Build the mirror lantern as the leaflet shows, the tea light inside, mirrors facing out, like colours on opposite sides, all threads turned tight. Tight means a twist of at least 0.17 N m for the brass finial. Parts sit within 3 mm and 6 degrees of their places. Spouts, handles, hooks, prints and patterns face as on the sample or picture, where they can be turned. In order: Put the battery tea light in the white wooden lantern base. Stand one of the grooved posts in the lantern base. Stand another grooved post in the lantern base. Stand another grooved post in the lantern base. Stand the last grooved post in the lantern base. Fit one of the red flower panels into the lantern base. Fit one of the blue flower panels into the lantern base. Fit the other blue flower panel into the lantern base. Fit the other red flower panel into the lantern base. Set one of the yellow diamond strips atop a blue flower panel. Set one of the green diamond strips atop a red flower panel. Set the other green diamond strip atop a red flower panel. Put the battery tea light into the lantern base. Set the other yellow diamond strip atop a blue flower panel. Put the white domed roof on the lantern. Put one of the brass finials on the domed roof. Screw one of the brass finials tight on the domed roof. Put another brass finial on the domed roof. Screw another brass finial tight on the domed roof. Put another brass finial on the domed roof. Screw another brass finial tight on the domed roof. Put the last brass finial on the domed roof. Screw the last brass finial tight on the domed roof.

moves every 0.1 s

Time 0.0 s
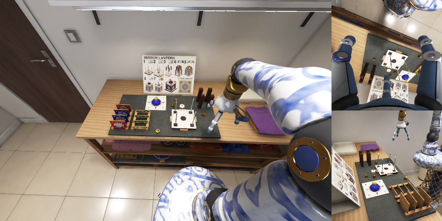C550 R557621334501600500402500520142t500418647i571541647m429541647e541536256 E511550

hold
B503502503
B511506510
B521512518
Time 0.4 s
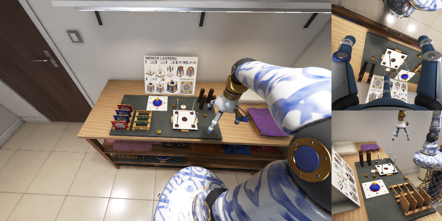C550 R557621334500600501402500520142t500418647i571541647m429541647e541536257 E511550

B530518527
B536522532
B539524535
B539523534
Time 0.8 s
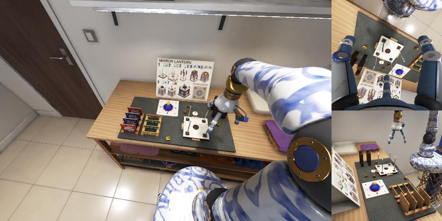C550 R557621334501600500402500520142t500418647i571541647m429541647e542536254 E511550

B535520531
B528516525
B518511517
hold
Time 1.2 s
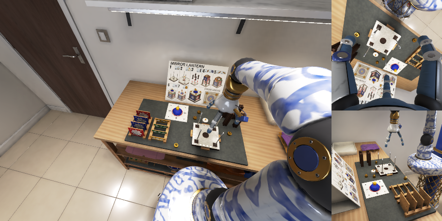C550 R557621334501600500402501520142t500418647i571541647m429541647e542536255 E511550

hold
hold
hold
hold
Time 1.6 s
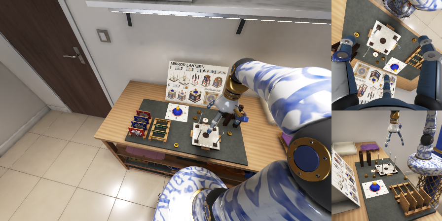C550 R557621334501600500402500520142t500418647i571541647m429541647e541536256 E511550

E492503
E471511
E446520
E432525
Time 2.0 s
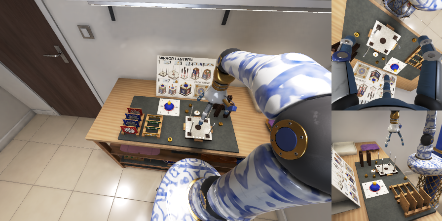C553 R543620341500600501400500507142t500418647i571541647m429541647e537535262 E504553

E441521
hold
hold
hold
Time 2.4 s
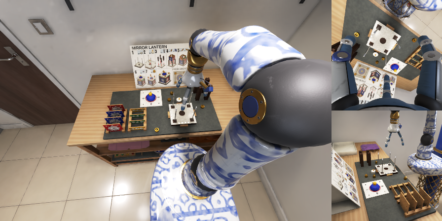C556 R524619348500600501400500490142t500418647i571541647m429541647e531534269 E494556

hold
hold
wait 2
R500491500t500505500i495497500m505497500
R500485503500501500500t500511500i491495500m509495500
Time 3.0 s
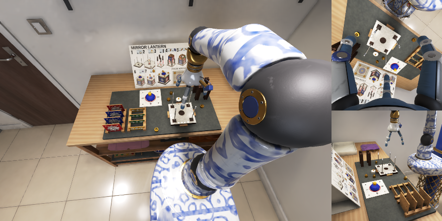C556 R523617348500600501400500490141t500421647i568539647m432539647e531534269 E494556

R499492516500506500500t500512500i490494500m510494500
R497506531500510500500t500510500i491495500m509495500
R495521542500512500500t500507500i491495500m509495500
R495530544500512500500t500505500i491495500m509495500
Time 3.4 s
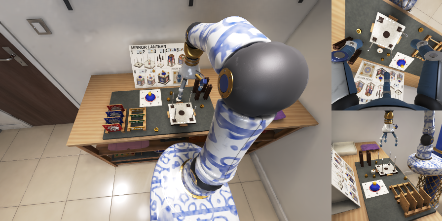C556 R522621361500600500400500504115t500434647i556532647m444532647e528535280 E494556

R496535546500511500500t500505500i491495500m509495500
R496537546501511500500t500506500i491495500m509495500
R495539544501511500500t500507500i491495500m509495500
R496542541501512500500t500508500i491494500m509494500
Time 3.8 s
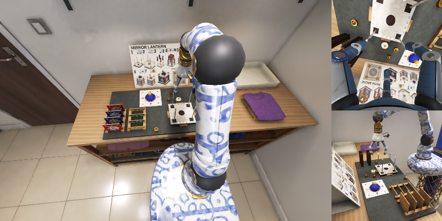C556 R520637380500600499402500520094t500441647i546527647m454527647e522543302 E494556

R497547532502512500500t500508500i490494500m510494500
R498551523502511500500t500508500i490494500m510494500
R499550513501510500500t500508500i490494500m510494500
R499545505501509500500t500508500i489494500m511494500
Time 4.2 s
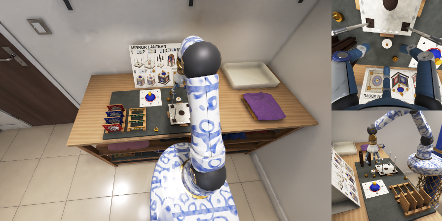C556 R519655388500600499406500533073t500450647i536521647m464521647e518554316 E494556

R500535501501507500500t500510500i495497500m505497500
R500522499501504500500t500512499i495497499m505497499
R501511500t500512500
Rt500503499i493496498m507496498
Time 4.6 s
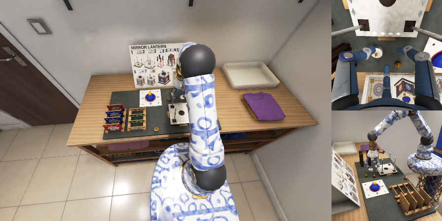C556 R519666389500600500408500540054t500463647i529517646m471517646e517558321 E494556

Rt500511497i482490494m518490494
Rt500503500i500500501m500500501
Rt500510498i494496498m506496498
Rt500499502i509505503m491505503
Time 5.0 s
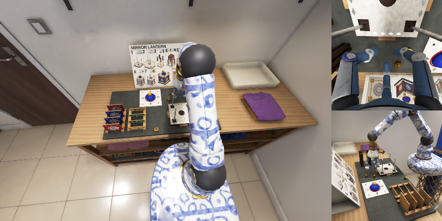C556 R519666389500600500408500540038t500470646i522512645m478512645e517558321 E494556

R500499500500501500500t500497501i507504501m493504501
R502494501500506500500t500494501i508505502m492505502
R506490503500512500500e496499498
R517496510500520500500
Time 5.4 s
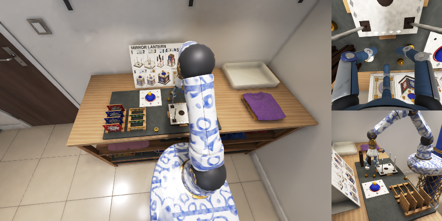C556 R521664390500600500414500551050t500466646i529516647m471516647e517557320 E494556

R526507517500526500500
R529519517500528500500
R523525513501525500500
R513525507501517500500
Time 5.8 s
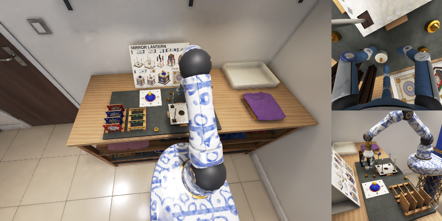C556 R532672396500600500439500579051t500466646i529517647m471517647e518564327 E494556

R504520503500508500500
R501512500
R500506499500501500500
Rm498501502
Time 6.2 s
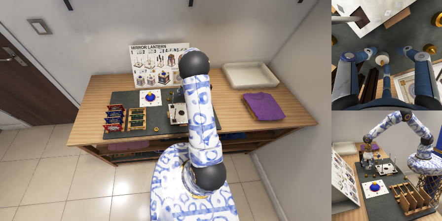C556 R532675397500600501442499582050t500466646i529517647m473516645e518567330 E494556

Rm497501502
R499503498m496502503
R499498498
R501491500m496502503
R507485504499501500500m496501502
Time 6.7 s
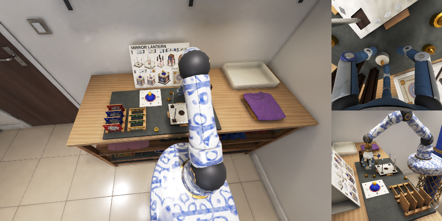C556 R532674397500600501442500582052t500466646i529517647m470518647e518566329 E494556

R512483507m500499500
R511492507500502500500m501499499
R508502506m502499499
R503504503500501500500
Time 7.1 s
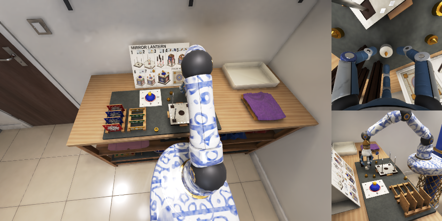C556 R536670399500600500444500583052t500466646i529517647m470517647e520567330 E494556

R501502501
hold
hold
R500506499
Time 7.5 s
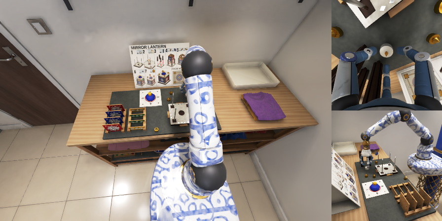C556 R537671400500600500445500583052t500466646i529517647m470517647e520567330 E494556

R501512499
R501515500
R500514500
R499508500
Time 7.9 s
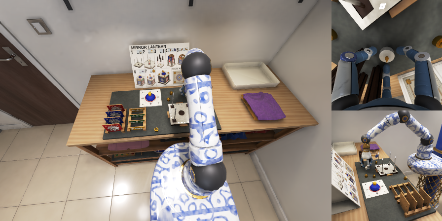C556 R537676399500600500445500583052t500466646i529517647m470517647e521570332 E494556

hold
R500500500
hold
Rt500502500i498499500m503498499
Rt500504500i496498500m505497499
hold
Rt500504500i496497500m504498500
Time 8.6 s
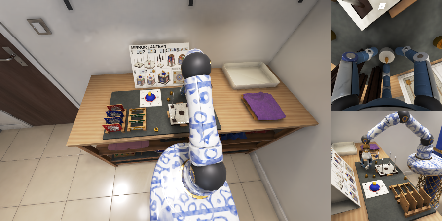C556 R537677399500600500445500583045t500469646i526515647m474515646e521570332 E494556

Rt500504500i496497500m504498500
Rt500504500i496497500
Rt500504500i496498500m504498500
Rt500504500i495498500m504498500
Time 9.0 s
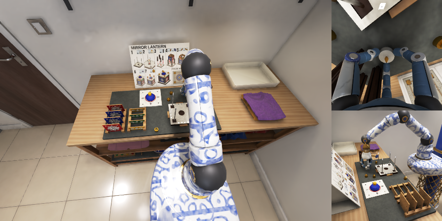C556 R537677399500600500445500583035t500474646i522512647m478513646e521570332 E494556

Rt500504500i498499500
Rt500502499i495497498m504498498
Rt500506497i490494495m509495496
Rt500510495i485492492m514492493
Rt500510496i486493493m513493494
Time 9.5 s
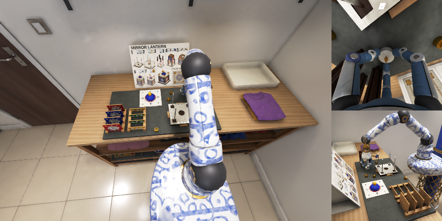C556 R537677399500600500445500583033t500475646i520511646m479512646e521570332 E494556

Ri487493494
hold
hold
R500491500
R500481500
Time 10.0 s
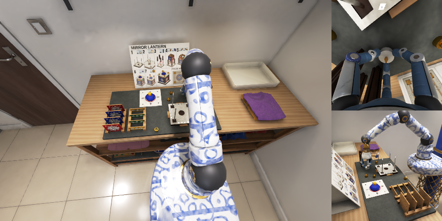C557 R537676399500600500445500583032t500476646i520512646m479512646e521569331 E494556

R500467500
R500457500e498484487
R500447500e498482484
R500443499e501482484
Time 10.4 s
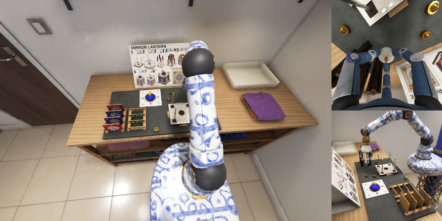C556 R537662399500600501445500583032t500476646i520512646m479512646e520562326 E494556

R499442496e502481483
R497444491499501501500e501480481
R492455477499505501500i488492495e498476472
R486466463499509500500
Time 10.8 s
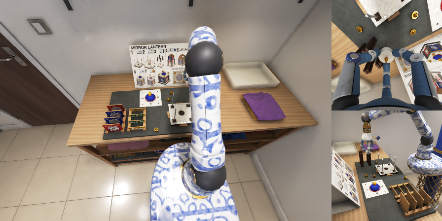C556 R536638397500600501446500584032t500476646i520512646m479512646e520553316 E494556

R482481451499511500500
R481495446499512500500
R481505445499513500500
R481512447499514500500
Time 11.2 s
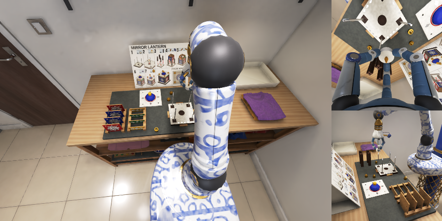C556 R527632374500600501462499593032t500475646i520511646m479512646e520541296 E494556

R484527457499515500500
R489542469499516500500
R494553484499515500500
R498555494499513500500
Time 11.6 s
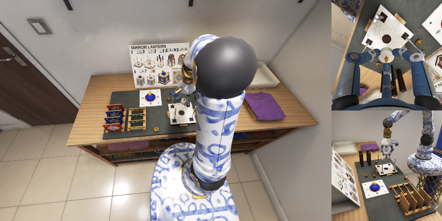C556 R522648360500600500484500599032t500475646i520511646m479512646e519539292 E494556

R500551499500511500500
R500545500500509500500
R501533500500507500500
R501521500501504500500e493509513
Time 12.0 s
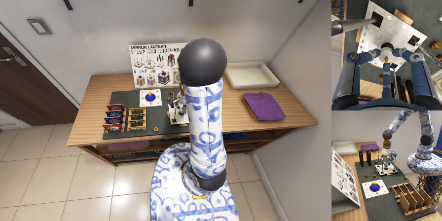C556 R522667360500600499498501600032t500475646i520511646m479512646e514546303 E494556

R500510499501502500500
hold
hold
hold
hold
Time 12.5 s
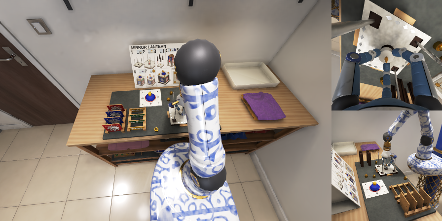C556 R522670360500600500500500600032t500475646i520511646m479512646e513547305 E494556

R500502501500500502500
R500505502499500503500
R500506502
R500504501500500501500i488492494m512492495
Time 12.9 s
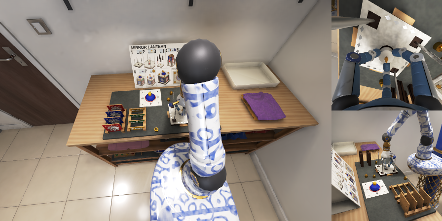C556 R522672360498600499500501600032t500475646i520511646m479512646e513548307 E494556

R500503499
R500503499
R500504500
R500503500
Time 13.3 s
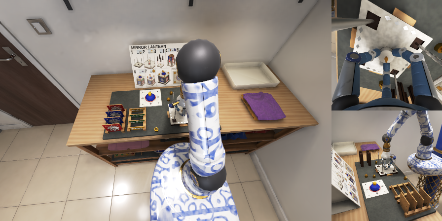C556 R522673360497600499500501600032t500475646i520511646m479511646e514548308 E494556

R500502500
hold
hold
hold
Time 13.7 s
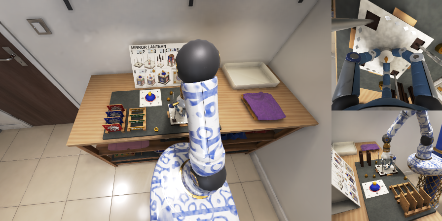C556 R522674360497600499500501600032t500475646i520511646m479511646e514549308 E494556

Rt500505498i494496497m506496497
Rt500501500i499500500m501500500
R500500500500499500500t500499500i501500500m499500500
R500498500t500498500i501501500m499501500
R500490500500500500500t500498500i502501500m498501500
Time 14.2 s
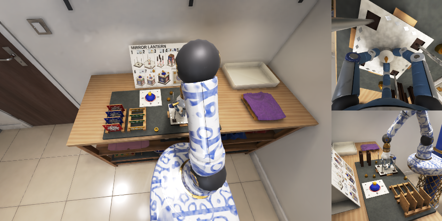C556 R522674360497600499499501600035t500474646i522512647m478512646e514548308 E494556

R500480500t500498500i502501500m498501500
R500466499t500493500i507504500m494504500
R500453500500499500500t500494500m494504500
R500444500500498500500i505504500
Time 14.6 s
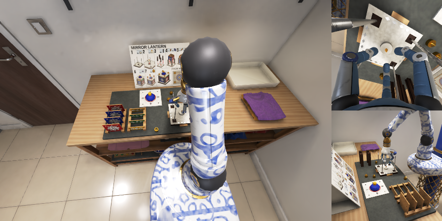C556 R522660360497600500499500600047t500468646i527515647m473515646e516543299 E494556

R501441501500498499500
R506443507499498499500
R514451515499498499500
R527472529500498500500
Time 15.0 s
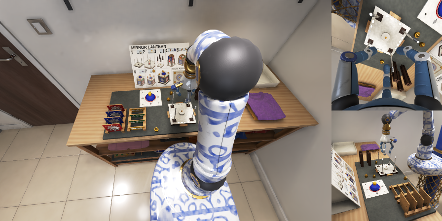C556 R524638362498600500496500600051t500466646i529517647m471517646e521538289 E494556

R537492540500498499500
R542504547500498499500
R543507547500497499500
R540509542
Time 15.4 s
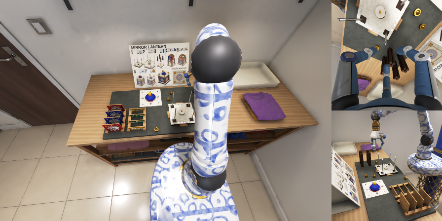C556 R541635381499600499492501600051t500466646i529517647m471517646e522546306 E494556

R534512536501498499500e507525538
R522516524
R511517512
R503511503
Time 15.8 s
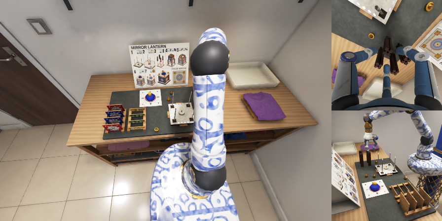C557 R551642391499600499491501600051t500466646i529517647m471517646e524554318 E494556

hold
R500500500
hold
hold
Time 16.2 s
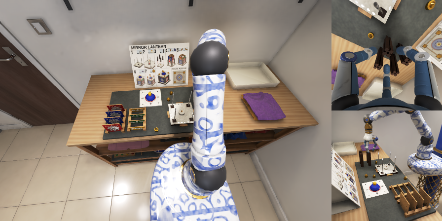C556 R552643391500600500491500600051t500466646i529517647m471517646e524554318 E494556

hold
R501506500t500504500i496498500m504498500
R502512499
R501517500t500504500
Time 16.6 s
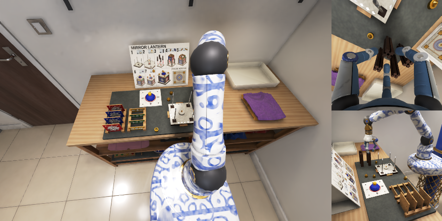C556 R552646391500600500491500600045t500470646i526515647m474515646e524555319 E494556

R500519500t500505499i492495498m507496498
R500518500t500501500i499499500m501499500
R500514499t500504499i494496498m506497498
R500507499t500499501i503502501m498501501
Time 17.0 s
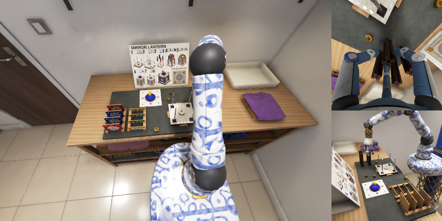C556 R552652391500600500491500600037t500472646i522513646m477513646e524557321 E494556

R500502500
Ri504502501
hold
Rt500510500i492495500m508496500
Rt500513501
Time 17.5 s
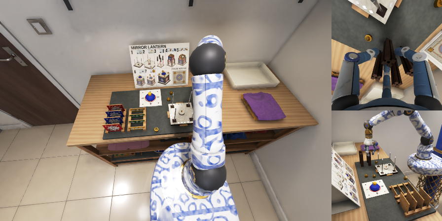C556 R552653391500600500491500600039t500473647i524514647m476514646e524557322 E494556

Rt500514500m507496500
Rt500509500
Ri495498499m504497500
Rt500506498i493498498m506496499
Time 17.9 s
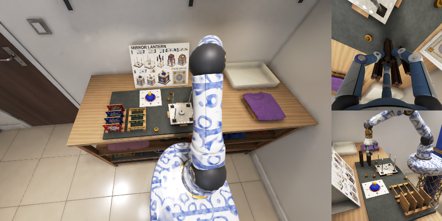C556 R552653391500600500491500600022t500486647i519510647m481511647e524557322 E494556

Rt500507498i492497498m508496499
Rt500509497i491497497m510496497
Rt500509497i490495496m511496496
Rt500507496i489495495m512497494
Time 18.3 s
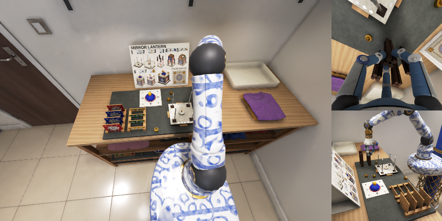C556 R552653391500600500491500600018t500490647i518511648m482509648e524557322 E494556

Rt500496501i499499499m502501498
Rt500492501i498499498m502501497
Rt500490502m502501497
R500498500t500496501i495500497m504500496
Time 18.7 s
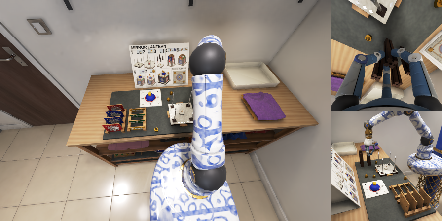C556 R552653391500600500491500600022t500485647i518509647m482510646e524557322 E494556

R500491500t500502500i494500498m506499497
R500483500t500505499i493500498m508498498
R500473499
R500464499
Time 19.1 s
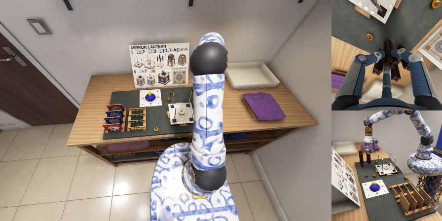C556 R552646391500600500491500600020t500487647i518510646m482510646e525555319 E494556

R497454497
R494448493
R489446488
R485448483
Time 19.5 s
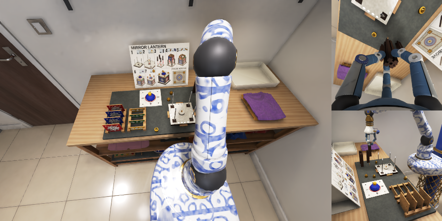C556 R550625388500600500491500600019t500488647i518510646m483510646e525549311 E494556

R479454476
R473461470
R468471464
R464480460
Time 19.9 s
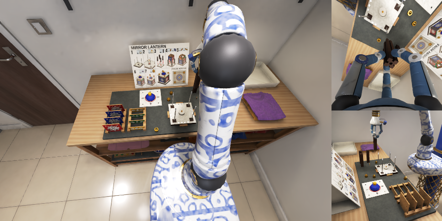C556 R539608376500600501491499600019t500488647i518510646m483510646e524540295 E494556

R463489457
R461495456
R461499456
R461502457
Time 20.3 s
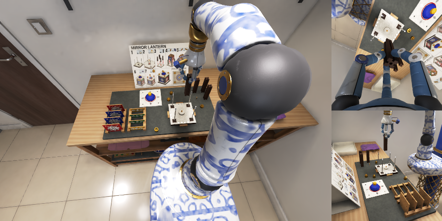C556 R523605358501600501491499600019t500488647i518510646m483510646e528535276 E494556

R465507461
R469512466
R480515478
R490514489
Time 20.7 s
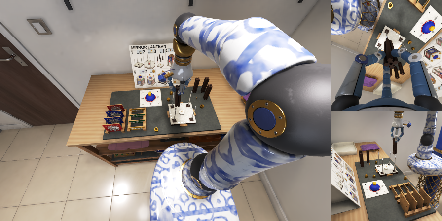C556 R511608345501600501491499600019t500488647i518510646m483510646e533534267 E494556

R496509497
R499503499
R500501500
hold
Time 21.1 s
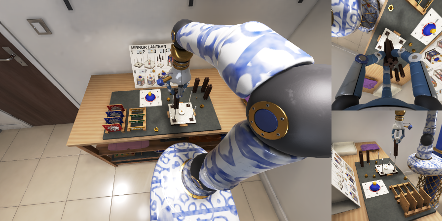C556 R509612344500600500491500600019t500488647i518510646m483510646e533534266 E494556

R501500500
R502501497502500501500
R502502494504499502500
R502502495
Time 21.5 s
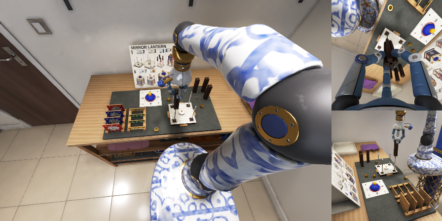C556 R510612343499600503490497599019t500488647i518510646m483510646e535534264 E494556

R501502498
R500503501
R500504500
R500504500
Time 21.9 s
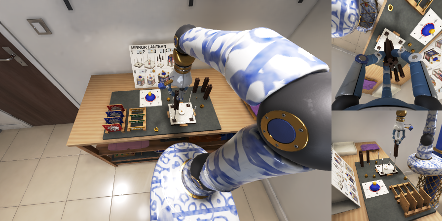C556 R510613342498600504490496599019t500488647i518510646m483510646e535534263 E494556

R500504500
hold
hold
hold
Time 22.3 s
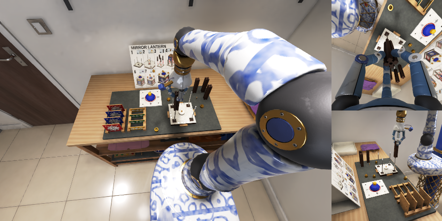C556 R510615342498600504490496599019t500488647i518510646m483510646e535534264 E494556

R500508500
R500519500
R500531500
R500539500
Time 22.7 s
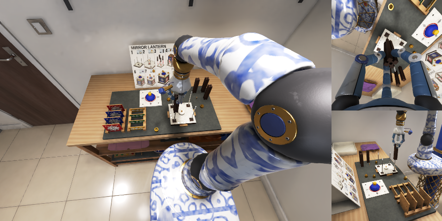C556 R510620342498600504490496599019t500488647i518510646m483510646e533534266 E494556

R500545500
R501546500501501500500
R501541500
R500535500
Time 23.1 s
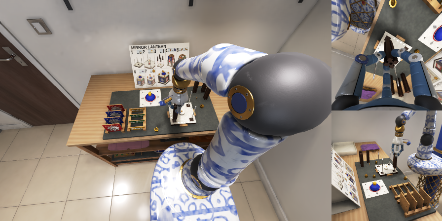C556 R510641343499600504491496599019t500488647i518510647m483510646e528534273 E494556

R500524500
R500514500i497499500m501500501
R500505500i496499500m502500501
Ri495498500m503499501
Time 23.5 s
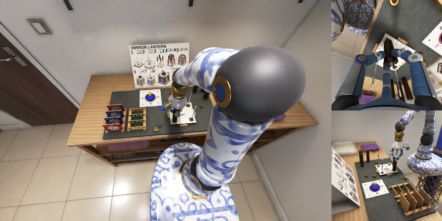C556 R510649343498600504491496599020t500488647i518510647m482510647e525535277 E494556

Ri493498499m505499500
Ri492498497m506498499
Ri491498496m508498497
R501501500
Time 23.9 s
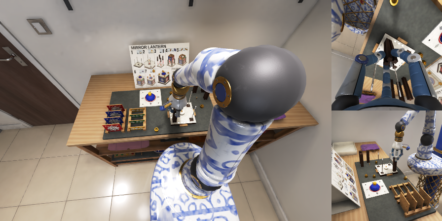C556 R510649343498600504491496599019t500488647i518509648m482510648e525535277 E494556

R501502500
R500502500i498500498m501501498
R500502500m501501497
Ri496501497m502502497
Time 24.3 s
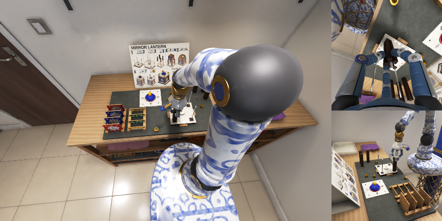C556 R510650343498600504491496599019t500488647i518509647m482509647e525535278 E494556

Ri494501497m504502497
Ri492501497m505502498
Ri491501498m506500499
Ri493500499m505500500
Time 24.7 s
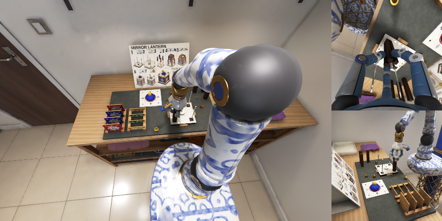C556 R510650343498600504491496599020t500488647i518511646m482511645e525535278 E494556

Ri498500500m502500500
Rt500499500i501500499m499500499
Rt500498500i501500499m499501499
R500499500t500497500i502501499m498501499
R500491500t500497500i502502500m497502500
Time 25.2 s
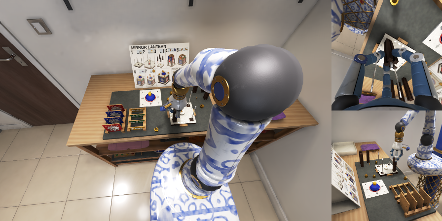C556 R510650343498600504491496599023t500486647i520511646m481511645e525535278 E494556

R501481500t500493500i505504500m494503500
R503471503t500486500i508505501m491505501
R509467508499500500500i506504500m493504501
R523474520i503501500m497502501
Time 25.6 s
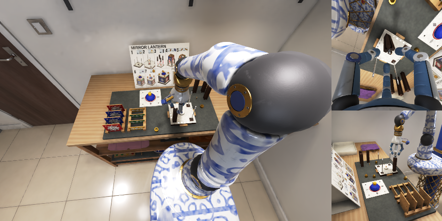C556 R512639344498600504491496599042t500474647i526515646m474515646e529534273 E494556

R537486533i499499500m500500501
R544495540499500499500m502499500
R546498541m502499500e485509537
R546499541
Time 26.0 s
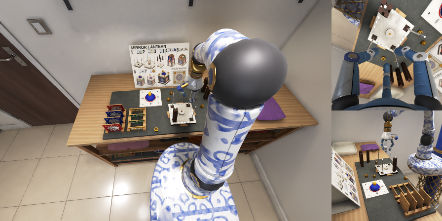C556 R531635361498600502491498600042t500471647i525514646m474515646e525536284 E494556

R546499542500500499500
R547499541
R547499541500500499500
R546499541
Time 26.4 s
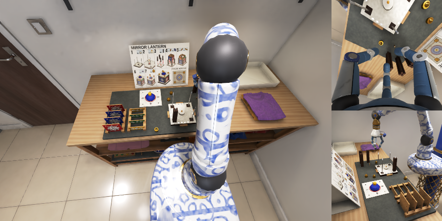C556 R551634378499600500490499600042t500471647i525514646m475515646e524544303 E494556

R545500540500500499500
R541507536
R533516529500500499500
R520520518
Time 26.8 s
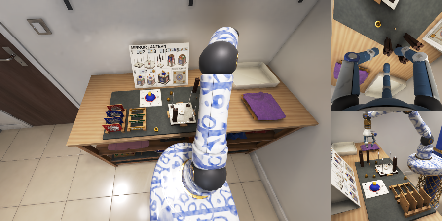C556 R566637391499600499490501600042t500471647i525514646m475515646e531555320 E494556

R507519508501500499500
R501511501
hold
hold
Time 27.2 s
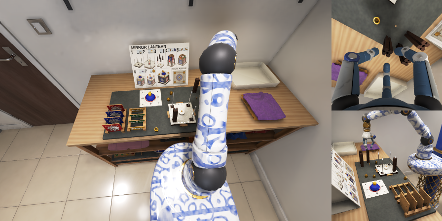C556 R568643393500600500490500600042t500471647i525514646m475515646e532558323 E494556

hold
R500506499
R502512499
R502517499
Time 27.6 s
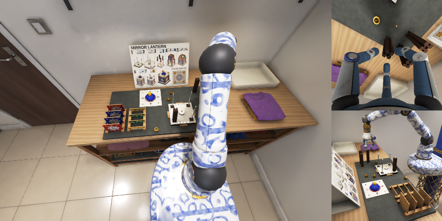C556 R568646393500600500490500600042t500471647i525514646m475515646e532558323 E494556

R501519500
R500517500
R500514500
hold
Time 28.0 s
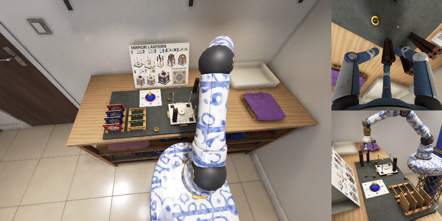C556 R568653393500600500490500600042t500471647i525514646m475515646e532560325 E494556

R500502499
hold
R500500500
Rt500510500i491495500m509495500
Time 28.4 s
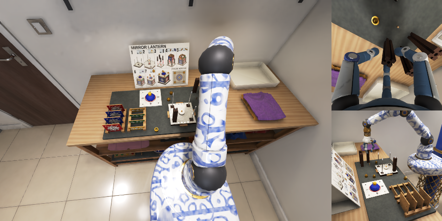C556 R568653393500600500490500600042t500471647i525514646m475515646e532560325 E494556

Rt500513501
Rt500514500
Rt500510500
Ri496499499m505498499
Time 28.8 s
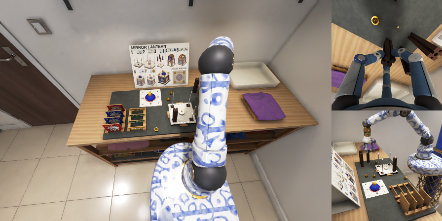C556 R568653393500600500490500600022t500486647i519510647m481511647e532560325 E494556

Rt500504499i494498499m507497499
Rt500505498i493498499m509496498
Rt500507497i491497498m510495497
Rt500508497i490497497m511495496
Rt500508496i489496495m511495494
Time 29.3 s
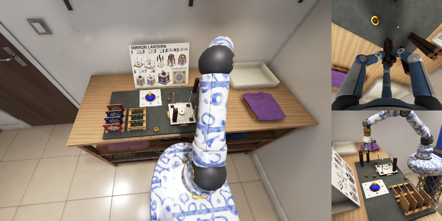C556 R568653393500600500490500600019t500488647i518510648m482510648e532560325 E494556

hold
hold
R500490500
R500480500
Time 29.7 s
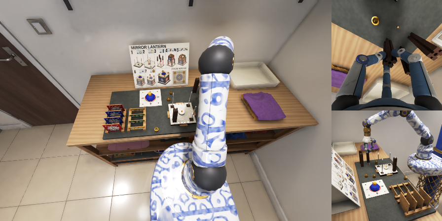C557 R568652392500600500490500600018t500490646i518511648m482510647e532560325 E494556

R499469500
R497460499
R492450497500501500500e494487486
R485445494e491485484
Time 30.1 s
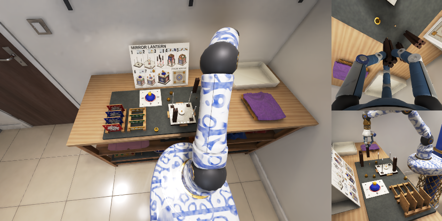C556 R567635392500600500491500600018t500490646i518511648m482510647e531555320 E494556

R474448491
R465452488
R456462484
R450471482
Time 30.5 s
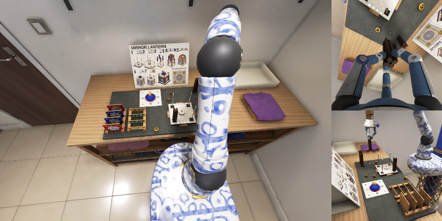C556 R553615387501600501491499600017t500491646i518511648m483509647e526547309 E494556

R445480480
R442487479
R441492479
R442494480
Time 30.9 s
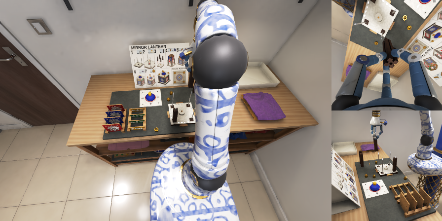C556 R529609379501600501491499600016t500491645i517510647m483509647e520541297 E494556

R447498481
R452501483
R466506488
R481509493
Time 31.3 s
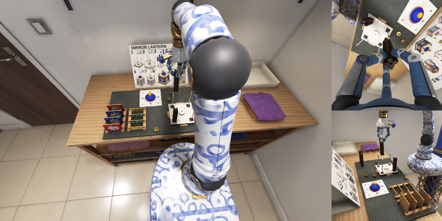C556 R509609372501600501491499600016t500491645i517510647m483509647e518539290 E494556

R492507497
hold
hold
hold
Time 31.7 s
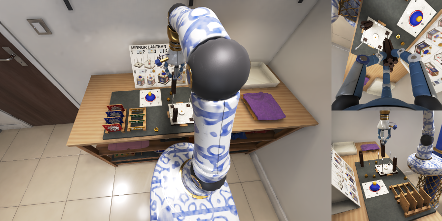C556 R507611371500600501491499600016t500491645i517510647m483509647e517539290 E494556

R501502497504498502500
R501504494509497502500
R502503495
R501503498503499501500
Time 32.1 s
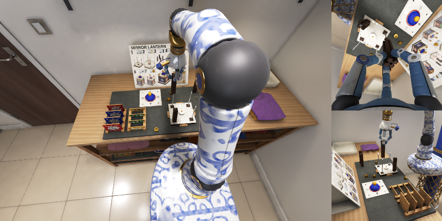C556 R507612370498600509489491599016t500491645i517510647m483509647e520537285 E494556

R500503501
R500502500500500500500
R500503500
R500504500
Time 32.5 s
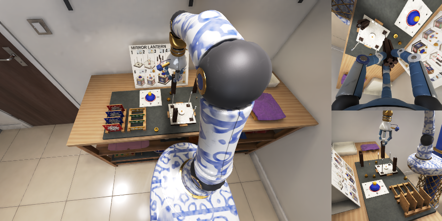C556 R507613370498600509489491599016t500491645i517510647m483509647e520537284 E494556

R500504500
R500504500
R500503500
hold
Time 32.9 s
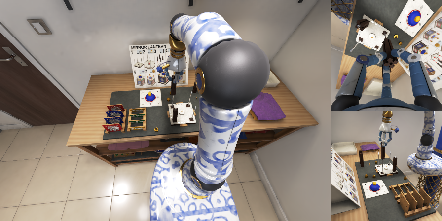C556 R507615370498600509489491599016t500491645i517510647m483509647e520537285 E494556

hold
hold
R500508500
R500518500
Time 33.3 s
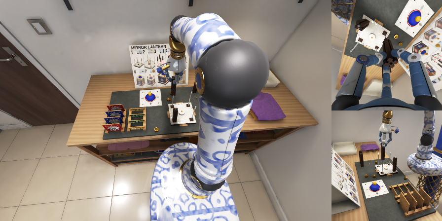C556 R507616370498600509489491599016t500491645i517510647m483509647e520537285 E494556

R501530500
R501540500
R501545500e489506512
R500545500e487507513
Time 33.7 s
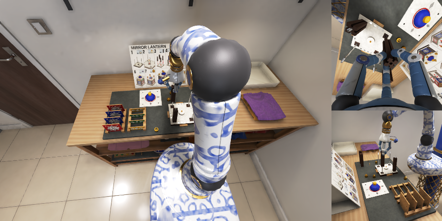C556 R507635370498600508489491599016t500491645i517510647m483509647e517539289 E494556

R500541500501500500500
R501534499
R501524499
R500513500
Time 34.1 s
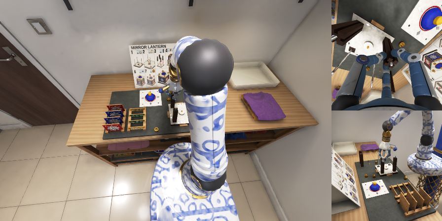C556 R507648370498600509488491599016t500491645i517510647m483509647e513541294 E494556

R500506500
hold
hold
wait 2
R500501500
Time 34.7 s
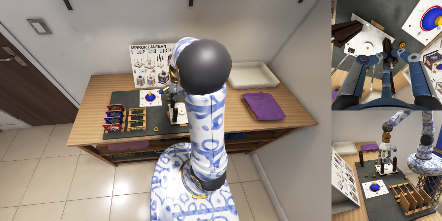C556 R507649370498600509488491599016t500491645i517510647m483509647e513542295 E494556

R500502500
R500503500
R500503500
hold
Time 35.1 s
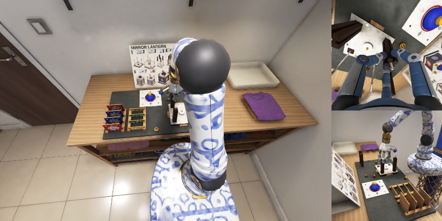C556 R507650370498600509488490599016t500491645i517510647m483509646e513542296 E494556

hold
Rt500498501i499500500m501500500
R500500500500501500500t500499500i499500500m501500500
Ri501501500m499500500
R500499500t500499500i501501500m499501500
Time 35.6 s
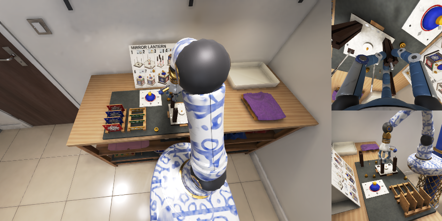C556 R507650370498600509489490599019t500490645i519510648m481509647e513542295 E494556

R501493499t500498500i502501500m498501500
R501484499500499500500t500497500i502502500m498502500
R503474499t500487500i506504499m493505499
R507468502t500484501i508505499m492506500
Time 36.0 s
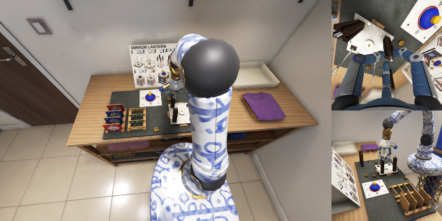C556 R508642369498600510488490599030t500483646i522513647m477512646e515540292 E494556

R518470514499500500500t500486501i505503499m494504500
R529477527498501500500t500492501i502501500m498502500
R537489536497501499500m501500500
R540499539497500499500
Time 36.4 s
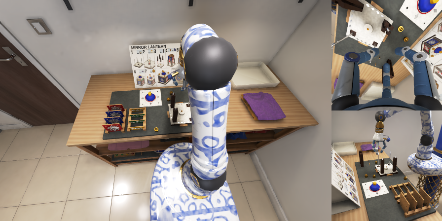C556 R519634379498600507489493599043t500472647i526515647m474515647e516542298 E494556

R541503541498500499500
R541504541498501499500
R541505541
R540506539499500499500
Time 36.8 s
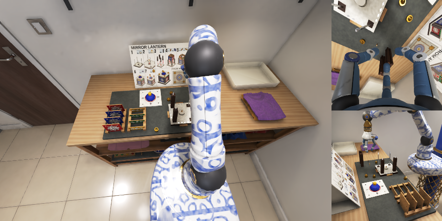C556 R538636398499600503490497599042t500471647i526515647m475514647e520553316 E494556

R536508536499500499500
R530511531499500499500
R519514520499500499500
R509514509
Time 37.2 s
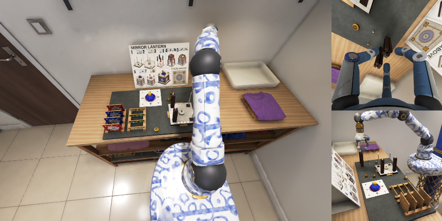C557 R549641408500600500490500599042t500471647i526515647m475514647e527566330 E494556

R503509503
hold
hold
hold
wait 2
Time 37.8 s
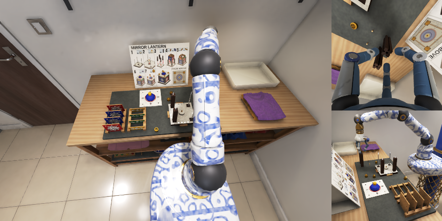C556 R550643409500600500490500599042t500471647i526515647m475514647e528567331 E494556

R501505499500501500500
R502512497
R501517498
R500519499
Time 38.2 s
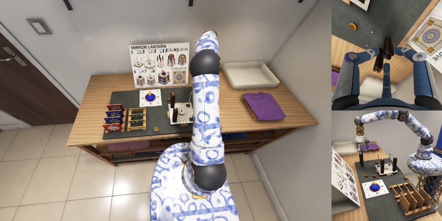C556 R550646408500600500491500600042t500471647i526515647m475514647e527568331 E494556

R500518500e496506505
R500513500
R500507500
hold
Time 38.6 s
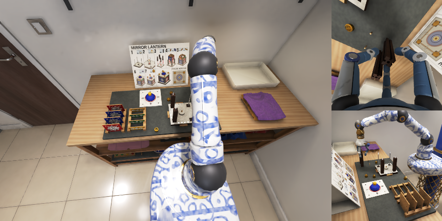C556 R550653408500600500491500600042t500471647i526515647m475514647e526570332 E494556

hold
hold
Rt500514501i491495500m509495500
hold
Rt500515500
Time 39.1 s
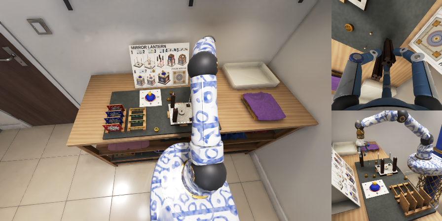C556 R550653408500600500491500600028t500481648i520512647m480512647e526570332 E494556

hold
Rt500504499i496498499m504498499
Rt500504498i494497498m506497499
Rt500505497i492496497m508497498
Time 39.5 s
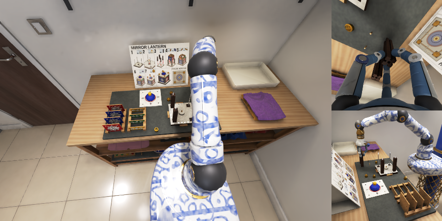C556 R550653408500600500491500600021t500487647i518510647m482510647e526570332 E494556

Rt500506496i490496496m509496497
Rt500506496i489495496m510496496
Ri488495495m511496495
hold
hold
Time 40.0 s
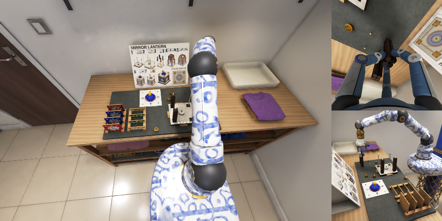C556 R550653408500600500491500600019t500488646i518510647m482510647e526570332 E494556

R500491500
R500481500
R500471498
R499465494
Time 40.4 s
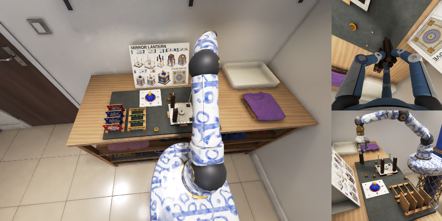C556 R550646408500600500491500600018t500489646i518510647m482510647e527568331 E494556

R496459483
R493458470
R491462458499501501500
R490468451
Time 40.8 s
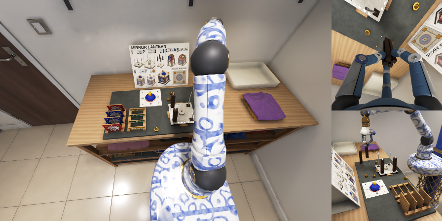C556 R548629397500600501491499600018t500489646i518510647m482510647e525555319 E494556

R489472448
R489474448
R489474448
R489474448
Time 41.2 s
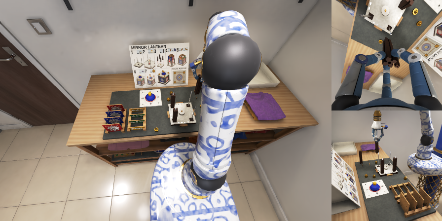C556 R543616373500600501491499600018t500489646i518510647m482510647e524541296 E494556

R489474447
R489476448
R490484451
R491494457
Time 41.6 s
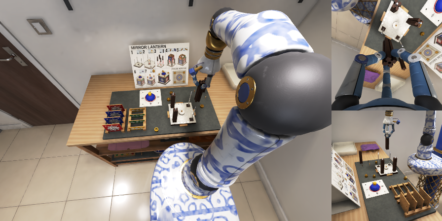C556 R539608354500600501491499600018t500489646i518510647m482510647e532534273 E494556

R494505472
R497512487
R499510497
hold
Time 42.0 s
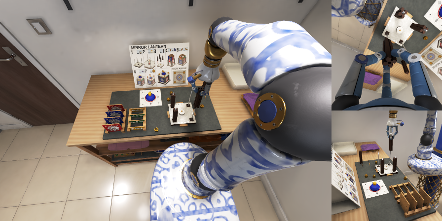C557 R537611346501600500492500600018t500489646i518510647m482510647e535534265 E494556

hold
R500500500
hold
R501501498503500501500
R502501496506500501500
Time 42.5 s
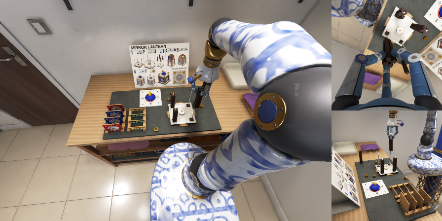C556 R537611346500600501492499600018t500489646i518510647m482510647e535534265 E494556

R502500496505500500500
R500500499
R499502501
R500503500
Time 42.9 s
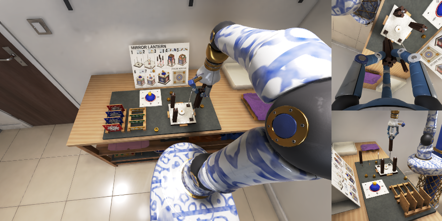C557 R538612346500600506492494599018t500489646i518510647m482510647e537534261 E494556

R501503499
R500503500
R500504500
R500504500
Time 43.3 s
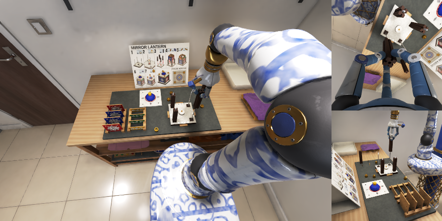C556 R538613345500600506492494599018t500489646i518510647m482510647e537534262 E494556

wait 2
R500500500
hold
R500501500
R500508500
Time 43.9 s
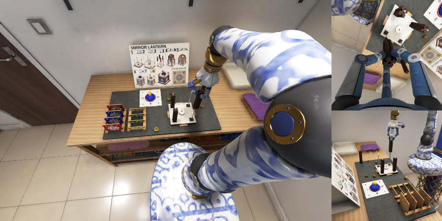C556 R538614345500600506492494599018t500489646i518510647m482510647e537534262 E494556

R500518500
R500530500
R500539500
R500545500
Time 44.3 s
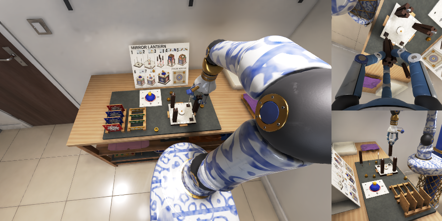C556 R538626346500600506492494599018t500489646i518510647m482510647e535534266 E494556

R500546500
R500541500
R500535500
R500524499
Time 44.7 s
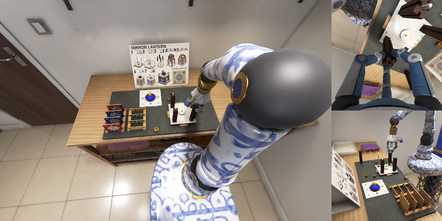C556 R538643346500600505491495599018t500489646i518510647m482510647e530535276 E494556

R500514499
R500505500
hold
R500500500
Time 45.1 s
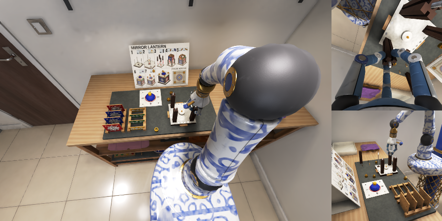C556 R538648346500600506491494599018t500489646i518510647m482510647e529535278 E494556

hold
hold
R500501500
R500502500
R500503500
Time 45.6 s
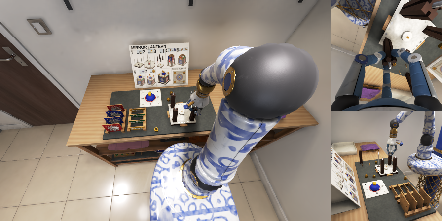C556 R537649346500600506491494599018t500489646i518510647m482510647e529535279 E494556

R500503500
hold
hold
R500500500500499500500t500500501i499500500m501500500
Rt500499500i499500500m501500500
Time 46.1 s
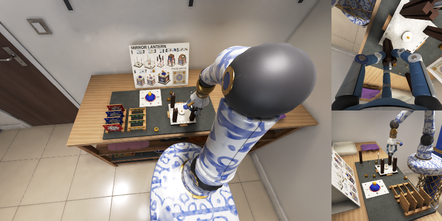C556 R537649346500600506491494599019t500489646i518510647m482510647e529535279 E494556

Ri501500500m499500500
R500499500t500499499i501501499m499501499
R500491500t500498500i502501500m498501500
R501481501t500497500i502502500m498502500
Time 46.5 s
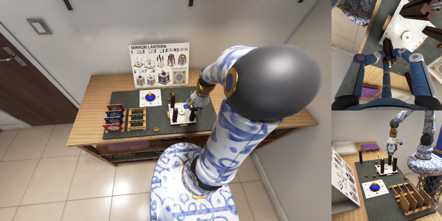C556 R538647346500600506490494599023t500486646i520511647m480511647e529535278 E494556

R503469506t500488501i506504500m494504500
R506464514499500500500t500486500i507504499m493504499
R514471532t500488500i504503499m496503499
R521483549498500500500t500494500e482509545
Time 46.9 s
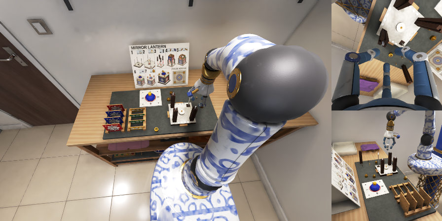C556 R542634355500600505491495599041t500473646i526515646m474515647e530535277 E494556

R525494559
R526501561499500499500
R527504560
R527505561500500499500
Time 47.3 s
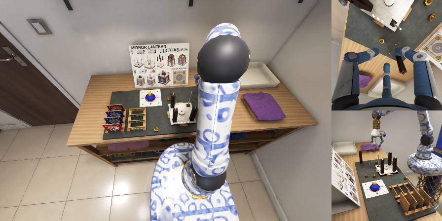C556 R552634379500600502491498600042t500472646i525515646m475515646e524544303 E494556

R527505561
R527506561500500500500
R524508557500499500500
R521512550500499500500
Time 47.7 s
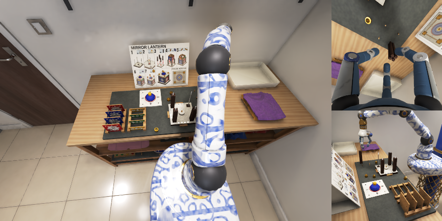C556 R563637403500600500490500599042t500472646i525515646m475515646e531561326 E494556

R514516534
R508517518501500500500
R503510507
R501504502
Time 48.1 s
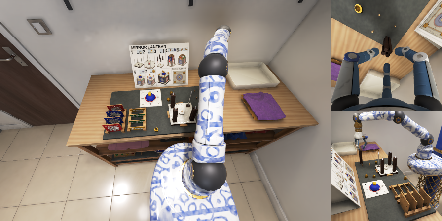C556 R566643410500600500490500599042t500472646i525515646m475515646e536573335 E494556

hold
hold
R501505499500501500500
R503512498
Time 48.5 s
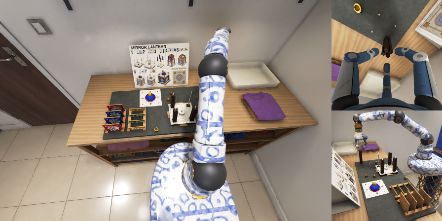C556 R566644410500600500491500600042t500472646i525515646m475515646e536573334 E494556

R502518498
R501519499
R500517499
R500514499
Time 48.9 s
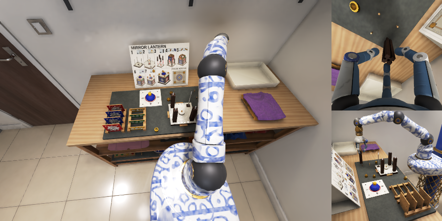C556 R567652410500600500491500600042t500472646i525515646m475515646e536574335 E494556

R500508500
hold
R500500500
hold
Rt500508500i491495500m509495500
Rt500512501
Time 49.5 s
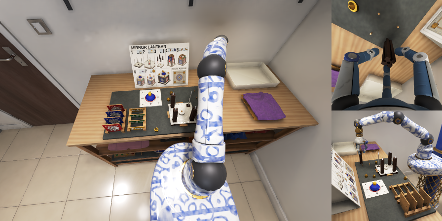C556 R567653410500600500491500600042t500472646i525515646m475515646e536574336 E494556

Rt500513501
Rt500511500
Ri496497500m504497500
Ri494497499m506496499
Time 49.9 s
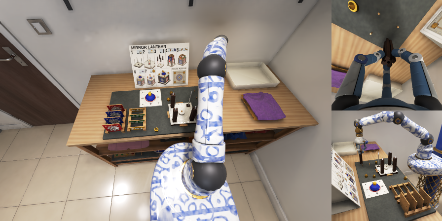C556 R567653410500600500491500600022t500487647i519511647m481511647e536574336 E494556

Rt500504499i492496498m508495498
Rt500505498i491496497m510496496
Rt500507498i490496496m511496495
Rt500507497i490496495m512497494
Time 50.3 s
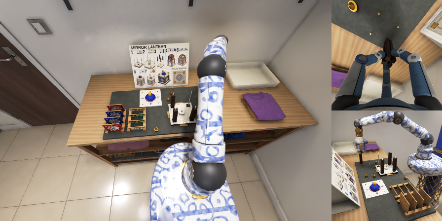C556 R567653410500600500491500600019t500488647i518510648m482509648e536574336 E494556

hold
hold
R500491500
R500482500
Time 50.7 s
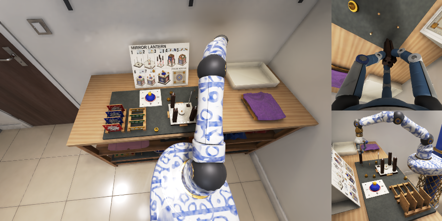C556 R567652410500600500491500600019t500489647i518510647m483510647e536574335 E494556

R500471499
R499464498
R494456493
R488452487e489479485
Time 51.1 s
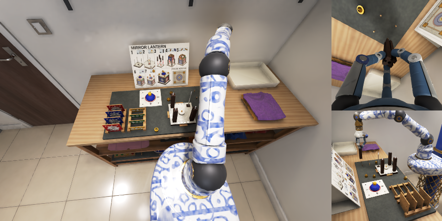C557 R566637408500600500491500600019t500489647i518510647m483511647e536569332 E494556

R479455477e482470477
R472462469
R468468462
R467472460
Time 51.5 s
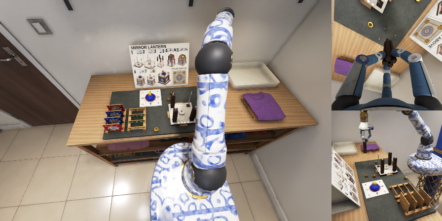C556 R557622399500600501491499600019t500489647i518510647m483511647e527555319 E494556

R465474460
R465476460
R467480462
R471486466
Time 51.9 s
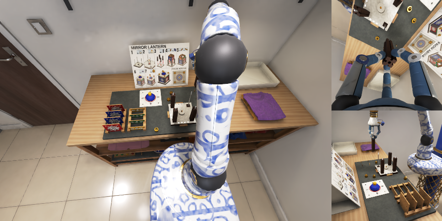C556 R541610380501600501491499600019t500489647i518510647m483511647e523542300 E494556

R480498477
R488507487
R495507496
hold
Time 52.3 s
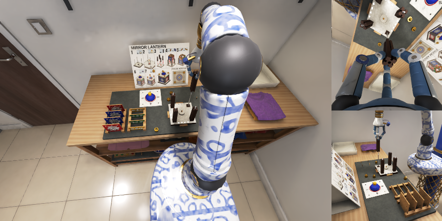C556 R535611374501600501491500600019t500489647i518510647m483511647e523539293 E494556

R500500500
hold
hold
R501501498500501501500
R501502497500502502500
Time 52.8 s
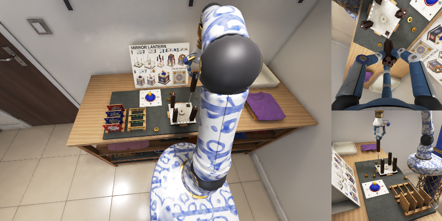C556 R535611373500600500491500600019t500489647i518510647m483511647e523539293 E494556

R501502498
R500502499
R500503500
R500503500500501500500
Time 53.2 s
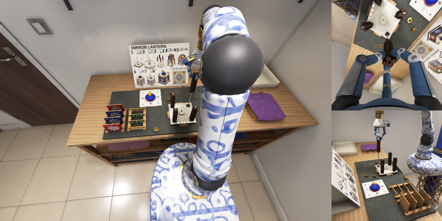C556 R535612373499600500492500600019t500489647i518510647m483511647e523539293 E494556

R500503500
R500503500
R500504500
R500504500
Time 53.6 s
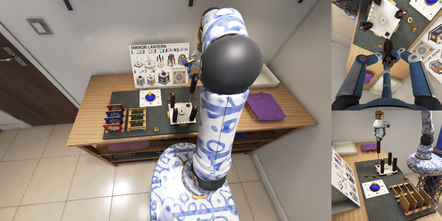C556 R535614373499600500493500600019t500489647i518510647m483511647e523539293 E494556

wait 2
R500500500
hold
R500501500
R500508500
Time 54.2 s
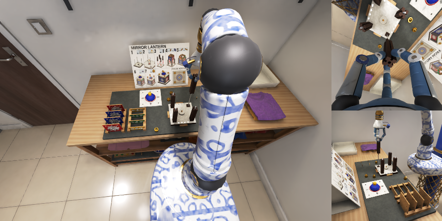C556 R535615373499600500493500600019t500489647i518510647m483511647e523539293 E494556

R500518500
R500530500
R500540500
R500546500
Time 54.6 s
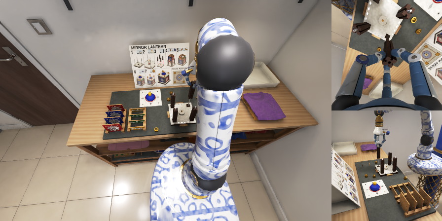C556 R535629373499600500493500600019t500489647i518510647m483511647e522541296 E494556

R501546500
R501542499
R500535499e493508513
R500524500
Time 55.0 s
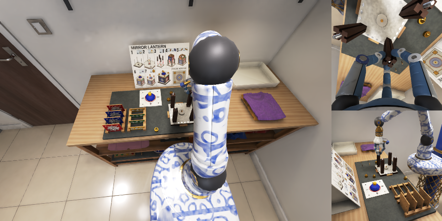C556 R535646373498600500493500600019t500489647i518510647m483511647e520544302 E494556

R500514500
R500506500
hold
hold
hold
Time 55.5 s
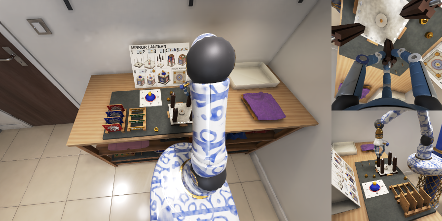C556 R535649373498600500493500600019t500489647i518510647m483511647e519545304 E494556

R500500499
R500502500
R500503500
hold
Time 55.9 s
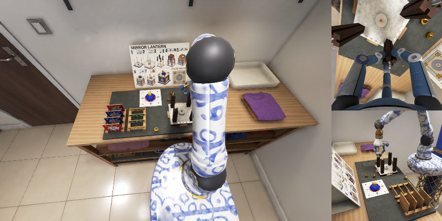C556 R535650373498600500493500600019t500489647i518510647m483511647e519545304 E494556

hold
R500501500500499500500t500499500i499500500m501499500
Rt500499500m500499500
Ri501500500m499500500
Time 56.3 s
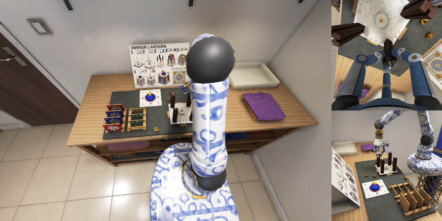C556 R535650373498600500492500600020t500488647i519510648m482510647e519545305 E494556

R500499500t500499500i501501500m500501500
R500491500t500499500m499502500
R500482500t500498500i502501500m499502500
R498471499500497500500t500493500i504503499m495503499
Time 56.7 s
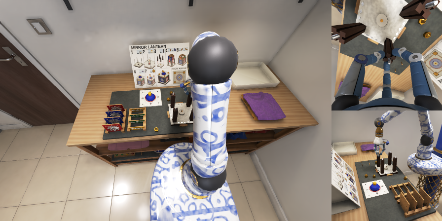C556 R535645373498600500492500600024t500486647i521511648m480512647e519544303 E494556

R494465497500494500500t500485500i508505499m491505499
R479467491500489500500m492504499
R463473486500485500500i503502500m496502500
R451487481500484499500t500496500i499500500m501499500
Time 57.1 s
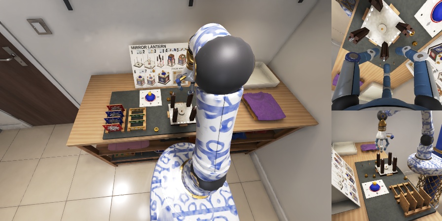C556 R524632369499600501475499597044t500472647i527515647m473516646e520540293 E494556

R447501479499486500500
R445508479499487500500
R445509479500487500500
R445508478500487500500
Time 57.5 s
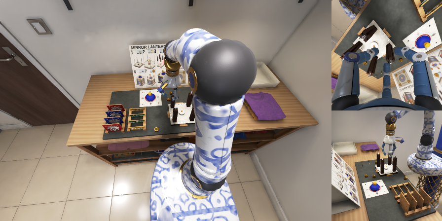C556 R500635360500600501456499590042t500471647i525514647m475515646e518538287 E494556

R445508478500487500500
R445508479500487501500
R444509478499487501500
R446508479499488500500
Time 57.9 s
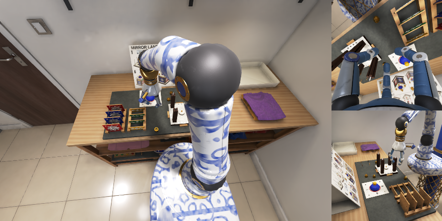C556 R476639350500600500440500580042t500471647i525514647m475514646e512539286 E494556

R445508479500487500500e478506499
R445508479500487501500e476507499
R445508478500487501500
R446508479500487500500
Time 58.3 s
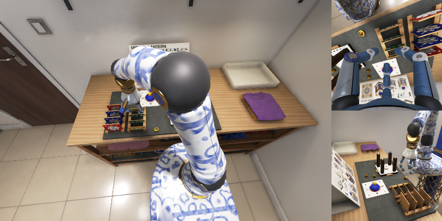C556 R453642341500600500426500567042t500471647i525514647m475514646e502542286 E494556

R444509479500487500500
R444509479500487501500
R446509480500487501500
R451511481500488501500
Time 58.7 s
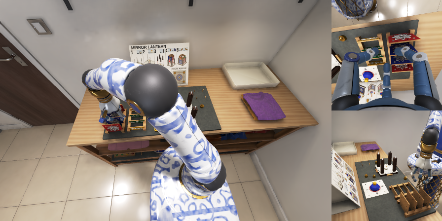C556 R429646332501600500414501552042t500471647i525514647m475514646e490548287 E494556

R459515484500489501500
R473516490500491501500
R487515496500494501500
R496509499
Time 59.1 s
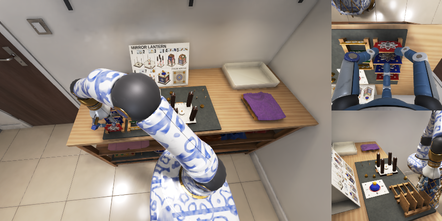C556 R419653328500600500409501542042t500471647i525514647m475514646e482554288 E494556

hold
hold
hold
hold
R500505500t500504500i497499500m502499500
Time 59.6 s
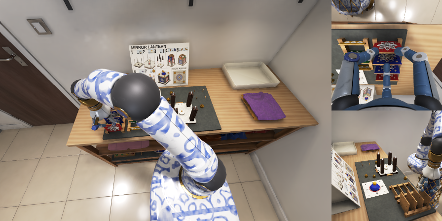C556 R419653328500600500409500542042t500471647i525514647m475514646e482554289 E494556

R499510499t500506500i495497500m504498500
R499514499
R499514499t500505500i495497500m504498500
R500513500t500501500i499499500m502499500
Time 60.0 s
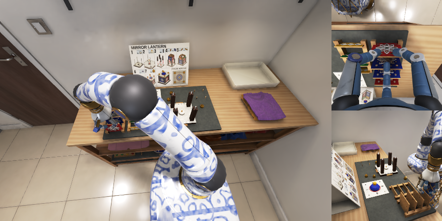C556 R419658328500600500409500542032t500477647i520512647m479513646e480556289 E494556

R500511500t500506498i493496497m506496498
R500507500t500501500i499499500m501499500
Rt500504499i496498499m503498499
Rt500499501i502501501m500500501
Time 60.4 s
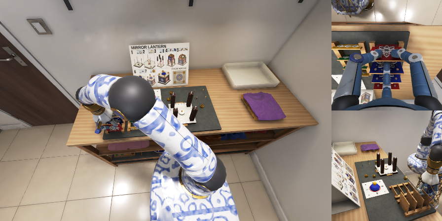C556 R419661328500600500409500542024t500481646i517510646m482510646e479557290 E494556

Rm500500501
Rt500502501i499500501m501500501
Rt500505500i497498500m504498500
Rt500506500i496498500m504497500
Rt500506500i496497500m504497500
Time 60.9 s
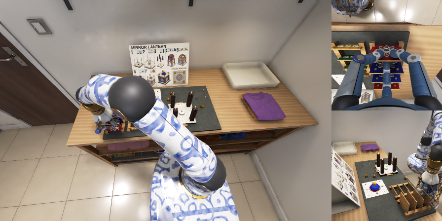C556 R419661328500600500409500542017t500485647i515509646m485509647e479557290 E494556

Rt500505500i496498500m504497500
Rt500506500i496498500m505498500
Rt500506500i496498500m505498500
Rt500506500i496498500m505497500
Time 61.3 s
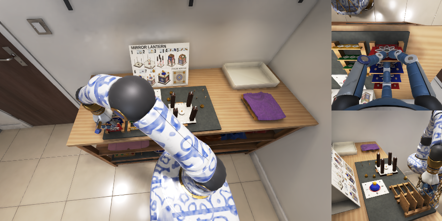C556 R419661328500600500409500542007t500491647i511506647m489507647e479557290 E494556

Rt500500499i496497500m500500499
Ri496497500
Ri495497500
Rt500501499i498500499m502499499
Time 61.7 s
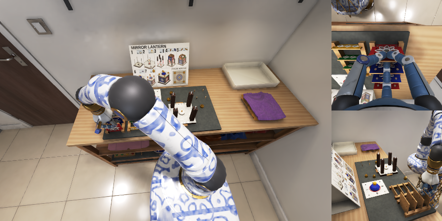C556 R419661328500600500409500542005t500490646i507503647m488507647e479557290 E494556

Rt500506498i495498496m507495497
Rt500510496i490495493m512493494
Rt500512494i487493491m515491491
hold
hold
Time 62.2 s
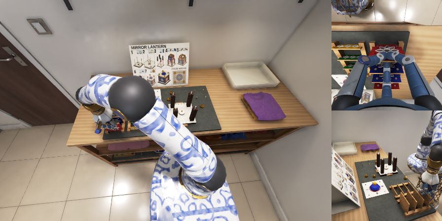C556 R419661328500600500409500542001t500493646i506503646m490506646e479557290 E494556

R500491500
R500480500
R502469500
R506462501500499500500
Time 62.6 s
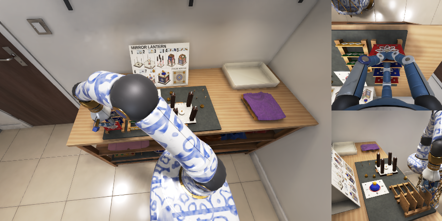C556 R419654328500600500409500542001t500493646i506503646m490506646e482554289 E494556

R519458505500494500500m513492492
R533458509500488499500
R547468513500483499500e535477493
R554478515500480500500e536479493
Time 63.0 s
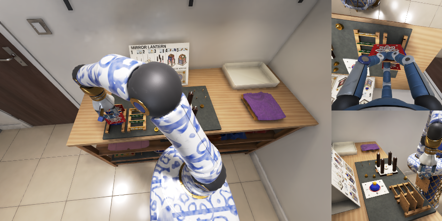C556 R431638331500600500404500528001t500493646i506503645m490506646e494546286 E494556

R559484516499479500500e537482493
R559486517499479499500
R559486517500478499500
R559486517500478499500
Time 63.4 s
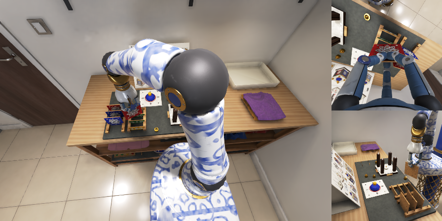C556 R456631338499600500400499497001t500493646i506503645m490506646e509539283 E494556

R559486516500479499500
R559487517500479499500t500509495
R558487516500479499500
R558486516500479499500
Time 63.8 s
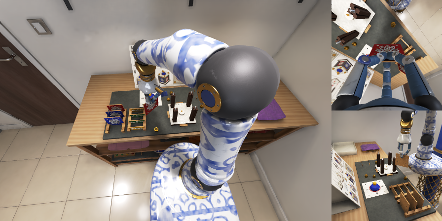C556 R481625345499600500406500467001t500493646i506503645m490506646e520536278 E494556

R558486517500478499500
R559486517500478500500
R558486517500479500500
R557486516500479499500
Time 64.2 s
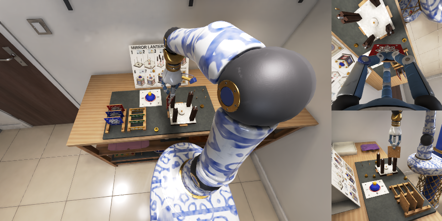C556 R506619352499600500421499439001t500493646i506503645m490506646e526535276 E494556

R557487517500479499500
R556489517500479499500
R551496515500478499500
R541505512501479499500
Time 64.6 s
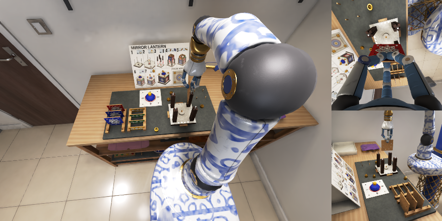C556 R529615359499600500443500418001t500493646i506503645m490506646e529535279 E494556

R525513508501484499500
R511515503500491499500
R503510500500496500500
R500504500
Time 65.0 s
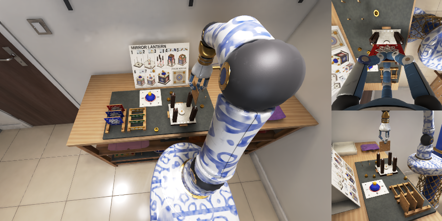C556 R536620361500600500457500410001t500493646i506503645m490506646e529536282 E494556

R500500500
R499499500500500499500
hold
R500500500
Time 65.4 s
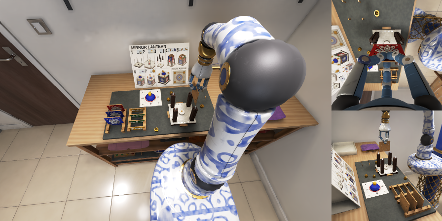C556 R536620361500600500457500410001t500493646i506503645m490506646e529536282 E494556

hold
R502502500501500502500
R503504499503501503500
R503507499
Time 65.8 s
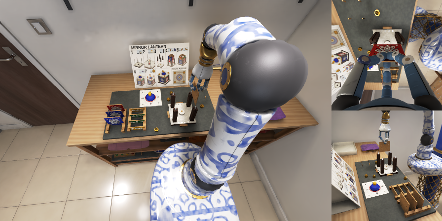C556 R537621361498600502457501410001t500493646i506503645m490506646e529536282 E494556

R501509499
R500508501
R500506500
R500505500
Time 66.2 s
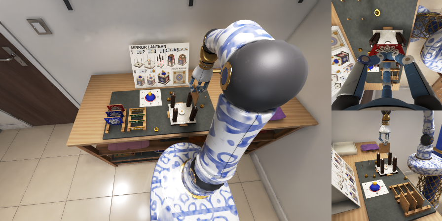C556 R537624361498600503457501410001t500493646i506503645m490506646e529536282 E494556

R500504500
R500504500
R500504500
hold
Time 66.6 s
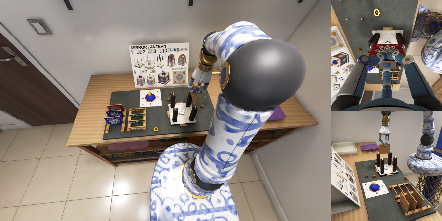C556 R537626361498600503457502410001t500493646i506503645m490506646e529536283 E494556

hold
hold
R500509500
R500519500
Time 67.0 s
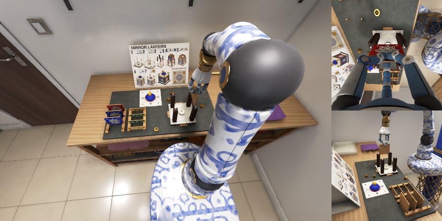C556 R537628361498600503457502410001t500493646i506503645m490506646e529536284 E494556

R500529500
R500535500
R500539500
R500538500
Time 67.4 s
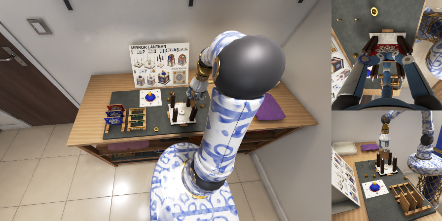C556 R537643361498600502457501410001t500493646i506503645m490506646e528538290 E494556

R500535499e493507519
R500531499
R500522500
R500512500
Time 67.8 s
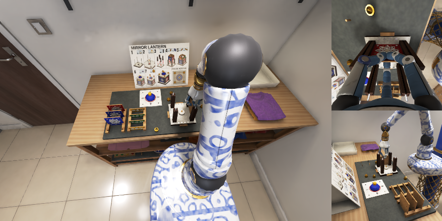C556 R537656361498600502457501410001t500493646i506503645m490506646e526541298 E494556

R500505500
hold
R500500500
hold
Rt500507496i491495494m510494494
Rt500502499i497498498m504498498
Rt500499500i501500500m499500500
R500500500500501500500t500499500i501501500m499501500
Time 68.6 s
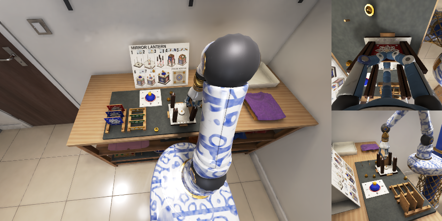C556 R537657361497600503457501410002t500493646i507503646m490507646e526541298 E494556

R500499500t500498500i501501500m499501500
R500492500500500500500t500498500i502501500m498501500
R499482500t500493500i506504500m495503500
R498471499500505500500t500488500i510506500m492504500
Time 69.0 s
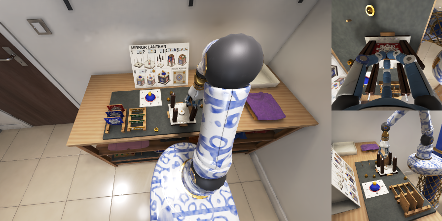C556 R537653361498600503456501410009t500489646i509505646m487508646e526540296 E494556

R494463499499511500500t500490500m494503500
R481462497499518500500i506504501m497501500
R465468494499522500500
R452482491499523500500
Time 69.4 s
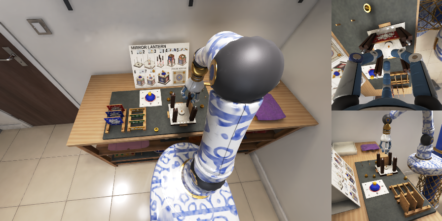C556 R529638360498600503436501423026t500479646i518510646m481511646e526537286 E494556

R446496490498521500500
R442504490498520501500
R442505490499519501500
R442506489500518500500
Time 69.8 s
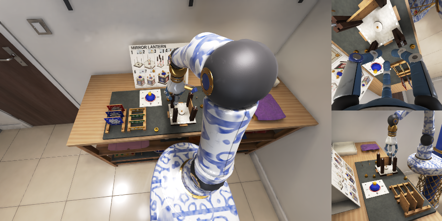C556 R505638356499600502416500445026t500479646i518510647m481511646e521537284 E494556

R443506489500518500500
R442506489499519501500
R442506490499519501500
R442506490499519500500
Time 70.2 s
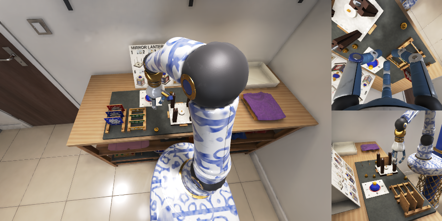C556 R483641351499600501406500466026t500479646i518510647m481511646e513539286 E494556

R442506489500519500500
R442505489500519501500
R444505490500519501500e469512503
R442506490500519501500
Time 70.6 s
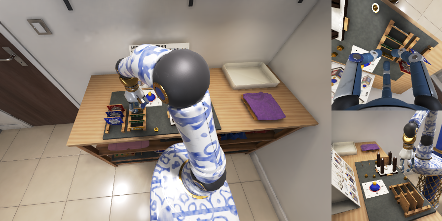C556 R455643346500600501400500497026t500479646i518510647m481511646e501543288 E494556

R442506490500518501500
R443506490500518501500
R444507490500518500500
R449510491500518500500
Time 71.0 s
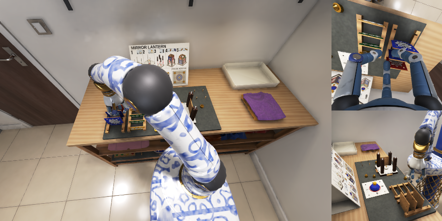C556 R431646342501600500403501523026t500479646i518510647m481511646e486552290 E494556

R459513493501516501500
R475514496501512501500
R488513499500508501500
R496508500
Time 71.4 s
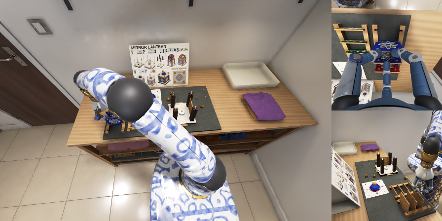C556 R419651339501600500408501540026t500479646i518510647m481511646e477559291 E494556

hold
hold
hold
R499508500
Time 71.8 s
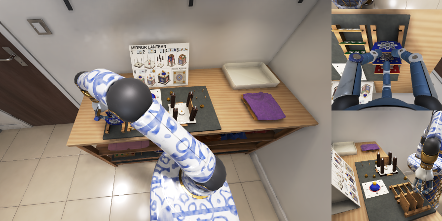C556 R418653339500600500409500542026t500479646i518510647m481511646e477559291 E494556

R499517499
R499521499
R500518500e493507499
R500510500
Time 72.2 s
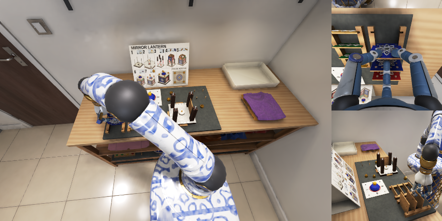C556 R418660339500600500409500541026t500479646i518510647m481511646e474562291 E494556

hold
R500500500
hold
Rt500502500i498499500m502499500
Rt500504500i496498500m504498500
hold
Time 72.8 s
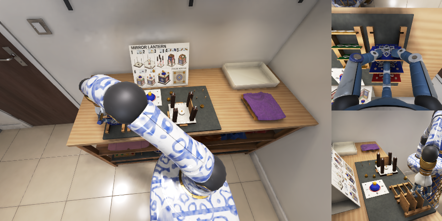C556 R418661339500600500409500541023t500481646i517510647m483510646e474562291 E494556

Rt500504500i496497500m504498500
Rt500504500i496497500m504498500
Rt500504500i496497500m504498500
R500500500500501500500t500504500i495498500m504497500
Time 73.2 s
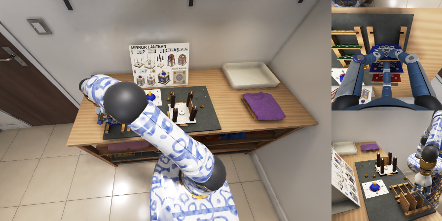C556 R418661339500600500409500541013t500486646i512507647m487508647e474562291 E494556

Rt500504500i495498500m504497500
Rt500504501i495498500m504497500
Rt500504501i499500500m501500500
Rt500505500m500500499
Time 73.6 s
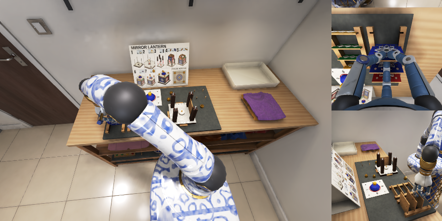C556 R418661339500600500409500542006t500490647i509505647m489506648e474562291 E494556

Rt500506499
Rt500504497i493496496m508495496
Rt500506496i488493493m514492493
Rt500508494i485491491m518490490
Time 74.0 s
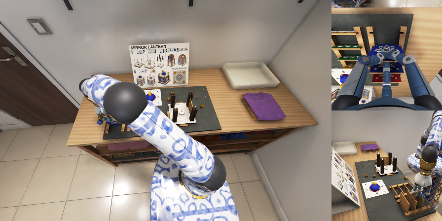C556 R418661339500600500409500542002t500493646i507504646m490506647e474562291 E494556

Rt500509495
Rm515492491
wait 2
R501490499
R501480499500501500500
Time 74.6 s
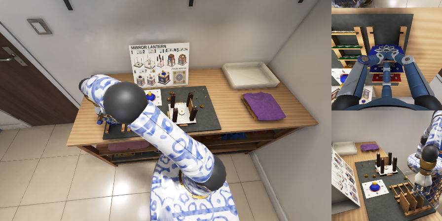C556 R418660339500600500409500542001t500492646i506502646m490505647e474562291 E494556

R500472500500506500500
R501467501500513500500
R505459502500525500500
R512454503500535500500
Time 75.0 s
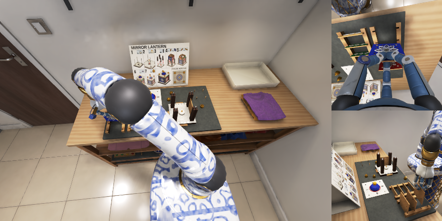C556 R419646339500600500419500559001t500493646i506502646m490506647e478557288 E494556

R526457508500542500500
R540465514500545500500
R551475518500545500500
R556483518499542500500
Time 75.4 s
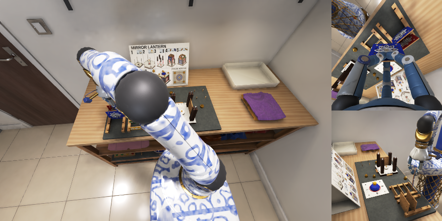C556 R434631344499600501471499596001t500493646i506502646m490506647e487549284 E494556

R557487519499540500500
R557488519500540499500e520488495
R557488519500540499500e517490496
R556488518500540499500e517492498
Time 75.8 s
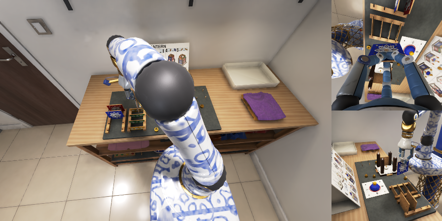C556 R455626352499600500522500598001t500493646i506502646m490506647e497543282 E494556

R558488519500540499500
R558488519500540499500
R557487520500540499500
R556487519500539500500
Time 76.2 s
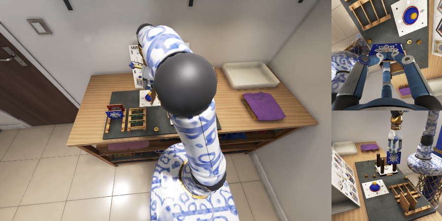C556 R483620361500600500578500563001t500493646i506502646m490506647e504540283 E494556

R557487519500540500500
R557488519500540499500
R556489520499541499500e497505515
R553493519500540499500e495507518
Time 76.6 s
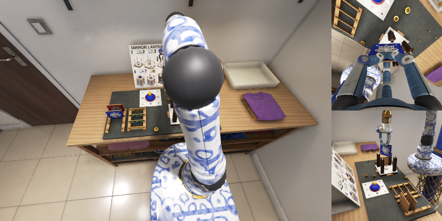C556 R504615368499600500599501516001t500493646i506502646m490506647e506541288 E494556

R542501515500537499500e494508517
R530509510500532499500e494508515
R516514506500523500500e493506510
R507514502501514500500e494504505
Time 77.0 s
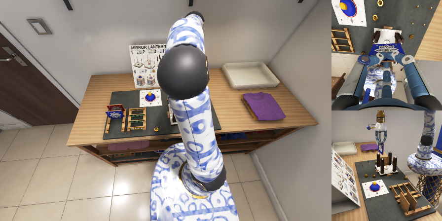C556 R521618374499600500593500463001t500493646i506502646m490506647e504544294 E494556

R502508500501506499500e497502501
R500503500500502499500
hold
hold
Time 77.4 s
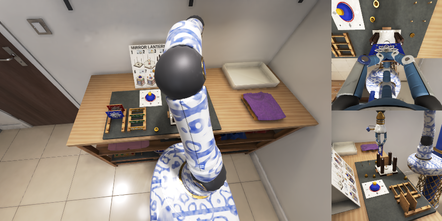C556 R521620374500600500591500457001t500493646i506502646m490506647e503545295 E494556

R500502501498501499500
R500504502496503499500
R499508503496503499500
R500510501
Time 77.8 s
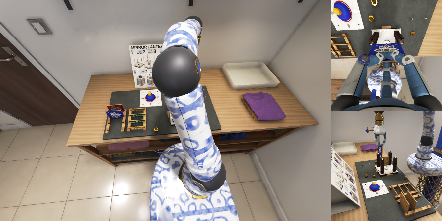C557 R521622374501600496589497455001t500493646i506502646m490506647e501547298 E494556

R500509500500500500500
R500507499
R500505500
R500504500
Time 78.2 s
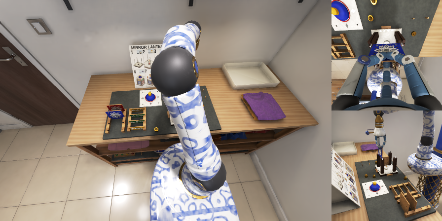C556 R521626374501600496589497455001t500493646i506502646m490506647e501548299 E494556

R500504500
R500503500
R500502500
hold
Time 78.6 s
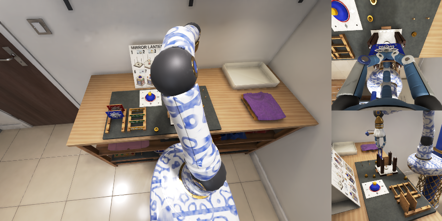C556 R521627375501600496589497455001t500493646i506502646m490506647e501548299 E494556

hold
hold
R500508500
R500519500
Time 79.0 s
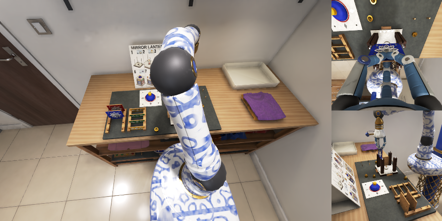C556 R521630375501600496589497455001t500493646i506502646m490506647e500548300 E494556

R500529500
R501535500
R500539500
R500539500
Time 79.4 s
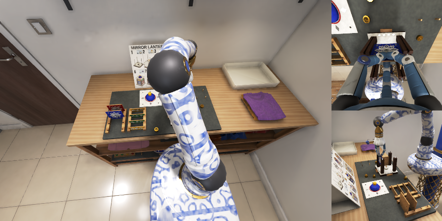C556 R521643375501600495589497455001t500493646i506502646m490506647e498552304 E494556

R500536500
R500530500
R500520499
R500512499
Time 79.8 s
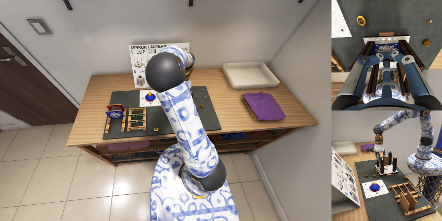C556 R521656374501600495589497455001t500493646i506502646m490506647e496556308 E494556

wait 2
R500500500
hold
Rt500507496i490495494m511494494
Rt500503499i497498498m504498498
Rt500499500i501500500m499500500
Rt500499500i501501500m499501500
R500499500t500498500i501501500m499501500
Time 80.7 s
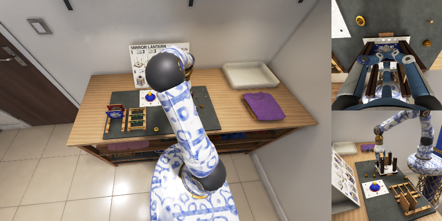C556 R521657374501600496589497455004t500491647i508503646m489507647e496556309 E494556

R500492500t500498500i502501500m498501500
R500482500500499500500t500494500i505504500m496502500e500495493
R500473500500491500500t500489500i509506500m492504499e504491489
R499467500500481501500i509506501m494503500e510486487
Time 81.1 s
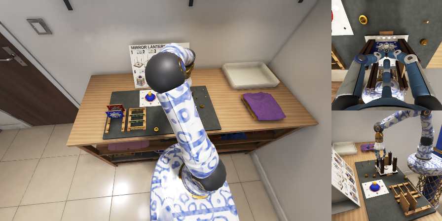C556 R521652374501600496590497457011t500487646i510505646m486508647e497554306 E494556

R498460499500471502500m497502500e515482484
R492457498500463502500
R475471494500459501500
R458488490500457501500i500501500
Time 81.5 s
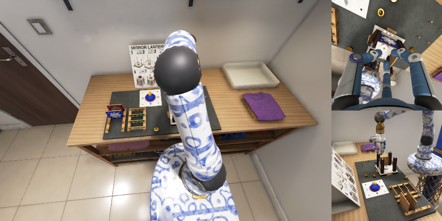C556 R516635373501600497600499509026t500479647i518510647m482511647e502547298 E494556

R447501488500457501500i500501500
R444506487500458502500
R443508486500459502500
R443508487500459502500
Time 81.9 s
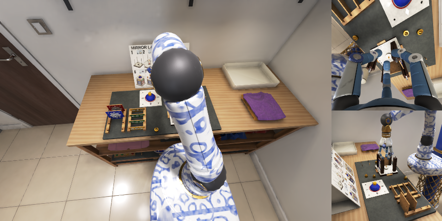C556 R493636368501600498576501566026t500479647i518510647m482511647e501545293 E494556

R443508487500459501500
R443508487500459501500
R442508487500459502500e483508499
R443508487500459502500
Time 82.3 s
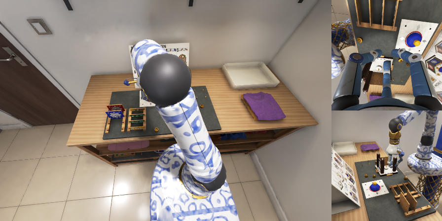C556 R468640362501600498524501597026t500479647i518510647m482511647e495547292 E494556

R444508487500459501500
R444508487501459501500
R444508487501460501500
R443508487500459501500
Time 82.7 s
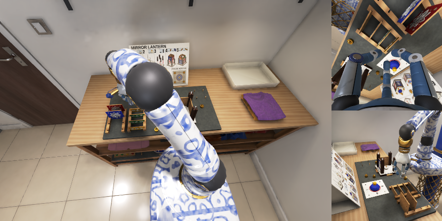C556 R447643357501600499472501596026t500479647i518510647m482511647e487552293 E494556

R444508488500460501500
R447509488500461501500
R457511490500466501500
R469514493500472501500
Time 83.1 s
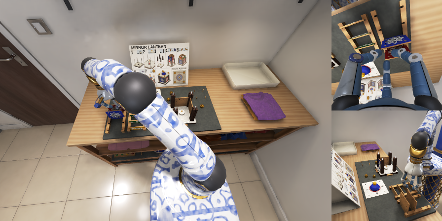C556 R424647352501600500424501565026t500479647i518510647m482511647e478561297 E494556

R483515496500479501500
R494513498500487501500
R499508500501494501500
hold
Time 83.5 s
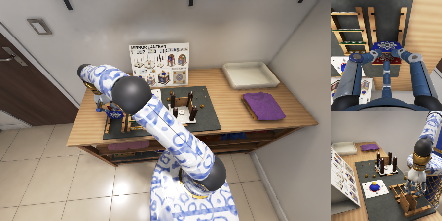C556 R417653350500600500409500542026t500479647i518510647m482511647e476565299 E494556

hold
hold
R500508500e496503498
R499517499
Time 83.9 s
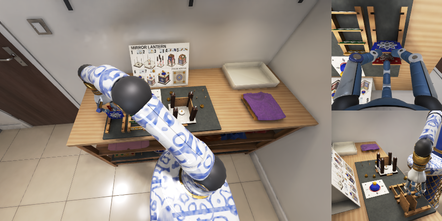C556 R417654351500600501409500542026t500479647i518510647m482511647e475565298 E494556

R499520499
R500518500
R500511500
hold
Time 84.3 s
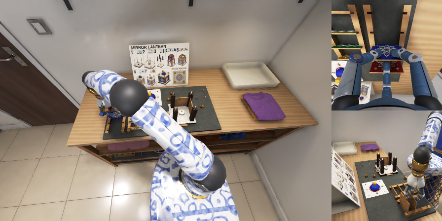C556 R417661350500600500409500542026t500479647i518510647m482511647e473568299 E494556

hold
hold
Rt500503500i497498500m503498500
Rt500505500i495497500m505497500
hold
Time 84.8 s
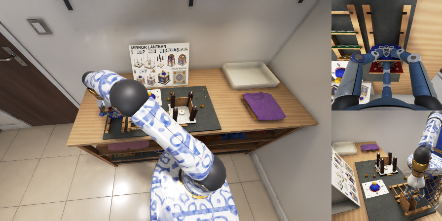C556 R417661350500600501409500542021t500481647i516509647m484509647e473568299 E494556

Rt500505500i495497500m505497500
Rt500505500i495497500m505497500
Rt500505500i495497500m505497500
Rt500505500i495497500m505497500
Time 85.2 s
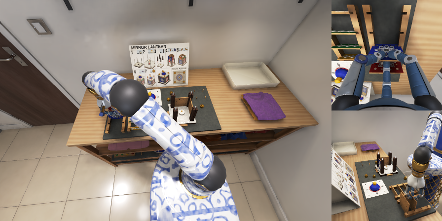C556 R417661350500600501409500542008t500488647i510506647m490506647e473568299 E494556

Rt500505500i495497499m501499499
Rt500505500i499500499
Rt500506500
Rt500502499i497499499m505497498
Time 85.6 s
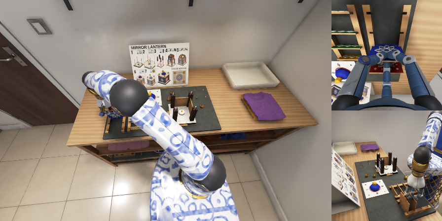C556 R417661350500600501409500542005t500492648i509505647m488507647e473568299 E494556

Rt500505497i491495496m510494495
Rt500508494i486492492m516491491
Rt500511493i486492491m516490490
Ri487494492
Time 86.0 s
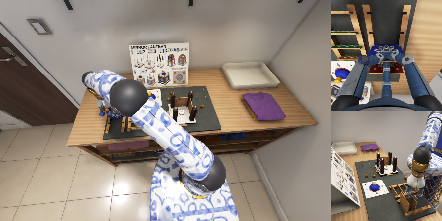C556 R417661350500600501409500542001t500493646i506503646m490506647e473568299 E494556

Rt500510495i487493492m515491491
hold
hold
R501491500
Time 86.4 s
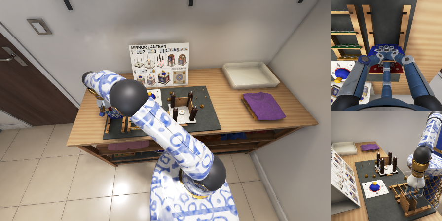C556 R417661350500600501409500542001t500492646i506502646m490506647e473568299 E494556

R501481500
R502470500
R505463499
R517458499t500510494
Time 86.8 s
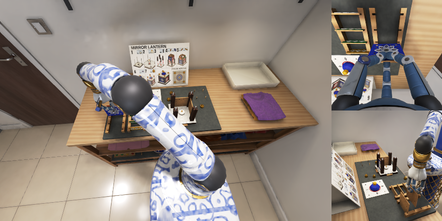C556 R419648350500600501409499542001t500492646i506502646m490506647e477563297 E494556

R532458498499501500500
R546466498
R554476498
R559482497
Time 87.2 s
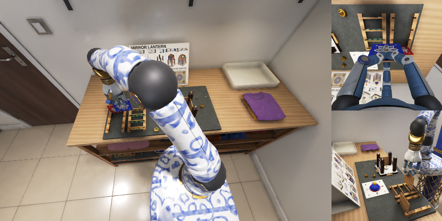C556 R438635349499600501409499542001t500492646i506502646m490506647e490550292 E494556

R559484497
R559485497
R560485498
R560485497499500499500
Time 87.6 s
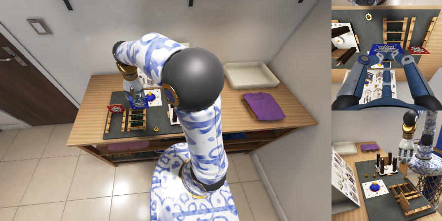C556 R463628348499600501409499542001t500492646i506502646m490506647e507540285 E494556

R560485497
R559485497
R559485497
R560485498499500500500
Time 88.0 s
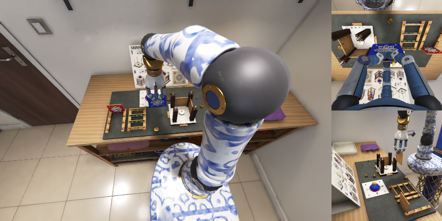C556 R488621347499600501409499542001t500492646i506502646m490506647e521535277 E494556

R559485498
R559485498
R558487498
R555495497
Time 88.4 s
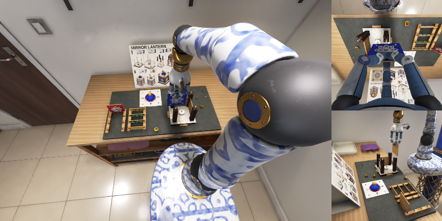C556 R512616346499600500409499542001t500492646i506502646m490506647e531534269 E494556

R546503498
R529511499
R514515500
R504511500
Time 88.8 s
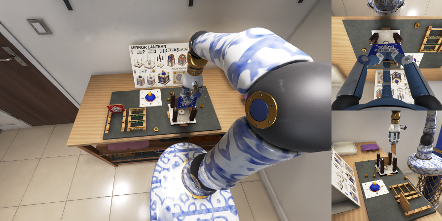C556 R523620346500600500409500542001t500492646i506502646m490506647e533534268 E494556

hold
hold
hold
R500503499503502500500
R500505497506503501500
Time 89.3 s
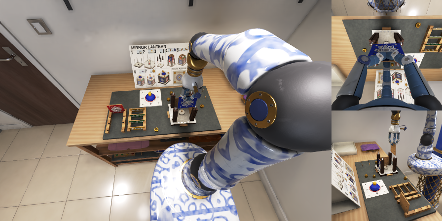C557 R523621346500600501410499543001t500492646i506502646m490506647e533534267 E494556

R500506497
R500506499
R500507501
R500506500
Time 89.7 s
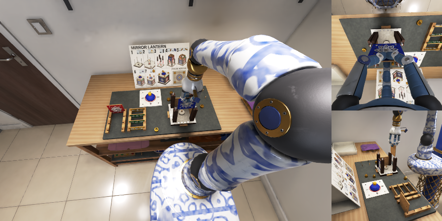C556 R523624345499600505411497545001t500492646i506502646m490506647e534534265 E494556

R500505499
R500504500
R500504500
R500504500
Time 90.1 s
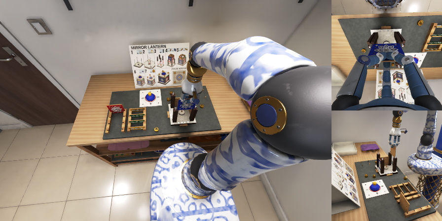C556 R523626345499600505411497545001t500492646i506502646m490506647e534534266 E494556

hold
hold
hold
R500508500
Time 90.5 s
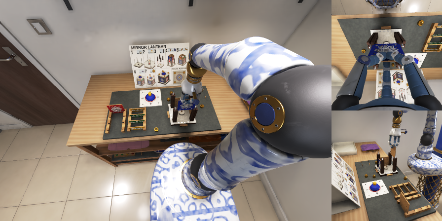C556 R523627345499600505411497545001t500492646i506502646m490506647e534534266 E494556

R500519500
R500529500
R500535500
R500538500
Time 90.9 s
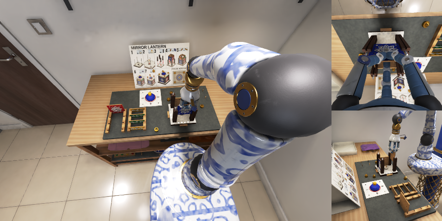C556 R523640345499600505411497545001t500492646i506502646m490506647e531534272 E494556

R500539500
R500535500
R501530500e485505519
R501521500501500500500e488504513
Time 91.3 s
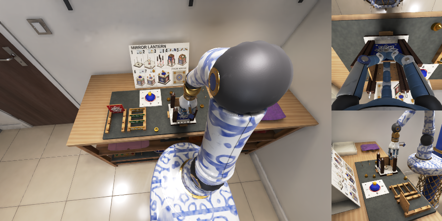C556 R523655345499600505411497545001t500492646i506502646m490506647e524536281 E494556

R500512500
R500505499
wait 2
R500500500
Rt500508496i490495494m512493494
Rt500503499i496498498m504498498
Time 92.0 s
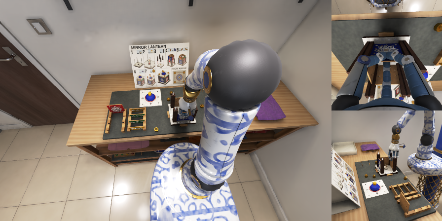C556 R523657345499600506411496544001t500492646i506502646m490506647e523536283 E494556

Rt500499500i501500500m499500500
Rt500499500i501501500m499501500
R500499500t500498500i502501500m499501500
R500491500t500498499m499501499
R500481500t500494500i506504500m496502499
R500468500t500490500i509507500m492504499
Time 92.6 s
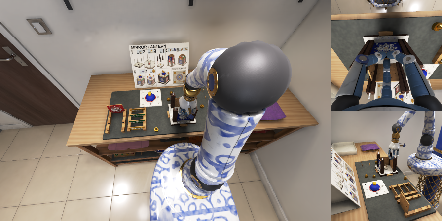C556 R523653345499600506410497544008t500488646i509504646m488507647e525536280 E494556

R498458501499500500500i509506500m494504500
R488454502t500494500m496502500
R475459504499499499500i503502501
R459478507499499499500
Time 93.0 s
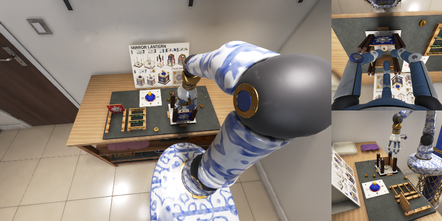C556 R518635346499600505410497544025t500479646i517509646m482511646e530534271 E494556

R447498509
R439508511498500500500
R439509510
R439508510
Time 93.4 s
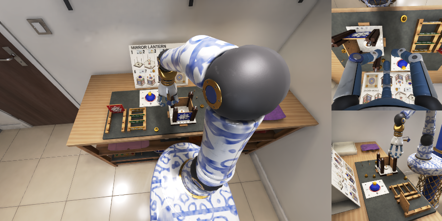C556 R495636350500600503410499544026t500479646i518510647m482510646e520536279 E494556

R439508510500499501500
R439509510
R439509510500499500500e462516518
R438509510e460519517
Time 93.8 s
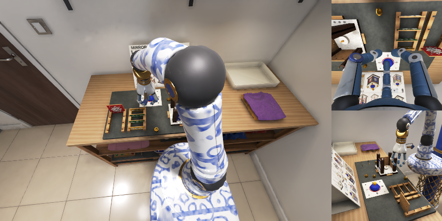C556 R469639354501600502410500543026t500479646i518510647m482510646e505541288 E494556

R438509510500499501500
R439509510
R438509510500499501500
R438509509
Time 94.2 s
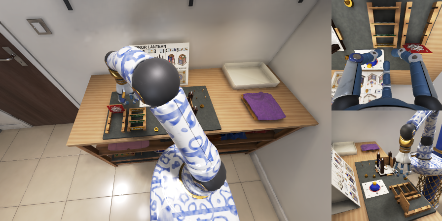C556 R443643358501600501409500542026t500479646i518510647m482510646e490552296 E494556

R439510509
R445512509500499501500
R451515508
R468517506
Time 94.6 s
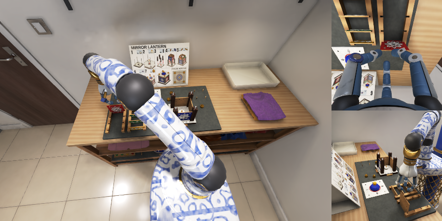C556 R420648361501600500409501542026t500479646i518510647m482510646e476568303 E494556

R485517503500500501500
R496511501
hold
hold
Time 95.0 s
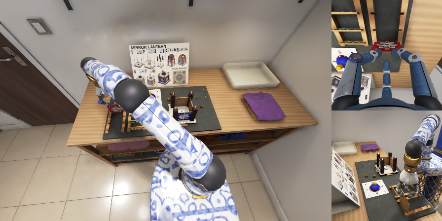C556 R416652362500600500409500542026t500479646i518510647m482510646e473573305 E494556

hold
R500509499
R499518498
R499521499
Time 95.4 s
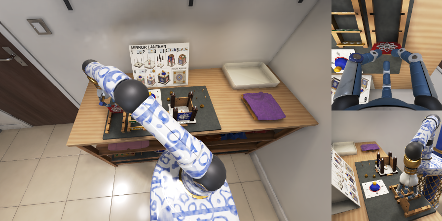C556 R416656362500600500409500542026t500479646i518510647m482510646e472574305 E494556

R500518500
R501511500
hold
hold
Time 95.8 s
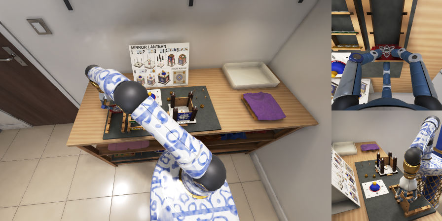C556 R416661361500600500409500542026t500479646i518510647m482510646e472575306 E494556

hold
Rt500502500i497499500m502499500
Rt500505500i495498500m504498500
Ri495497500
Rt500505500i495497500m504498500
Rt500505500i495497500m504498500
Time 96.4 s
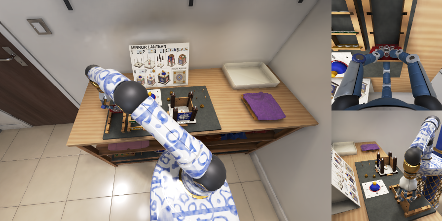C556 R416661361500600500409500542016t500484646i513508647m485509646e472575306 E494556

Rt500505500i495497499m504498500
Rt500505500i495497499m504498500
Rt500505500i495497500m504497500
Rt500505500m504497500
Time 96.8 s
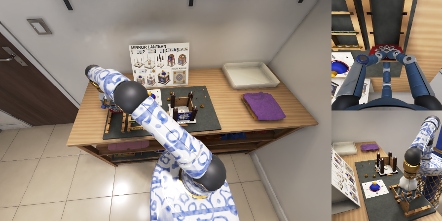C556 R416661361500600500409500542006t500490647i508505647m489507647e472575306 E494556

Rt500505500i500501500m500500499
Rt500502500i498499499m503499499
Rt500504497i493496496m508496496
Rt500508495i487493493m513492493
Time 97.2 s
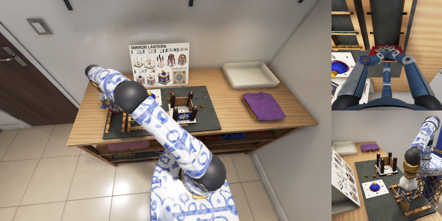C556 R416661361500600500409500542003t500492647i507504647m489507647e472575306 E494556

Rt500510493i485491490m516490490
Rt500510494m515491491
hold
hold
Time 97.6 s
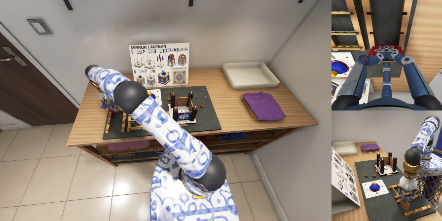C556 R416661361500600500409500542001t500493646i506502646m490506647e472575306 E494556

R500491500e498499497
R500481500
R500470499
R504463500500502500500
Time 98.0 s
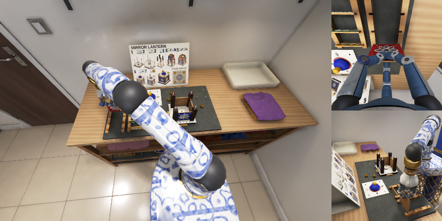C556 R416656361500600500409500542001t500493646i506502646m490506647e472573304 E494556

R518461500500509500500
R534464499500516500500
R548471498499522500500
R555477498499526500500
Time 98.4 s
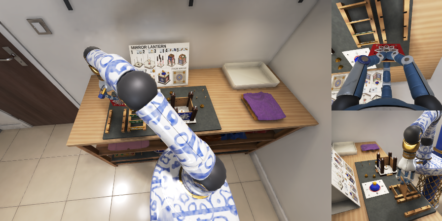C556 R428639361499600501420499559001t500493646i506502646m490506647e481560300 E494556

R559481498499527500500
R559482498500527499500
R559482498499528499500
R559482498499528499500
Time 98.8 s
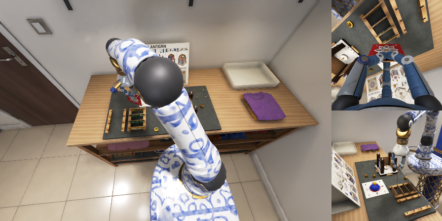C556 R453632360499600500449499586001t500493646i506502646m490506647e495548292 E494556

R559482498499528499500e527481483
R558482497500527499500e526483483
R558482497500527499500e527486485
R559482498499527499500
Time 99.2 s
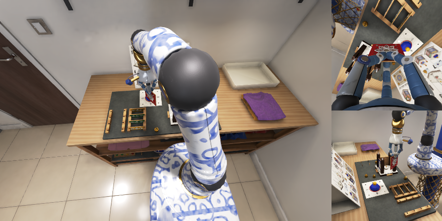C556 R477624359499600501486499599001t500493646i506502646m490506647e507540285 E494556

R559482499499528500500
R557483499499527499500
R550489498499525499500
R541495498500523499500
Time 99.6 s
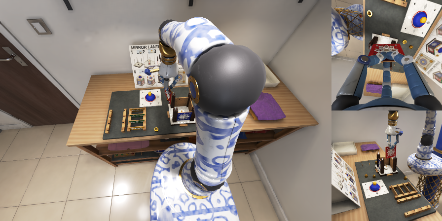C556 R501617359499600500525500597001t500493646i506502646m490506647e518536281 E494556

R525504500500517499500
R511510500500511499500
R503508500
R501503500
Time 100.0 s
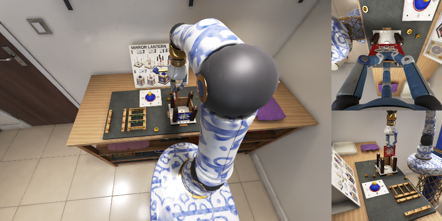C557 R508620358500600500542500591001t500493646i506502646m490506647e520536280 E494556

R500500500500500500500
hold
R499500500500500499500
R499502500501501497500
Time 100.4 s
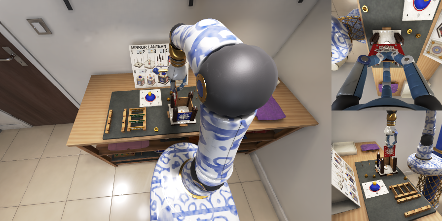C556 R508620359500600500542500591001t500493646i506502646m490506647e519536280 E494556

R498504501501501496500
R498507500501500497500
R499510500
R500509500
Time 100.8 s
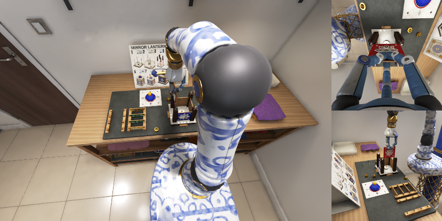C556 R507623359504600502543497590001t500493646i506502646m490506647e518536281 E494556

R500507500
R500505500
R501504500
R501504500
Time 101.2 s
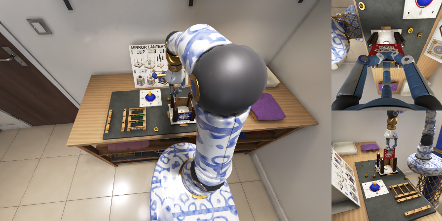C556 R507625359504600502543497590001t500493646i506502646m490506647e517537281 E494556

R500504500
hold
hold
hold
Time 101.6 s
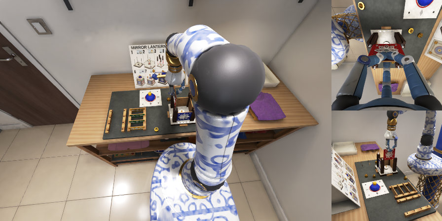C556 R507627359504600502543497590001t500493646i506502646m490506647e517537282 E494556

R500508499
R500519499
R500529500500501499500
R500536500
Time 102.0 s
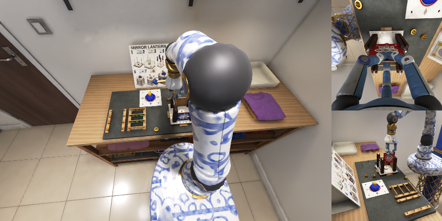C556 R507634359505600501543497590001t500493646i506502646m490506647e515538284 E494556

R500538500
R500539500e483509515
R500535500e483509515
R500530500
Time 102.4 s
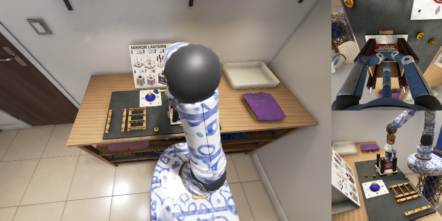C556 R507651359505600501543497590001t500493646i506502646m490506647e508542290 E494556

R500520500
R500513499
hold
R500501500
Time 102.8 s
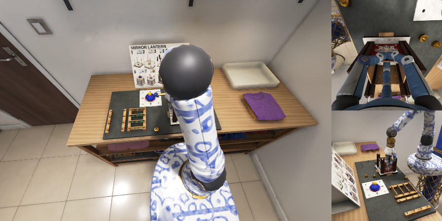C556 R507657359505600501543497590001t500493646i506502646m490506647e505543293 E494556

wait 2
Rt500508496i490495494m511494494
R500500500500499500500t500503499i496498498m504498498
Rt500499500i501500500m499500500
R500499500t500499500i501501500m499501500
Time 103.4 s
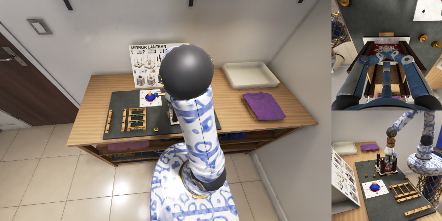C556 R507657359505600501543497590003t500492646i507503646m489506647e505543293 E494556

R500491500t500498500i502501500m499501500
R499482499t500498499m499501499
R493474496500496501500t500494500i506504500m496502500
R484474492499489501500t500490500i510506500m492504499
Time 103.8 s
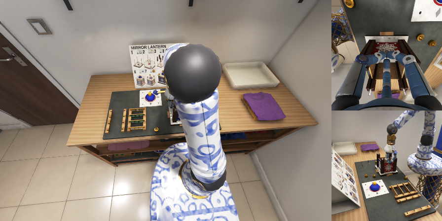C556 R506650358504600502541497591008t500489646i509504646m487507647e508541290 E494556

R469488485498476501500i509506500m494503500
R456504479498465500500t500494500m497502500
R448514475498460500500
R447516473498459501500
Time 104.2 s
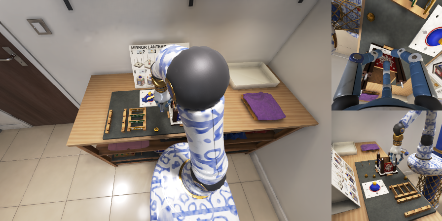C556 R489650350504600501497499600025t500480646i517510646m482510647e508540285 E494556

R447516473499459502500
R447516474499458502500
R447516474499459501500
R449517476499461501500
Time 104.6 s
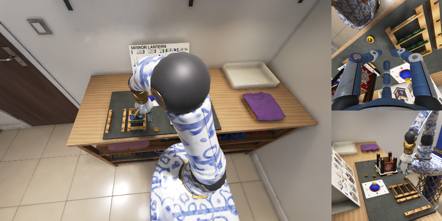C556 R466657338502600501440500580025t500479646i518510646m482511647e501542285 E494556

R459518480499465502500e479510503
R469518485499470502500
R483517491499478501500
R493515497500487501500
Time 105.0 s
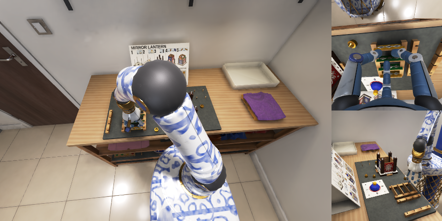C556 R452664331501600500412501547025t500479646i518510646m482511647e493546287 E494556

R499509500500494501500
R500503500
hold
hold
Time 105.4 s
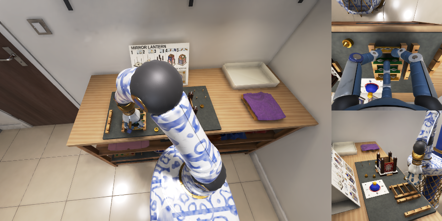C556 R452667331500600500409500542025t500479646i518510646m482511647e492547288 E494556

R499507499
R498514498
R498517499
R499516499
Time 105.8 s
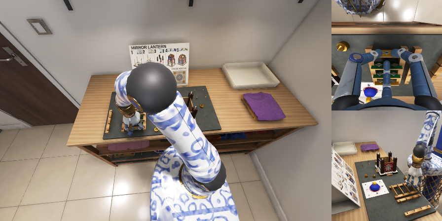C556 R451673331500600500409500542025t500479646i518510646m482511647e490549290 E494556

R500510500
R500504500500499500500
hold
R500499500500500500500
Rt500502500i498499500m503498500
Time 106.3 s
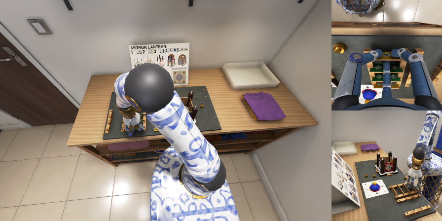C556 R451674331500600500409500542025t500479646i518510646m482511647e488550291 E494556

Rt500504500i496498500m504497500
Rm505497500
Rt500504500i496498500m505497500
R501500500t500504500i496498500m505497500
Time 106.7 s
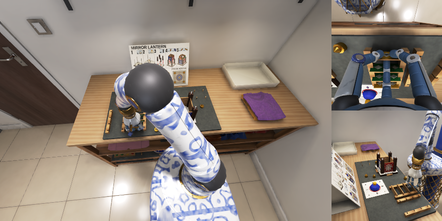C556 R451674331500600500409500542015t500484646i514508646m487507647e488550291 E494556

Rt500504500i496498500m505497499
Rt500504500i496498500m505497499
Rt500504500i496498500m505497500
Rt500504500i496498500m501500500
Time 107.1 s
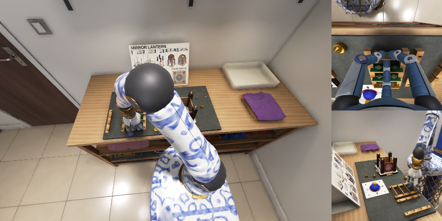C556 R451674331500600500409500542007t500488647i510506647m490505648e488550291 E494556

Rt500505500i500500499
Rt500505500i501501500m500500499
hold
Rt500503498i494497498m508495496
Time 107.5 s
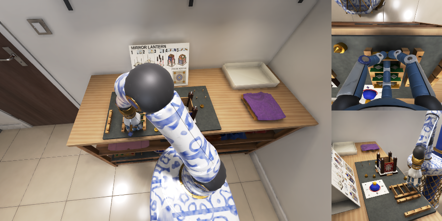C556 R451674331500600500409500542007t500492647i511506647m489507648e488550291 E494556

Rt500506495i488493494m514492492
Rt500508494i487492492m515491491
Ri489495494
Ri491497495m514491492
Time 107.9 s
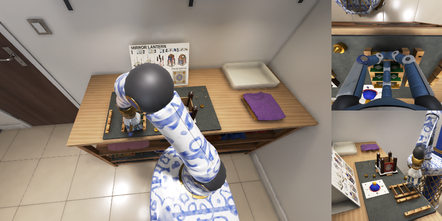C556 R451674331500600500409500542001t500492646i506502645m491506647e488550291 E494556

Rt500508496i490495494
Rt500509496i489495494
R500498500
R500490500m515491491
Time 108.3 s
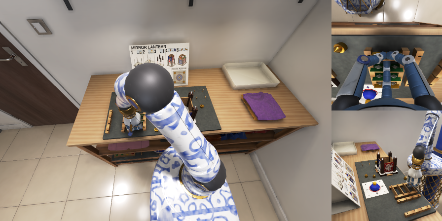C556 R451674331500600500409500542001t500492646i506502645m491506647e489550291 E494556

R500480500t500510495i488495493
R501469500
R502461501500501500500
R509456506500507500500
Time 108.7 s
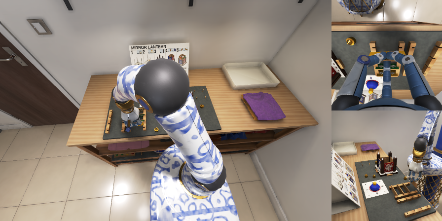C556 R451662331500600500409500542001t500492646i506502645m491506647e495545287 E494556

R518456511500516500500
R528463517499531500500
R534471521499544500500
R539478525500551500500
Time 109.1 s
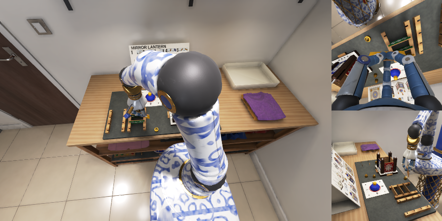C556 R464645339499600500442500581001t500492646i506502645m491506647e505540282 E494556

R542481527500552499500
R544482527500551499500
R543482528500551499500
R544481528500552500500e505500502
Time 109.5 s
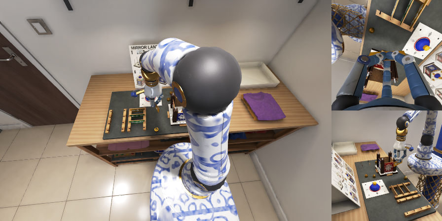C556 R483637351500600500514500599001t500492646i506502645m491506647e511538283 E494556

R544482528500551500500
R543482528500551499500
R544482528500552499500
R544482528500551499500
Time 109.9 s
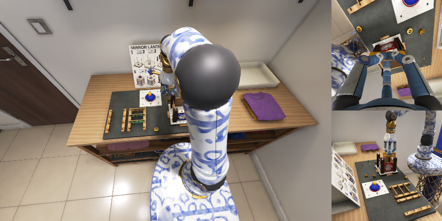C556 R502629363499600500578501562001t500492646i506502645m491506647e512539285 E494556

R544483527500551499500
R539489525500551499500
R533497522500551499500
R524508515500545499500
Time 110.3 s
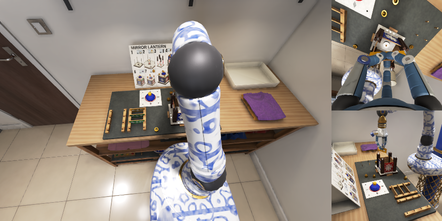C556 R517626373500600499600500493001t500492646i506502645m491506647e509542293 E494556

R515516509501538499500e486510513
R508517505501528500500
R502514502501517500500
R501508500m515490491
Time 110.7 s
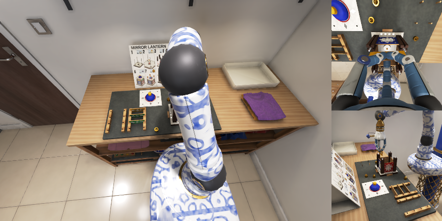C556 R520632375500600500591500459001t500492646i506502645m491506647e505545298 E494556

hold
R500500500500500500500
hold
R500500500499500499500
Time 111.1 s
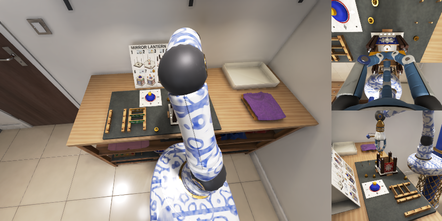C556 R520633375500600500591500458001t500492646i506502645m491506647e505546298 E494556

R500502500496502499500
R500504501493505498500
R500509501494504499500
R500511500
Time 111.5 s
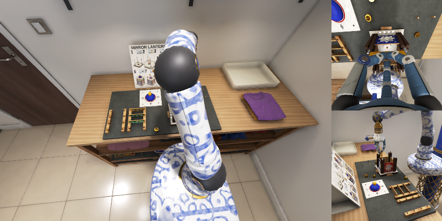C557 R521636374501600492589495454001t500492646i506502645m491506647e502549302 E494556

R500510499
R500507500
R500505501
R500504500
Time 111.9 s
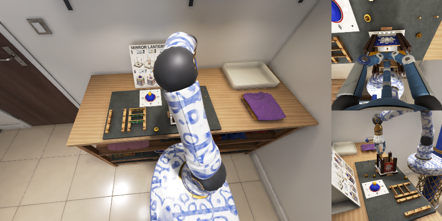C556 R520639375501600493589495454001t500492646i506502645m491506647e502550303 E494556

R500504499
R500504500i488496493m514489491
hold
hold
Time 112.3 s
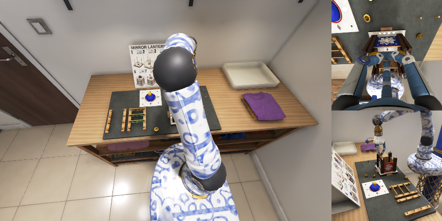C556 R520640375501600492589495454001t500492646i506502645m491506647e502550304 E494556

hold
R500506499
R501512500
R501514500
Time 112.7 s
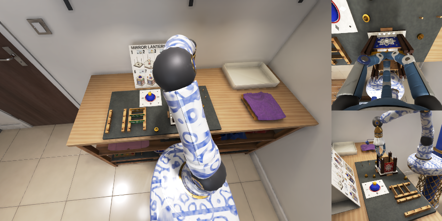C556 R521643374501600492589495454001t500492646i506502645m491506647e501551305 E494556

R500514500
R500512500
R500508500
hold
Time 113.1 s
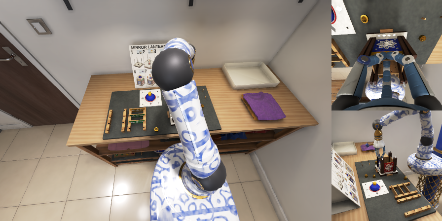C556 R521648374501600492589496454001t500492646i506502645m491506647e500552306 E494556

hold
hold
R500500500500499500500t500507496i491497495m511492493
Rt500502499i497499499m504497498
Rt500499500i501500500m499500500
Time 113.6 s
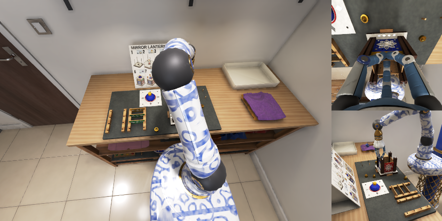C556 R521648375501600493589496455001t500492646i506502645m490506647e500552307 E494556

R500499500t500499500i501501500m499501500
R500491500t500498500i502501500m499501500
R499481501500498500500t500498500i502502500m499501500
R498474501499487501500t500494500i505503500m496502499
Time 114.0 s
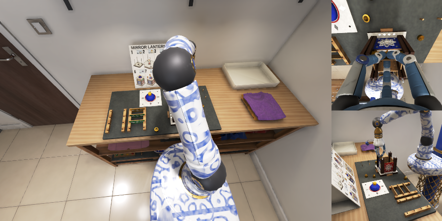C556 R520644375501600493589496456006t500489646i509503646m488507648e501551305 E494556

R495472500499474502500t500490500i509506501m492504499
R486475496500462503500i508506501m494503499
R476480490500454504500i506505501
R465493484500450504500
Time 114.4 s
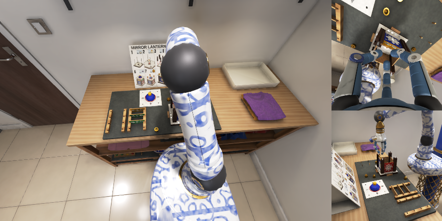C556 R513633372501600493599500514024t500480646i517509646m482510647e506546300 E494556

R457505480500449504500t500499500
R451513476501449503500
R449516475501450503500
R449517475500449503500e493498489
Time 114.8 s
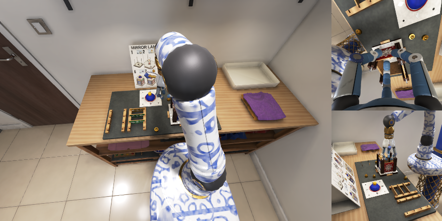C556 R492638362502600495563503578026t500479646i518510647m482511647e506543292 E494556

R449517476500449503500e491499491
R448517475501448503500e491501493
R449517475501449503500e490502496
R449517475500449503500
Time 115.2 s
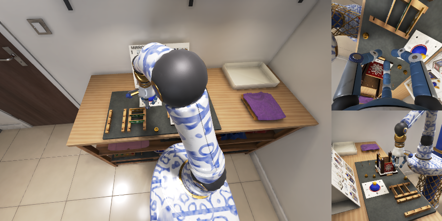C556 R470646352501600497491503600026t500479646i518510647m482511647e502543289 E494556

R451519476500449502500
R458524480501450502500
R466529484501451502500
R478532489501457501500
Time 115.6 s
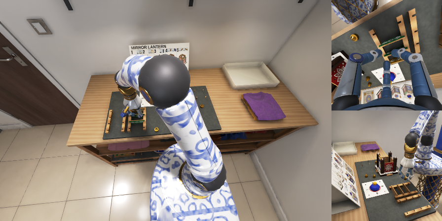C556 R454655344501600499433502575026t500479646i518510647m482511647e496547291 E494556

R488531494501464501500
R495524497500475501500
R499517499500485501500
R500509500
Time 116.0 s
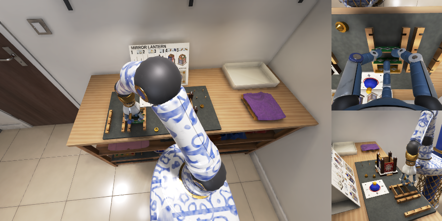C556 R451667342500600500409500542026t500479646i518510647m482511647e492550296 E494556

hold
R500499500500500500500
hold
R500501500
R499507499
R499514499
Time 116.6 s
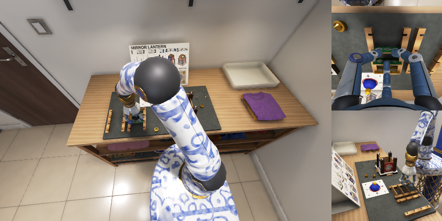C556 R450668342500600500409500542026t500479646i518510647m482511647e492551297 E494556

R499517499
R500516500
R500510500
hold
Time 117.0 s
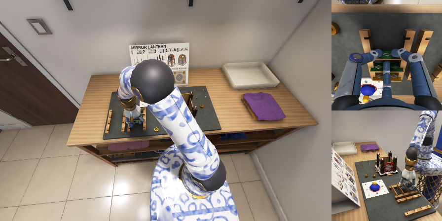C556 R450674342500600500409500542026t500479646i518510647m482511647e489554299 E494556

hold
hold
Rt500505500i496498500m504497500
hold
Rt500505500i496498500m504497500
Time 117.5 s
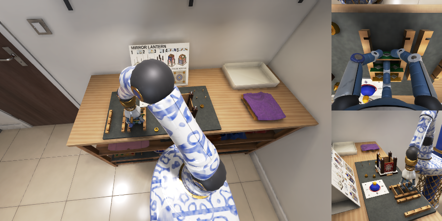C556 R450674342500600500409500542020t500482647i516509647m484509647e489554299 E494556

Rt500505500i495497500m505498500
Rt500505500m505498500
Rt500505500i495497500m505498500
Rt500505500i495497500m505497500
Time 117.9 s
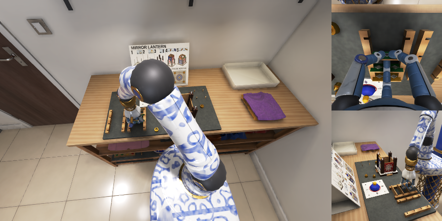C556 R450674342500600500409500542009t500488647i511506647m489507647e489554299 E494556

Rt500505500i495497500m503498500
Rt500499500i495497500m500499500
Rt500501499i497499499m503498498
Rt500505497i493497496m509495495
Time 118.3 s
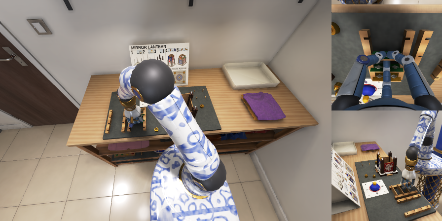C556 R450674342500600500409500542005t500489647i508503648m489506648e489554299 E494556

Rt500510495i489495492m514492492
Rt500512494i486493490m517491490
Ri487494491
Ri488494492
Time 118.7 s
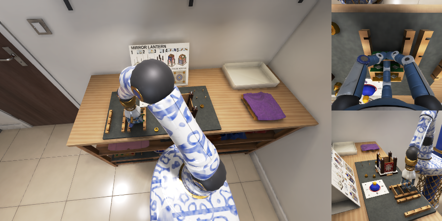C556 R450674342500600500409500542001t500492646i506502645m491506647e489554299 E494556

hold
hold
R500491500
R500481500
R500471499
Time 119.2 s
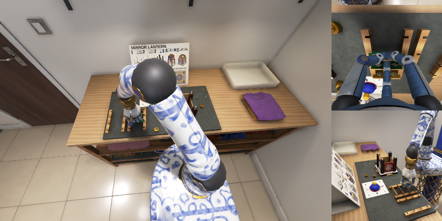C556 R450671342500600500409500542001t500492646i506502645m491506647e491552298 E494556

R503465500500502500500
R513461503500510500500
R525461507500520500500
R538466511500530500500
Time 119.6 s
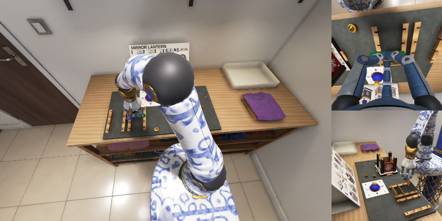C556 R455655344500600500416499555001t500492646i506502646m491506647e499545292 E494556

R547472513500537500500
R552474513499540500500
R552475513499540500500
R552475514500541499500
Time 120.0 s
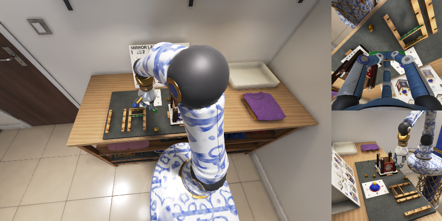C556 R476643349499600500458499591001t500492646i506502646m491506647e510539286 E494556

R552475514500541499500
R549476514499539499500
R548476514499538499500
R541483512500534499500
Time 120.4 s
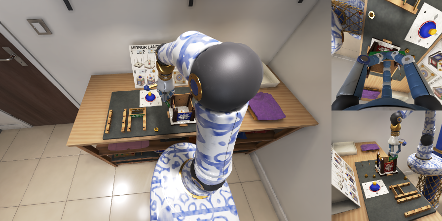C556 R498633355499600500515500599001t500492646i506502646m491506647e518537283 E494556

R533490509500528499500
R521501506500517499500e498501502
R510510503
R503509501
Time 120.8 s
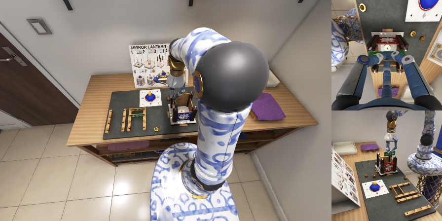C556 R508632358500600500541500591001t500492646i506502646m491506647e519537283 E494556

R501503500500500500500
hold
R500500500
R500500500500500499500
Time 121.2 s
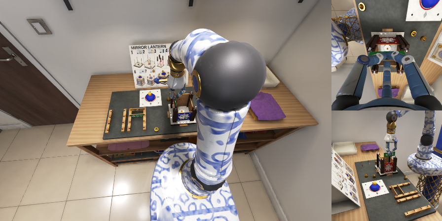C556 R508633358500600500542500591001t500492646i506502646m491506647e519537284 E494556

R498502501501502495500
R497505501501504492500
R498508501501503493500
R500509500
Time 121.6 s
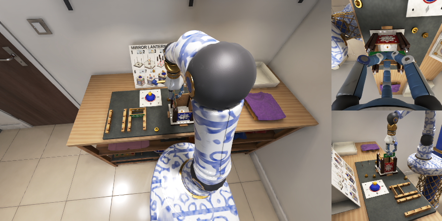C556 R508635358508600501545496589001t500492646i506502646m491506647e516538285 E494556

R500508500
R500507500
R500505500
R500504500
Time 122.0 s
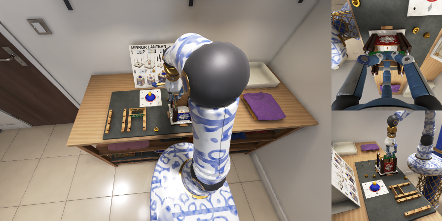C556 R507638358509600501545495589001t500492646i506502646m491506647e515538286 E494556

R500504500
R500504500
R500502500
hold
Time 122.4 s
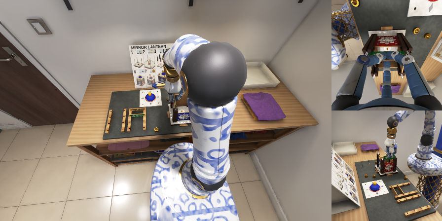C556 R507640358509600501545495589001t500492646i506502646m491506647e514539286 E494556

R500500500
hold
R500501500
R500505500
R500511500
R500514500
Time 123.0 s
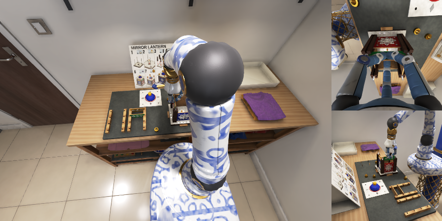C556 R507642358509600501545495589001t500492646i506502646m491506647e513539287 E494556

R500514500
R500511500
R500507500
R500504500
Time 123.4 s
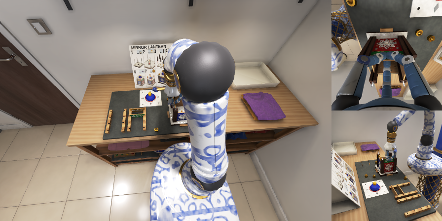C556 R507647358509600501545495589001t500492646i506502646m491506647e512540289 E494556

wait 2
Rt500507496i491496494m512493493
R500500500500499500500t500502499i497498498m504497498
Rt500499500i501500500m499500500
R500499500t500499500i501501500m499501500
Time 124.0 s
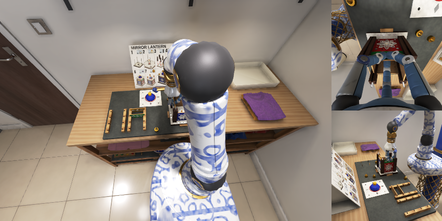C556 R507647358509600501544495590003t500491646i507502646m490506647e512540290 E494556

R500491500t500498500i501501500m499501500
R498483500500499500500t500498500i502501500m499501500
R491478499499489500500t500494500i506504500m496502499
R482480499498477500500t500490500i510507500m492504499
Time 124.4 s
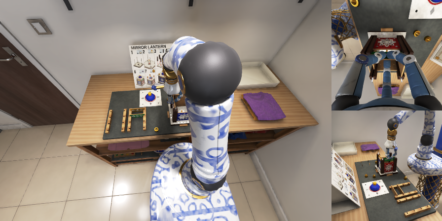C556 R506643358509600501542495591007t500489646i509503646m488508648e513539287 E494556

R468493498497468501500i509506501
R455508497497462502500
R447519496497461502500i503502501m499500500
R446524496497462502500t500499501
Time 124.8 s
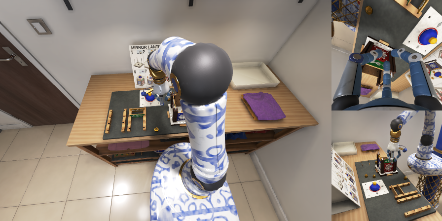C556 R488643357507600501488500599026t500480646i518510647m481511647e509541289 E494556

R445526495498462502500
R446526495498463503500
R446526495499462503500
R449526497499463503500e475518514
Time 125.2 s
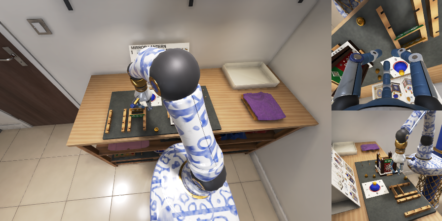C556 R465654355504600500437502578026t500479647i518510647m481511647e499547296 E494556

R457526497499467503500
R468525498500473502500
R481521499500480502500
R491515499500488502500
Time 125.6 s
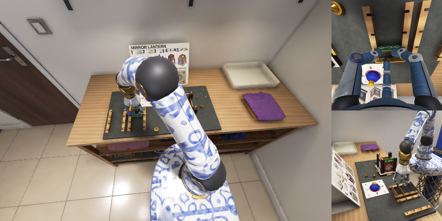C556 R450664353501600500411501546026t500479647i518510647m481511647e491554301 E494556

R497508500500494501500
hold
hold
hold
hold
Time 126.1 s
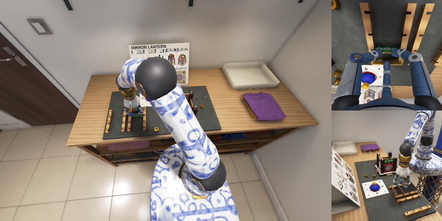C556 R449667353500600500409500541026t500479647i518510647m481511647e491555303 E494556

hold
R500507500
R499515499500501500500
R499518499
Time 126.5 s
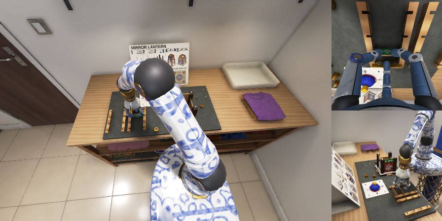C556 R449671353500600500409500542026t500479647i518510647m481511647e490556303 E494556

R500516500
R501510500
hold
hold
hold
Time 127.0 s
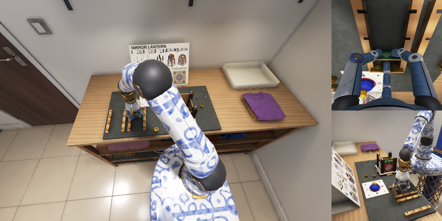C556 R449674353500600500409500542026t500479647i518510647m481511647e488558305 E494556

Rt500504500i497499500m503498500
Rt500506500i495498500m505497500
hold
Rt500506500i495497500m505497500
Rt500506500i495497500m505497500
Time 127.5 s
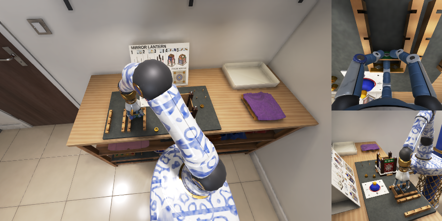C556 R449674353500600500409500542015t500485647i514508647m486508647e489558305 E494556

Rt500506500i495497500m505497500
Rt500506500i495497500m505497500
Rt500501499i495497499m501499499
Rt500500499i495497499
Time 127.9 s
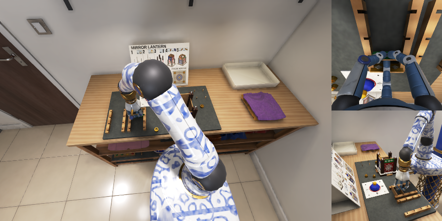C556 R449674353500600500409500542005t500491648i509505647m489506648e489558305 E494556

Rt500503499i498499499m503498498
Rt500507497i494497496m509495496
Rt500511495i490495493m514492493
Ri490495494
Rt500509496
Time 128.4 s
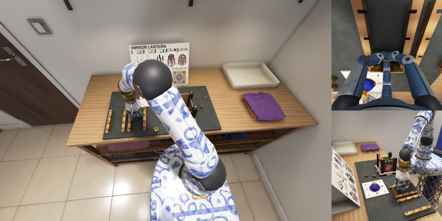C556 R449674353500600500409500542001t500493646i506503646m490506647e489558305 E494556

hold
hold
R500491500i490495494
R500480500t500509495m513492492
R502469500
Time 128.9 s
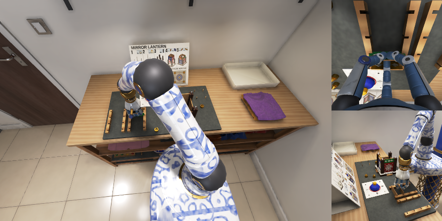C556 R449672353500600500409500542001t500493647i506503646m490506647e490556304 E494556

R506462500500499500500m514492492
R517456501500493500500t500510495i489494493m514491492
R530455502499486500500t500511494i487493492m515490490
R544461504499479500500
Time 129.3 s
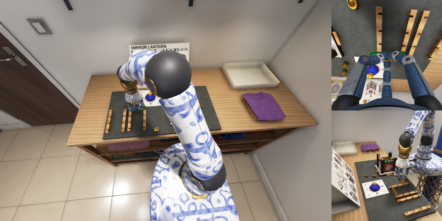C556 R456653354500600500405500533001t500493646i506503646m491506647e500548298 E494556

R552470505499475500500
R556475505500474500500m515490491
R558476505500473500500
R558477505499474499500
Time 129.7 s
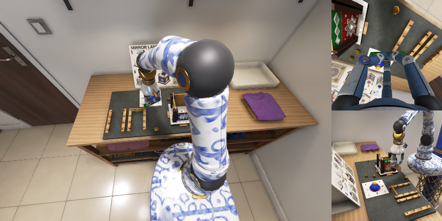C556 R476642356499600501400499501001t500493646i506503646m491506647e515540292 E494556

R558478505499474499500
R558478505500473499500
R557477505500474499500
R557477506500474499500
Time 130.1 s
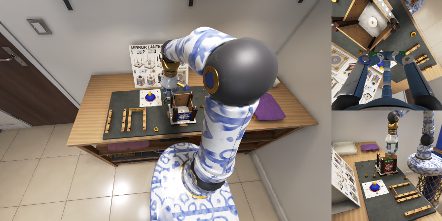C556 R504631358500600501409500459001t500493646i506503646m491506647e524537285 E494556

R558478506500473500500
R558481505500471500500
R556487505500470499500
R543504504500471499500
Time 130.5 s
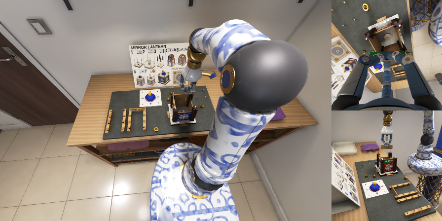C556 R528623361499600501433500426001t500493646i506503646m491506647e529536282 E494556

R529520503500473499500
R514525502500480499500
R505520501500488499500
R501511500
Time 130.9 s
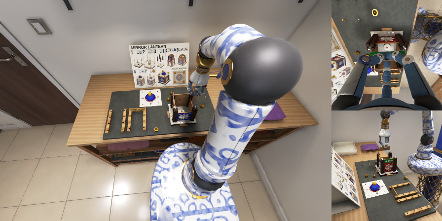C556 R536632361500600500458500409001t500493646i506503646m491506647e531537286 E494556

hold
hold
hold
R502502501501502504500
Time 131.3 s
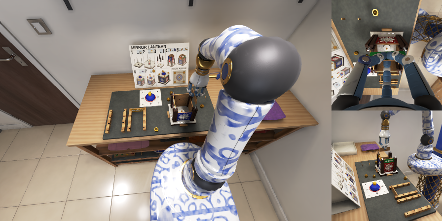C556 R536633361500600500458500409001t500493646i506503646m491506647e531537286 E494556

R504505501501504508500
R504508500
R501510500500501502500
R500510500
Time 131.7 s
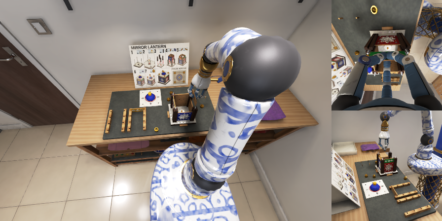C556 R537637362493600501455498411001t500493646i506503646m491506647e532537288 E494556

R500507500
R500505500
R500504500
R500504500
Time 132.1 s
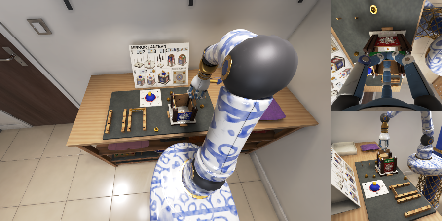C556 R537639362493600501455498411001t500493646i506503646m491506647e532538289 E494556

R500504500
hold
R500501500
hold
hold
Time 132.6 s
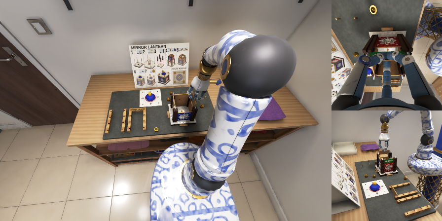C556 R537640362493600501455498411001t500493646i506503646m491506647e532538290 E494556

R500505500
R500511499
R500514500
R500514500
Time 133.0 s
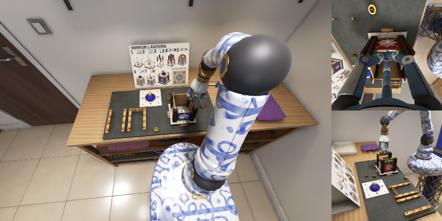C556 R537644362493600501455498411001t500493646i506503646m491506647e532538292 E494556

R500511500
R500507499
R500503499
R500501500
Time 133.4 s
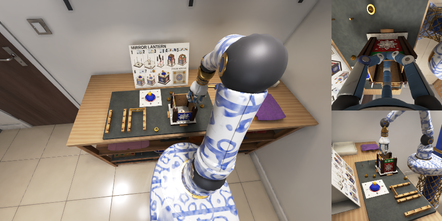C556 R537647362493600501455498411001t500493646i506503646m491506647e532539293 E494556

hold
hold
R500500500500501500500t500508496i491495494m511491493
Rt500503499i497498498m504497498
Rt500499500i501500500m499500500
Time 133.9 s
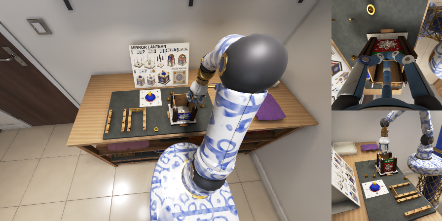C556 R537647362493600501454498411002t500493647i507503646m490506647e532539293 E494556

R500499500t500499500i501501500m499501500
R501491500t500498500i501501500m499501500
R500482500500501501500t500498500i502501500m499501500
R490476500499509501500t500494500i505503500m496502499
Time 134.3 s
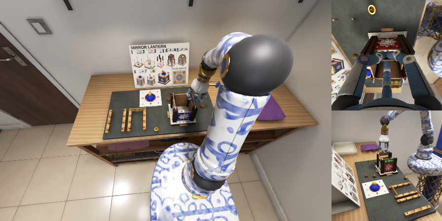C556 R537642361492600501453497412007t500490647i509504646m488508648e532538291 E494556

R477475501498518500500t500488500i510506501m491504499
R459483502498525499500i509507500m493503499
R444493501498528499500i505507500m496502500
R434503502498528499500i500511501e480502505
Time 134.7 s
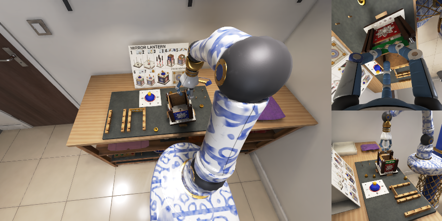C556 R523635362494600502428497431030t500478647i525498644m481511647e528537288 E494556

R429513503498526500500t500501499i496515502
R433513503498525500500i497514502
R435516503499525500500i497514504
R434522505499524500500i501517506
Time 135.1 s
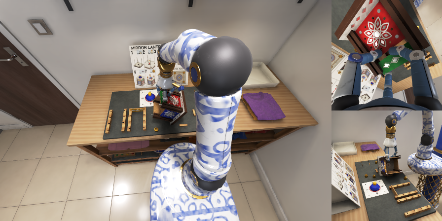C556 R492638363498600500406498466033t500480645i522501642m478523649e519540293 E494556

R436523505500524501500t500498501i498511505m502492498
R437524504500525502500t500497501i500512503
R439523503500527502500t500506498i489503497m519476491
R442525502500528501500t500511496i486495494m521482490e461522514
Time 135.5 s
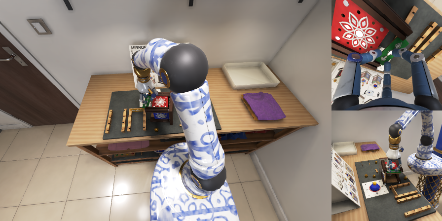C556 R466648364499600500400499502023t500480645i517510645m484510645e505546300 E494556

R445530503500528500500t500511496i487493494
R455536502501526500500t500494503i505503503m495503503
R469540502501523500500t500490506i508505505m489506506
R484532501501517500500t500492504
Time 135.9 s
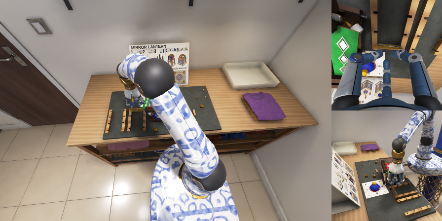C556 R449662365501600500407501537022t500480646i516510645m485509645e490557305 E494556

R494523501500510500500t500497502
R499513500500504501500t500499500
hold
hold
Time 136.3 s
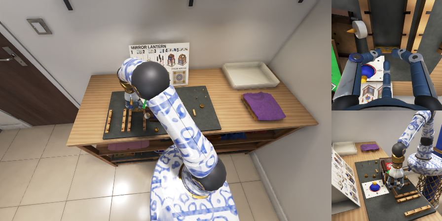C556 R449666365500600500409500542026t500478647i518511646m482510646e487560307 E494556

hold
R500508500t500501500
R499515499
R499518499
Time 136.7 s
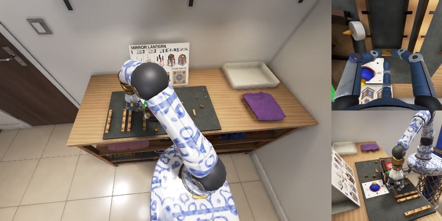C556 R448670364500600500409500542025t500479647i518511646m482510646e486562307 E494556

R500517500
R500511500
hold
hold
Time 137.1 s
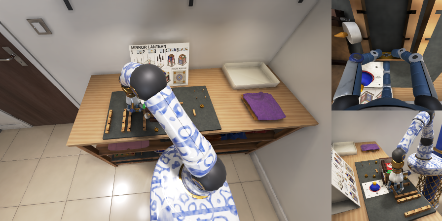C556 R448674364500600500409500542025t500479647i518511646m482510646e485564309 E494556

hold
Rt500503500i498499500m502499500
Rt500505500i496498500m504498500
Rt500505500
Rt500505500i496497500m504498500
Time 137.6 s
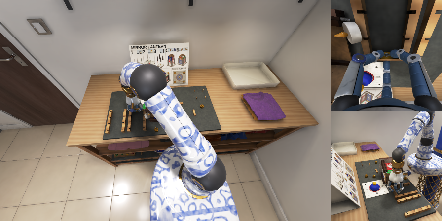C556 R448674364500600500409500542018t500484647i515509646m485509647e485564309 E494556

Rt500505500i496497500m504497500
Rt500505500i496497500m504497500
Rt500505500i496498500m504497500
Rt500505500i496498500m505498500
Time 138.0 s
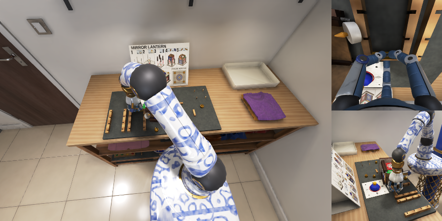C556 R448674364500600500409500542008t500490647i511506647m489506647e485564309 E494556

Rt500501500i496498500m501500500
Rt500499500i495498500
Ri495497500
Rt500501499i497498499m502499499
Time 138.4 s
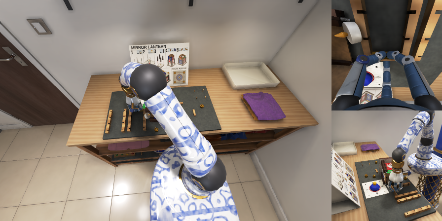C556 R448674364500600500409500542006t500489647i508504647m488507647e485564309 E494556

Rt500506497i495497496m508496496
Rt500510495i490495493m513493493
Rt500512494i487493491m516491491
hold
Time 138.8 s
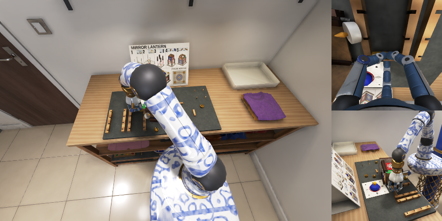C556 R448674364500600500409500542001t500492646i506503646m490506647e485564309 E494556

hold
R500491500i488494492
R500480500
R501469500
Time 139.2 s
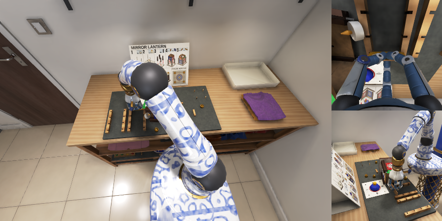C556 R448670364500600500409500542001t500493646i506503646m490506647e486562308 E494556

R503463499
R512456497
R523452494
R537458490
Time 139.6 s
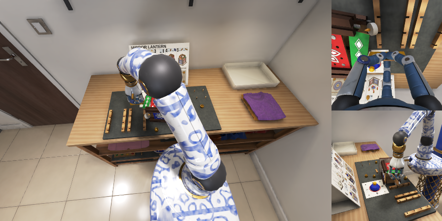C556 R455650363500600501409499542001t500493646i506502646m491506647e493553302 E494556

R548468487
R555476486
R557480486499500500500
R557481485
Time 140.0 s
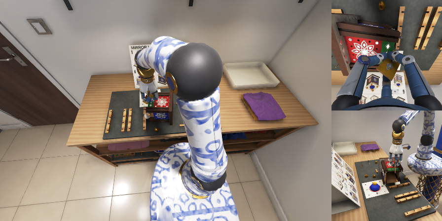C556 R478640357499600501409499542000t500494645i506504646m494502645e508542292 E494556

R557481485m513495492
R557482485m510495494
R557482486
R556482486t500502502i498498502m502500502
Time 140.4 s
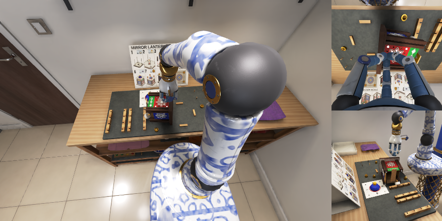C556 R499633352499600501409499542000t500494645i505504645m494503645e522536280 E494556

R555483486i498498501
R552491486m503499501
R546500488t500506497i492494496m508496496
R530509493t500505497i494496497m506497497
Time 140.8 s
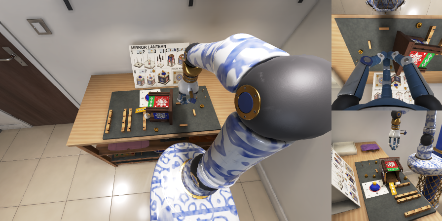C556 R522629346500600501409499542000t500493648i506504648m493504648e530534271 E494556

R511509498i495496497
R502504500i494496497m506497497
R500501500500500500500t500506498
Ri494496496
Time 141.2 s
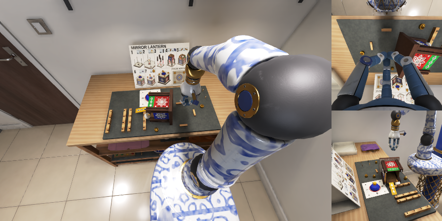C556 R523631346500600501409500542000t500493648i506504648m493504648e531534271 E494556

R500500500t500505498
Ri495496497m505497497
hold
Rt500504497
Ri495496497
Rm506497497
Rt500506497i493496496m507497496
hold
R497499501500500499500t500503498i496497497m504498497
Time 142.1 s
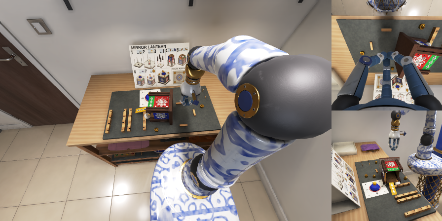C556 R523631345500600501409500542000t500493647i506504648m493504648e531534271 E494556

R493497501501501496500t500493499i505503499m495504499
R487494502502502492500t500483499i514508499m487509499
R480492503503502489500t500482499i516509499m485510499
R473492505505503486500t500486500m487508500
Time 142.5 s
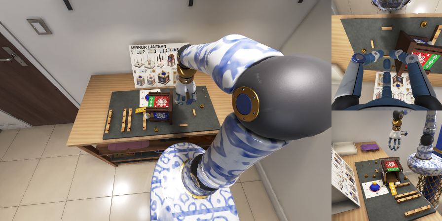C556 R518629346510599503410508544022t500480646i515510647m484510646e529534271 E494556

R468492506506504484500t500494500m493504500
R465493506506504483500i503501500m497501500
R464495507506504482500
R464497507507504482500
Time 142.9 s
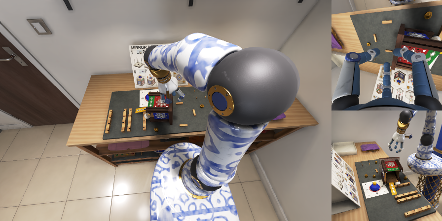C556 R506626349531595509416523549036t500474646i522513646m477514646e521535278 E494556

R464499507508504482500
R463501506508503482500
R463502507508503483500
R464503507508503483500
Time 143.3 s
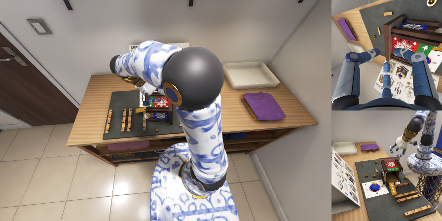C556 R489626352558580517429539558036t500474646i522513646m477513646e505541287 E494556

R465504506508503483500
R465506506508503483500
R467509506508503483500
R469512506509502482500e451541509
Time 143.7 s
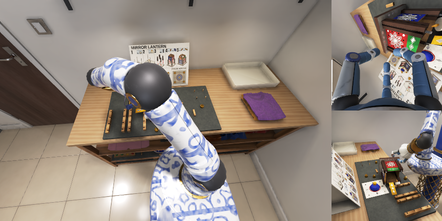C556 R477627354574564521441547565036t500474646i522513646m477513646e485554294 E494556

R471516507509502482500e453546506
R473520506509501483500
R476524507509501483500
R479526506509501483500
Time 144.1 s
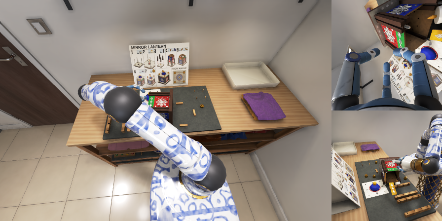C556 R465634357588540525456552573036t500474646i522513646m477513646e467575297 E494556

R481528506509501484500
R489525506507500487500e478551499
R497521505505500491500e486537497
R505516504503499495500
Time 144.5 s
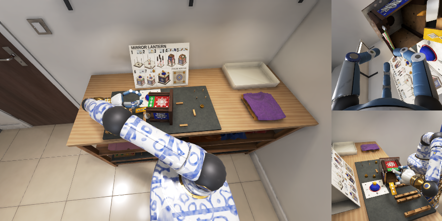C557 R459645359595517527468551580036t500474646i522513646m477513646e457597298 E494556

R511513505
R511509504
hold
hold
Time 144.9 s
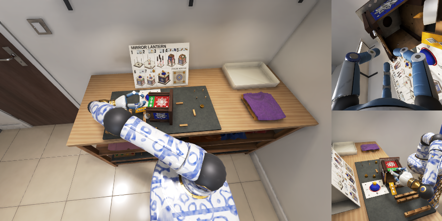C556 R463650361595514528469551580036t500474646i522513646m477513646e457598299 E494556

R501500500
R504502499
R508504498
R510504498499501501500
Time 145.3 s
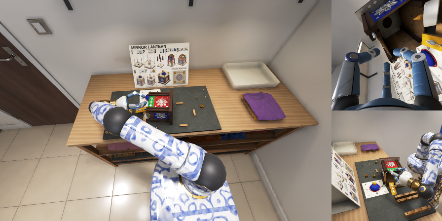C556 R464651361595514528469551580036t500474646i522513646m477513646e457597299 E494556

R511502498
R512501499
R512499499
R511499499
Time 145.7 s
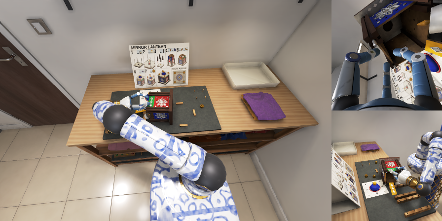C556 R469651360595515527469551580036t500474646i522513646m477513646e458593299 E494556

R510499500
R506499500
hold
hold
Rt500502500i498499500m501499500
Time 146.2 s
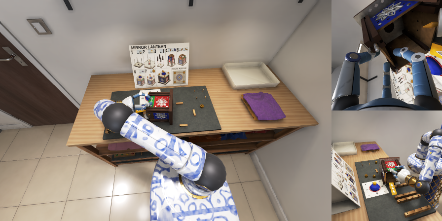C556 R472651360595515527469551580036t500474646i522513646m477513646e459591298 E494556

Rt500504500i496498500m503498500
Rt500504500
Rt500504500i496498500m503498500
Rt500504500i496498500m503498500
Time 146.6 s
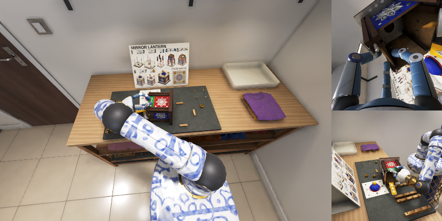C556 R472651360595515527469551580029t500478646i519511646m480512646e459591298 E494556

Rt500504500i496498500m503498500
Rt500504500i496497500m503498500
Rt500504500i496497500m503498500
Rt500504500i496497500m503498500
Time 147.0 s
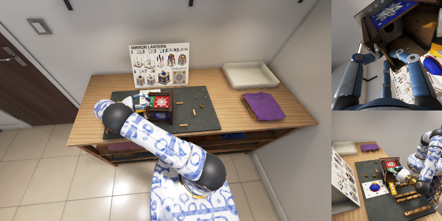C556 R472651360595515527469551580018t500483646i514508647m484509646e459591298 E494556

Rt500504500i496498500m504498500
Rt500504500i496498500
Rt500504500i496498500m504498500
Rt500505500i496497500m504498500
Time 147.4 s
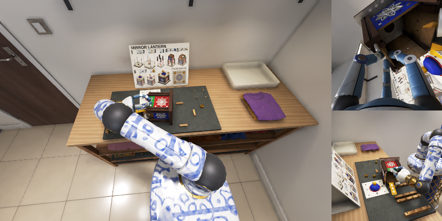C556 R472651360595515527469551580010t500487647i510506647m487507646e459591298 E494556

Rt500505500i499500500
Rt500506499m504498500
Rt500507499m504498500
Rt500507499m504498500
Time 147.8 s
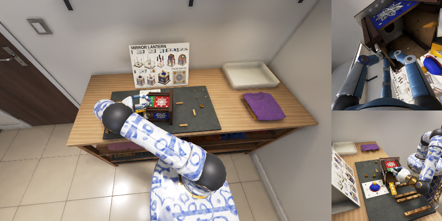C556 R471651360595515527469551580006t500491648i510507648m490505647e459591298 E494556

Rm505497500
Rm505497500
Rt500507497i494495497m506497497
Rt500515491i484489489m515492489
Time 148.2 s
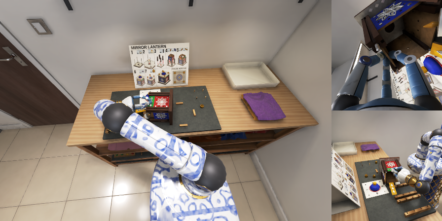C556 R471651360595515527469551580003t500492648i510507647m493503647e459591298 E494556

Rt500522486i475484482m523488481
Rt500524484i473483479m525487479
hold
hold
R502499500500500502500t500520487i476485482m522489483
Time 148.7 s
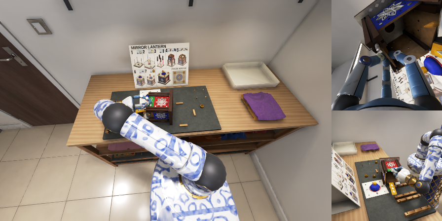C556 R472651360595515527469552580000t500494647i509506647m494502646e459591298 E494556

R504497500500500504500t500519489i478486484m520490485
R507494500500500506500t500517490i479487486m518490487
R510491500501500508500t500512494i485490491m512494492
R514487500501500511500i486491492
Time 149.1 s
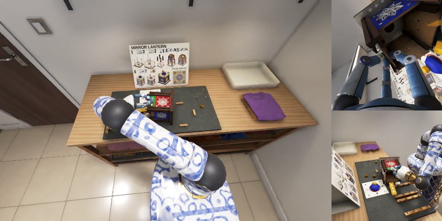C556 R474649360594522527465548580000t500494647i510507647m494502646e461584297 E494556

R517485499501500513500t500511494m511495493
R520484499501500514500t500512494i485490491
R522484498501500515500i486490491
R525484498500500516500t500513493i484489490m513493492
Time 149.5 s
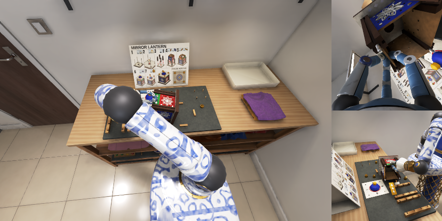C556 R480643360588537528457541581001t500494647i510507647m494503646e471567295 E494556

R526485498500500516500t500514492i483489489m515492490
R527487499501501517500i482488488
R528489498501501517500
R529491498501500517500
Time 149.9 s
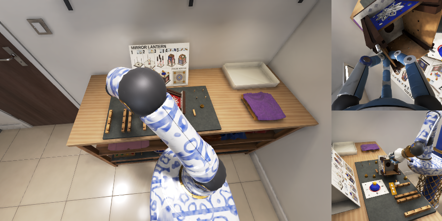C556 R492637359575559529448526581000t500494647i510507647m494503646e487551290 E494556

R529492498500500517500
R528495498500500516500
R525497499501500514500
R521499499501500512500
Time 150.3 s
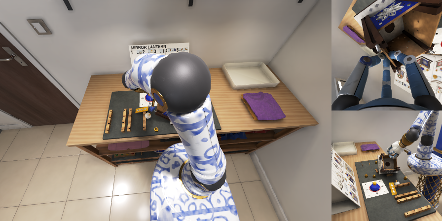C556 R503634358560574530443513581000t500494647i509507647m494503646e504541284 E494556

R518500499500500511500
R513500499500501508500
R509501500500501505500
R504501500500500503500
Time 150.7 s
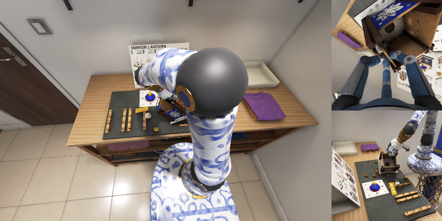C556 R509634358551580531443505582000t500494647i509507647m494503646e512537281 E494556

hold
hold
hold
R502501501500500501500
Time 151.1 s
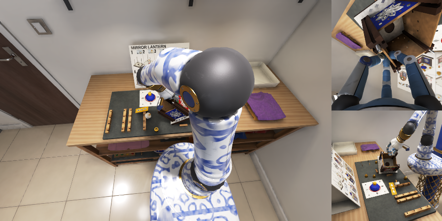C556 R509634358550581531442504581000t500494647i509507647m494503646e513537280 E494556

R506502500500500504500
R512502500500500507500
R517503499500500510500
R520505499500500512500
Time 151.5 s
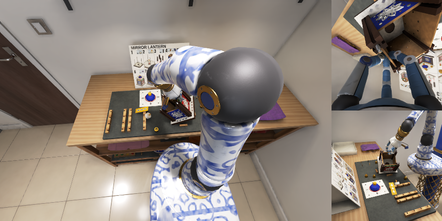C556 R515634358540586531442497581000t500494647i509507647m494503646e519536277 E494556

R523506499501500514500
R524508499501500514500
R523509499500500514500
R520509500500500513500
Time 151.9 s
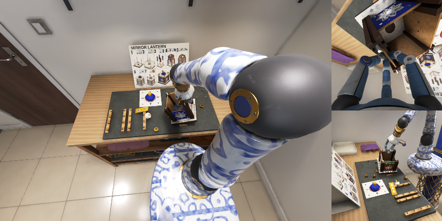C556 R525637357522592532444485581000t500494647i509507647m494503646e529534272 E494556

R517509500501500512500
R513508500501500510500
R511506501500500507500
R509504501500500505500
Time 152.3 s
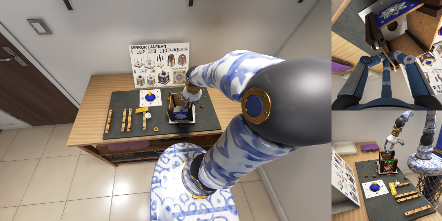C556 R531640357510594533446477581000t500494647i509507647m494503646e532534269 E494556

R506502501501500504500
hold
R501500500t500512493i486490491m513494492
Rt500511494i487491492m511494493
Ri488491492m511495493
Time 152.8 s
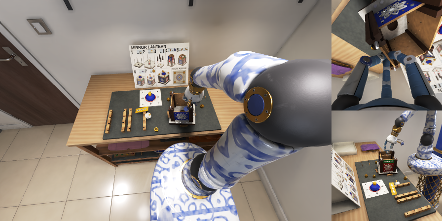C556 R532640357508594534447475581000t500494647i509507647m494503646e533534269 E494556

Rt500511494
R499500501500499500500
R499500502500498501500t500512493i486490491m512494492
R499500502500497501500t500513492i485489490m514493491
R499500503500497502500t500515492i483489489m515492490
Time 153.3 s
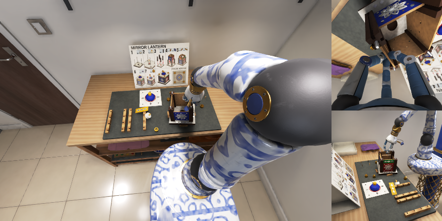C556 R532640357506594534445475580000t500493647i509507647m493502646e533534269 E494556

R498500504500496502500
R498500505500495502500i484489489
R498500505500495502500
R498500505500495502500
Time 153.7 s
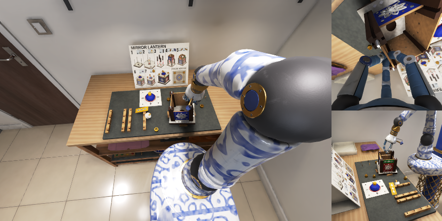C556 R531640359502594534441474576000t500493647i509506647m493501645e532534271 E494556

R498500506500495502500
R497500506500496502500
R497501505500496502500
R497501504
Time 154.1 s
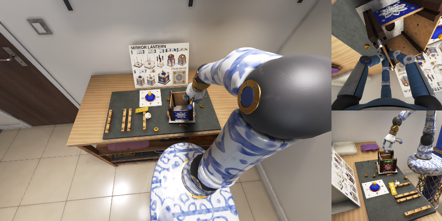C556 R531640360497594533437473573001t500493648i509505646m493500645e532534272 E494556

R497502504500497501500
R497502504t500516490i484491490
hold
hold
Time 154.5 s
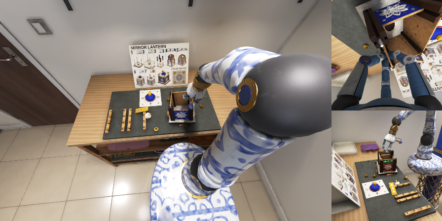C556 R531639360496594533436472571001t500492647i509505646m493500645e531534272 E494556

Rt500516491m516495491
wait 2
R497503503500501502500
R499503503500502503500
R500504503499504504500
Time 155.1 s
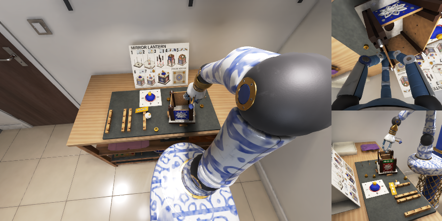C556 R532640360494594533438471573001t500492647i509505646m493500645e531534273 E494556

R501505502499506505500
R503506502499507506500
R503506502498507506500
R503506502498507506500i483492490
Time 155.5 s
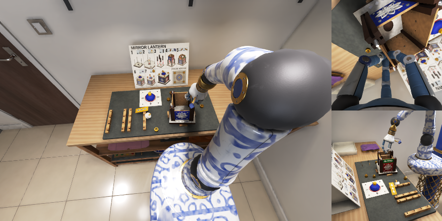C556 R534641360490595531448468579001t500492647i510505646m494501645e530534275 E494556

R503505502499506505500
R502504502499505504500
R501504502499504503500i482491489
R500504501
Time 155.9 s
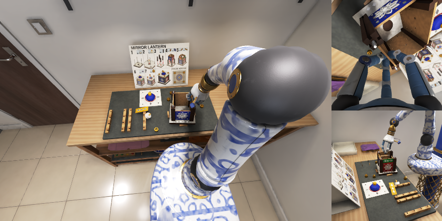C556 R535643360488594531455467583000t500493647i510505647m494501645e530535277 E494556

R499505501
R499506501
R499506501
R499506501
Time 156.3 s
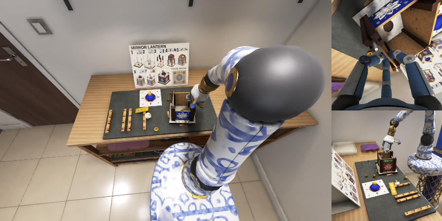C556 R535644360488594531455467583000t500493647i510505647m494502645e529535278 E494556

hold
hold
Rt500515492
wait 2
R499505501
R500507501
hold
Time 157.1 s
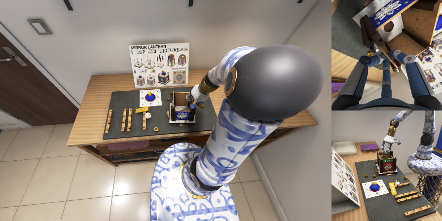C556 R536644360487594531455467583000t500494647i510506647m494503645e529535278 E494556

hold
hold
Rt500511494i484491490m512494492
Rt500500497i494497495m502499497
Rt500487500i505503499m490506501
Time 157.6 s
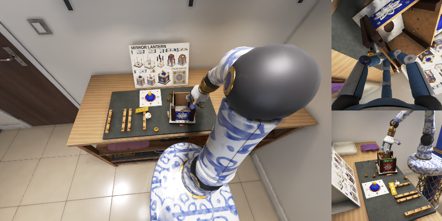C556 R536645360487594531455467583002t500493646i511506646m494503645e529535278 E494556

R499503501t500483501i509506500m486508502
Rt500483501i510506501
Rm492505501
Rt500497500i503502500
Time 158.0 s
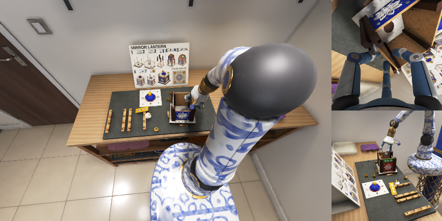C556 R535646360487594531455467583031t500475646i520512647m481511647e529535279 E494556

Rt500501500
hold
hold
R500492501i499499500m501499500
R500484501t500505498i494496497m507496497
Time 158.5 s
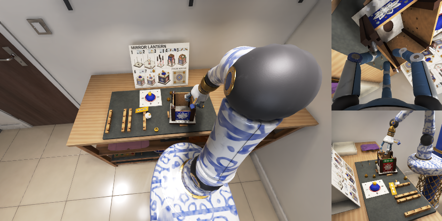C556 R536644360487594531455467583030t500477646i520512646m480511647e529535278 E494556

R501479501t500502500i499499500m502499500
R501477501499499499500t500504499i495497498m505497498
R500481502498493497500t500508497i490494496m510495495
R499486503498486494500t500501500i499500500m501500500
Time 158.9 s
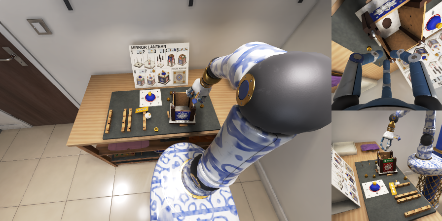C556 R536635361488595528449470580013t500484644i512507643m488507643e532534273 E494556

R499488505496479491500t500497501i504502502m496503502
R499488506495475490500
R498490508495473490500i504502502
R498492509495473490500t500499501
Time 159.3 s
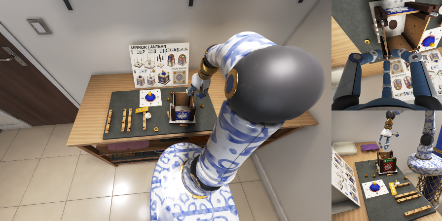C556 R535631363494598519420484557025t500479646i518510646m483510646e529535277 E494556

R499494511494472491500
R499496513493472491500
R499498514493472492500
R498499514492472494500
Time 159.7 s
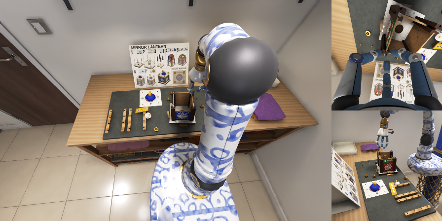C556 R535629368501600507402499520026t500479647i518510646m482511646e524537286 E494556

R498500515492473495500
R499500515492474495500
R500501511493477496500e490510521
R499503507495482498500
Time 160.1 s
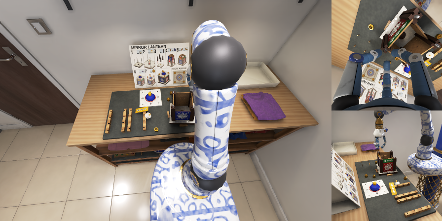C556 R534630373506600496401506484026t500479647i518510647m482511646e519541297 E494556

R500508504497490499500
R501512502
R501509501
hold
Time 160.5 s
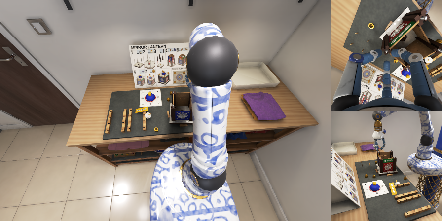C556 R535633374507600495403506479026t500479647i518510646m482511646e518543301 E494556

hold
hold
R501502500t500503500i498499500m502499500
R501504500500501500500t500505500i496498500m503498500
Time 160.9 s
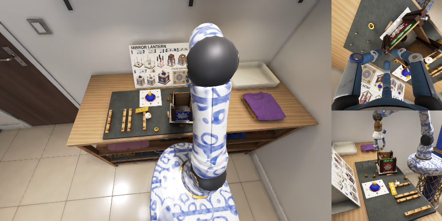C556 R535634374507600495402506479025t500479647i518510647m482511646e518543301 E494556

R501506500t500505500i496498500
R500506499500501500500t500505500i496498500m504498500
R500507499501502500500t500504500i496498500m504498500
R500507500501502500500m504498500
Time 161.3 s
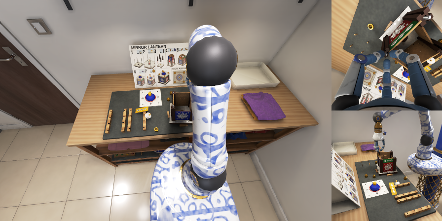C556 R535637374507600496402506481013t500486647i513508647m487508646e518544301 E494556

R501506500500502500500t500505498i494496497m505497497
R501505500500502500500t500501500i499499500m501499500
R501504500500502500500
R500504499
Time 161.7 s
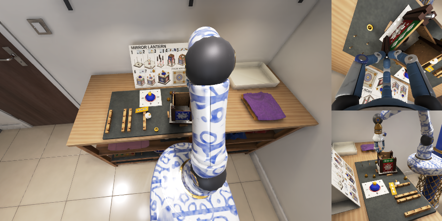C556 R535639374507600495402506484009t500488646i511506646m489507646e518544302 E494556

Rm500500501
R500501500500499500500
R500501500500495500500
R500501500499491500500
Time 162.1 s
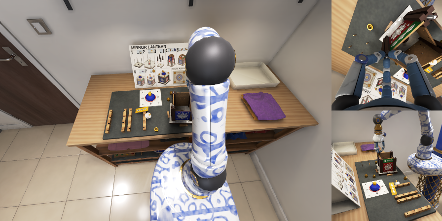C556 R535639374507600496402506479009t500487647i511506647m489506646e518544302 E494556

R500501500499488501500
R500501500499488501500
R500501500499489501500
R500501500499490500500t500501499m499501501
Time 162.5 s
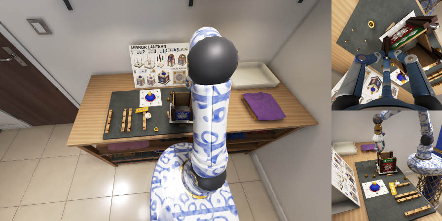C556 R535639374507600495406505466009t500487647i511506647m489506646e519544303 E494556

R500501500500491500500
R500501500500492500500
Ri499500500
Rm499502501
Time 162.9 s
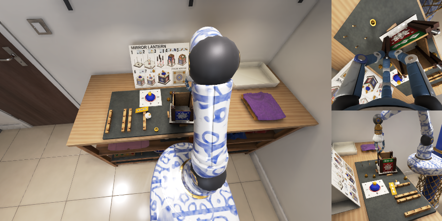C556 R535639374507600496410505456010t500487647i512507647m489505646e519544302 E494556

Rt500502499
Rm498503501
hold
R499502500500499500500
R499503500499497501500i498499499m498503502
R499503500499493501500
R499503500499490501500t500503499
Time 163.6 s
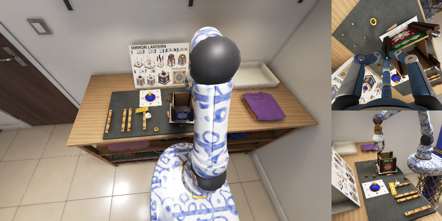C556 R535640374507600496413504450010t500486647i512508647m489505646e520544302 E494556

R499503499499488500500i498498498
R499503500499488500500m498505502
R499503500499489501500i498497498m498505503
R499503500499490501500t500504499i498496499m498506503
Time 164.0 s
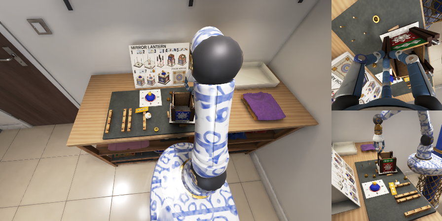C556 R535640374507600496423503437011t500486647i512509647m490504646e521544302 E494556

R499503499499491500500m497506503
R499503499499492500500i497495498m497507503
Rt500505498i497494498m497507503
Rm497507503
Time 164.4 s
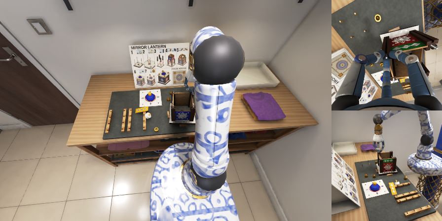C556 R535639374507600496428502431011t500486647i512508647m490505646e521544302 E494556

hold
Ri496493497m496507503
R499504500499499500500t500506497
R499503500499495500500
R499503500499492501500i496492497m496508503
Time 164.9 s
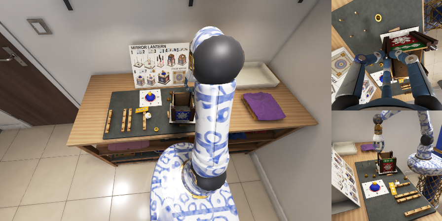C556 R535639374507600496431502428011t500486647i512508647m490506646e521544302 E494556

R499503500499491501500
R499502500499490500500t500507497i495493497m496506503
R500500500499491500500t500501500i500502500m501497499
R500500499499492501500t500499500i501504501m502495498e498500500
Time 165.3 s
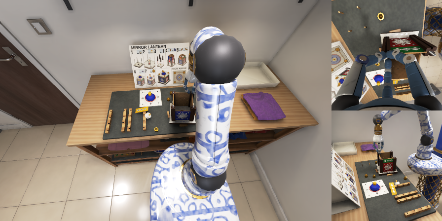C556 R535640374507600495441500419009t500490646i509503645m487511649e522544302 E494556

R500500500500493501500t500499500m503494497
R499500500500494500500t500499500i501503501
Rt500499501i501502501m501498500
Rt500499501
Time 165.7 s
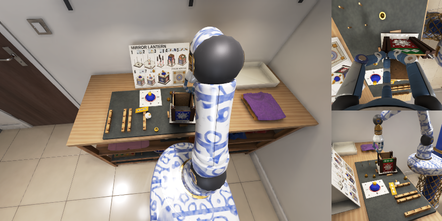C556 R535640374507600495447500415009t500488647i511506647m489506647e522544302 E494556

hold
Rt500499500
hold
R501501500
R501502501
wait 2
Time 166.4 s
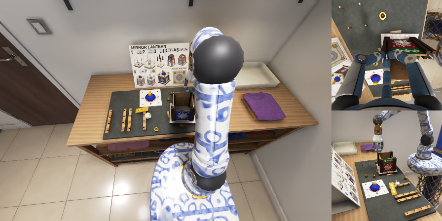C556 R535641374507600496447500415009t500487646i511506647m490506647e522544303 E494556

Rm499501500
Rm498501500
Rt500502500i498498500m502499500
Rt500505500i496497500m504498500
hold
Rt500505500i496497500m504497500
Rt500504498i494497497m506496497
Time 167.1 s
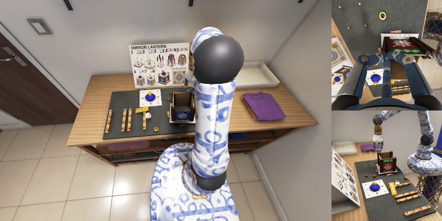C556 R535640374507600496447500415003t500491647i508505647m492505647e522544303 E494556

Rt500514491i482490487m518490487
Rt500522484i472484476m528484476
Rt500524483i470483473m530483473
Rm529483474
hold
R500499500
R499498500500499500500
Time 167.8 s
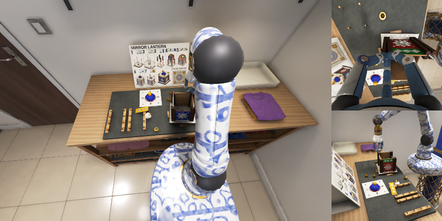C556 R535641374507600495447500415000t500493645i507503646m494505646e522544303 E494556

R498497500500498500500
R497496500501498499500
R496496500501497499500
R496497501501497499500
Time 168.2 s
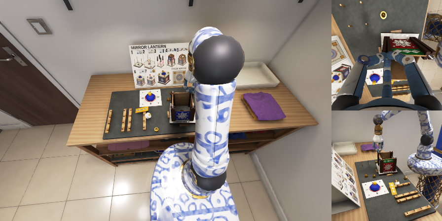C556 R534640374508600496449501414000t500493645i507503646m494505646e521544302 E494556

R496498501501497498500
R495498501502496498500
R494498500501496499500t500522485i470485474m528481474
R494499501501496499500
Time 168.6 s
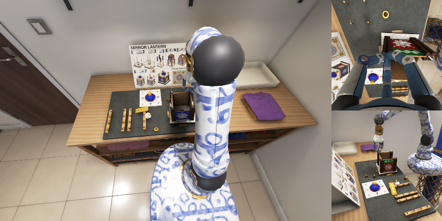C556 R532639374510599498453503412000t500493645i507503646m494505646e520543301 E494556

R495500502501497498500
R494500501501497499500
R494500501501497499500
R496500500501498499500
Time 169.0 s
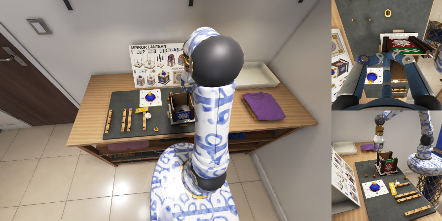C557 R530639374513599500458506409000t500493645i507503646m494504646e520543300 E494556

R498499500
hold
R499499500500499500500
hold
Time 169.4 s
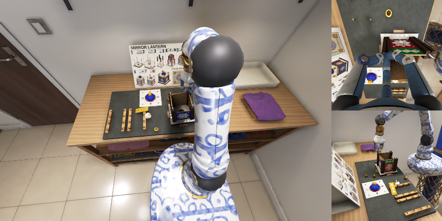C556 R530639375513599501459506409000t500493645i507503646m493503646e520543299 E494556

R499500500
hold
hold
R500500500500501501500
R500501501
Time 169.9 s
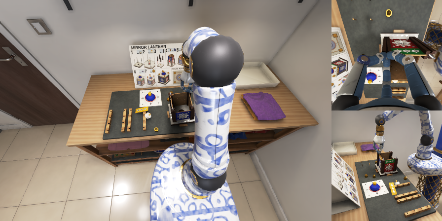C556 R530639375513599501459506409000t500493645i507503646m493503646e520543300 E494556

R502502501499501502500
R503503501499501503500
R504503501500500503500
R504503501500500503500
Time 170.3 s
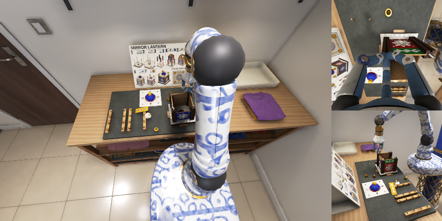C556 R531641375509600500459504409000t500493645i507503646m493502646e521543301 E494556

R504503501500500504500i469486473m529485474
R504504501500500504500
R505503500500500504500
R504503500500501503500
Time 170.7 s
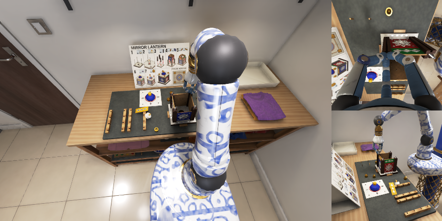C556 R533642375503600500458501409000t500493645i506504646m493502645e523543302 E494556

R504503501500501503500
R503502500500500503500m530487475
R503501500i471482473
Ri481480479m525488479
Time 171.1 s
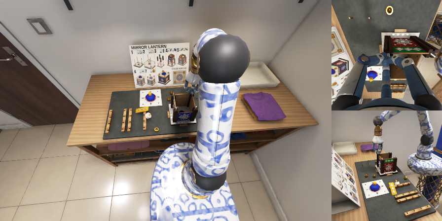C556 R534643375500600500458500409000t500494645i497507642m496500643e524544303 E494556

R503501499t500522485
Rt500496502i506495504m496505504
Rt500507497i498490497m508498497
R502500500t500517490i488484487m519492487
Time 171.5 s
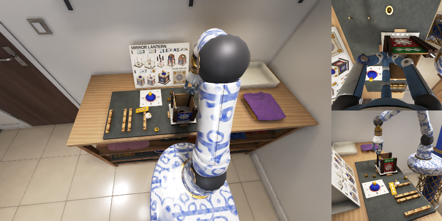C556 R534643375500600500458500409000t500492646i499508645m494500645e524544303 E494556

Rt500522486i480481479m525489480
Rt500514490i488486486m517493487
R502501500499501500500t500499497i504495497m502503497
Rt500489500i517502502m490509502
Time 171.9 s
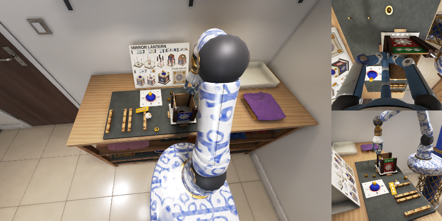C556 R535643375500600499458500409000t500491645i499508643m493499643e524544303 E494556

R502500500t500489501i518503503m489510503
Rm491509504
R501499500t500494502i510501502m495505502
R500491500t500498501i507500502
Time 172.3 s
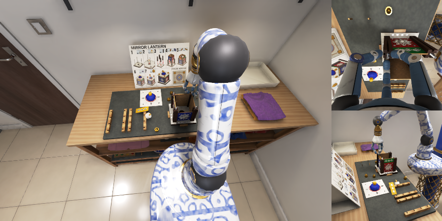C556 R535643375500600499457499410023t500480647i516510646m483509646e524544303 E494556

R500483499
R498479498501506500500i501500501
R494477497500514500500i499500500
R488475496500525500500i498500500
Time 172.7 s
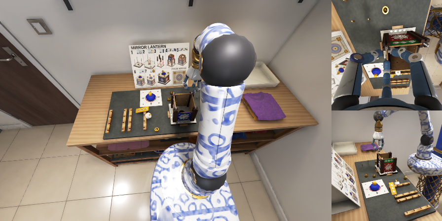C556 R534635375500600499449500414025t500479647i519510647m483510647e524542299 E494556

R482474494500534500500
R474480491500540500500
R467488488500543500500
R463495487499544500500
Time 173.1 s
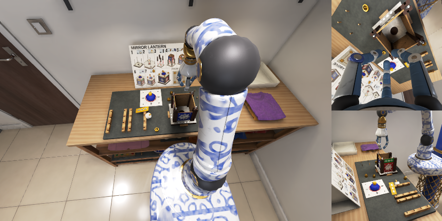C556 R521626370500600500408500461024t500479647i518510647m483510647e522539293 E494556

R461498486499544500500e487498489
R459500486500544500500
R459500486500544500500
R459500486500545500500
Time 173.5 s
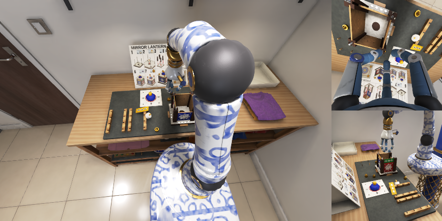C556 R504626364500600500403500524024t500479647i518510647m483510647e517538288 E494556

R460501486500545500500
R462503487500544500500
R465507488500544501500
R469512490499544503500
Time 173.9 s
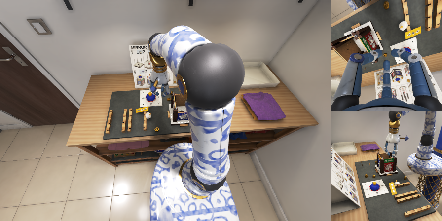C556 R488628359500600500437500578024t500479647i518510647m483510647e513539285 E494556

R473518490498542505500
R479526492496540511500e492503502
R484535493494539518500e496503506
R490542496492538521500e497505513
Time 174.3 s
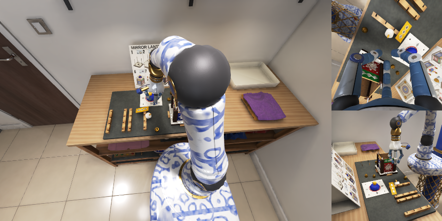C556 R479641355481598498490500600024t500479647i518510647m483510647e509540287 E494556

R495546498490537521500
R497545499489533519500
R499540499490527516500
R500534499492519513500
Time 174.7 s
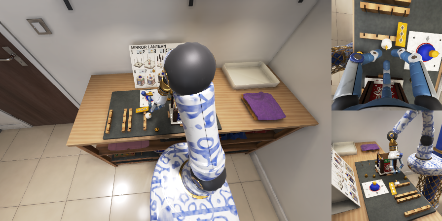C556 R476657355458591497529517594024t500479647i518510647m483510647e507544297 E494556

R501529500495511509500
R501523500498504507500
R501519500499501505500
R501512500
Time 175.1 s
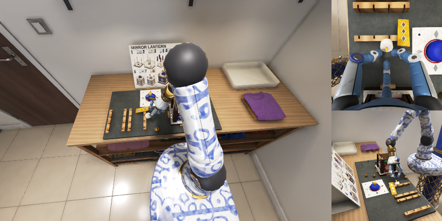C556 R476667355448585496535525590024t500479647i517510647m483510647e507549306 E494556

hold
hold
hold
R496503500499500505500t500503500i497499500m502499500
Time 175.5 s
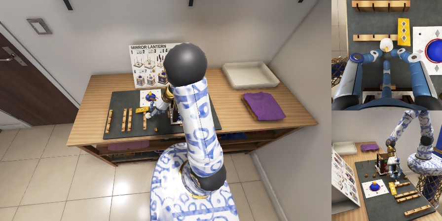C556 R476669355447585496535526590024t500480647i517510647m483510647e507550307 E494556

R493507500498499508500t500505498i494497497m505497498
R493508500498499507500t500503500i498499500m502499500
R493507500498500504500t500505498i494496497m505497497
R493507499499500503500t500508497i490494495m510494495
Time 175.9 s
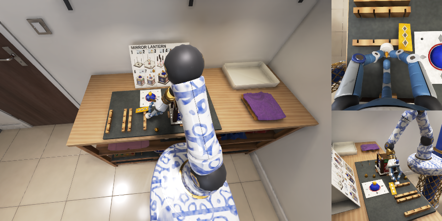C556 R473672354440580493532532589014t500485646i512507645m487507645e507553313 E494556

R494506500t500499501i501500501m499500501
hold
R499501499t500495502i507504504m494504504
Rt500497501
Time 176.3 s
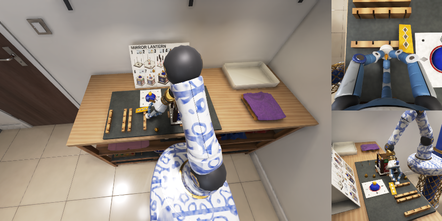C556 R472673354439579493531532589015t500485646i513507646m486508647e507555314 E494556

hold
R499500500t500498501
Rt500498501i503502501
Rt500497501
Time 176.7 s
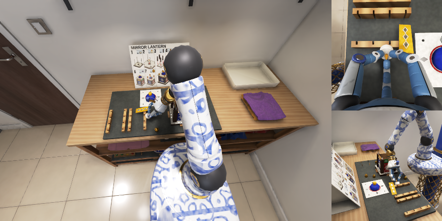C556 R472673354439579493531532589017t500484646i514508646m485509647e507555314 E494556

Ri503502501
R499501500
hold
Rt500501500
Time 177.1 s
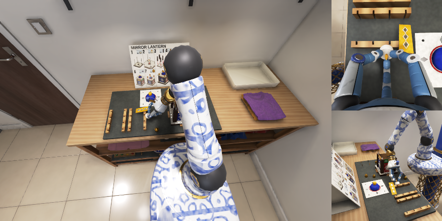C556 R471673354439579493531532589019t500481647i514508646m485509647e507555314 E494556

Ri503501501
Rt500504499i500500501m503498499
Rt500506500i497498501m505497500
Rt500501500
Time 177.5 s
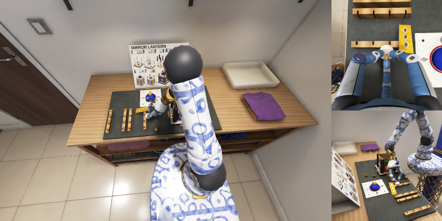C556 R471673354439579493531532589014t500483648i512508646m488507647e507555314 E494556

Rt500501499i497497500m505497500
Ri496497500m505497499
Rm501499499
Ri497498500
Rt500504499i498499499m505497498
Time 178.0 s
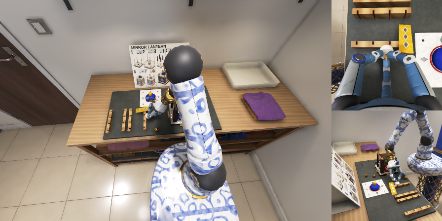C556 R471673354439579493531532589010t500482647i509505646m490506647e507555314 E494556

Rt500508497i495497496m510495495
Ri494496496m511494495
Rt500508496
Rm508494495
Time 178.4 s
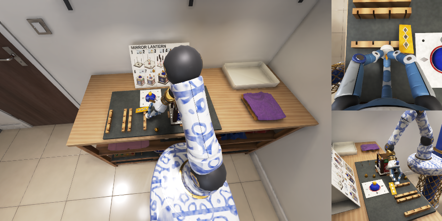C556 R471673354439579493531532589008t500483647i509504646m492505647e507555314 E494556

Ri493497496
hold
hold
R500500500t500511495i489495494m511492493
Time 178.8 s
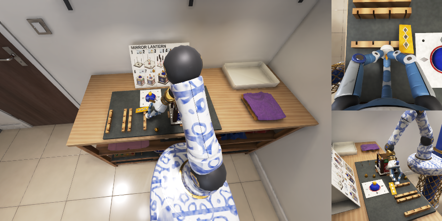C556 R471673354439579493531532589008t500483647i509504645m492505647e507555314 E494556

R500499500t500512494i488494493m512491492
Rt500511495i490495494m510492493
R500500500t500509496i491495495m512494493
hold
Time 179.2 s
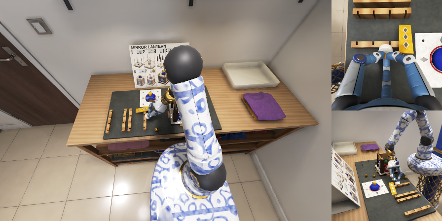C556 R472673354439579493531532589002t500487645i506503644m494503645e507555314 E494556

hold
R500499500500500497500
R500498500500500493500t500507497m509494495
R500497500501500489500
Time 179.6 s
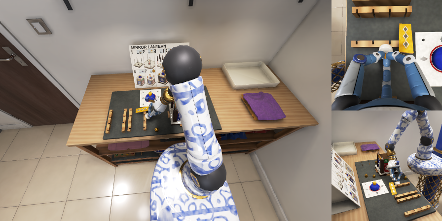C556 R472673354443582493533531589002t500486645i506503644m495503645e506554312 E494556

R500497500501500486500
R500496500501500483500t500508496i492495495m509494494
R500496500501500481500e476496478
R500496500502500480500t500509496i491494494m510493493
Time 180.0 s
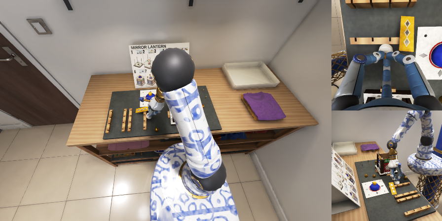C556 R472672354463593494539521590002t500486646i506503644m495503645e499551304 E494556

R500497500502500480500
R501497500501500480500
R501497500501500481500m509493493
R501498499501500482500
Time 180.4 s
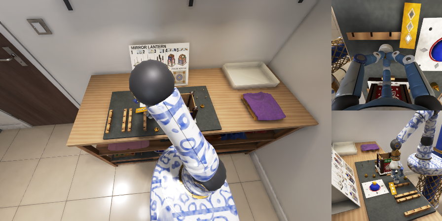C556 R473671354491599496543507590001t500487646i506503644m495503645e488553296 E494556

R501499500501500485500
R500499500501500488500
R500499500501500491500
hold
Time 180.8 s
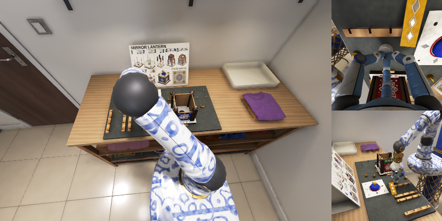C556 R474670354509600498543498590001t500487646i506503644m495503645e480557292 E494556

R501500499500500498500
R501500500
hold
R500499500
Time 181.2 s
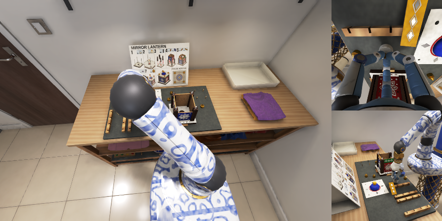C556 R474671354511599498543497590001t500487646i506503644m495503645e479558292 E494556

R500495500500498500500
R500489500500495501500t500509495m508492494
R501481500500490501500
R502475499499487501500
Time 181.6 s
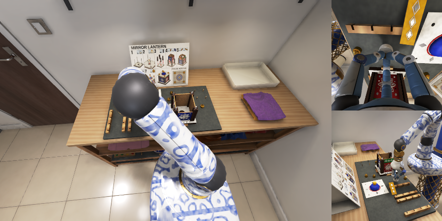C556 R474666354510600499536497593001t500487646i506503644m495503645e482555290 E494556

R503466500499483501500e518483489
R504460500500480502500e522481487
R505456500500478502500
R506453501499476501500
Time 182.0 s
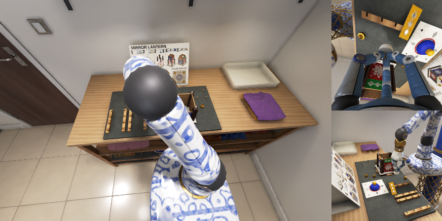C556 R476649354507600501509498600001t500486646i506503644m495503645e491547285 E494556

R508453501499475501500
R512454501500473501500i492494495
R521459502501471501500
R529466504501471501500
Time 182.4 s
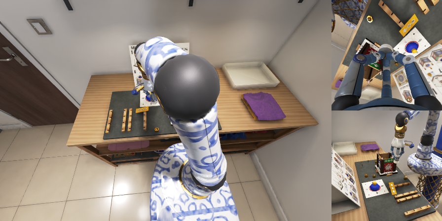C556 R481630355505600505470497595001t500486646i506503644m495502645e506539280 E494556

R537477505500471500500
R544486505501472500500
R548494505501473500500
R548499504501475500500
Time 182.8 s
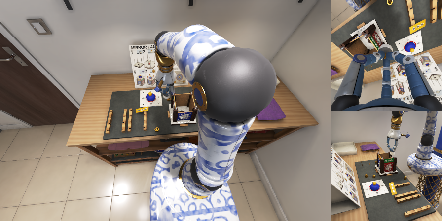C556 R499623357501600507434495575001t500486646i506503644m494502645e519536277 E494556

R545502505502476499500
R541504505502477499500
R533507503502480499500
R524512503501485499500
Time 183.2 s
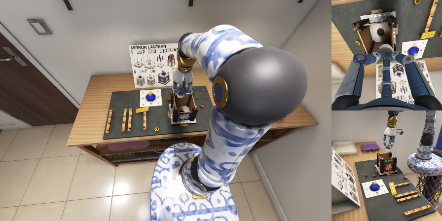C556 R516625359499599510413494549001t500486646i506503644m494502645e525535276 E494556

R517519502501491499500
R512526502
R507529501
R503530500
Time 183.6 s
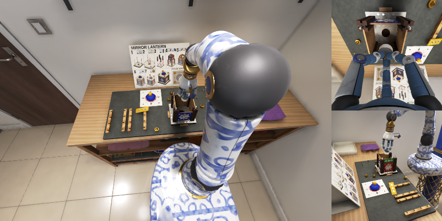C556 R522635360499599510409495542001t500486646i506503644m494502645e522536280 E494556

R501530499e484505514
R500529500
R499523500t500510495i493493495m507493495
R500516500
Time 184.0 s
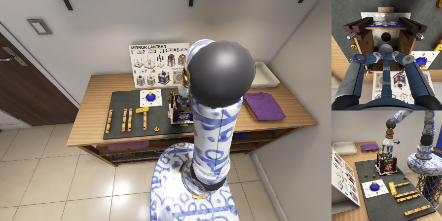C556 R522647360499599510409495542001t500486646i506502644m494502645e516538286 E494556

R500508500
hold
Rt500509495i495495496m505494496
Rt500508496i496497497m503495497
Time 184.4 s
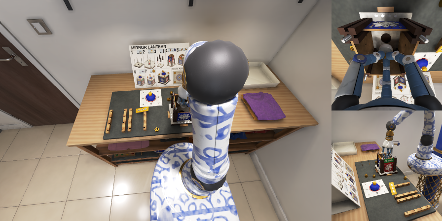C556 R522649360499599510409495542002t500486646i506502644m494502645e515539288 E494556

R500501500
R500505500
R501509500
R500513501
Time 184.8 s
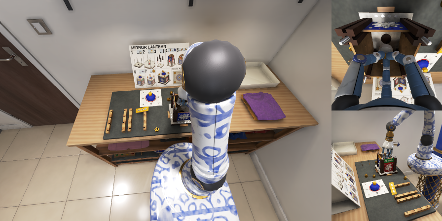C556 R522651360499599510409495542002t500486645i506503644m493503645e515539289 E494556

R500515501
R500516500
R500516500
R500515500
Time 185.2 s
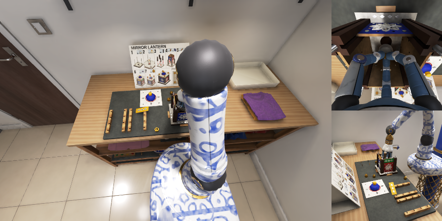C556 R522658360499599510409495542002t500486645i506503644m493503645e512541294 E494556

R500513500
R500507499
hold
hold
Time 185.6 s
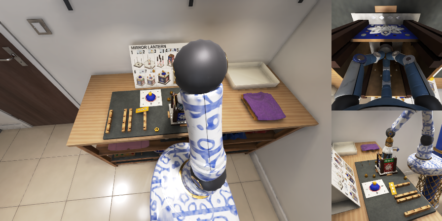C556 R522662360499599510409495542002t500486645i506503644m493503645e512542296 E494556

R500500500
hold
R500503500
R500508500i497496498m504495497
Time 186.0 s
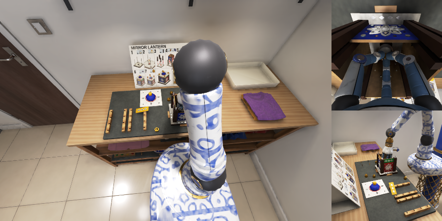C556 R522663360499599510409495542002t500486645i506503644m493503645e512543296 E494556

R500513500
R500515500
R500513500
R500509500
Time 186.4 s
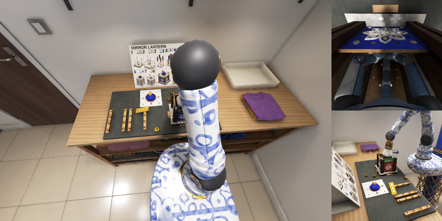C556 R522669360499599510410495542002t500486645i506503645m494503645e511545300 E494556

R500507499
R500506499
hold
R500501501
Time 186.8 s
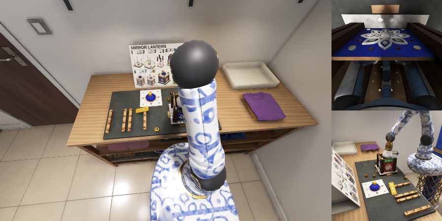C556 R522671360499599510410495542002t500486645i506503645m494503645e510546302 E494556

hold
R500500500
hold
Rt500496499i503502500m497502500
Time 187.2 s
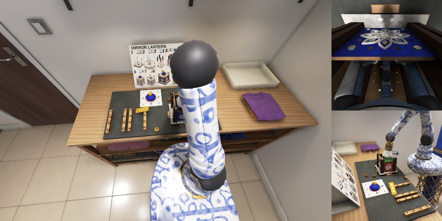C556 R522671360499599510410494542003t500486645i507503645m493503645e510546302 E494556

hold
Rt500496499
Rt500496500i503502500
Rt500498501i503502501m500500501
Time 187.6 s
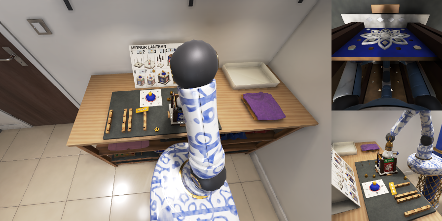C556 R522671360499599510410494542011t500481645i510505644m491504645e510546302 E494556

Rt500499502
Ri501501502m501500501
hold
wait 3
R500495500
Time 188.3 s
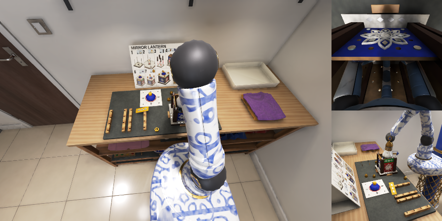C556 R522671360499599510410494542012t500481646i512506646m491504647e510546302 E494556

R500490500
R500487500
R500485500
R500480500e500494485
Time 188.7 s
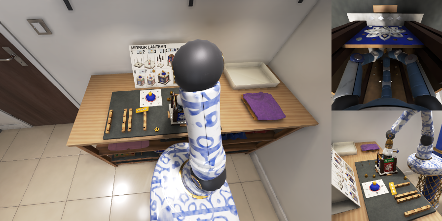C556 R522665360499599510409495542012t500481646i511506646m491504647e511544298 E494556

R501476499
R500474499
R500474500
R500477501
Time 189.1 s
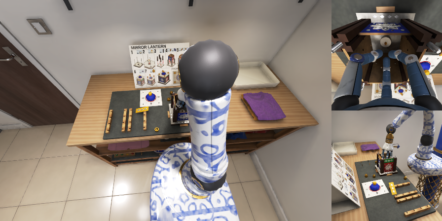C556 R522653360499599511409495542012t500481646i511506646m491504647e513540291 E494556

R500481500
R500489500
hold
hold
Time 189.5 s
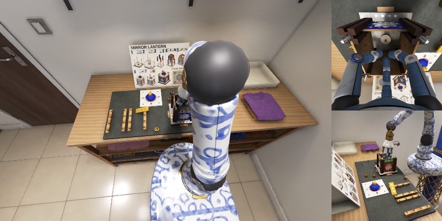C556 R522649360499599510410495542012t500481646i511506646m491504647e515539288 E494556

hold
R500491500t500501500i504503500m493505500
R500480500t500498500i507504500m490506500
R500469500500501500500
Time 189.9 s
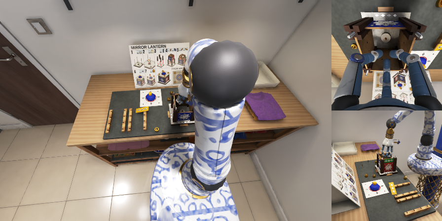C556 R522645360499599511410495542017t500481646i514508646m487507646e517538285 E494556

R499463500500503501500
R499462500501512502500
R497466499502523503500
R489474498503530503500
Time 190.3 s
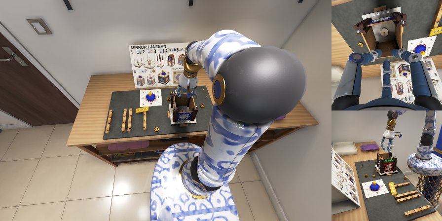C556 R521628360499599514422491562026t500479646i518510647m482510647e525535277 E494556

R479483497503532504500
R469492495503534505500
R463499494504534506500
R459502494504534506500
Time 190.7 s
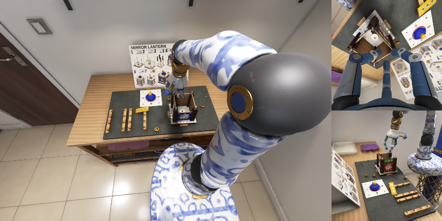C556 R507626358500598520461482590026t500479646i518510647m482510647e528534272 E494556

R459502493504533507500
R458503493504534508500
R459504494504534508500
R462507495504533509500
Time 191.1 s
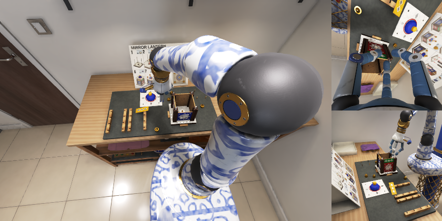C556 R490627355500597526510474596026t500479646i518510647m482510647e525534272 E494556

R465510496504532509500
R471513497507531510500
R476517499511530511500e486501497
R481521500514529512500e485501495
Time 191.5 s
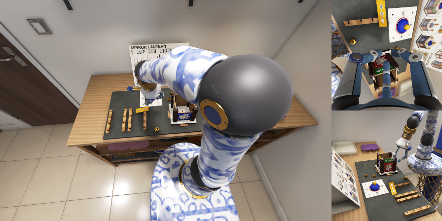C556 R477633355500593537554469578026t500479646i518510647m482510647e519535273 E494556

R483524500516528513500
R486527502517527515500
R488528503517526516500
R489531502517525518500e427525465
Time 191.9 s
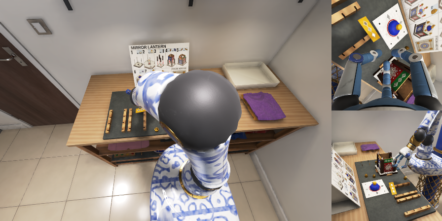C556 R472643356499583556582468548026t500479646i518510647m482510647e506538269 E494556

R489530502517524519500e407546445
R488526503518523521500e406566439
R489524505519521522500e422575448
R491523506517518521500e442572461
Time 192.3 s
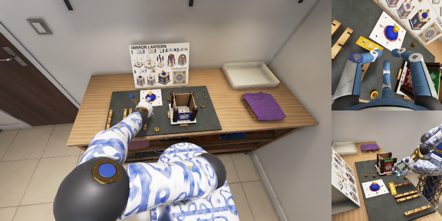C556 R466657358499565576599492509026t500479646i518510647m482510647e470561248 E494556

R493521505515514518500e461562474
R495520503510510513500e475547485
R497519502506506508500e484532494
R499517501e490519501
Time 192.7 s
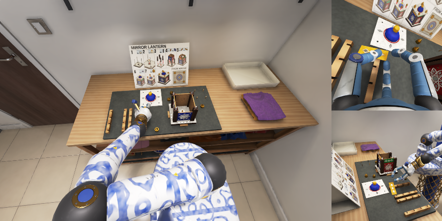C556 R464666359499555584600509495026t500479646i518510647m482510647e458582241 E494556

R500516500e493511505
R500510500e496505505
R500504500500500500500e499501503
R501500500
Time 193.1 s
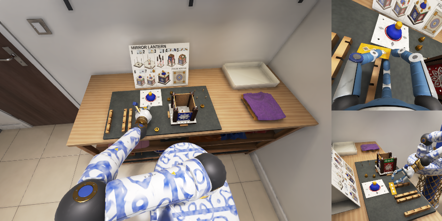C556 R464670359499554584599509495026t500479646i518510647m482510647e456585242 E494556

hold
R500500500
R499505500
R498509500500499500500
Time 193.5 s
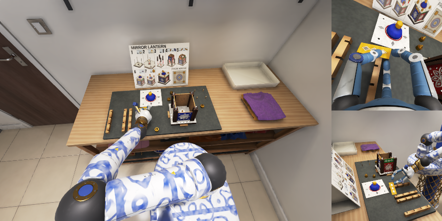C556 R464671359499555584600509496026t500479646i518510647m482510647e456585243 E494556

R498511501
R499510503e496503509
R499506506
R499502509
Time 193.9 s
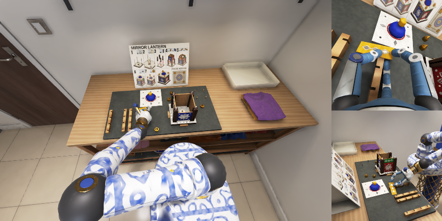C556 R463675361498555584600509496026t500479646i518510647m482510647e454588245 E494556

R500500509
R501499509e500492515
Re501493511
hold
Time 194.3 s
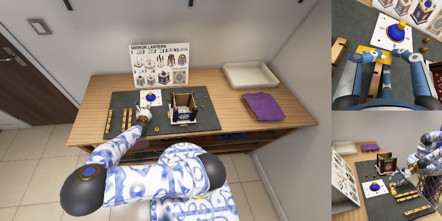C557 R464675363498555584600509496026t500479646i518510647m482510647e454586250 E494556

R500500500
hold
Rt500502500i498499500m503499500
Rt500505500i496498500m504498500
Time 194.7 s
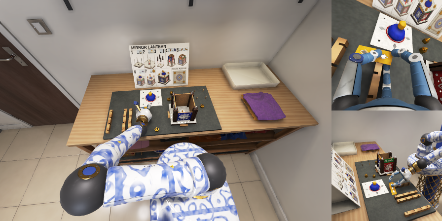C556 R464675364498555584600509496024t500480646i518510647m483510647e454586251 E494556

Ri496498500m504498500
Rt500505500i496498500m504497500
Rt500505500i496498500m505497500
Rt500505500i496498500
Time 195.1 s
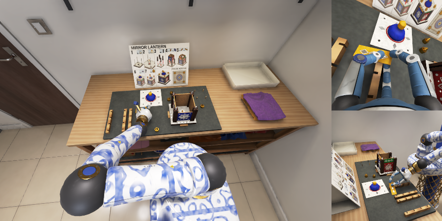C556 R464675364498555584600509496013t500486647i513508647m487507647e454586251 E494556

Rt500505500i495498500m505497500
Rt500505500i495497500m501500500
R500500500t500506500i495497500
Rt500507499i495497499
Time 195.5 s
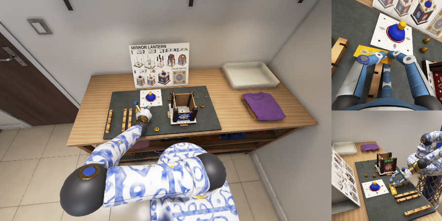C556 R463674364498555584600509496008t500490648i509505647m486509648e454586251 E494556

Rt500507499i494497499
Rt500504498i496498498m508495497
Rt500507496i492496495m513492493
Rt500511493i488493491m518489489
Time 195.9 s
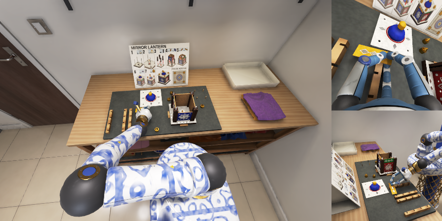C556 R463674364498554584599509496004t500492647i505503646m487508648e454586250 E494556

Ri488493491m518489489
hold
hold
R501496499i490494493
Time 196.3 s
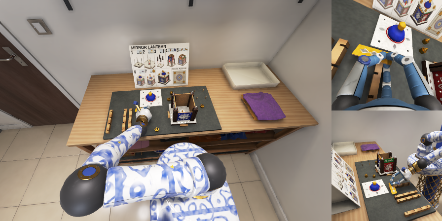C556 R463674364498554584599510496002t500492647i504502645m488507647e454586250 E494556

R501489499e507484503
R501485500e509480502
R501484500499500500500t500508496i493497496m510494495e509483499
R501484500
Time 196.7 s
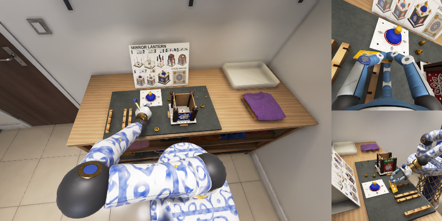C556 R464669363498555584600509496001t500492647i505502645m490506646e457579251 E494556

R500485500
R500491500
Rm510493494
hold
hold
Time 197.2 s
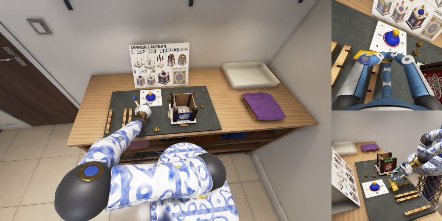C556 R464664363498555583600509496001t500492647i505502645m490507647e459576250 E494556

R499498500498498496500
R498496499495495491500
R497493499491491485500
R495491498488488481500
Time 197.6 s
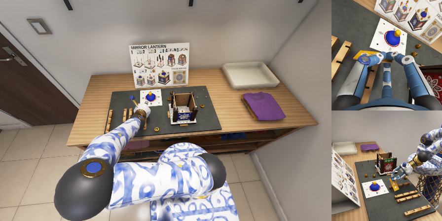C556 R463663363499561579600497503001t500492647i505502645m490507647e462571251 E494556

R493490497486485478500i492496495
R492490497484482476500t500509495i490495494m512492493
R492491498483480476500t500510494i489495493m513491492
R491491498483479477500t500511494i489494493m514491492
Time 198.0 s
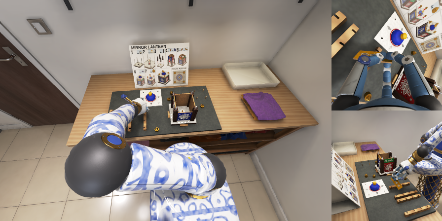C556 R460659361504576565589468532001t500492646i505502645m490507647e471558260 E494556

R490492497484477479500
R491494497486476480500
R490497496487474481500
R489499496489473482500
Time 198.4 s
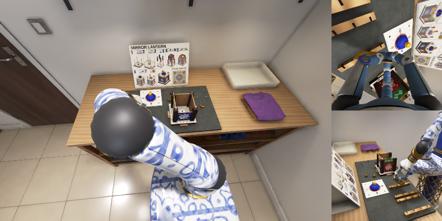C556 R456657360509586551559454567001t500492646i505502645m491506647e480551272 E494556

R490501496489472483500
R490503496489472483500
R489504496489471484500
R489505495489471485500
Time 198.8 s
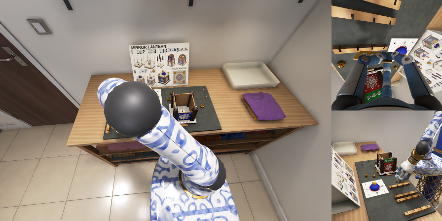C556 R451658358512590542514457589001t500492646i505502645m491506647e483551280 E494556

R489505495488471486500
R490506496488470486500
R490507497488470488500
R490507496488470488500
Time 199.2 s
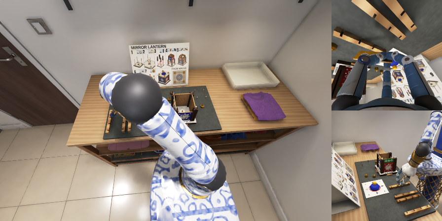C556 R447660356515593533473471592001t500492646i505502645m491506647e483553287 E494556

R490507497487469489500
R491508497487470490500
R492509497487470491500
R492508497488471492500
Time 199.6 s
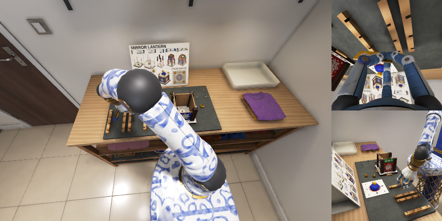C556 R443664354518596522429497570001t500492646i505502645m491506647e482557295 E494556

R494507497490475493500
R496507498492480495500
R497509499495489498500
R498510500498496500500t500509495i490496494m511492493
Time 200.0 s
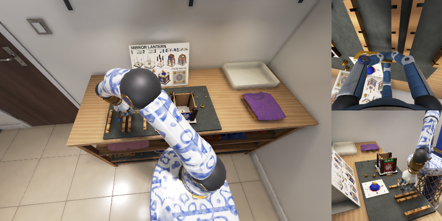C556 R441667353519597516412510546001t500492646i505502645m491506647e481560300 E494556

R499508499t500507496i492497496m509493494
R500503499500500500500
hold
Rt500508496
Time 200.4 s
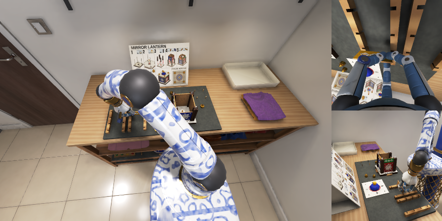C556 R441669353519597516412510546001t500492646i505502645m490506646e481561301 E494556

R500500500499500500500
R501501500496499502500
R502502499493498504500
R502501499495499504500
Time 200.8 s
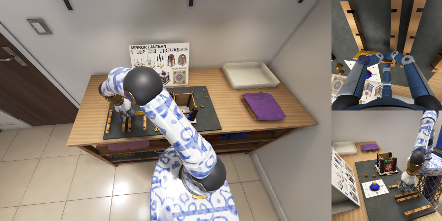C556 R441670352516598510411510544001t500492646i505502645m490506646e482561303 E494556

hold
hold
hold
R500500500499499501500
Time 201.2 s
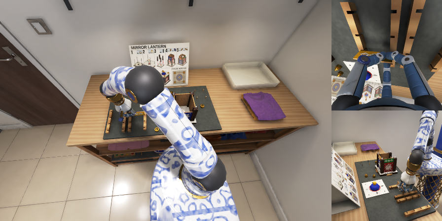C556 R441670352515599509410509543001t500492646i505502645m490506646e483561304 E494556

R500500499499499502500
R501501499
R500502499500500501500
R500503500
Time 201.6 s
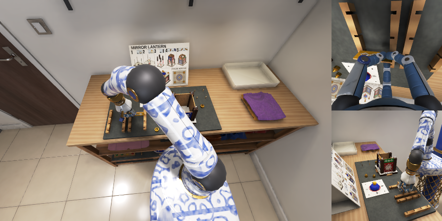C556 R441671352512599509410508543001t500492646i505502645m490506646e484560304 E494556

R500503500
hold
Ri492496495m511493494
Rt500510495i490496494m512493493
Ri489495493m513492492
Rt500511494m514491492
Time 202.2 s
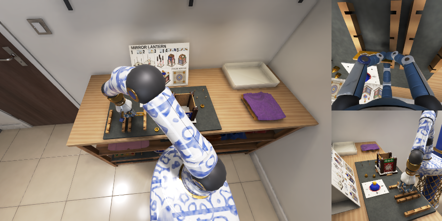C556 R441671352512599509410508543001t500492646i505502645m490506646e484561304 E494556

hold
R500500501500500499500
hold
R500501501500500499500t500509495i491496494m512493493
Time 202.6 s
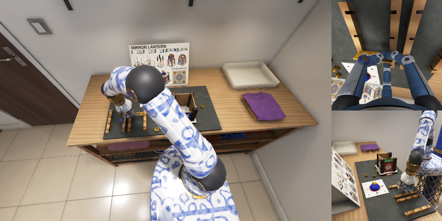C556 R441671352513599508410509543001t500492646i505502645m491506646e484561304 E494556

R500503501t500508496i492497495m510493494
R500504501
Rt500509495i490496494m512492493
Rt500508496i492497496m510494494
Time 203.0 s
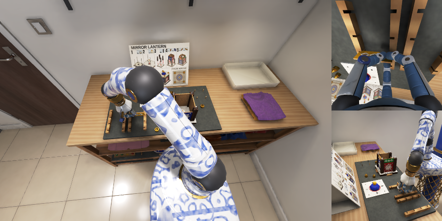C556 R441672352514599508410509543001t500492646i506502645m491506646e483562305 E494556

hold
hold
R500501500t500504498i496498498m505496497
Rt500499500i500499500m500499500
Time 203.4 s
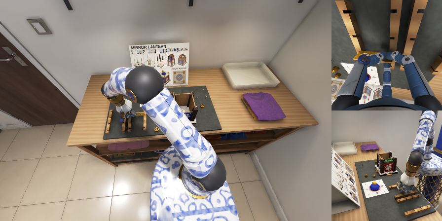C556 R441673352514599508410509543002t500492647i506502645m490507647e483562305 E494556

Ri501500500m499500500
Rt500499500i501501500m499501500
Rt500499499i502502499m499501499
Rt500498499i502502499m498501499
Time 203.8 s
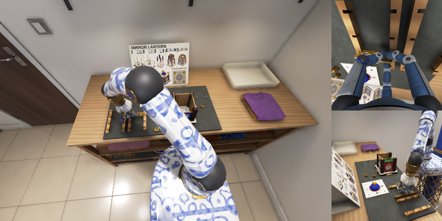C556 R441673352514599508410509543006t500490647i508503645m488508647e483562305 E494556

Rt500491500i509506501m493504500
Rt500490500i510507501m492504500
Rm494502500
Rt500496500i505503501m498500500
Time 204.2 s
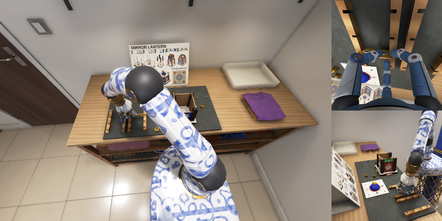C556 R441673352514599508410509543024t500480646i516509646m482511646e483562305 E494556

R501500500
R505501500499500502500
R509501501498500504500
R511502502497500505500
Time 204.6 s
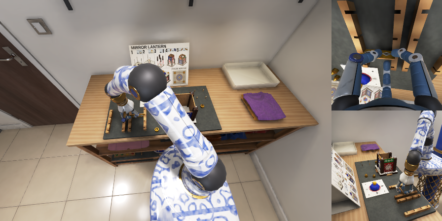C556 R443673353510599507410506543026t500479647i518510646m482511647e485561305 E494556

R511502502497500505500
R512502501497500505500
R512502501497500505500
R511502502497500505500
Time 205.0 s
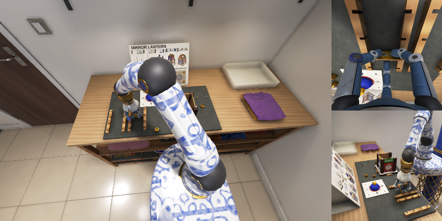C556 R447674353504600503409502542026t500479647i518510646m482511646e491559308 E494556

R509502501497500504500
R505501501
R502500500
hold
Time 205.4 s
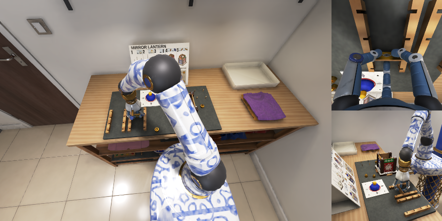C556 R450674353500600501409500542026t500479647i518510646m482511646e494558310 E494556

hold
Rt500505500i496498500m504498500
hold
Rt500505500i496498500m504498500
Rt500505500i496498500m504497500
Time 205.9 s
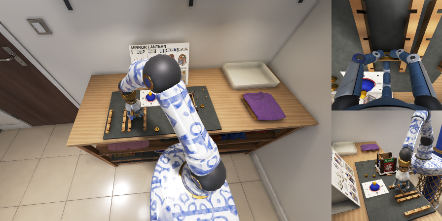C556 R450674353500600501409500542017t500484647i514508647m485509647e494558310 E494556

Rt500505500i496498500m504497500
Rt500505500i496498500m504497500
Rt500505500i496498500m505498500
Rt500505500i496497500m505498500
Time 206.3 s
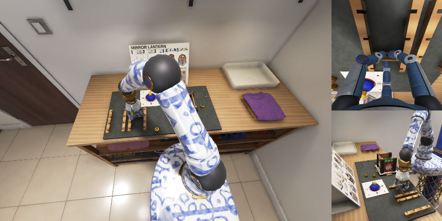C556 R450674353500600501409500542008t500489647i511506647m489506647e494558310 E494556

Rt500500499i495497500m501500500
Rt500499500i495497500
Ri495497500
Rt500505498i495498496m507495496
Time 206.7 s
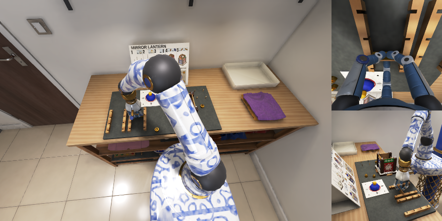C556 R450674353500600501409500542005t500489647i507503648m489507648e494558310 E494556

Rt500510496i491496493m513493493
Rt500511495i489495492m515492492
Ri489495493m514492492
Rm514491492
Ri489494493
Rt500509495
Ri488494492m514491491
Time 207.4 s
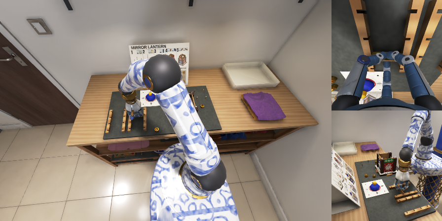C556 R450674353500600501409500542001t500492646i506503646m491506647e494558310 E494556

R500495500m515490491
R500487500t500510495
R501478500
R502469499
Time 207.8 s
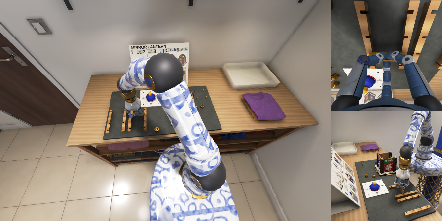C556 R450671353500600501409500542001t500492646i506502646m491506647e496556308 E494556

R508461499499500500500
R517453498
R527453497
R537457495
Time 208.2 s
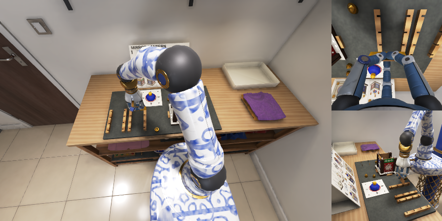C556 R456651353500600500409500542001t500492646i506502646m491506647e505547300 E494556

R545464495
R550470494499501500500
R553476494
R555480494
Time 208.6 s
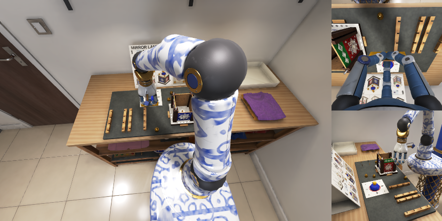C556 R477638350499600500410499543001t500492646i506502646m491506647e518539289 E494556

R556483494
R556486494
R557488494
R557490494
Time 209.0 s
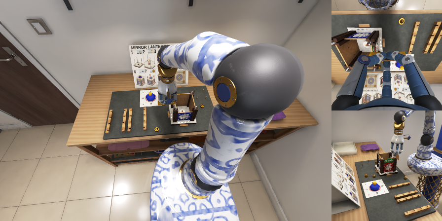C556 R500631348500600500410499543001t500492646i506502646m491506647e526535277 E494556

R556493494
R550498495500500500500i487495492
R538505496
R524511497
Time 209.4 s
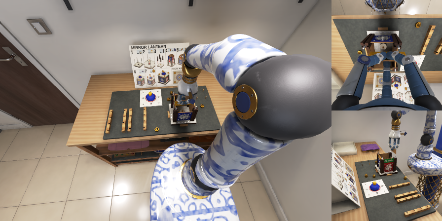C556 R521630346499600501410499543001t500492646i506502646m491506647e530534271 E494556

R511511499
hold
hold
hold
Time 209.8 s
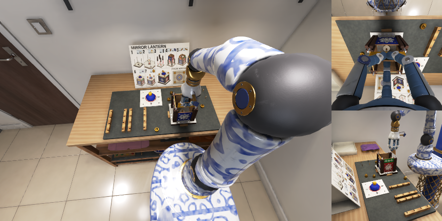C556 R524633345500600500410500543001t500493646i506503646m491506647e530534272 E494556

R500502499504501498500t500509495m514489490
R501506499508502496500
R501509498507502497500
R500511499
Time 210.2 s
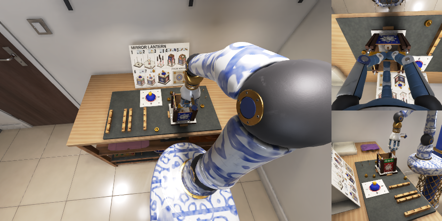C556 R524635345503600508411499545001t500492646i506502646m491506647e531534269 E494556

R500510500
R500507500
R500505500
R500504500
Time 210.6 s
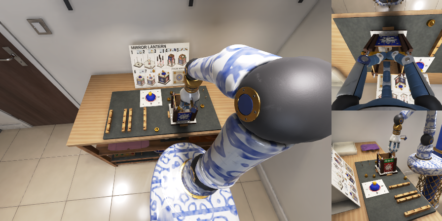C556 R524639345503600509411499545001t500492646i506502646m491506647e530534270 E494556

R500504500
R500504500
hold
hold
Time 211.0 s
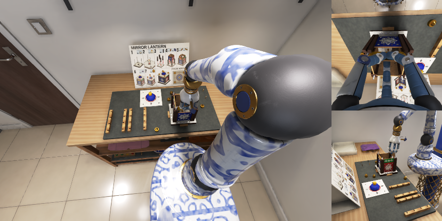C556 R524640345503600509411499545001t500492646i506502646m491506647e530534271 E494556

hold
R500505500
R500511500
R500514500
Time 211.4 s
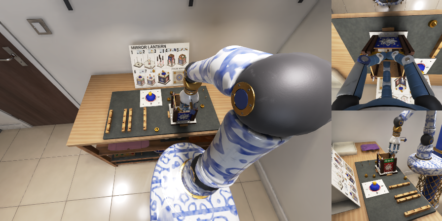C556 R524642345503600508411499545001t500492646i506502646m491506647e530534273 E494556

R499514500i486496492
R499511500
R500507500
R500503500
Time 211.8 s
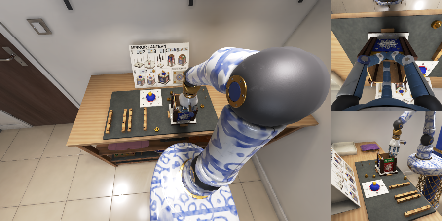C556 R524647345503600508411499545001t500492646i506503645m490506647e529535276 E494556

hold
hold
R500501500500499500500t500504498i493498496m507494496
Rt500501500i500500501m501500500
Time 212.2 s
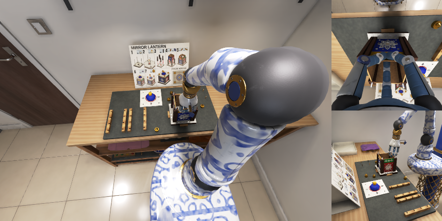C556 R524648345503600509410499544001t500492646i506503646m490506647e529535276 E494556

Rt500499500i501501500m499501500
Rt500498500i502501500m499501500
Rt500498499i502501499m499501499
R500498500t500497499i502501499m498501499
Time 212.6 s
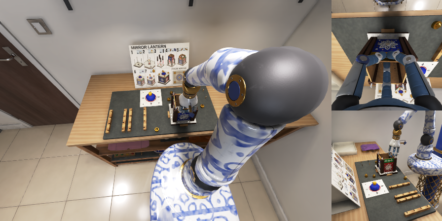C556 R524648345503600509410499544006t500490646i508504646m488507647e529535276 E494556

R500491500t500490500i509505500m493504499
R500483499t500486501i513508501m489506500
R499475498t500487501i512508501m491505500
R496471500i508506501
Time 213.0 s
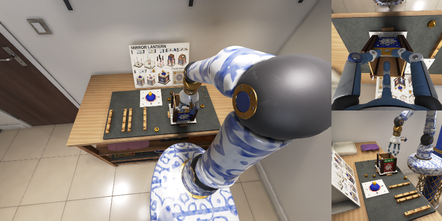C556 R524641345503600509410499544029t500477646i518510646m480512647e530534271 E494556

R486473510499500500500
R474480522498500500500
R464495531498499500500
R460507536
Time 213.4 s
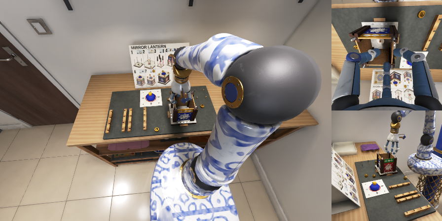C556 R512634355503600507410500544035t500474647i522513646m478513647e528535277 E494556

R459512538499499501500
R458514539499499501500
R458515539499499501500
R458515539499499501500
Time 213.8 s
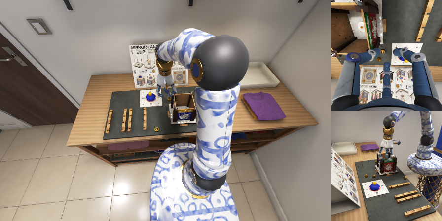C556 R494640371503600504410501543035t500474647i522513646m478513647e520541296 E494556

R458515540
R458515540500499501500
R458517539499499501500
R459520537
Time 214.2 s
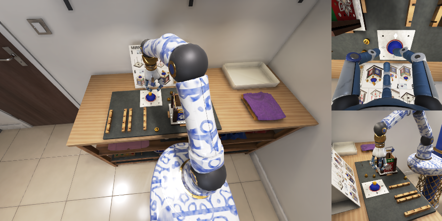C556 R476646387502600501409501542035t500474647i522513646m478513647e510554315 E494556

R467528530500499501500
R477532522500499502500
R488529513
R495522506
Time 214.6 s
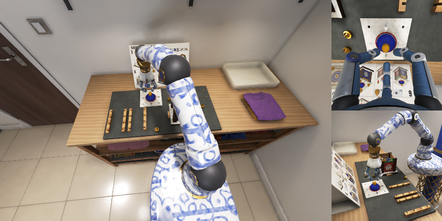C557 R468657394500600500409501541035t500474647i522513646m478513647e503568325 E494556

R499512501
R501504500500499500500
hold
hold
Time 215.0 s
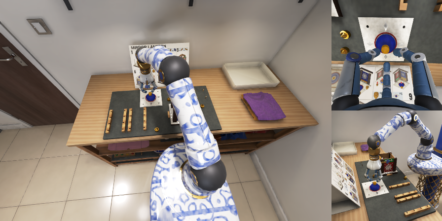C556 R468660395500600500409500541035t500474647i522513646m478513647e503569327 E494556

R502505500
R504511499
R504516499
R502517500e495505502
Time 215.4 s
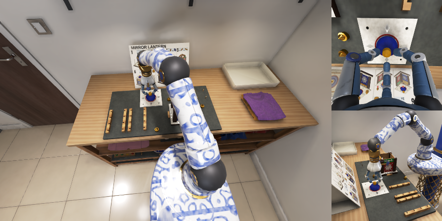C556 R469665395500600500409500541035t500474647i522513646m478513647e503570327 E494556

R500516501e495506502
R499513499
R500507499
hold
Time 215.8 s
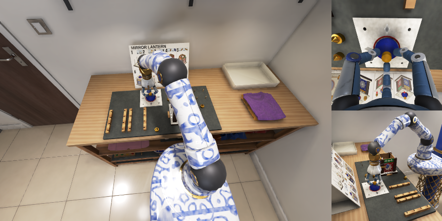C556 R469670395500600500409500541035t500474647i522513646m478513647e502572328 E494556

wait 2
Rt500505500i496497500m504498500
hold
Rt500505500m504498500
Rt500505500i496498500m504497500
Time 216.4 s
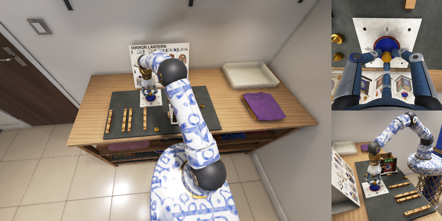C556 R469670395500600500409500541027t500479647i519511647m481511647e502572328 E494556

Rt500505500i496498500m504497500
Rt500505500i496498500m504497500
Rt500500499i496497500m505498500
Rt500505498i495497498m505497498
Rt500513494i485491491m515491491
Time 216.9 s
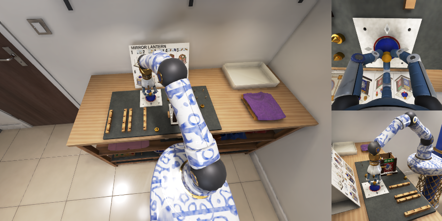C556 R469670395500600500409500541021t500482647i516509647m484509647e502572328 E494556

R501500500t500521490i476487484m524486484
Rt500522488i475486482m526485482
hold
Rm525485482
Rt500520489i476485483
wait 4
R500498500
hold
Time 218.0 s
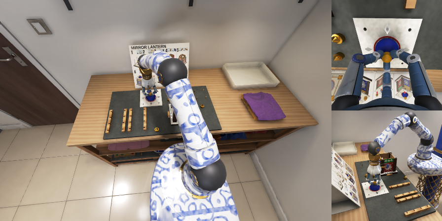C556 R469670395500600500409500541017t500484646i514509646m485509646e502572328 E494556

R500499500
hold
R500498500
R500489500
R500478500
R500463500500501500500
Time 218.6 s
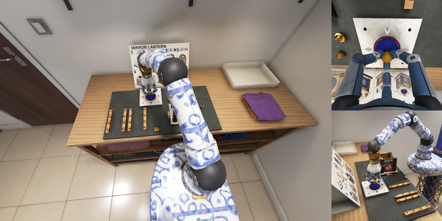C556 R469665395500600500409500541017t500484646i514509646m485509646e502571327 E494556

R500450499
R500440499
R502438499
R511440495
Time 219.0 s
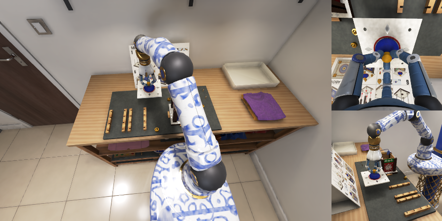C556 R469642394500600500409500541017t500484646i514508646m485509646e505563322 E494556

R522447489
R538461481500501500500
R550477475
R556487472
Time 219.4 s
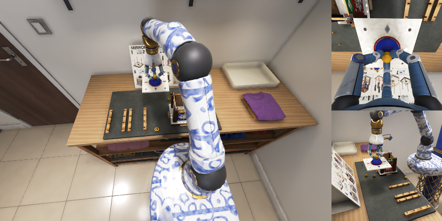C556 R483625387500600501409500542017t500484646i514508646m485509646e514551311 E494556

R557491471499500500500
R557494471
R557495472499501500500
R553497473
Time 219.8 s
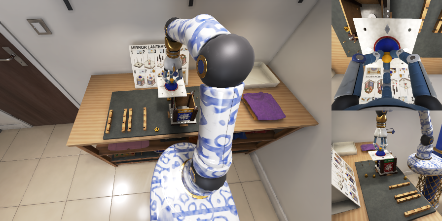C556 R504622377500600501409499542017t500484646i514508646m485509646e524541297 E494556

R547501476
R533508484
R518513491
R506509497
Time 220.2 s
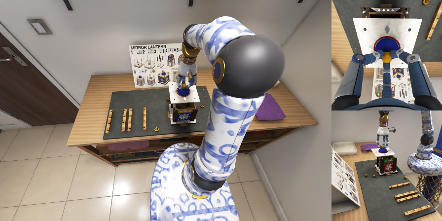C556 R521625368500600501409500542017t500484646i514508646m485509646e528538290 E494556

R502503499m524484483
hold
hold
hold
hold
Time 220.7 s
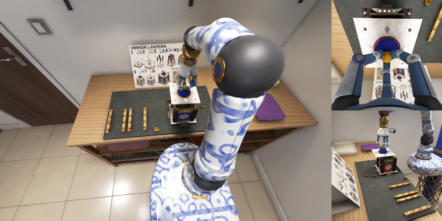C556 R522626368500600500409500542017t500484646i514508646m485508646e529538290 E494556

R500500496500500499500
R500501492500499498500
R500502487
R501502486
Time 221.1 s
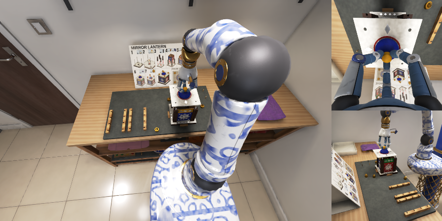C556 R522627365502600500409502542017t500484646i514508646m485508646e529537288 E494556

R502502486
R501502488
R501501493
R500502496
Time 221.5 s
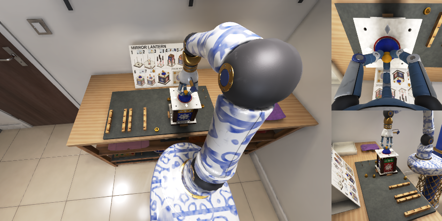C556 R523628360502600500409502542017t500484646i514508646m485508646e529536284 E494556

R500502498
R500502499
R500502500
R501502500i476484482
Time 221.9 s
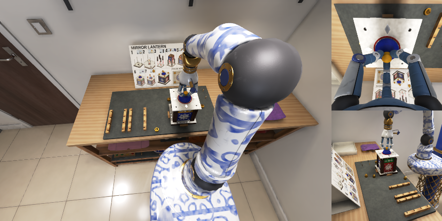C556 R523629360502600500409502542017t500484646i514508646m485508646e529536284 E494556

R500502500
R500503500
R500504500
R500504500
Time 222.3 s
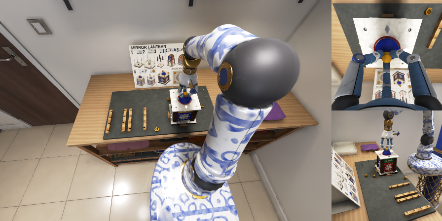C556 R523631360502600500409502542017t500484646i514508646m485508646e529536284 E494556

hold
hold
hold
R500502500
R500506500500501500500
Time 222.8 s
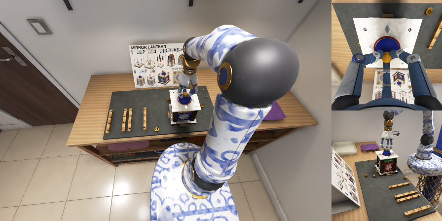C556 R523631360502600500409502542017t500484646i514508646m485508646e529536285 E494556

R500507500
R500505500
hold
hold
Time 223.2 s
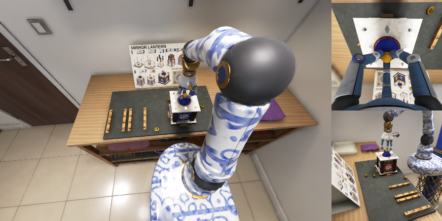C556 R523634360502600500409502542017t500484646i514508646m485508646e529537286 E494556

R500501500t500515492i481488488m519488488
R500501500500499500500t500505498i493496497m507496497
Rt500499500i501500500m499500500
Rt500499500i501501500m499501500
Rt500499500i501501500m499501500
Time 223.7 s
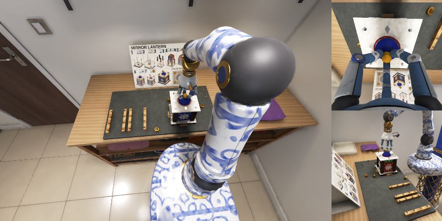C556 R523634360502600500409502542021t500482647i516509646m483509647e529537286 E494556

R500499500t500498500i502501500m498501500
R500491500t500494500i505503500m495503500
R499481499500499500500t500492500i506503500m494503500
R493474494500491500500t500494500m496503500
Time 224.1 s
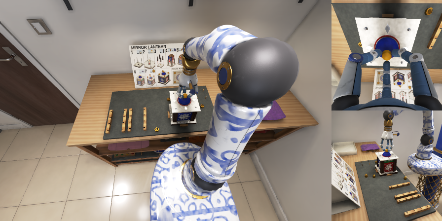C556 R523631360502600500409502542028t500478647i519511646m481511647e529536284 E494556

R483474488500482500500t500498500
R470493478499478500500
R460515471499477501500
R455527468499477501500
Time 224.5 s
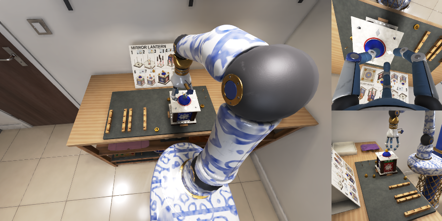C556 R511627351502600500401502513035t500474647i522513647m478513647e528535277 E494556

R455530467499479501500
R456532467499480501500
R457534468500479501500
R462540472500478501500
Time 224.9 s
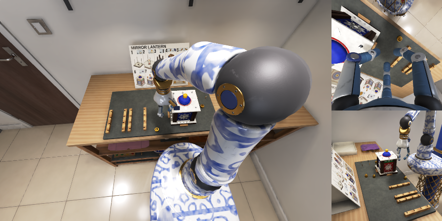C556 R492641338501600500402502482035t500474647i522513647m478513647e525535277 E494556

R468547477500477501500
R480550486499479501500
R490548492499482501500
R497537497500487501500
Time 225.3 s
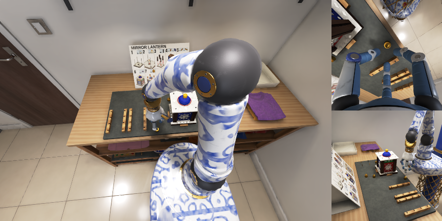C556 R482661330501600500412501453035t500474647i522513647m478513647e518539289 E494556

R499524500501492501500
R500512500
hold
R501500500500500500500
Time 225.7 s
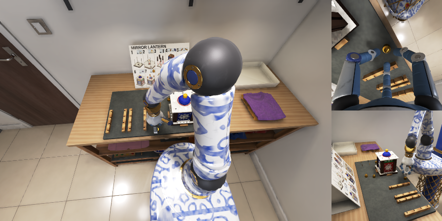C556 R481668330500600500415500447035t500474647i522513647m478513647e516541293 E494556

hold
R500501501t500501500m500499500
R500505500i499499500m501499500
R500511500
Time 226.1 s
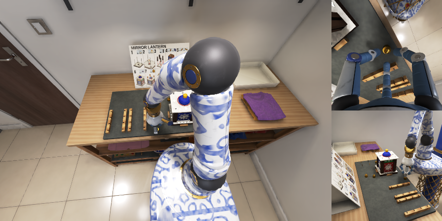C556 R482669330500600500415500447034t500475647i522513647m478513647e516541294 E494556

R500516500
R500518500
R500516500
R500513500
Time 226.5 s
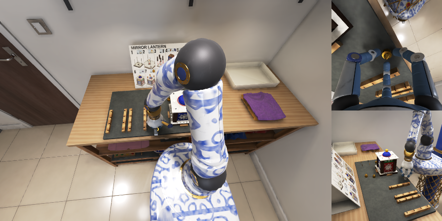C556 R481677330500600500415500447033t500475647i522512647m479512647e513544299 E494556

hold
R501502500
hold
hold
Rt500503500i498499500m502499500
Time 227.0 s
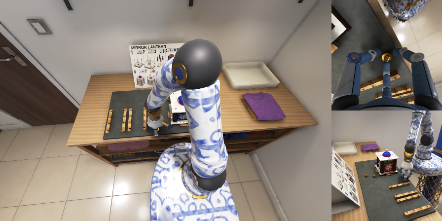C556 R482678330500600500415500447033t500475647i521512647m479512647e512545301 E494556

Rt500505500i496498500m504497500
Rt500505500i496498500m504497500
Rt500505500i496498500m504497500
Rt500505500i496498500m505498500
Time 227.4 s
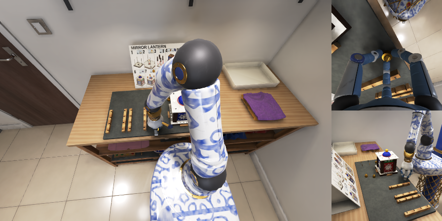C556 R482678330500600500415500447023t500481647i517510647m483510647e512545301 E494556

Rt500505500i496498500m505498500
Rt500500499i498499500m501500500
Rt500504498i494497497m506496497
Rt500508496i489494494m511493494
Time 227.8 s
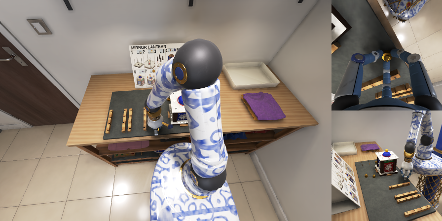C556 R482678330500600500415500447020t500482647i516509647m484509647e512545301 E494556

Rt500512495i486492492m514491492
Rt500509496i488493494m512493494
Rt500507497i491495495m510495495
hold
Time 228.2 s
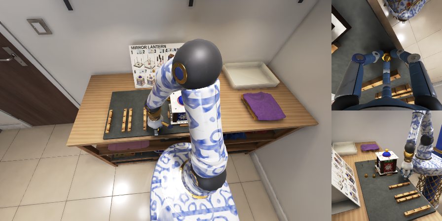C556 R482678330500600500415500447019t500483646i516509646m485508647e512545301 E494556

hold
R500491500500498500500
R500482500500495500500
R502470501500489500500
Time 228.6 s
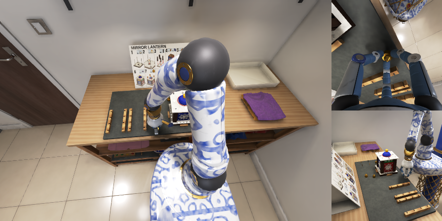C556 R482673330500600500418500442019t500483646i516509646m485508647e514543298 E494556

R505460503500483500500
R512452506499478500500t500509496i489493494m512494494
R518448509499474500500t500510496i487492494m513493493
R524449513499473500500t500510495i487492493m514493492
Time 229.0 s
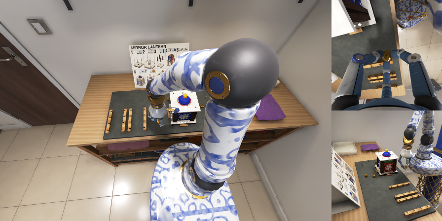C556 R486655333500600500438500422019t500484646i516509646m485508646e523537285 E494556

R529452517499473500500
R534455519499473500500m513493493
R537460520500474500500i486492493
R535467519500475500500
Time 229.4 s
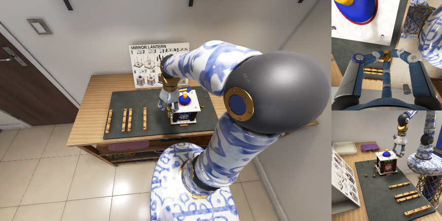C556 R502634341500600501477500403018t500484646i516509646m485508646e527534273 E494556

R530476516500477500500
R520490511500482500500
R511501506500488499500
R505504503500494499500
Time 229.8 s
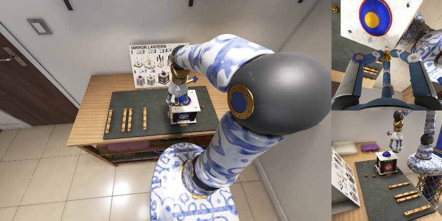C556 R509630345500600500499500400018t500484646i516509646m485508646e529534273 E494556

hold
hold
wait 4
R500501500
hold
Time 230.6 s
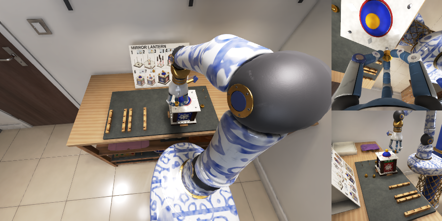C556 R510631346500600500500500400018t500484646i516509646m485508646e529534273 E494556

hold
hold
R499502500500500499500
R499506500501500498500
R500510500
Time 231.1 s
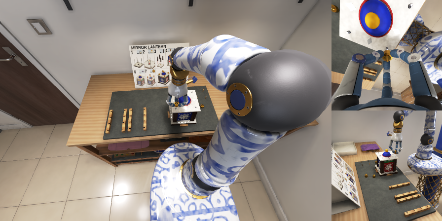C556 R510632345501600501500501400018t500484646i516509646m485508646e529534274 E494556

R500511500
R500510500
R500507500t500508497i488494494m510494495
R500505500t500507497i490495495m508495496
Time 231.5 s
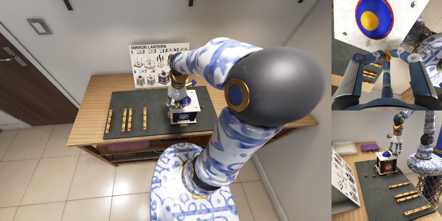C556 R510637345502600501500501400018t500484646i516509646m485508646e529535276 E494556

R500503500
R500503500
R500504500
R500505500
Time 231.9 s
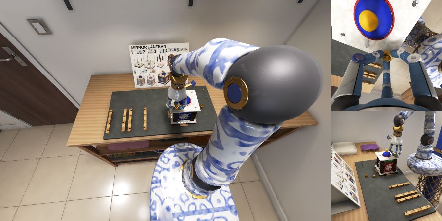C556 R510638346502600501500501400019t500483646i516509646m485508646e529535277 E494556

R500504500
R500502500
R500501500
Ri488494494m511495495
Rt501509496i487493493m512494494
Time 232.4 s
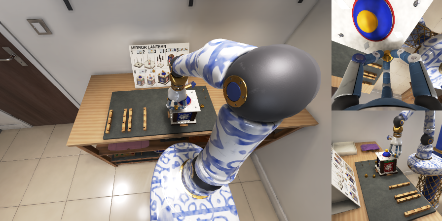C556 R510640346502600501500501400019t500484646i516509646m485508646e529535277 E494556

R500501500500502500500t501510495i486492492m513494493
R500501500500515500500
R500500500500529501500i486492493
R501500500500544501500
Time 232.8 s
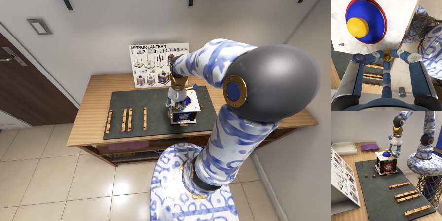C556 R510640346501600501472501404018t500484646i516509646m486509646e529535277 E494556

R501500500500555501500
R501500500500559500500
R501500500500559500500
R501500500500560500500
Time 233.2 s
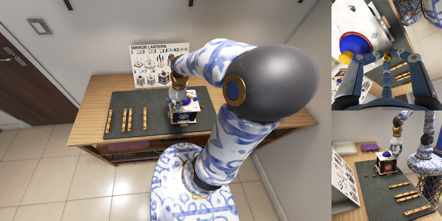C556 R510640346501600500409501458018t500484646i516509646m485509646e529535278 E494556

R501500500500560501500
R501500500500559501500
R501500500500560500500
R500500499500560499500
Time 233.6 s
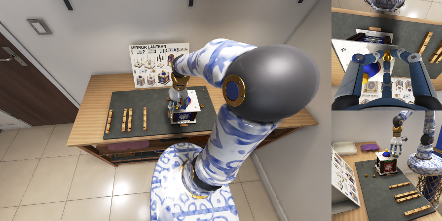C556 R510640345500600500410500543018t500484646i517509646m486509646e528535278 E494556

R500500499500560499500
R500500499500559500500
R500500499500559500500
R500500500500560500500
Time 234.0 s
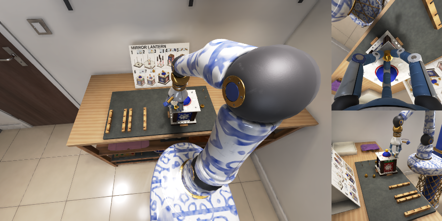C556 R510640345500600500463500593018t500484646i517509646m486509646e528535277 E494556

R500500500500560500500
R500500500500560500500t501509496i485494492m511493494
R500500500500559499500
R499500500500559499500
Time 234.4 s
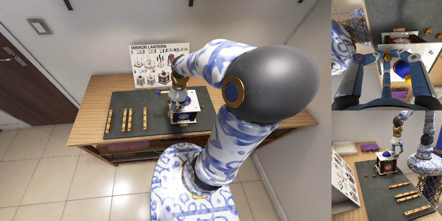C556 R510640345500600500548500588018t500484646i516509646m485508646e528535277 E494556

R499500500500560499500
R500500500501561500500
R500500500501560500500
R500500500500559500500
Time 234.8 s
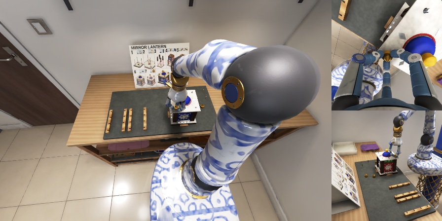C556 R510640345500600501600500509018t500484646i516509646m485508646e528535277 E494556

R500500500500560500500
R500500500500560500500
R500500501500558500500
R500500501499550500500
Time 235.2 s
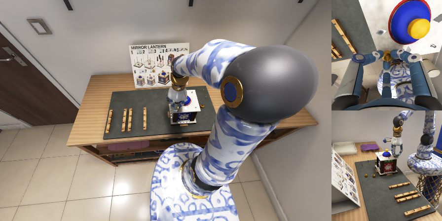C556 R510640345499600500573501431018t500484646i516509646m485508646e528535277 E494556

R500500500500539499500
R500500500500522499500
R500500500500508500500
Rt501506497i489495495m508496497
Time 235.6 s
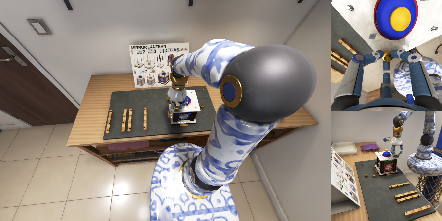C556 R509640345500600500551500414018t500484646i516509646m485508646e527535277 E494556

Rt501506497
Rt501505498i492496497m506497498
Rt500502499i497499499m502499499
R500500500500497500500t500499500i501500500m500500499
R500500500500485500500t500499500i501501500m499500500
R500500500500471500500t500498500i501501500m499501500
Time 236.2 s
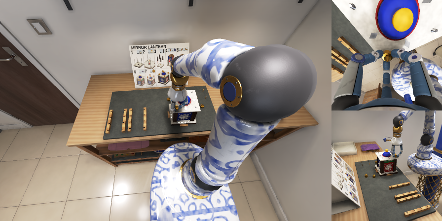C556 R509640345500600500558500419022t500482646i517510646m483508646e528535277 E494556

R501500500500455500500t500498500i502501500m498502500
R501500500500445500500t500497500
R500500500500441500500t500498500i502500499
R500500499500440500500t500498500i501500500m499501500
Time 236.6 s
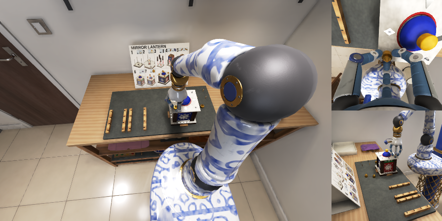C556 R510640345500600500598500479026t500480646i519511646m482510646e528535277 E494556

R501500499500439500500t500498500m499501500
R501500500500439501500
R500500500499439501500m499501500
R500499500499440500500t500499500
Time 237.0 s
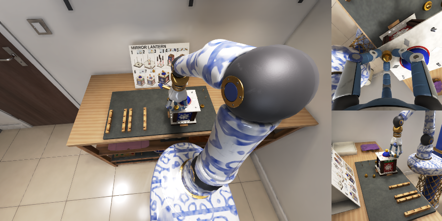C556 R510640345500600500578500562029t500478646i520511646m481511646e528535277 E494556

R500499500500439500500
R500500500500440500500
R500500500500439500500
R500500500500439500500
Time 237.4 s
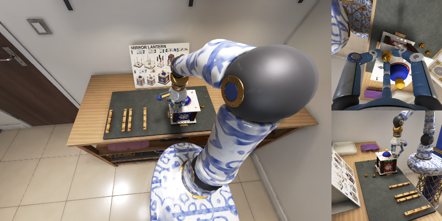C556 R510640345500600500501500600030t500477646i520511646m480511646e528535277 E494556

R501500500500440501500
R501500500500440500500
R500500500500439500500
R500500500499439500500
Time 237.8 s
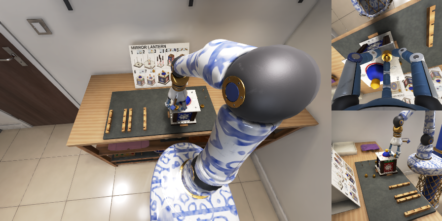C556 R510640345500600501431500572030t500477646i520511646m480511646e528535277 E494556

R500500500499440500500
R500500500500440500500
R500499500500439500500
R500499500500439500500
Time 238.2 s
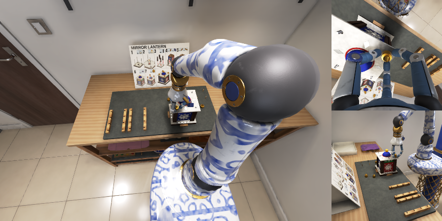C556 R510640345500600500402500482030t500477646i520511646m480511646e528535278 E494556

R500500500500439501500
R500500500500440501500
R500500500500439500500
R500500500500441500500
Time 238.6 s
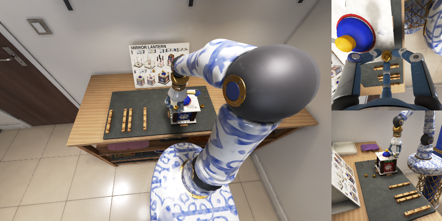C556 R510640345500600500442500418030t500477646i520511646m480511646e528535278 E494556

R500500500500449500500
R500500500500461500500
R500500500500478500500
R500500500500492500500
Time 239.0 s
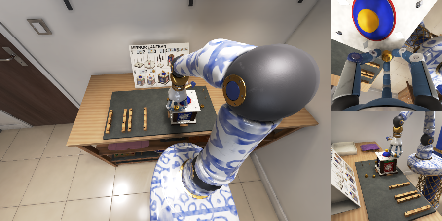C556 R510640345500600500507500400030t500477646i520511646m480511646e529535278 E494556

hold
hold
Rt500504500i496498500m504498500
hold
Rt500504500m504498500
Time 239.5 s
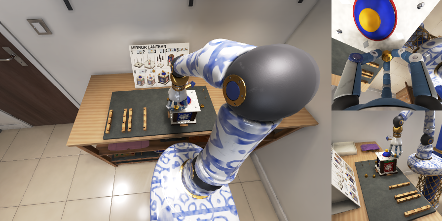C556 R510640345500600500508500400025t500480646i517510646m482510646e529535278 E494556

Rt500504500i496498500m504498500
Rt500504500i501500500m504497500
R501499500500503500500t500501500i497498499m502498499
R501500500500515500500t500505497i492495496m507496496
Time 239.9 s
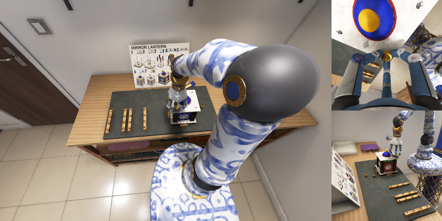C556 R510640345500600500504500400021t500481647i516509647m484510647e529535278 E494556

R500500500500529500500t500507496i489494494m510494494
R500500500500544500500t500506497i492496496m508495495
R500499501500555500500t500506497i492496496m508494495
R500499501500559500500t500507497i490495496m509493495
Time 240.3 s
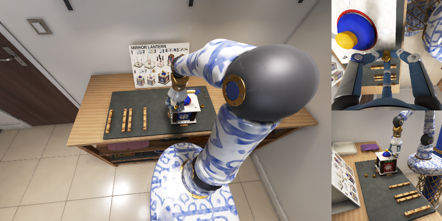C556 R510640345500600500441500419019t500482646i515509646m485510646e529535278 E494556

R500499500500561500500t500508496i489494494m511492494
R501499500500561499500t500509496i487493493m512491493
R501499500500561499500
R501499500500561500500i488494494m511490493
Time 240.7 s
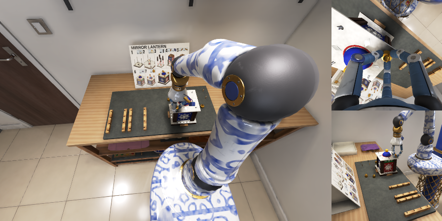C556 R510640345500600500400500494019t500483646i515508646m485510646e528535278 E494556

R500499500500560500500
R500499500500561499500
R501499500500560499500
R501499500500560500500
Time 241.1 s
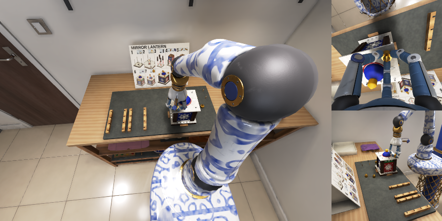C556 R510640345500600500432500574019t500483646i515509646m485509646e528535278 E494556

R501499500500561500500
R501499500500561500500
R500499500500560500500
R500499500500560500500
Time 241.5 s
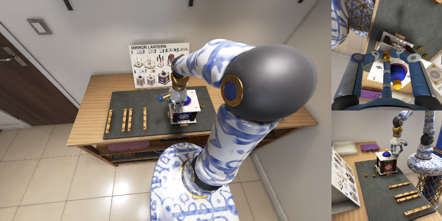C556 R510640345500600500514500599019t500482646i515508646m485509646e528535278 E494556

R500499500500560499500
R500499500500561499500
R500499500500560500500
R500499500501561500500
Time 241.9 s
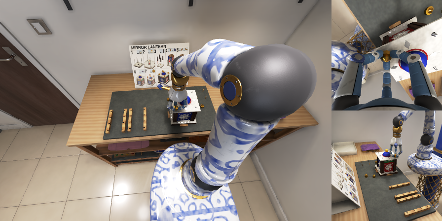C556 R510640345500600500586500552019t500482646i515508646m485509646e528535278 E494556

R500499500500561500500
R500499500500560500500
R500499500500560499500
R500499500500561499500
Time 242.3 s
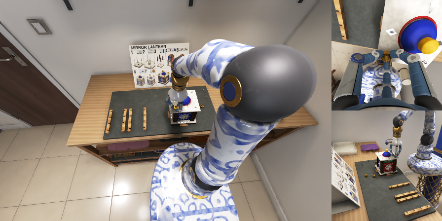C556 R510640345500600500594500467019t500482646i514509646m485509646e528535277 E494556

R499499500500559500500
R499499500500550500500
R500499500500539500500
R500499500500523500500
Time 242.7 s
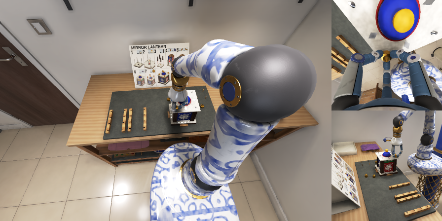C556 R510640345500600500554500416019t500482646i514509646m485509646e527535277 E494556

hold
R500499500500501500500t500506497i493496497m507492496
hold
Rt500505498i495497498m505494497
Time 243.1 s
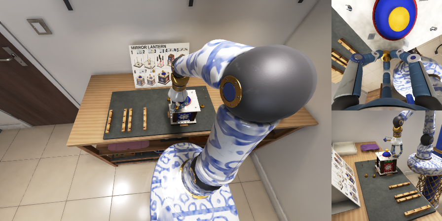C556 R510640345500600500551500414019t500482646i515509646m484509646e527535277 E494556

Rt500502499i498499499m502498499
R500500500500497500500t500499500i500500499m500501500
R500500500500485500500i501501500m499501500
R500499500500471500500t500498500i501501500
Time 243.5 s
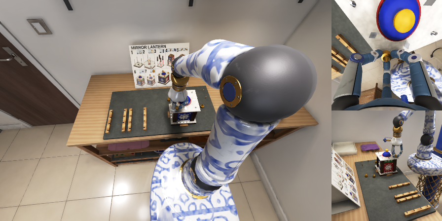C556 R510640345500600500563500423022t500480646i516510646m483510647e527535277 E494556

R500499500500456500500t500498500i502501500m498501500
R500500500500446500500
R500500500500441500500
R500500500500439500500t500499500i502501500m499501500
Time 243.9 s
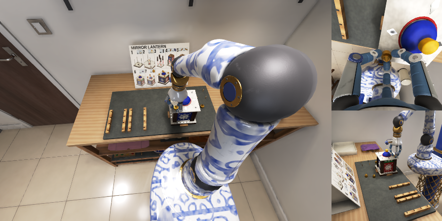C556 R510640345500600500600500491026t500479646i517511646m482510647e528535277 E494556

R500500500500440500500m499501500
R500500500500440500500t500499500i502501500m499501500
R500500500500440501500
R500499500499440501500m499500500
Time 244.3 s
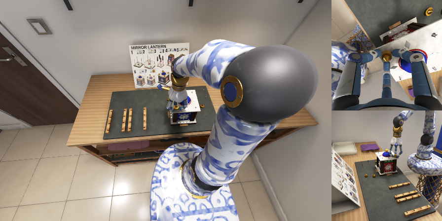C556 R510640345500600500571500571029t500478646i519512646m481511647e528535277 E494556

R500499500500439500500
R500500500500439500500
R501500500500439500500
R501500500500440500500
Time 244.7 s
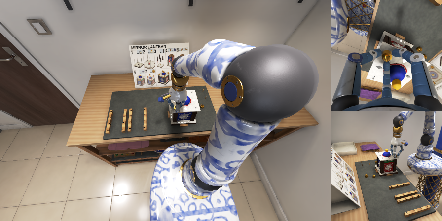C556 R510640345500600500490500599029t500478646i519512646m480511647e528535277 E494556

R500500500500440500500
R500500500500440500500
R500500500500440500500
R500500500500439500500
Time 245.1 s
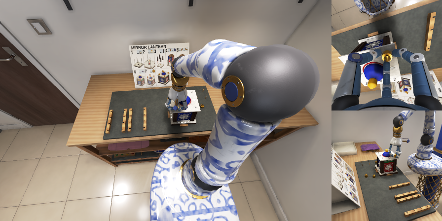C556 R510640345500600500417500556029t500478646i519512646m480511647e528535277 E494556

R500499500500439500500
R500499500500439500500
R500500500500440500500
R500500500500439500500
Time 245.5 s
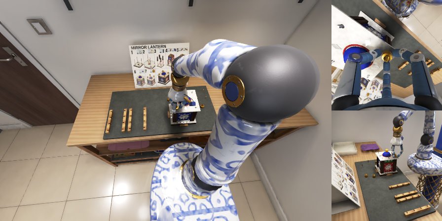C556 R510640345500600500404500471029t500478646i519512646m480511647e528535277 E494556

R500500500500440500500
R500500500500440500500
R500500500500440500500
R500500500500441500500
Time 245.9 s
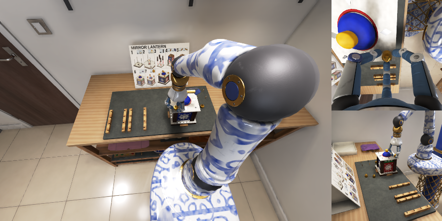C556 R510640345500600500461500408029t500478646i519512646m480511647e528535278 E494556

R500500500500449500500
R500499500500461500500
R500499500500477500500
hold
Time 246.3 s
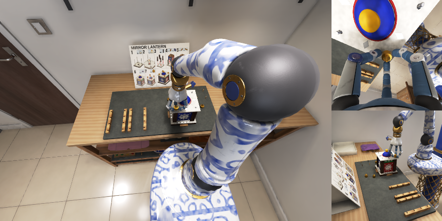C556 R510640345500600500508500400029t500478646i519512646m480511647e528535278 E494556

hold
hold
Rt500504500i497498500m504498500
hold
R500500500500501500500t500504500m504498500
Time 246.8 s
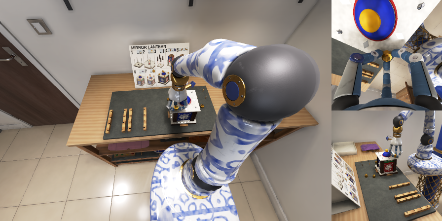C556 R510640345500600500508500400025t500480646i518511646m482510647e528535278 E494556

Rt500504500i497498500m505497500
Rt500499500i497498501m501500500
R501500500500502500500t500499500
R501501500500514500500t500503499i498498499m505497498
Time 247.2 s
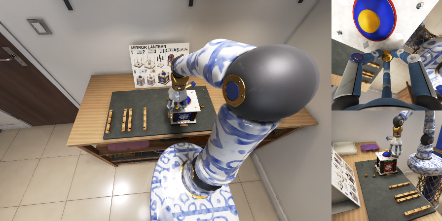C556 R510640345500600500506500400022t500480647i516509647m483510647e528535278 E494556

R500501500500529500500t500508497i493496495m510494495
R500500500500544500500t500512495i488493492m515491492
R500500500500554500500i487494493m515490492
R500500500500559500500m514490492
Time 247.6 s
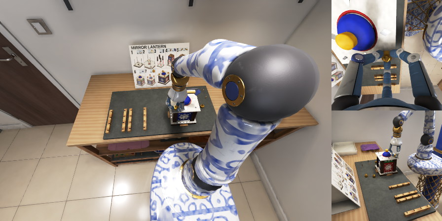C556 R510640345500600500441500419018t500483646i516507646m486510647e528535278 E494556

R500499500500560499500i487495494
R500499500500561499500
R500500500500560500500i487496494
R500499500500561500500
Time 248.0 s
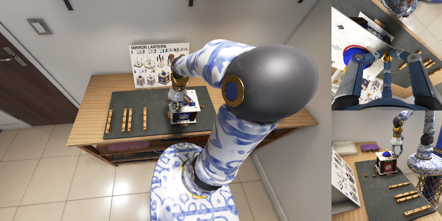C556 R510640345500600500401500483018t500483646i516507646m486510646e528535277 E494556

R500499501500561500500
R500500501500561500500
R501500501500561500500
R501499501500560500500
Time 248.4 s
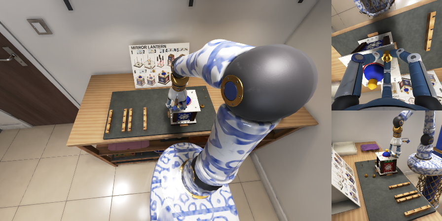C556 R510640345500600500432500573018t500483646i516507646m486510646e528535278 E494556

R501499500500561500500i486497494
R501500500500561500500
R501500501500561500500
R501499501500561500500
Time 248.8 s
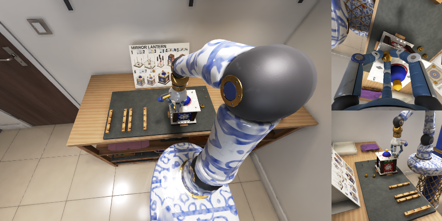C556 R510640345500600500515500599018t500483646i516508646m486510646e528535278 E494556

R501499500500560500500
R501500500500560500500m513489493
R501500500500561500500
R501499500500561500500
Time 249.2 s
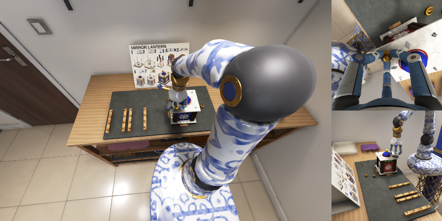C556 R510640345500600500579500561018t500483646i516508646m485509647e528535278 E494556

R501500500500561500500
R500500500500560500500
R500500500500561500500i486498494m514490492
R500500500500561499500
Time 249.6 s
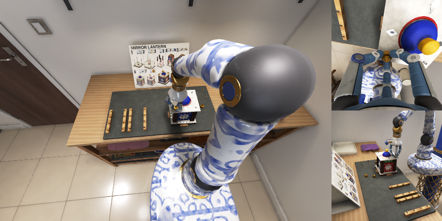C556 R510640345500600500594500467018t500483646i515508646m485509647e527535278 E494556

R500500499500560499500
R500500499500551500500
R500500500500539500500
R500500500500523500500
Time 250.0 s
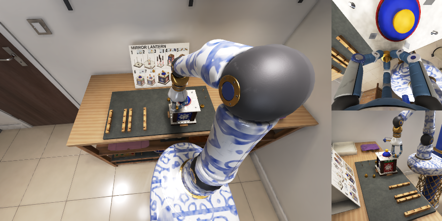C556 R510641345500600500557500418018t500483646i515508646m485509647e527535278 E494556

Rt501509496i489499496m512491493
Rt501507497i491500497m510492494
hold
Rt500505498i493500498m508494496
Rt500502499i498500499m503498499
R500500499500497500500t500499500i501500500m500500501
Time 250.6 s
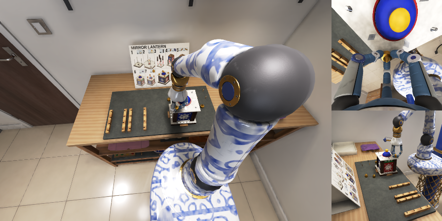C556 R510640345500600500551500414020t500483646i515509646m484510647e527535278 E494556

R500500499500485500500t500499500m499500500
R500500500500471500500t500498500i501501500m498501500
R500500500500456500500t500498500i502501500
R500499500500446500500t500497500i503502500m497502500
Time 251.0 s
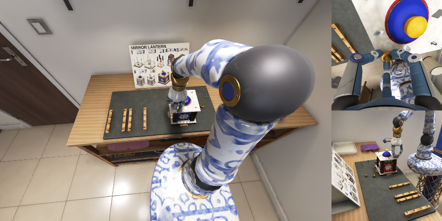C556 R510641345500600500580500440024t500480646i517510646m482510647e527535278 E494556

R500499500500441500500t500498500i502501500
R500499500500439501500
R500500500500440501500t500499500i501501500m499501499
R500500500500439500500
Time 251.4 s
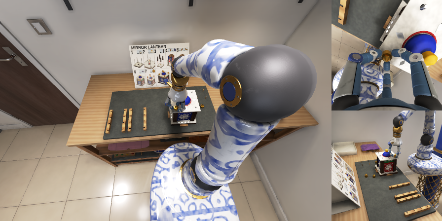C556 R510640345500600500597500523028t500478646i519511646m480512647e527535277 E494556

R500500500500440500500m500500499
R500500500500439500500
R501500500500440500500
R500500500500440500500
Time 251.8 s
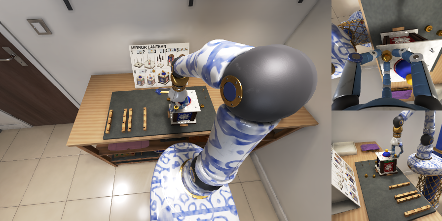C556 R510640345500600500543500590029t500477647i519511646m480512646e528535277 E494556

R500500500500440500500
R500499500499439500500
R500499500499440500500
R500500500500440500500
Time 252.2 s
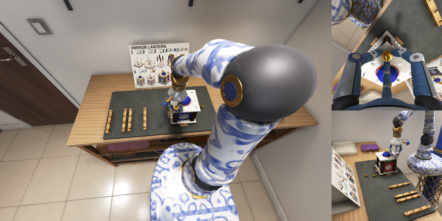C556 R510640345500600500458500591029t500477647i520512646m480512646e528535278 E494556

R500500500500440501500
R501500500500439500500
R500500500500439500500
R500500500500440500500
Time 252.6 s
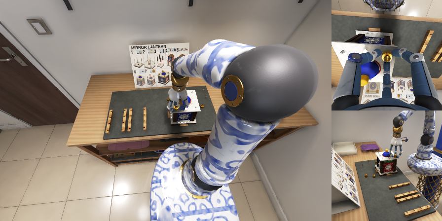C556 R510640345500600500407500536029t500477647i520512646m480512646e528535277 E494556

R500500500500439500500
R500500500500440500500
R500500500500440500500
R500499500500440500500
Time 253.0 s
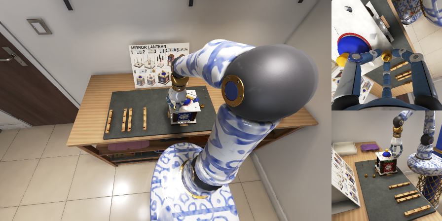C556 R510640345500600500419500441029t500477647i520512646m480512646e528535278 E494556

R500499500500440500500
R500500500500441500500
R500500500500450500500
R501500500500461500500
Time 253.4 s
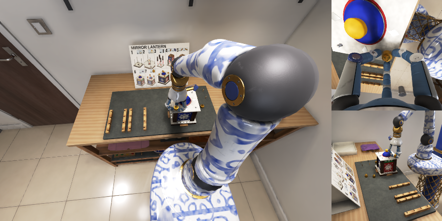C556 R510640345500600500488500401029t500477647i520512646m480512646e528535278 E494556

R501500500500477500500
R500500500
hold
hold
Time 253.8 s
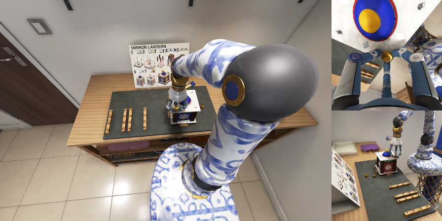C556 R510640345500600500508500400029t500477647i520512646m480512646e528535278 E494556

Rt500503500i498499500m502499500
Rt500505500i496497500m504498500
hold
Rt500505500i496497500m504497500
Rt500500499i496498500m500499500
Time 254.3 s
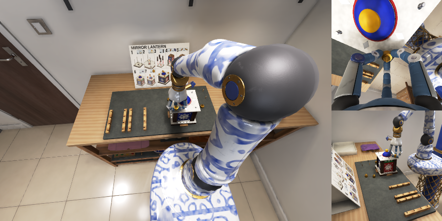C556 R510640345500600500508500400022t500482647i516509647m483510647e528535278 E494556

R500500500500503500500t500502499i498499499m502498499
R500500500500515500500t500506497i493496496m507496496
R500500500500529500500t500509497i491495495m510494495
R500500500500544500500i490495495
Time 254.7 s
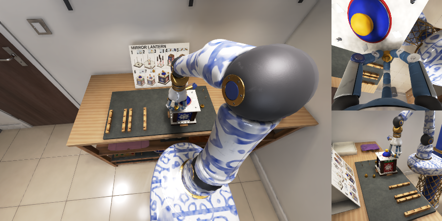C556 R510640345500600500493500400020t500482646i516508646m484510646e528535278 E494556

R500499500500555500500t500508497m509494496
R500499500500560500500t500509496i488494494m510494495
R500500500500560500500t500510495i487494493m511493494
R500500500500560500500i486493492m512492493
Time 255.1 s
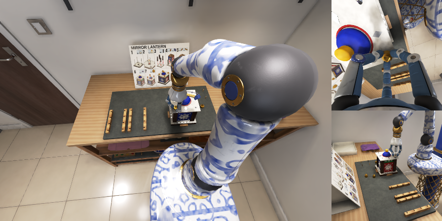C556 R510640345500600500425500434019t500483646i516508646m485509646e528535278 E494556

R500499500500561500500m512492494
R500499500500561500500i486494493
R500499500500561500500
R500499500500560500500
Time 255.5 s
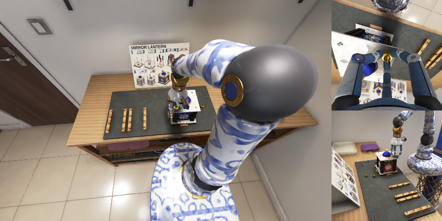C556 R510641345500600500404500528019t500483646i516508646m485509646e528535278 E494556

R500499500500560500500
R500499501500561500500
R500499501500561500500
R500500501500560500500
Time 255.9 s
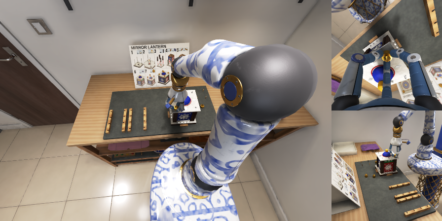C556 R510641345500600500461500592019t500483646i516508646m485509646e528535278 E494556

R500500500500560500500
R500499501500561500500
R500499501500561500500
R500500501500560500500
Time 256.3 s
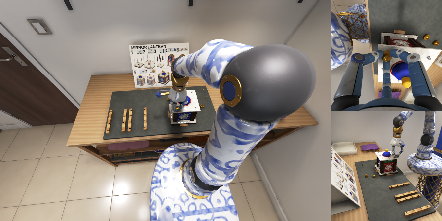C556 R510641345500600500546500589019t500482646i515508646m485509646e528535278 E494556

R500500500500560500500
R501499500500561500500
R501499500500561500500
R501500500500561499500
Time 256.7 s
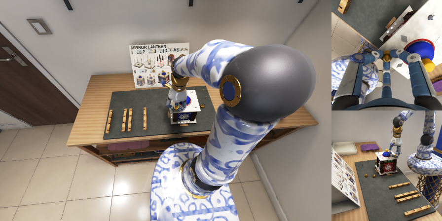C556 R510641345500600500595500532019t500482646i515508646m485509646e528535278 E494556

R500500500500561499500
R500499500500561500500
R501499500500559500500
R501500500500550500500
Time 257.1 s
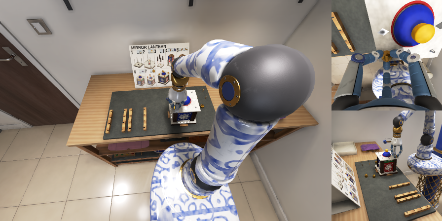C556 R510641345500600500579500438019t500483646i515508646m485509646e527535278 E494556

R501500500500539500500
R501499500500523500500
hold
hold
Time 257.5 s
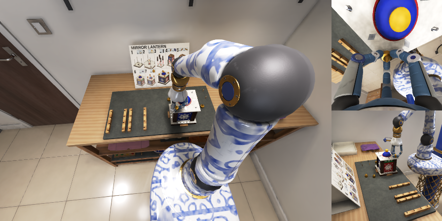C556 R510641345499600500551500414019t500483646i515508646m485509646e527535277 E494556

hold
Rt500505498i493497497m506496497
Rt500501500i499500500m501500500
Rt500499500i501500500m499500500
R500500500500497500500t500498500i502501500m499501500
R500500500500486500500t500498499m499501499
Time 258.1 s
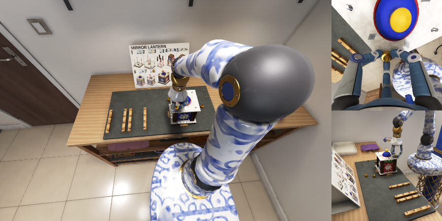C556 R510641345500600500554500416023t500480647i517509646m483509647e527535278 E494556

R500500500500473500500t500497500i502502500m498501500
R500499500500459500500t500498500m498502500
R500499500500449500500
R500500500500445500500i501501500m499501500
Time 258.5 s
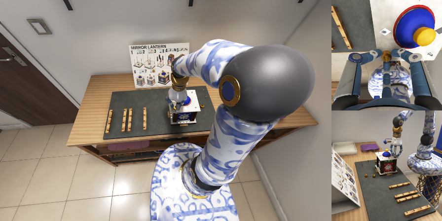C556 R510640345500600500593500464027t500478646i518510647m481511647e527535278 E494556

R500500500500444500500t500499500i501501500
R500500500500444500500i501501500
R500499500500444501500
R500499500500444501500
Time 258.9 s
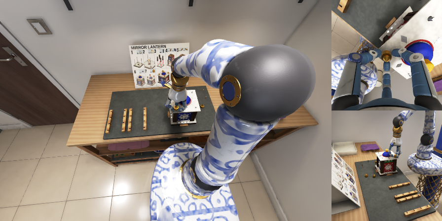C556 R510640345500600500590500543029t500477646i519511647m481511647e527535278 E494556

R500500500500444500500
R500500500500444500500
R500500500500444500500
R500500500500444500500
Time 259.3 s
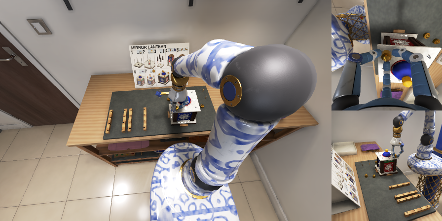C556 R510640345500600500539500592029t500477646i520511647m481511647e528535278 E494556

R500500500500445500500
R500500500500444500500
R501500500500444500500
R501500500499444500500
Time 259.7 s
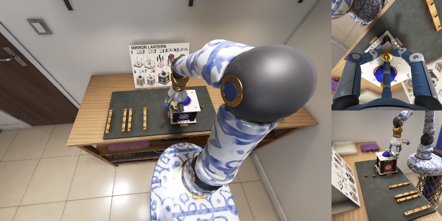C556 R510641345500600500451500587029t500477646i520511647m481511647e528535278 E494556

R500499500499443500500
R500499500500444500500
R500500500500446501500
R500500500500453500500
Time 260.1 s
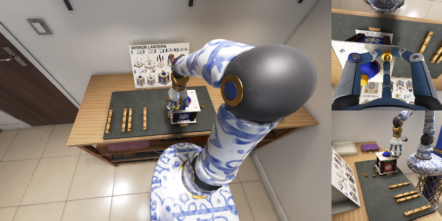C556 R510640346500600500403500526029t500477646i520511647m481511647e528535278 E494556

R500500500500463500500
R500500499500479500500
hold
hold
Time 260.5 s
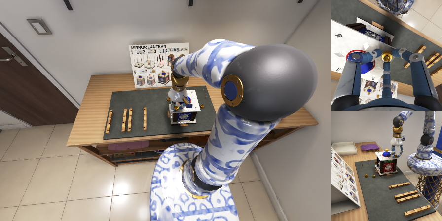C556 R510640345500600500400500500029t500477646i520511647m481511647e528535278 E494556

hold
Rt500504500i496498500m504498500
hold
Rt500504500i496498500m504498500
Rt500504500i496498500m504497500
Rt500506498i492495496m508495496
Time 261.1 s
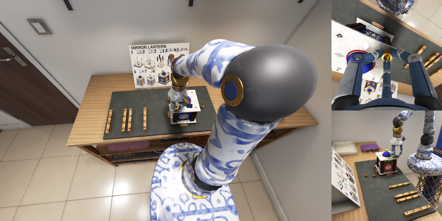C556 R510640345500600500400500500021t500482647i516509647m483510647e528535278 E494556

Rt500512494i483490490m517490490
Rt500515492i479488487m521488487
Rt500513493i482489489m519489489
R500499500500507500500i483490489m518490489
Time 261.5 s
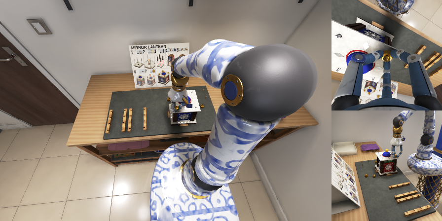C556 R510641345500600500400500501018t500483646i515509646m485509646e528535278 E494556

R500499499500521500500
R500499499500537500500m517489489
R500499499500549500500
R500499499500556500500t500514493i480489488m519488488
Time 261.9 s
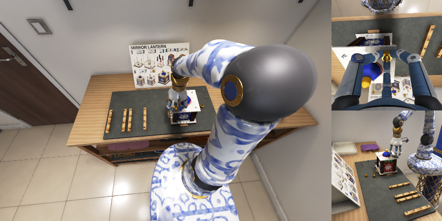C556 R510641345500600500416500555018t500483646i515509646m485509646e528535278 E494556

R500499499500559500500t500517491i478487486m522486485
R500499499500559500500t500519489i476486483m525485482
R500499499500559500500
R500499500500558500500m524485483
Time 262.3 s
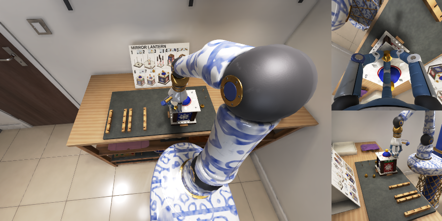C556 R510641345500600500487500599018t500484645i515509646m486509646e528535277 E494556

R500499500500559500500i475485482m525484482
R500499500500558500500t500519489i474485482
R500499500500559500500
R500499500500559500500
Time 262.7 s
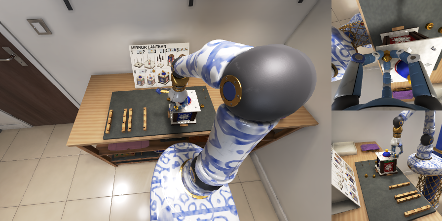C556 R510641345500600500566500575018t500484645i515509646m486509646e528535278 E494556

R500499500500559500500
R500499500500556500500
R500498500500549500500
R500498500500543500500t500517490i476487484m523485484
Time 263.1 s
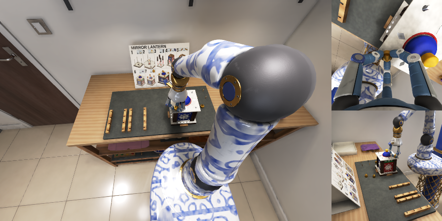C556 R510641345500600500600500508018t500483645i515508646m486509646e527535277 E494556

R500499500500537500500t500513493i481490489m517488489
R500499500500533499500i480491489
R500498500500529499500t500516492i477491487m518486487
R500499501500526500500t500518490i473490484m520484485
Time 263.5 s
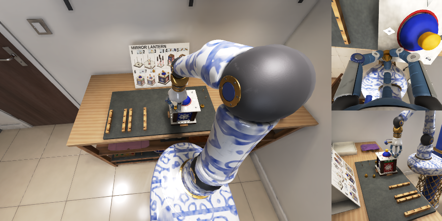C556 R510641345500600500593500463018t500483645i517506646m487510645e527535277 E494556

R501499501500524500500t500521488i470489480m522482482
R501499500500522500500i469489480m523482482
R501499500500519500500i469489479
R501499501500516500500i468490479m522481482
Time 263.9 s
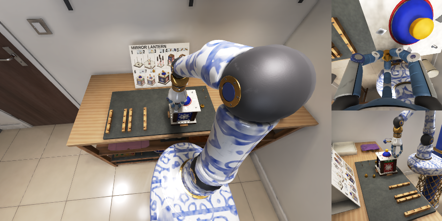C556 R510641345500600500578500437017t500483645i517505646m488509645e527535277 E494556

R501499501500514500500
R501499501500512500500
R501499501500510500500
R501499501500507500500i467492479m520481483
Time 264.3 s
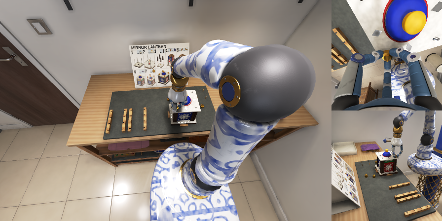C556 R510641345500600500568500427017t500483645i518505646m488509645e527535277 E494556

R501499501500504500500
R501499500500503500500
Rt501521488i466493479m520479483
R501499500500502500500
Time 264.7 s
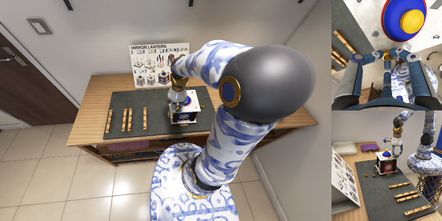C556 R510641345500600500565500424017t500483645i517505646m488509645e527535277 E494556

hold
R501499500500502500500
hold
R502499500500502500500t501521488i466494479m520481483
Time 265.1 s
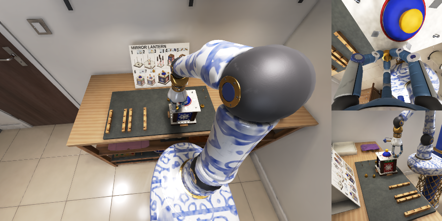C556 R510641345500600500563500423017t500483645i517506646m487508645e527535277 E494556

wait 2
R501499500
Rt501521488i465495478m520480483
Rt501521488
Rt501521488
Rt500487500i505504499m492505499
Rt500487498i508504498
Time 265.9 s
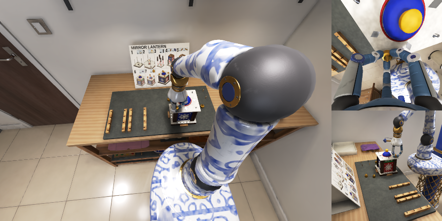C556 R510641345500600501563500422018t500482645i517506646m486508645e527535277 E494556

Rt500489497m493505498
Rt500492499i510505499m491506499
Rt500498503i505505502m493504502
Rt500500504i502504503m496502503
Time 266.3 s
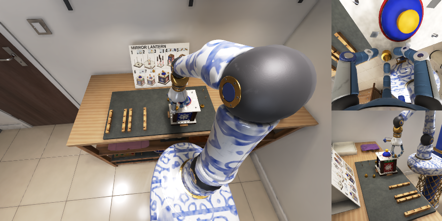C556 R510640345500600501562500422039t500470643i525511644m478513643e527535277 E494556

Rt500502503i499502503
hold
Ri498500500
hold
hold
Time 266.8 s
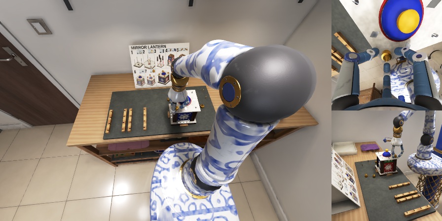C556 R510641345500600500562500422041t500472647i525514647m475515646e527535277 E494556

R500500500500487500500t500505500i495498500m503498500
R500500501500472500500
R500500501500458500500i496498500m503498500
R501499501500451500500m500499500
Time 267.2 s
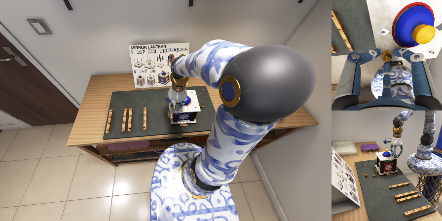C556 R510641345500600500590500457033t500476647i521512647m478513646e527535277 E494556

R501499500500455501500t500505498i494496497m505497498
R500500500499464501500t500501500i499499500m501499500
R500500500500479500500t500502499i497498499m502499499
Rt500504499i495497498m505497498
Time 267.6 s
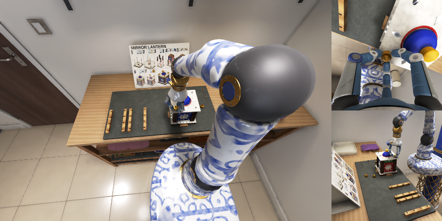C557 R510640345500600500600500499027t500479646i518510646m480511645e527535277 E494556

R500500500500499500500t500498501i502501501m500500501
hold
hold
Rt500502501i499499501m500500501
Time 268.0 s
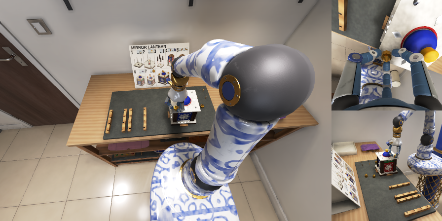C556 R510641346500600500600500499029t500477647i520511647m480511646e527535278 E494556

Rt500505500i496498500m504498500
Rt500506500i495497500
Rt500505500i495497500m504497500
Rt500502499i499499500m501500500
Rt500509496i491495495m509495495
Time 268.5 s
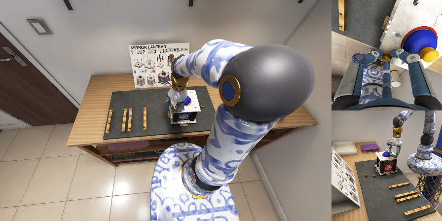C556 R510641346500600500600500499022t500481648i516509647m483510647e527535278 E494556

R500500500500501500500t500515492i483490489m517490490
R500500500500508500500t500516492i482490489m518489489
R500499500500515500500
R500499500500517500500t500513494i485492492m515491492
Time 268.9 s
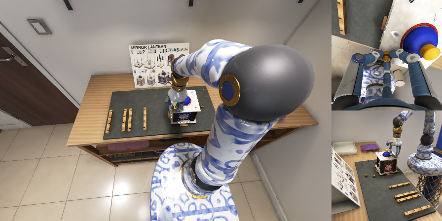C556 R510641345500600500599500488018t500483646i515507646m485510646e527535278 E494556

R500499501500516500500m514490492
R500499500500515500500i484494491m513488491
R500499500500513500500t500512494i483495491
R500499500500510500500i482496491m513486491
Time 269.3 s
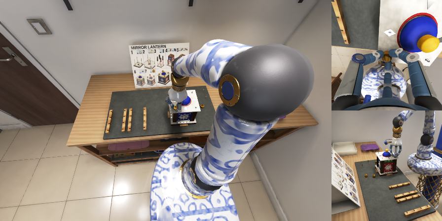C556 R510641346500600500594500467018t500484646i515505646m486512646e527535278 E494556

R500499500500508500500t500514493i480496490m515484490
R500499500500506500500t500516492i477495488m516482488
Rt500517491i476495486m517480486
R500499500500502500500t500516491
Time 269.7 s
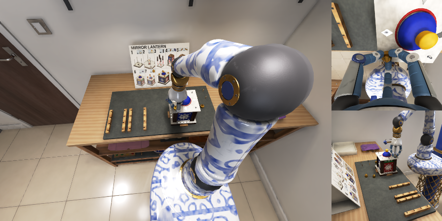C556 R510641346499600500591501459017t500484646i515505646m487512645e527535278 E494556

Ri475497487m516479487
R500499500500502499500t500516492
hold
R500499500500502500500i474498487m516478486
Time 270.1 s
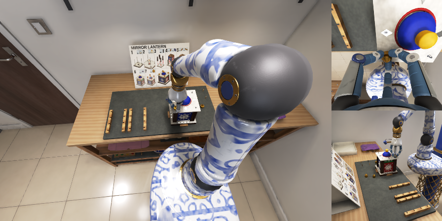C556 R510641346500600500591500458017t500484646i515505645m487512646e527535278 E494556

hold
R500499500500502500500i474499486m515477486
R500499500500502500500
Ri474501487m514476487
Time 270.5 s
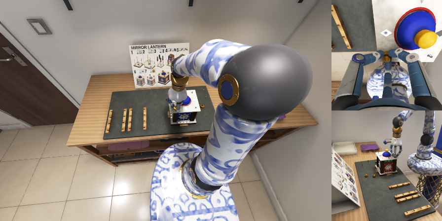C556 R510641346500600500590500456017t500484646i515505645m487512646e527535278 E494556

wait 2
Rt501515492i474502487m514475486
hold
R500498499t501515492i475503488m513475486
hold
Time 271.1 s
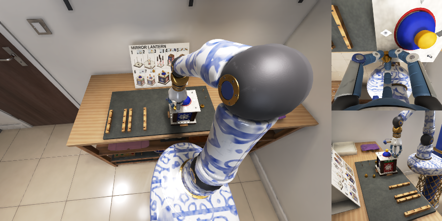C557 R510641346500600500590500456017t500484646i514505645m486512646e527535278 E494556

hold
hold
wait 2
Rt500508497i487500495m509487494
Rt500501500i499500500m501500500
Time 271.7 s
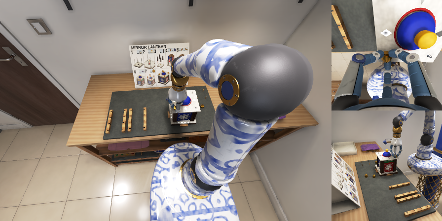C556 R510641346500600500590500456017t500484646i515505646m486512646e527535278 E494556

Rt500499500i501501500m499500500
Rt500499500i501502500m498500500
Rt500498499i501502499m498500499
R500498500t500498499i501502499m497501499
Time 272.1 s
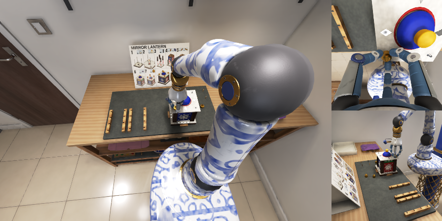C556 R510640346500600500590500456022t500481647i517506646m484513646e527535278 E494556

R500490500t500494499i504505500m495501500
R500482500500498500500i504505501m495500501
R501476500500489500500t500496501m497499501
R502474502500477500500i501503501
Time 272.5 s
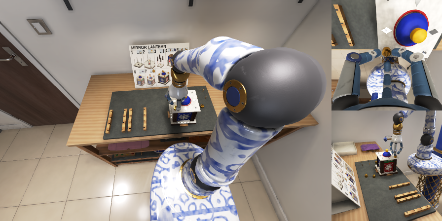C556 R510634346500600500592500461032t500476646i521511646m479513646e528534274 E494556

R505473504500464500500
R510475506500455500500i500501500
R515479509500451500500
R518484512500449500500
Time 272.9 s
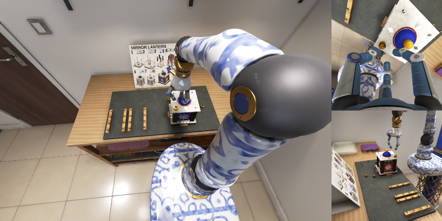C556 R513624347500600501599500512033t500475647i521512647m479513647e529534272 E494556

R522491514500449500500
R525496516500449500500
R529500517500449500500
R531504519500449500500
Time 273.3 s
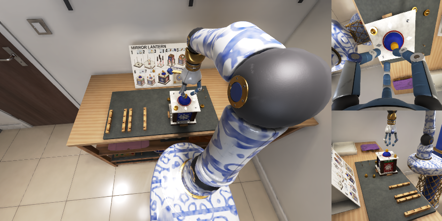C556 R524621354500600500558500582033t500475647i521512647m479513647e530535276 E494556

R533508520500448500500
R534511521500448500500
R534514520500448500500
R532517519501448500500
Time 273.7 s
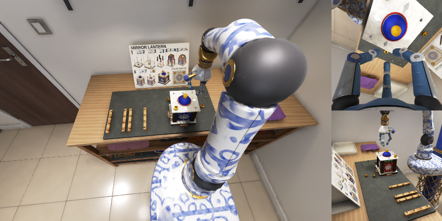C556 R537625362499600500496500600033t500475647i521512647m479513647e531537286 E494556

R529520518501449500500
R525523516501450499500
R523527514501452499500
R522531513501459500500
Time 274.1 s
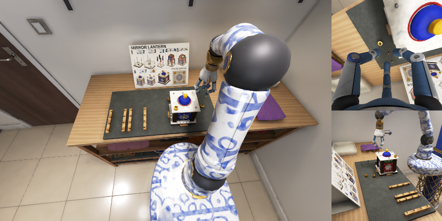C556 R550635370500600500424500565033t500475647i521512647m479513647e536540296 E494556

R521542512501475500500
R518551511e515518529
R513555508500499499500e514519529
R508550504e510518526
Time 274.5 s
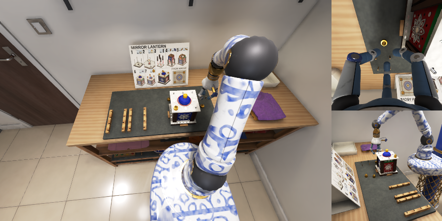C556 R558655375499600499412500547033t500475647i521512647m479513647e542547308 E494556

R504538502
R501525500
R500512500
hold
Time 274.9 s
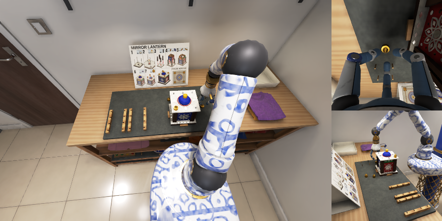C556 R559668375500600500412500547033t500475647i521512647m479513647e543552315 E494556

R500500500
hold
hold
hold
R502505499
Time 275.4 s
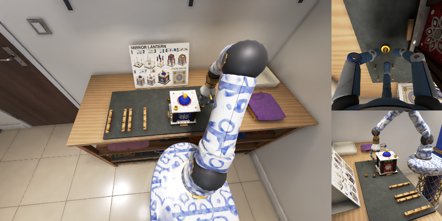C556 R559668375500600500412500547033t500475647i521512647m479513647e543552315 E494556

R503511499
R502516500
R501519500
R500517500
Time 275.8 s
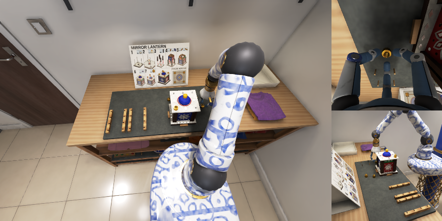C556 R560675375500600500412500547033t500475647i521512647m479513647e545555318 E494556

R500514500
R500507500
hold
hold
Rt500503500i498499500m502498500
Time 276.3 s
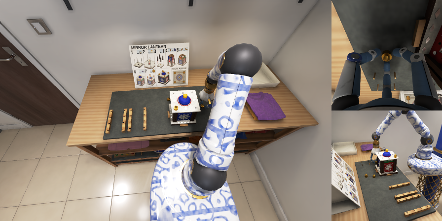C556 R560678375500600500412500547033t500475647i521512647m479513647e545557319 E494556

R500500500t500505500i496498500m504497500
Rt500505500
Rt500505500i496497500m504497500
Rt500505500i496497500m504497500
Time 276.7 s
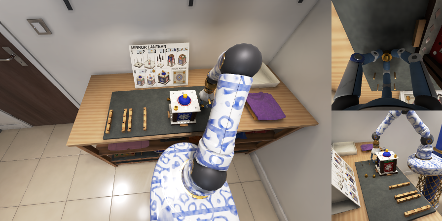C556 R560678375500600500412500547023t500481647i517510647m483510647e545557319 E494556

Rt500506500i496497500m504497500
Rt500501500i499500500m501499500
Rt500505497i494497497m506496497
Rt500509495i489494494m512493494
Rt500512494i486492492m515491492
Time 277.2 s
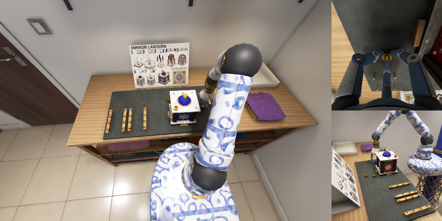C556 R560678375500600500412500547019t500483647i515509647m484509647e545557319 E494556

hold
Rm514491492
hold
hold
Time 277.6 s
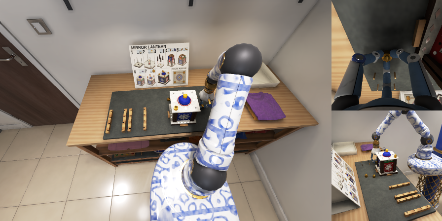C556 R560678375500600500412500547018t500483646i515508646m485509647e545557319 E494556

R500491500500496500500
R500482500500491500500
R500470500500482500500
R499461500500472500500
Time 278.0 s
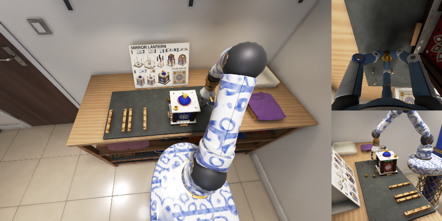C556 R560671375500600500406500535018t500483646i515508646m485509647e545553315 E494556

R497451500500462500500
R493443500500454501500
R484442499499450501500
R474445500499448500500
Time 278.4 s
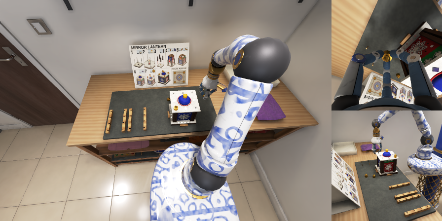C556 R556648375500600500404500472018t500483646i515508646m485509647e545545304 E494556

R464451500500449500500i487494494
R458458500499451501500
R462470500499456501500
R470482501499462500500
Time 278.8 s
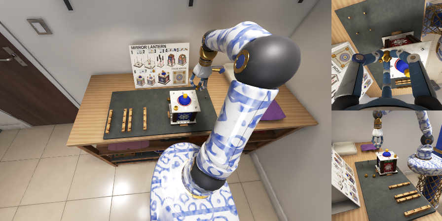C556 R541630375500600500445500417018t500483646i515508646m485509647e542541297 E494556

R481495500500472500500
R491505500500483501500
R498506500500492501500
hold
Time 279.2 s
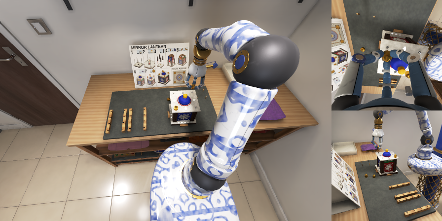C556 R535630375500600500472500404018t500483646i515508646m485509647e541541297 E494556

hold
hold
Ri486495493m514490491
hold
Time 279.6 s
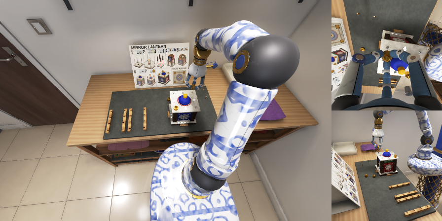C556 R535630375500600500472500404018t500483646i515508646m485509647e541541297 E494556

R500500500
hold
hold
R500500500
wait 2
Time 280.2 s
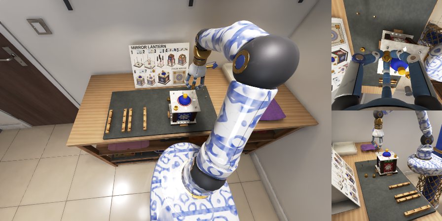C556 R535630375500600500472500404018t500483646i514509646m484509646e541541297 E494556

R501502499
R502506498501500501500
R502511498i488494494m514491492
R501514499
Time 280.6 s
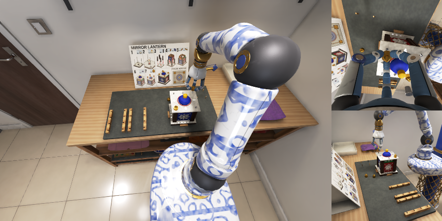C556 R536634375499600501472501404018t500483646i514509646m484509646e542542297 E494556

R501512500
R500508500
R500504500
R500503500
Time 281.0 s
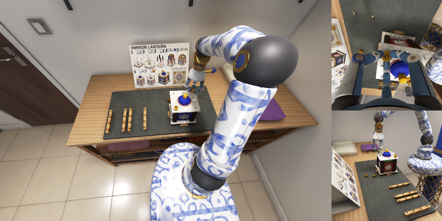C556 R536637375499600501472501404018t500483646i514509646m484509646e542542299 E494556

R500503500
R500504500
R500505500
R500505500
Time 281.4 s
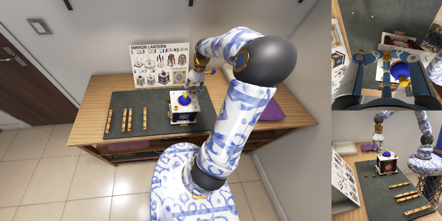C556 R536639375499600501472501404018t500483646i515509646m484509646e542543299 E494556

hold
hold
R500501500500514500500i488494494m515492492
R500501500500530500500
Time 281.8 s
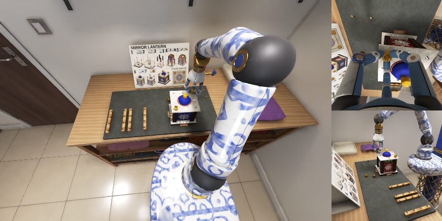C556 R536639375499600501459501409018t500483646i515508646m485509646e542543300 E494556

R500500500500544500500
R501500500499554500500
R501500500499559500500
R501500500499559500500
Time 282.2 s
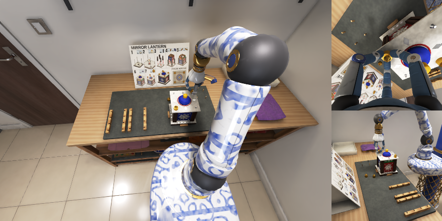C556 R536639375499600501411500454018t500484646i515508646m485510646e539542300 E494556

R501500500500558499500t500510496i486495494m514490492
R500500500500559499500
R500500500500560500500
R501500500500559500500
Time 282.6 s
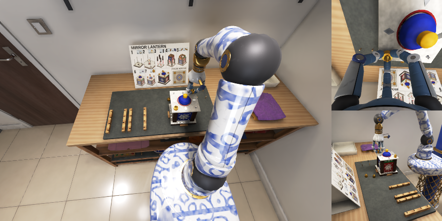C556 R536640374500600500412500547018t500484646i516508646m485510646e536542300 E494556

R501500500500559500500i485495493m513489492
R500500501500559500500
R500500501500558500500
R501500501500559499500
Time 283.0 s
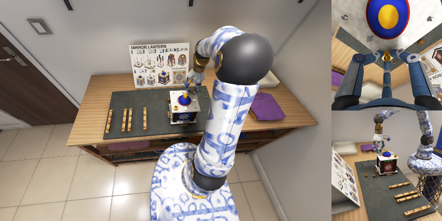C556 R536640374500600500467500594018t500484647i516508646m485510646e533542300 E494556

R501500501500560499500
R501500501500559500500
R501500500501559500500
R501500500500558500500
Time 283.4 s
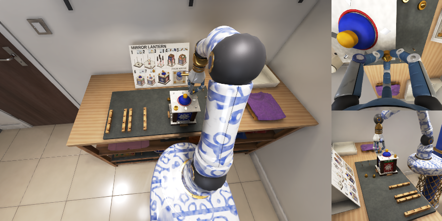C556 R536640374500600500559500581018t500483647i515508646m485509646e529542300 E494556

R501500501500558500500
R501500501500559499500
R501500500500560499500
R501500500500558500500
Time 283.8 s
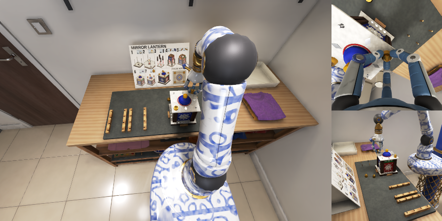C556 R536640374500600500600500508018t500483647i515508646m485509646e526542301 E494556

R501500500500558500500i485497493m513490492
R501500500500559499500
R501500500500559499500
R501499500500557500500e487502502
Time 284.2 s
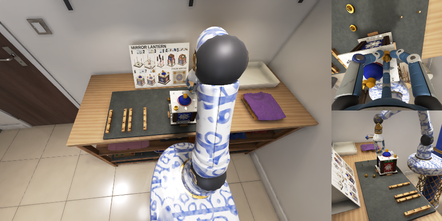C556 R536640375500600500572500430018t500483647i514509646m484508646e522543301 E494556

R501499500500549500500
R500500500500539500500t500511495i487496494
R500499500500522500500
hold
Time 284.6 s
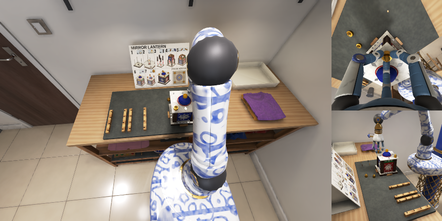C556 R536640375500600500532500405018t500484647i514509646m484508646e519544302 E494556

hold
hold
Rt500505497i494497497m508495496
R500500500500497500500t500501500i500499500m501500500
R500500500500485500500t500499500i501500500m499500500
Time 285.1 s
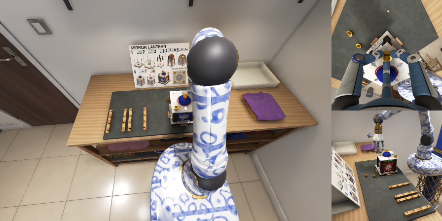C556 R536640375500600500536500407020t500483647i515510646m483509647e519544302 E494556

R501500499500470500500t500498500i501501500m499501500
R501500499500456500500t500498500i502501500m498501500
R500500499500446500500t500498500
R500500500500441500500t500497500i503502500m497502500
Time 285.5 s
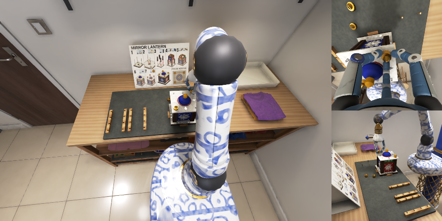C556 R536640375500600500587500450025t500480647i517511647m481510647e522543301 E494556

R500500500500440500500m499501500
R500500500500440500500
R501500499500439500500t500499500i501500500
R501500500500439500500i501500500
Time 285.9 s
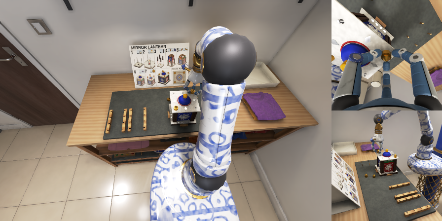C556 R536640374500600500593500536029t500478647i518512646m480511647e526543301 E494556

R500500500500440500500i501500500
R500500500500440500500i501500500
R500500500499440501500
R500500500499439501500
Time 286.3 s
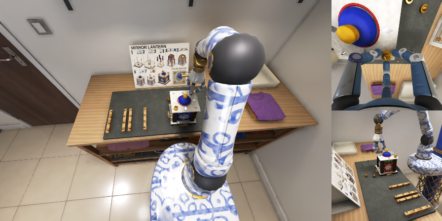C556 R536640374500600500532500595030t500477647i519512646m480511647e529542301 E494556

R500500500500440500500
R500500500500440500500
R500500500500440500500
R500500500500439500500
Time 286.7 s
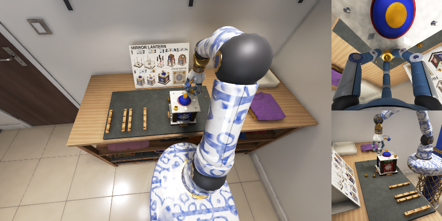C556 R536640375500600500447500585030t500477647i519512647m480511647e532542300 E494556

R500500500500440501500
R500500500499440500500
R500500500499440500500
R499500500500439500500
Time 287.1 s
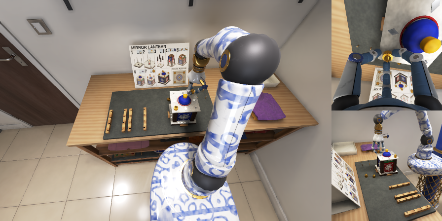C556 R536640375500600500401500513030t500477647i519512647m480511647e536542300 E494556

R500500500500440501500
R500500500500439500500
R500500500500439500500
R500500499500439500500
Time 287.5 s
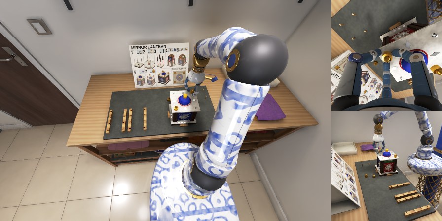C556 R536640375500600500427500432030t500477647i519512647m480511647e539543300 E494556

R500500499499442501500
R500500500499449500500
R500500500500461500500
R500500500500478500500
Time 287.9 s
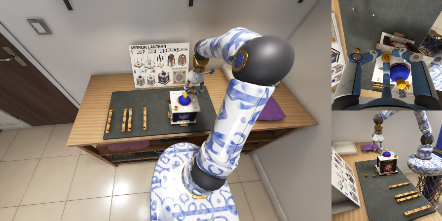C556 R536640374500600500481500402030t500477647i519512647m480511647e542543300 E494556

hold
hold
hold
R499499500t500504499i498498500m504499499
Rt500506499i496497500m506498499
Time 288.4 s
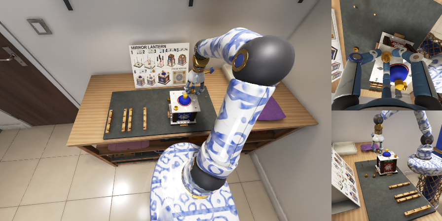C556 R536640375500600500487500401029t500478647i519512647m480511647e543543301 E494556

Rt500506500m505498500
R500499500t500505500i496498500m504498500
Rt500499500i496498500m499500500
R500500500500503501500t500503498i496498498m504497498
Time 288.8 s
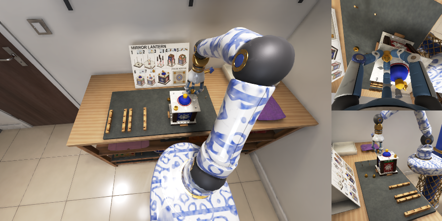C556 R536640375500600500487500401022t500482647i516509647m483510647e543543301 E494556

R500500500500515500500t500507496i492495495m510494495
R500500500501529500500t500509496i491495494m512493494
R500499500501544500500m511494495
R501499500500555500500t500508497i490495495m510493495
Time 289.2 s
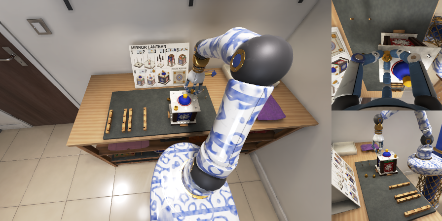C556 R536640375500600500459500409019t500483646i516508646m485510646e541543300 E494556

R501499500500559500500t500509496i488495495m511492494
R500499500500561499500t500510496i487494494m512491493
R500499500500560499500i486493493m513491493
R500499500500560500500t500510495
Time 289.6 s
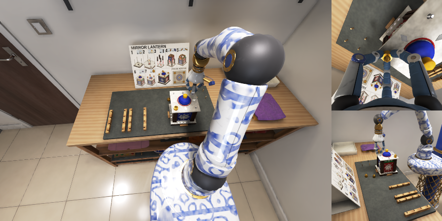C556 R536640375500600500402500482019t500483646i516508646m485509646e537542300 E494556

R500499500500561500500
R500499500500560500500
R500498500500561500500
R500498500500561500500
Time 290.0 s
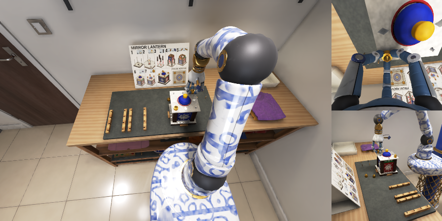C556 R536640374500600500417500556019t500483646i516508646m485509646e534542300 E494556

R500499500500561500500
R500498500500561499500
R500498501500560499500
R501499501500561500500
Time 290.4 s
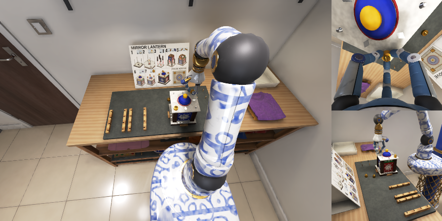C556 R536640374500600500502500600019t500483646i516508646m485509646e531542301 E494556

R501498500501560500500
R501498500500560500500t500511495i485495493m511492493
R500498500500561500500
R501498500500560500500
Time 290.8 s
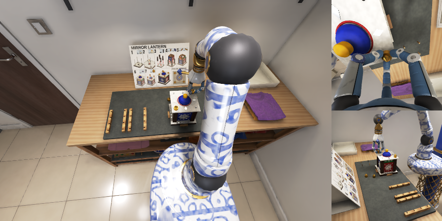C556 R536640374499600500578500562019t500483646i515508646m485508646e528542301 E494556

R501498500500560499500
R501499500500560499500
R501498500500561500500
R501498500500561500500
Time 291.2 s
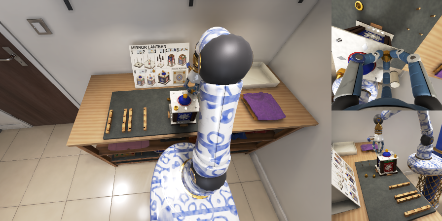C556 R536641375500600500598500479019t500483646i515508646m484508646e524543301 E494556

R501498500500560500500
R501498500500559500500i488494494m514493493
R501498500500550500500
R501498500500540499500
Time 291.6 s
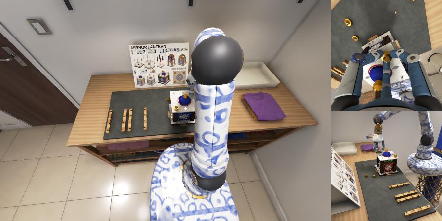C556 R536641375499600500557501418019t500483646i514509646m483508646e520543301 E494556

R501498500500523499500
hold
hold
hold
Rt500505498i494496497m507496497
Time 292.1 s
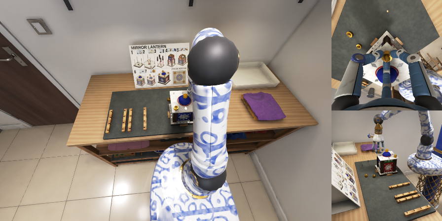C556 R536641375500600500532500405019t500483646i514509646m484509647e519544302 E494556

R501498500500496500500t500499500i499500500m501500500
R501498499500484500500i501500500m499500500
R501499499500470500500t500498500i501501500m499501500
R500500500500456500500i502501499m499501499
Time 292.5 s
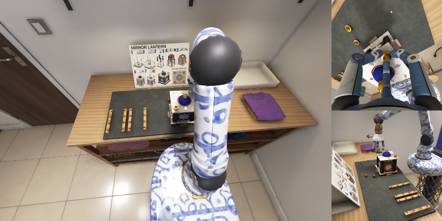C556 R536640375500600501552501414023t500481647i515510647m482509647e520543301 E494556

R500500500500445500500t500498500i503501500m498502500
R499500500500440500500t500497500i503501500m498501500
R500500499500439500500t500497499
R500500500500440500500t500499499i502501500
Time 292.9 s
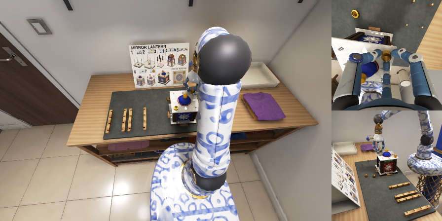C556 R536640375500600501598500481028t500478647i518511646m480511647e524543301 E494556

R500500500500440500500
R500500500499439500500t500500501
R500500500499440500500m500501500
R500500500500439500500
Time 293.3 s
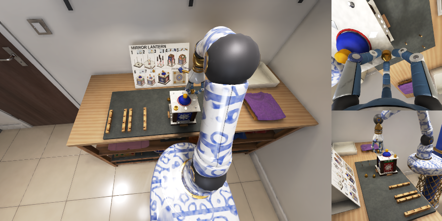C556 R536640375500600500583500555029t500478646i519511646m480511647e528543301 E494556

R500500500500440501500
R500500499500440501500
R500500500500440500500
R500500500500439500500
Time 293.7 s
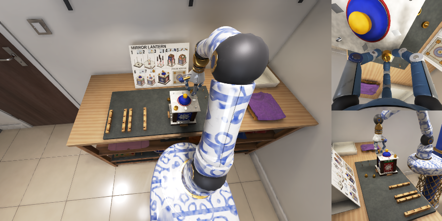C556 R536640375500600500499500600029t500477647i519511646m480512647e531542300 E494556

R500500500500440500500
R501500500500440500500
R500499500500441500500
R500500500499440500500
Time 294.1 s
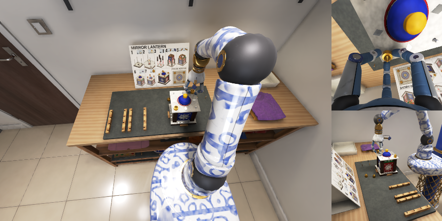C556 R536640375500600501423499564029t500477647i519511646m480512647e534542300 E494556

R500500500499439500500
R500500500500439500500
R500500500500439500500
R500500500500440500500
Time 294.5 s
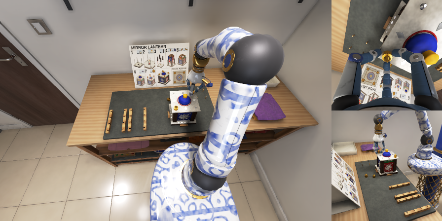C556 R536640375500600500402500480029t500477647i519511646m480512647e538543301 E494556

R500500500500440501500
R500500499500440501500
R500500499500442500500
R500500500500450500500
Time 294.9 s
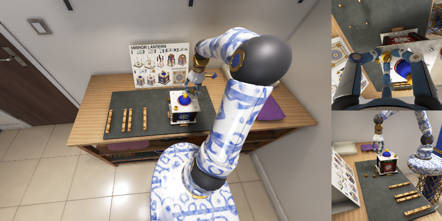C556 R536640375500600500452500412029t500477647i519511646m480512647e541543300 E494556

R500500500500460500500
R500500500500477500500
hold
hold
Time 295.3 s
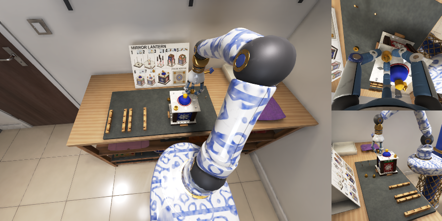C556 R536640375500600500488500401029t500477647i519511646m480512647e543543300 E494556

hold
R501499500t500506499i496498500m505497499
R501499500500501500500
Rt500505500i496498500m505497500
Rt500499500i496497500m500499500
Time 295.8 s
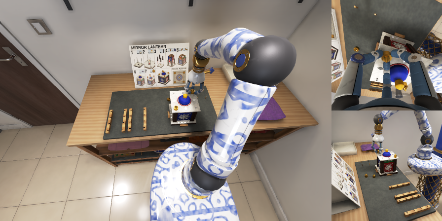C556 R536640375500600500487500401022t500482647i516510647m483510647e543543300 E494556

R500499500t500499500i496497500
R500500500500502500500t500504498i496497498m505497497
R500500501500514500500t500509497i491495495m511494495
R500500501500529500500t500507497i493496495m509495496
R500499500500544500500t500507497i491496495m509494495
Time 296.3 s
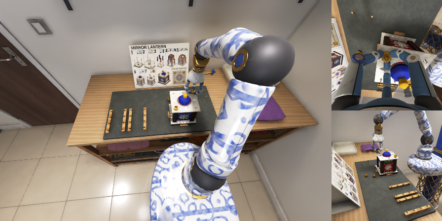C556 R536640375500600500467500406019t500483646i515508646m484510646e542543301 E494556

R500499500500555500500t500507497i490495495m510492495
R500499500500560499500t500508497i488494494m511491494
R500499500500560499500t500509496i487493493m512490493
R500499501500560500500i486493493m513490493
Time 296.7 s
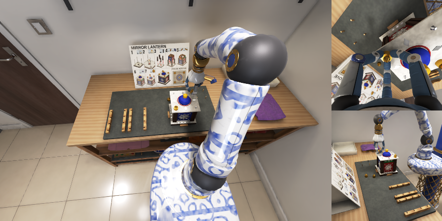C556 R536640374500600500408500461019t500484646i515508646m485510646e539543300 E494556

R500499501500560500500t500509496
R500499501500561499500
R501499501500561499500m512490493
R501499501501561500500
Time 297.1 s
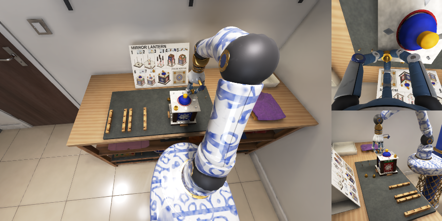C556 R536640375500600500412500547019t500483646i516508646m485510646e535542301 E494556

R501499501501560500500i485494492
R501499501500560500500
R501499501500561500500
R501499500500561500500
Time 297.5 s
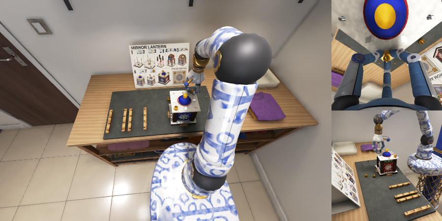C556 R536641375499600500480500598019t500483646i516508646m486510646e532542301 E494556

R501498500500560499500t500511495i485496493m511490494
R502499500500561499500
R502499500500560500500
R502499500500560500500
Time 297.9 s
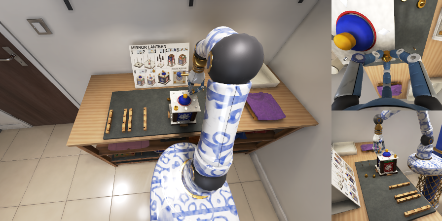C556 R536641375500600500562500578019t500483646i515508646m485509646e529542301 E494556

R501499500500561500500
R501499500500561499500
R501499500500561499500
R501499500500560500500
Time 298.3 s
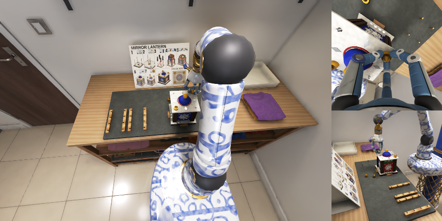C556 R536641375500600500600500501019t500483646i514509646m484509647e525543301 E494556

R501499499500561500500
R501498499500560500500t501511495i487495494m513491492
R500498500500559499500
R500499500500551499500
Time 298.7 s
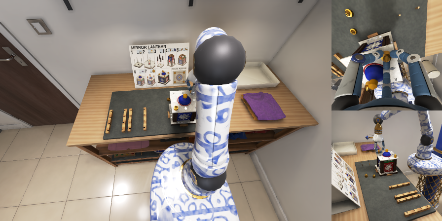C556 R536641375500600500564500423019t500483646i514509646m484509647e521543302 E494556

R500499500500539500500
R500498500500522500500
R500498500500508500500t501508496i490495495m512492493
Rt501507497i492496496m510493495
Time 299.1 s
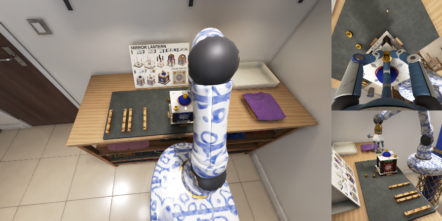C556 R536641375500600500532500405019t500483646i514509646m484509647e519544302 E494556

Rt501507497
Rt501507497
Rt501507497m510493494
R500498500
R500497500
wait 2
Rt501506497i493497496m509494495
R500498500500497500500t500502499i498499499m503498499
R500498500500485500500t500499500i501500500m499500500
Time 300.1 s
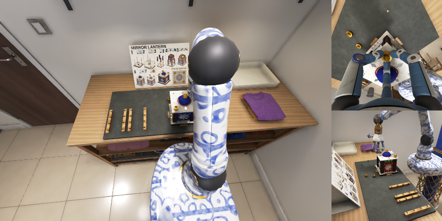C556 R536641375500600500533500406020t500483646i515509646m484510647e519544302 E494556

R500498500500471500500t500499500i501500500m499501500
R500499499500456500500t500498500i502501500m499501500
R500500499500446500500t500497500i502501500m498502500
R500500499500441500500t500497500i503502500m497502500
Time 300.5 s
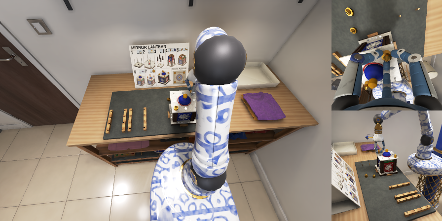C556 R536640375500600500581500441024t500480647i517510647m481511647e522543301 E494556

R501500500500440500500t500497500m498501500
R500500500500439500500i502501500
R500500500500439501500m500500499
R500500500500440501500i501500500
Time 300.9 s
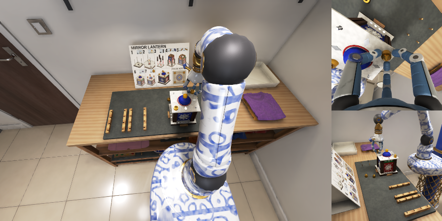C556 R536640375500600500597500525029t500478647i519512647m480512647e526543301 E494556

R500500500500440500500
R500500500500440500500
R500500500500440500500
R501500500500440500500
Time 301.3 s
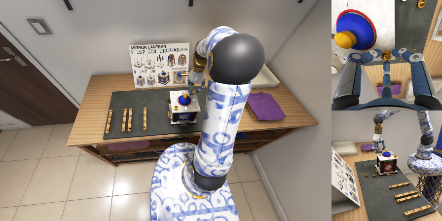C556 R536640375500600500543500590030t500477647i519512647m480512646e530542301 E494556

R500500500500439500500
R500499500499440500500
R500500500499439500500
R500500500500440501500
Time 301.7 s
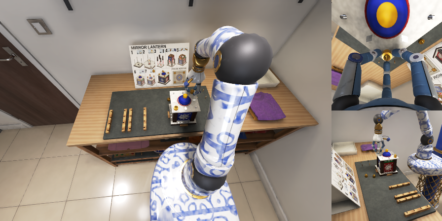C556 R536640375500600500457500590030t500477647i519512647m480512646e533542301 E494556

R500500500500440501500
R501500500500440500500
R500500500500440500500
R500500500500440500500
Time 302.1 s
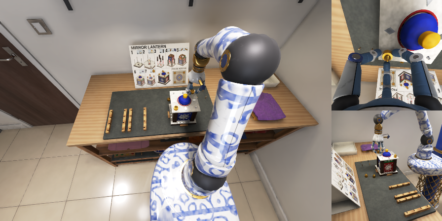C556 R536640375500600500403500524030t500477647i519512647m480512646e536542300 E494556

R500500499500440500500
R500500500500439500500
R500500500499439500500
R500500500499440500500
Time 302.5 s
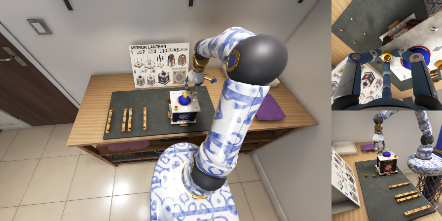C556 R536640375500600500420500440030t500477647i519512647m480512646e540543301 E494556

R500500500500442501500
R500500499500449501500
R501500499500460500500
R500500500500478500500
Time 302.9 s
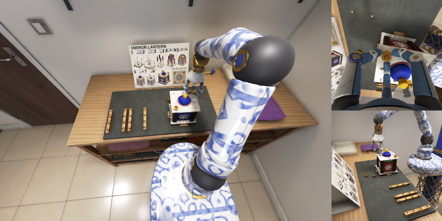C556 R536640375500600500480500402030t500477647i519512647m480512646e543543301 E494556

R500499500500492500500
hold
R500500500
hold
hold
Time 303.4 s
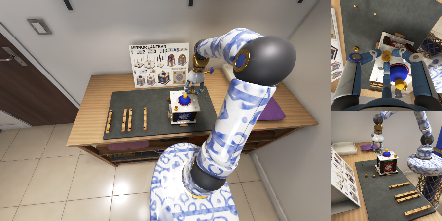C556 R536640375500600500488500401030t500477647i519512647m480512646e543543301 E494556

R500501500
hold
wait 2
Rt500505500i496497500m504498500
hold
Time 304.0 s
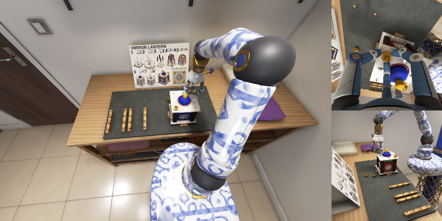C556 R536641375500600500487500401029t500478647i519511647m480512646e543543301 E494556

R500500500500501500500t500505500i496497500
Rt500501500i495497500m504498500
Ri495497500m501499500
R500500500500502500500t500504498i496498498m503498498
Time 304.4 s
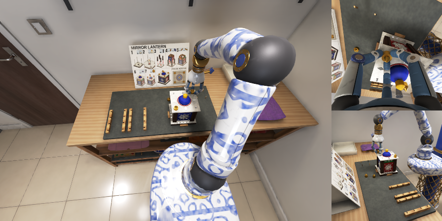C556 R536641375500600500487500401022t500481647i516509647m483510647e543543301 E494556

R500500500500514500500t500509497i492495495m508495496
R500500500500529500500t500510496i491495494m509494495
R500500500500544500500t500508497
R500499500500555500500t500508496i490495494m509493495
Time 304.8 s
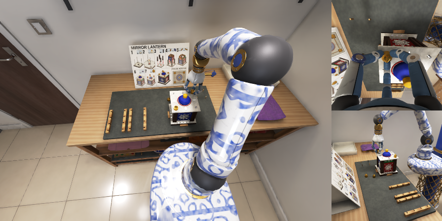C556 R536641375500600500451500413019t500483647i515508646m484510646e542543301 E494556

R500499500500560499500t500509496i488495494m510493495
R500499500500560499500t500510495i487494493m511492494
R500499500501560499500t500510495i486494493m511491494
R500499500501560500500
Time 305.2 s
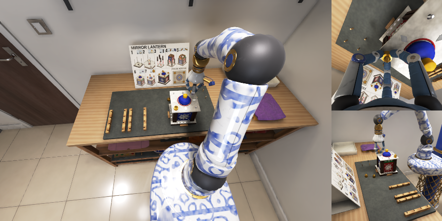C556 R536641375500600500402500482019t500483646i515508646m485510646e538543301 E494556

R500499501500561500500
R500499501500560500500
R500499501500560500500
R500499501500560500500
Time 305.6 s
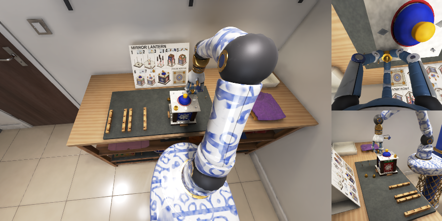C556 R536641375500600500424500565019t500483646i516507646m485510646e535542301 E494556

R501499501500561500500i485495492m510491494
R501499501500560499500
R501499501500560499500
R501499501500561500500t500511495i485496493m509491494
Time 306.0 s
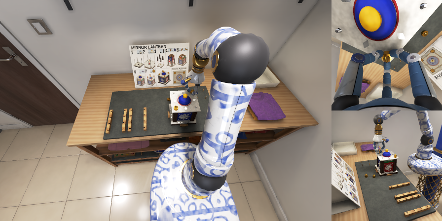C556 R536641375500600500491500600019t500483646i515507646m485509646e531543301 E494556

R501499501500561500500
R502499501500560500500
R502499500500560499500
R502498500500561499500
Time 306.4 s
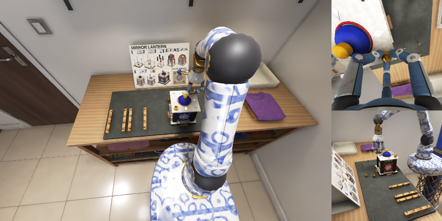C556 R536641375500600500578501562019t500482646i515507646m485509646e528543301 E494556

R502499500500561499500
R502499500500561500500
R501498500500560500500
R501498500500560499500
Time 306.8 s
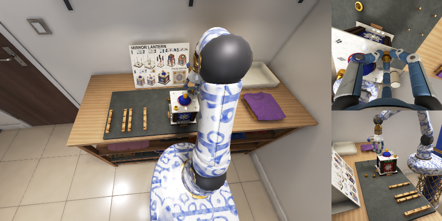C556 R536641375499600500598501478019t500483646i514507646m484509646e524543302 E494556

R501499499500560499500
R501499499500558499500
R501498499500551500500
R500498500500540500500
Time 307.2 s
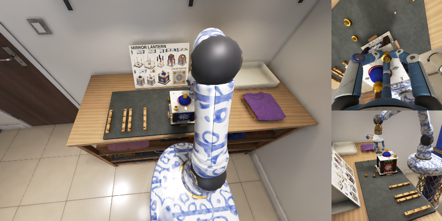C557 R536641375500600500550500414019t500483646i514508646m483509646e520544302 E494556

R500498500500522500500
Rm512491493
R500498499500501500500
hold
Rt500508496i490496495m509493495
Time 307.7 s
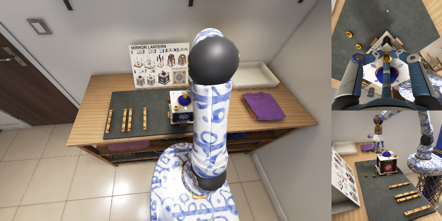C557 R536641375499600500532500405019t500483646i514508646m483509646e519544302 E494556

Rt500503499i497499499m503498499
Rt500499500i501500500m499500500
Rt500499500i501501500m499501500
R500499500500497500500t500498500i501501500m498501500
R500500500500485500500i501501500m498501500
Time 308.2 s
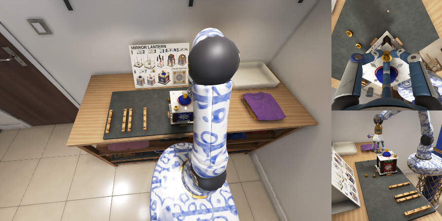C556 R536641375499600500536500407023t500480647i516509647m481510646e519544302 E494556

R500500500500471500500t500498500i502501500m498501500
R500500500500456500500
R500500500500446500500t500498500i503502500m500501500
R500500500500441500500t500498500
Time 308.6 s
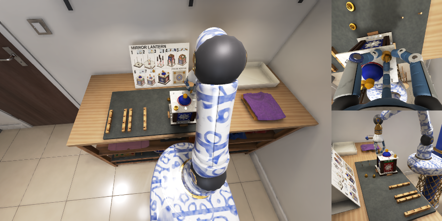C556 R536641375500600500587500450028t500478647i518511646m480511646e522543302 E494556

R501500500500440500500i502501500
R500500500500440500500
R500499500500440500500
R500499500500440501500
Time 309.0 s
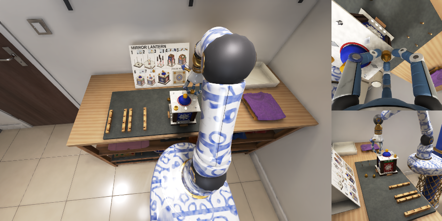C556 R536641375500600500597500524029t500477647i519511647m480511646e526543301 E494556

R500500500500440501500
R501500500500440500500
R500500500500439500500
R500500500500440500500
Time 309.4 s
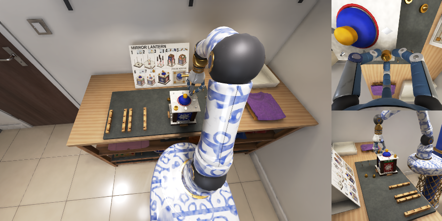C556 R536641375500600500532500595029t500477647i519511647m480512646e530542301 E494556

R500500500500440501500
R500500499499440501500
R500500499500440500500
R500500500500440500500
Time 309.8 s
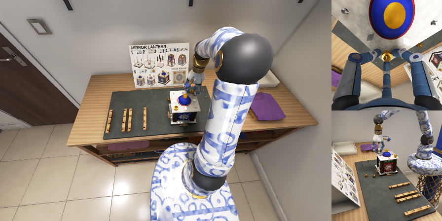C556 R536641375500600500448499585029t500477647i519511647m480512646e533542301 E494556

R500500500500440500500
R501500500500440500500
R500500500500442500500
R500500500500449500500
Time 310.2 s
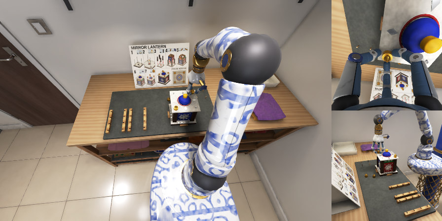C556 R536641375500600500401500517029t500477647i519511647m480512646e536543301 E494556

R500500500500461500500
R500500500500478500500
hold
hold
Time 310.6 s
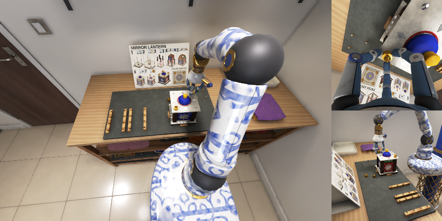C556 R536641375500600501401500489029t500477647i519511647m480512646e538543301 E494556

R500500500500500500500
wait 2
Rt500503500i498499500m502499500
Rt500506500i496498500m504498500
hold
Rt500505500i496497500m504498500
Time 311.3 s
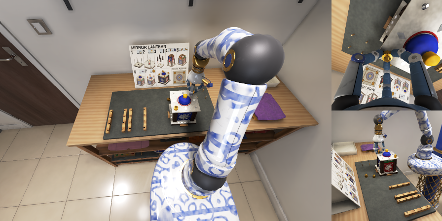C556 R536641375500600501401500489022t500482647i517510647m484510647e538543301 E494556

Rt500501499i499499499m502499500
Rt500508496i491494495m508495496
Rt500513493i484491490m515491491
Rt500514493i482490490m516491490
R500499500500502500500i482490490m515491491
R500498499500514500500t500514493i481490490m516490490
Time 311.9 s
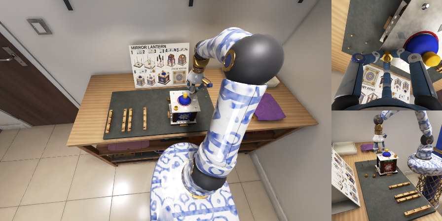C556 R536641375500600500401500489018t500484646i516509646m486509646e538543301 E494556

R500498499500528500500t500515493i481490489m517489490
R500498499500543500500
R500498499500552500500t500516492i480490488m518489488
R500498500500556500500t500517491i478488487m521488487
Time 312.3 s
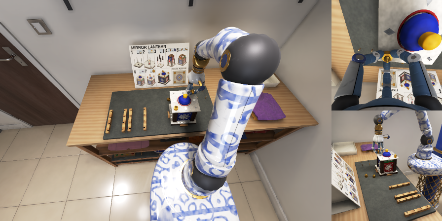C556 R536641374500600500411500545018t500484646i516509646m485509646e535542300 E494556

R499498500500557500500t500519490i476487485m523486485
R500498500500558500500t500519489i475487484m523486484
R500498500500557500500t500519490
R500497500500558500500i476488485m522486485
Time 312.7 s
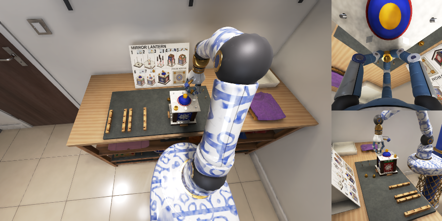C556 R536641374500600500474500597018t500484646i516508646m485509646e532542301 E494556

R500497500500557500500
R500497500500557499500
R501497500500558499500t500518490i477489486m521487486
R501497500500558500500
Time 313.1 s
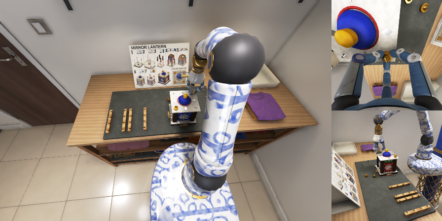C557 R536641374500600500554500584018t500484646i516508646m486509646e529543301 E494556

R501497500501556500500
R501497500500551499500
R501497500500546499500i476491486m520486486
R501497501500540500500
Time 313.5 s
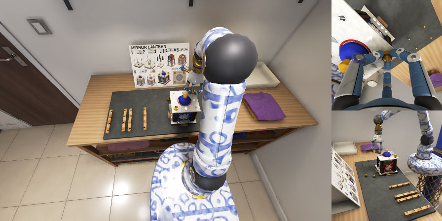C557 R536641374500600499597500525018t500484646i517507646m487510646e526543301 E494556

R501497500501536500500
R501497500500531500500t500517491i475493486m518484487
R501497500500528500500
R501497500500525500500i474494486m516482487
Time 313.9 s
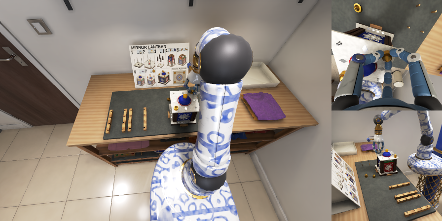C557 R536641374499600500598501478018t500484646i517507646m488512645e524543301 E494556

R501497500500523499500
R501497500500520499500i474495486m515481487
R501497500500518500500
R501497500500515500500i474496486m514479487
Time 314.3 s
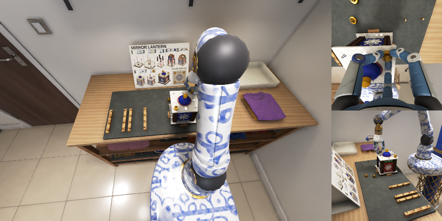C556 R536641374500600500587500451018t500484646i516507646m488512645e523543301 E494556

R501498500500513500500
R501498500500511499500m513478487
R501497500500509499500
R501497500500506500500i474496487m513477487
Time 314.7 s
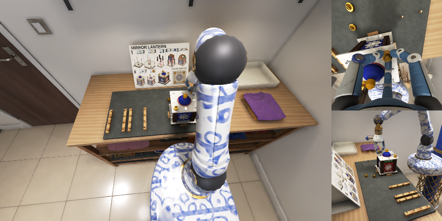C556 R536641374500600500578500438018t500484646i516508646m488512645e522543301 E494556

R501497500500504500500
hold
R501498500500502500500t501518491m513476486
hold
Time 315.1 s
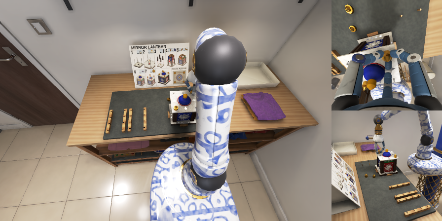C556 R536641374500600500576500435018t500484646i515508646m488512646e522543302 E494556

R501498500500502500500t501517491i476496487m512475486
hold
R501498500500502500500t501517491i477497488m511475486
R501498501500502500500
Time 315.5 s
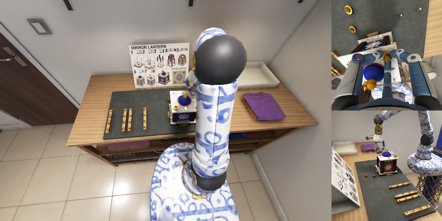C556 R536641374500600500575500434018t500483646i515509646m487511646e522543301 E494556

R501498501500502500500
R501498500t501516491i477495487m516488489
Rt501516492i477490486m512505498
Rt500513493i482488489m514509498
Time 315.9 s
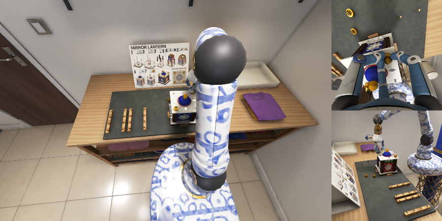C557 R536641375499600500574501433013t500488644i510513645m489490638e522543301 E494556

Ri484488490
Rt500509495i487491492m509503498
Rt500503499i495497498m503502500
Rt500499500i500500499m499500500
Ri501501499m498501500
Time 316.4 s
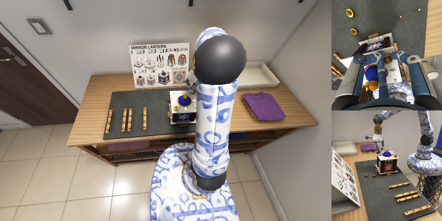C557 R536641375499600500574501432014t500487645i511512646m489490638e522543301 E494556

Rt500499499m498502500
R500501498500500500500t500499499i501502500m498503501
R500500498t500494499i505503500m494507503
Rt500490501i509502501m488514507
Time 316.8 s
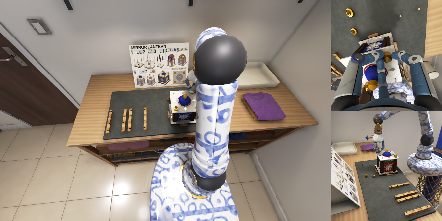C556 R536641375499600501573501432020t500482645i514514645m486490638e522543301 E494556

R500499498t500490501i509500501m487522509
R500498499t500494501i506498501m492516506
Rt500498501m498512504
R500499500m501504501
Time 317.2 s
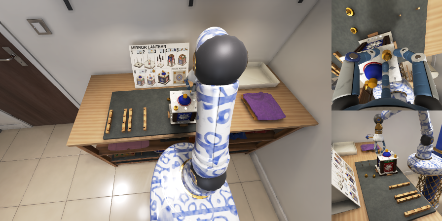C556 R536640374500600500574501432036t500473646i522513646m476511646e522543301 E494556

hold
Rm501500500
hold
R500500500500497500500t500503500i498499500m503499500
R500500500500485500500t500503499i497498499m505498499
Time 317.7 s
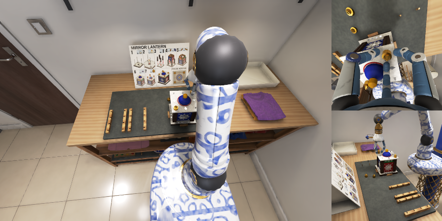C556 R536640374500600500575501434035t500474647i522513646m477512647e522543301 E494556

R501501500500470500500t500510497i489493496m512494495
R501501500500456500500t500502499i498499499m503499499
R500501500500447500500t500506498i493496497m508496497
R500501500500451500500t500496502i505502503m495503503
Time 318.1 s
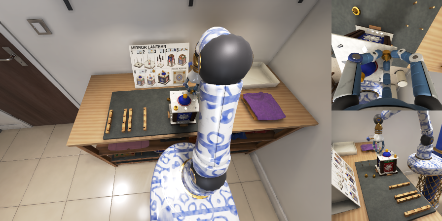C556 R536640374500600500599500486022t500480645i516510644m484509645e525543301 E494556

R500502500500461500500
R500501501500478500500t500496502m494504503
R500500500500492500500i502501501m498502501
hold
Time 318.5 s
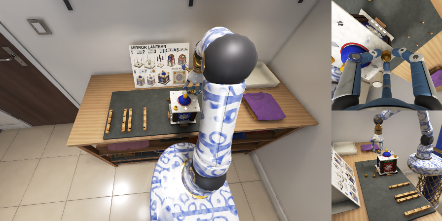C556 R536641375500600500597500523031t500477647i520511647m479512648e526543301 E494556

R500500500m501500499
Rt500504500i496498500m504497499
Rt500506499i495497499m506496499
Rt500506500i494497500m505497500
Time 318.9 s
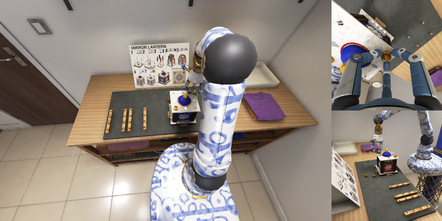C556 R536641375500600500597500523025t500480647i518510647m482510647e526543301 E494556

Rt500505500m505497500
Rt500505498i494497497m506497497
Rt500513493i484491490m516490490
R500500500500502500500t500517490i479487485m522487485
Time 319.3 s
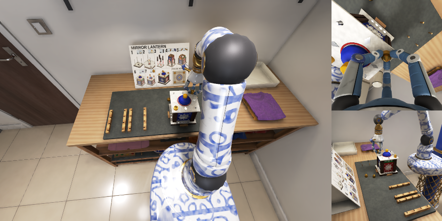C556 R536641375500600500597500523018t500482646i514508646m485509646e526543301 E494556

R500499500500508500500t500513493i485491490m516490490
R500499499500514500500t500512494i486492492m514490492
R500499500500517500500t500513494i484491491m514489491
R500499500500517500500t500516492i480490488m517486488
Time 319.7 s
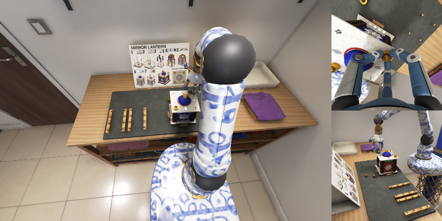C556 R536641374500600500600500506018t500482646i515507646m487511646e525543301 E494556

R500499500500515500500t500518490i476489485m519484485
R500499501500513500500t500520489i473489483m521481484
R500499501500511500500i472490483m519481485
R500498501500509500500t500521488i471491482m519480484
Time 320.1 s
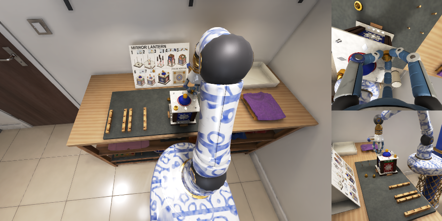C556 R536641374500600500599500486018t500483646i517505646m488511645e525543301 E494556

R500498501500506500500
R500499501500504500500
Ri470492482m519478484
Rm519478483
R500499500500501500500i470493481m520477482
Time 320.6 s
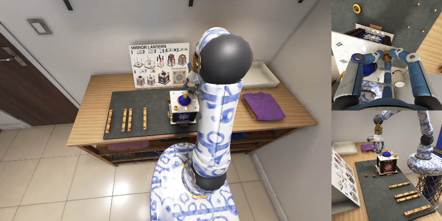C556 R536641374499600500598500481017t500483646i515505645m487511645e524543301 E494556

R500499499500502500500i471494482
Rm520477482
R500498499500502500500
Ri471495483m520476482
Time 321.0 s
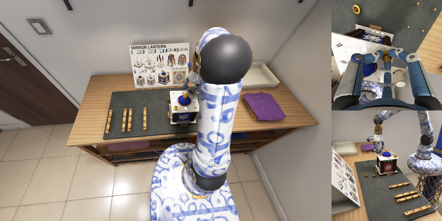C557 R536641374499600500598500479017t500483645i515505645m487511646e524543301 E494556

hold
Rt501520489i470496483m520475482
R500499499500501500500
hold
Rt501520489i470497482m520477482
Rt500502497i490501495m506491495
Rt500486499i508504499m493505499
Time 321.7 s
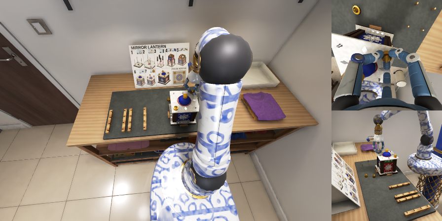C557 R536641374499600500598500478017t500483645i515505645m485509646e524543301 E494556

Rt500488497m493505498
Rt500487498i508504498m493506498
Rt500495501i510506500m491506501
Rt500500503i505505502m495502502
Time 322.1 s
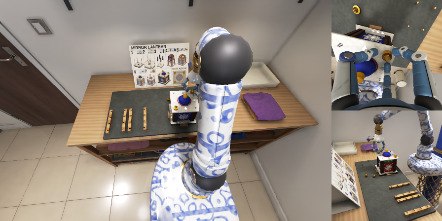C556 R536641374499600500597500478037t500470643i522509644m479514644e524543301 E494556

Ri502504502
Rt500503502i499502502m500499502
Ri498501501m501499501
hold
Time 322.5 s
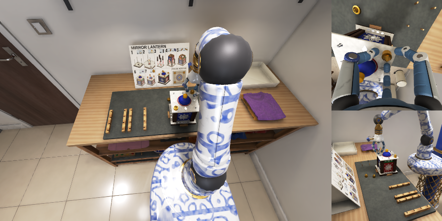C556 R536641374499600500597500478041t500472647i525514646m475515646e524543301 E494556

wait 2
Rt500503500i498499500m502498500
R500499500500501500500t500508500i493497500m507496500
R500499501500508500500t500512500i490495500m510494500
R500499501500515500500t500508500i490494500m510494500
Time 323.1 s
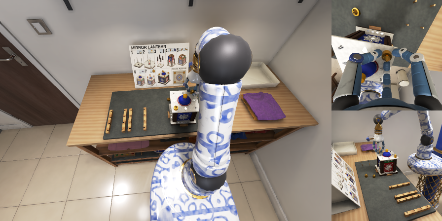C556 R536641375499600500595500470025t500481647i518511647m482511647e524543301 E494556

R500500500500519499500t500505500i496497500m504497500
R501500500500520499500t500501500i498499500m501499500
R500500500500519500500t500510496i489495495m511493494
R500500500500517500500t500517491i480490488m520487487
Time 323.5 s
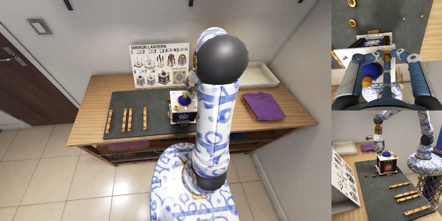C556 R536641374500600500585500448020t500482647i516509647m484510647e523543302 E494556

R500500500500515500500t500519489i479489486m521485485
R500499500500513500500t500516491i481491489m517485488
R501499500500510500500t500515492i482492489m515484489
R501499501501508500500t500516492i480492488m515482488
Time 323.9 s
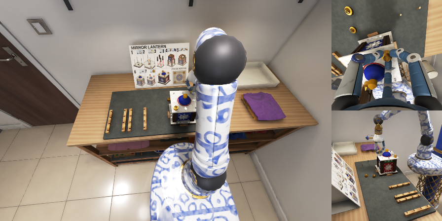C556 R536641374500600500573500432018t500483646i516507646m488512646e522543302 E494556

R501499501501506500500t500517491i478492487m516481487
R501499501500504500500t500518491
Ri477493487m516480487
R501499501500502500500
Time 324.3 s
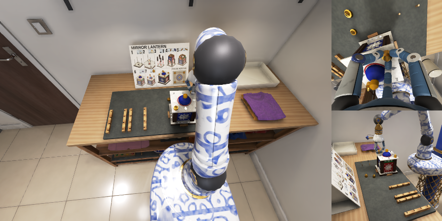C556 R536641374500600500570500428018t500483646i516506646m488512646e522543302 E494556

Ri476494487m515479487
R501499501500502500500
hold
R501499501500502499500i476495487m514478487
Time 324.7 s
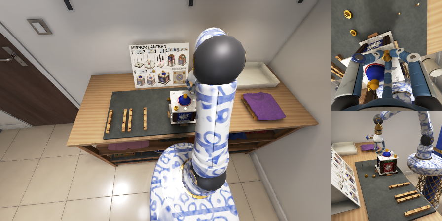C556 R536641374499600500569500427018t500483646i516506646m487511646e522543302 E494556

hold
R501499501500502500500
hold
Ri475495487m517486488
hold
Rt501516491i476495487m517488489
Rt500512494i481496491m513490492
Rt500504499i493499498m505496498
R502499500500500500500t500499500i501500500m499500500
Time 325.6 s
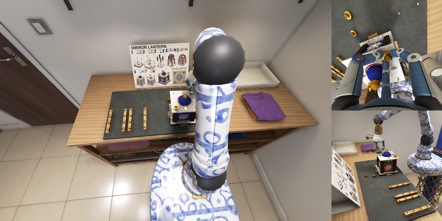C556 R536641374500600500567500426018t500484646i517507646m484506646e522543302 E494556

Rt500499500i501501500m499500500
R501500500500497500500t500499499m499500499
R501500500500486500500t500499499i502502500m499501499
R501500500500473500500t500498499i503502500m498502499
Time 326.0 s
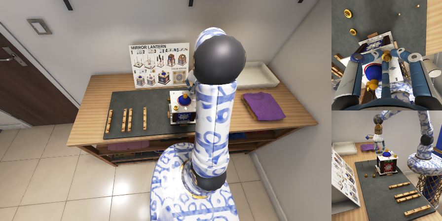C556 R536641374500600500573500432023t500481646i518508646m482506646e522543302 E494556

R501500500500466500500i502501500
R500500500501466500500m498502500
R500500500501478500500m499500500
R500499500500492500500t500499501i500501500m500502501
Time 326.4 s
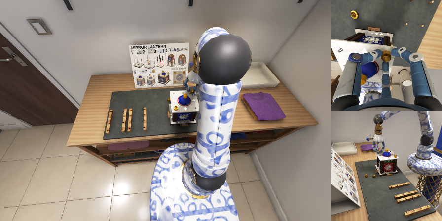C556 R536641375500600500595500469027t500479646i520509646m480508645e524543301 E494556

Rt500498501i500502500
R500500500m501503501
Rt500503500i497500500m502501500
Rt500505500i496498500m504499500
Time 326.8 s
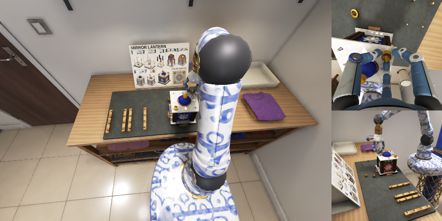C556 R536641375500600500595500470027t500479647i519511646m481511646e524543301 E494556

Rt500505500
Rt500505500i496498500m504498500
Rt500500499i496498500m504498500
Rt500506498i494497498m505497498
Rt500515492i483490490m517490490
Rt500524487i474485481m526485481
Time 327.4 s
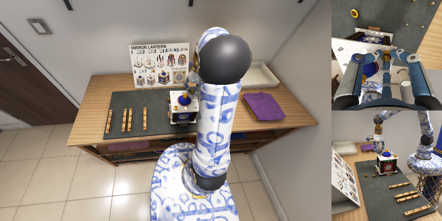C556 R536641375500600500595500470019t500482647i515508647m484509646e524543301 E494556

R500500500500501500500i474485481m526485481
R500499500500509500500i475486482m525485482
R500498500500516500500m525485482
R500498500500519500500i474487482m525484482
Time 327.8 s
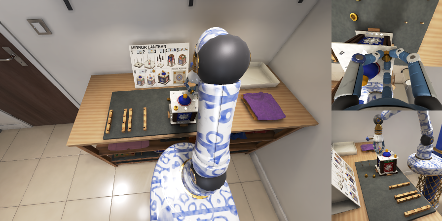C556 R536641375500600500592500462017t500484646i515506646m486510646e523543301 E494556

R500498500500518500500i473488482m524482482
R500498500500515500500
R500498500500512500500i471491482m522480483
R500498501500508500500m520479483
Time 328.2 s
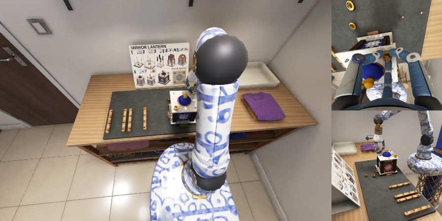C556 R536641374500600500580500440017t500484646i516505646m488512645e522543301 E494556

hold
Ri471492482m519477483
hold
Ri471492482m518476483
R500498500500504500500
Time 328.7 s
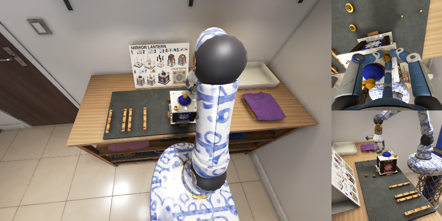C556 R536641374500600500578500438017t500484646i516506646m488512645e522543302 E494556

R500498500500508500500t501521489i471493482m517475483
R500499501500507500500
R501499501500505500500
Rt501521488i470494482m516473483
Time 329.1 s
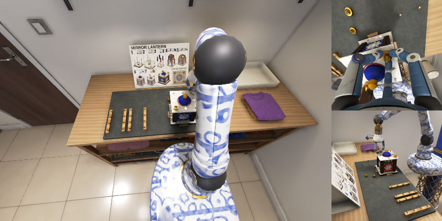C556 R536641375499600500573500432017t500483646i516506646m488512645e522543302 E494556

hold
Rt501521489i471495483m515472483
hold
Rt500503497i491500495m503489495
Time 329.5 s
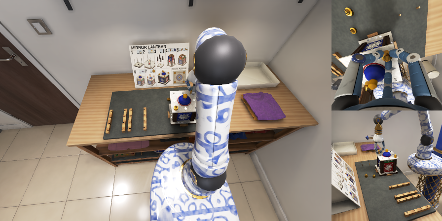C556 R536641375499600500573500431017t500483646i515506646m488512645e522543302 E494556

Rt500488498i508504498m492505498
Rt500490496
R499499500t500490496i509502498m492505498
Rt500493501i511505501m489506500
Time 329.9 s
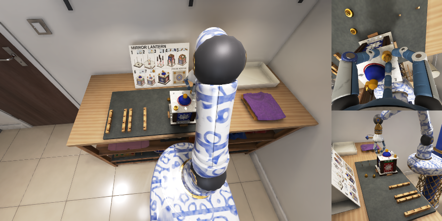C556 R536641375499600500572500431036t500472642i522510643m480517643e522543302 E494556

Rt500497503i505504502m493501502
Rt500500504i502504503m496498503
Rt500502502i498502502
Rm501497501
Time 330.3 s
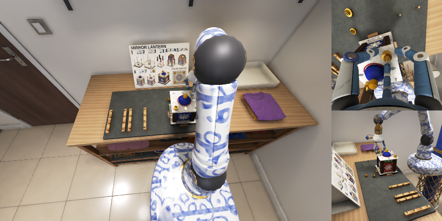C556 R536641375499600500572500431042t500471646i525514646m475516646e522543302 E494556

Rm501498501
hold
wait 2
R500490500t500502501i499499501m502498500
R500481500500498500500t500504501i497498501m504498500
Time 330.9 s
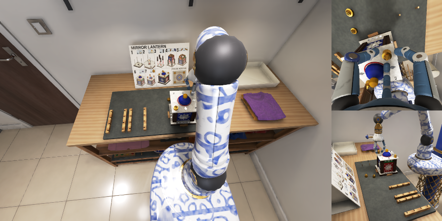C556 R536640374499600500572500431041t500472647i525514646m476514647e522543301 E494556

R499475501500488500500t500501500i499500500m502499500
R497476503500476500500t500507498i491495497m509495497
R493482508500464500500t500501500i498499500m501499500
R488490513500455500500t500501500
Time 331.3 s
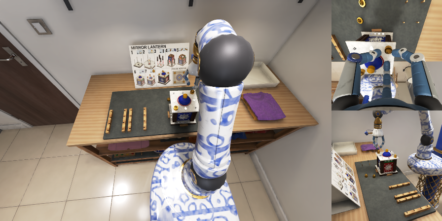C556 R534630376500600500590500457028t500477646i519511645m482511645e523542299 E494556

R482502519500451500500
R478513524500449500500
R475522527500449500500
R473526529500449500500
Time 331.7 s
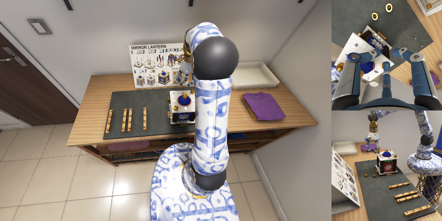C556 R524636387500600499593500537032t500476647i521512647m479512647e522547308 E494556

R472527529501449501500
R472528529501449501500
R474529527500449500500
R476530525500449500500
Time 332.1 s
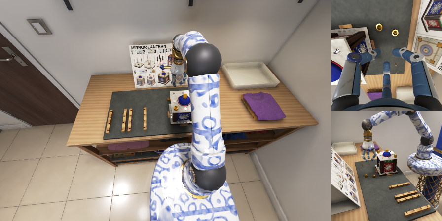C556 R513648399501600499543501590032t500476647i521512647m479512647e521557321 E494556

R479533521500449501500
R484536517501450501500
R490534511501456501500
R494531506500463501500
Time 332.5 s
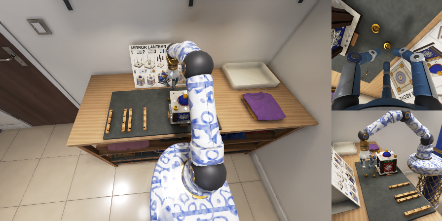C556 R507661405500600500482500598032t500476647i521512647m479512647e521568330 E494556

R498523503500474500500
R499516501501484500500
R500507499501493500500
R500502499
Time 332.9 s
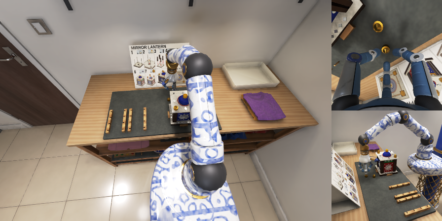C556 R506668406500600500457500590032t500476647i521512647m479512647e522571333 E494556

R500500500500500500500
hold
hold
R502505499
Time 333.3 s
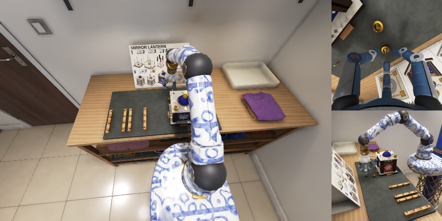C556 R506668406500600500457500590032t500476647i521512647m479512647e522571333 E494556

R503511499
R503516500
R501518500
R500517500
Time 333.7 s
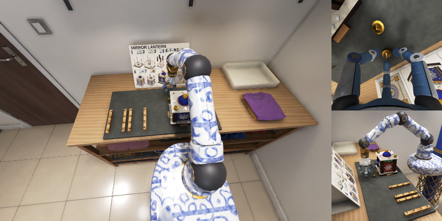C556 R507675405500600500457500590032t500476647i521512647m479512647e522573335 E494556

R500514500
R500507500
hold
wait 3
Rt500505500i495497500m504497500
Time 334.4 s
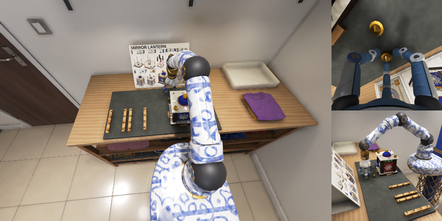C556 R507678405500600500457500590032t500476647i521512647m479512647e522575336 E494556

hold
Rt500505500m505497500
Rt500505500i495497500m505498500
Rt500505500i495497500m505498500
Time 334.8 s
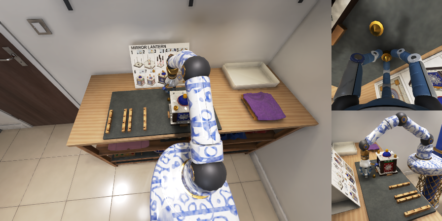C556 R507678405500600500457500590022t500481647i516509647m483509647e522575336 E494556

Rt500502499i497498498m503499498
Rt500505497i492496495m508495495
Rt500509495i487493492m513492492
Rt500511495i486492492m514492492
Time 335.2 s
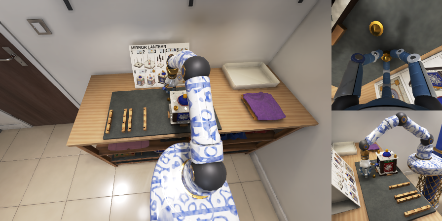C556 R507678405500600500457500590019t500482646i515508646m484509646e522575336 E494556

hold
hold
R500492500500496500500i487493493
R500484500500490500500m513492493
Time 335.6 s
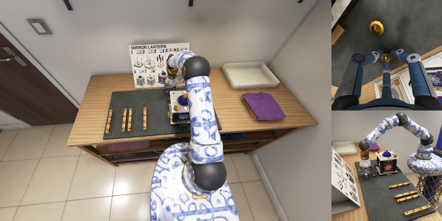C557 R507677405500600500455500589018t500483646i515508646m485509646e522575335 E494556

R500475499500479500500
R500468499499468500500
R500461497499458500500
R500458493499452501500
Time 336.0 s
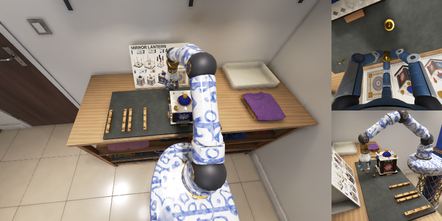C556 R507664405500600500421500562018t500483646i515508646m484509646e526569332 E494556

R501458487499449501500
R501461481499448500500
R501464475500448500500
R502466469499449500500
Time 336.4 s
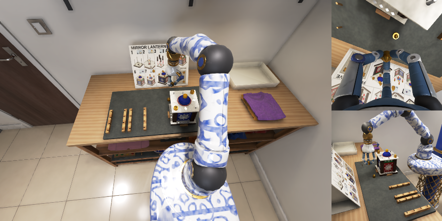C556 R507649399500600500400500500018t500483646i515508646m484509646e532559323 E494556

R503468465499448500500
R502470464499449500500
R502471464498449500500
R502474465498449500500
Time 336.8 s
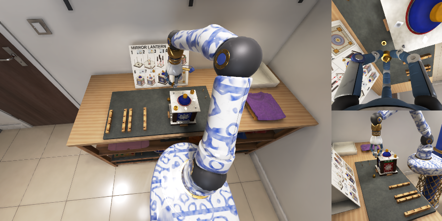C556 R508635384500600501427501431018t500483646i515508646m484509646e537548310 E494556

R502483471498453501500i487494493
R501491478499458501500
R501500487499470501500
R500505494499481500500
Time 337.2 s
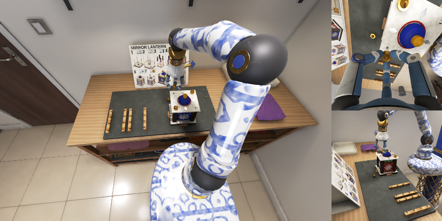C556 R509629373500600501487501401018t500483646i514508646m484508646e540543301 E494556

R500506498499491500500
hold
hold
R500499500500500500500
R500500500
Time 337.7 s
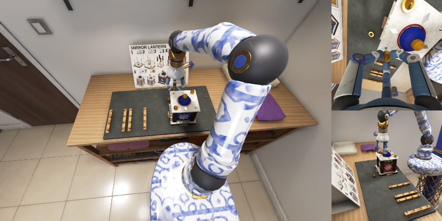C556 R509631372500600500496500400018t500483646i514508646m484508646e541543301 E494556

R500502500502500501500
R500506500504500502500
R500510500
R500513500
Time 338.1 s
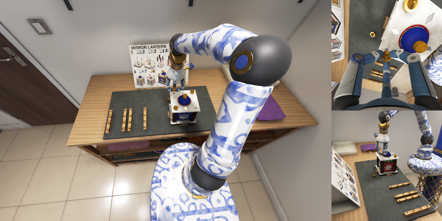C556 R509633373498600503496503400018t500483646i514508646m484508646e541543300 E494556

R499512500
R500508500
R500504500
R501503500
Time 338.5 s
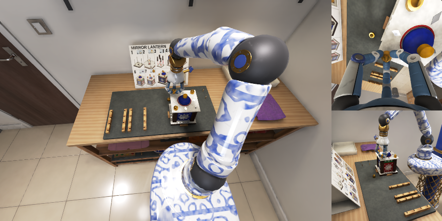C556 R508637373498600503496503400018t500483646i514508646m484508646e541544302 E494556

R501503500
R500504500
R500505500t500510495i488494494
R500505499
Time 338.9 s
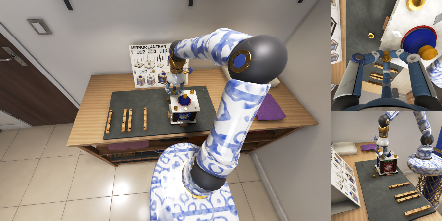C556 R508639373498600503496503400018t500483646i514508646m484508646e541544303 E494556

hold
hold
hold
R500501500500514501500
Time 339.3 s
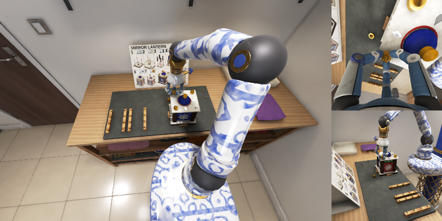C556 R508640373498600504494504400018t500482646i514508646m484508646e541544303 E494556

R500500500499530501500
R500500500498543500500
R500500500498552500500
R500500500499556500500
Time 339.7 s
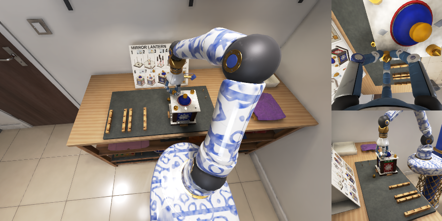C556 R508640373499600502434501425018t500483646i514508646m484509646e538543302 E494556

R500500500499558500500
R500499500498558500500
R500499501499557499500
R500499501499557499500
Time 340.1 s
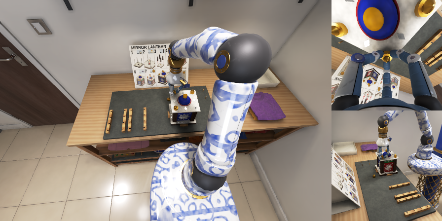C556 R508640373500600500400500499018t500483646i515508646m485509646e533543302 E494556

R500499500500557500500
R501499501500558500500
R501499501500558500500
R501499501500557499500i486495494m513491493
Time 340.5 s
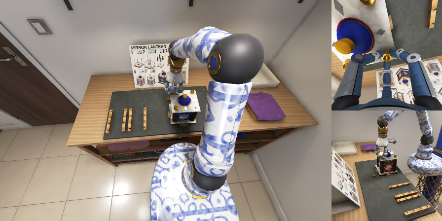C556 R508640373500600500433500574019t500483646i516508646m485509646e530543302 E494556

R501499500501557499500
R501499500501557500500
R501499500501558500500
R501499501500557500500
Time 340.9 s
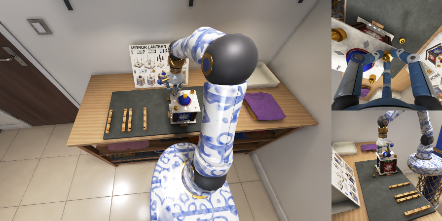C556 R508640373500600500509500600019t500483646i515508647m485509646e526542300 E494556

R501499501500557500500
R501499500500558500500
R501499500500558499500
R501499500500557499500
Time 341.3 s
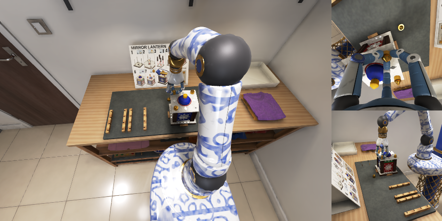C556 R508640373500600500580500560019t500483646i515508647m485509646e523542300 E494556

R501499500500557500500
R502499500501557500500
R501499500500558500500
R501499499500557499500
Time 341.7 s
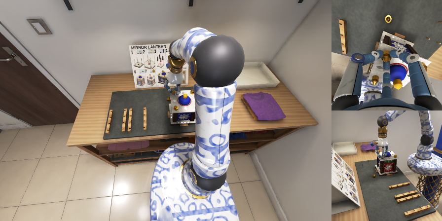C556 R508640373500600500600500491019t500482646i515508646m485508646e520542299 E494556

R501499499500556499500
R501499499500548500500
R501499500500537500500
R501499500500521500500
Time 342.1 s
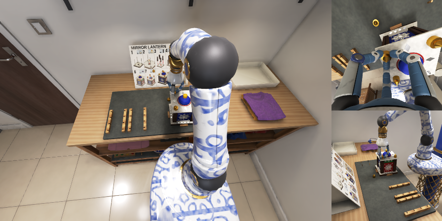C556 R508640373500600500568500426018t500483646i514508646m484508646e517543299 E494556

hold
R500499500500501500500
hold
hold
Rt500508497i490497495m510493495
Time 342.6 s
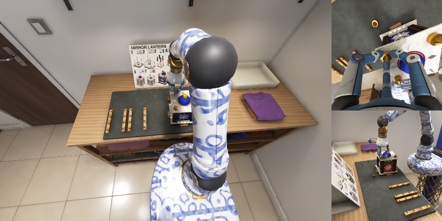C556 R508640373500600500566500424018t500483646i514508646m484508646e517543299 E494556

R500499500500497500500t500503499i496499499m503498499
R500499500500485500500t500499500i501500500m499500500
R500499499500471500500t500499500i501500500m499501500
R500500499500456500500t500498500i502500500m499501500
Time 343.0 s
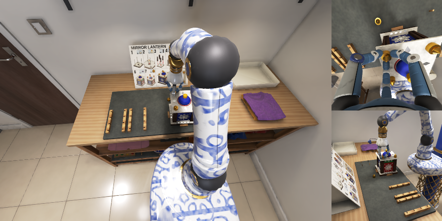C556 R508640373500600500585500447022t500480647i515509647m482509647e518543299 E494556

R500500499500445500500t500498499i502501499m499502499
R501500500500441500500t500498499i503501499m498502499
R501500500500440500500
R500500500500439501500m499501500
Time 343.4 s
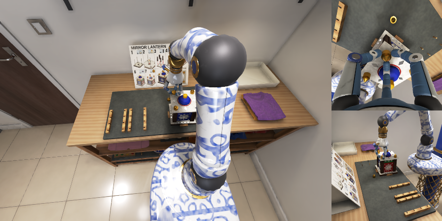C556 R508640373500600500595500530027t500478646i518510646m481511646e521542299 E494556

R500500500500440501500i501501500
R500500500500440500500t500500501i502501501
R500500500500440500500t500499501
R500500500499439500500
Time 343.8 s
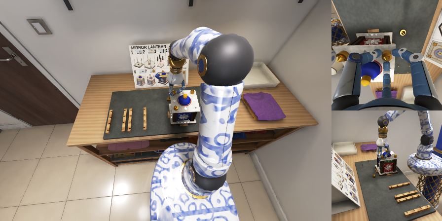C556 R508640373500600500538500592029t500478646i520511647m480511646e524542300 E494556

R500500500499440500500
R500500500500439500500
R500500500500440500500
R500500500499440500500
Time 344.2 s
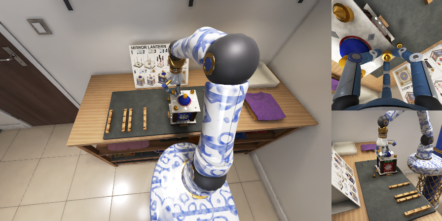C556 R508640373500600500452500588029t500477647i520511647m480511646e527542301 E494556

R500500500499440500500
R500500500499440501500
R500500500499440501500
R500500500500439500500
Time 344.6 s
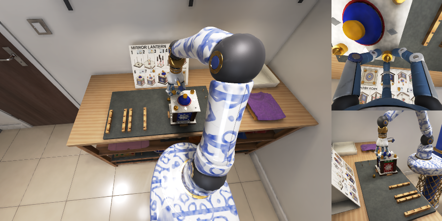C556 R508640373500600500405500530029t500477647i520511647m480511646e531543302 E494556

R500500500500439500500e512502502
R500500499500439500500
R500500500499440500500
R499500500499440500500
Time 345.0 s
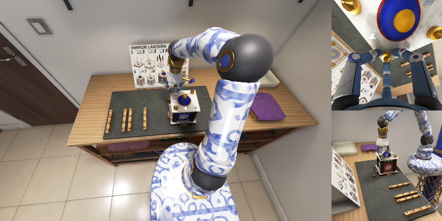C556 R508640373500600500423500436029t500477647i520511647m480511646e535544303 E494556

R500500500499440501500
R500500500500439501500
R500500500500441501500
R500500500499450500500
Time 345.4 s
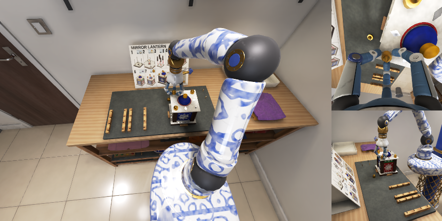C556 R508640373500600500498500400029t500477647i520511647m480511646e540545305 E494556

R500500500499461500500
R500500499500477500500
hold
hold
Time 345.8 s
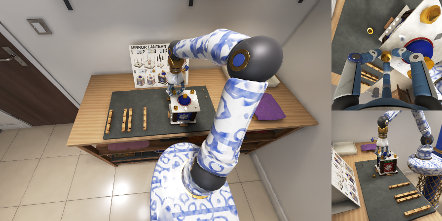C556 R508640373500600500526500403029t500477647i520511647m480511646e542546305 E494556

hold
R500499501t500503500i497499500m502499501
R499498501t500505500i495498500m504498501
Rm504498500
Rt500505500i495497500m505497500
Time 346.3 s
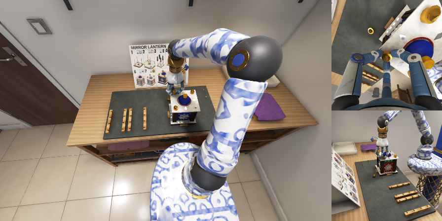C556 R508639373500600500526500403022t500481647i516510647m483510647e542546305 E494556

Rt500501500i495497500m501499500
R500500500500503500500t500504498i495497497m506497497
R500500500500515500500t500508496i490494494m511494494
R500500500500529500500
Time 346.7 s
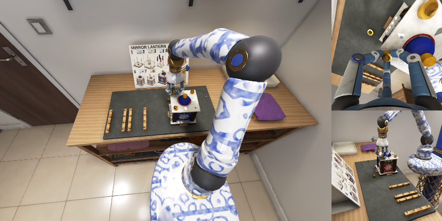C556 R508640373500600500511500401019t500482646i516508647m485509647e541546305 E494556

R501499500500544500500
R501499500501555500500i489495495m510493495
R501499500501560499500t500509496i488495494m511492494
R500499500500560499500t500510495i486494492m512491493
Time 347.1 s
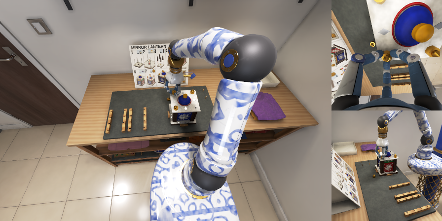C556 R508640373500600500437500422019t500482646i515508647m485509646e537544304 E494556

R500499500500560500500
R500498500501560500500m513491493
R500498500501561499500
R500498500500561499500i486493493
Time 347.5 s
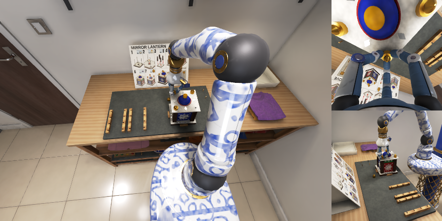C556 R508640373500600500400500500019t500483646i515508646m485509646e533543302 E494556

R500498500500560500500
R500498500501560500500
R500498500501561500500
R500498500500560500500
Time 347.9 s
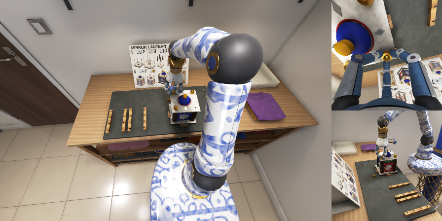C556 R508640373500600500436500576019t500482646i515508646m485508646e529543301 E494556

R500498500500561500500
R500498500500561499500
R500498500500561499500
R501498501500561500500
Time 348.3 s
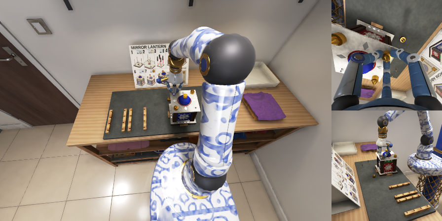C556 R508640373500600500518500598019t500482646i515508646m485508646e525543301 E494556

R501498500501560500500
R500498500501561500500
R500498500500560500500t500511495i486495493m512492493
R501498500500560500500
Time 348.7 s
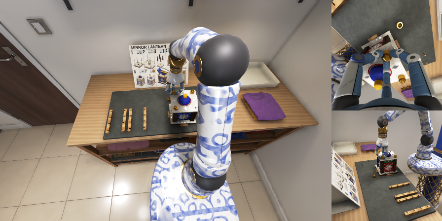C556 R508640373499600500588501548019t500482646i515508646m485508647e522542300 E494556

R501498500500560499500
R500498500500561499500
R500498501500561500500
R501498500501558500500
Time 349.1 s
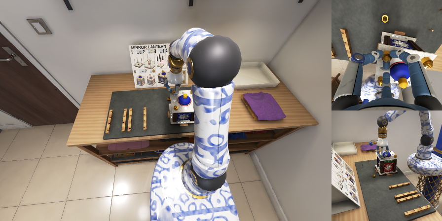C556 R508640373499600500593500462019t500482646i514508646m484508647e519543299 E494556

R501498500500550499500
R500498500500539500500
R500498500500523500500
hold
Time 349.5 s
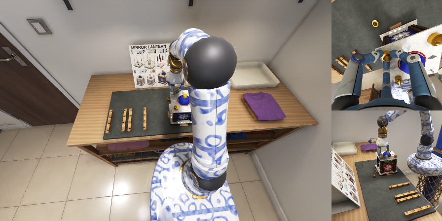C556 R508640373500600500565500424019t500483646i514509646m484508647e517543299 E494556

hold
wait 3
R501496500i487493493m514493492
R501495500
hold
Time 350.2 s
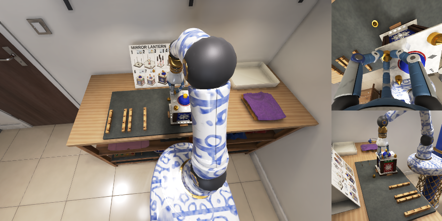C557 R508640373500600500565500424019t500483646i514509646m484508647e517543299 E494556

hold
Rt500509496i488493493m513493493
R500496500500497500500t500504498i495497497m506497497
R500497500500485500500t500499500i501500500m499500500
R500497500500471500500i501500500
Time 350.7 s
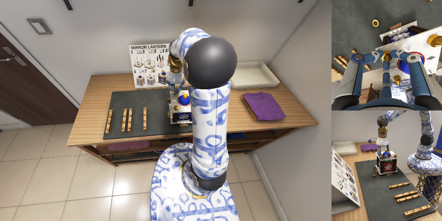C556 R508640373500600500572500431020t500482646i515510647m483508647e517543299 E494556

R500499499500456500500t500498500i502500500m499501500
R501501499500445500500t500497500i502501500m500502500
R500501500500440500500t500496500i503502500m498502500
R500500500500440500500
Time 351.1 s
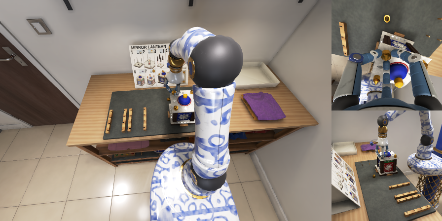C556 R508639373500600500600500497025t500479646i517510647m481510647e520542299 E494556

R500500500500440501500i502501500
R500501500499440501500i502501500m499501499
R500500500499439500500
R500500500500440500500i501500500
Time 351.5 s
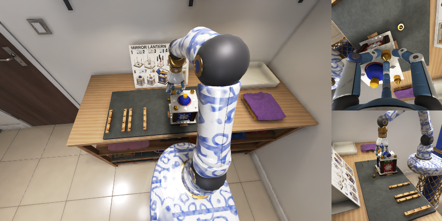C556 R508639373500600500566500576029t500477646i519512647m480511646e523542300 E494556

R501500499500440500500m500501500
R501500499500439500500
R500500500499439501500e511501503
R500500500499440501500
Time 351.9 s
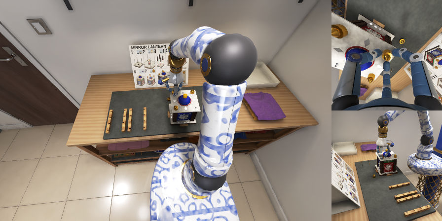C556 R508639373500600500494500600030t500477646i520512647m480511646e527542301 E494556

R500500501500440500500
R500500500500439500500
R500500500499440500500
R500500500499440500500
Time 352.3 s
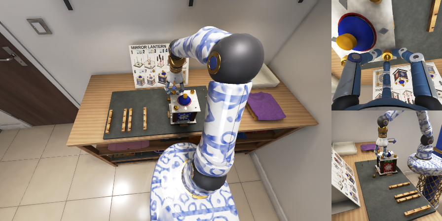C556 R508639373500600500420500559030t500477646i520511647m480512646e530543302 E494556

R500500500500439500500
R500500499500440501500
R500500499499440501500
R500500500499439500500
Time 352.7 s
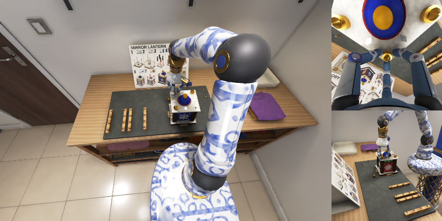C556 R508639373500600500406500465030t500477646i520511647m480512646e534543303 E494556

R500500501500439500500
R500500500500440501500e514503504
R500500499500439501500
R500500500500441500500
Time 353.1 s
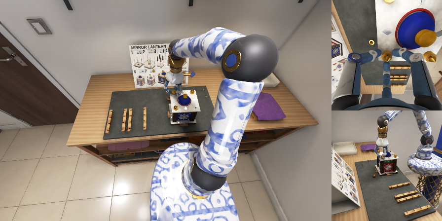C556 R508639373500600500458500409030t500477646i520511647m480512646e539545304 E494556

R500500500499450500500
R500500500499462500500
R500500500500477500500
hold
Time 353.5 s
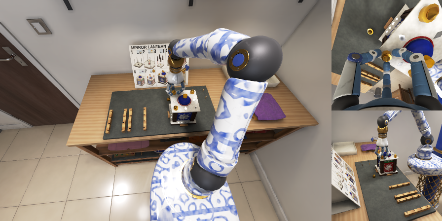C556 R508639373500600500523500403030t500477646i520511647m480512646e542546305 E494556

hold
hold
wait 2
R500501500
hold
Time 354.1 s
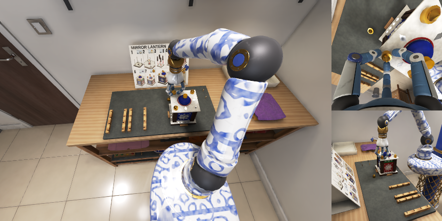C556 R508640373500600500525500403030t500477646i520511647m480512646e542546306 E494556

R500501500
hold
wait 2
Rt500504500i495497500m504498500
R500499500500501501500
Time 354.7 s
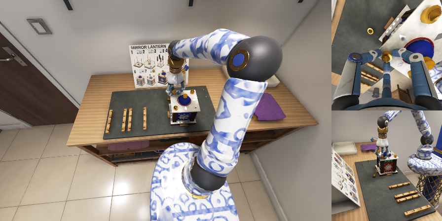C556 R508640373500600500525500403026t500479646i518510647m481511647e542546306 E494556

Rt500504500m504498500
R500499500500500500500t500504500i495497499m504498500
Rt500504500i499500499m502499500
R500500500500502500500t500501499i496498498m503498498
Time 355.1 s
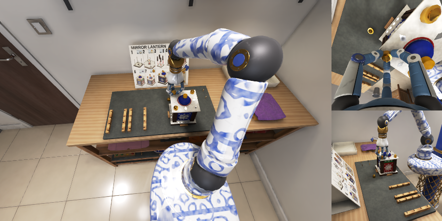C556 R508640373500600500525500403021t500482647i516509647m483510647e542546306 E494556

R500500500500515500500t500504498i491495496m508495496
R500500500500529500500t500508496i486492493m512492493
R500499500500544500500t500507497i489494495m509494495
R500499500500555499500m509493495
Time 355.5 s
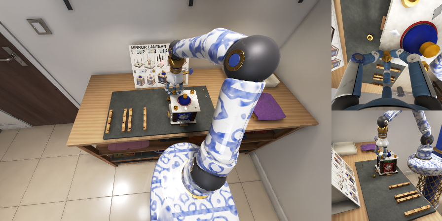C556 R508640373499600500486500401019t500483646i515508647m485510646e540545305 E494556

R500499500501559499500t500508497i488494494m510493495
R500499500501560499500t500509496i487493493m511492494
R500499501500560500500i486492492m512491493
R501499501500560500500
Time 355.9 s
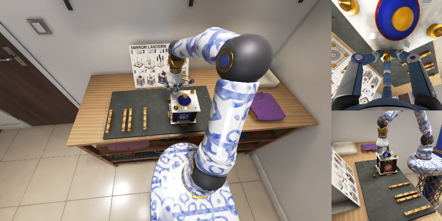C556 R508640373499600500410499456019t500483646i515508647m485510646e535544303 E494556

R501499501501560499500
R501499500501561499500
R501499500500560500500
R501498501500560500500
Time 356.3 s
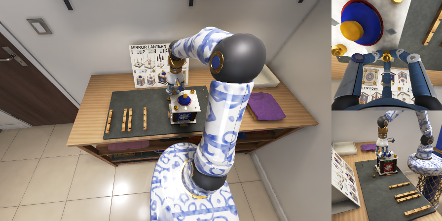C556 R508640373500600500409500542019t500483646i515508646m485510646e531543302 E494556

R501498501500561500500
R501499500500560499500
R501499500500561499500t500510495i485494493m510491494
R501498500501560500500
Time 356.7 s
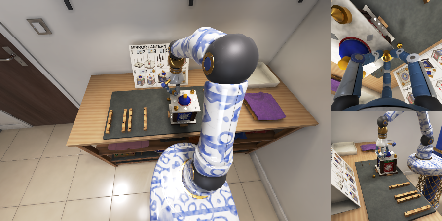C556 R508640373500600499464500593019t500482646i515508646m485509646e527543301 E494556

R501498500501560500500
R501498500500560500500
R501498500500561499500
R501498500500561499500
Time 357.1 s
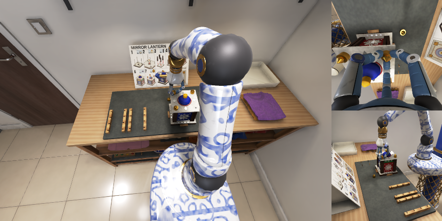C556 R508640373500600500559500581019t500482646i515508647m485509646e524543300 E494556

R501498500500560500500
R501499500500561500500
R500498500500560499500
R500498500500560499500i488493493
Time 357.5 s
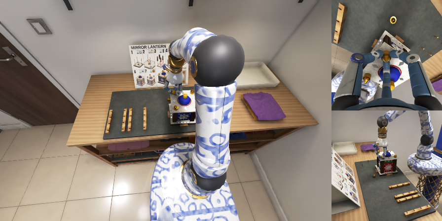C556 R508640373500600499600500506019t500482646i514508646m484508646e520543300 E494556

R500498499501561500500
R500498499501560500500
R500498500500550500500
R500498500500539500500
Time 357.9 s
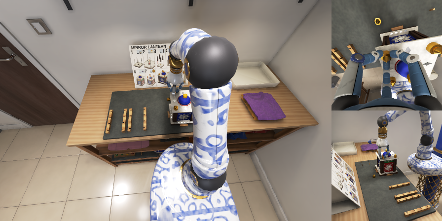C556 R508640373499600500575500433019t500482646i514508646m484509646e517543299 E494556

R500498500500522500500
R500498501500508500500
R500498501
Rt500509496i490493494m511492494
Rt500507497i492494496m509493496
Rt500502499i497498499m503498499
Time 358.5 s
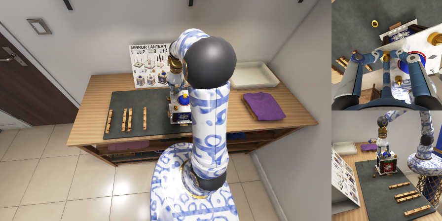C556 R508640373499600500565500424019t500482646i514509647m484509647e516543299 E494556

R500498500500496500500t500499500i500501500m499500500
R500499500500484500500t500499500i501501500m499500500
R500499500500471500500t500498500i501500499m499501499
R500500500500456500500t500498500i502500499m498501499
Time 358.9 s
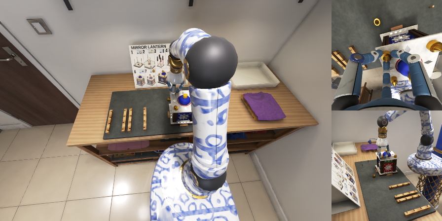C556 R508640373500600500580500440023t500481646i516510647m482510647e517543299 E494556

R500500500500445500500t500497500i503501500
R500500500500441500500i502501500m498501500
R500500500500440500500t500499500i503501500
R500501499500440500500i502501500
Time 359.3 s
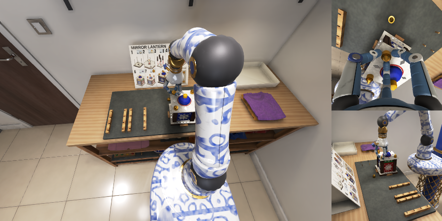C556 R508640373500600500598500519028t500478646i518511647m480511646e520543300 E494556

R500501499500440501500t500499500m500501500
R500500500500440501500
R501500500500440500500
R500500500500440500500
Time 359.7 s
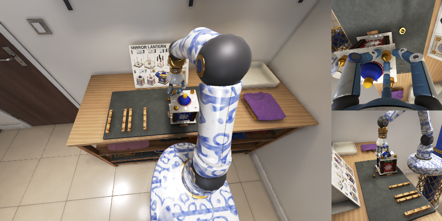C556 R508640373500600500547500588029t500477646i519512647m480511646e524542300 E494556

R500500500499440500500
R500500500499440500500
R500500500500440500500
R500500500500439500500
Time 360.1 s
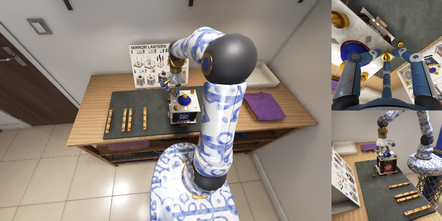C556 R508640373500600500463500593029t500477646i519512647m480512646e527543301 E494556

R500500500499439500500e512501504
R500500500499440500500
R501500500500440501500
R500500500500440501500
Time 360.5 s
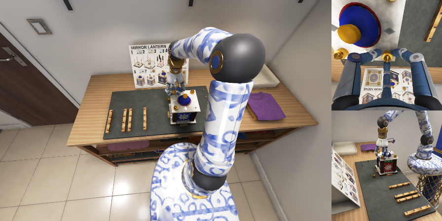C556 R508641373500600500408500540030t500477646i519512647m480512646e531543302 E494556

R500500500499439500500
R500500500499440500500
R500500500500441500500
R500500500500440501500
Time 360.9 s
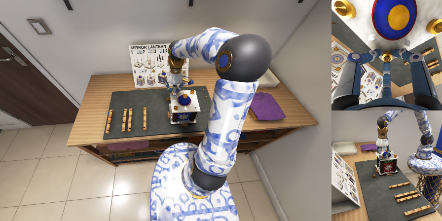C556 R508641373500600500411500455030t500477646i519512647m480512646e535544304 E494556

R500500500500440501500
R500500500499439500500
R500500499499440500500
R500500500500449500500
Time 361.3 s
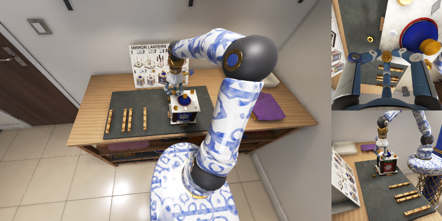C556 R508641373500600500488500401030t500477646i519512647m480512646e540545305 E494556

R500500500500460501500
R500500499500478501500
R500500500500492500500
hold
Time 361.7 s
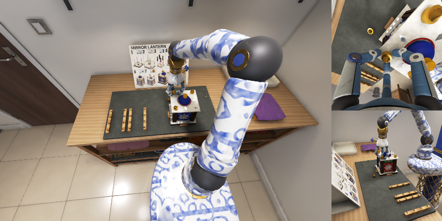C556 R508641373500600500526500403030t500477646i519512647m480512646e542546306 E494556

hold
R500498500500501500500t500502500i498498500m502499500
Rt500504500i496497500m504498500
R499498500
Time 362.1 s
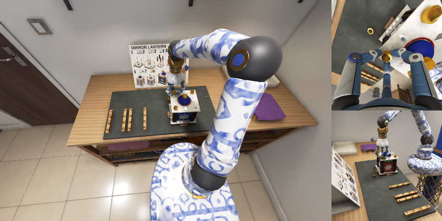C556 R508640373500600500525500403026t500479646i518510647m482511646e542546306 E494556

Rt500504500i496497500m504498500
Rt500504500i495497500m504497500
R500500500500503500500t500502500i499500499m500499500
R500500500500515500500t500503499i494497497m505497498
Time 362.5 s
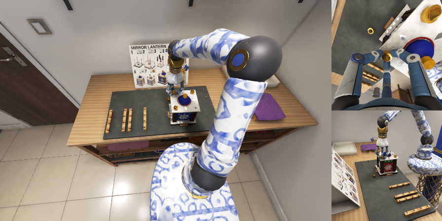C556 R508640373500600500525500403021t500481647i516509648m484510647e542546306 E494556

R500500500500529500500t500507496i489494493m510494494
R500500500500544500500t500510495i484492492m514492492
R500499500501554500500
R500499500501559499500i485494493m512492493
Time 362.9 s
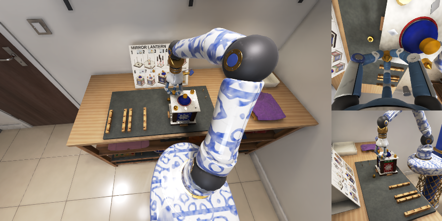C556 R508640373500600500476500403019t500483646i516507646m486510646e538545304 E494556

R500499500500561499500
R500499501500561500500i485495493
R500498500501561500500
R500498500501560499500
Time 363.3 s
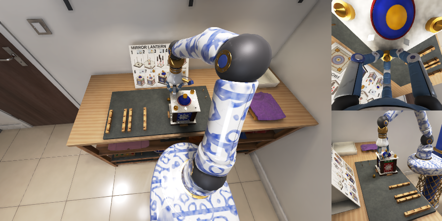C556 R508640373500600500405500468019t500483646i516507646m486509646e534543303 E494556

R500499501500560499500
R500498501500560500500
R500498501501560500500i484496493
R500498501501560500500
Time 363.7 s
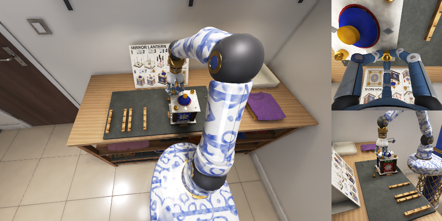C556 R508640373500600500409500542019t500483646i516507646m486509646e530543302 E494556

R500498501500560500500
R501498501500560500500
R501498501500560499500
R501498501500561499500
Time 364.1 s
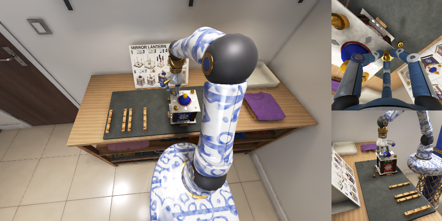C556 R508640373499600500475500597019t500482646i516507646m485509646e526543301 E494556

R501498501501560499500
R501498501501561499500
R501498500501561500500
R501498500500560500500i485497493
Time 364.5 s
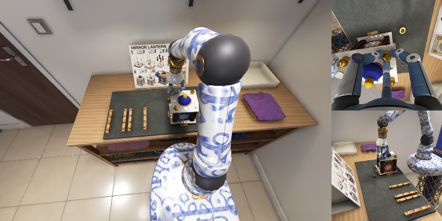C556 R508641373500600500568500574018t500482646i515507646m485508646e523543300 E494556

R501498500500560500500
R500498500500560500500
R500498500500560499500
R500498500500560499500
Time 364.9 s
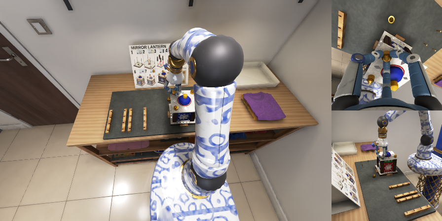C556 R508641373500600500600500495019t500483646i514508646m484509646e519543300 E494556

R500498500500559499500
R500498500500550500500
R500498500500539500500
R500498500500523500500
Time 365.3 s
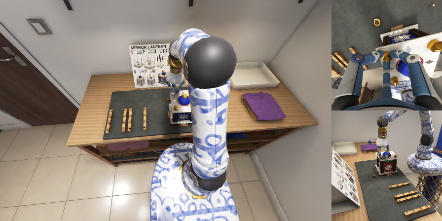C556 R508641373500600500571500429019t500483646i514509646m484509646e516543299 E494556

Rt500507497i488496495m513493494
Rt500505497i489497495m511494494
Rt500505498i490497496m511494495
Ri490497495
hold
R500497500
hold
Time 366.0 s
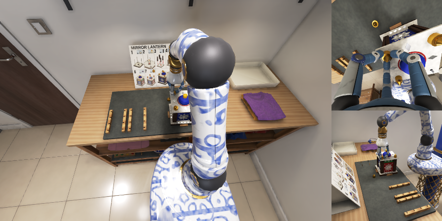C556 R508640373500600500565500424019t500483646i514509647m484510647e516543299 E494556

hold
R500497499t500503498i492497496m509496495
Rt500501500i497499499m503498499
Rt500499500i501500500m499500500
R500498500500497500500t500499500i501501500m499501500
R500499500500486500500t500498500i501501500m498501500
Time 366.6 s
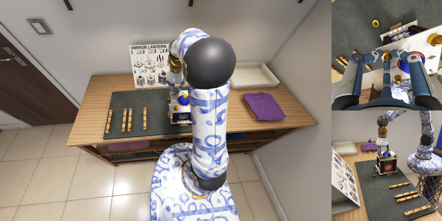C556 R508640373500600500569500427023t500482646i516510647m482510647e516543299 E494556

R500500500500473500500t500498500i502501500m498501500
R501501499500460500500t500497500i503502500m497502500
R500501499500449500500
R500500500500445500500t500498500i502501500m499501500
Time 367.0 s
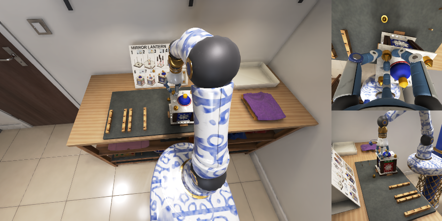C556 R508640373500600500598500481029t500479646i519512647m480512647e518543299 E494556

R500500500500444500500
R501500500500444500500t500499500
R500500500500443501500
R500500500500443501500t500499500
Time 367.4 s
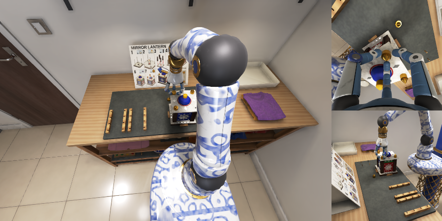C556 R508640373500600500586500551030t500478646i519512647m480512647e522542300 E494556

R500500500500444500500
R500500500500444500500m501499499
R500500500499444500500
R500500500499444500500
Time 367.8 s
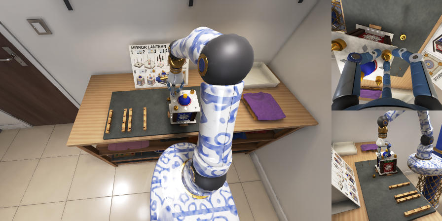C556 R508640373500600500511500599029t500477646i519512647m480511646e524542300 E494556

R500500500500444500500
R500500500500443500500e511501503
R500500500499443500500
R500500500499444501500
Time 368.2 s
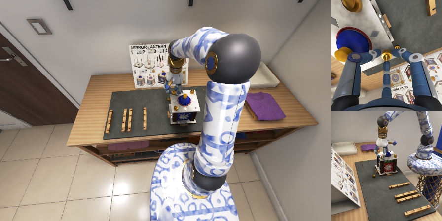C556 R508640373500600500434500575029t500477646i519512647m481511646e528543301 E494556

R500500500499444501500
R500500500500444500500
R500500500500443500500
R500500499500443500500
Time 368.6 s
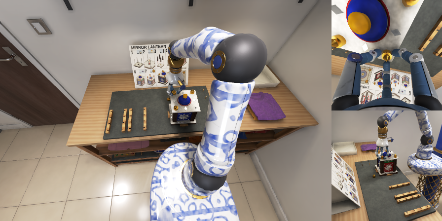C556 R508640373500600500400500503029t500477646i519512647m481511646e532543303 E494556

R501500500500445500500
R500500500499453500500
R500500500499463500500
R500500500500479501500
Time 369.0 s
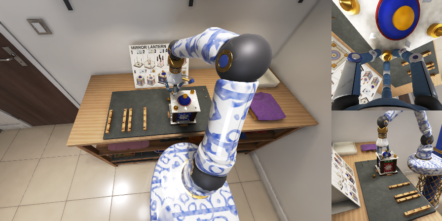C556 R508640373500600500415500447029t500477646i519512647m481511646e535544304 E494556

hold
hold
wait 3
R500501500
hold
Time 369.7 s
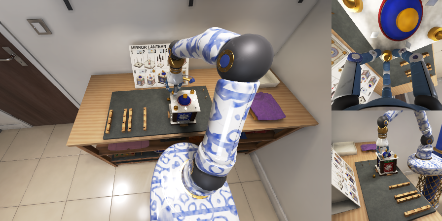C556 R508640373499600500418500442029t500477646i519512647m481511646e535544303 E494556

hold
hold
Rt500504500i495496499m504498500
hold
Rt500504500
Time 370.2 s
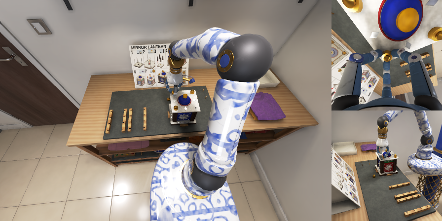C556 R508640373499600500418500442023t500480646i517510647m483510646e535544304 E494556

Rt500504500i500500499m504498500
Rt500503499i494497497m504498498
Rt500510495i485491492m513492493
Rt500516492i476486486m520488487
Rt500515492m520488487
R500499500500508499500i478488487
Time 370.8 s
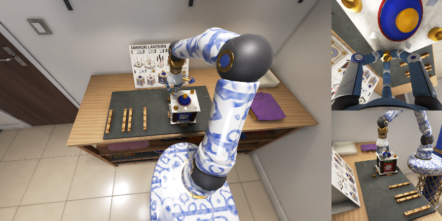C556 R508641373500600500418500443018t500483645i516508646m485508646e535544304 E494556

R500499499500522499500t500516491i476487485m522487486
R501499499500537500500t500515492i478488486m520488487
R501499499501550500500t500514493i479489488m519489488
R500499500501557500500t500515492i478489487m521489487
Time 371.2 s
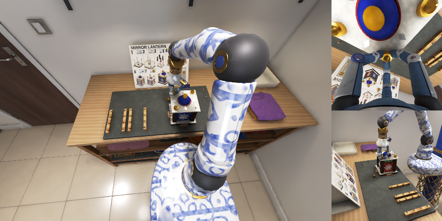C556 R508641373500600500401500488018t500484645i515508646m485508646e533543302 E494556

R500499500500560500500t500517491i475487484m523487484
R501499500500559500500t500519489i473486482m526486482
R500499500500560499500t500520489i472485481m527485481
R500498500500560499500
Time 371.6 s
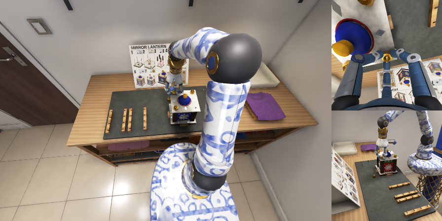C556 R508641373500600500435500576017t500484645i515508646m486509645e529543302 E494556

R501498500500560500500
R501498500501560500500i471486480
R501498500501561499500
R500498500500561499500
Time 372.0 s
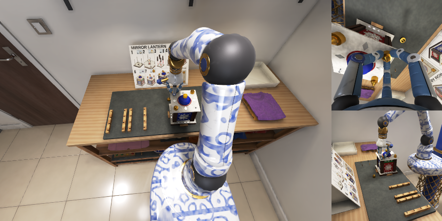C556 R508641373500600500517500599017t500484645i515508646m486509645e526543301 E494556

R501498500500559500500
R501498500501556500500
R501498500501550500500i471487481m526484482
R501498500500543500500
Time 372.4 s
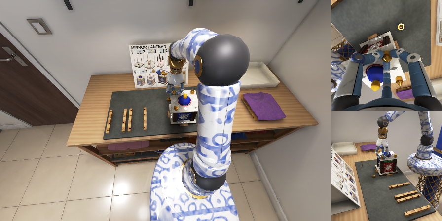C556 R508641373500600500576500565017t500484645i515507646m486508645e523542300 E494556

R501498500500537500500t500517490i474489484m523486484
R501498500500532499500t500519490i473489483m525486483
R501498500500529499500t500520489i472488482m526485482
R500498500500526500500t500518490i474490484m523486484
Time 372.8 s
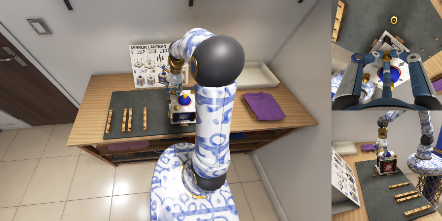C556 R508641373500600500598500521018t500483645i515508646m486509646e521543300 E494556

R501498500500523500500t500520489i472488482m525484482
R500498500500521500500
R500498500500519500500
R500498500500516500500t500519489i471490482m523482482
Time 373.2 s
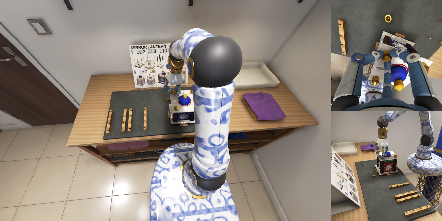C556 R508641373500600500599500487017t500483645i516507646m488511645e519543300 E494556

R500498500500514500500
R501498500500512500500
R501498500500509500500m521480482
R500498500500507500500
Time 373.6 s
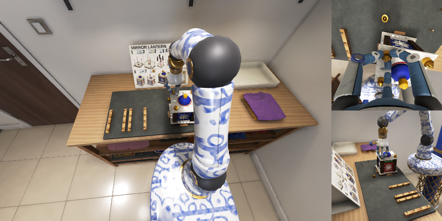C556 R508641373500600500596500472017t500483645i516507646m488511645e519543299 E494556

hold
R500498500500503500500i470491481m520479482
hold
R500498500500502500500
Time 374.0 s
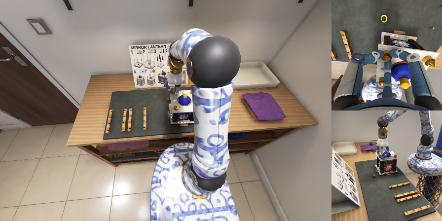C556 R508641372500600500595500469017t500483645i515507646m488511645e519543299 E494556

hold
R501498500500502500500i470491481m520477482
hold
R500498500500502500500
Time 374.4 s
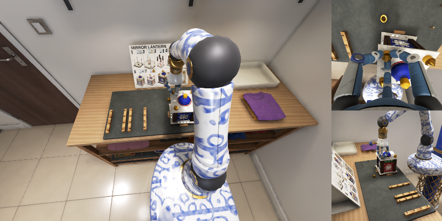C556 R508641372500600500594500467017t500483645i514508646m488510645e519543299 E494556

R500498500500502500500
R500498500500502500500
Rt501520489i471490482m519477482
hold
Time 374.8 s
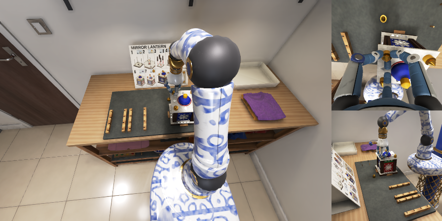C556 R508641372500600500594500466017t500483645i514509646m488510645e518543299 E494556

hold
Rm519476482
hold
R500497500
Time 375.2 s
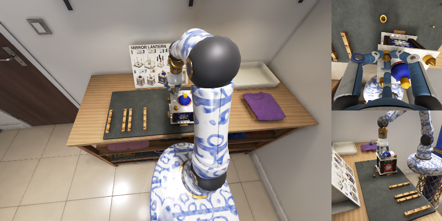C556 R508641372500600500594500466017t500483645i514509646m487509646e518543299 E494556

hold
hold
R500497500500505500500t501520489i473490483m519476482
R500497500500509500500
R500497501500509500500
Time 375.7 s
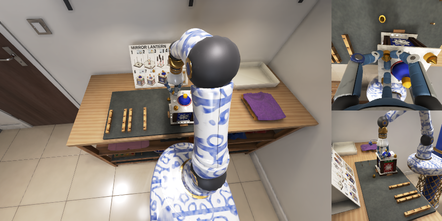C556 R508641372500600500591500459017t500483646i514509646m487510646e518543299 E494556

R500497501500507500500m518475481
R500497500500505500500
hold
R500497500500502500500
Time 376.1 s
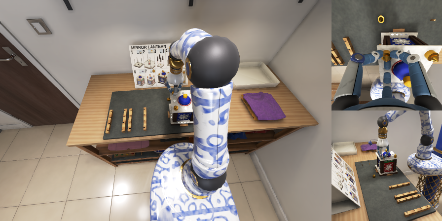C556 R508641372500600500589500455017t500483646i514509646m487509646e518543299 E494556

Rt501520489i474490484
hold
hold
R500497501500508500500
R500497501500515500500
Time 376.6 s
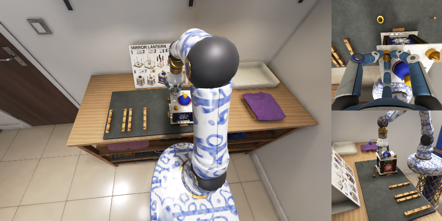C556 R508641373500600500586500449017t500483646i514509646m487510646e518543299 E494556

R500497501500516500500
R500497500500512500500t501520489i475490485m517473481
R500497501500509500500
R500497501500507500500
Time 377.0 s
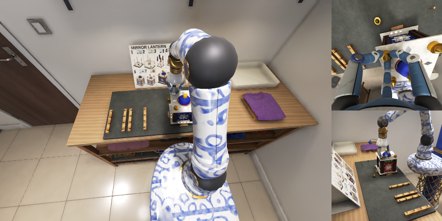C556 R508641373500600500578500437017t500482646i514508646m487510646e517543299 E494556

R500497501500506500500
hold
R500497501500503500500
hold
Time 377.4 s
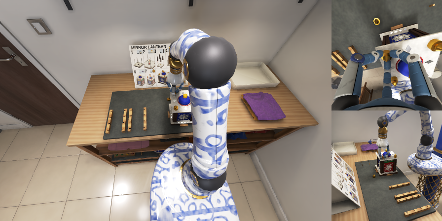C556 R508641372500600500575500434017t500482646i515508646m487510646e517543299 E494556

hold
Rt500502497i493499496m504489494
Rt500486499i508504499m498515499
Rt500488498i509502498m498517501
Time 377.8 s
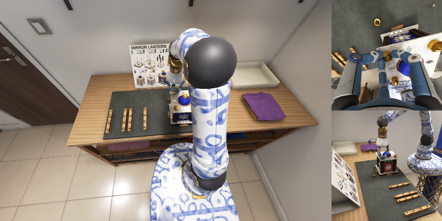C557 R508640373500600500575500434019t500482644i516510646m486493640e517543299 E494556

Rt500484500i510500498m497518502
Rt500495501i510503500m495520502
Rt500500502i504502501m489517504
Ri500503502m491507504
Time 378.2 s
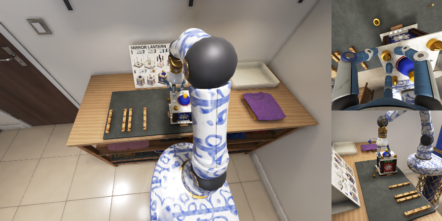C556 R508640373500600500574500433044t500470645i527513645m478521644e517543299 E494556

Rt500503502m495497503
Rt500501501m499493502
hold
hold
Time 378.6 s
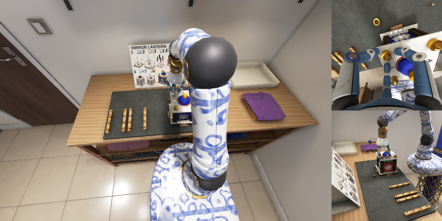C556 R508640373500600500574500433041t500472646i525514646m475516646e517543299 E494556

hold
Rm500499500
hold
R500500500
R500501500
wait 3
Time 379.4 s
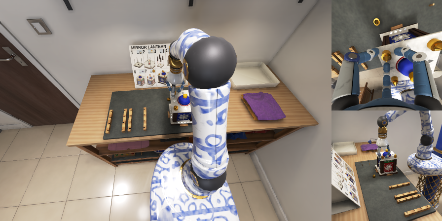C556 R508641373500600500574500433041t500472646i525514646m475514647e517543299 E494556

R500491500t500501500i499500500m501499500
R500481500500498500500t500506498i491495497m509495497
R499475502500489500500t500501500i498499500m502499500
R497475508500477500500t500504499i495497498m505497498
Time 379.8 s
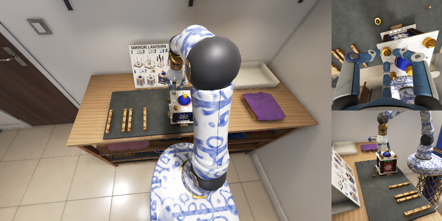C556 R508634373500600500579500438031t500475645i520511645m480511645e518542297 E494556

R492481522499465500500t500512496i486492494m514492494
R487491533498456500500t500499500i500500501m500500501
R485508536498452500500t500505498i492496497m508496497
R487523532499450500500t500494503i508505504m492505504
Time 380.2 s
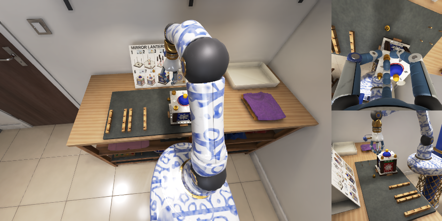C556 R504629383500600498599499484019t500480644i514508644m486508644e516548308 E494556

R492538522499450501500
R495549512499450502500
R498554505498451502500t500498501
R500552501499454502500e509516520
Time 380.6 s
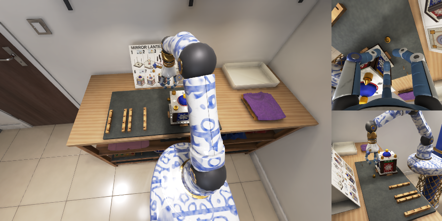C557 R501646391501600496584501554031t500476646i520512646m480512646e516556319 E494556

R501546500499459502500
R501536499499467501500
R500527499499477501500
R499518500500486501500
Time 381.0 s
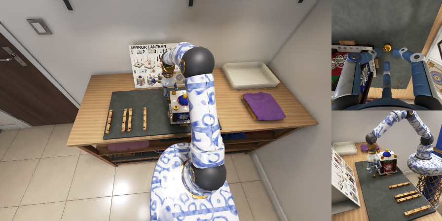C556 R501665391502600495543504590032t500476647i521512646m479512647e519562326 E494556

R500508500
R500502500500498500500
hold
hold
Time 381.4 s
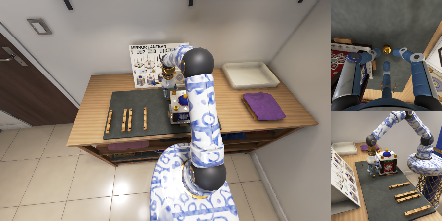C556 R501668391502600495535504593032t500476647i521512646m479512647e519563327 E494556

R501505499t500502500i499499500m501499500
R502511499t500503499i496497498m504497498
R502517499t500502500i499499500m501499500
R501519499t500503499i496497498m505497498
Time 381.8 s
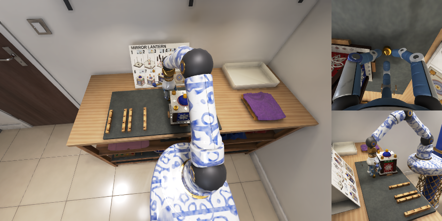C556 R501671391502600495535504593028t500478646i519511646m481511646e519565328 E494556

R501517499t500500501i501501501m499501501
R501513499
R500507499
Rt500499500
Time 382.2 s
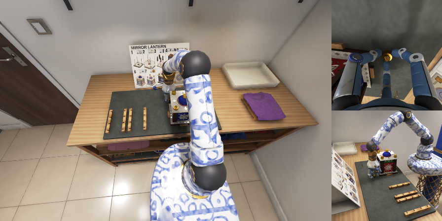C556 R501678390502600495536505593028t500478647i519511646m481511646e519567330 E494556

R500500500
hold
Rt500503500i498499500m502499500
Rt500505500i496498500m504497500
Rt500505500
Rt500505500i496498500m504497500
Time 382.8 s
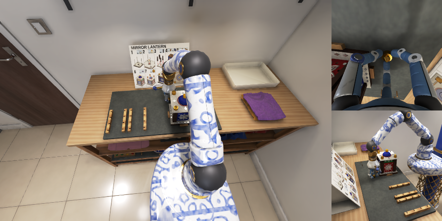C556 R501678390502600495536504593022t500481647i517510647m483510647e519567330 E494556

Rt500501500i498499500m501500500
Rt500504498i495497497m506497497
Rt500508496i490494495m511494494
Rt500512494i486492492m515491492
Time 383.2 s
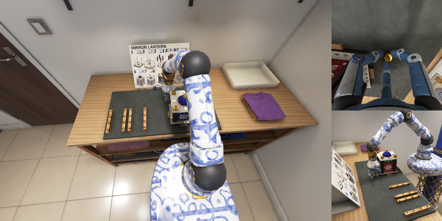C556 R502678390502600495536504593019t500483646i516509646m485509646e519567330 E494556

Rt500511495
Rm513492493
hold
hold
R500491500
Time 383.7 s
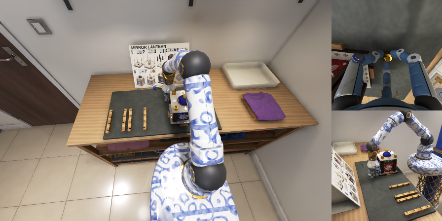C556 R501678390502600495536504593018t500483646i515508646m485509646e519567330 E494556

R500480500501500500500
R500465500
R500455499501500501500
R500447499
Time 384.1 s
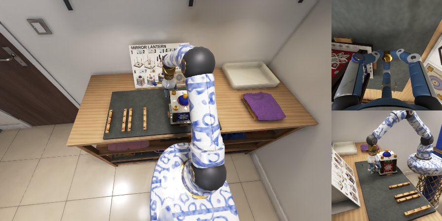C556 R502668390502600496535503593018t500483646i515508646m485509646e520561324 E494556

R500441499501500501500
R502440497
R505443493501498501500
R510453488501486501500i487494494m513491493
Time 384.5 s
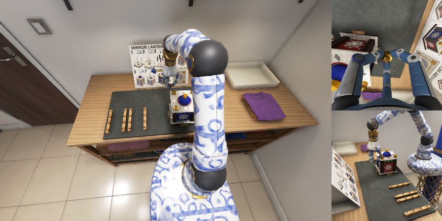C556 R503640389500600498534501594018t500483646i515508646m485509646e522551315 E494556

R514466483501471501500
R518477479500460501500
R520483476500455500500
R522487474501452500500
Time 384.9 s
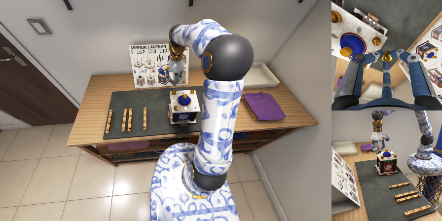C556 R510629380499600500482500598018t500483646i515509646m484509646e528544303 E494556

R523489472501451500500
R524490471500450500500
R524490470500451500500
R524490471500451500500
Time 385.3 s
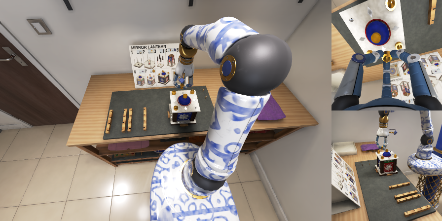C556 R520624368499600502422498562018t500483646i515509646m484509646e532538289 E494556

R524489471501451500500
R523490472501451499500
R522492471501451499500
R520496474501451499500
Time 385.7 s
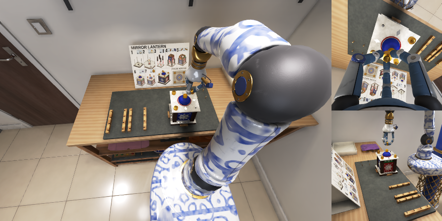C556 R530620356498600504400498495018t500483646i515509646m484509646e532534275 E494556

R518501478501451499500
R515508483501451498500
R511514487502452498500
R508518491502457499500
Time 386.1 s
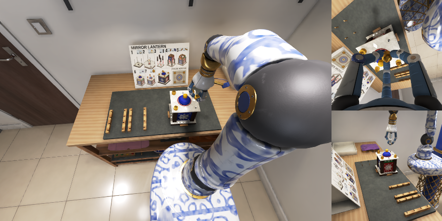C556 R536624348498600505428501431018t500483646i515509646m484509646e530534268 E494556

R505519494501463499500
R502517497501473499500
R500513499501483499500
hold
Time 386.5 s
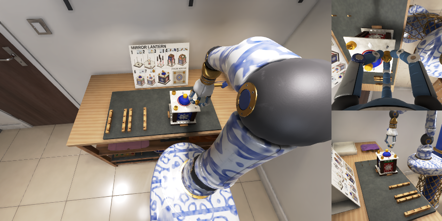C556 R537631347497600505461503408018t500483646i515509646m484509646e531534270 E494556

hold
R500500500500500500500
R500500500
hold
R501502501
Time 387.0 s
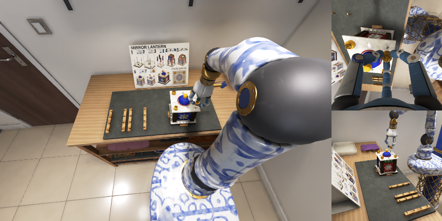C556 R537631347497600505463503407018t500483646i515509646m484509646e531534270 E494556

R502506501501500500500
R502510501
R501512500
R500511500
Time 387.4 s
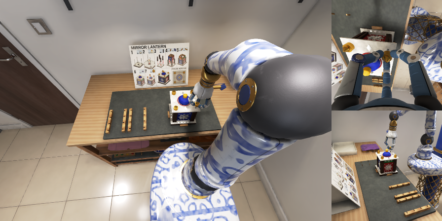C556 R538634347497600506463504407018t500483646i515509646m484509646e532534272 E494556

R500507500
R500504499
R500503500
R500504500
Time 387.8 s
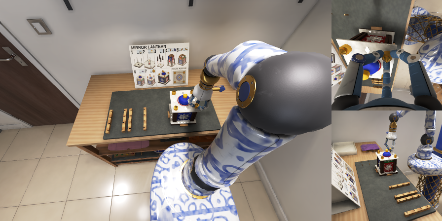C556 R538638347497600506463504407018t500483646i515509646m484509646e532534273 E494556

R500504500
R500504500i487495493m514492492
R500504500
R500503500
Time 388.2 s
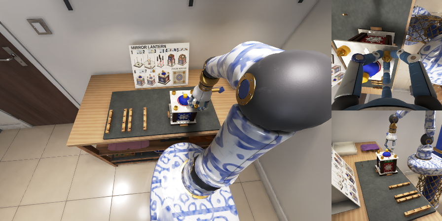C556 R538640347497600506463504407018t500483646i515509646m484509646e532534274 E494556

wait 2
Rt500505498i494497497m507496497
Rt500501500i500500501m501500500
R500500500498499499500t500499500i501500500m499500500
R500500500497499498500t500498500i501501500m499501500
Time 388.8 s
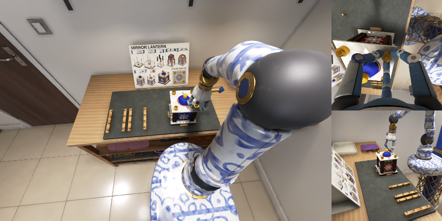C556 R538640347498600504464503407022t500482647i516509646m483509647e532534274 E494556

R500500500496499498500t500498499i502501499m499501499
R500499500496499498500t500497500i502502500m498501500
Rm498502500
Ri501501500
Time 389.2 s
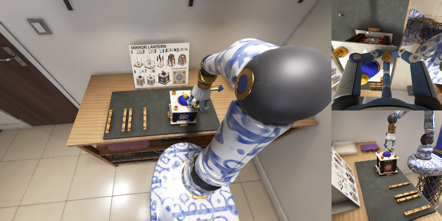C556 R538640347500600500464500407027t500479647i518511646m481511647e533535277 E494556

Rt500498500i501500500m499501500
Ri502500500
Rt500503500i499499501m502499500
Rt500505500i497498501m504498500
R500500500500501500500
Rt500505500i496497500m504498500
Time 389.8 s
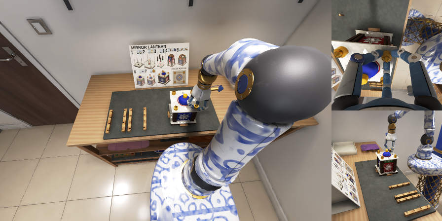C556 R538640347500600500464500407023t500481647i516510647m483510647e533535277 E494556

Rt500499500i495497500m501500500
Rt500499500i497498500
R500500499500502500500t500505498i494497497m506496497
R500500500500514500500t500510496i490494494m511493495
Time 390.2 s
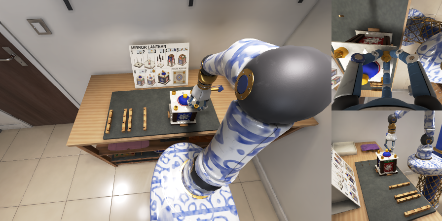C556 R538640347500600500460500408020t500482647i514508647m483510647e533535277 E494556

R500500500500529500500m511494495
R500500500500544500500
R500499500500555500500i489496494m510493494
R500499500500560500500t500509496i487495493m511492494
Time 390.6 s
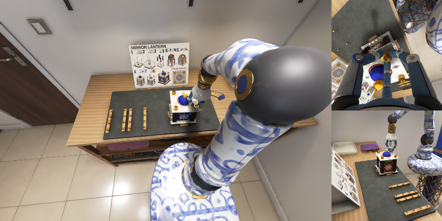C556 R538640347500600500412500453019t500483646i515507647m484510646e533535277 E494556

R500500500500561499500t500510495i486494492m513491493
R500499500500560499500i485494492
R500499501500560500500
R500499501500561500500m513490493
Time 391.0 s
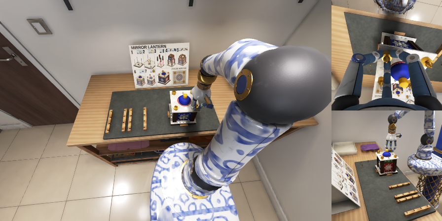C556 R538640347500600500407500538018t500484646i515507646m485510646e533535277 E494556

R501499501500560500500i486495493
R501499501500561500500
R501499501500561500500
R501499501500560500500
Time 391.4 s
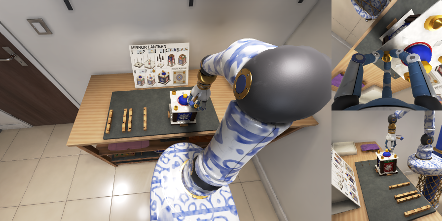C556 R537640347500600500471500596018t500483646i515507646m485510646e533535277 E494556

R501499500500561500500i484495493
R502499500500560500500
R502499500500560500500
R501500500500560499500
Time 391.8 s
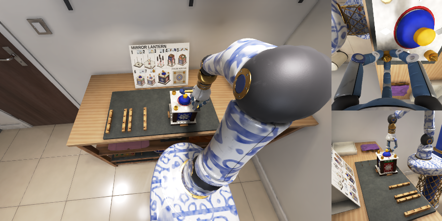C556 R537640347500600500555500584018t500483646i515507647m485510646e533535277 E494556

R501500499500561499500i484496492m512490493
R502499499500561500500
R502499499500561500500
R501500499500561500500
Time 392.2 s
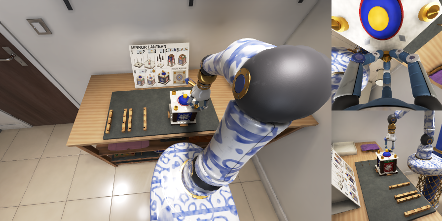C557 R538640347500600500598500521018t500483646i515507647m485509646e532535277 E494556

R501500499500561500500
R501499498500561500500
R500499498500561500500t501511495i484497493
R500500499500561500500
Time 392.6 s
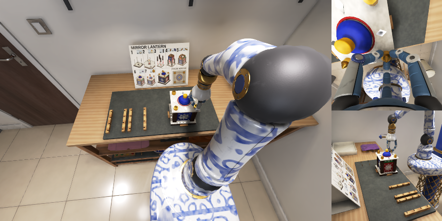C557 R538640347500600501578501437018t500483646i514507646m485509646e532535277 E494556

R500500499499558500500
R500499499499551500500
R500499499500539499500
R500499499500523499500
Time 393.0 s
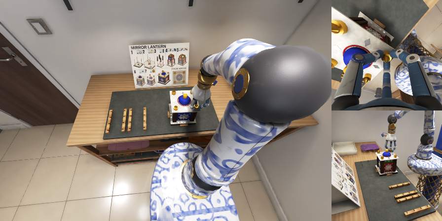C556 R538640347500600500512500401018t500483646i514508646m484509647e532535277 E494556

R499499499500508500500
hold
hold
Rt500506498i492499497m507496497
R500500499500497500500t500501500i499500500m501500500
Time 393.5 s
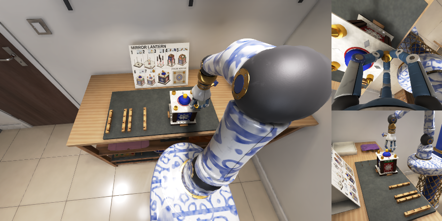C556 R538640347500600500509500400018t500483646i514508647m484509646e532535277 E494556

R500500499500485500500t500499500i501500500m499500500
R499500500500470500500t500498500i501501500m499501500
R499500500500455500500t500498499i502501499m499501499
R500500500500445500500t500498499i502502499m498502499
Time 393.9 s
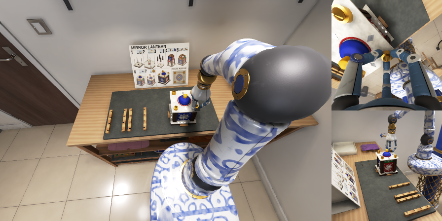C556 R538640347500600500547500412023t500480647i516509647m482510647e532535277 E494556

R501500500500441500500t500497500i503501500m497502500
R500500500500440500500t500498500i503501500m498501500
R500499500500440500500i503502500
R500499500499439500500
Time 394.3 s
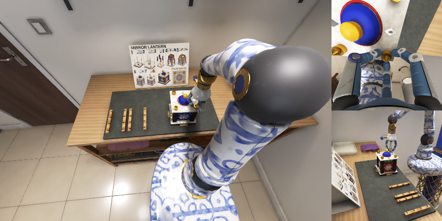C556 R538640347500600501598500479029t500478646i519510647m480511646e532535277 E494556

R500500500499439500500i501501500
R500500500500440501500
R500500500500440501500
R500500500500439500500
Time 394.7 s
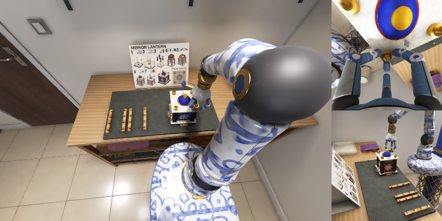C556 R538640347500600500578500562029t500478646i520512646m480511646e532535277 E494556

R500500500500440500500
R500500500500440500500
R500500500500440500500
R500500500500439500500
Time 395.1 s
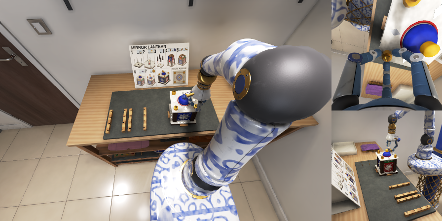C556 R538640347500600501513499599029t500478646i520512646m480511646e532535277 E494556

R500499500499440500500
R500499500499440500500
R500500500500440500500
R501500500500440500500
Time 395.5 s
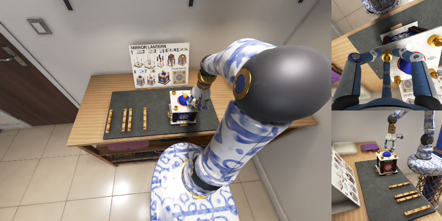C556 R538640347500600500423500564029t500478646i520512646m480511646e532535277 E494556

R501500500500440500500
R500500500500440500500
R499500500500440500500
R500500500500439500500
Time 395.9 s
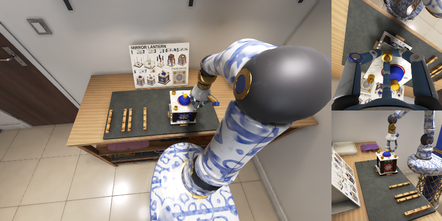C556 R538640347500600500402500483029t500478646i520512646m480511646e532535277 E494556

R500500500500439500500
R500500500500442500500
R500499500500449500500
R500499500500460500500
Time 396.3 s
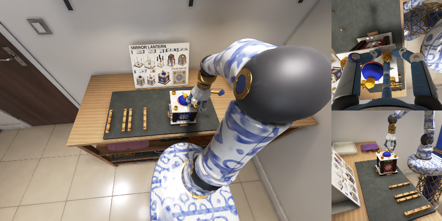C556 R538640347500600500446501416029t500478646i520512646m480511646e533535277 E494556

R500500500500477500500
hold
hold
hold
Rt500504500i496498500m504498500
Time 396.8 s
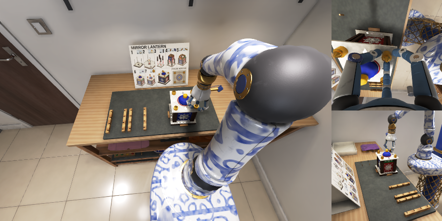C556 R538640347500600500465501406029t500478646i520512646m480511646e533535277 E494556

hold
Rt500504500i496498500
Rt500504500i496497500
Rt500499500i496497500m500501500
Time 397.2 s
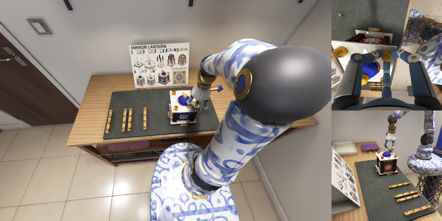C556 R538640347500600501464501407023t500481647i516510647m483510647e533535277 E494556

R501500500499503500500t500499500i496497500
R501500500499515500500t500504498i496498497m505497497
R500500500500529500500t500509497i492495495m510494496
R499500500501544500500t500508497
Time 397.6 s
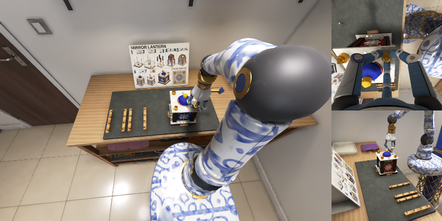C556 R538640347500600500451500413021t500482646i515508647m483511646e533535277 E494556

R500499500500554500500t500507497i490496495m510493495
R500499500500559500500t500508497i488497495m510492495
R500500500500560500500t500509496i487496494m511491494
R500499500500561500500t500509496i485495493m512490493
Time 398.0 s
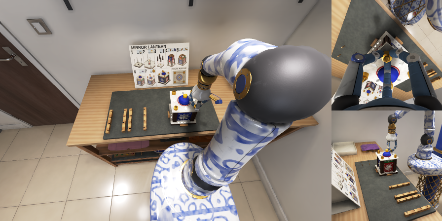C556 R538640347500600500401500484018t500483646i515507646m485511646e532535277 E494556

R500499501500561500500
R500500501500561499500i485496493
R501499501500560500500m511489493
R501499501500561500500
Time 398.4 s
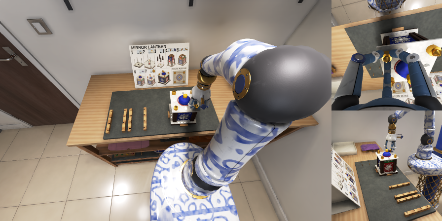C556 R538640347500600500425500566018t500483646i515507646m485511646e532535277 E494556

R501500501500561500500
R501500501500561500500
R502499501500561500500
R502499500500561500500i484497493
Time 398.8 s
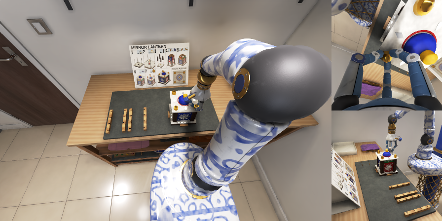C556 R537640347500600500503500600018t500483646i515507646m485510646e532535277 E494556

R502500500500561500500
R502500500500561500500
R502499500500560499500
R502499499500560499500
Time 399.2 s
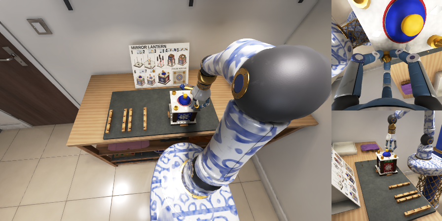C556 R537640347500600500580500561018t500483646i515507646m485510646e532535277 E494556

R502500499500560500500t501510495i484499493
R501500499500561500500
R501499499500561500500
R501499498500561500500
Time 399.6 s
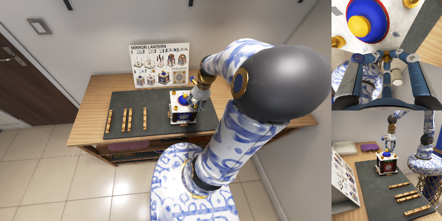C556 R538640347500600500597500477018t500483646i514507646m484510646e532535277 E494556

R501500498500561500500
R501500498499560500500
R500499498499559500500
R500499499499551500500
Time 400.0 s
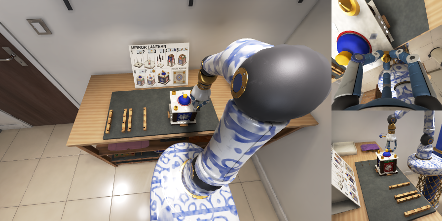C557 R538640347500600500545500411018t500483646i514507646m484509646e532535277 E494556

R500500499500540499500
R499500499500523499500
R499499499
Rt501510496i486498494m514491493
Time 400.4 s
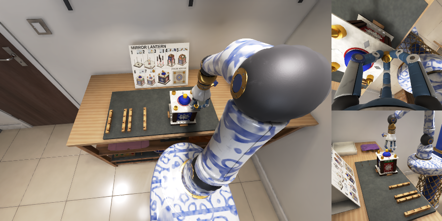C556 R538640347500600500509500400018t500483646i513508646m484509646e531535277 E494556

hold
Rt501507497i490498496m510493495
Rt500502499i496499499m504497499
R499500499500497500500t500499500i501500500m499500500
R500500499500485500500t500499500i501501500
R500500499500470501500t500498499i501501499m498501499
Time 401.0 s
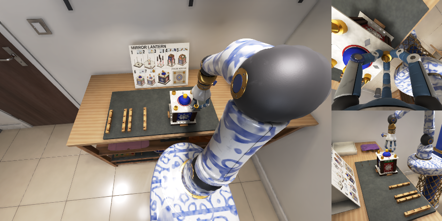C556 R538640347500600500523500403022t500481647i515509647m482510647e532535277 E494556

R500500499500455501500t500498499i501502499m498502499
R500499500500445500500i502501500m498502500
R500499500500440500500t500499500i502501500m499501500
R500500500500439500500
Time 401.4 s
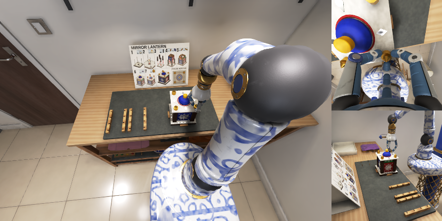C556 R538640347500600500579500439026t500479646i517510646m481511646e532535277 E494556

R500500500500440500500
R500500500500440500500i502501500
R500500500500439501500t500499500
R500500500500439501500t500499501
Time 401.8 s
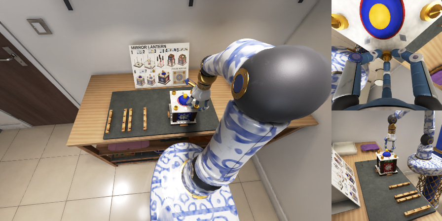C556 R538640347500600500594500534028t500478646i519511646m481511646e532535277 E494556

R500499500500440500500
R500499500500440500500t500499501
R500500500500439500500i501501500
R500500500500439500500
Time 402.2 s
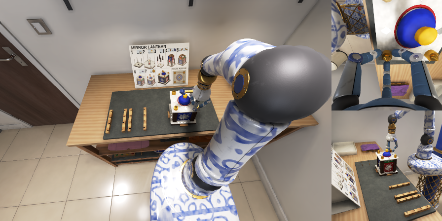C556 R538640347500600500534500594029t500477647i519511646m481511646e532535277 E494556

R500500500500439500500
R500500500499439500500
R500500500499439500500
R500500500500440501500
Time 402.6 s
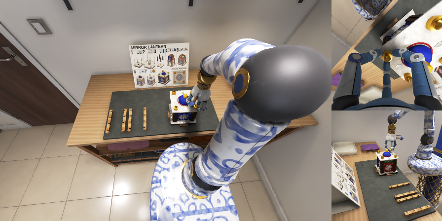C556 R538640347500600500458500591029t500477647i520512646m481511646e532535277 E494556

R500500500500440501500
R500500500500440500500
R500500500500440500500
R500499500500440500500
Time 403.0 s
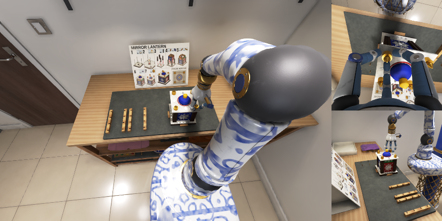C556 R538640347500600500401500516030t500477647i520512646m481511646e532535277 E494556

R500499500500439500500
R500500500500439500500
R501500500500439501500
R501500500500441501500
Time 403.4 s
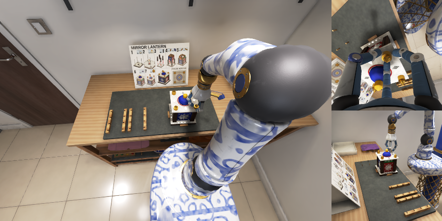C556 R538640347500600500426500433030t500477647i520512646m481511646e532535277 E494556

R500500500500450500500
R499500500500461500500
R500500500500478500500
R501500500500492500500
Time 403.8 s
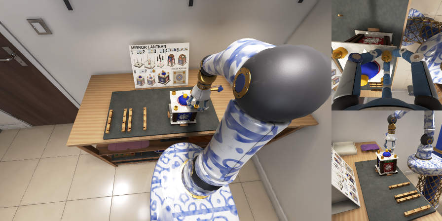C556 R538640347500600500464500407030t500477647i520512646m481511646e532535277 E494556

hold
R500499500
Rt500503500i499499501m501499501
Rt500506500i497498501m503498501
R500500500501501500500i496498500
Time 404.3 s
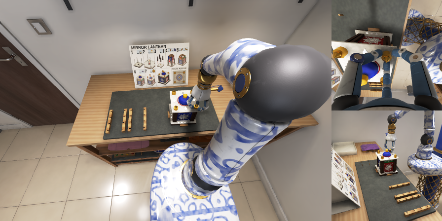C556 R538640347500600500464500407025t500481647i519511647m482511647e532535277 E494556

Rt500506500i495497500m505497500
Rt500501499i495497499m501499499
Rt500500499i495497500
R500500500499502500500t500504498i498498499m504497498
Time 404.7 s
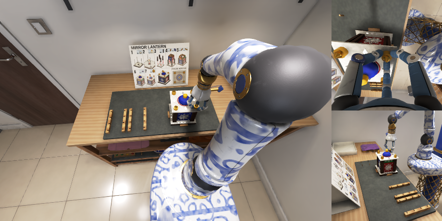C556 R538640347500600500463500407022t500481647i515509647m482510647e532535277 E494556

R500500500500514500500t500509497i494496496m510494496
R500500500500529500500t500511496i491495494m513493494
R500499499500544500500i490495495m512492495
R500500500500555500500t500510496i489495495m511492494
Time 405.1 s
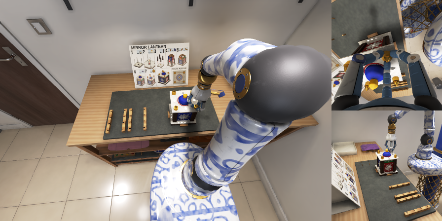C557 R538640347500600500424500435019t500483647i515509646m484510647e532535277 E494556

R500500500500559500500t500511495i488494494m513491493
R500499500500560500500t500512495i486493493m514490493
R500499500500560500500m514490492
R500500500500561500500i486492492
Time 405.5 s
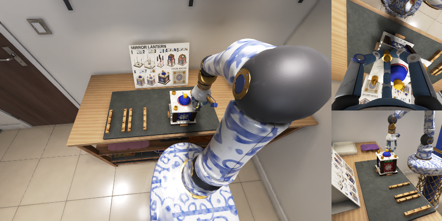C556 R538640347500600501402500518019t500484647i515509646m484510647e532535277 E494556

R500500500500561500500
R500499500499560500500
R500499500499560500500
R500500500500561500500
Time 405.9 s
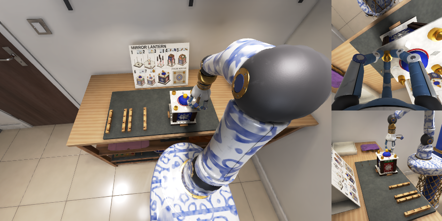C556 R538640347500600500451500587019t500484647i515508646m485510647e532535277 E494556

R501500500500561500500
R501499500500560500500i485493492
R501499500500561500500
R501500500500560499500i484494492m512489493
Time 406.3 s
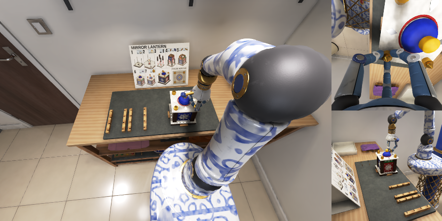C556 R538640347500600500536500593019t500484647i516508646m485510646e532535277 E494556

R501500500500560499500
R501499500500561500500
R501500500500560500500
R501500500500561500500
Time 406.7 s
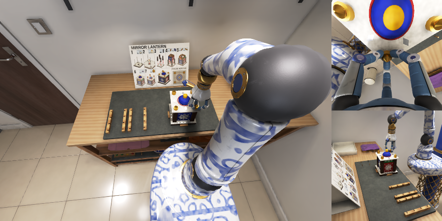C556 R537640347500600500595500532019t500483647i515508646m484509647e532535277 E494556

R501499500500560499500
R501500500500561499500
R501500499500560499500
R501500499500560500500
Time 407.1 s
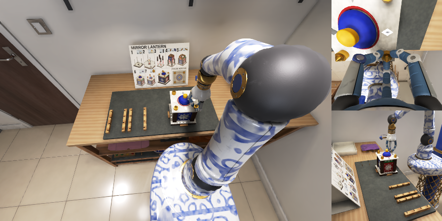C556 R538640347500600500590500456019t500483647i515509646m484509647e532535277 E494556

R501500499500560500500
R501500499500558500500
R501500499500550499500
R501500499499539499500
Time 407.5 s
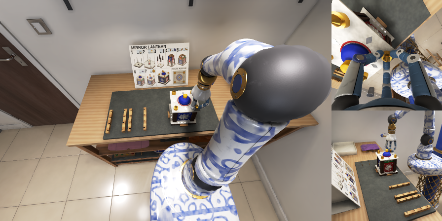C556 R538640347500600501528501404019t500483647i514509646m484509647e531535277 E494556

R501500499499522500500
R500500499500508500500
hold
Rt500513494i487493493m514491493
Rt500510496i490494495m511493495
Rt500503499i496498499m504498499
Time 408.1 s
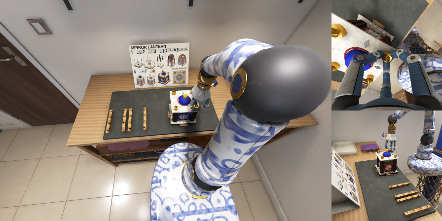C556 R538640347500600500509500400019t500483647i514509646m484509647e531535277 E494556

R501500499500497500500t500499500i500501500m499500500
R500500499500485500500t500499500i501501500m499500500
R500500500500470500500t500498499i502501499m498501499
R500500500500455500500t500498499i502501499
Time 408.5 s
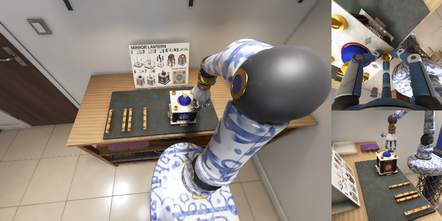C556 R538640347500600501530500405023t500481648i516510647m482509647e531535277 E494556

R500500500500445500500t500495500i505502500m496503500
R500499500500440500500t500495499m498502500
R500499500500440500500t500497500i503501501
R500500500500440500500t500500499
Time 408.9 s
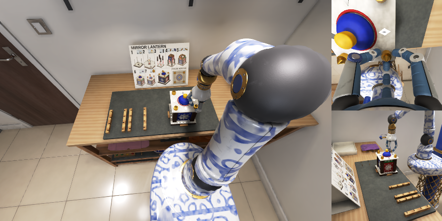C556 R538640347500600500591500458031t500476647i520512647m479511647e532535277 E494556

R500500500500439500500t500501500
R500500500500440500500
R500499500500440501500
R500500500500439501500
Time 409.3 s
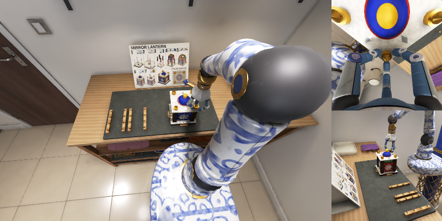C556 R538640347500600500590500543031t500477647i520512647m480511647e532535277 E494556

R501500500500439500500
R501500500500440500500
R500500500500441500500
R499500500500440500500
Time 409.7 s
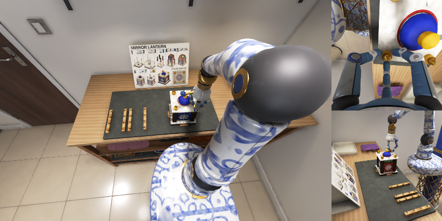C556 R538640347500600500524500597031t500477647i520512647m480511647e532535277 E494556

R500500500500440500500
R500499500500440500500
R500500500500439500500
R500500500500439500500
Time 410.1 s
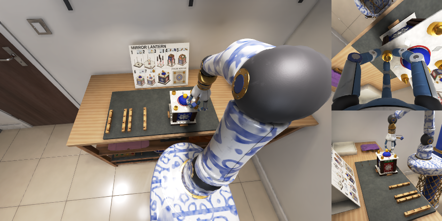C556 R538640347500600500440500580031t500477647i520512647m480511647e532535277 E494556

R500500500500439500500
R500499500500440500500
R500500500500440500500
R500500500500439500500
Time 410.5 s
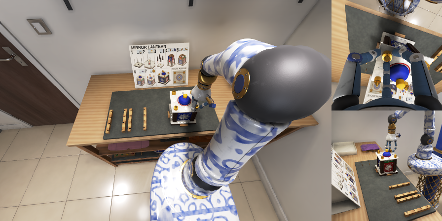C556 R538640347500600500400500504031t500477647i520512647m480511647e532535277 E494556

R500500500500440500500
R500499500500439500500
R500500500500442500500
R500500500500449500500
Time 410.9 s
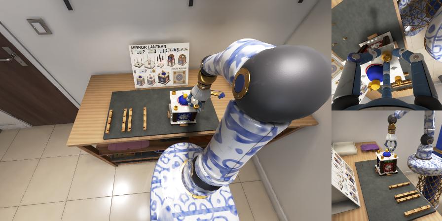C556 R538640347500600500433500426031t500477647i520512647m480511647e532535277 E494556

R500500500500460500500
R500500500500478500500
R500500500500493500500
R501500500500499500500
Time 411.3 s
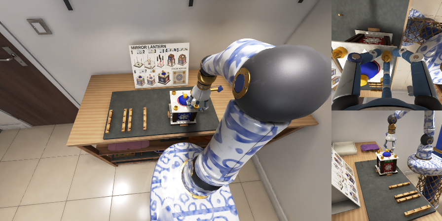C556 R538640347500600500464500407031t500477647i520512647m480511647e532535277 E494556

hold
hold
Rt500503500i497498500m503499500
R500499500500501500500t500505500i495497500m505498500
Rt500505500
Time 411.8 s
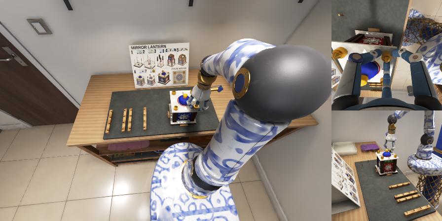C556 R538640347500600500464500407026t500479647i518510647m482511647e532535277 E494556

R500500500t500505500i495497500m505497500
Rt500505500i495497500m501499500
R500500500500502500500t500501500i498499499m502498499
R500500500500514500500t500505497i493496496m508495496
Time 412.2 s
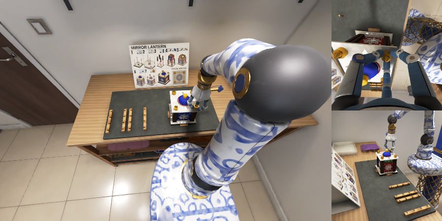C556 R538640347500600500463500407021t500482647i515509648m483510648e532535277 E494556

R500501500500529500500t500508495i488494493m513492493
R500500500500545500500t500508496i489495494m511493494
R500500500500554500500m511493494
R500500500500559500500t500508497i488495494m512492494
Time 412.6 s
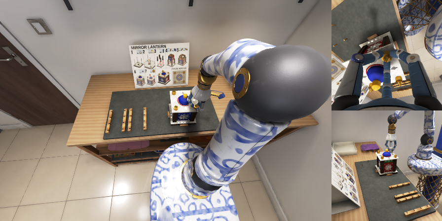C556 R538640347500600500418500443019t500483646i515508646m484510647e532535277 E494556

R500499501500561500500t500509496i486494493m513491493
R501499501500561500500m514490492
R501500501500561499500i485494492
R501500501500561499500
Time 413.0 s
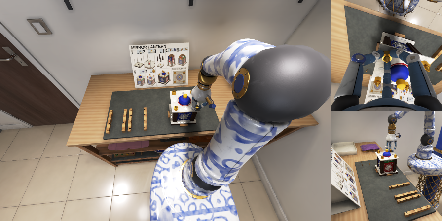C556 R538640347500600500404500528018t500484646i515508646m485510646e532535277 E494556

R501499501500561500500
R501499501500560500500
R501500501500561500500
R502500501500561500500
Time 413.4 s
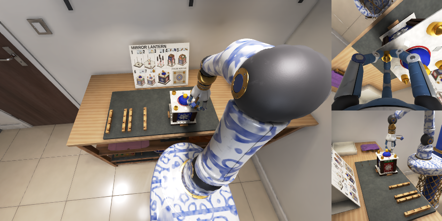C556 R538640347500600500461500592018t500483646i515507646m485510646e532535277 E494556

R502499501500560500500
R502499500500561500500
R502500500500561499500t500510495i484496492m512490493
R502500500500560499500
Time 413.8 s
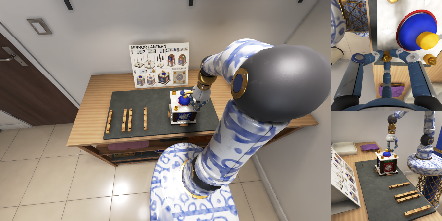C556 R538641347500600500547500589018t500483646i515507646m485509646e532535277 E494556

R502499500500560500500
R502499499500561500500
R502500499500560500500
R502500499500561500500
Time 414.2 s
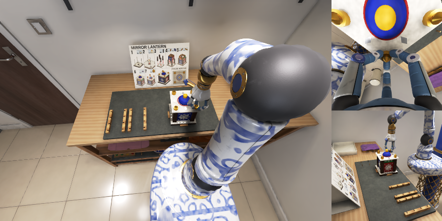C556 R538641347500600500595500532018t500483646i515507646m485509646e532535277 E494556

R501499499500561500500
R501499499499561499500
R501500499499560499500
R501500499500560500500
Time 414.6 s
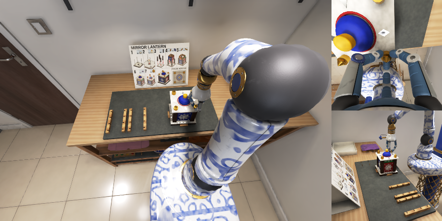C556 R538641347500600500585500447018t500483646i514507646m484509646e531535278 E494556

R500499499500559500500
R500499499500551500500i486496494
R500500499500540499500
R500499500500523499500
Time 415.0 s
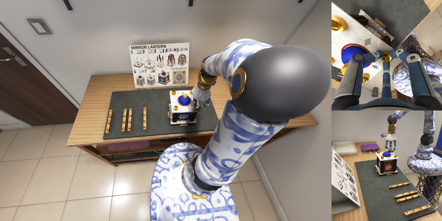C556 R538641347500600500516500401018t500483646i514508646m484508647e531535277 E494556

R500499500
Rt500509496i488497494m512493494
Rt500507497i490498496m510494495
Rt500505498i492499497m508495497
Rt500502499i497499499m503498499
Rt500499500i501500500m500500499
Rt500499500m499500500
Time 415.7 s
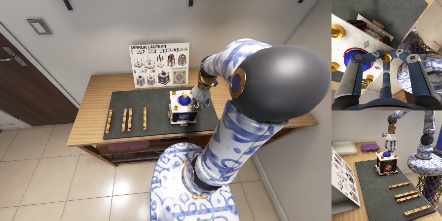C556 R538641347500600500509500400020t500482646i515508647m483509647e531535277 E494556

R500500500500497500500t500498500i501501500m499501500
R500500500500486500500t500498500i502501500m498501500
R500500500500473500500t500497500i503502500m497502500
R500500500500459501500
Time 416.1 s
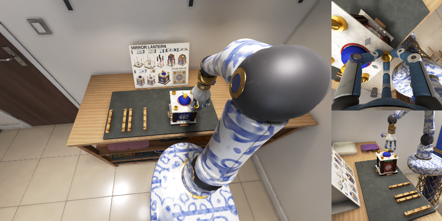C556 R538641347500600500523500403024t500480646i516509647m481510647e531535277 E494556

R500500500500450501500i503502500m499501500
R500499500500446500500
R500499500500444500500
R500500500500444500500t500499500
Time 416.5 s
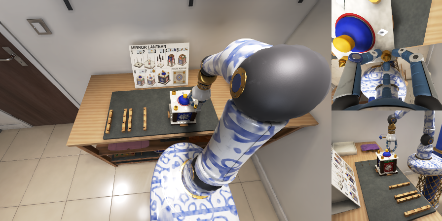C556 R538640347500600500587500451029t500478646i520511647m480511647e531535278 E494556

R500500500500444500500
R500500500500444501500
R500500500500444501500
R500500500500444500500
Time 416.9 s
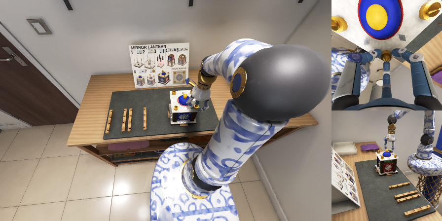C556 R538641347500600500595500530030t500477646i520511647m480511647e532535278 E494556

R501499500500444500500
R501499500500444500500
R500500500500444501500
R499500500500445501500
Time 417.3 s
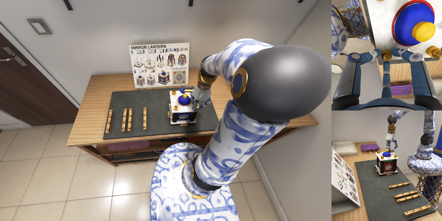C556 R538640347500600500543500590030t500477646i520511647m480511647e532535277 E494556

R500500500500444500500
R500500500500444500500
R500500500500445500500
R500500500500445500500
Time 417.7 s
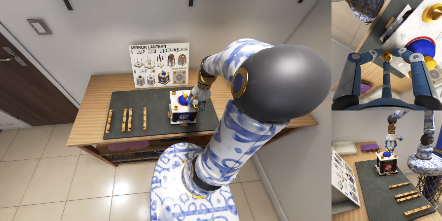C556 R538640347500600500464500593030t500477646i520511647m480511647e532535277 E494556

R500500500500445500500
R500500500500453500500
R500500500500464500500
R500499500500479500500
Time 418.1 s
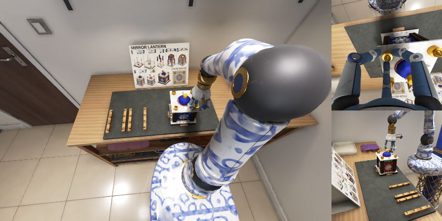C556 R538641347500600500416500555030t500477646i520511647m480511647e532535277 E494556

hold
R500500500
hold
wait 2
Rt500505500i495497500m505497500
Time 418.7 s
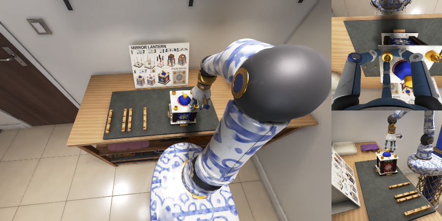C556 R538641347500600500410500544030t500477646i520511647m480511647e532535277 E494556

hold
Rm505497500
Rt500502500i498499499m502499499
Rt500505498i492496496m508496496
Rt500510495i486492492m514493492
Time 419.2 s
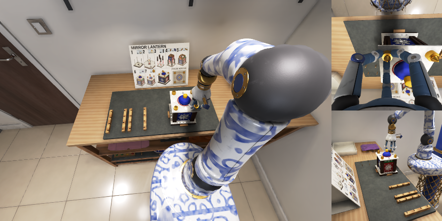C556 R538641347500600500410500544020t500482646i516509647m484508647e532535277 E494556

R500500500500507500500t500510495i484491492m515492492
R499500499500521500500t500512494i482490490m517491490
R499499499500536500500t500512494i481490489m517490490
R499499499500548500500m518490490
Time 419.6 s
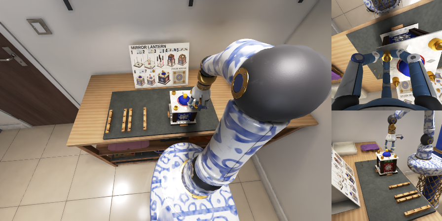C556 R538641347500600500433500574018t500483646i515508646m485508646e532535277 E494556

R499499499500555500500t500514492i479489487m521489487
R499499499500557500500t500517491i477487485m523488485
R499499500500558500500t500518490i475486483m526487483
R500499500500558500500t500519490i474485482m526487482
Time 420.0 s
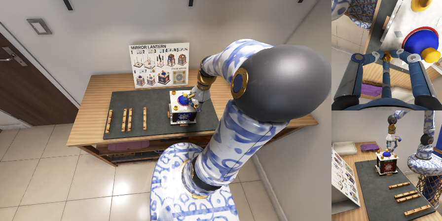C556 R537641347500600500510500600017t500484645i515509646m485507646e532535277 E494556

R500499500500557500500
R500499500500558500500
R500499500500558500500
R500499500500558500500
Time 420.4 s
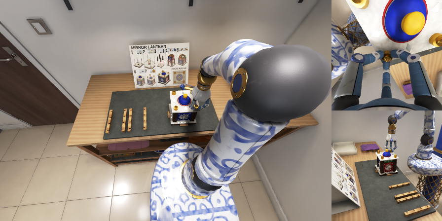C556 R537641347500600500581500559017t500484645i515509646m485507646e532535277 E494556

R500499500500557500500m525488483
R500499500500558499500
R500499500500555499500
R500499500500549500500
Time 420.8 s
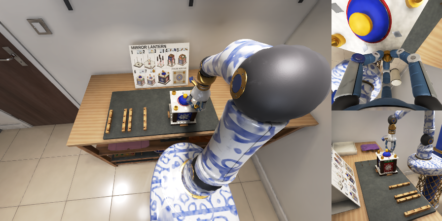C556 R537641347500600500598500482017t500484645i515508646m486507646e531535277 E494556

R501499500500542500500t500516491i477487485m522490486
R501499500500537500500t500514493i479488487m520492489
R501499499500533500500t500513493i480489488m519492489
R501499499500530500500t500516491i476489485m521488486
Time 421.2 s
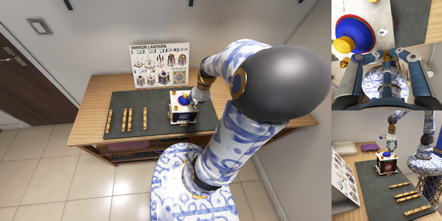C556 R537641347500600501576500435018t500483645i517504646m488510646e531535277 E494556

R501499499499526500500t500518490i472491483m522485485
R501499500499523500500t500519489i470492482m522482483
R501498500500521500500i469494482
R501498499500519500500m521481483
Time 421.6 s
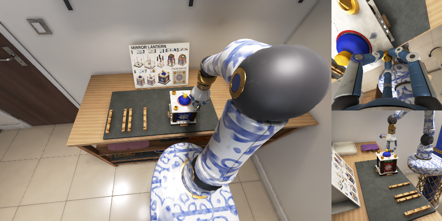C556 R537641347500600500551500414017t500484645i517503646m488511645e531535277 E494556

R501498499500516500500
R501498499500514500500i468496482m520479483
R501498499500511500500
R500498499500509500500
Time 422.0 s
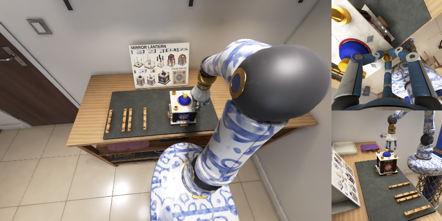C557 R537641347500600500535500406017t500484645i517503645m488511645e531535277 E494556

R500498499500507500500i468498482m520477483
R500498499500505500500
Ri467499482m519476483
R500499499500502500500
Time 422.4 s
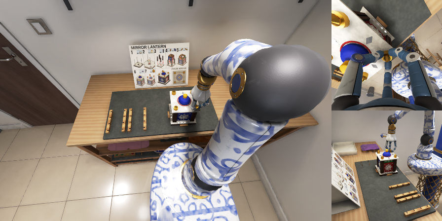C557 R537641347500600500529500404017t500484645i517503645m488511646e531535277 E494556

Rt501519490i467501482m519475482
hold
R500498499500501500500t501518490i467502482m518474482
R500498499500502500500
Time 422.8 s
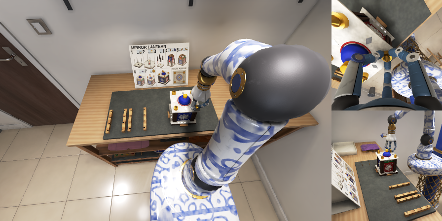C557 R537641347500600500527501404017t500484645i516504646m487510646e531535277 E494556

hold
R500499499500502500500
Rt501518490i467503482m518474482
hold
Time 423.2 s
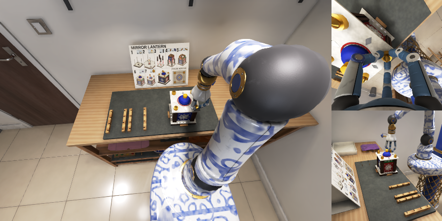C556 R538641347500600501525501403017t500484645i516505646m486510646e531535277 E494556

Rt501518490m518473482
Rt501518489
Rt501519489m519473481
Rt500485500i508504499m492505499
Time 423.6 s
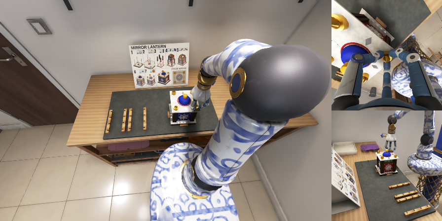C557 R538641347500600500525501403017t500484645i515505646m485509646e531535277 E494556

Rt500487498
Rt500488497i508504498m493505498
Rt500493500i509505499m490507500
Rt500499502i506505501m495503501
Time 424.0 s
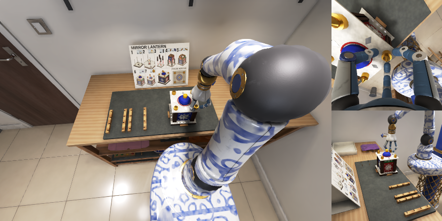C556 R537641347500600500525501403040t500470643i524510643m476515645e531535277 E494556

Rt500501504i503504503m497501502
Ri500503503m500499502
hold
hold
Ri499500500m501499500
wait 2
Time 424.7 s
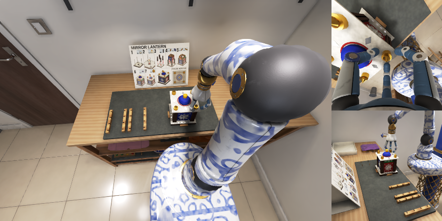C556 R537641347500600500525501403041t500472647i525514647m475515647e531535277 E494556

R500492500t500501500i498499500m501499500
R500482500t500507498i491495497m508495497
R500472499t500502500i498499500m502499500
R500465499t500504499i495497498m505497498
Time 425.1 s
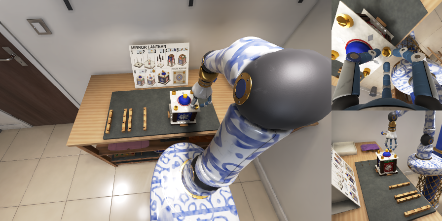C556 R538634347500600501525501403031t500476646i520511645m480512645e532534273 E494556

R500461500t500511496i487493494m513492494
R500460501t500502499i497499499m503498499
R500468501t500506498i492496497m508495497
R500479500499500500500t500493503i508505504m492505504
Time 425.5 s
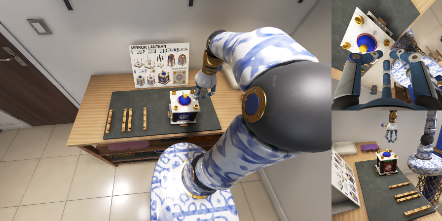C556 R537618347500600501525501403018t500481644i514508643m486508643e532534267 E494556

R500490500
hold
hold
R500500500
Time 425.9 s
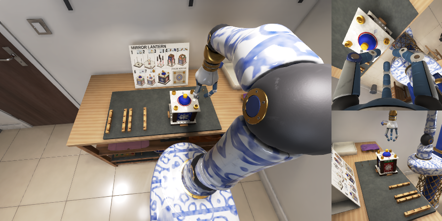C556 R537616347500600500525500403032t500476646i521512646m479512646e532534267 E494556

hold
hold
hold
hold
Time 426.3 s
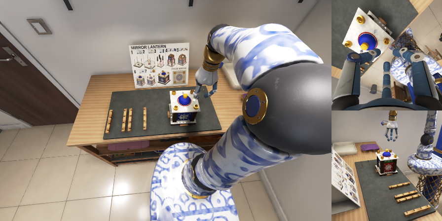C556 R537616347500600500525500403033t500476646i521512646m479512646e532534267 E494556

hold
hold
hold
hold
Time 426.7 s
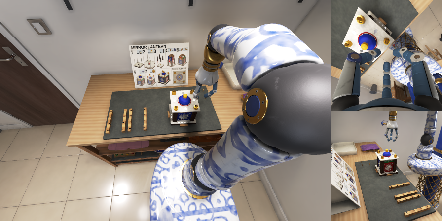C556 R537616347500600500525500403033t500476646i521512646m479512646e532534267 E494556

done
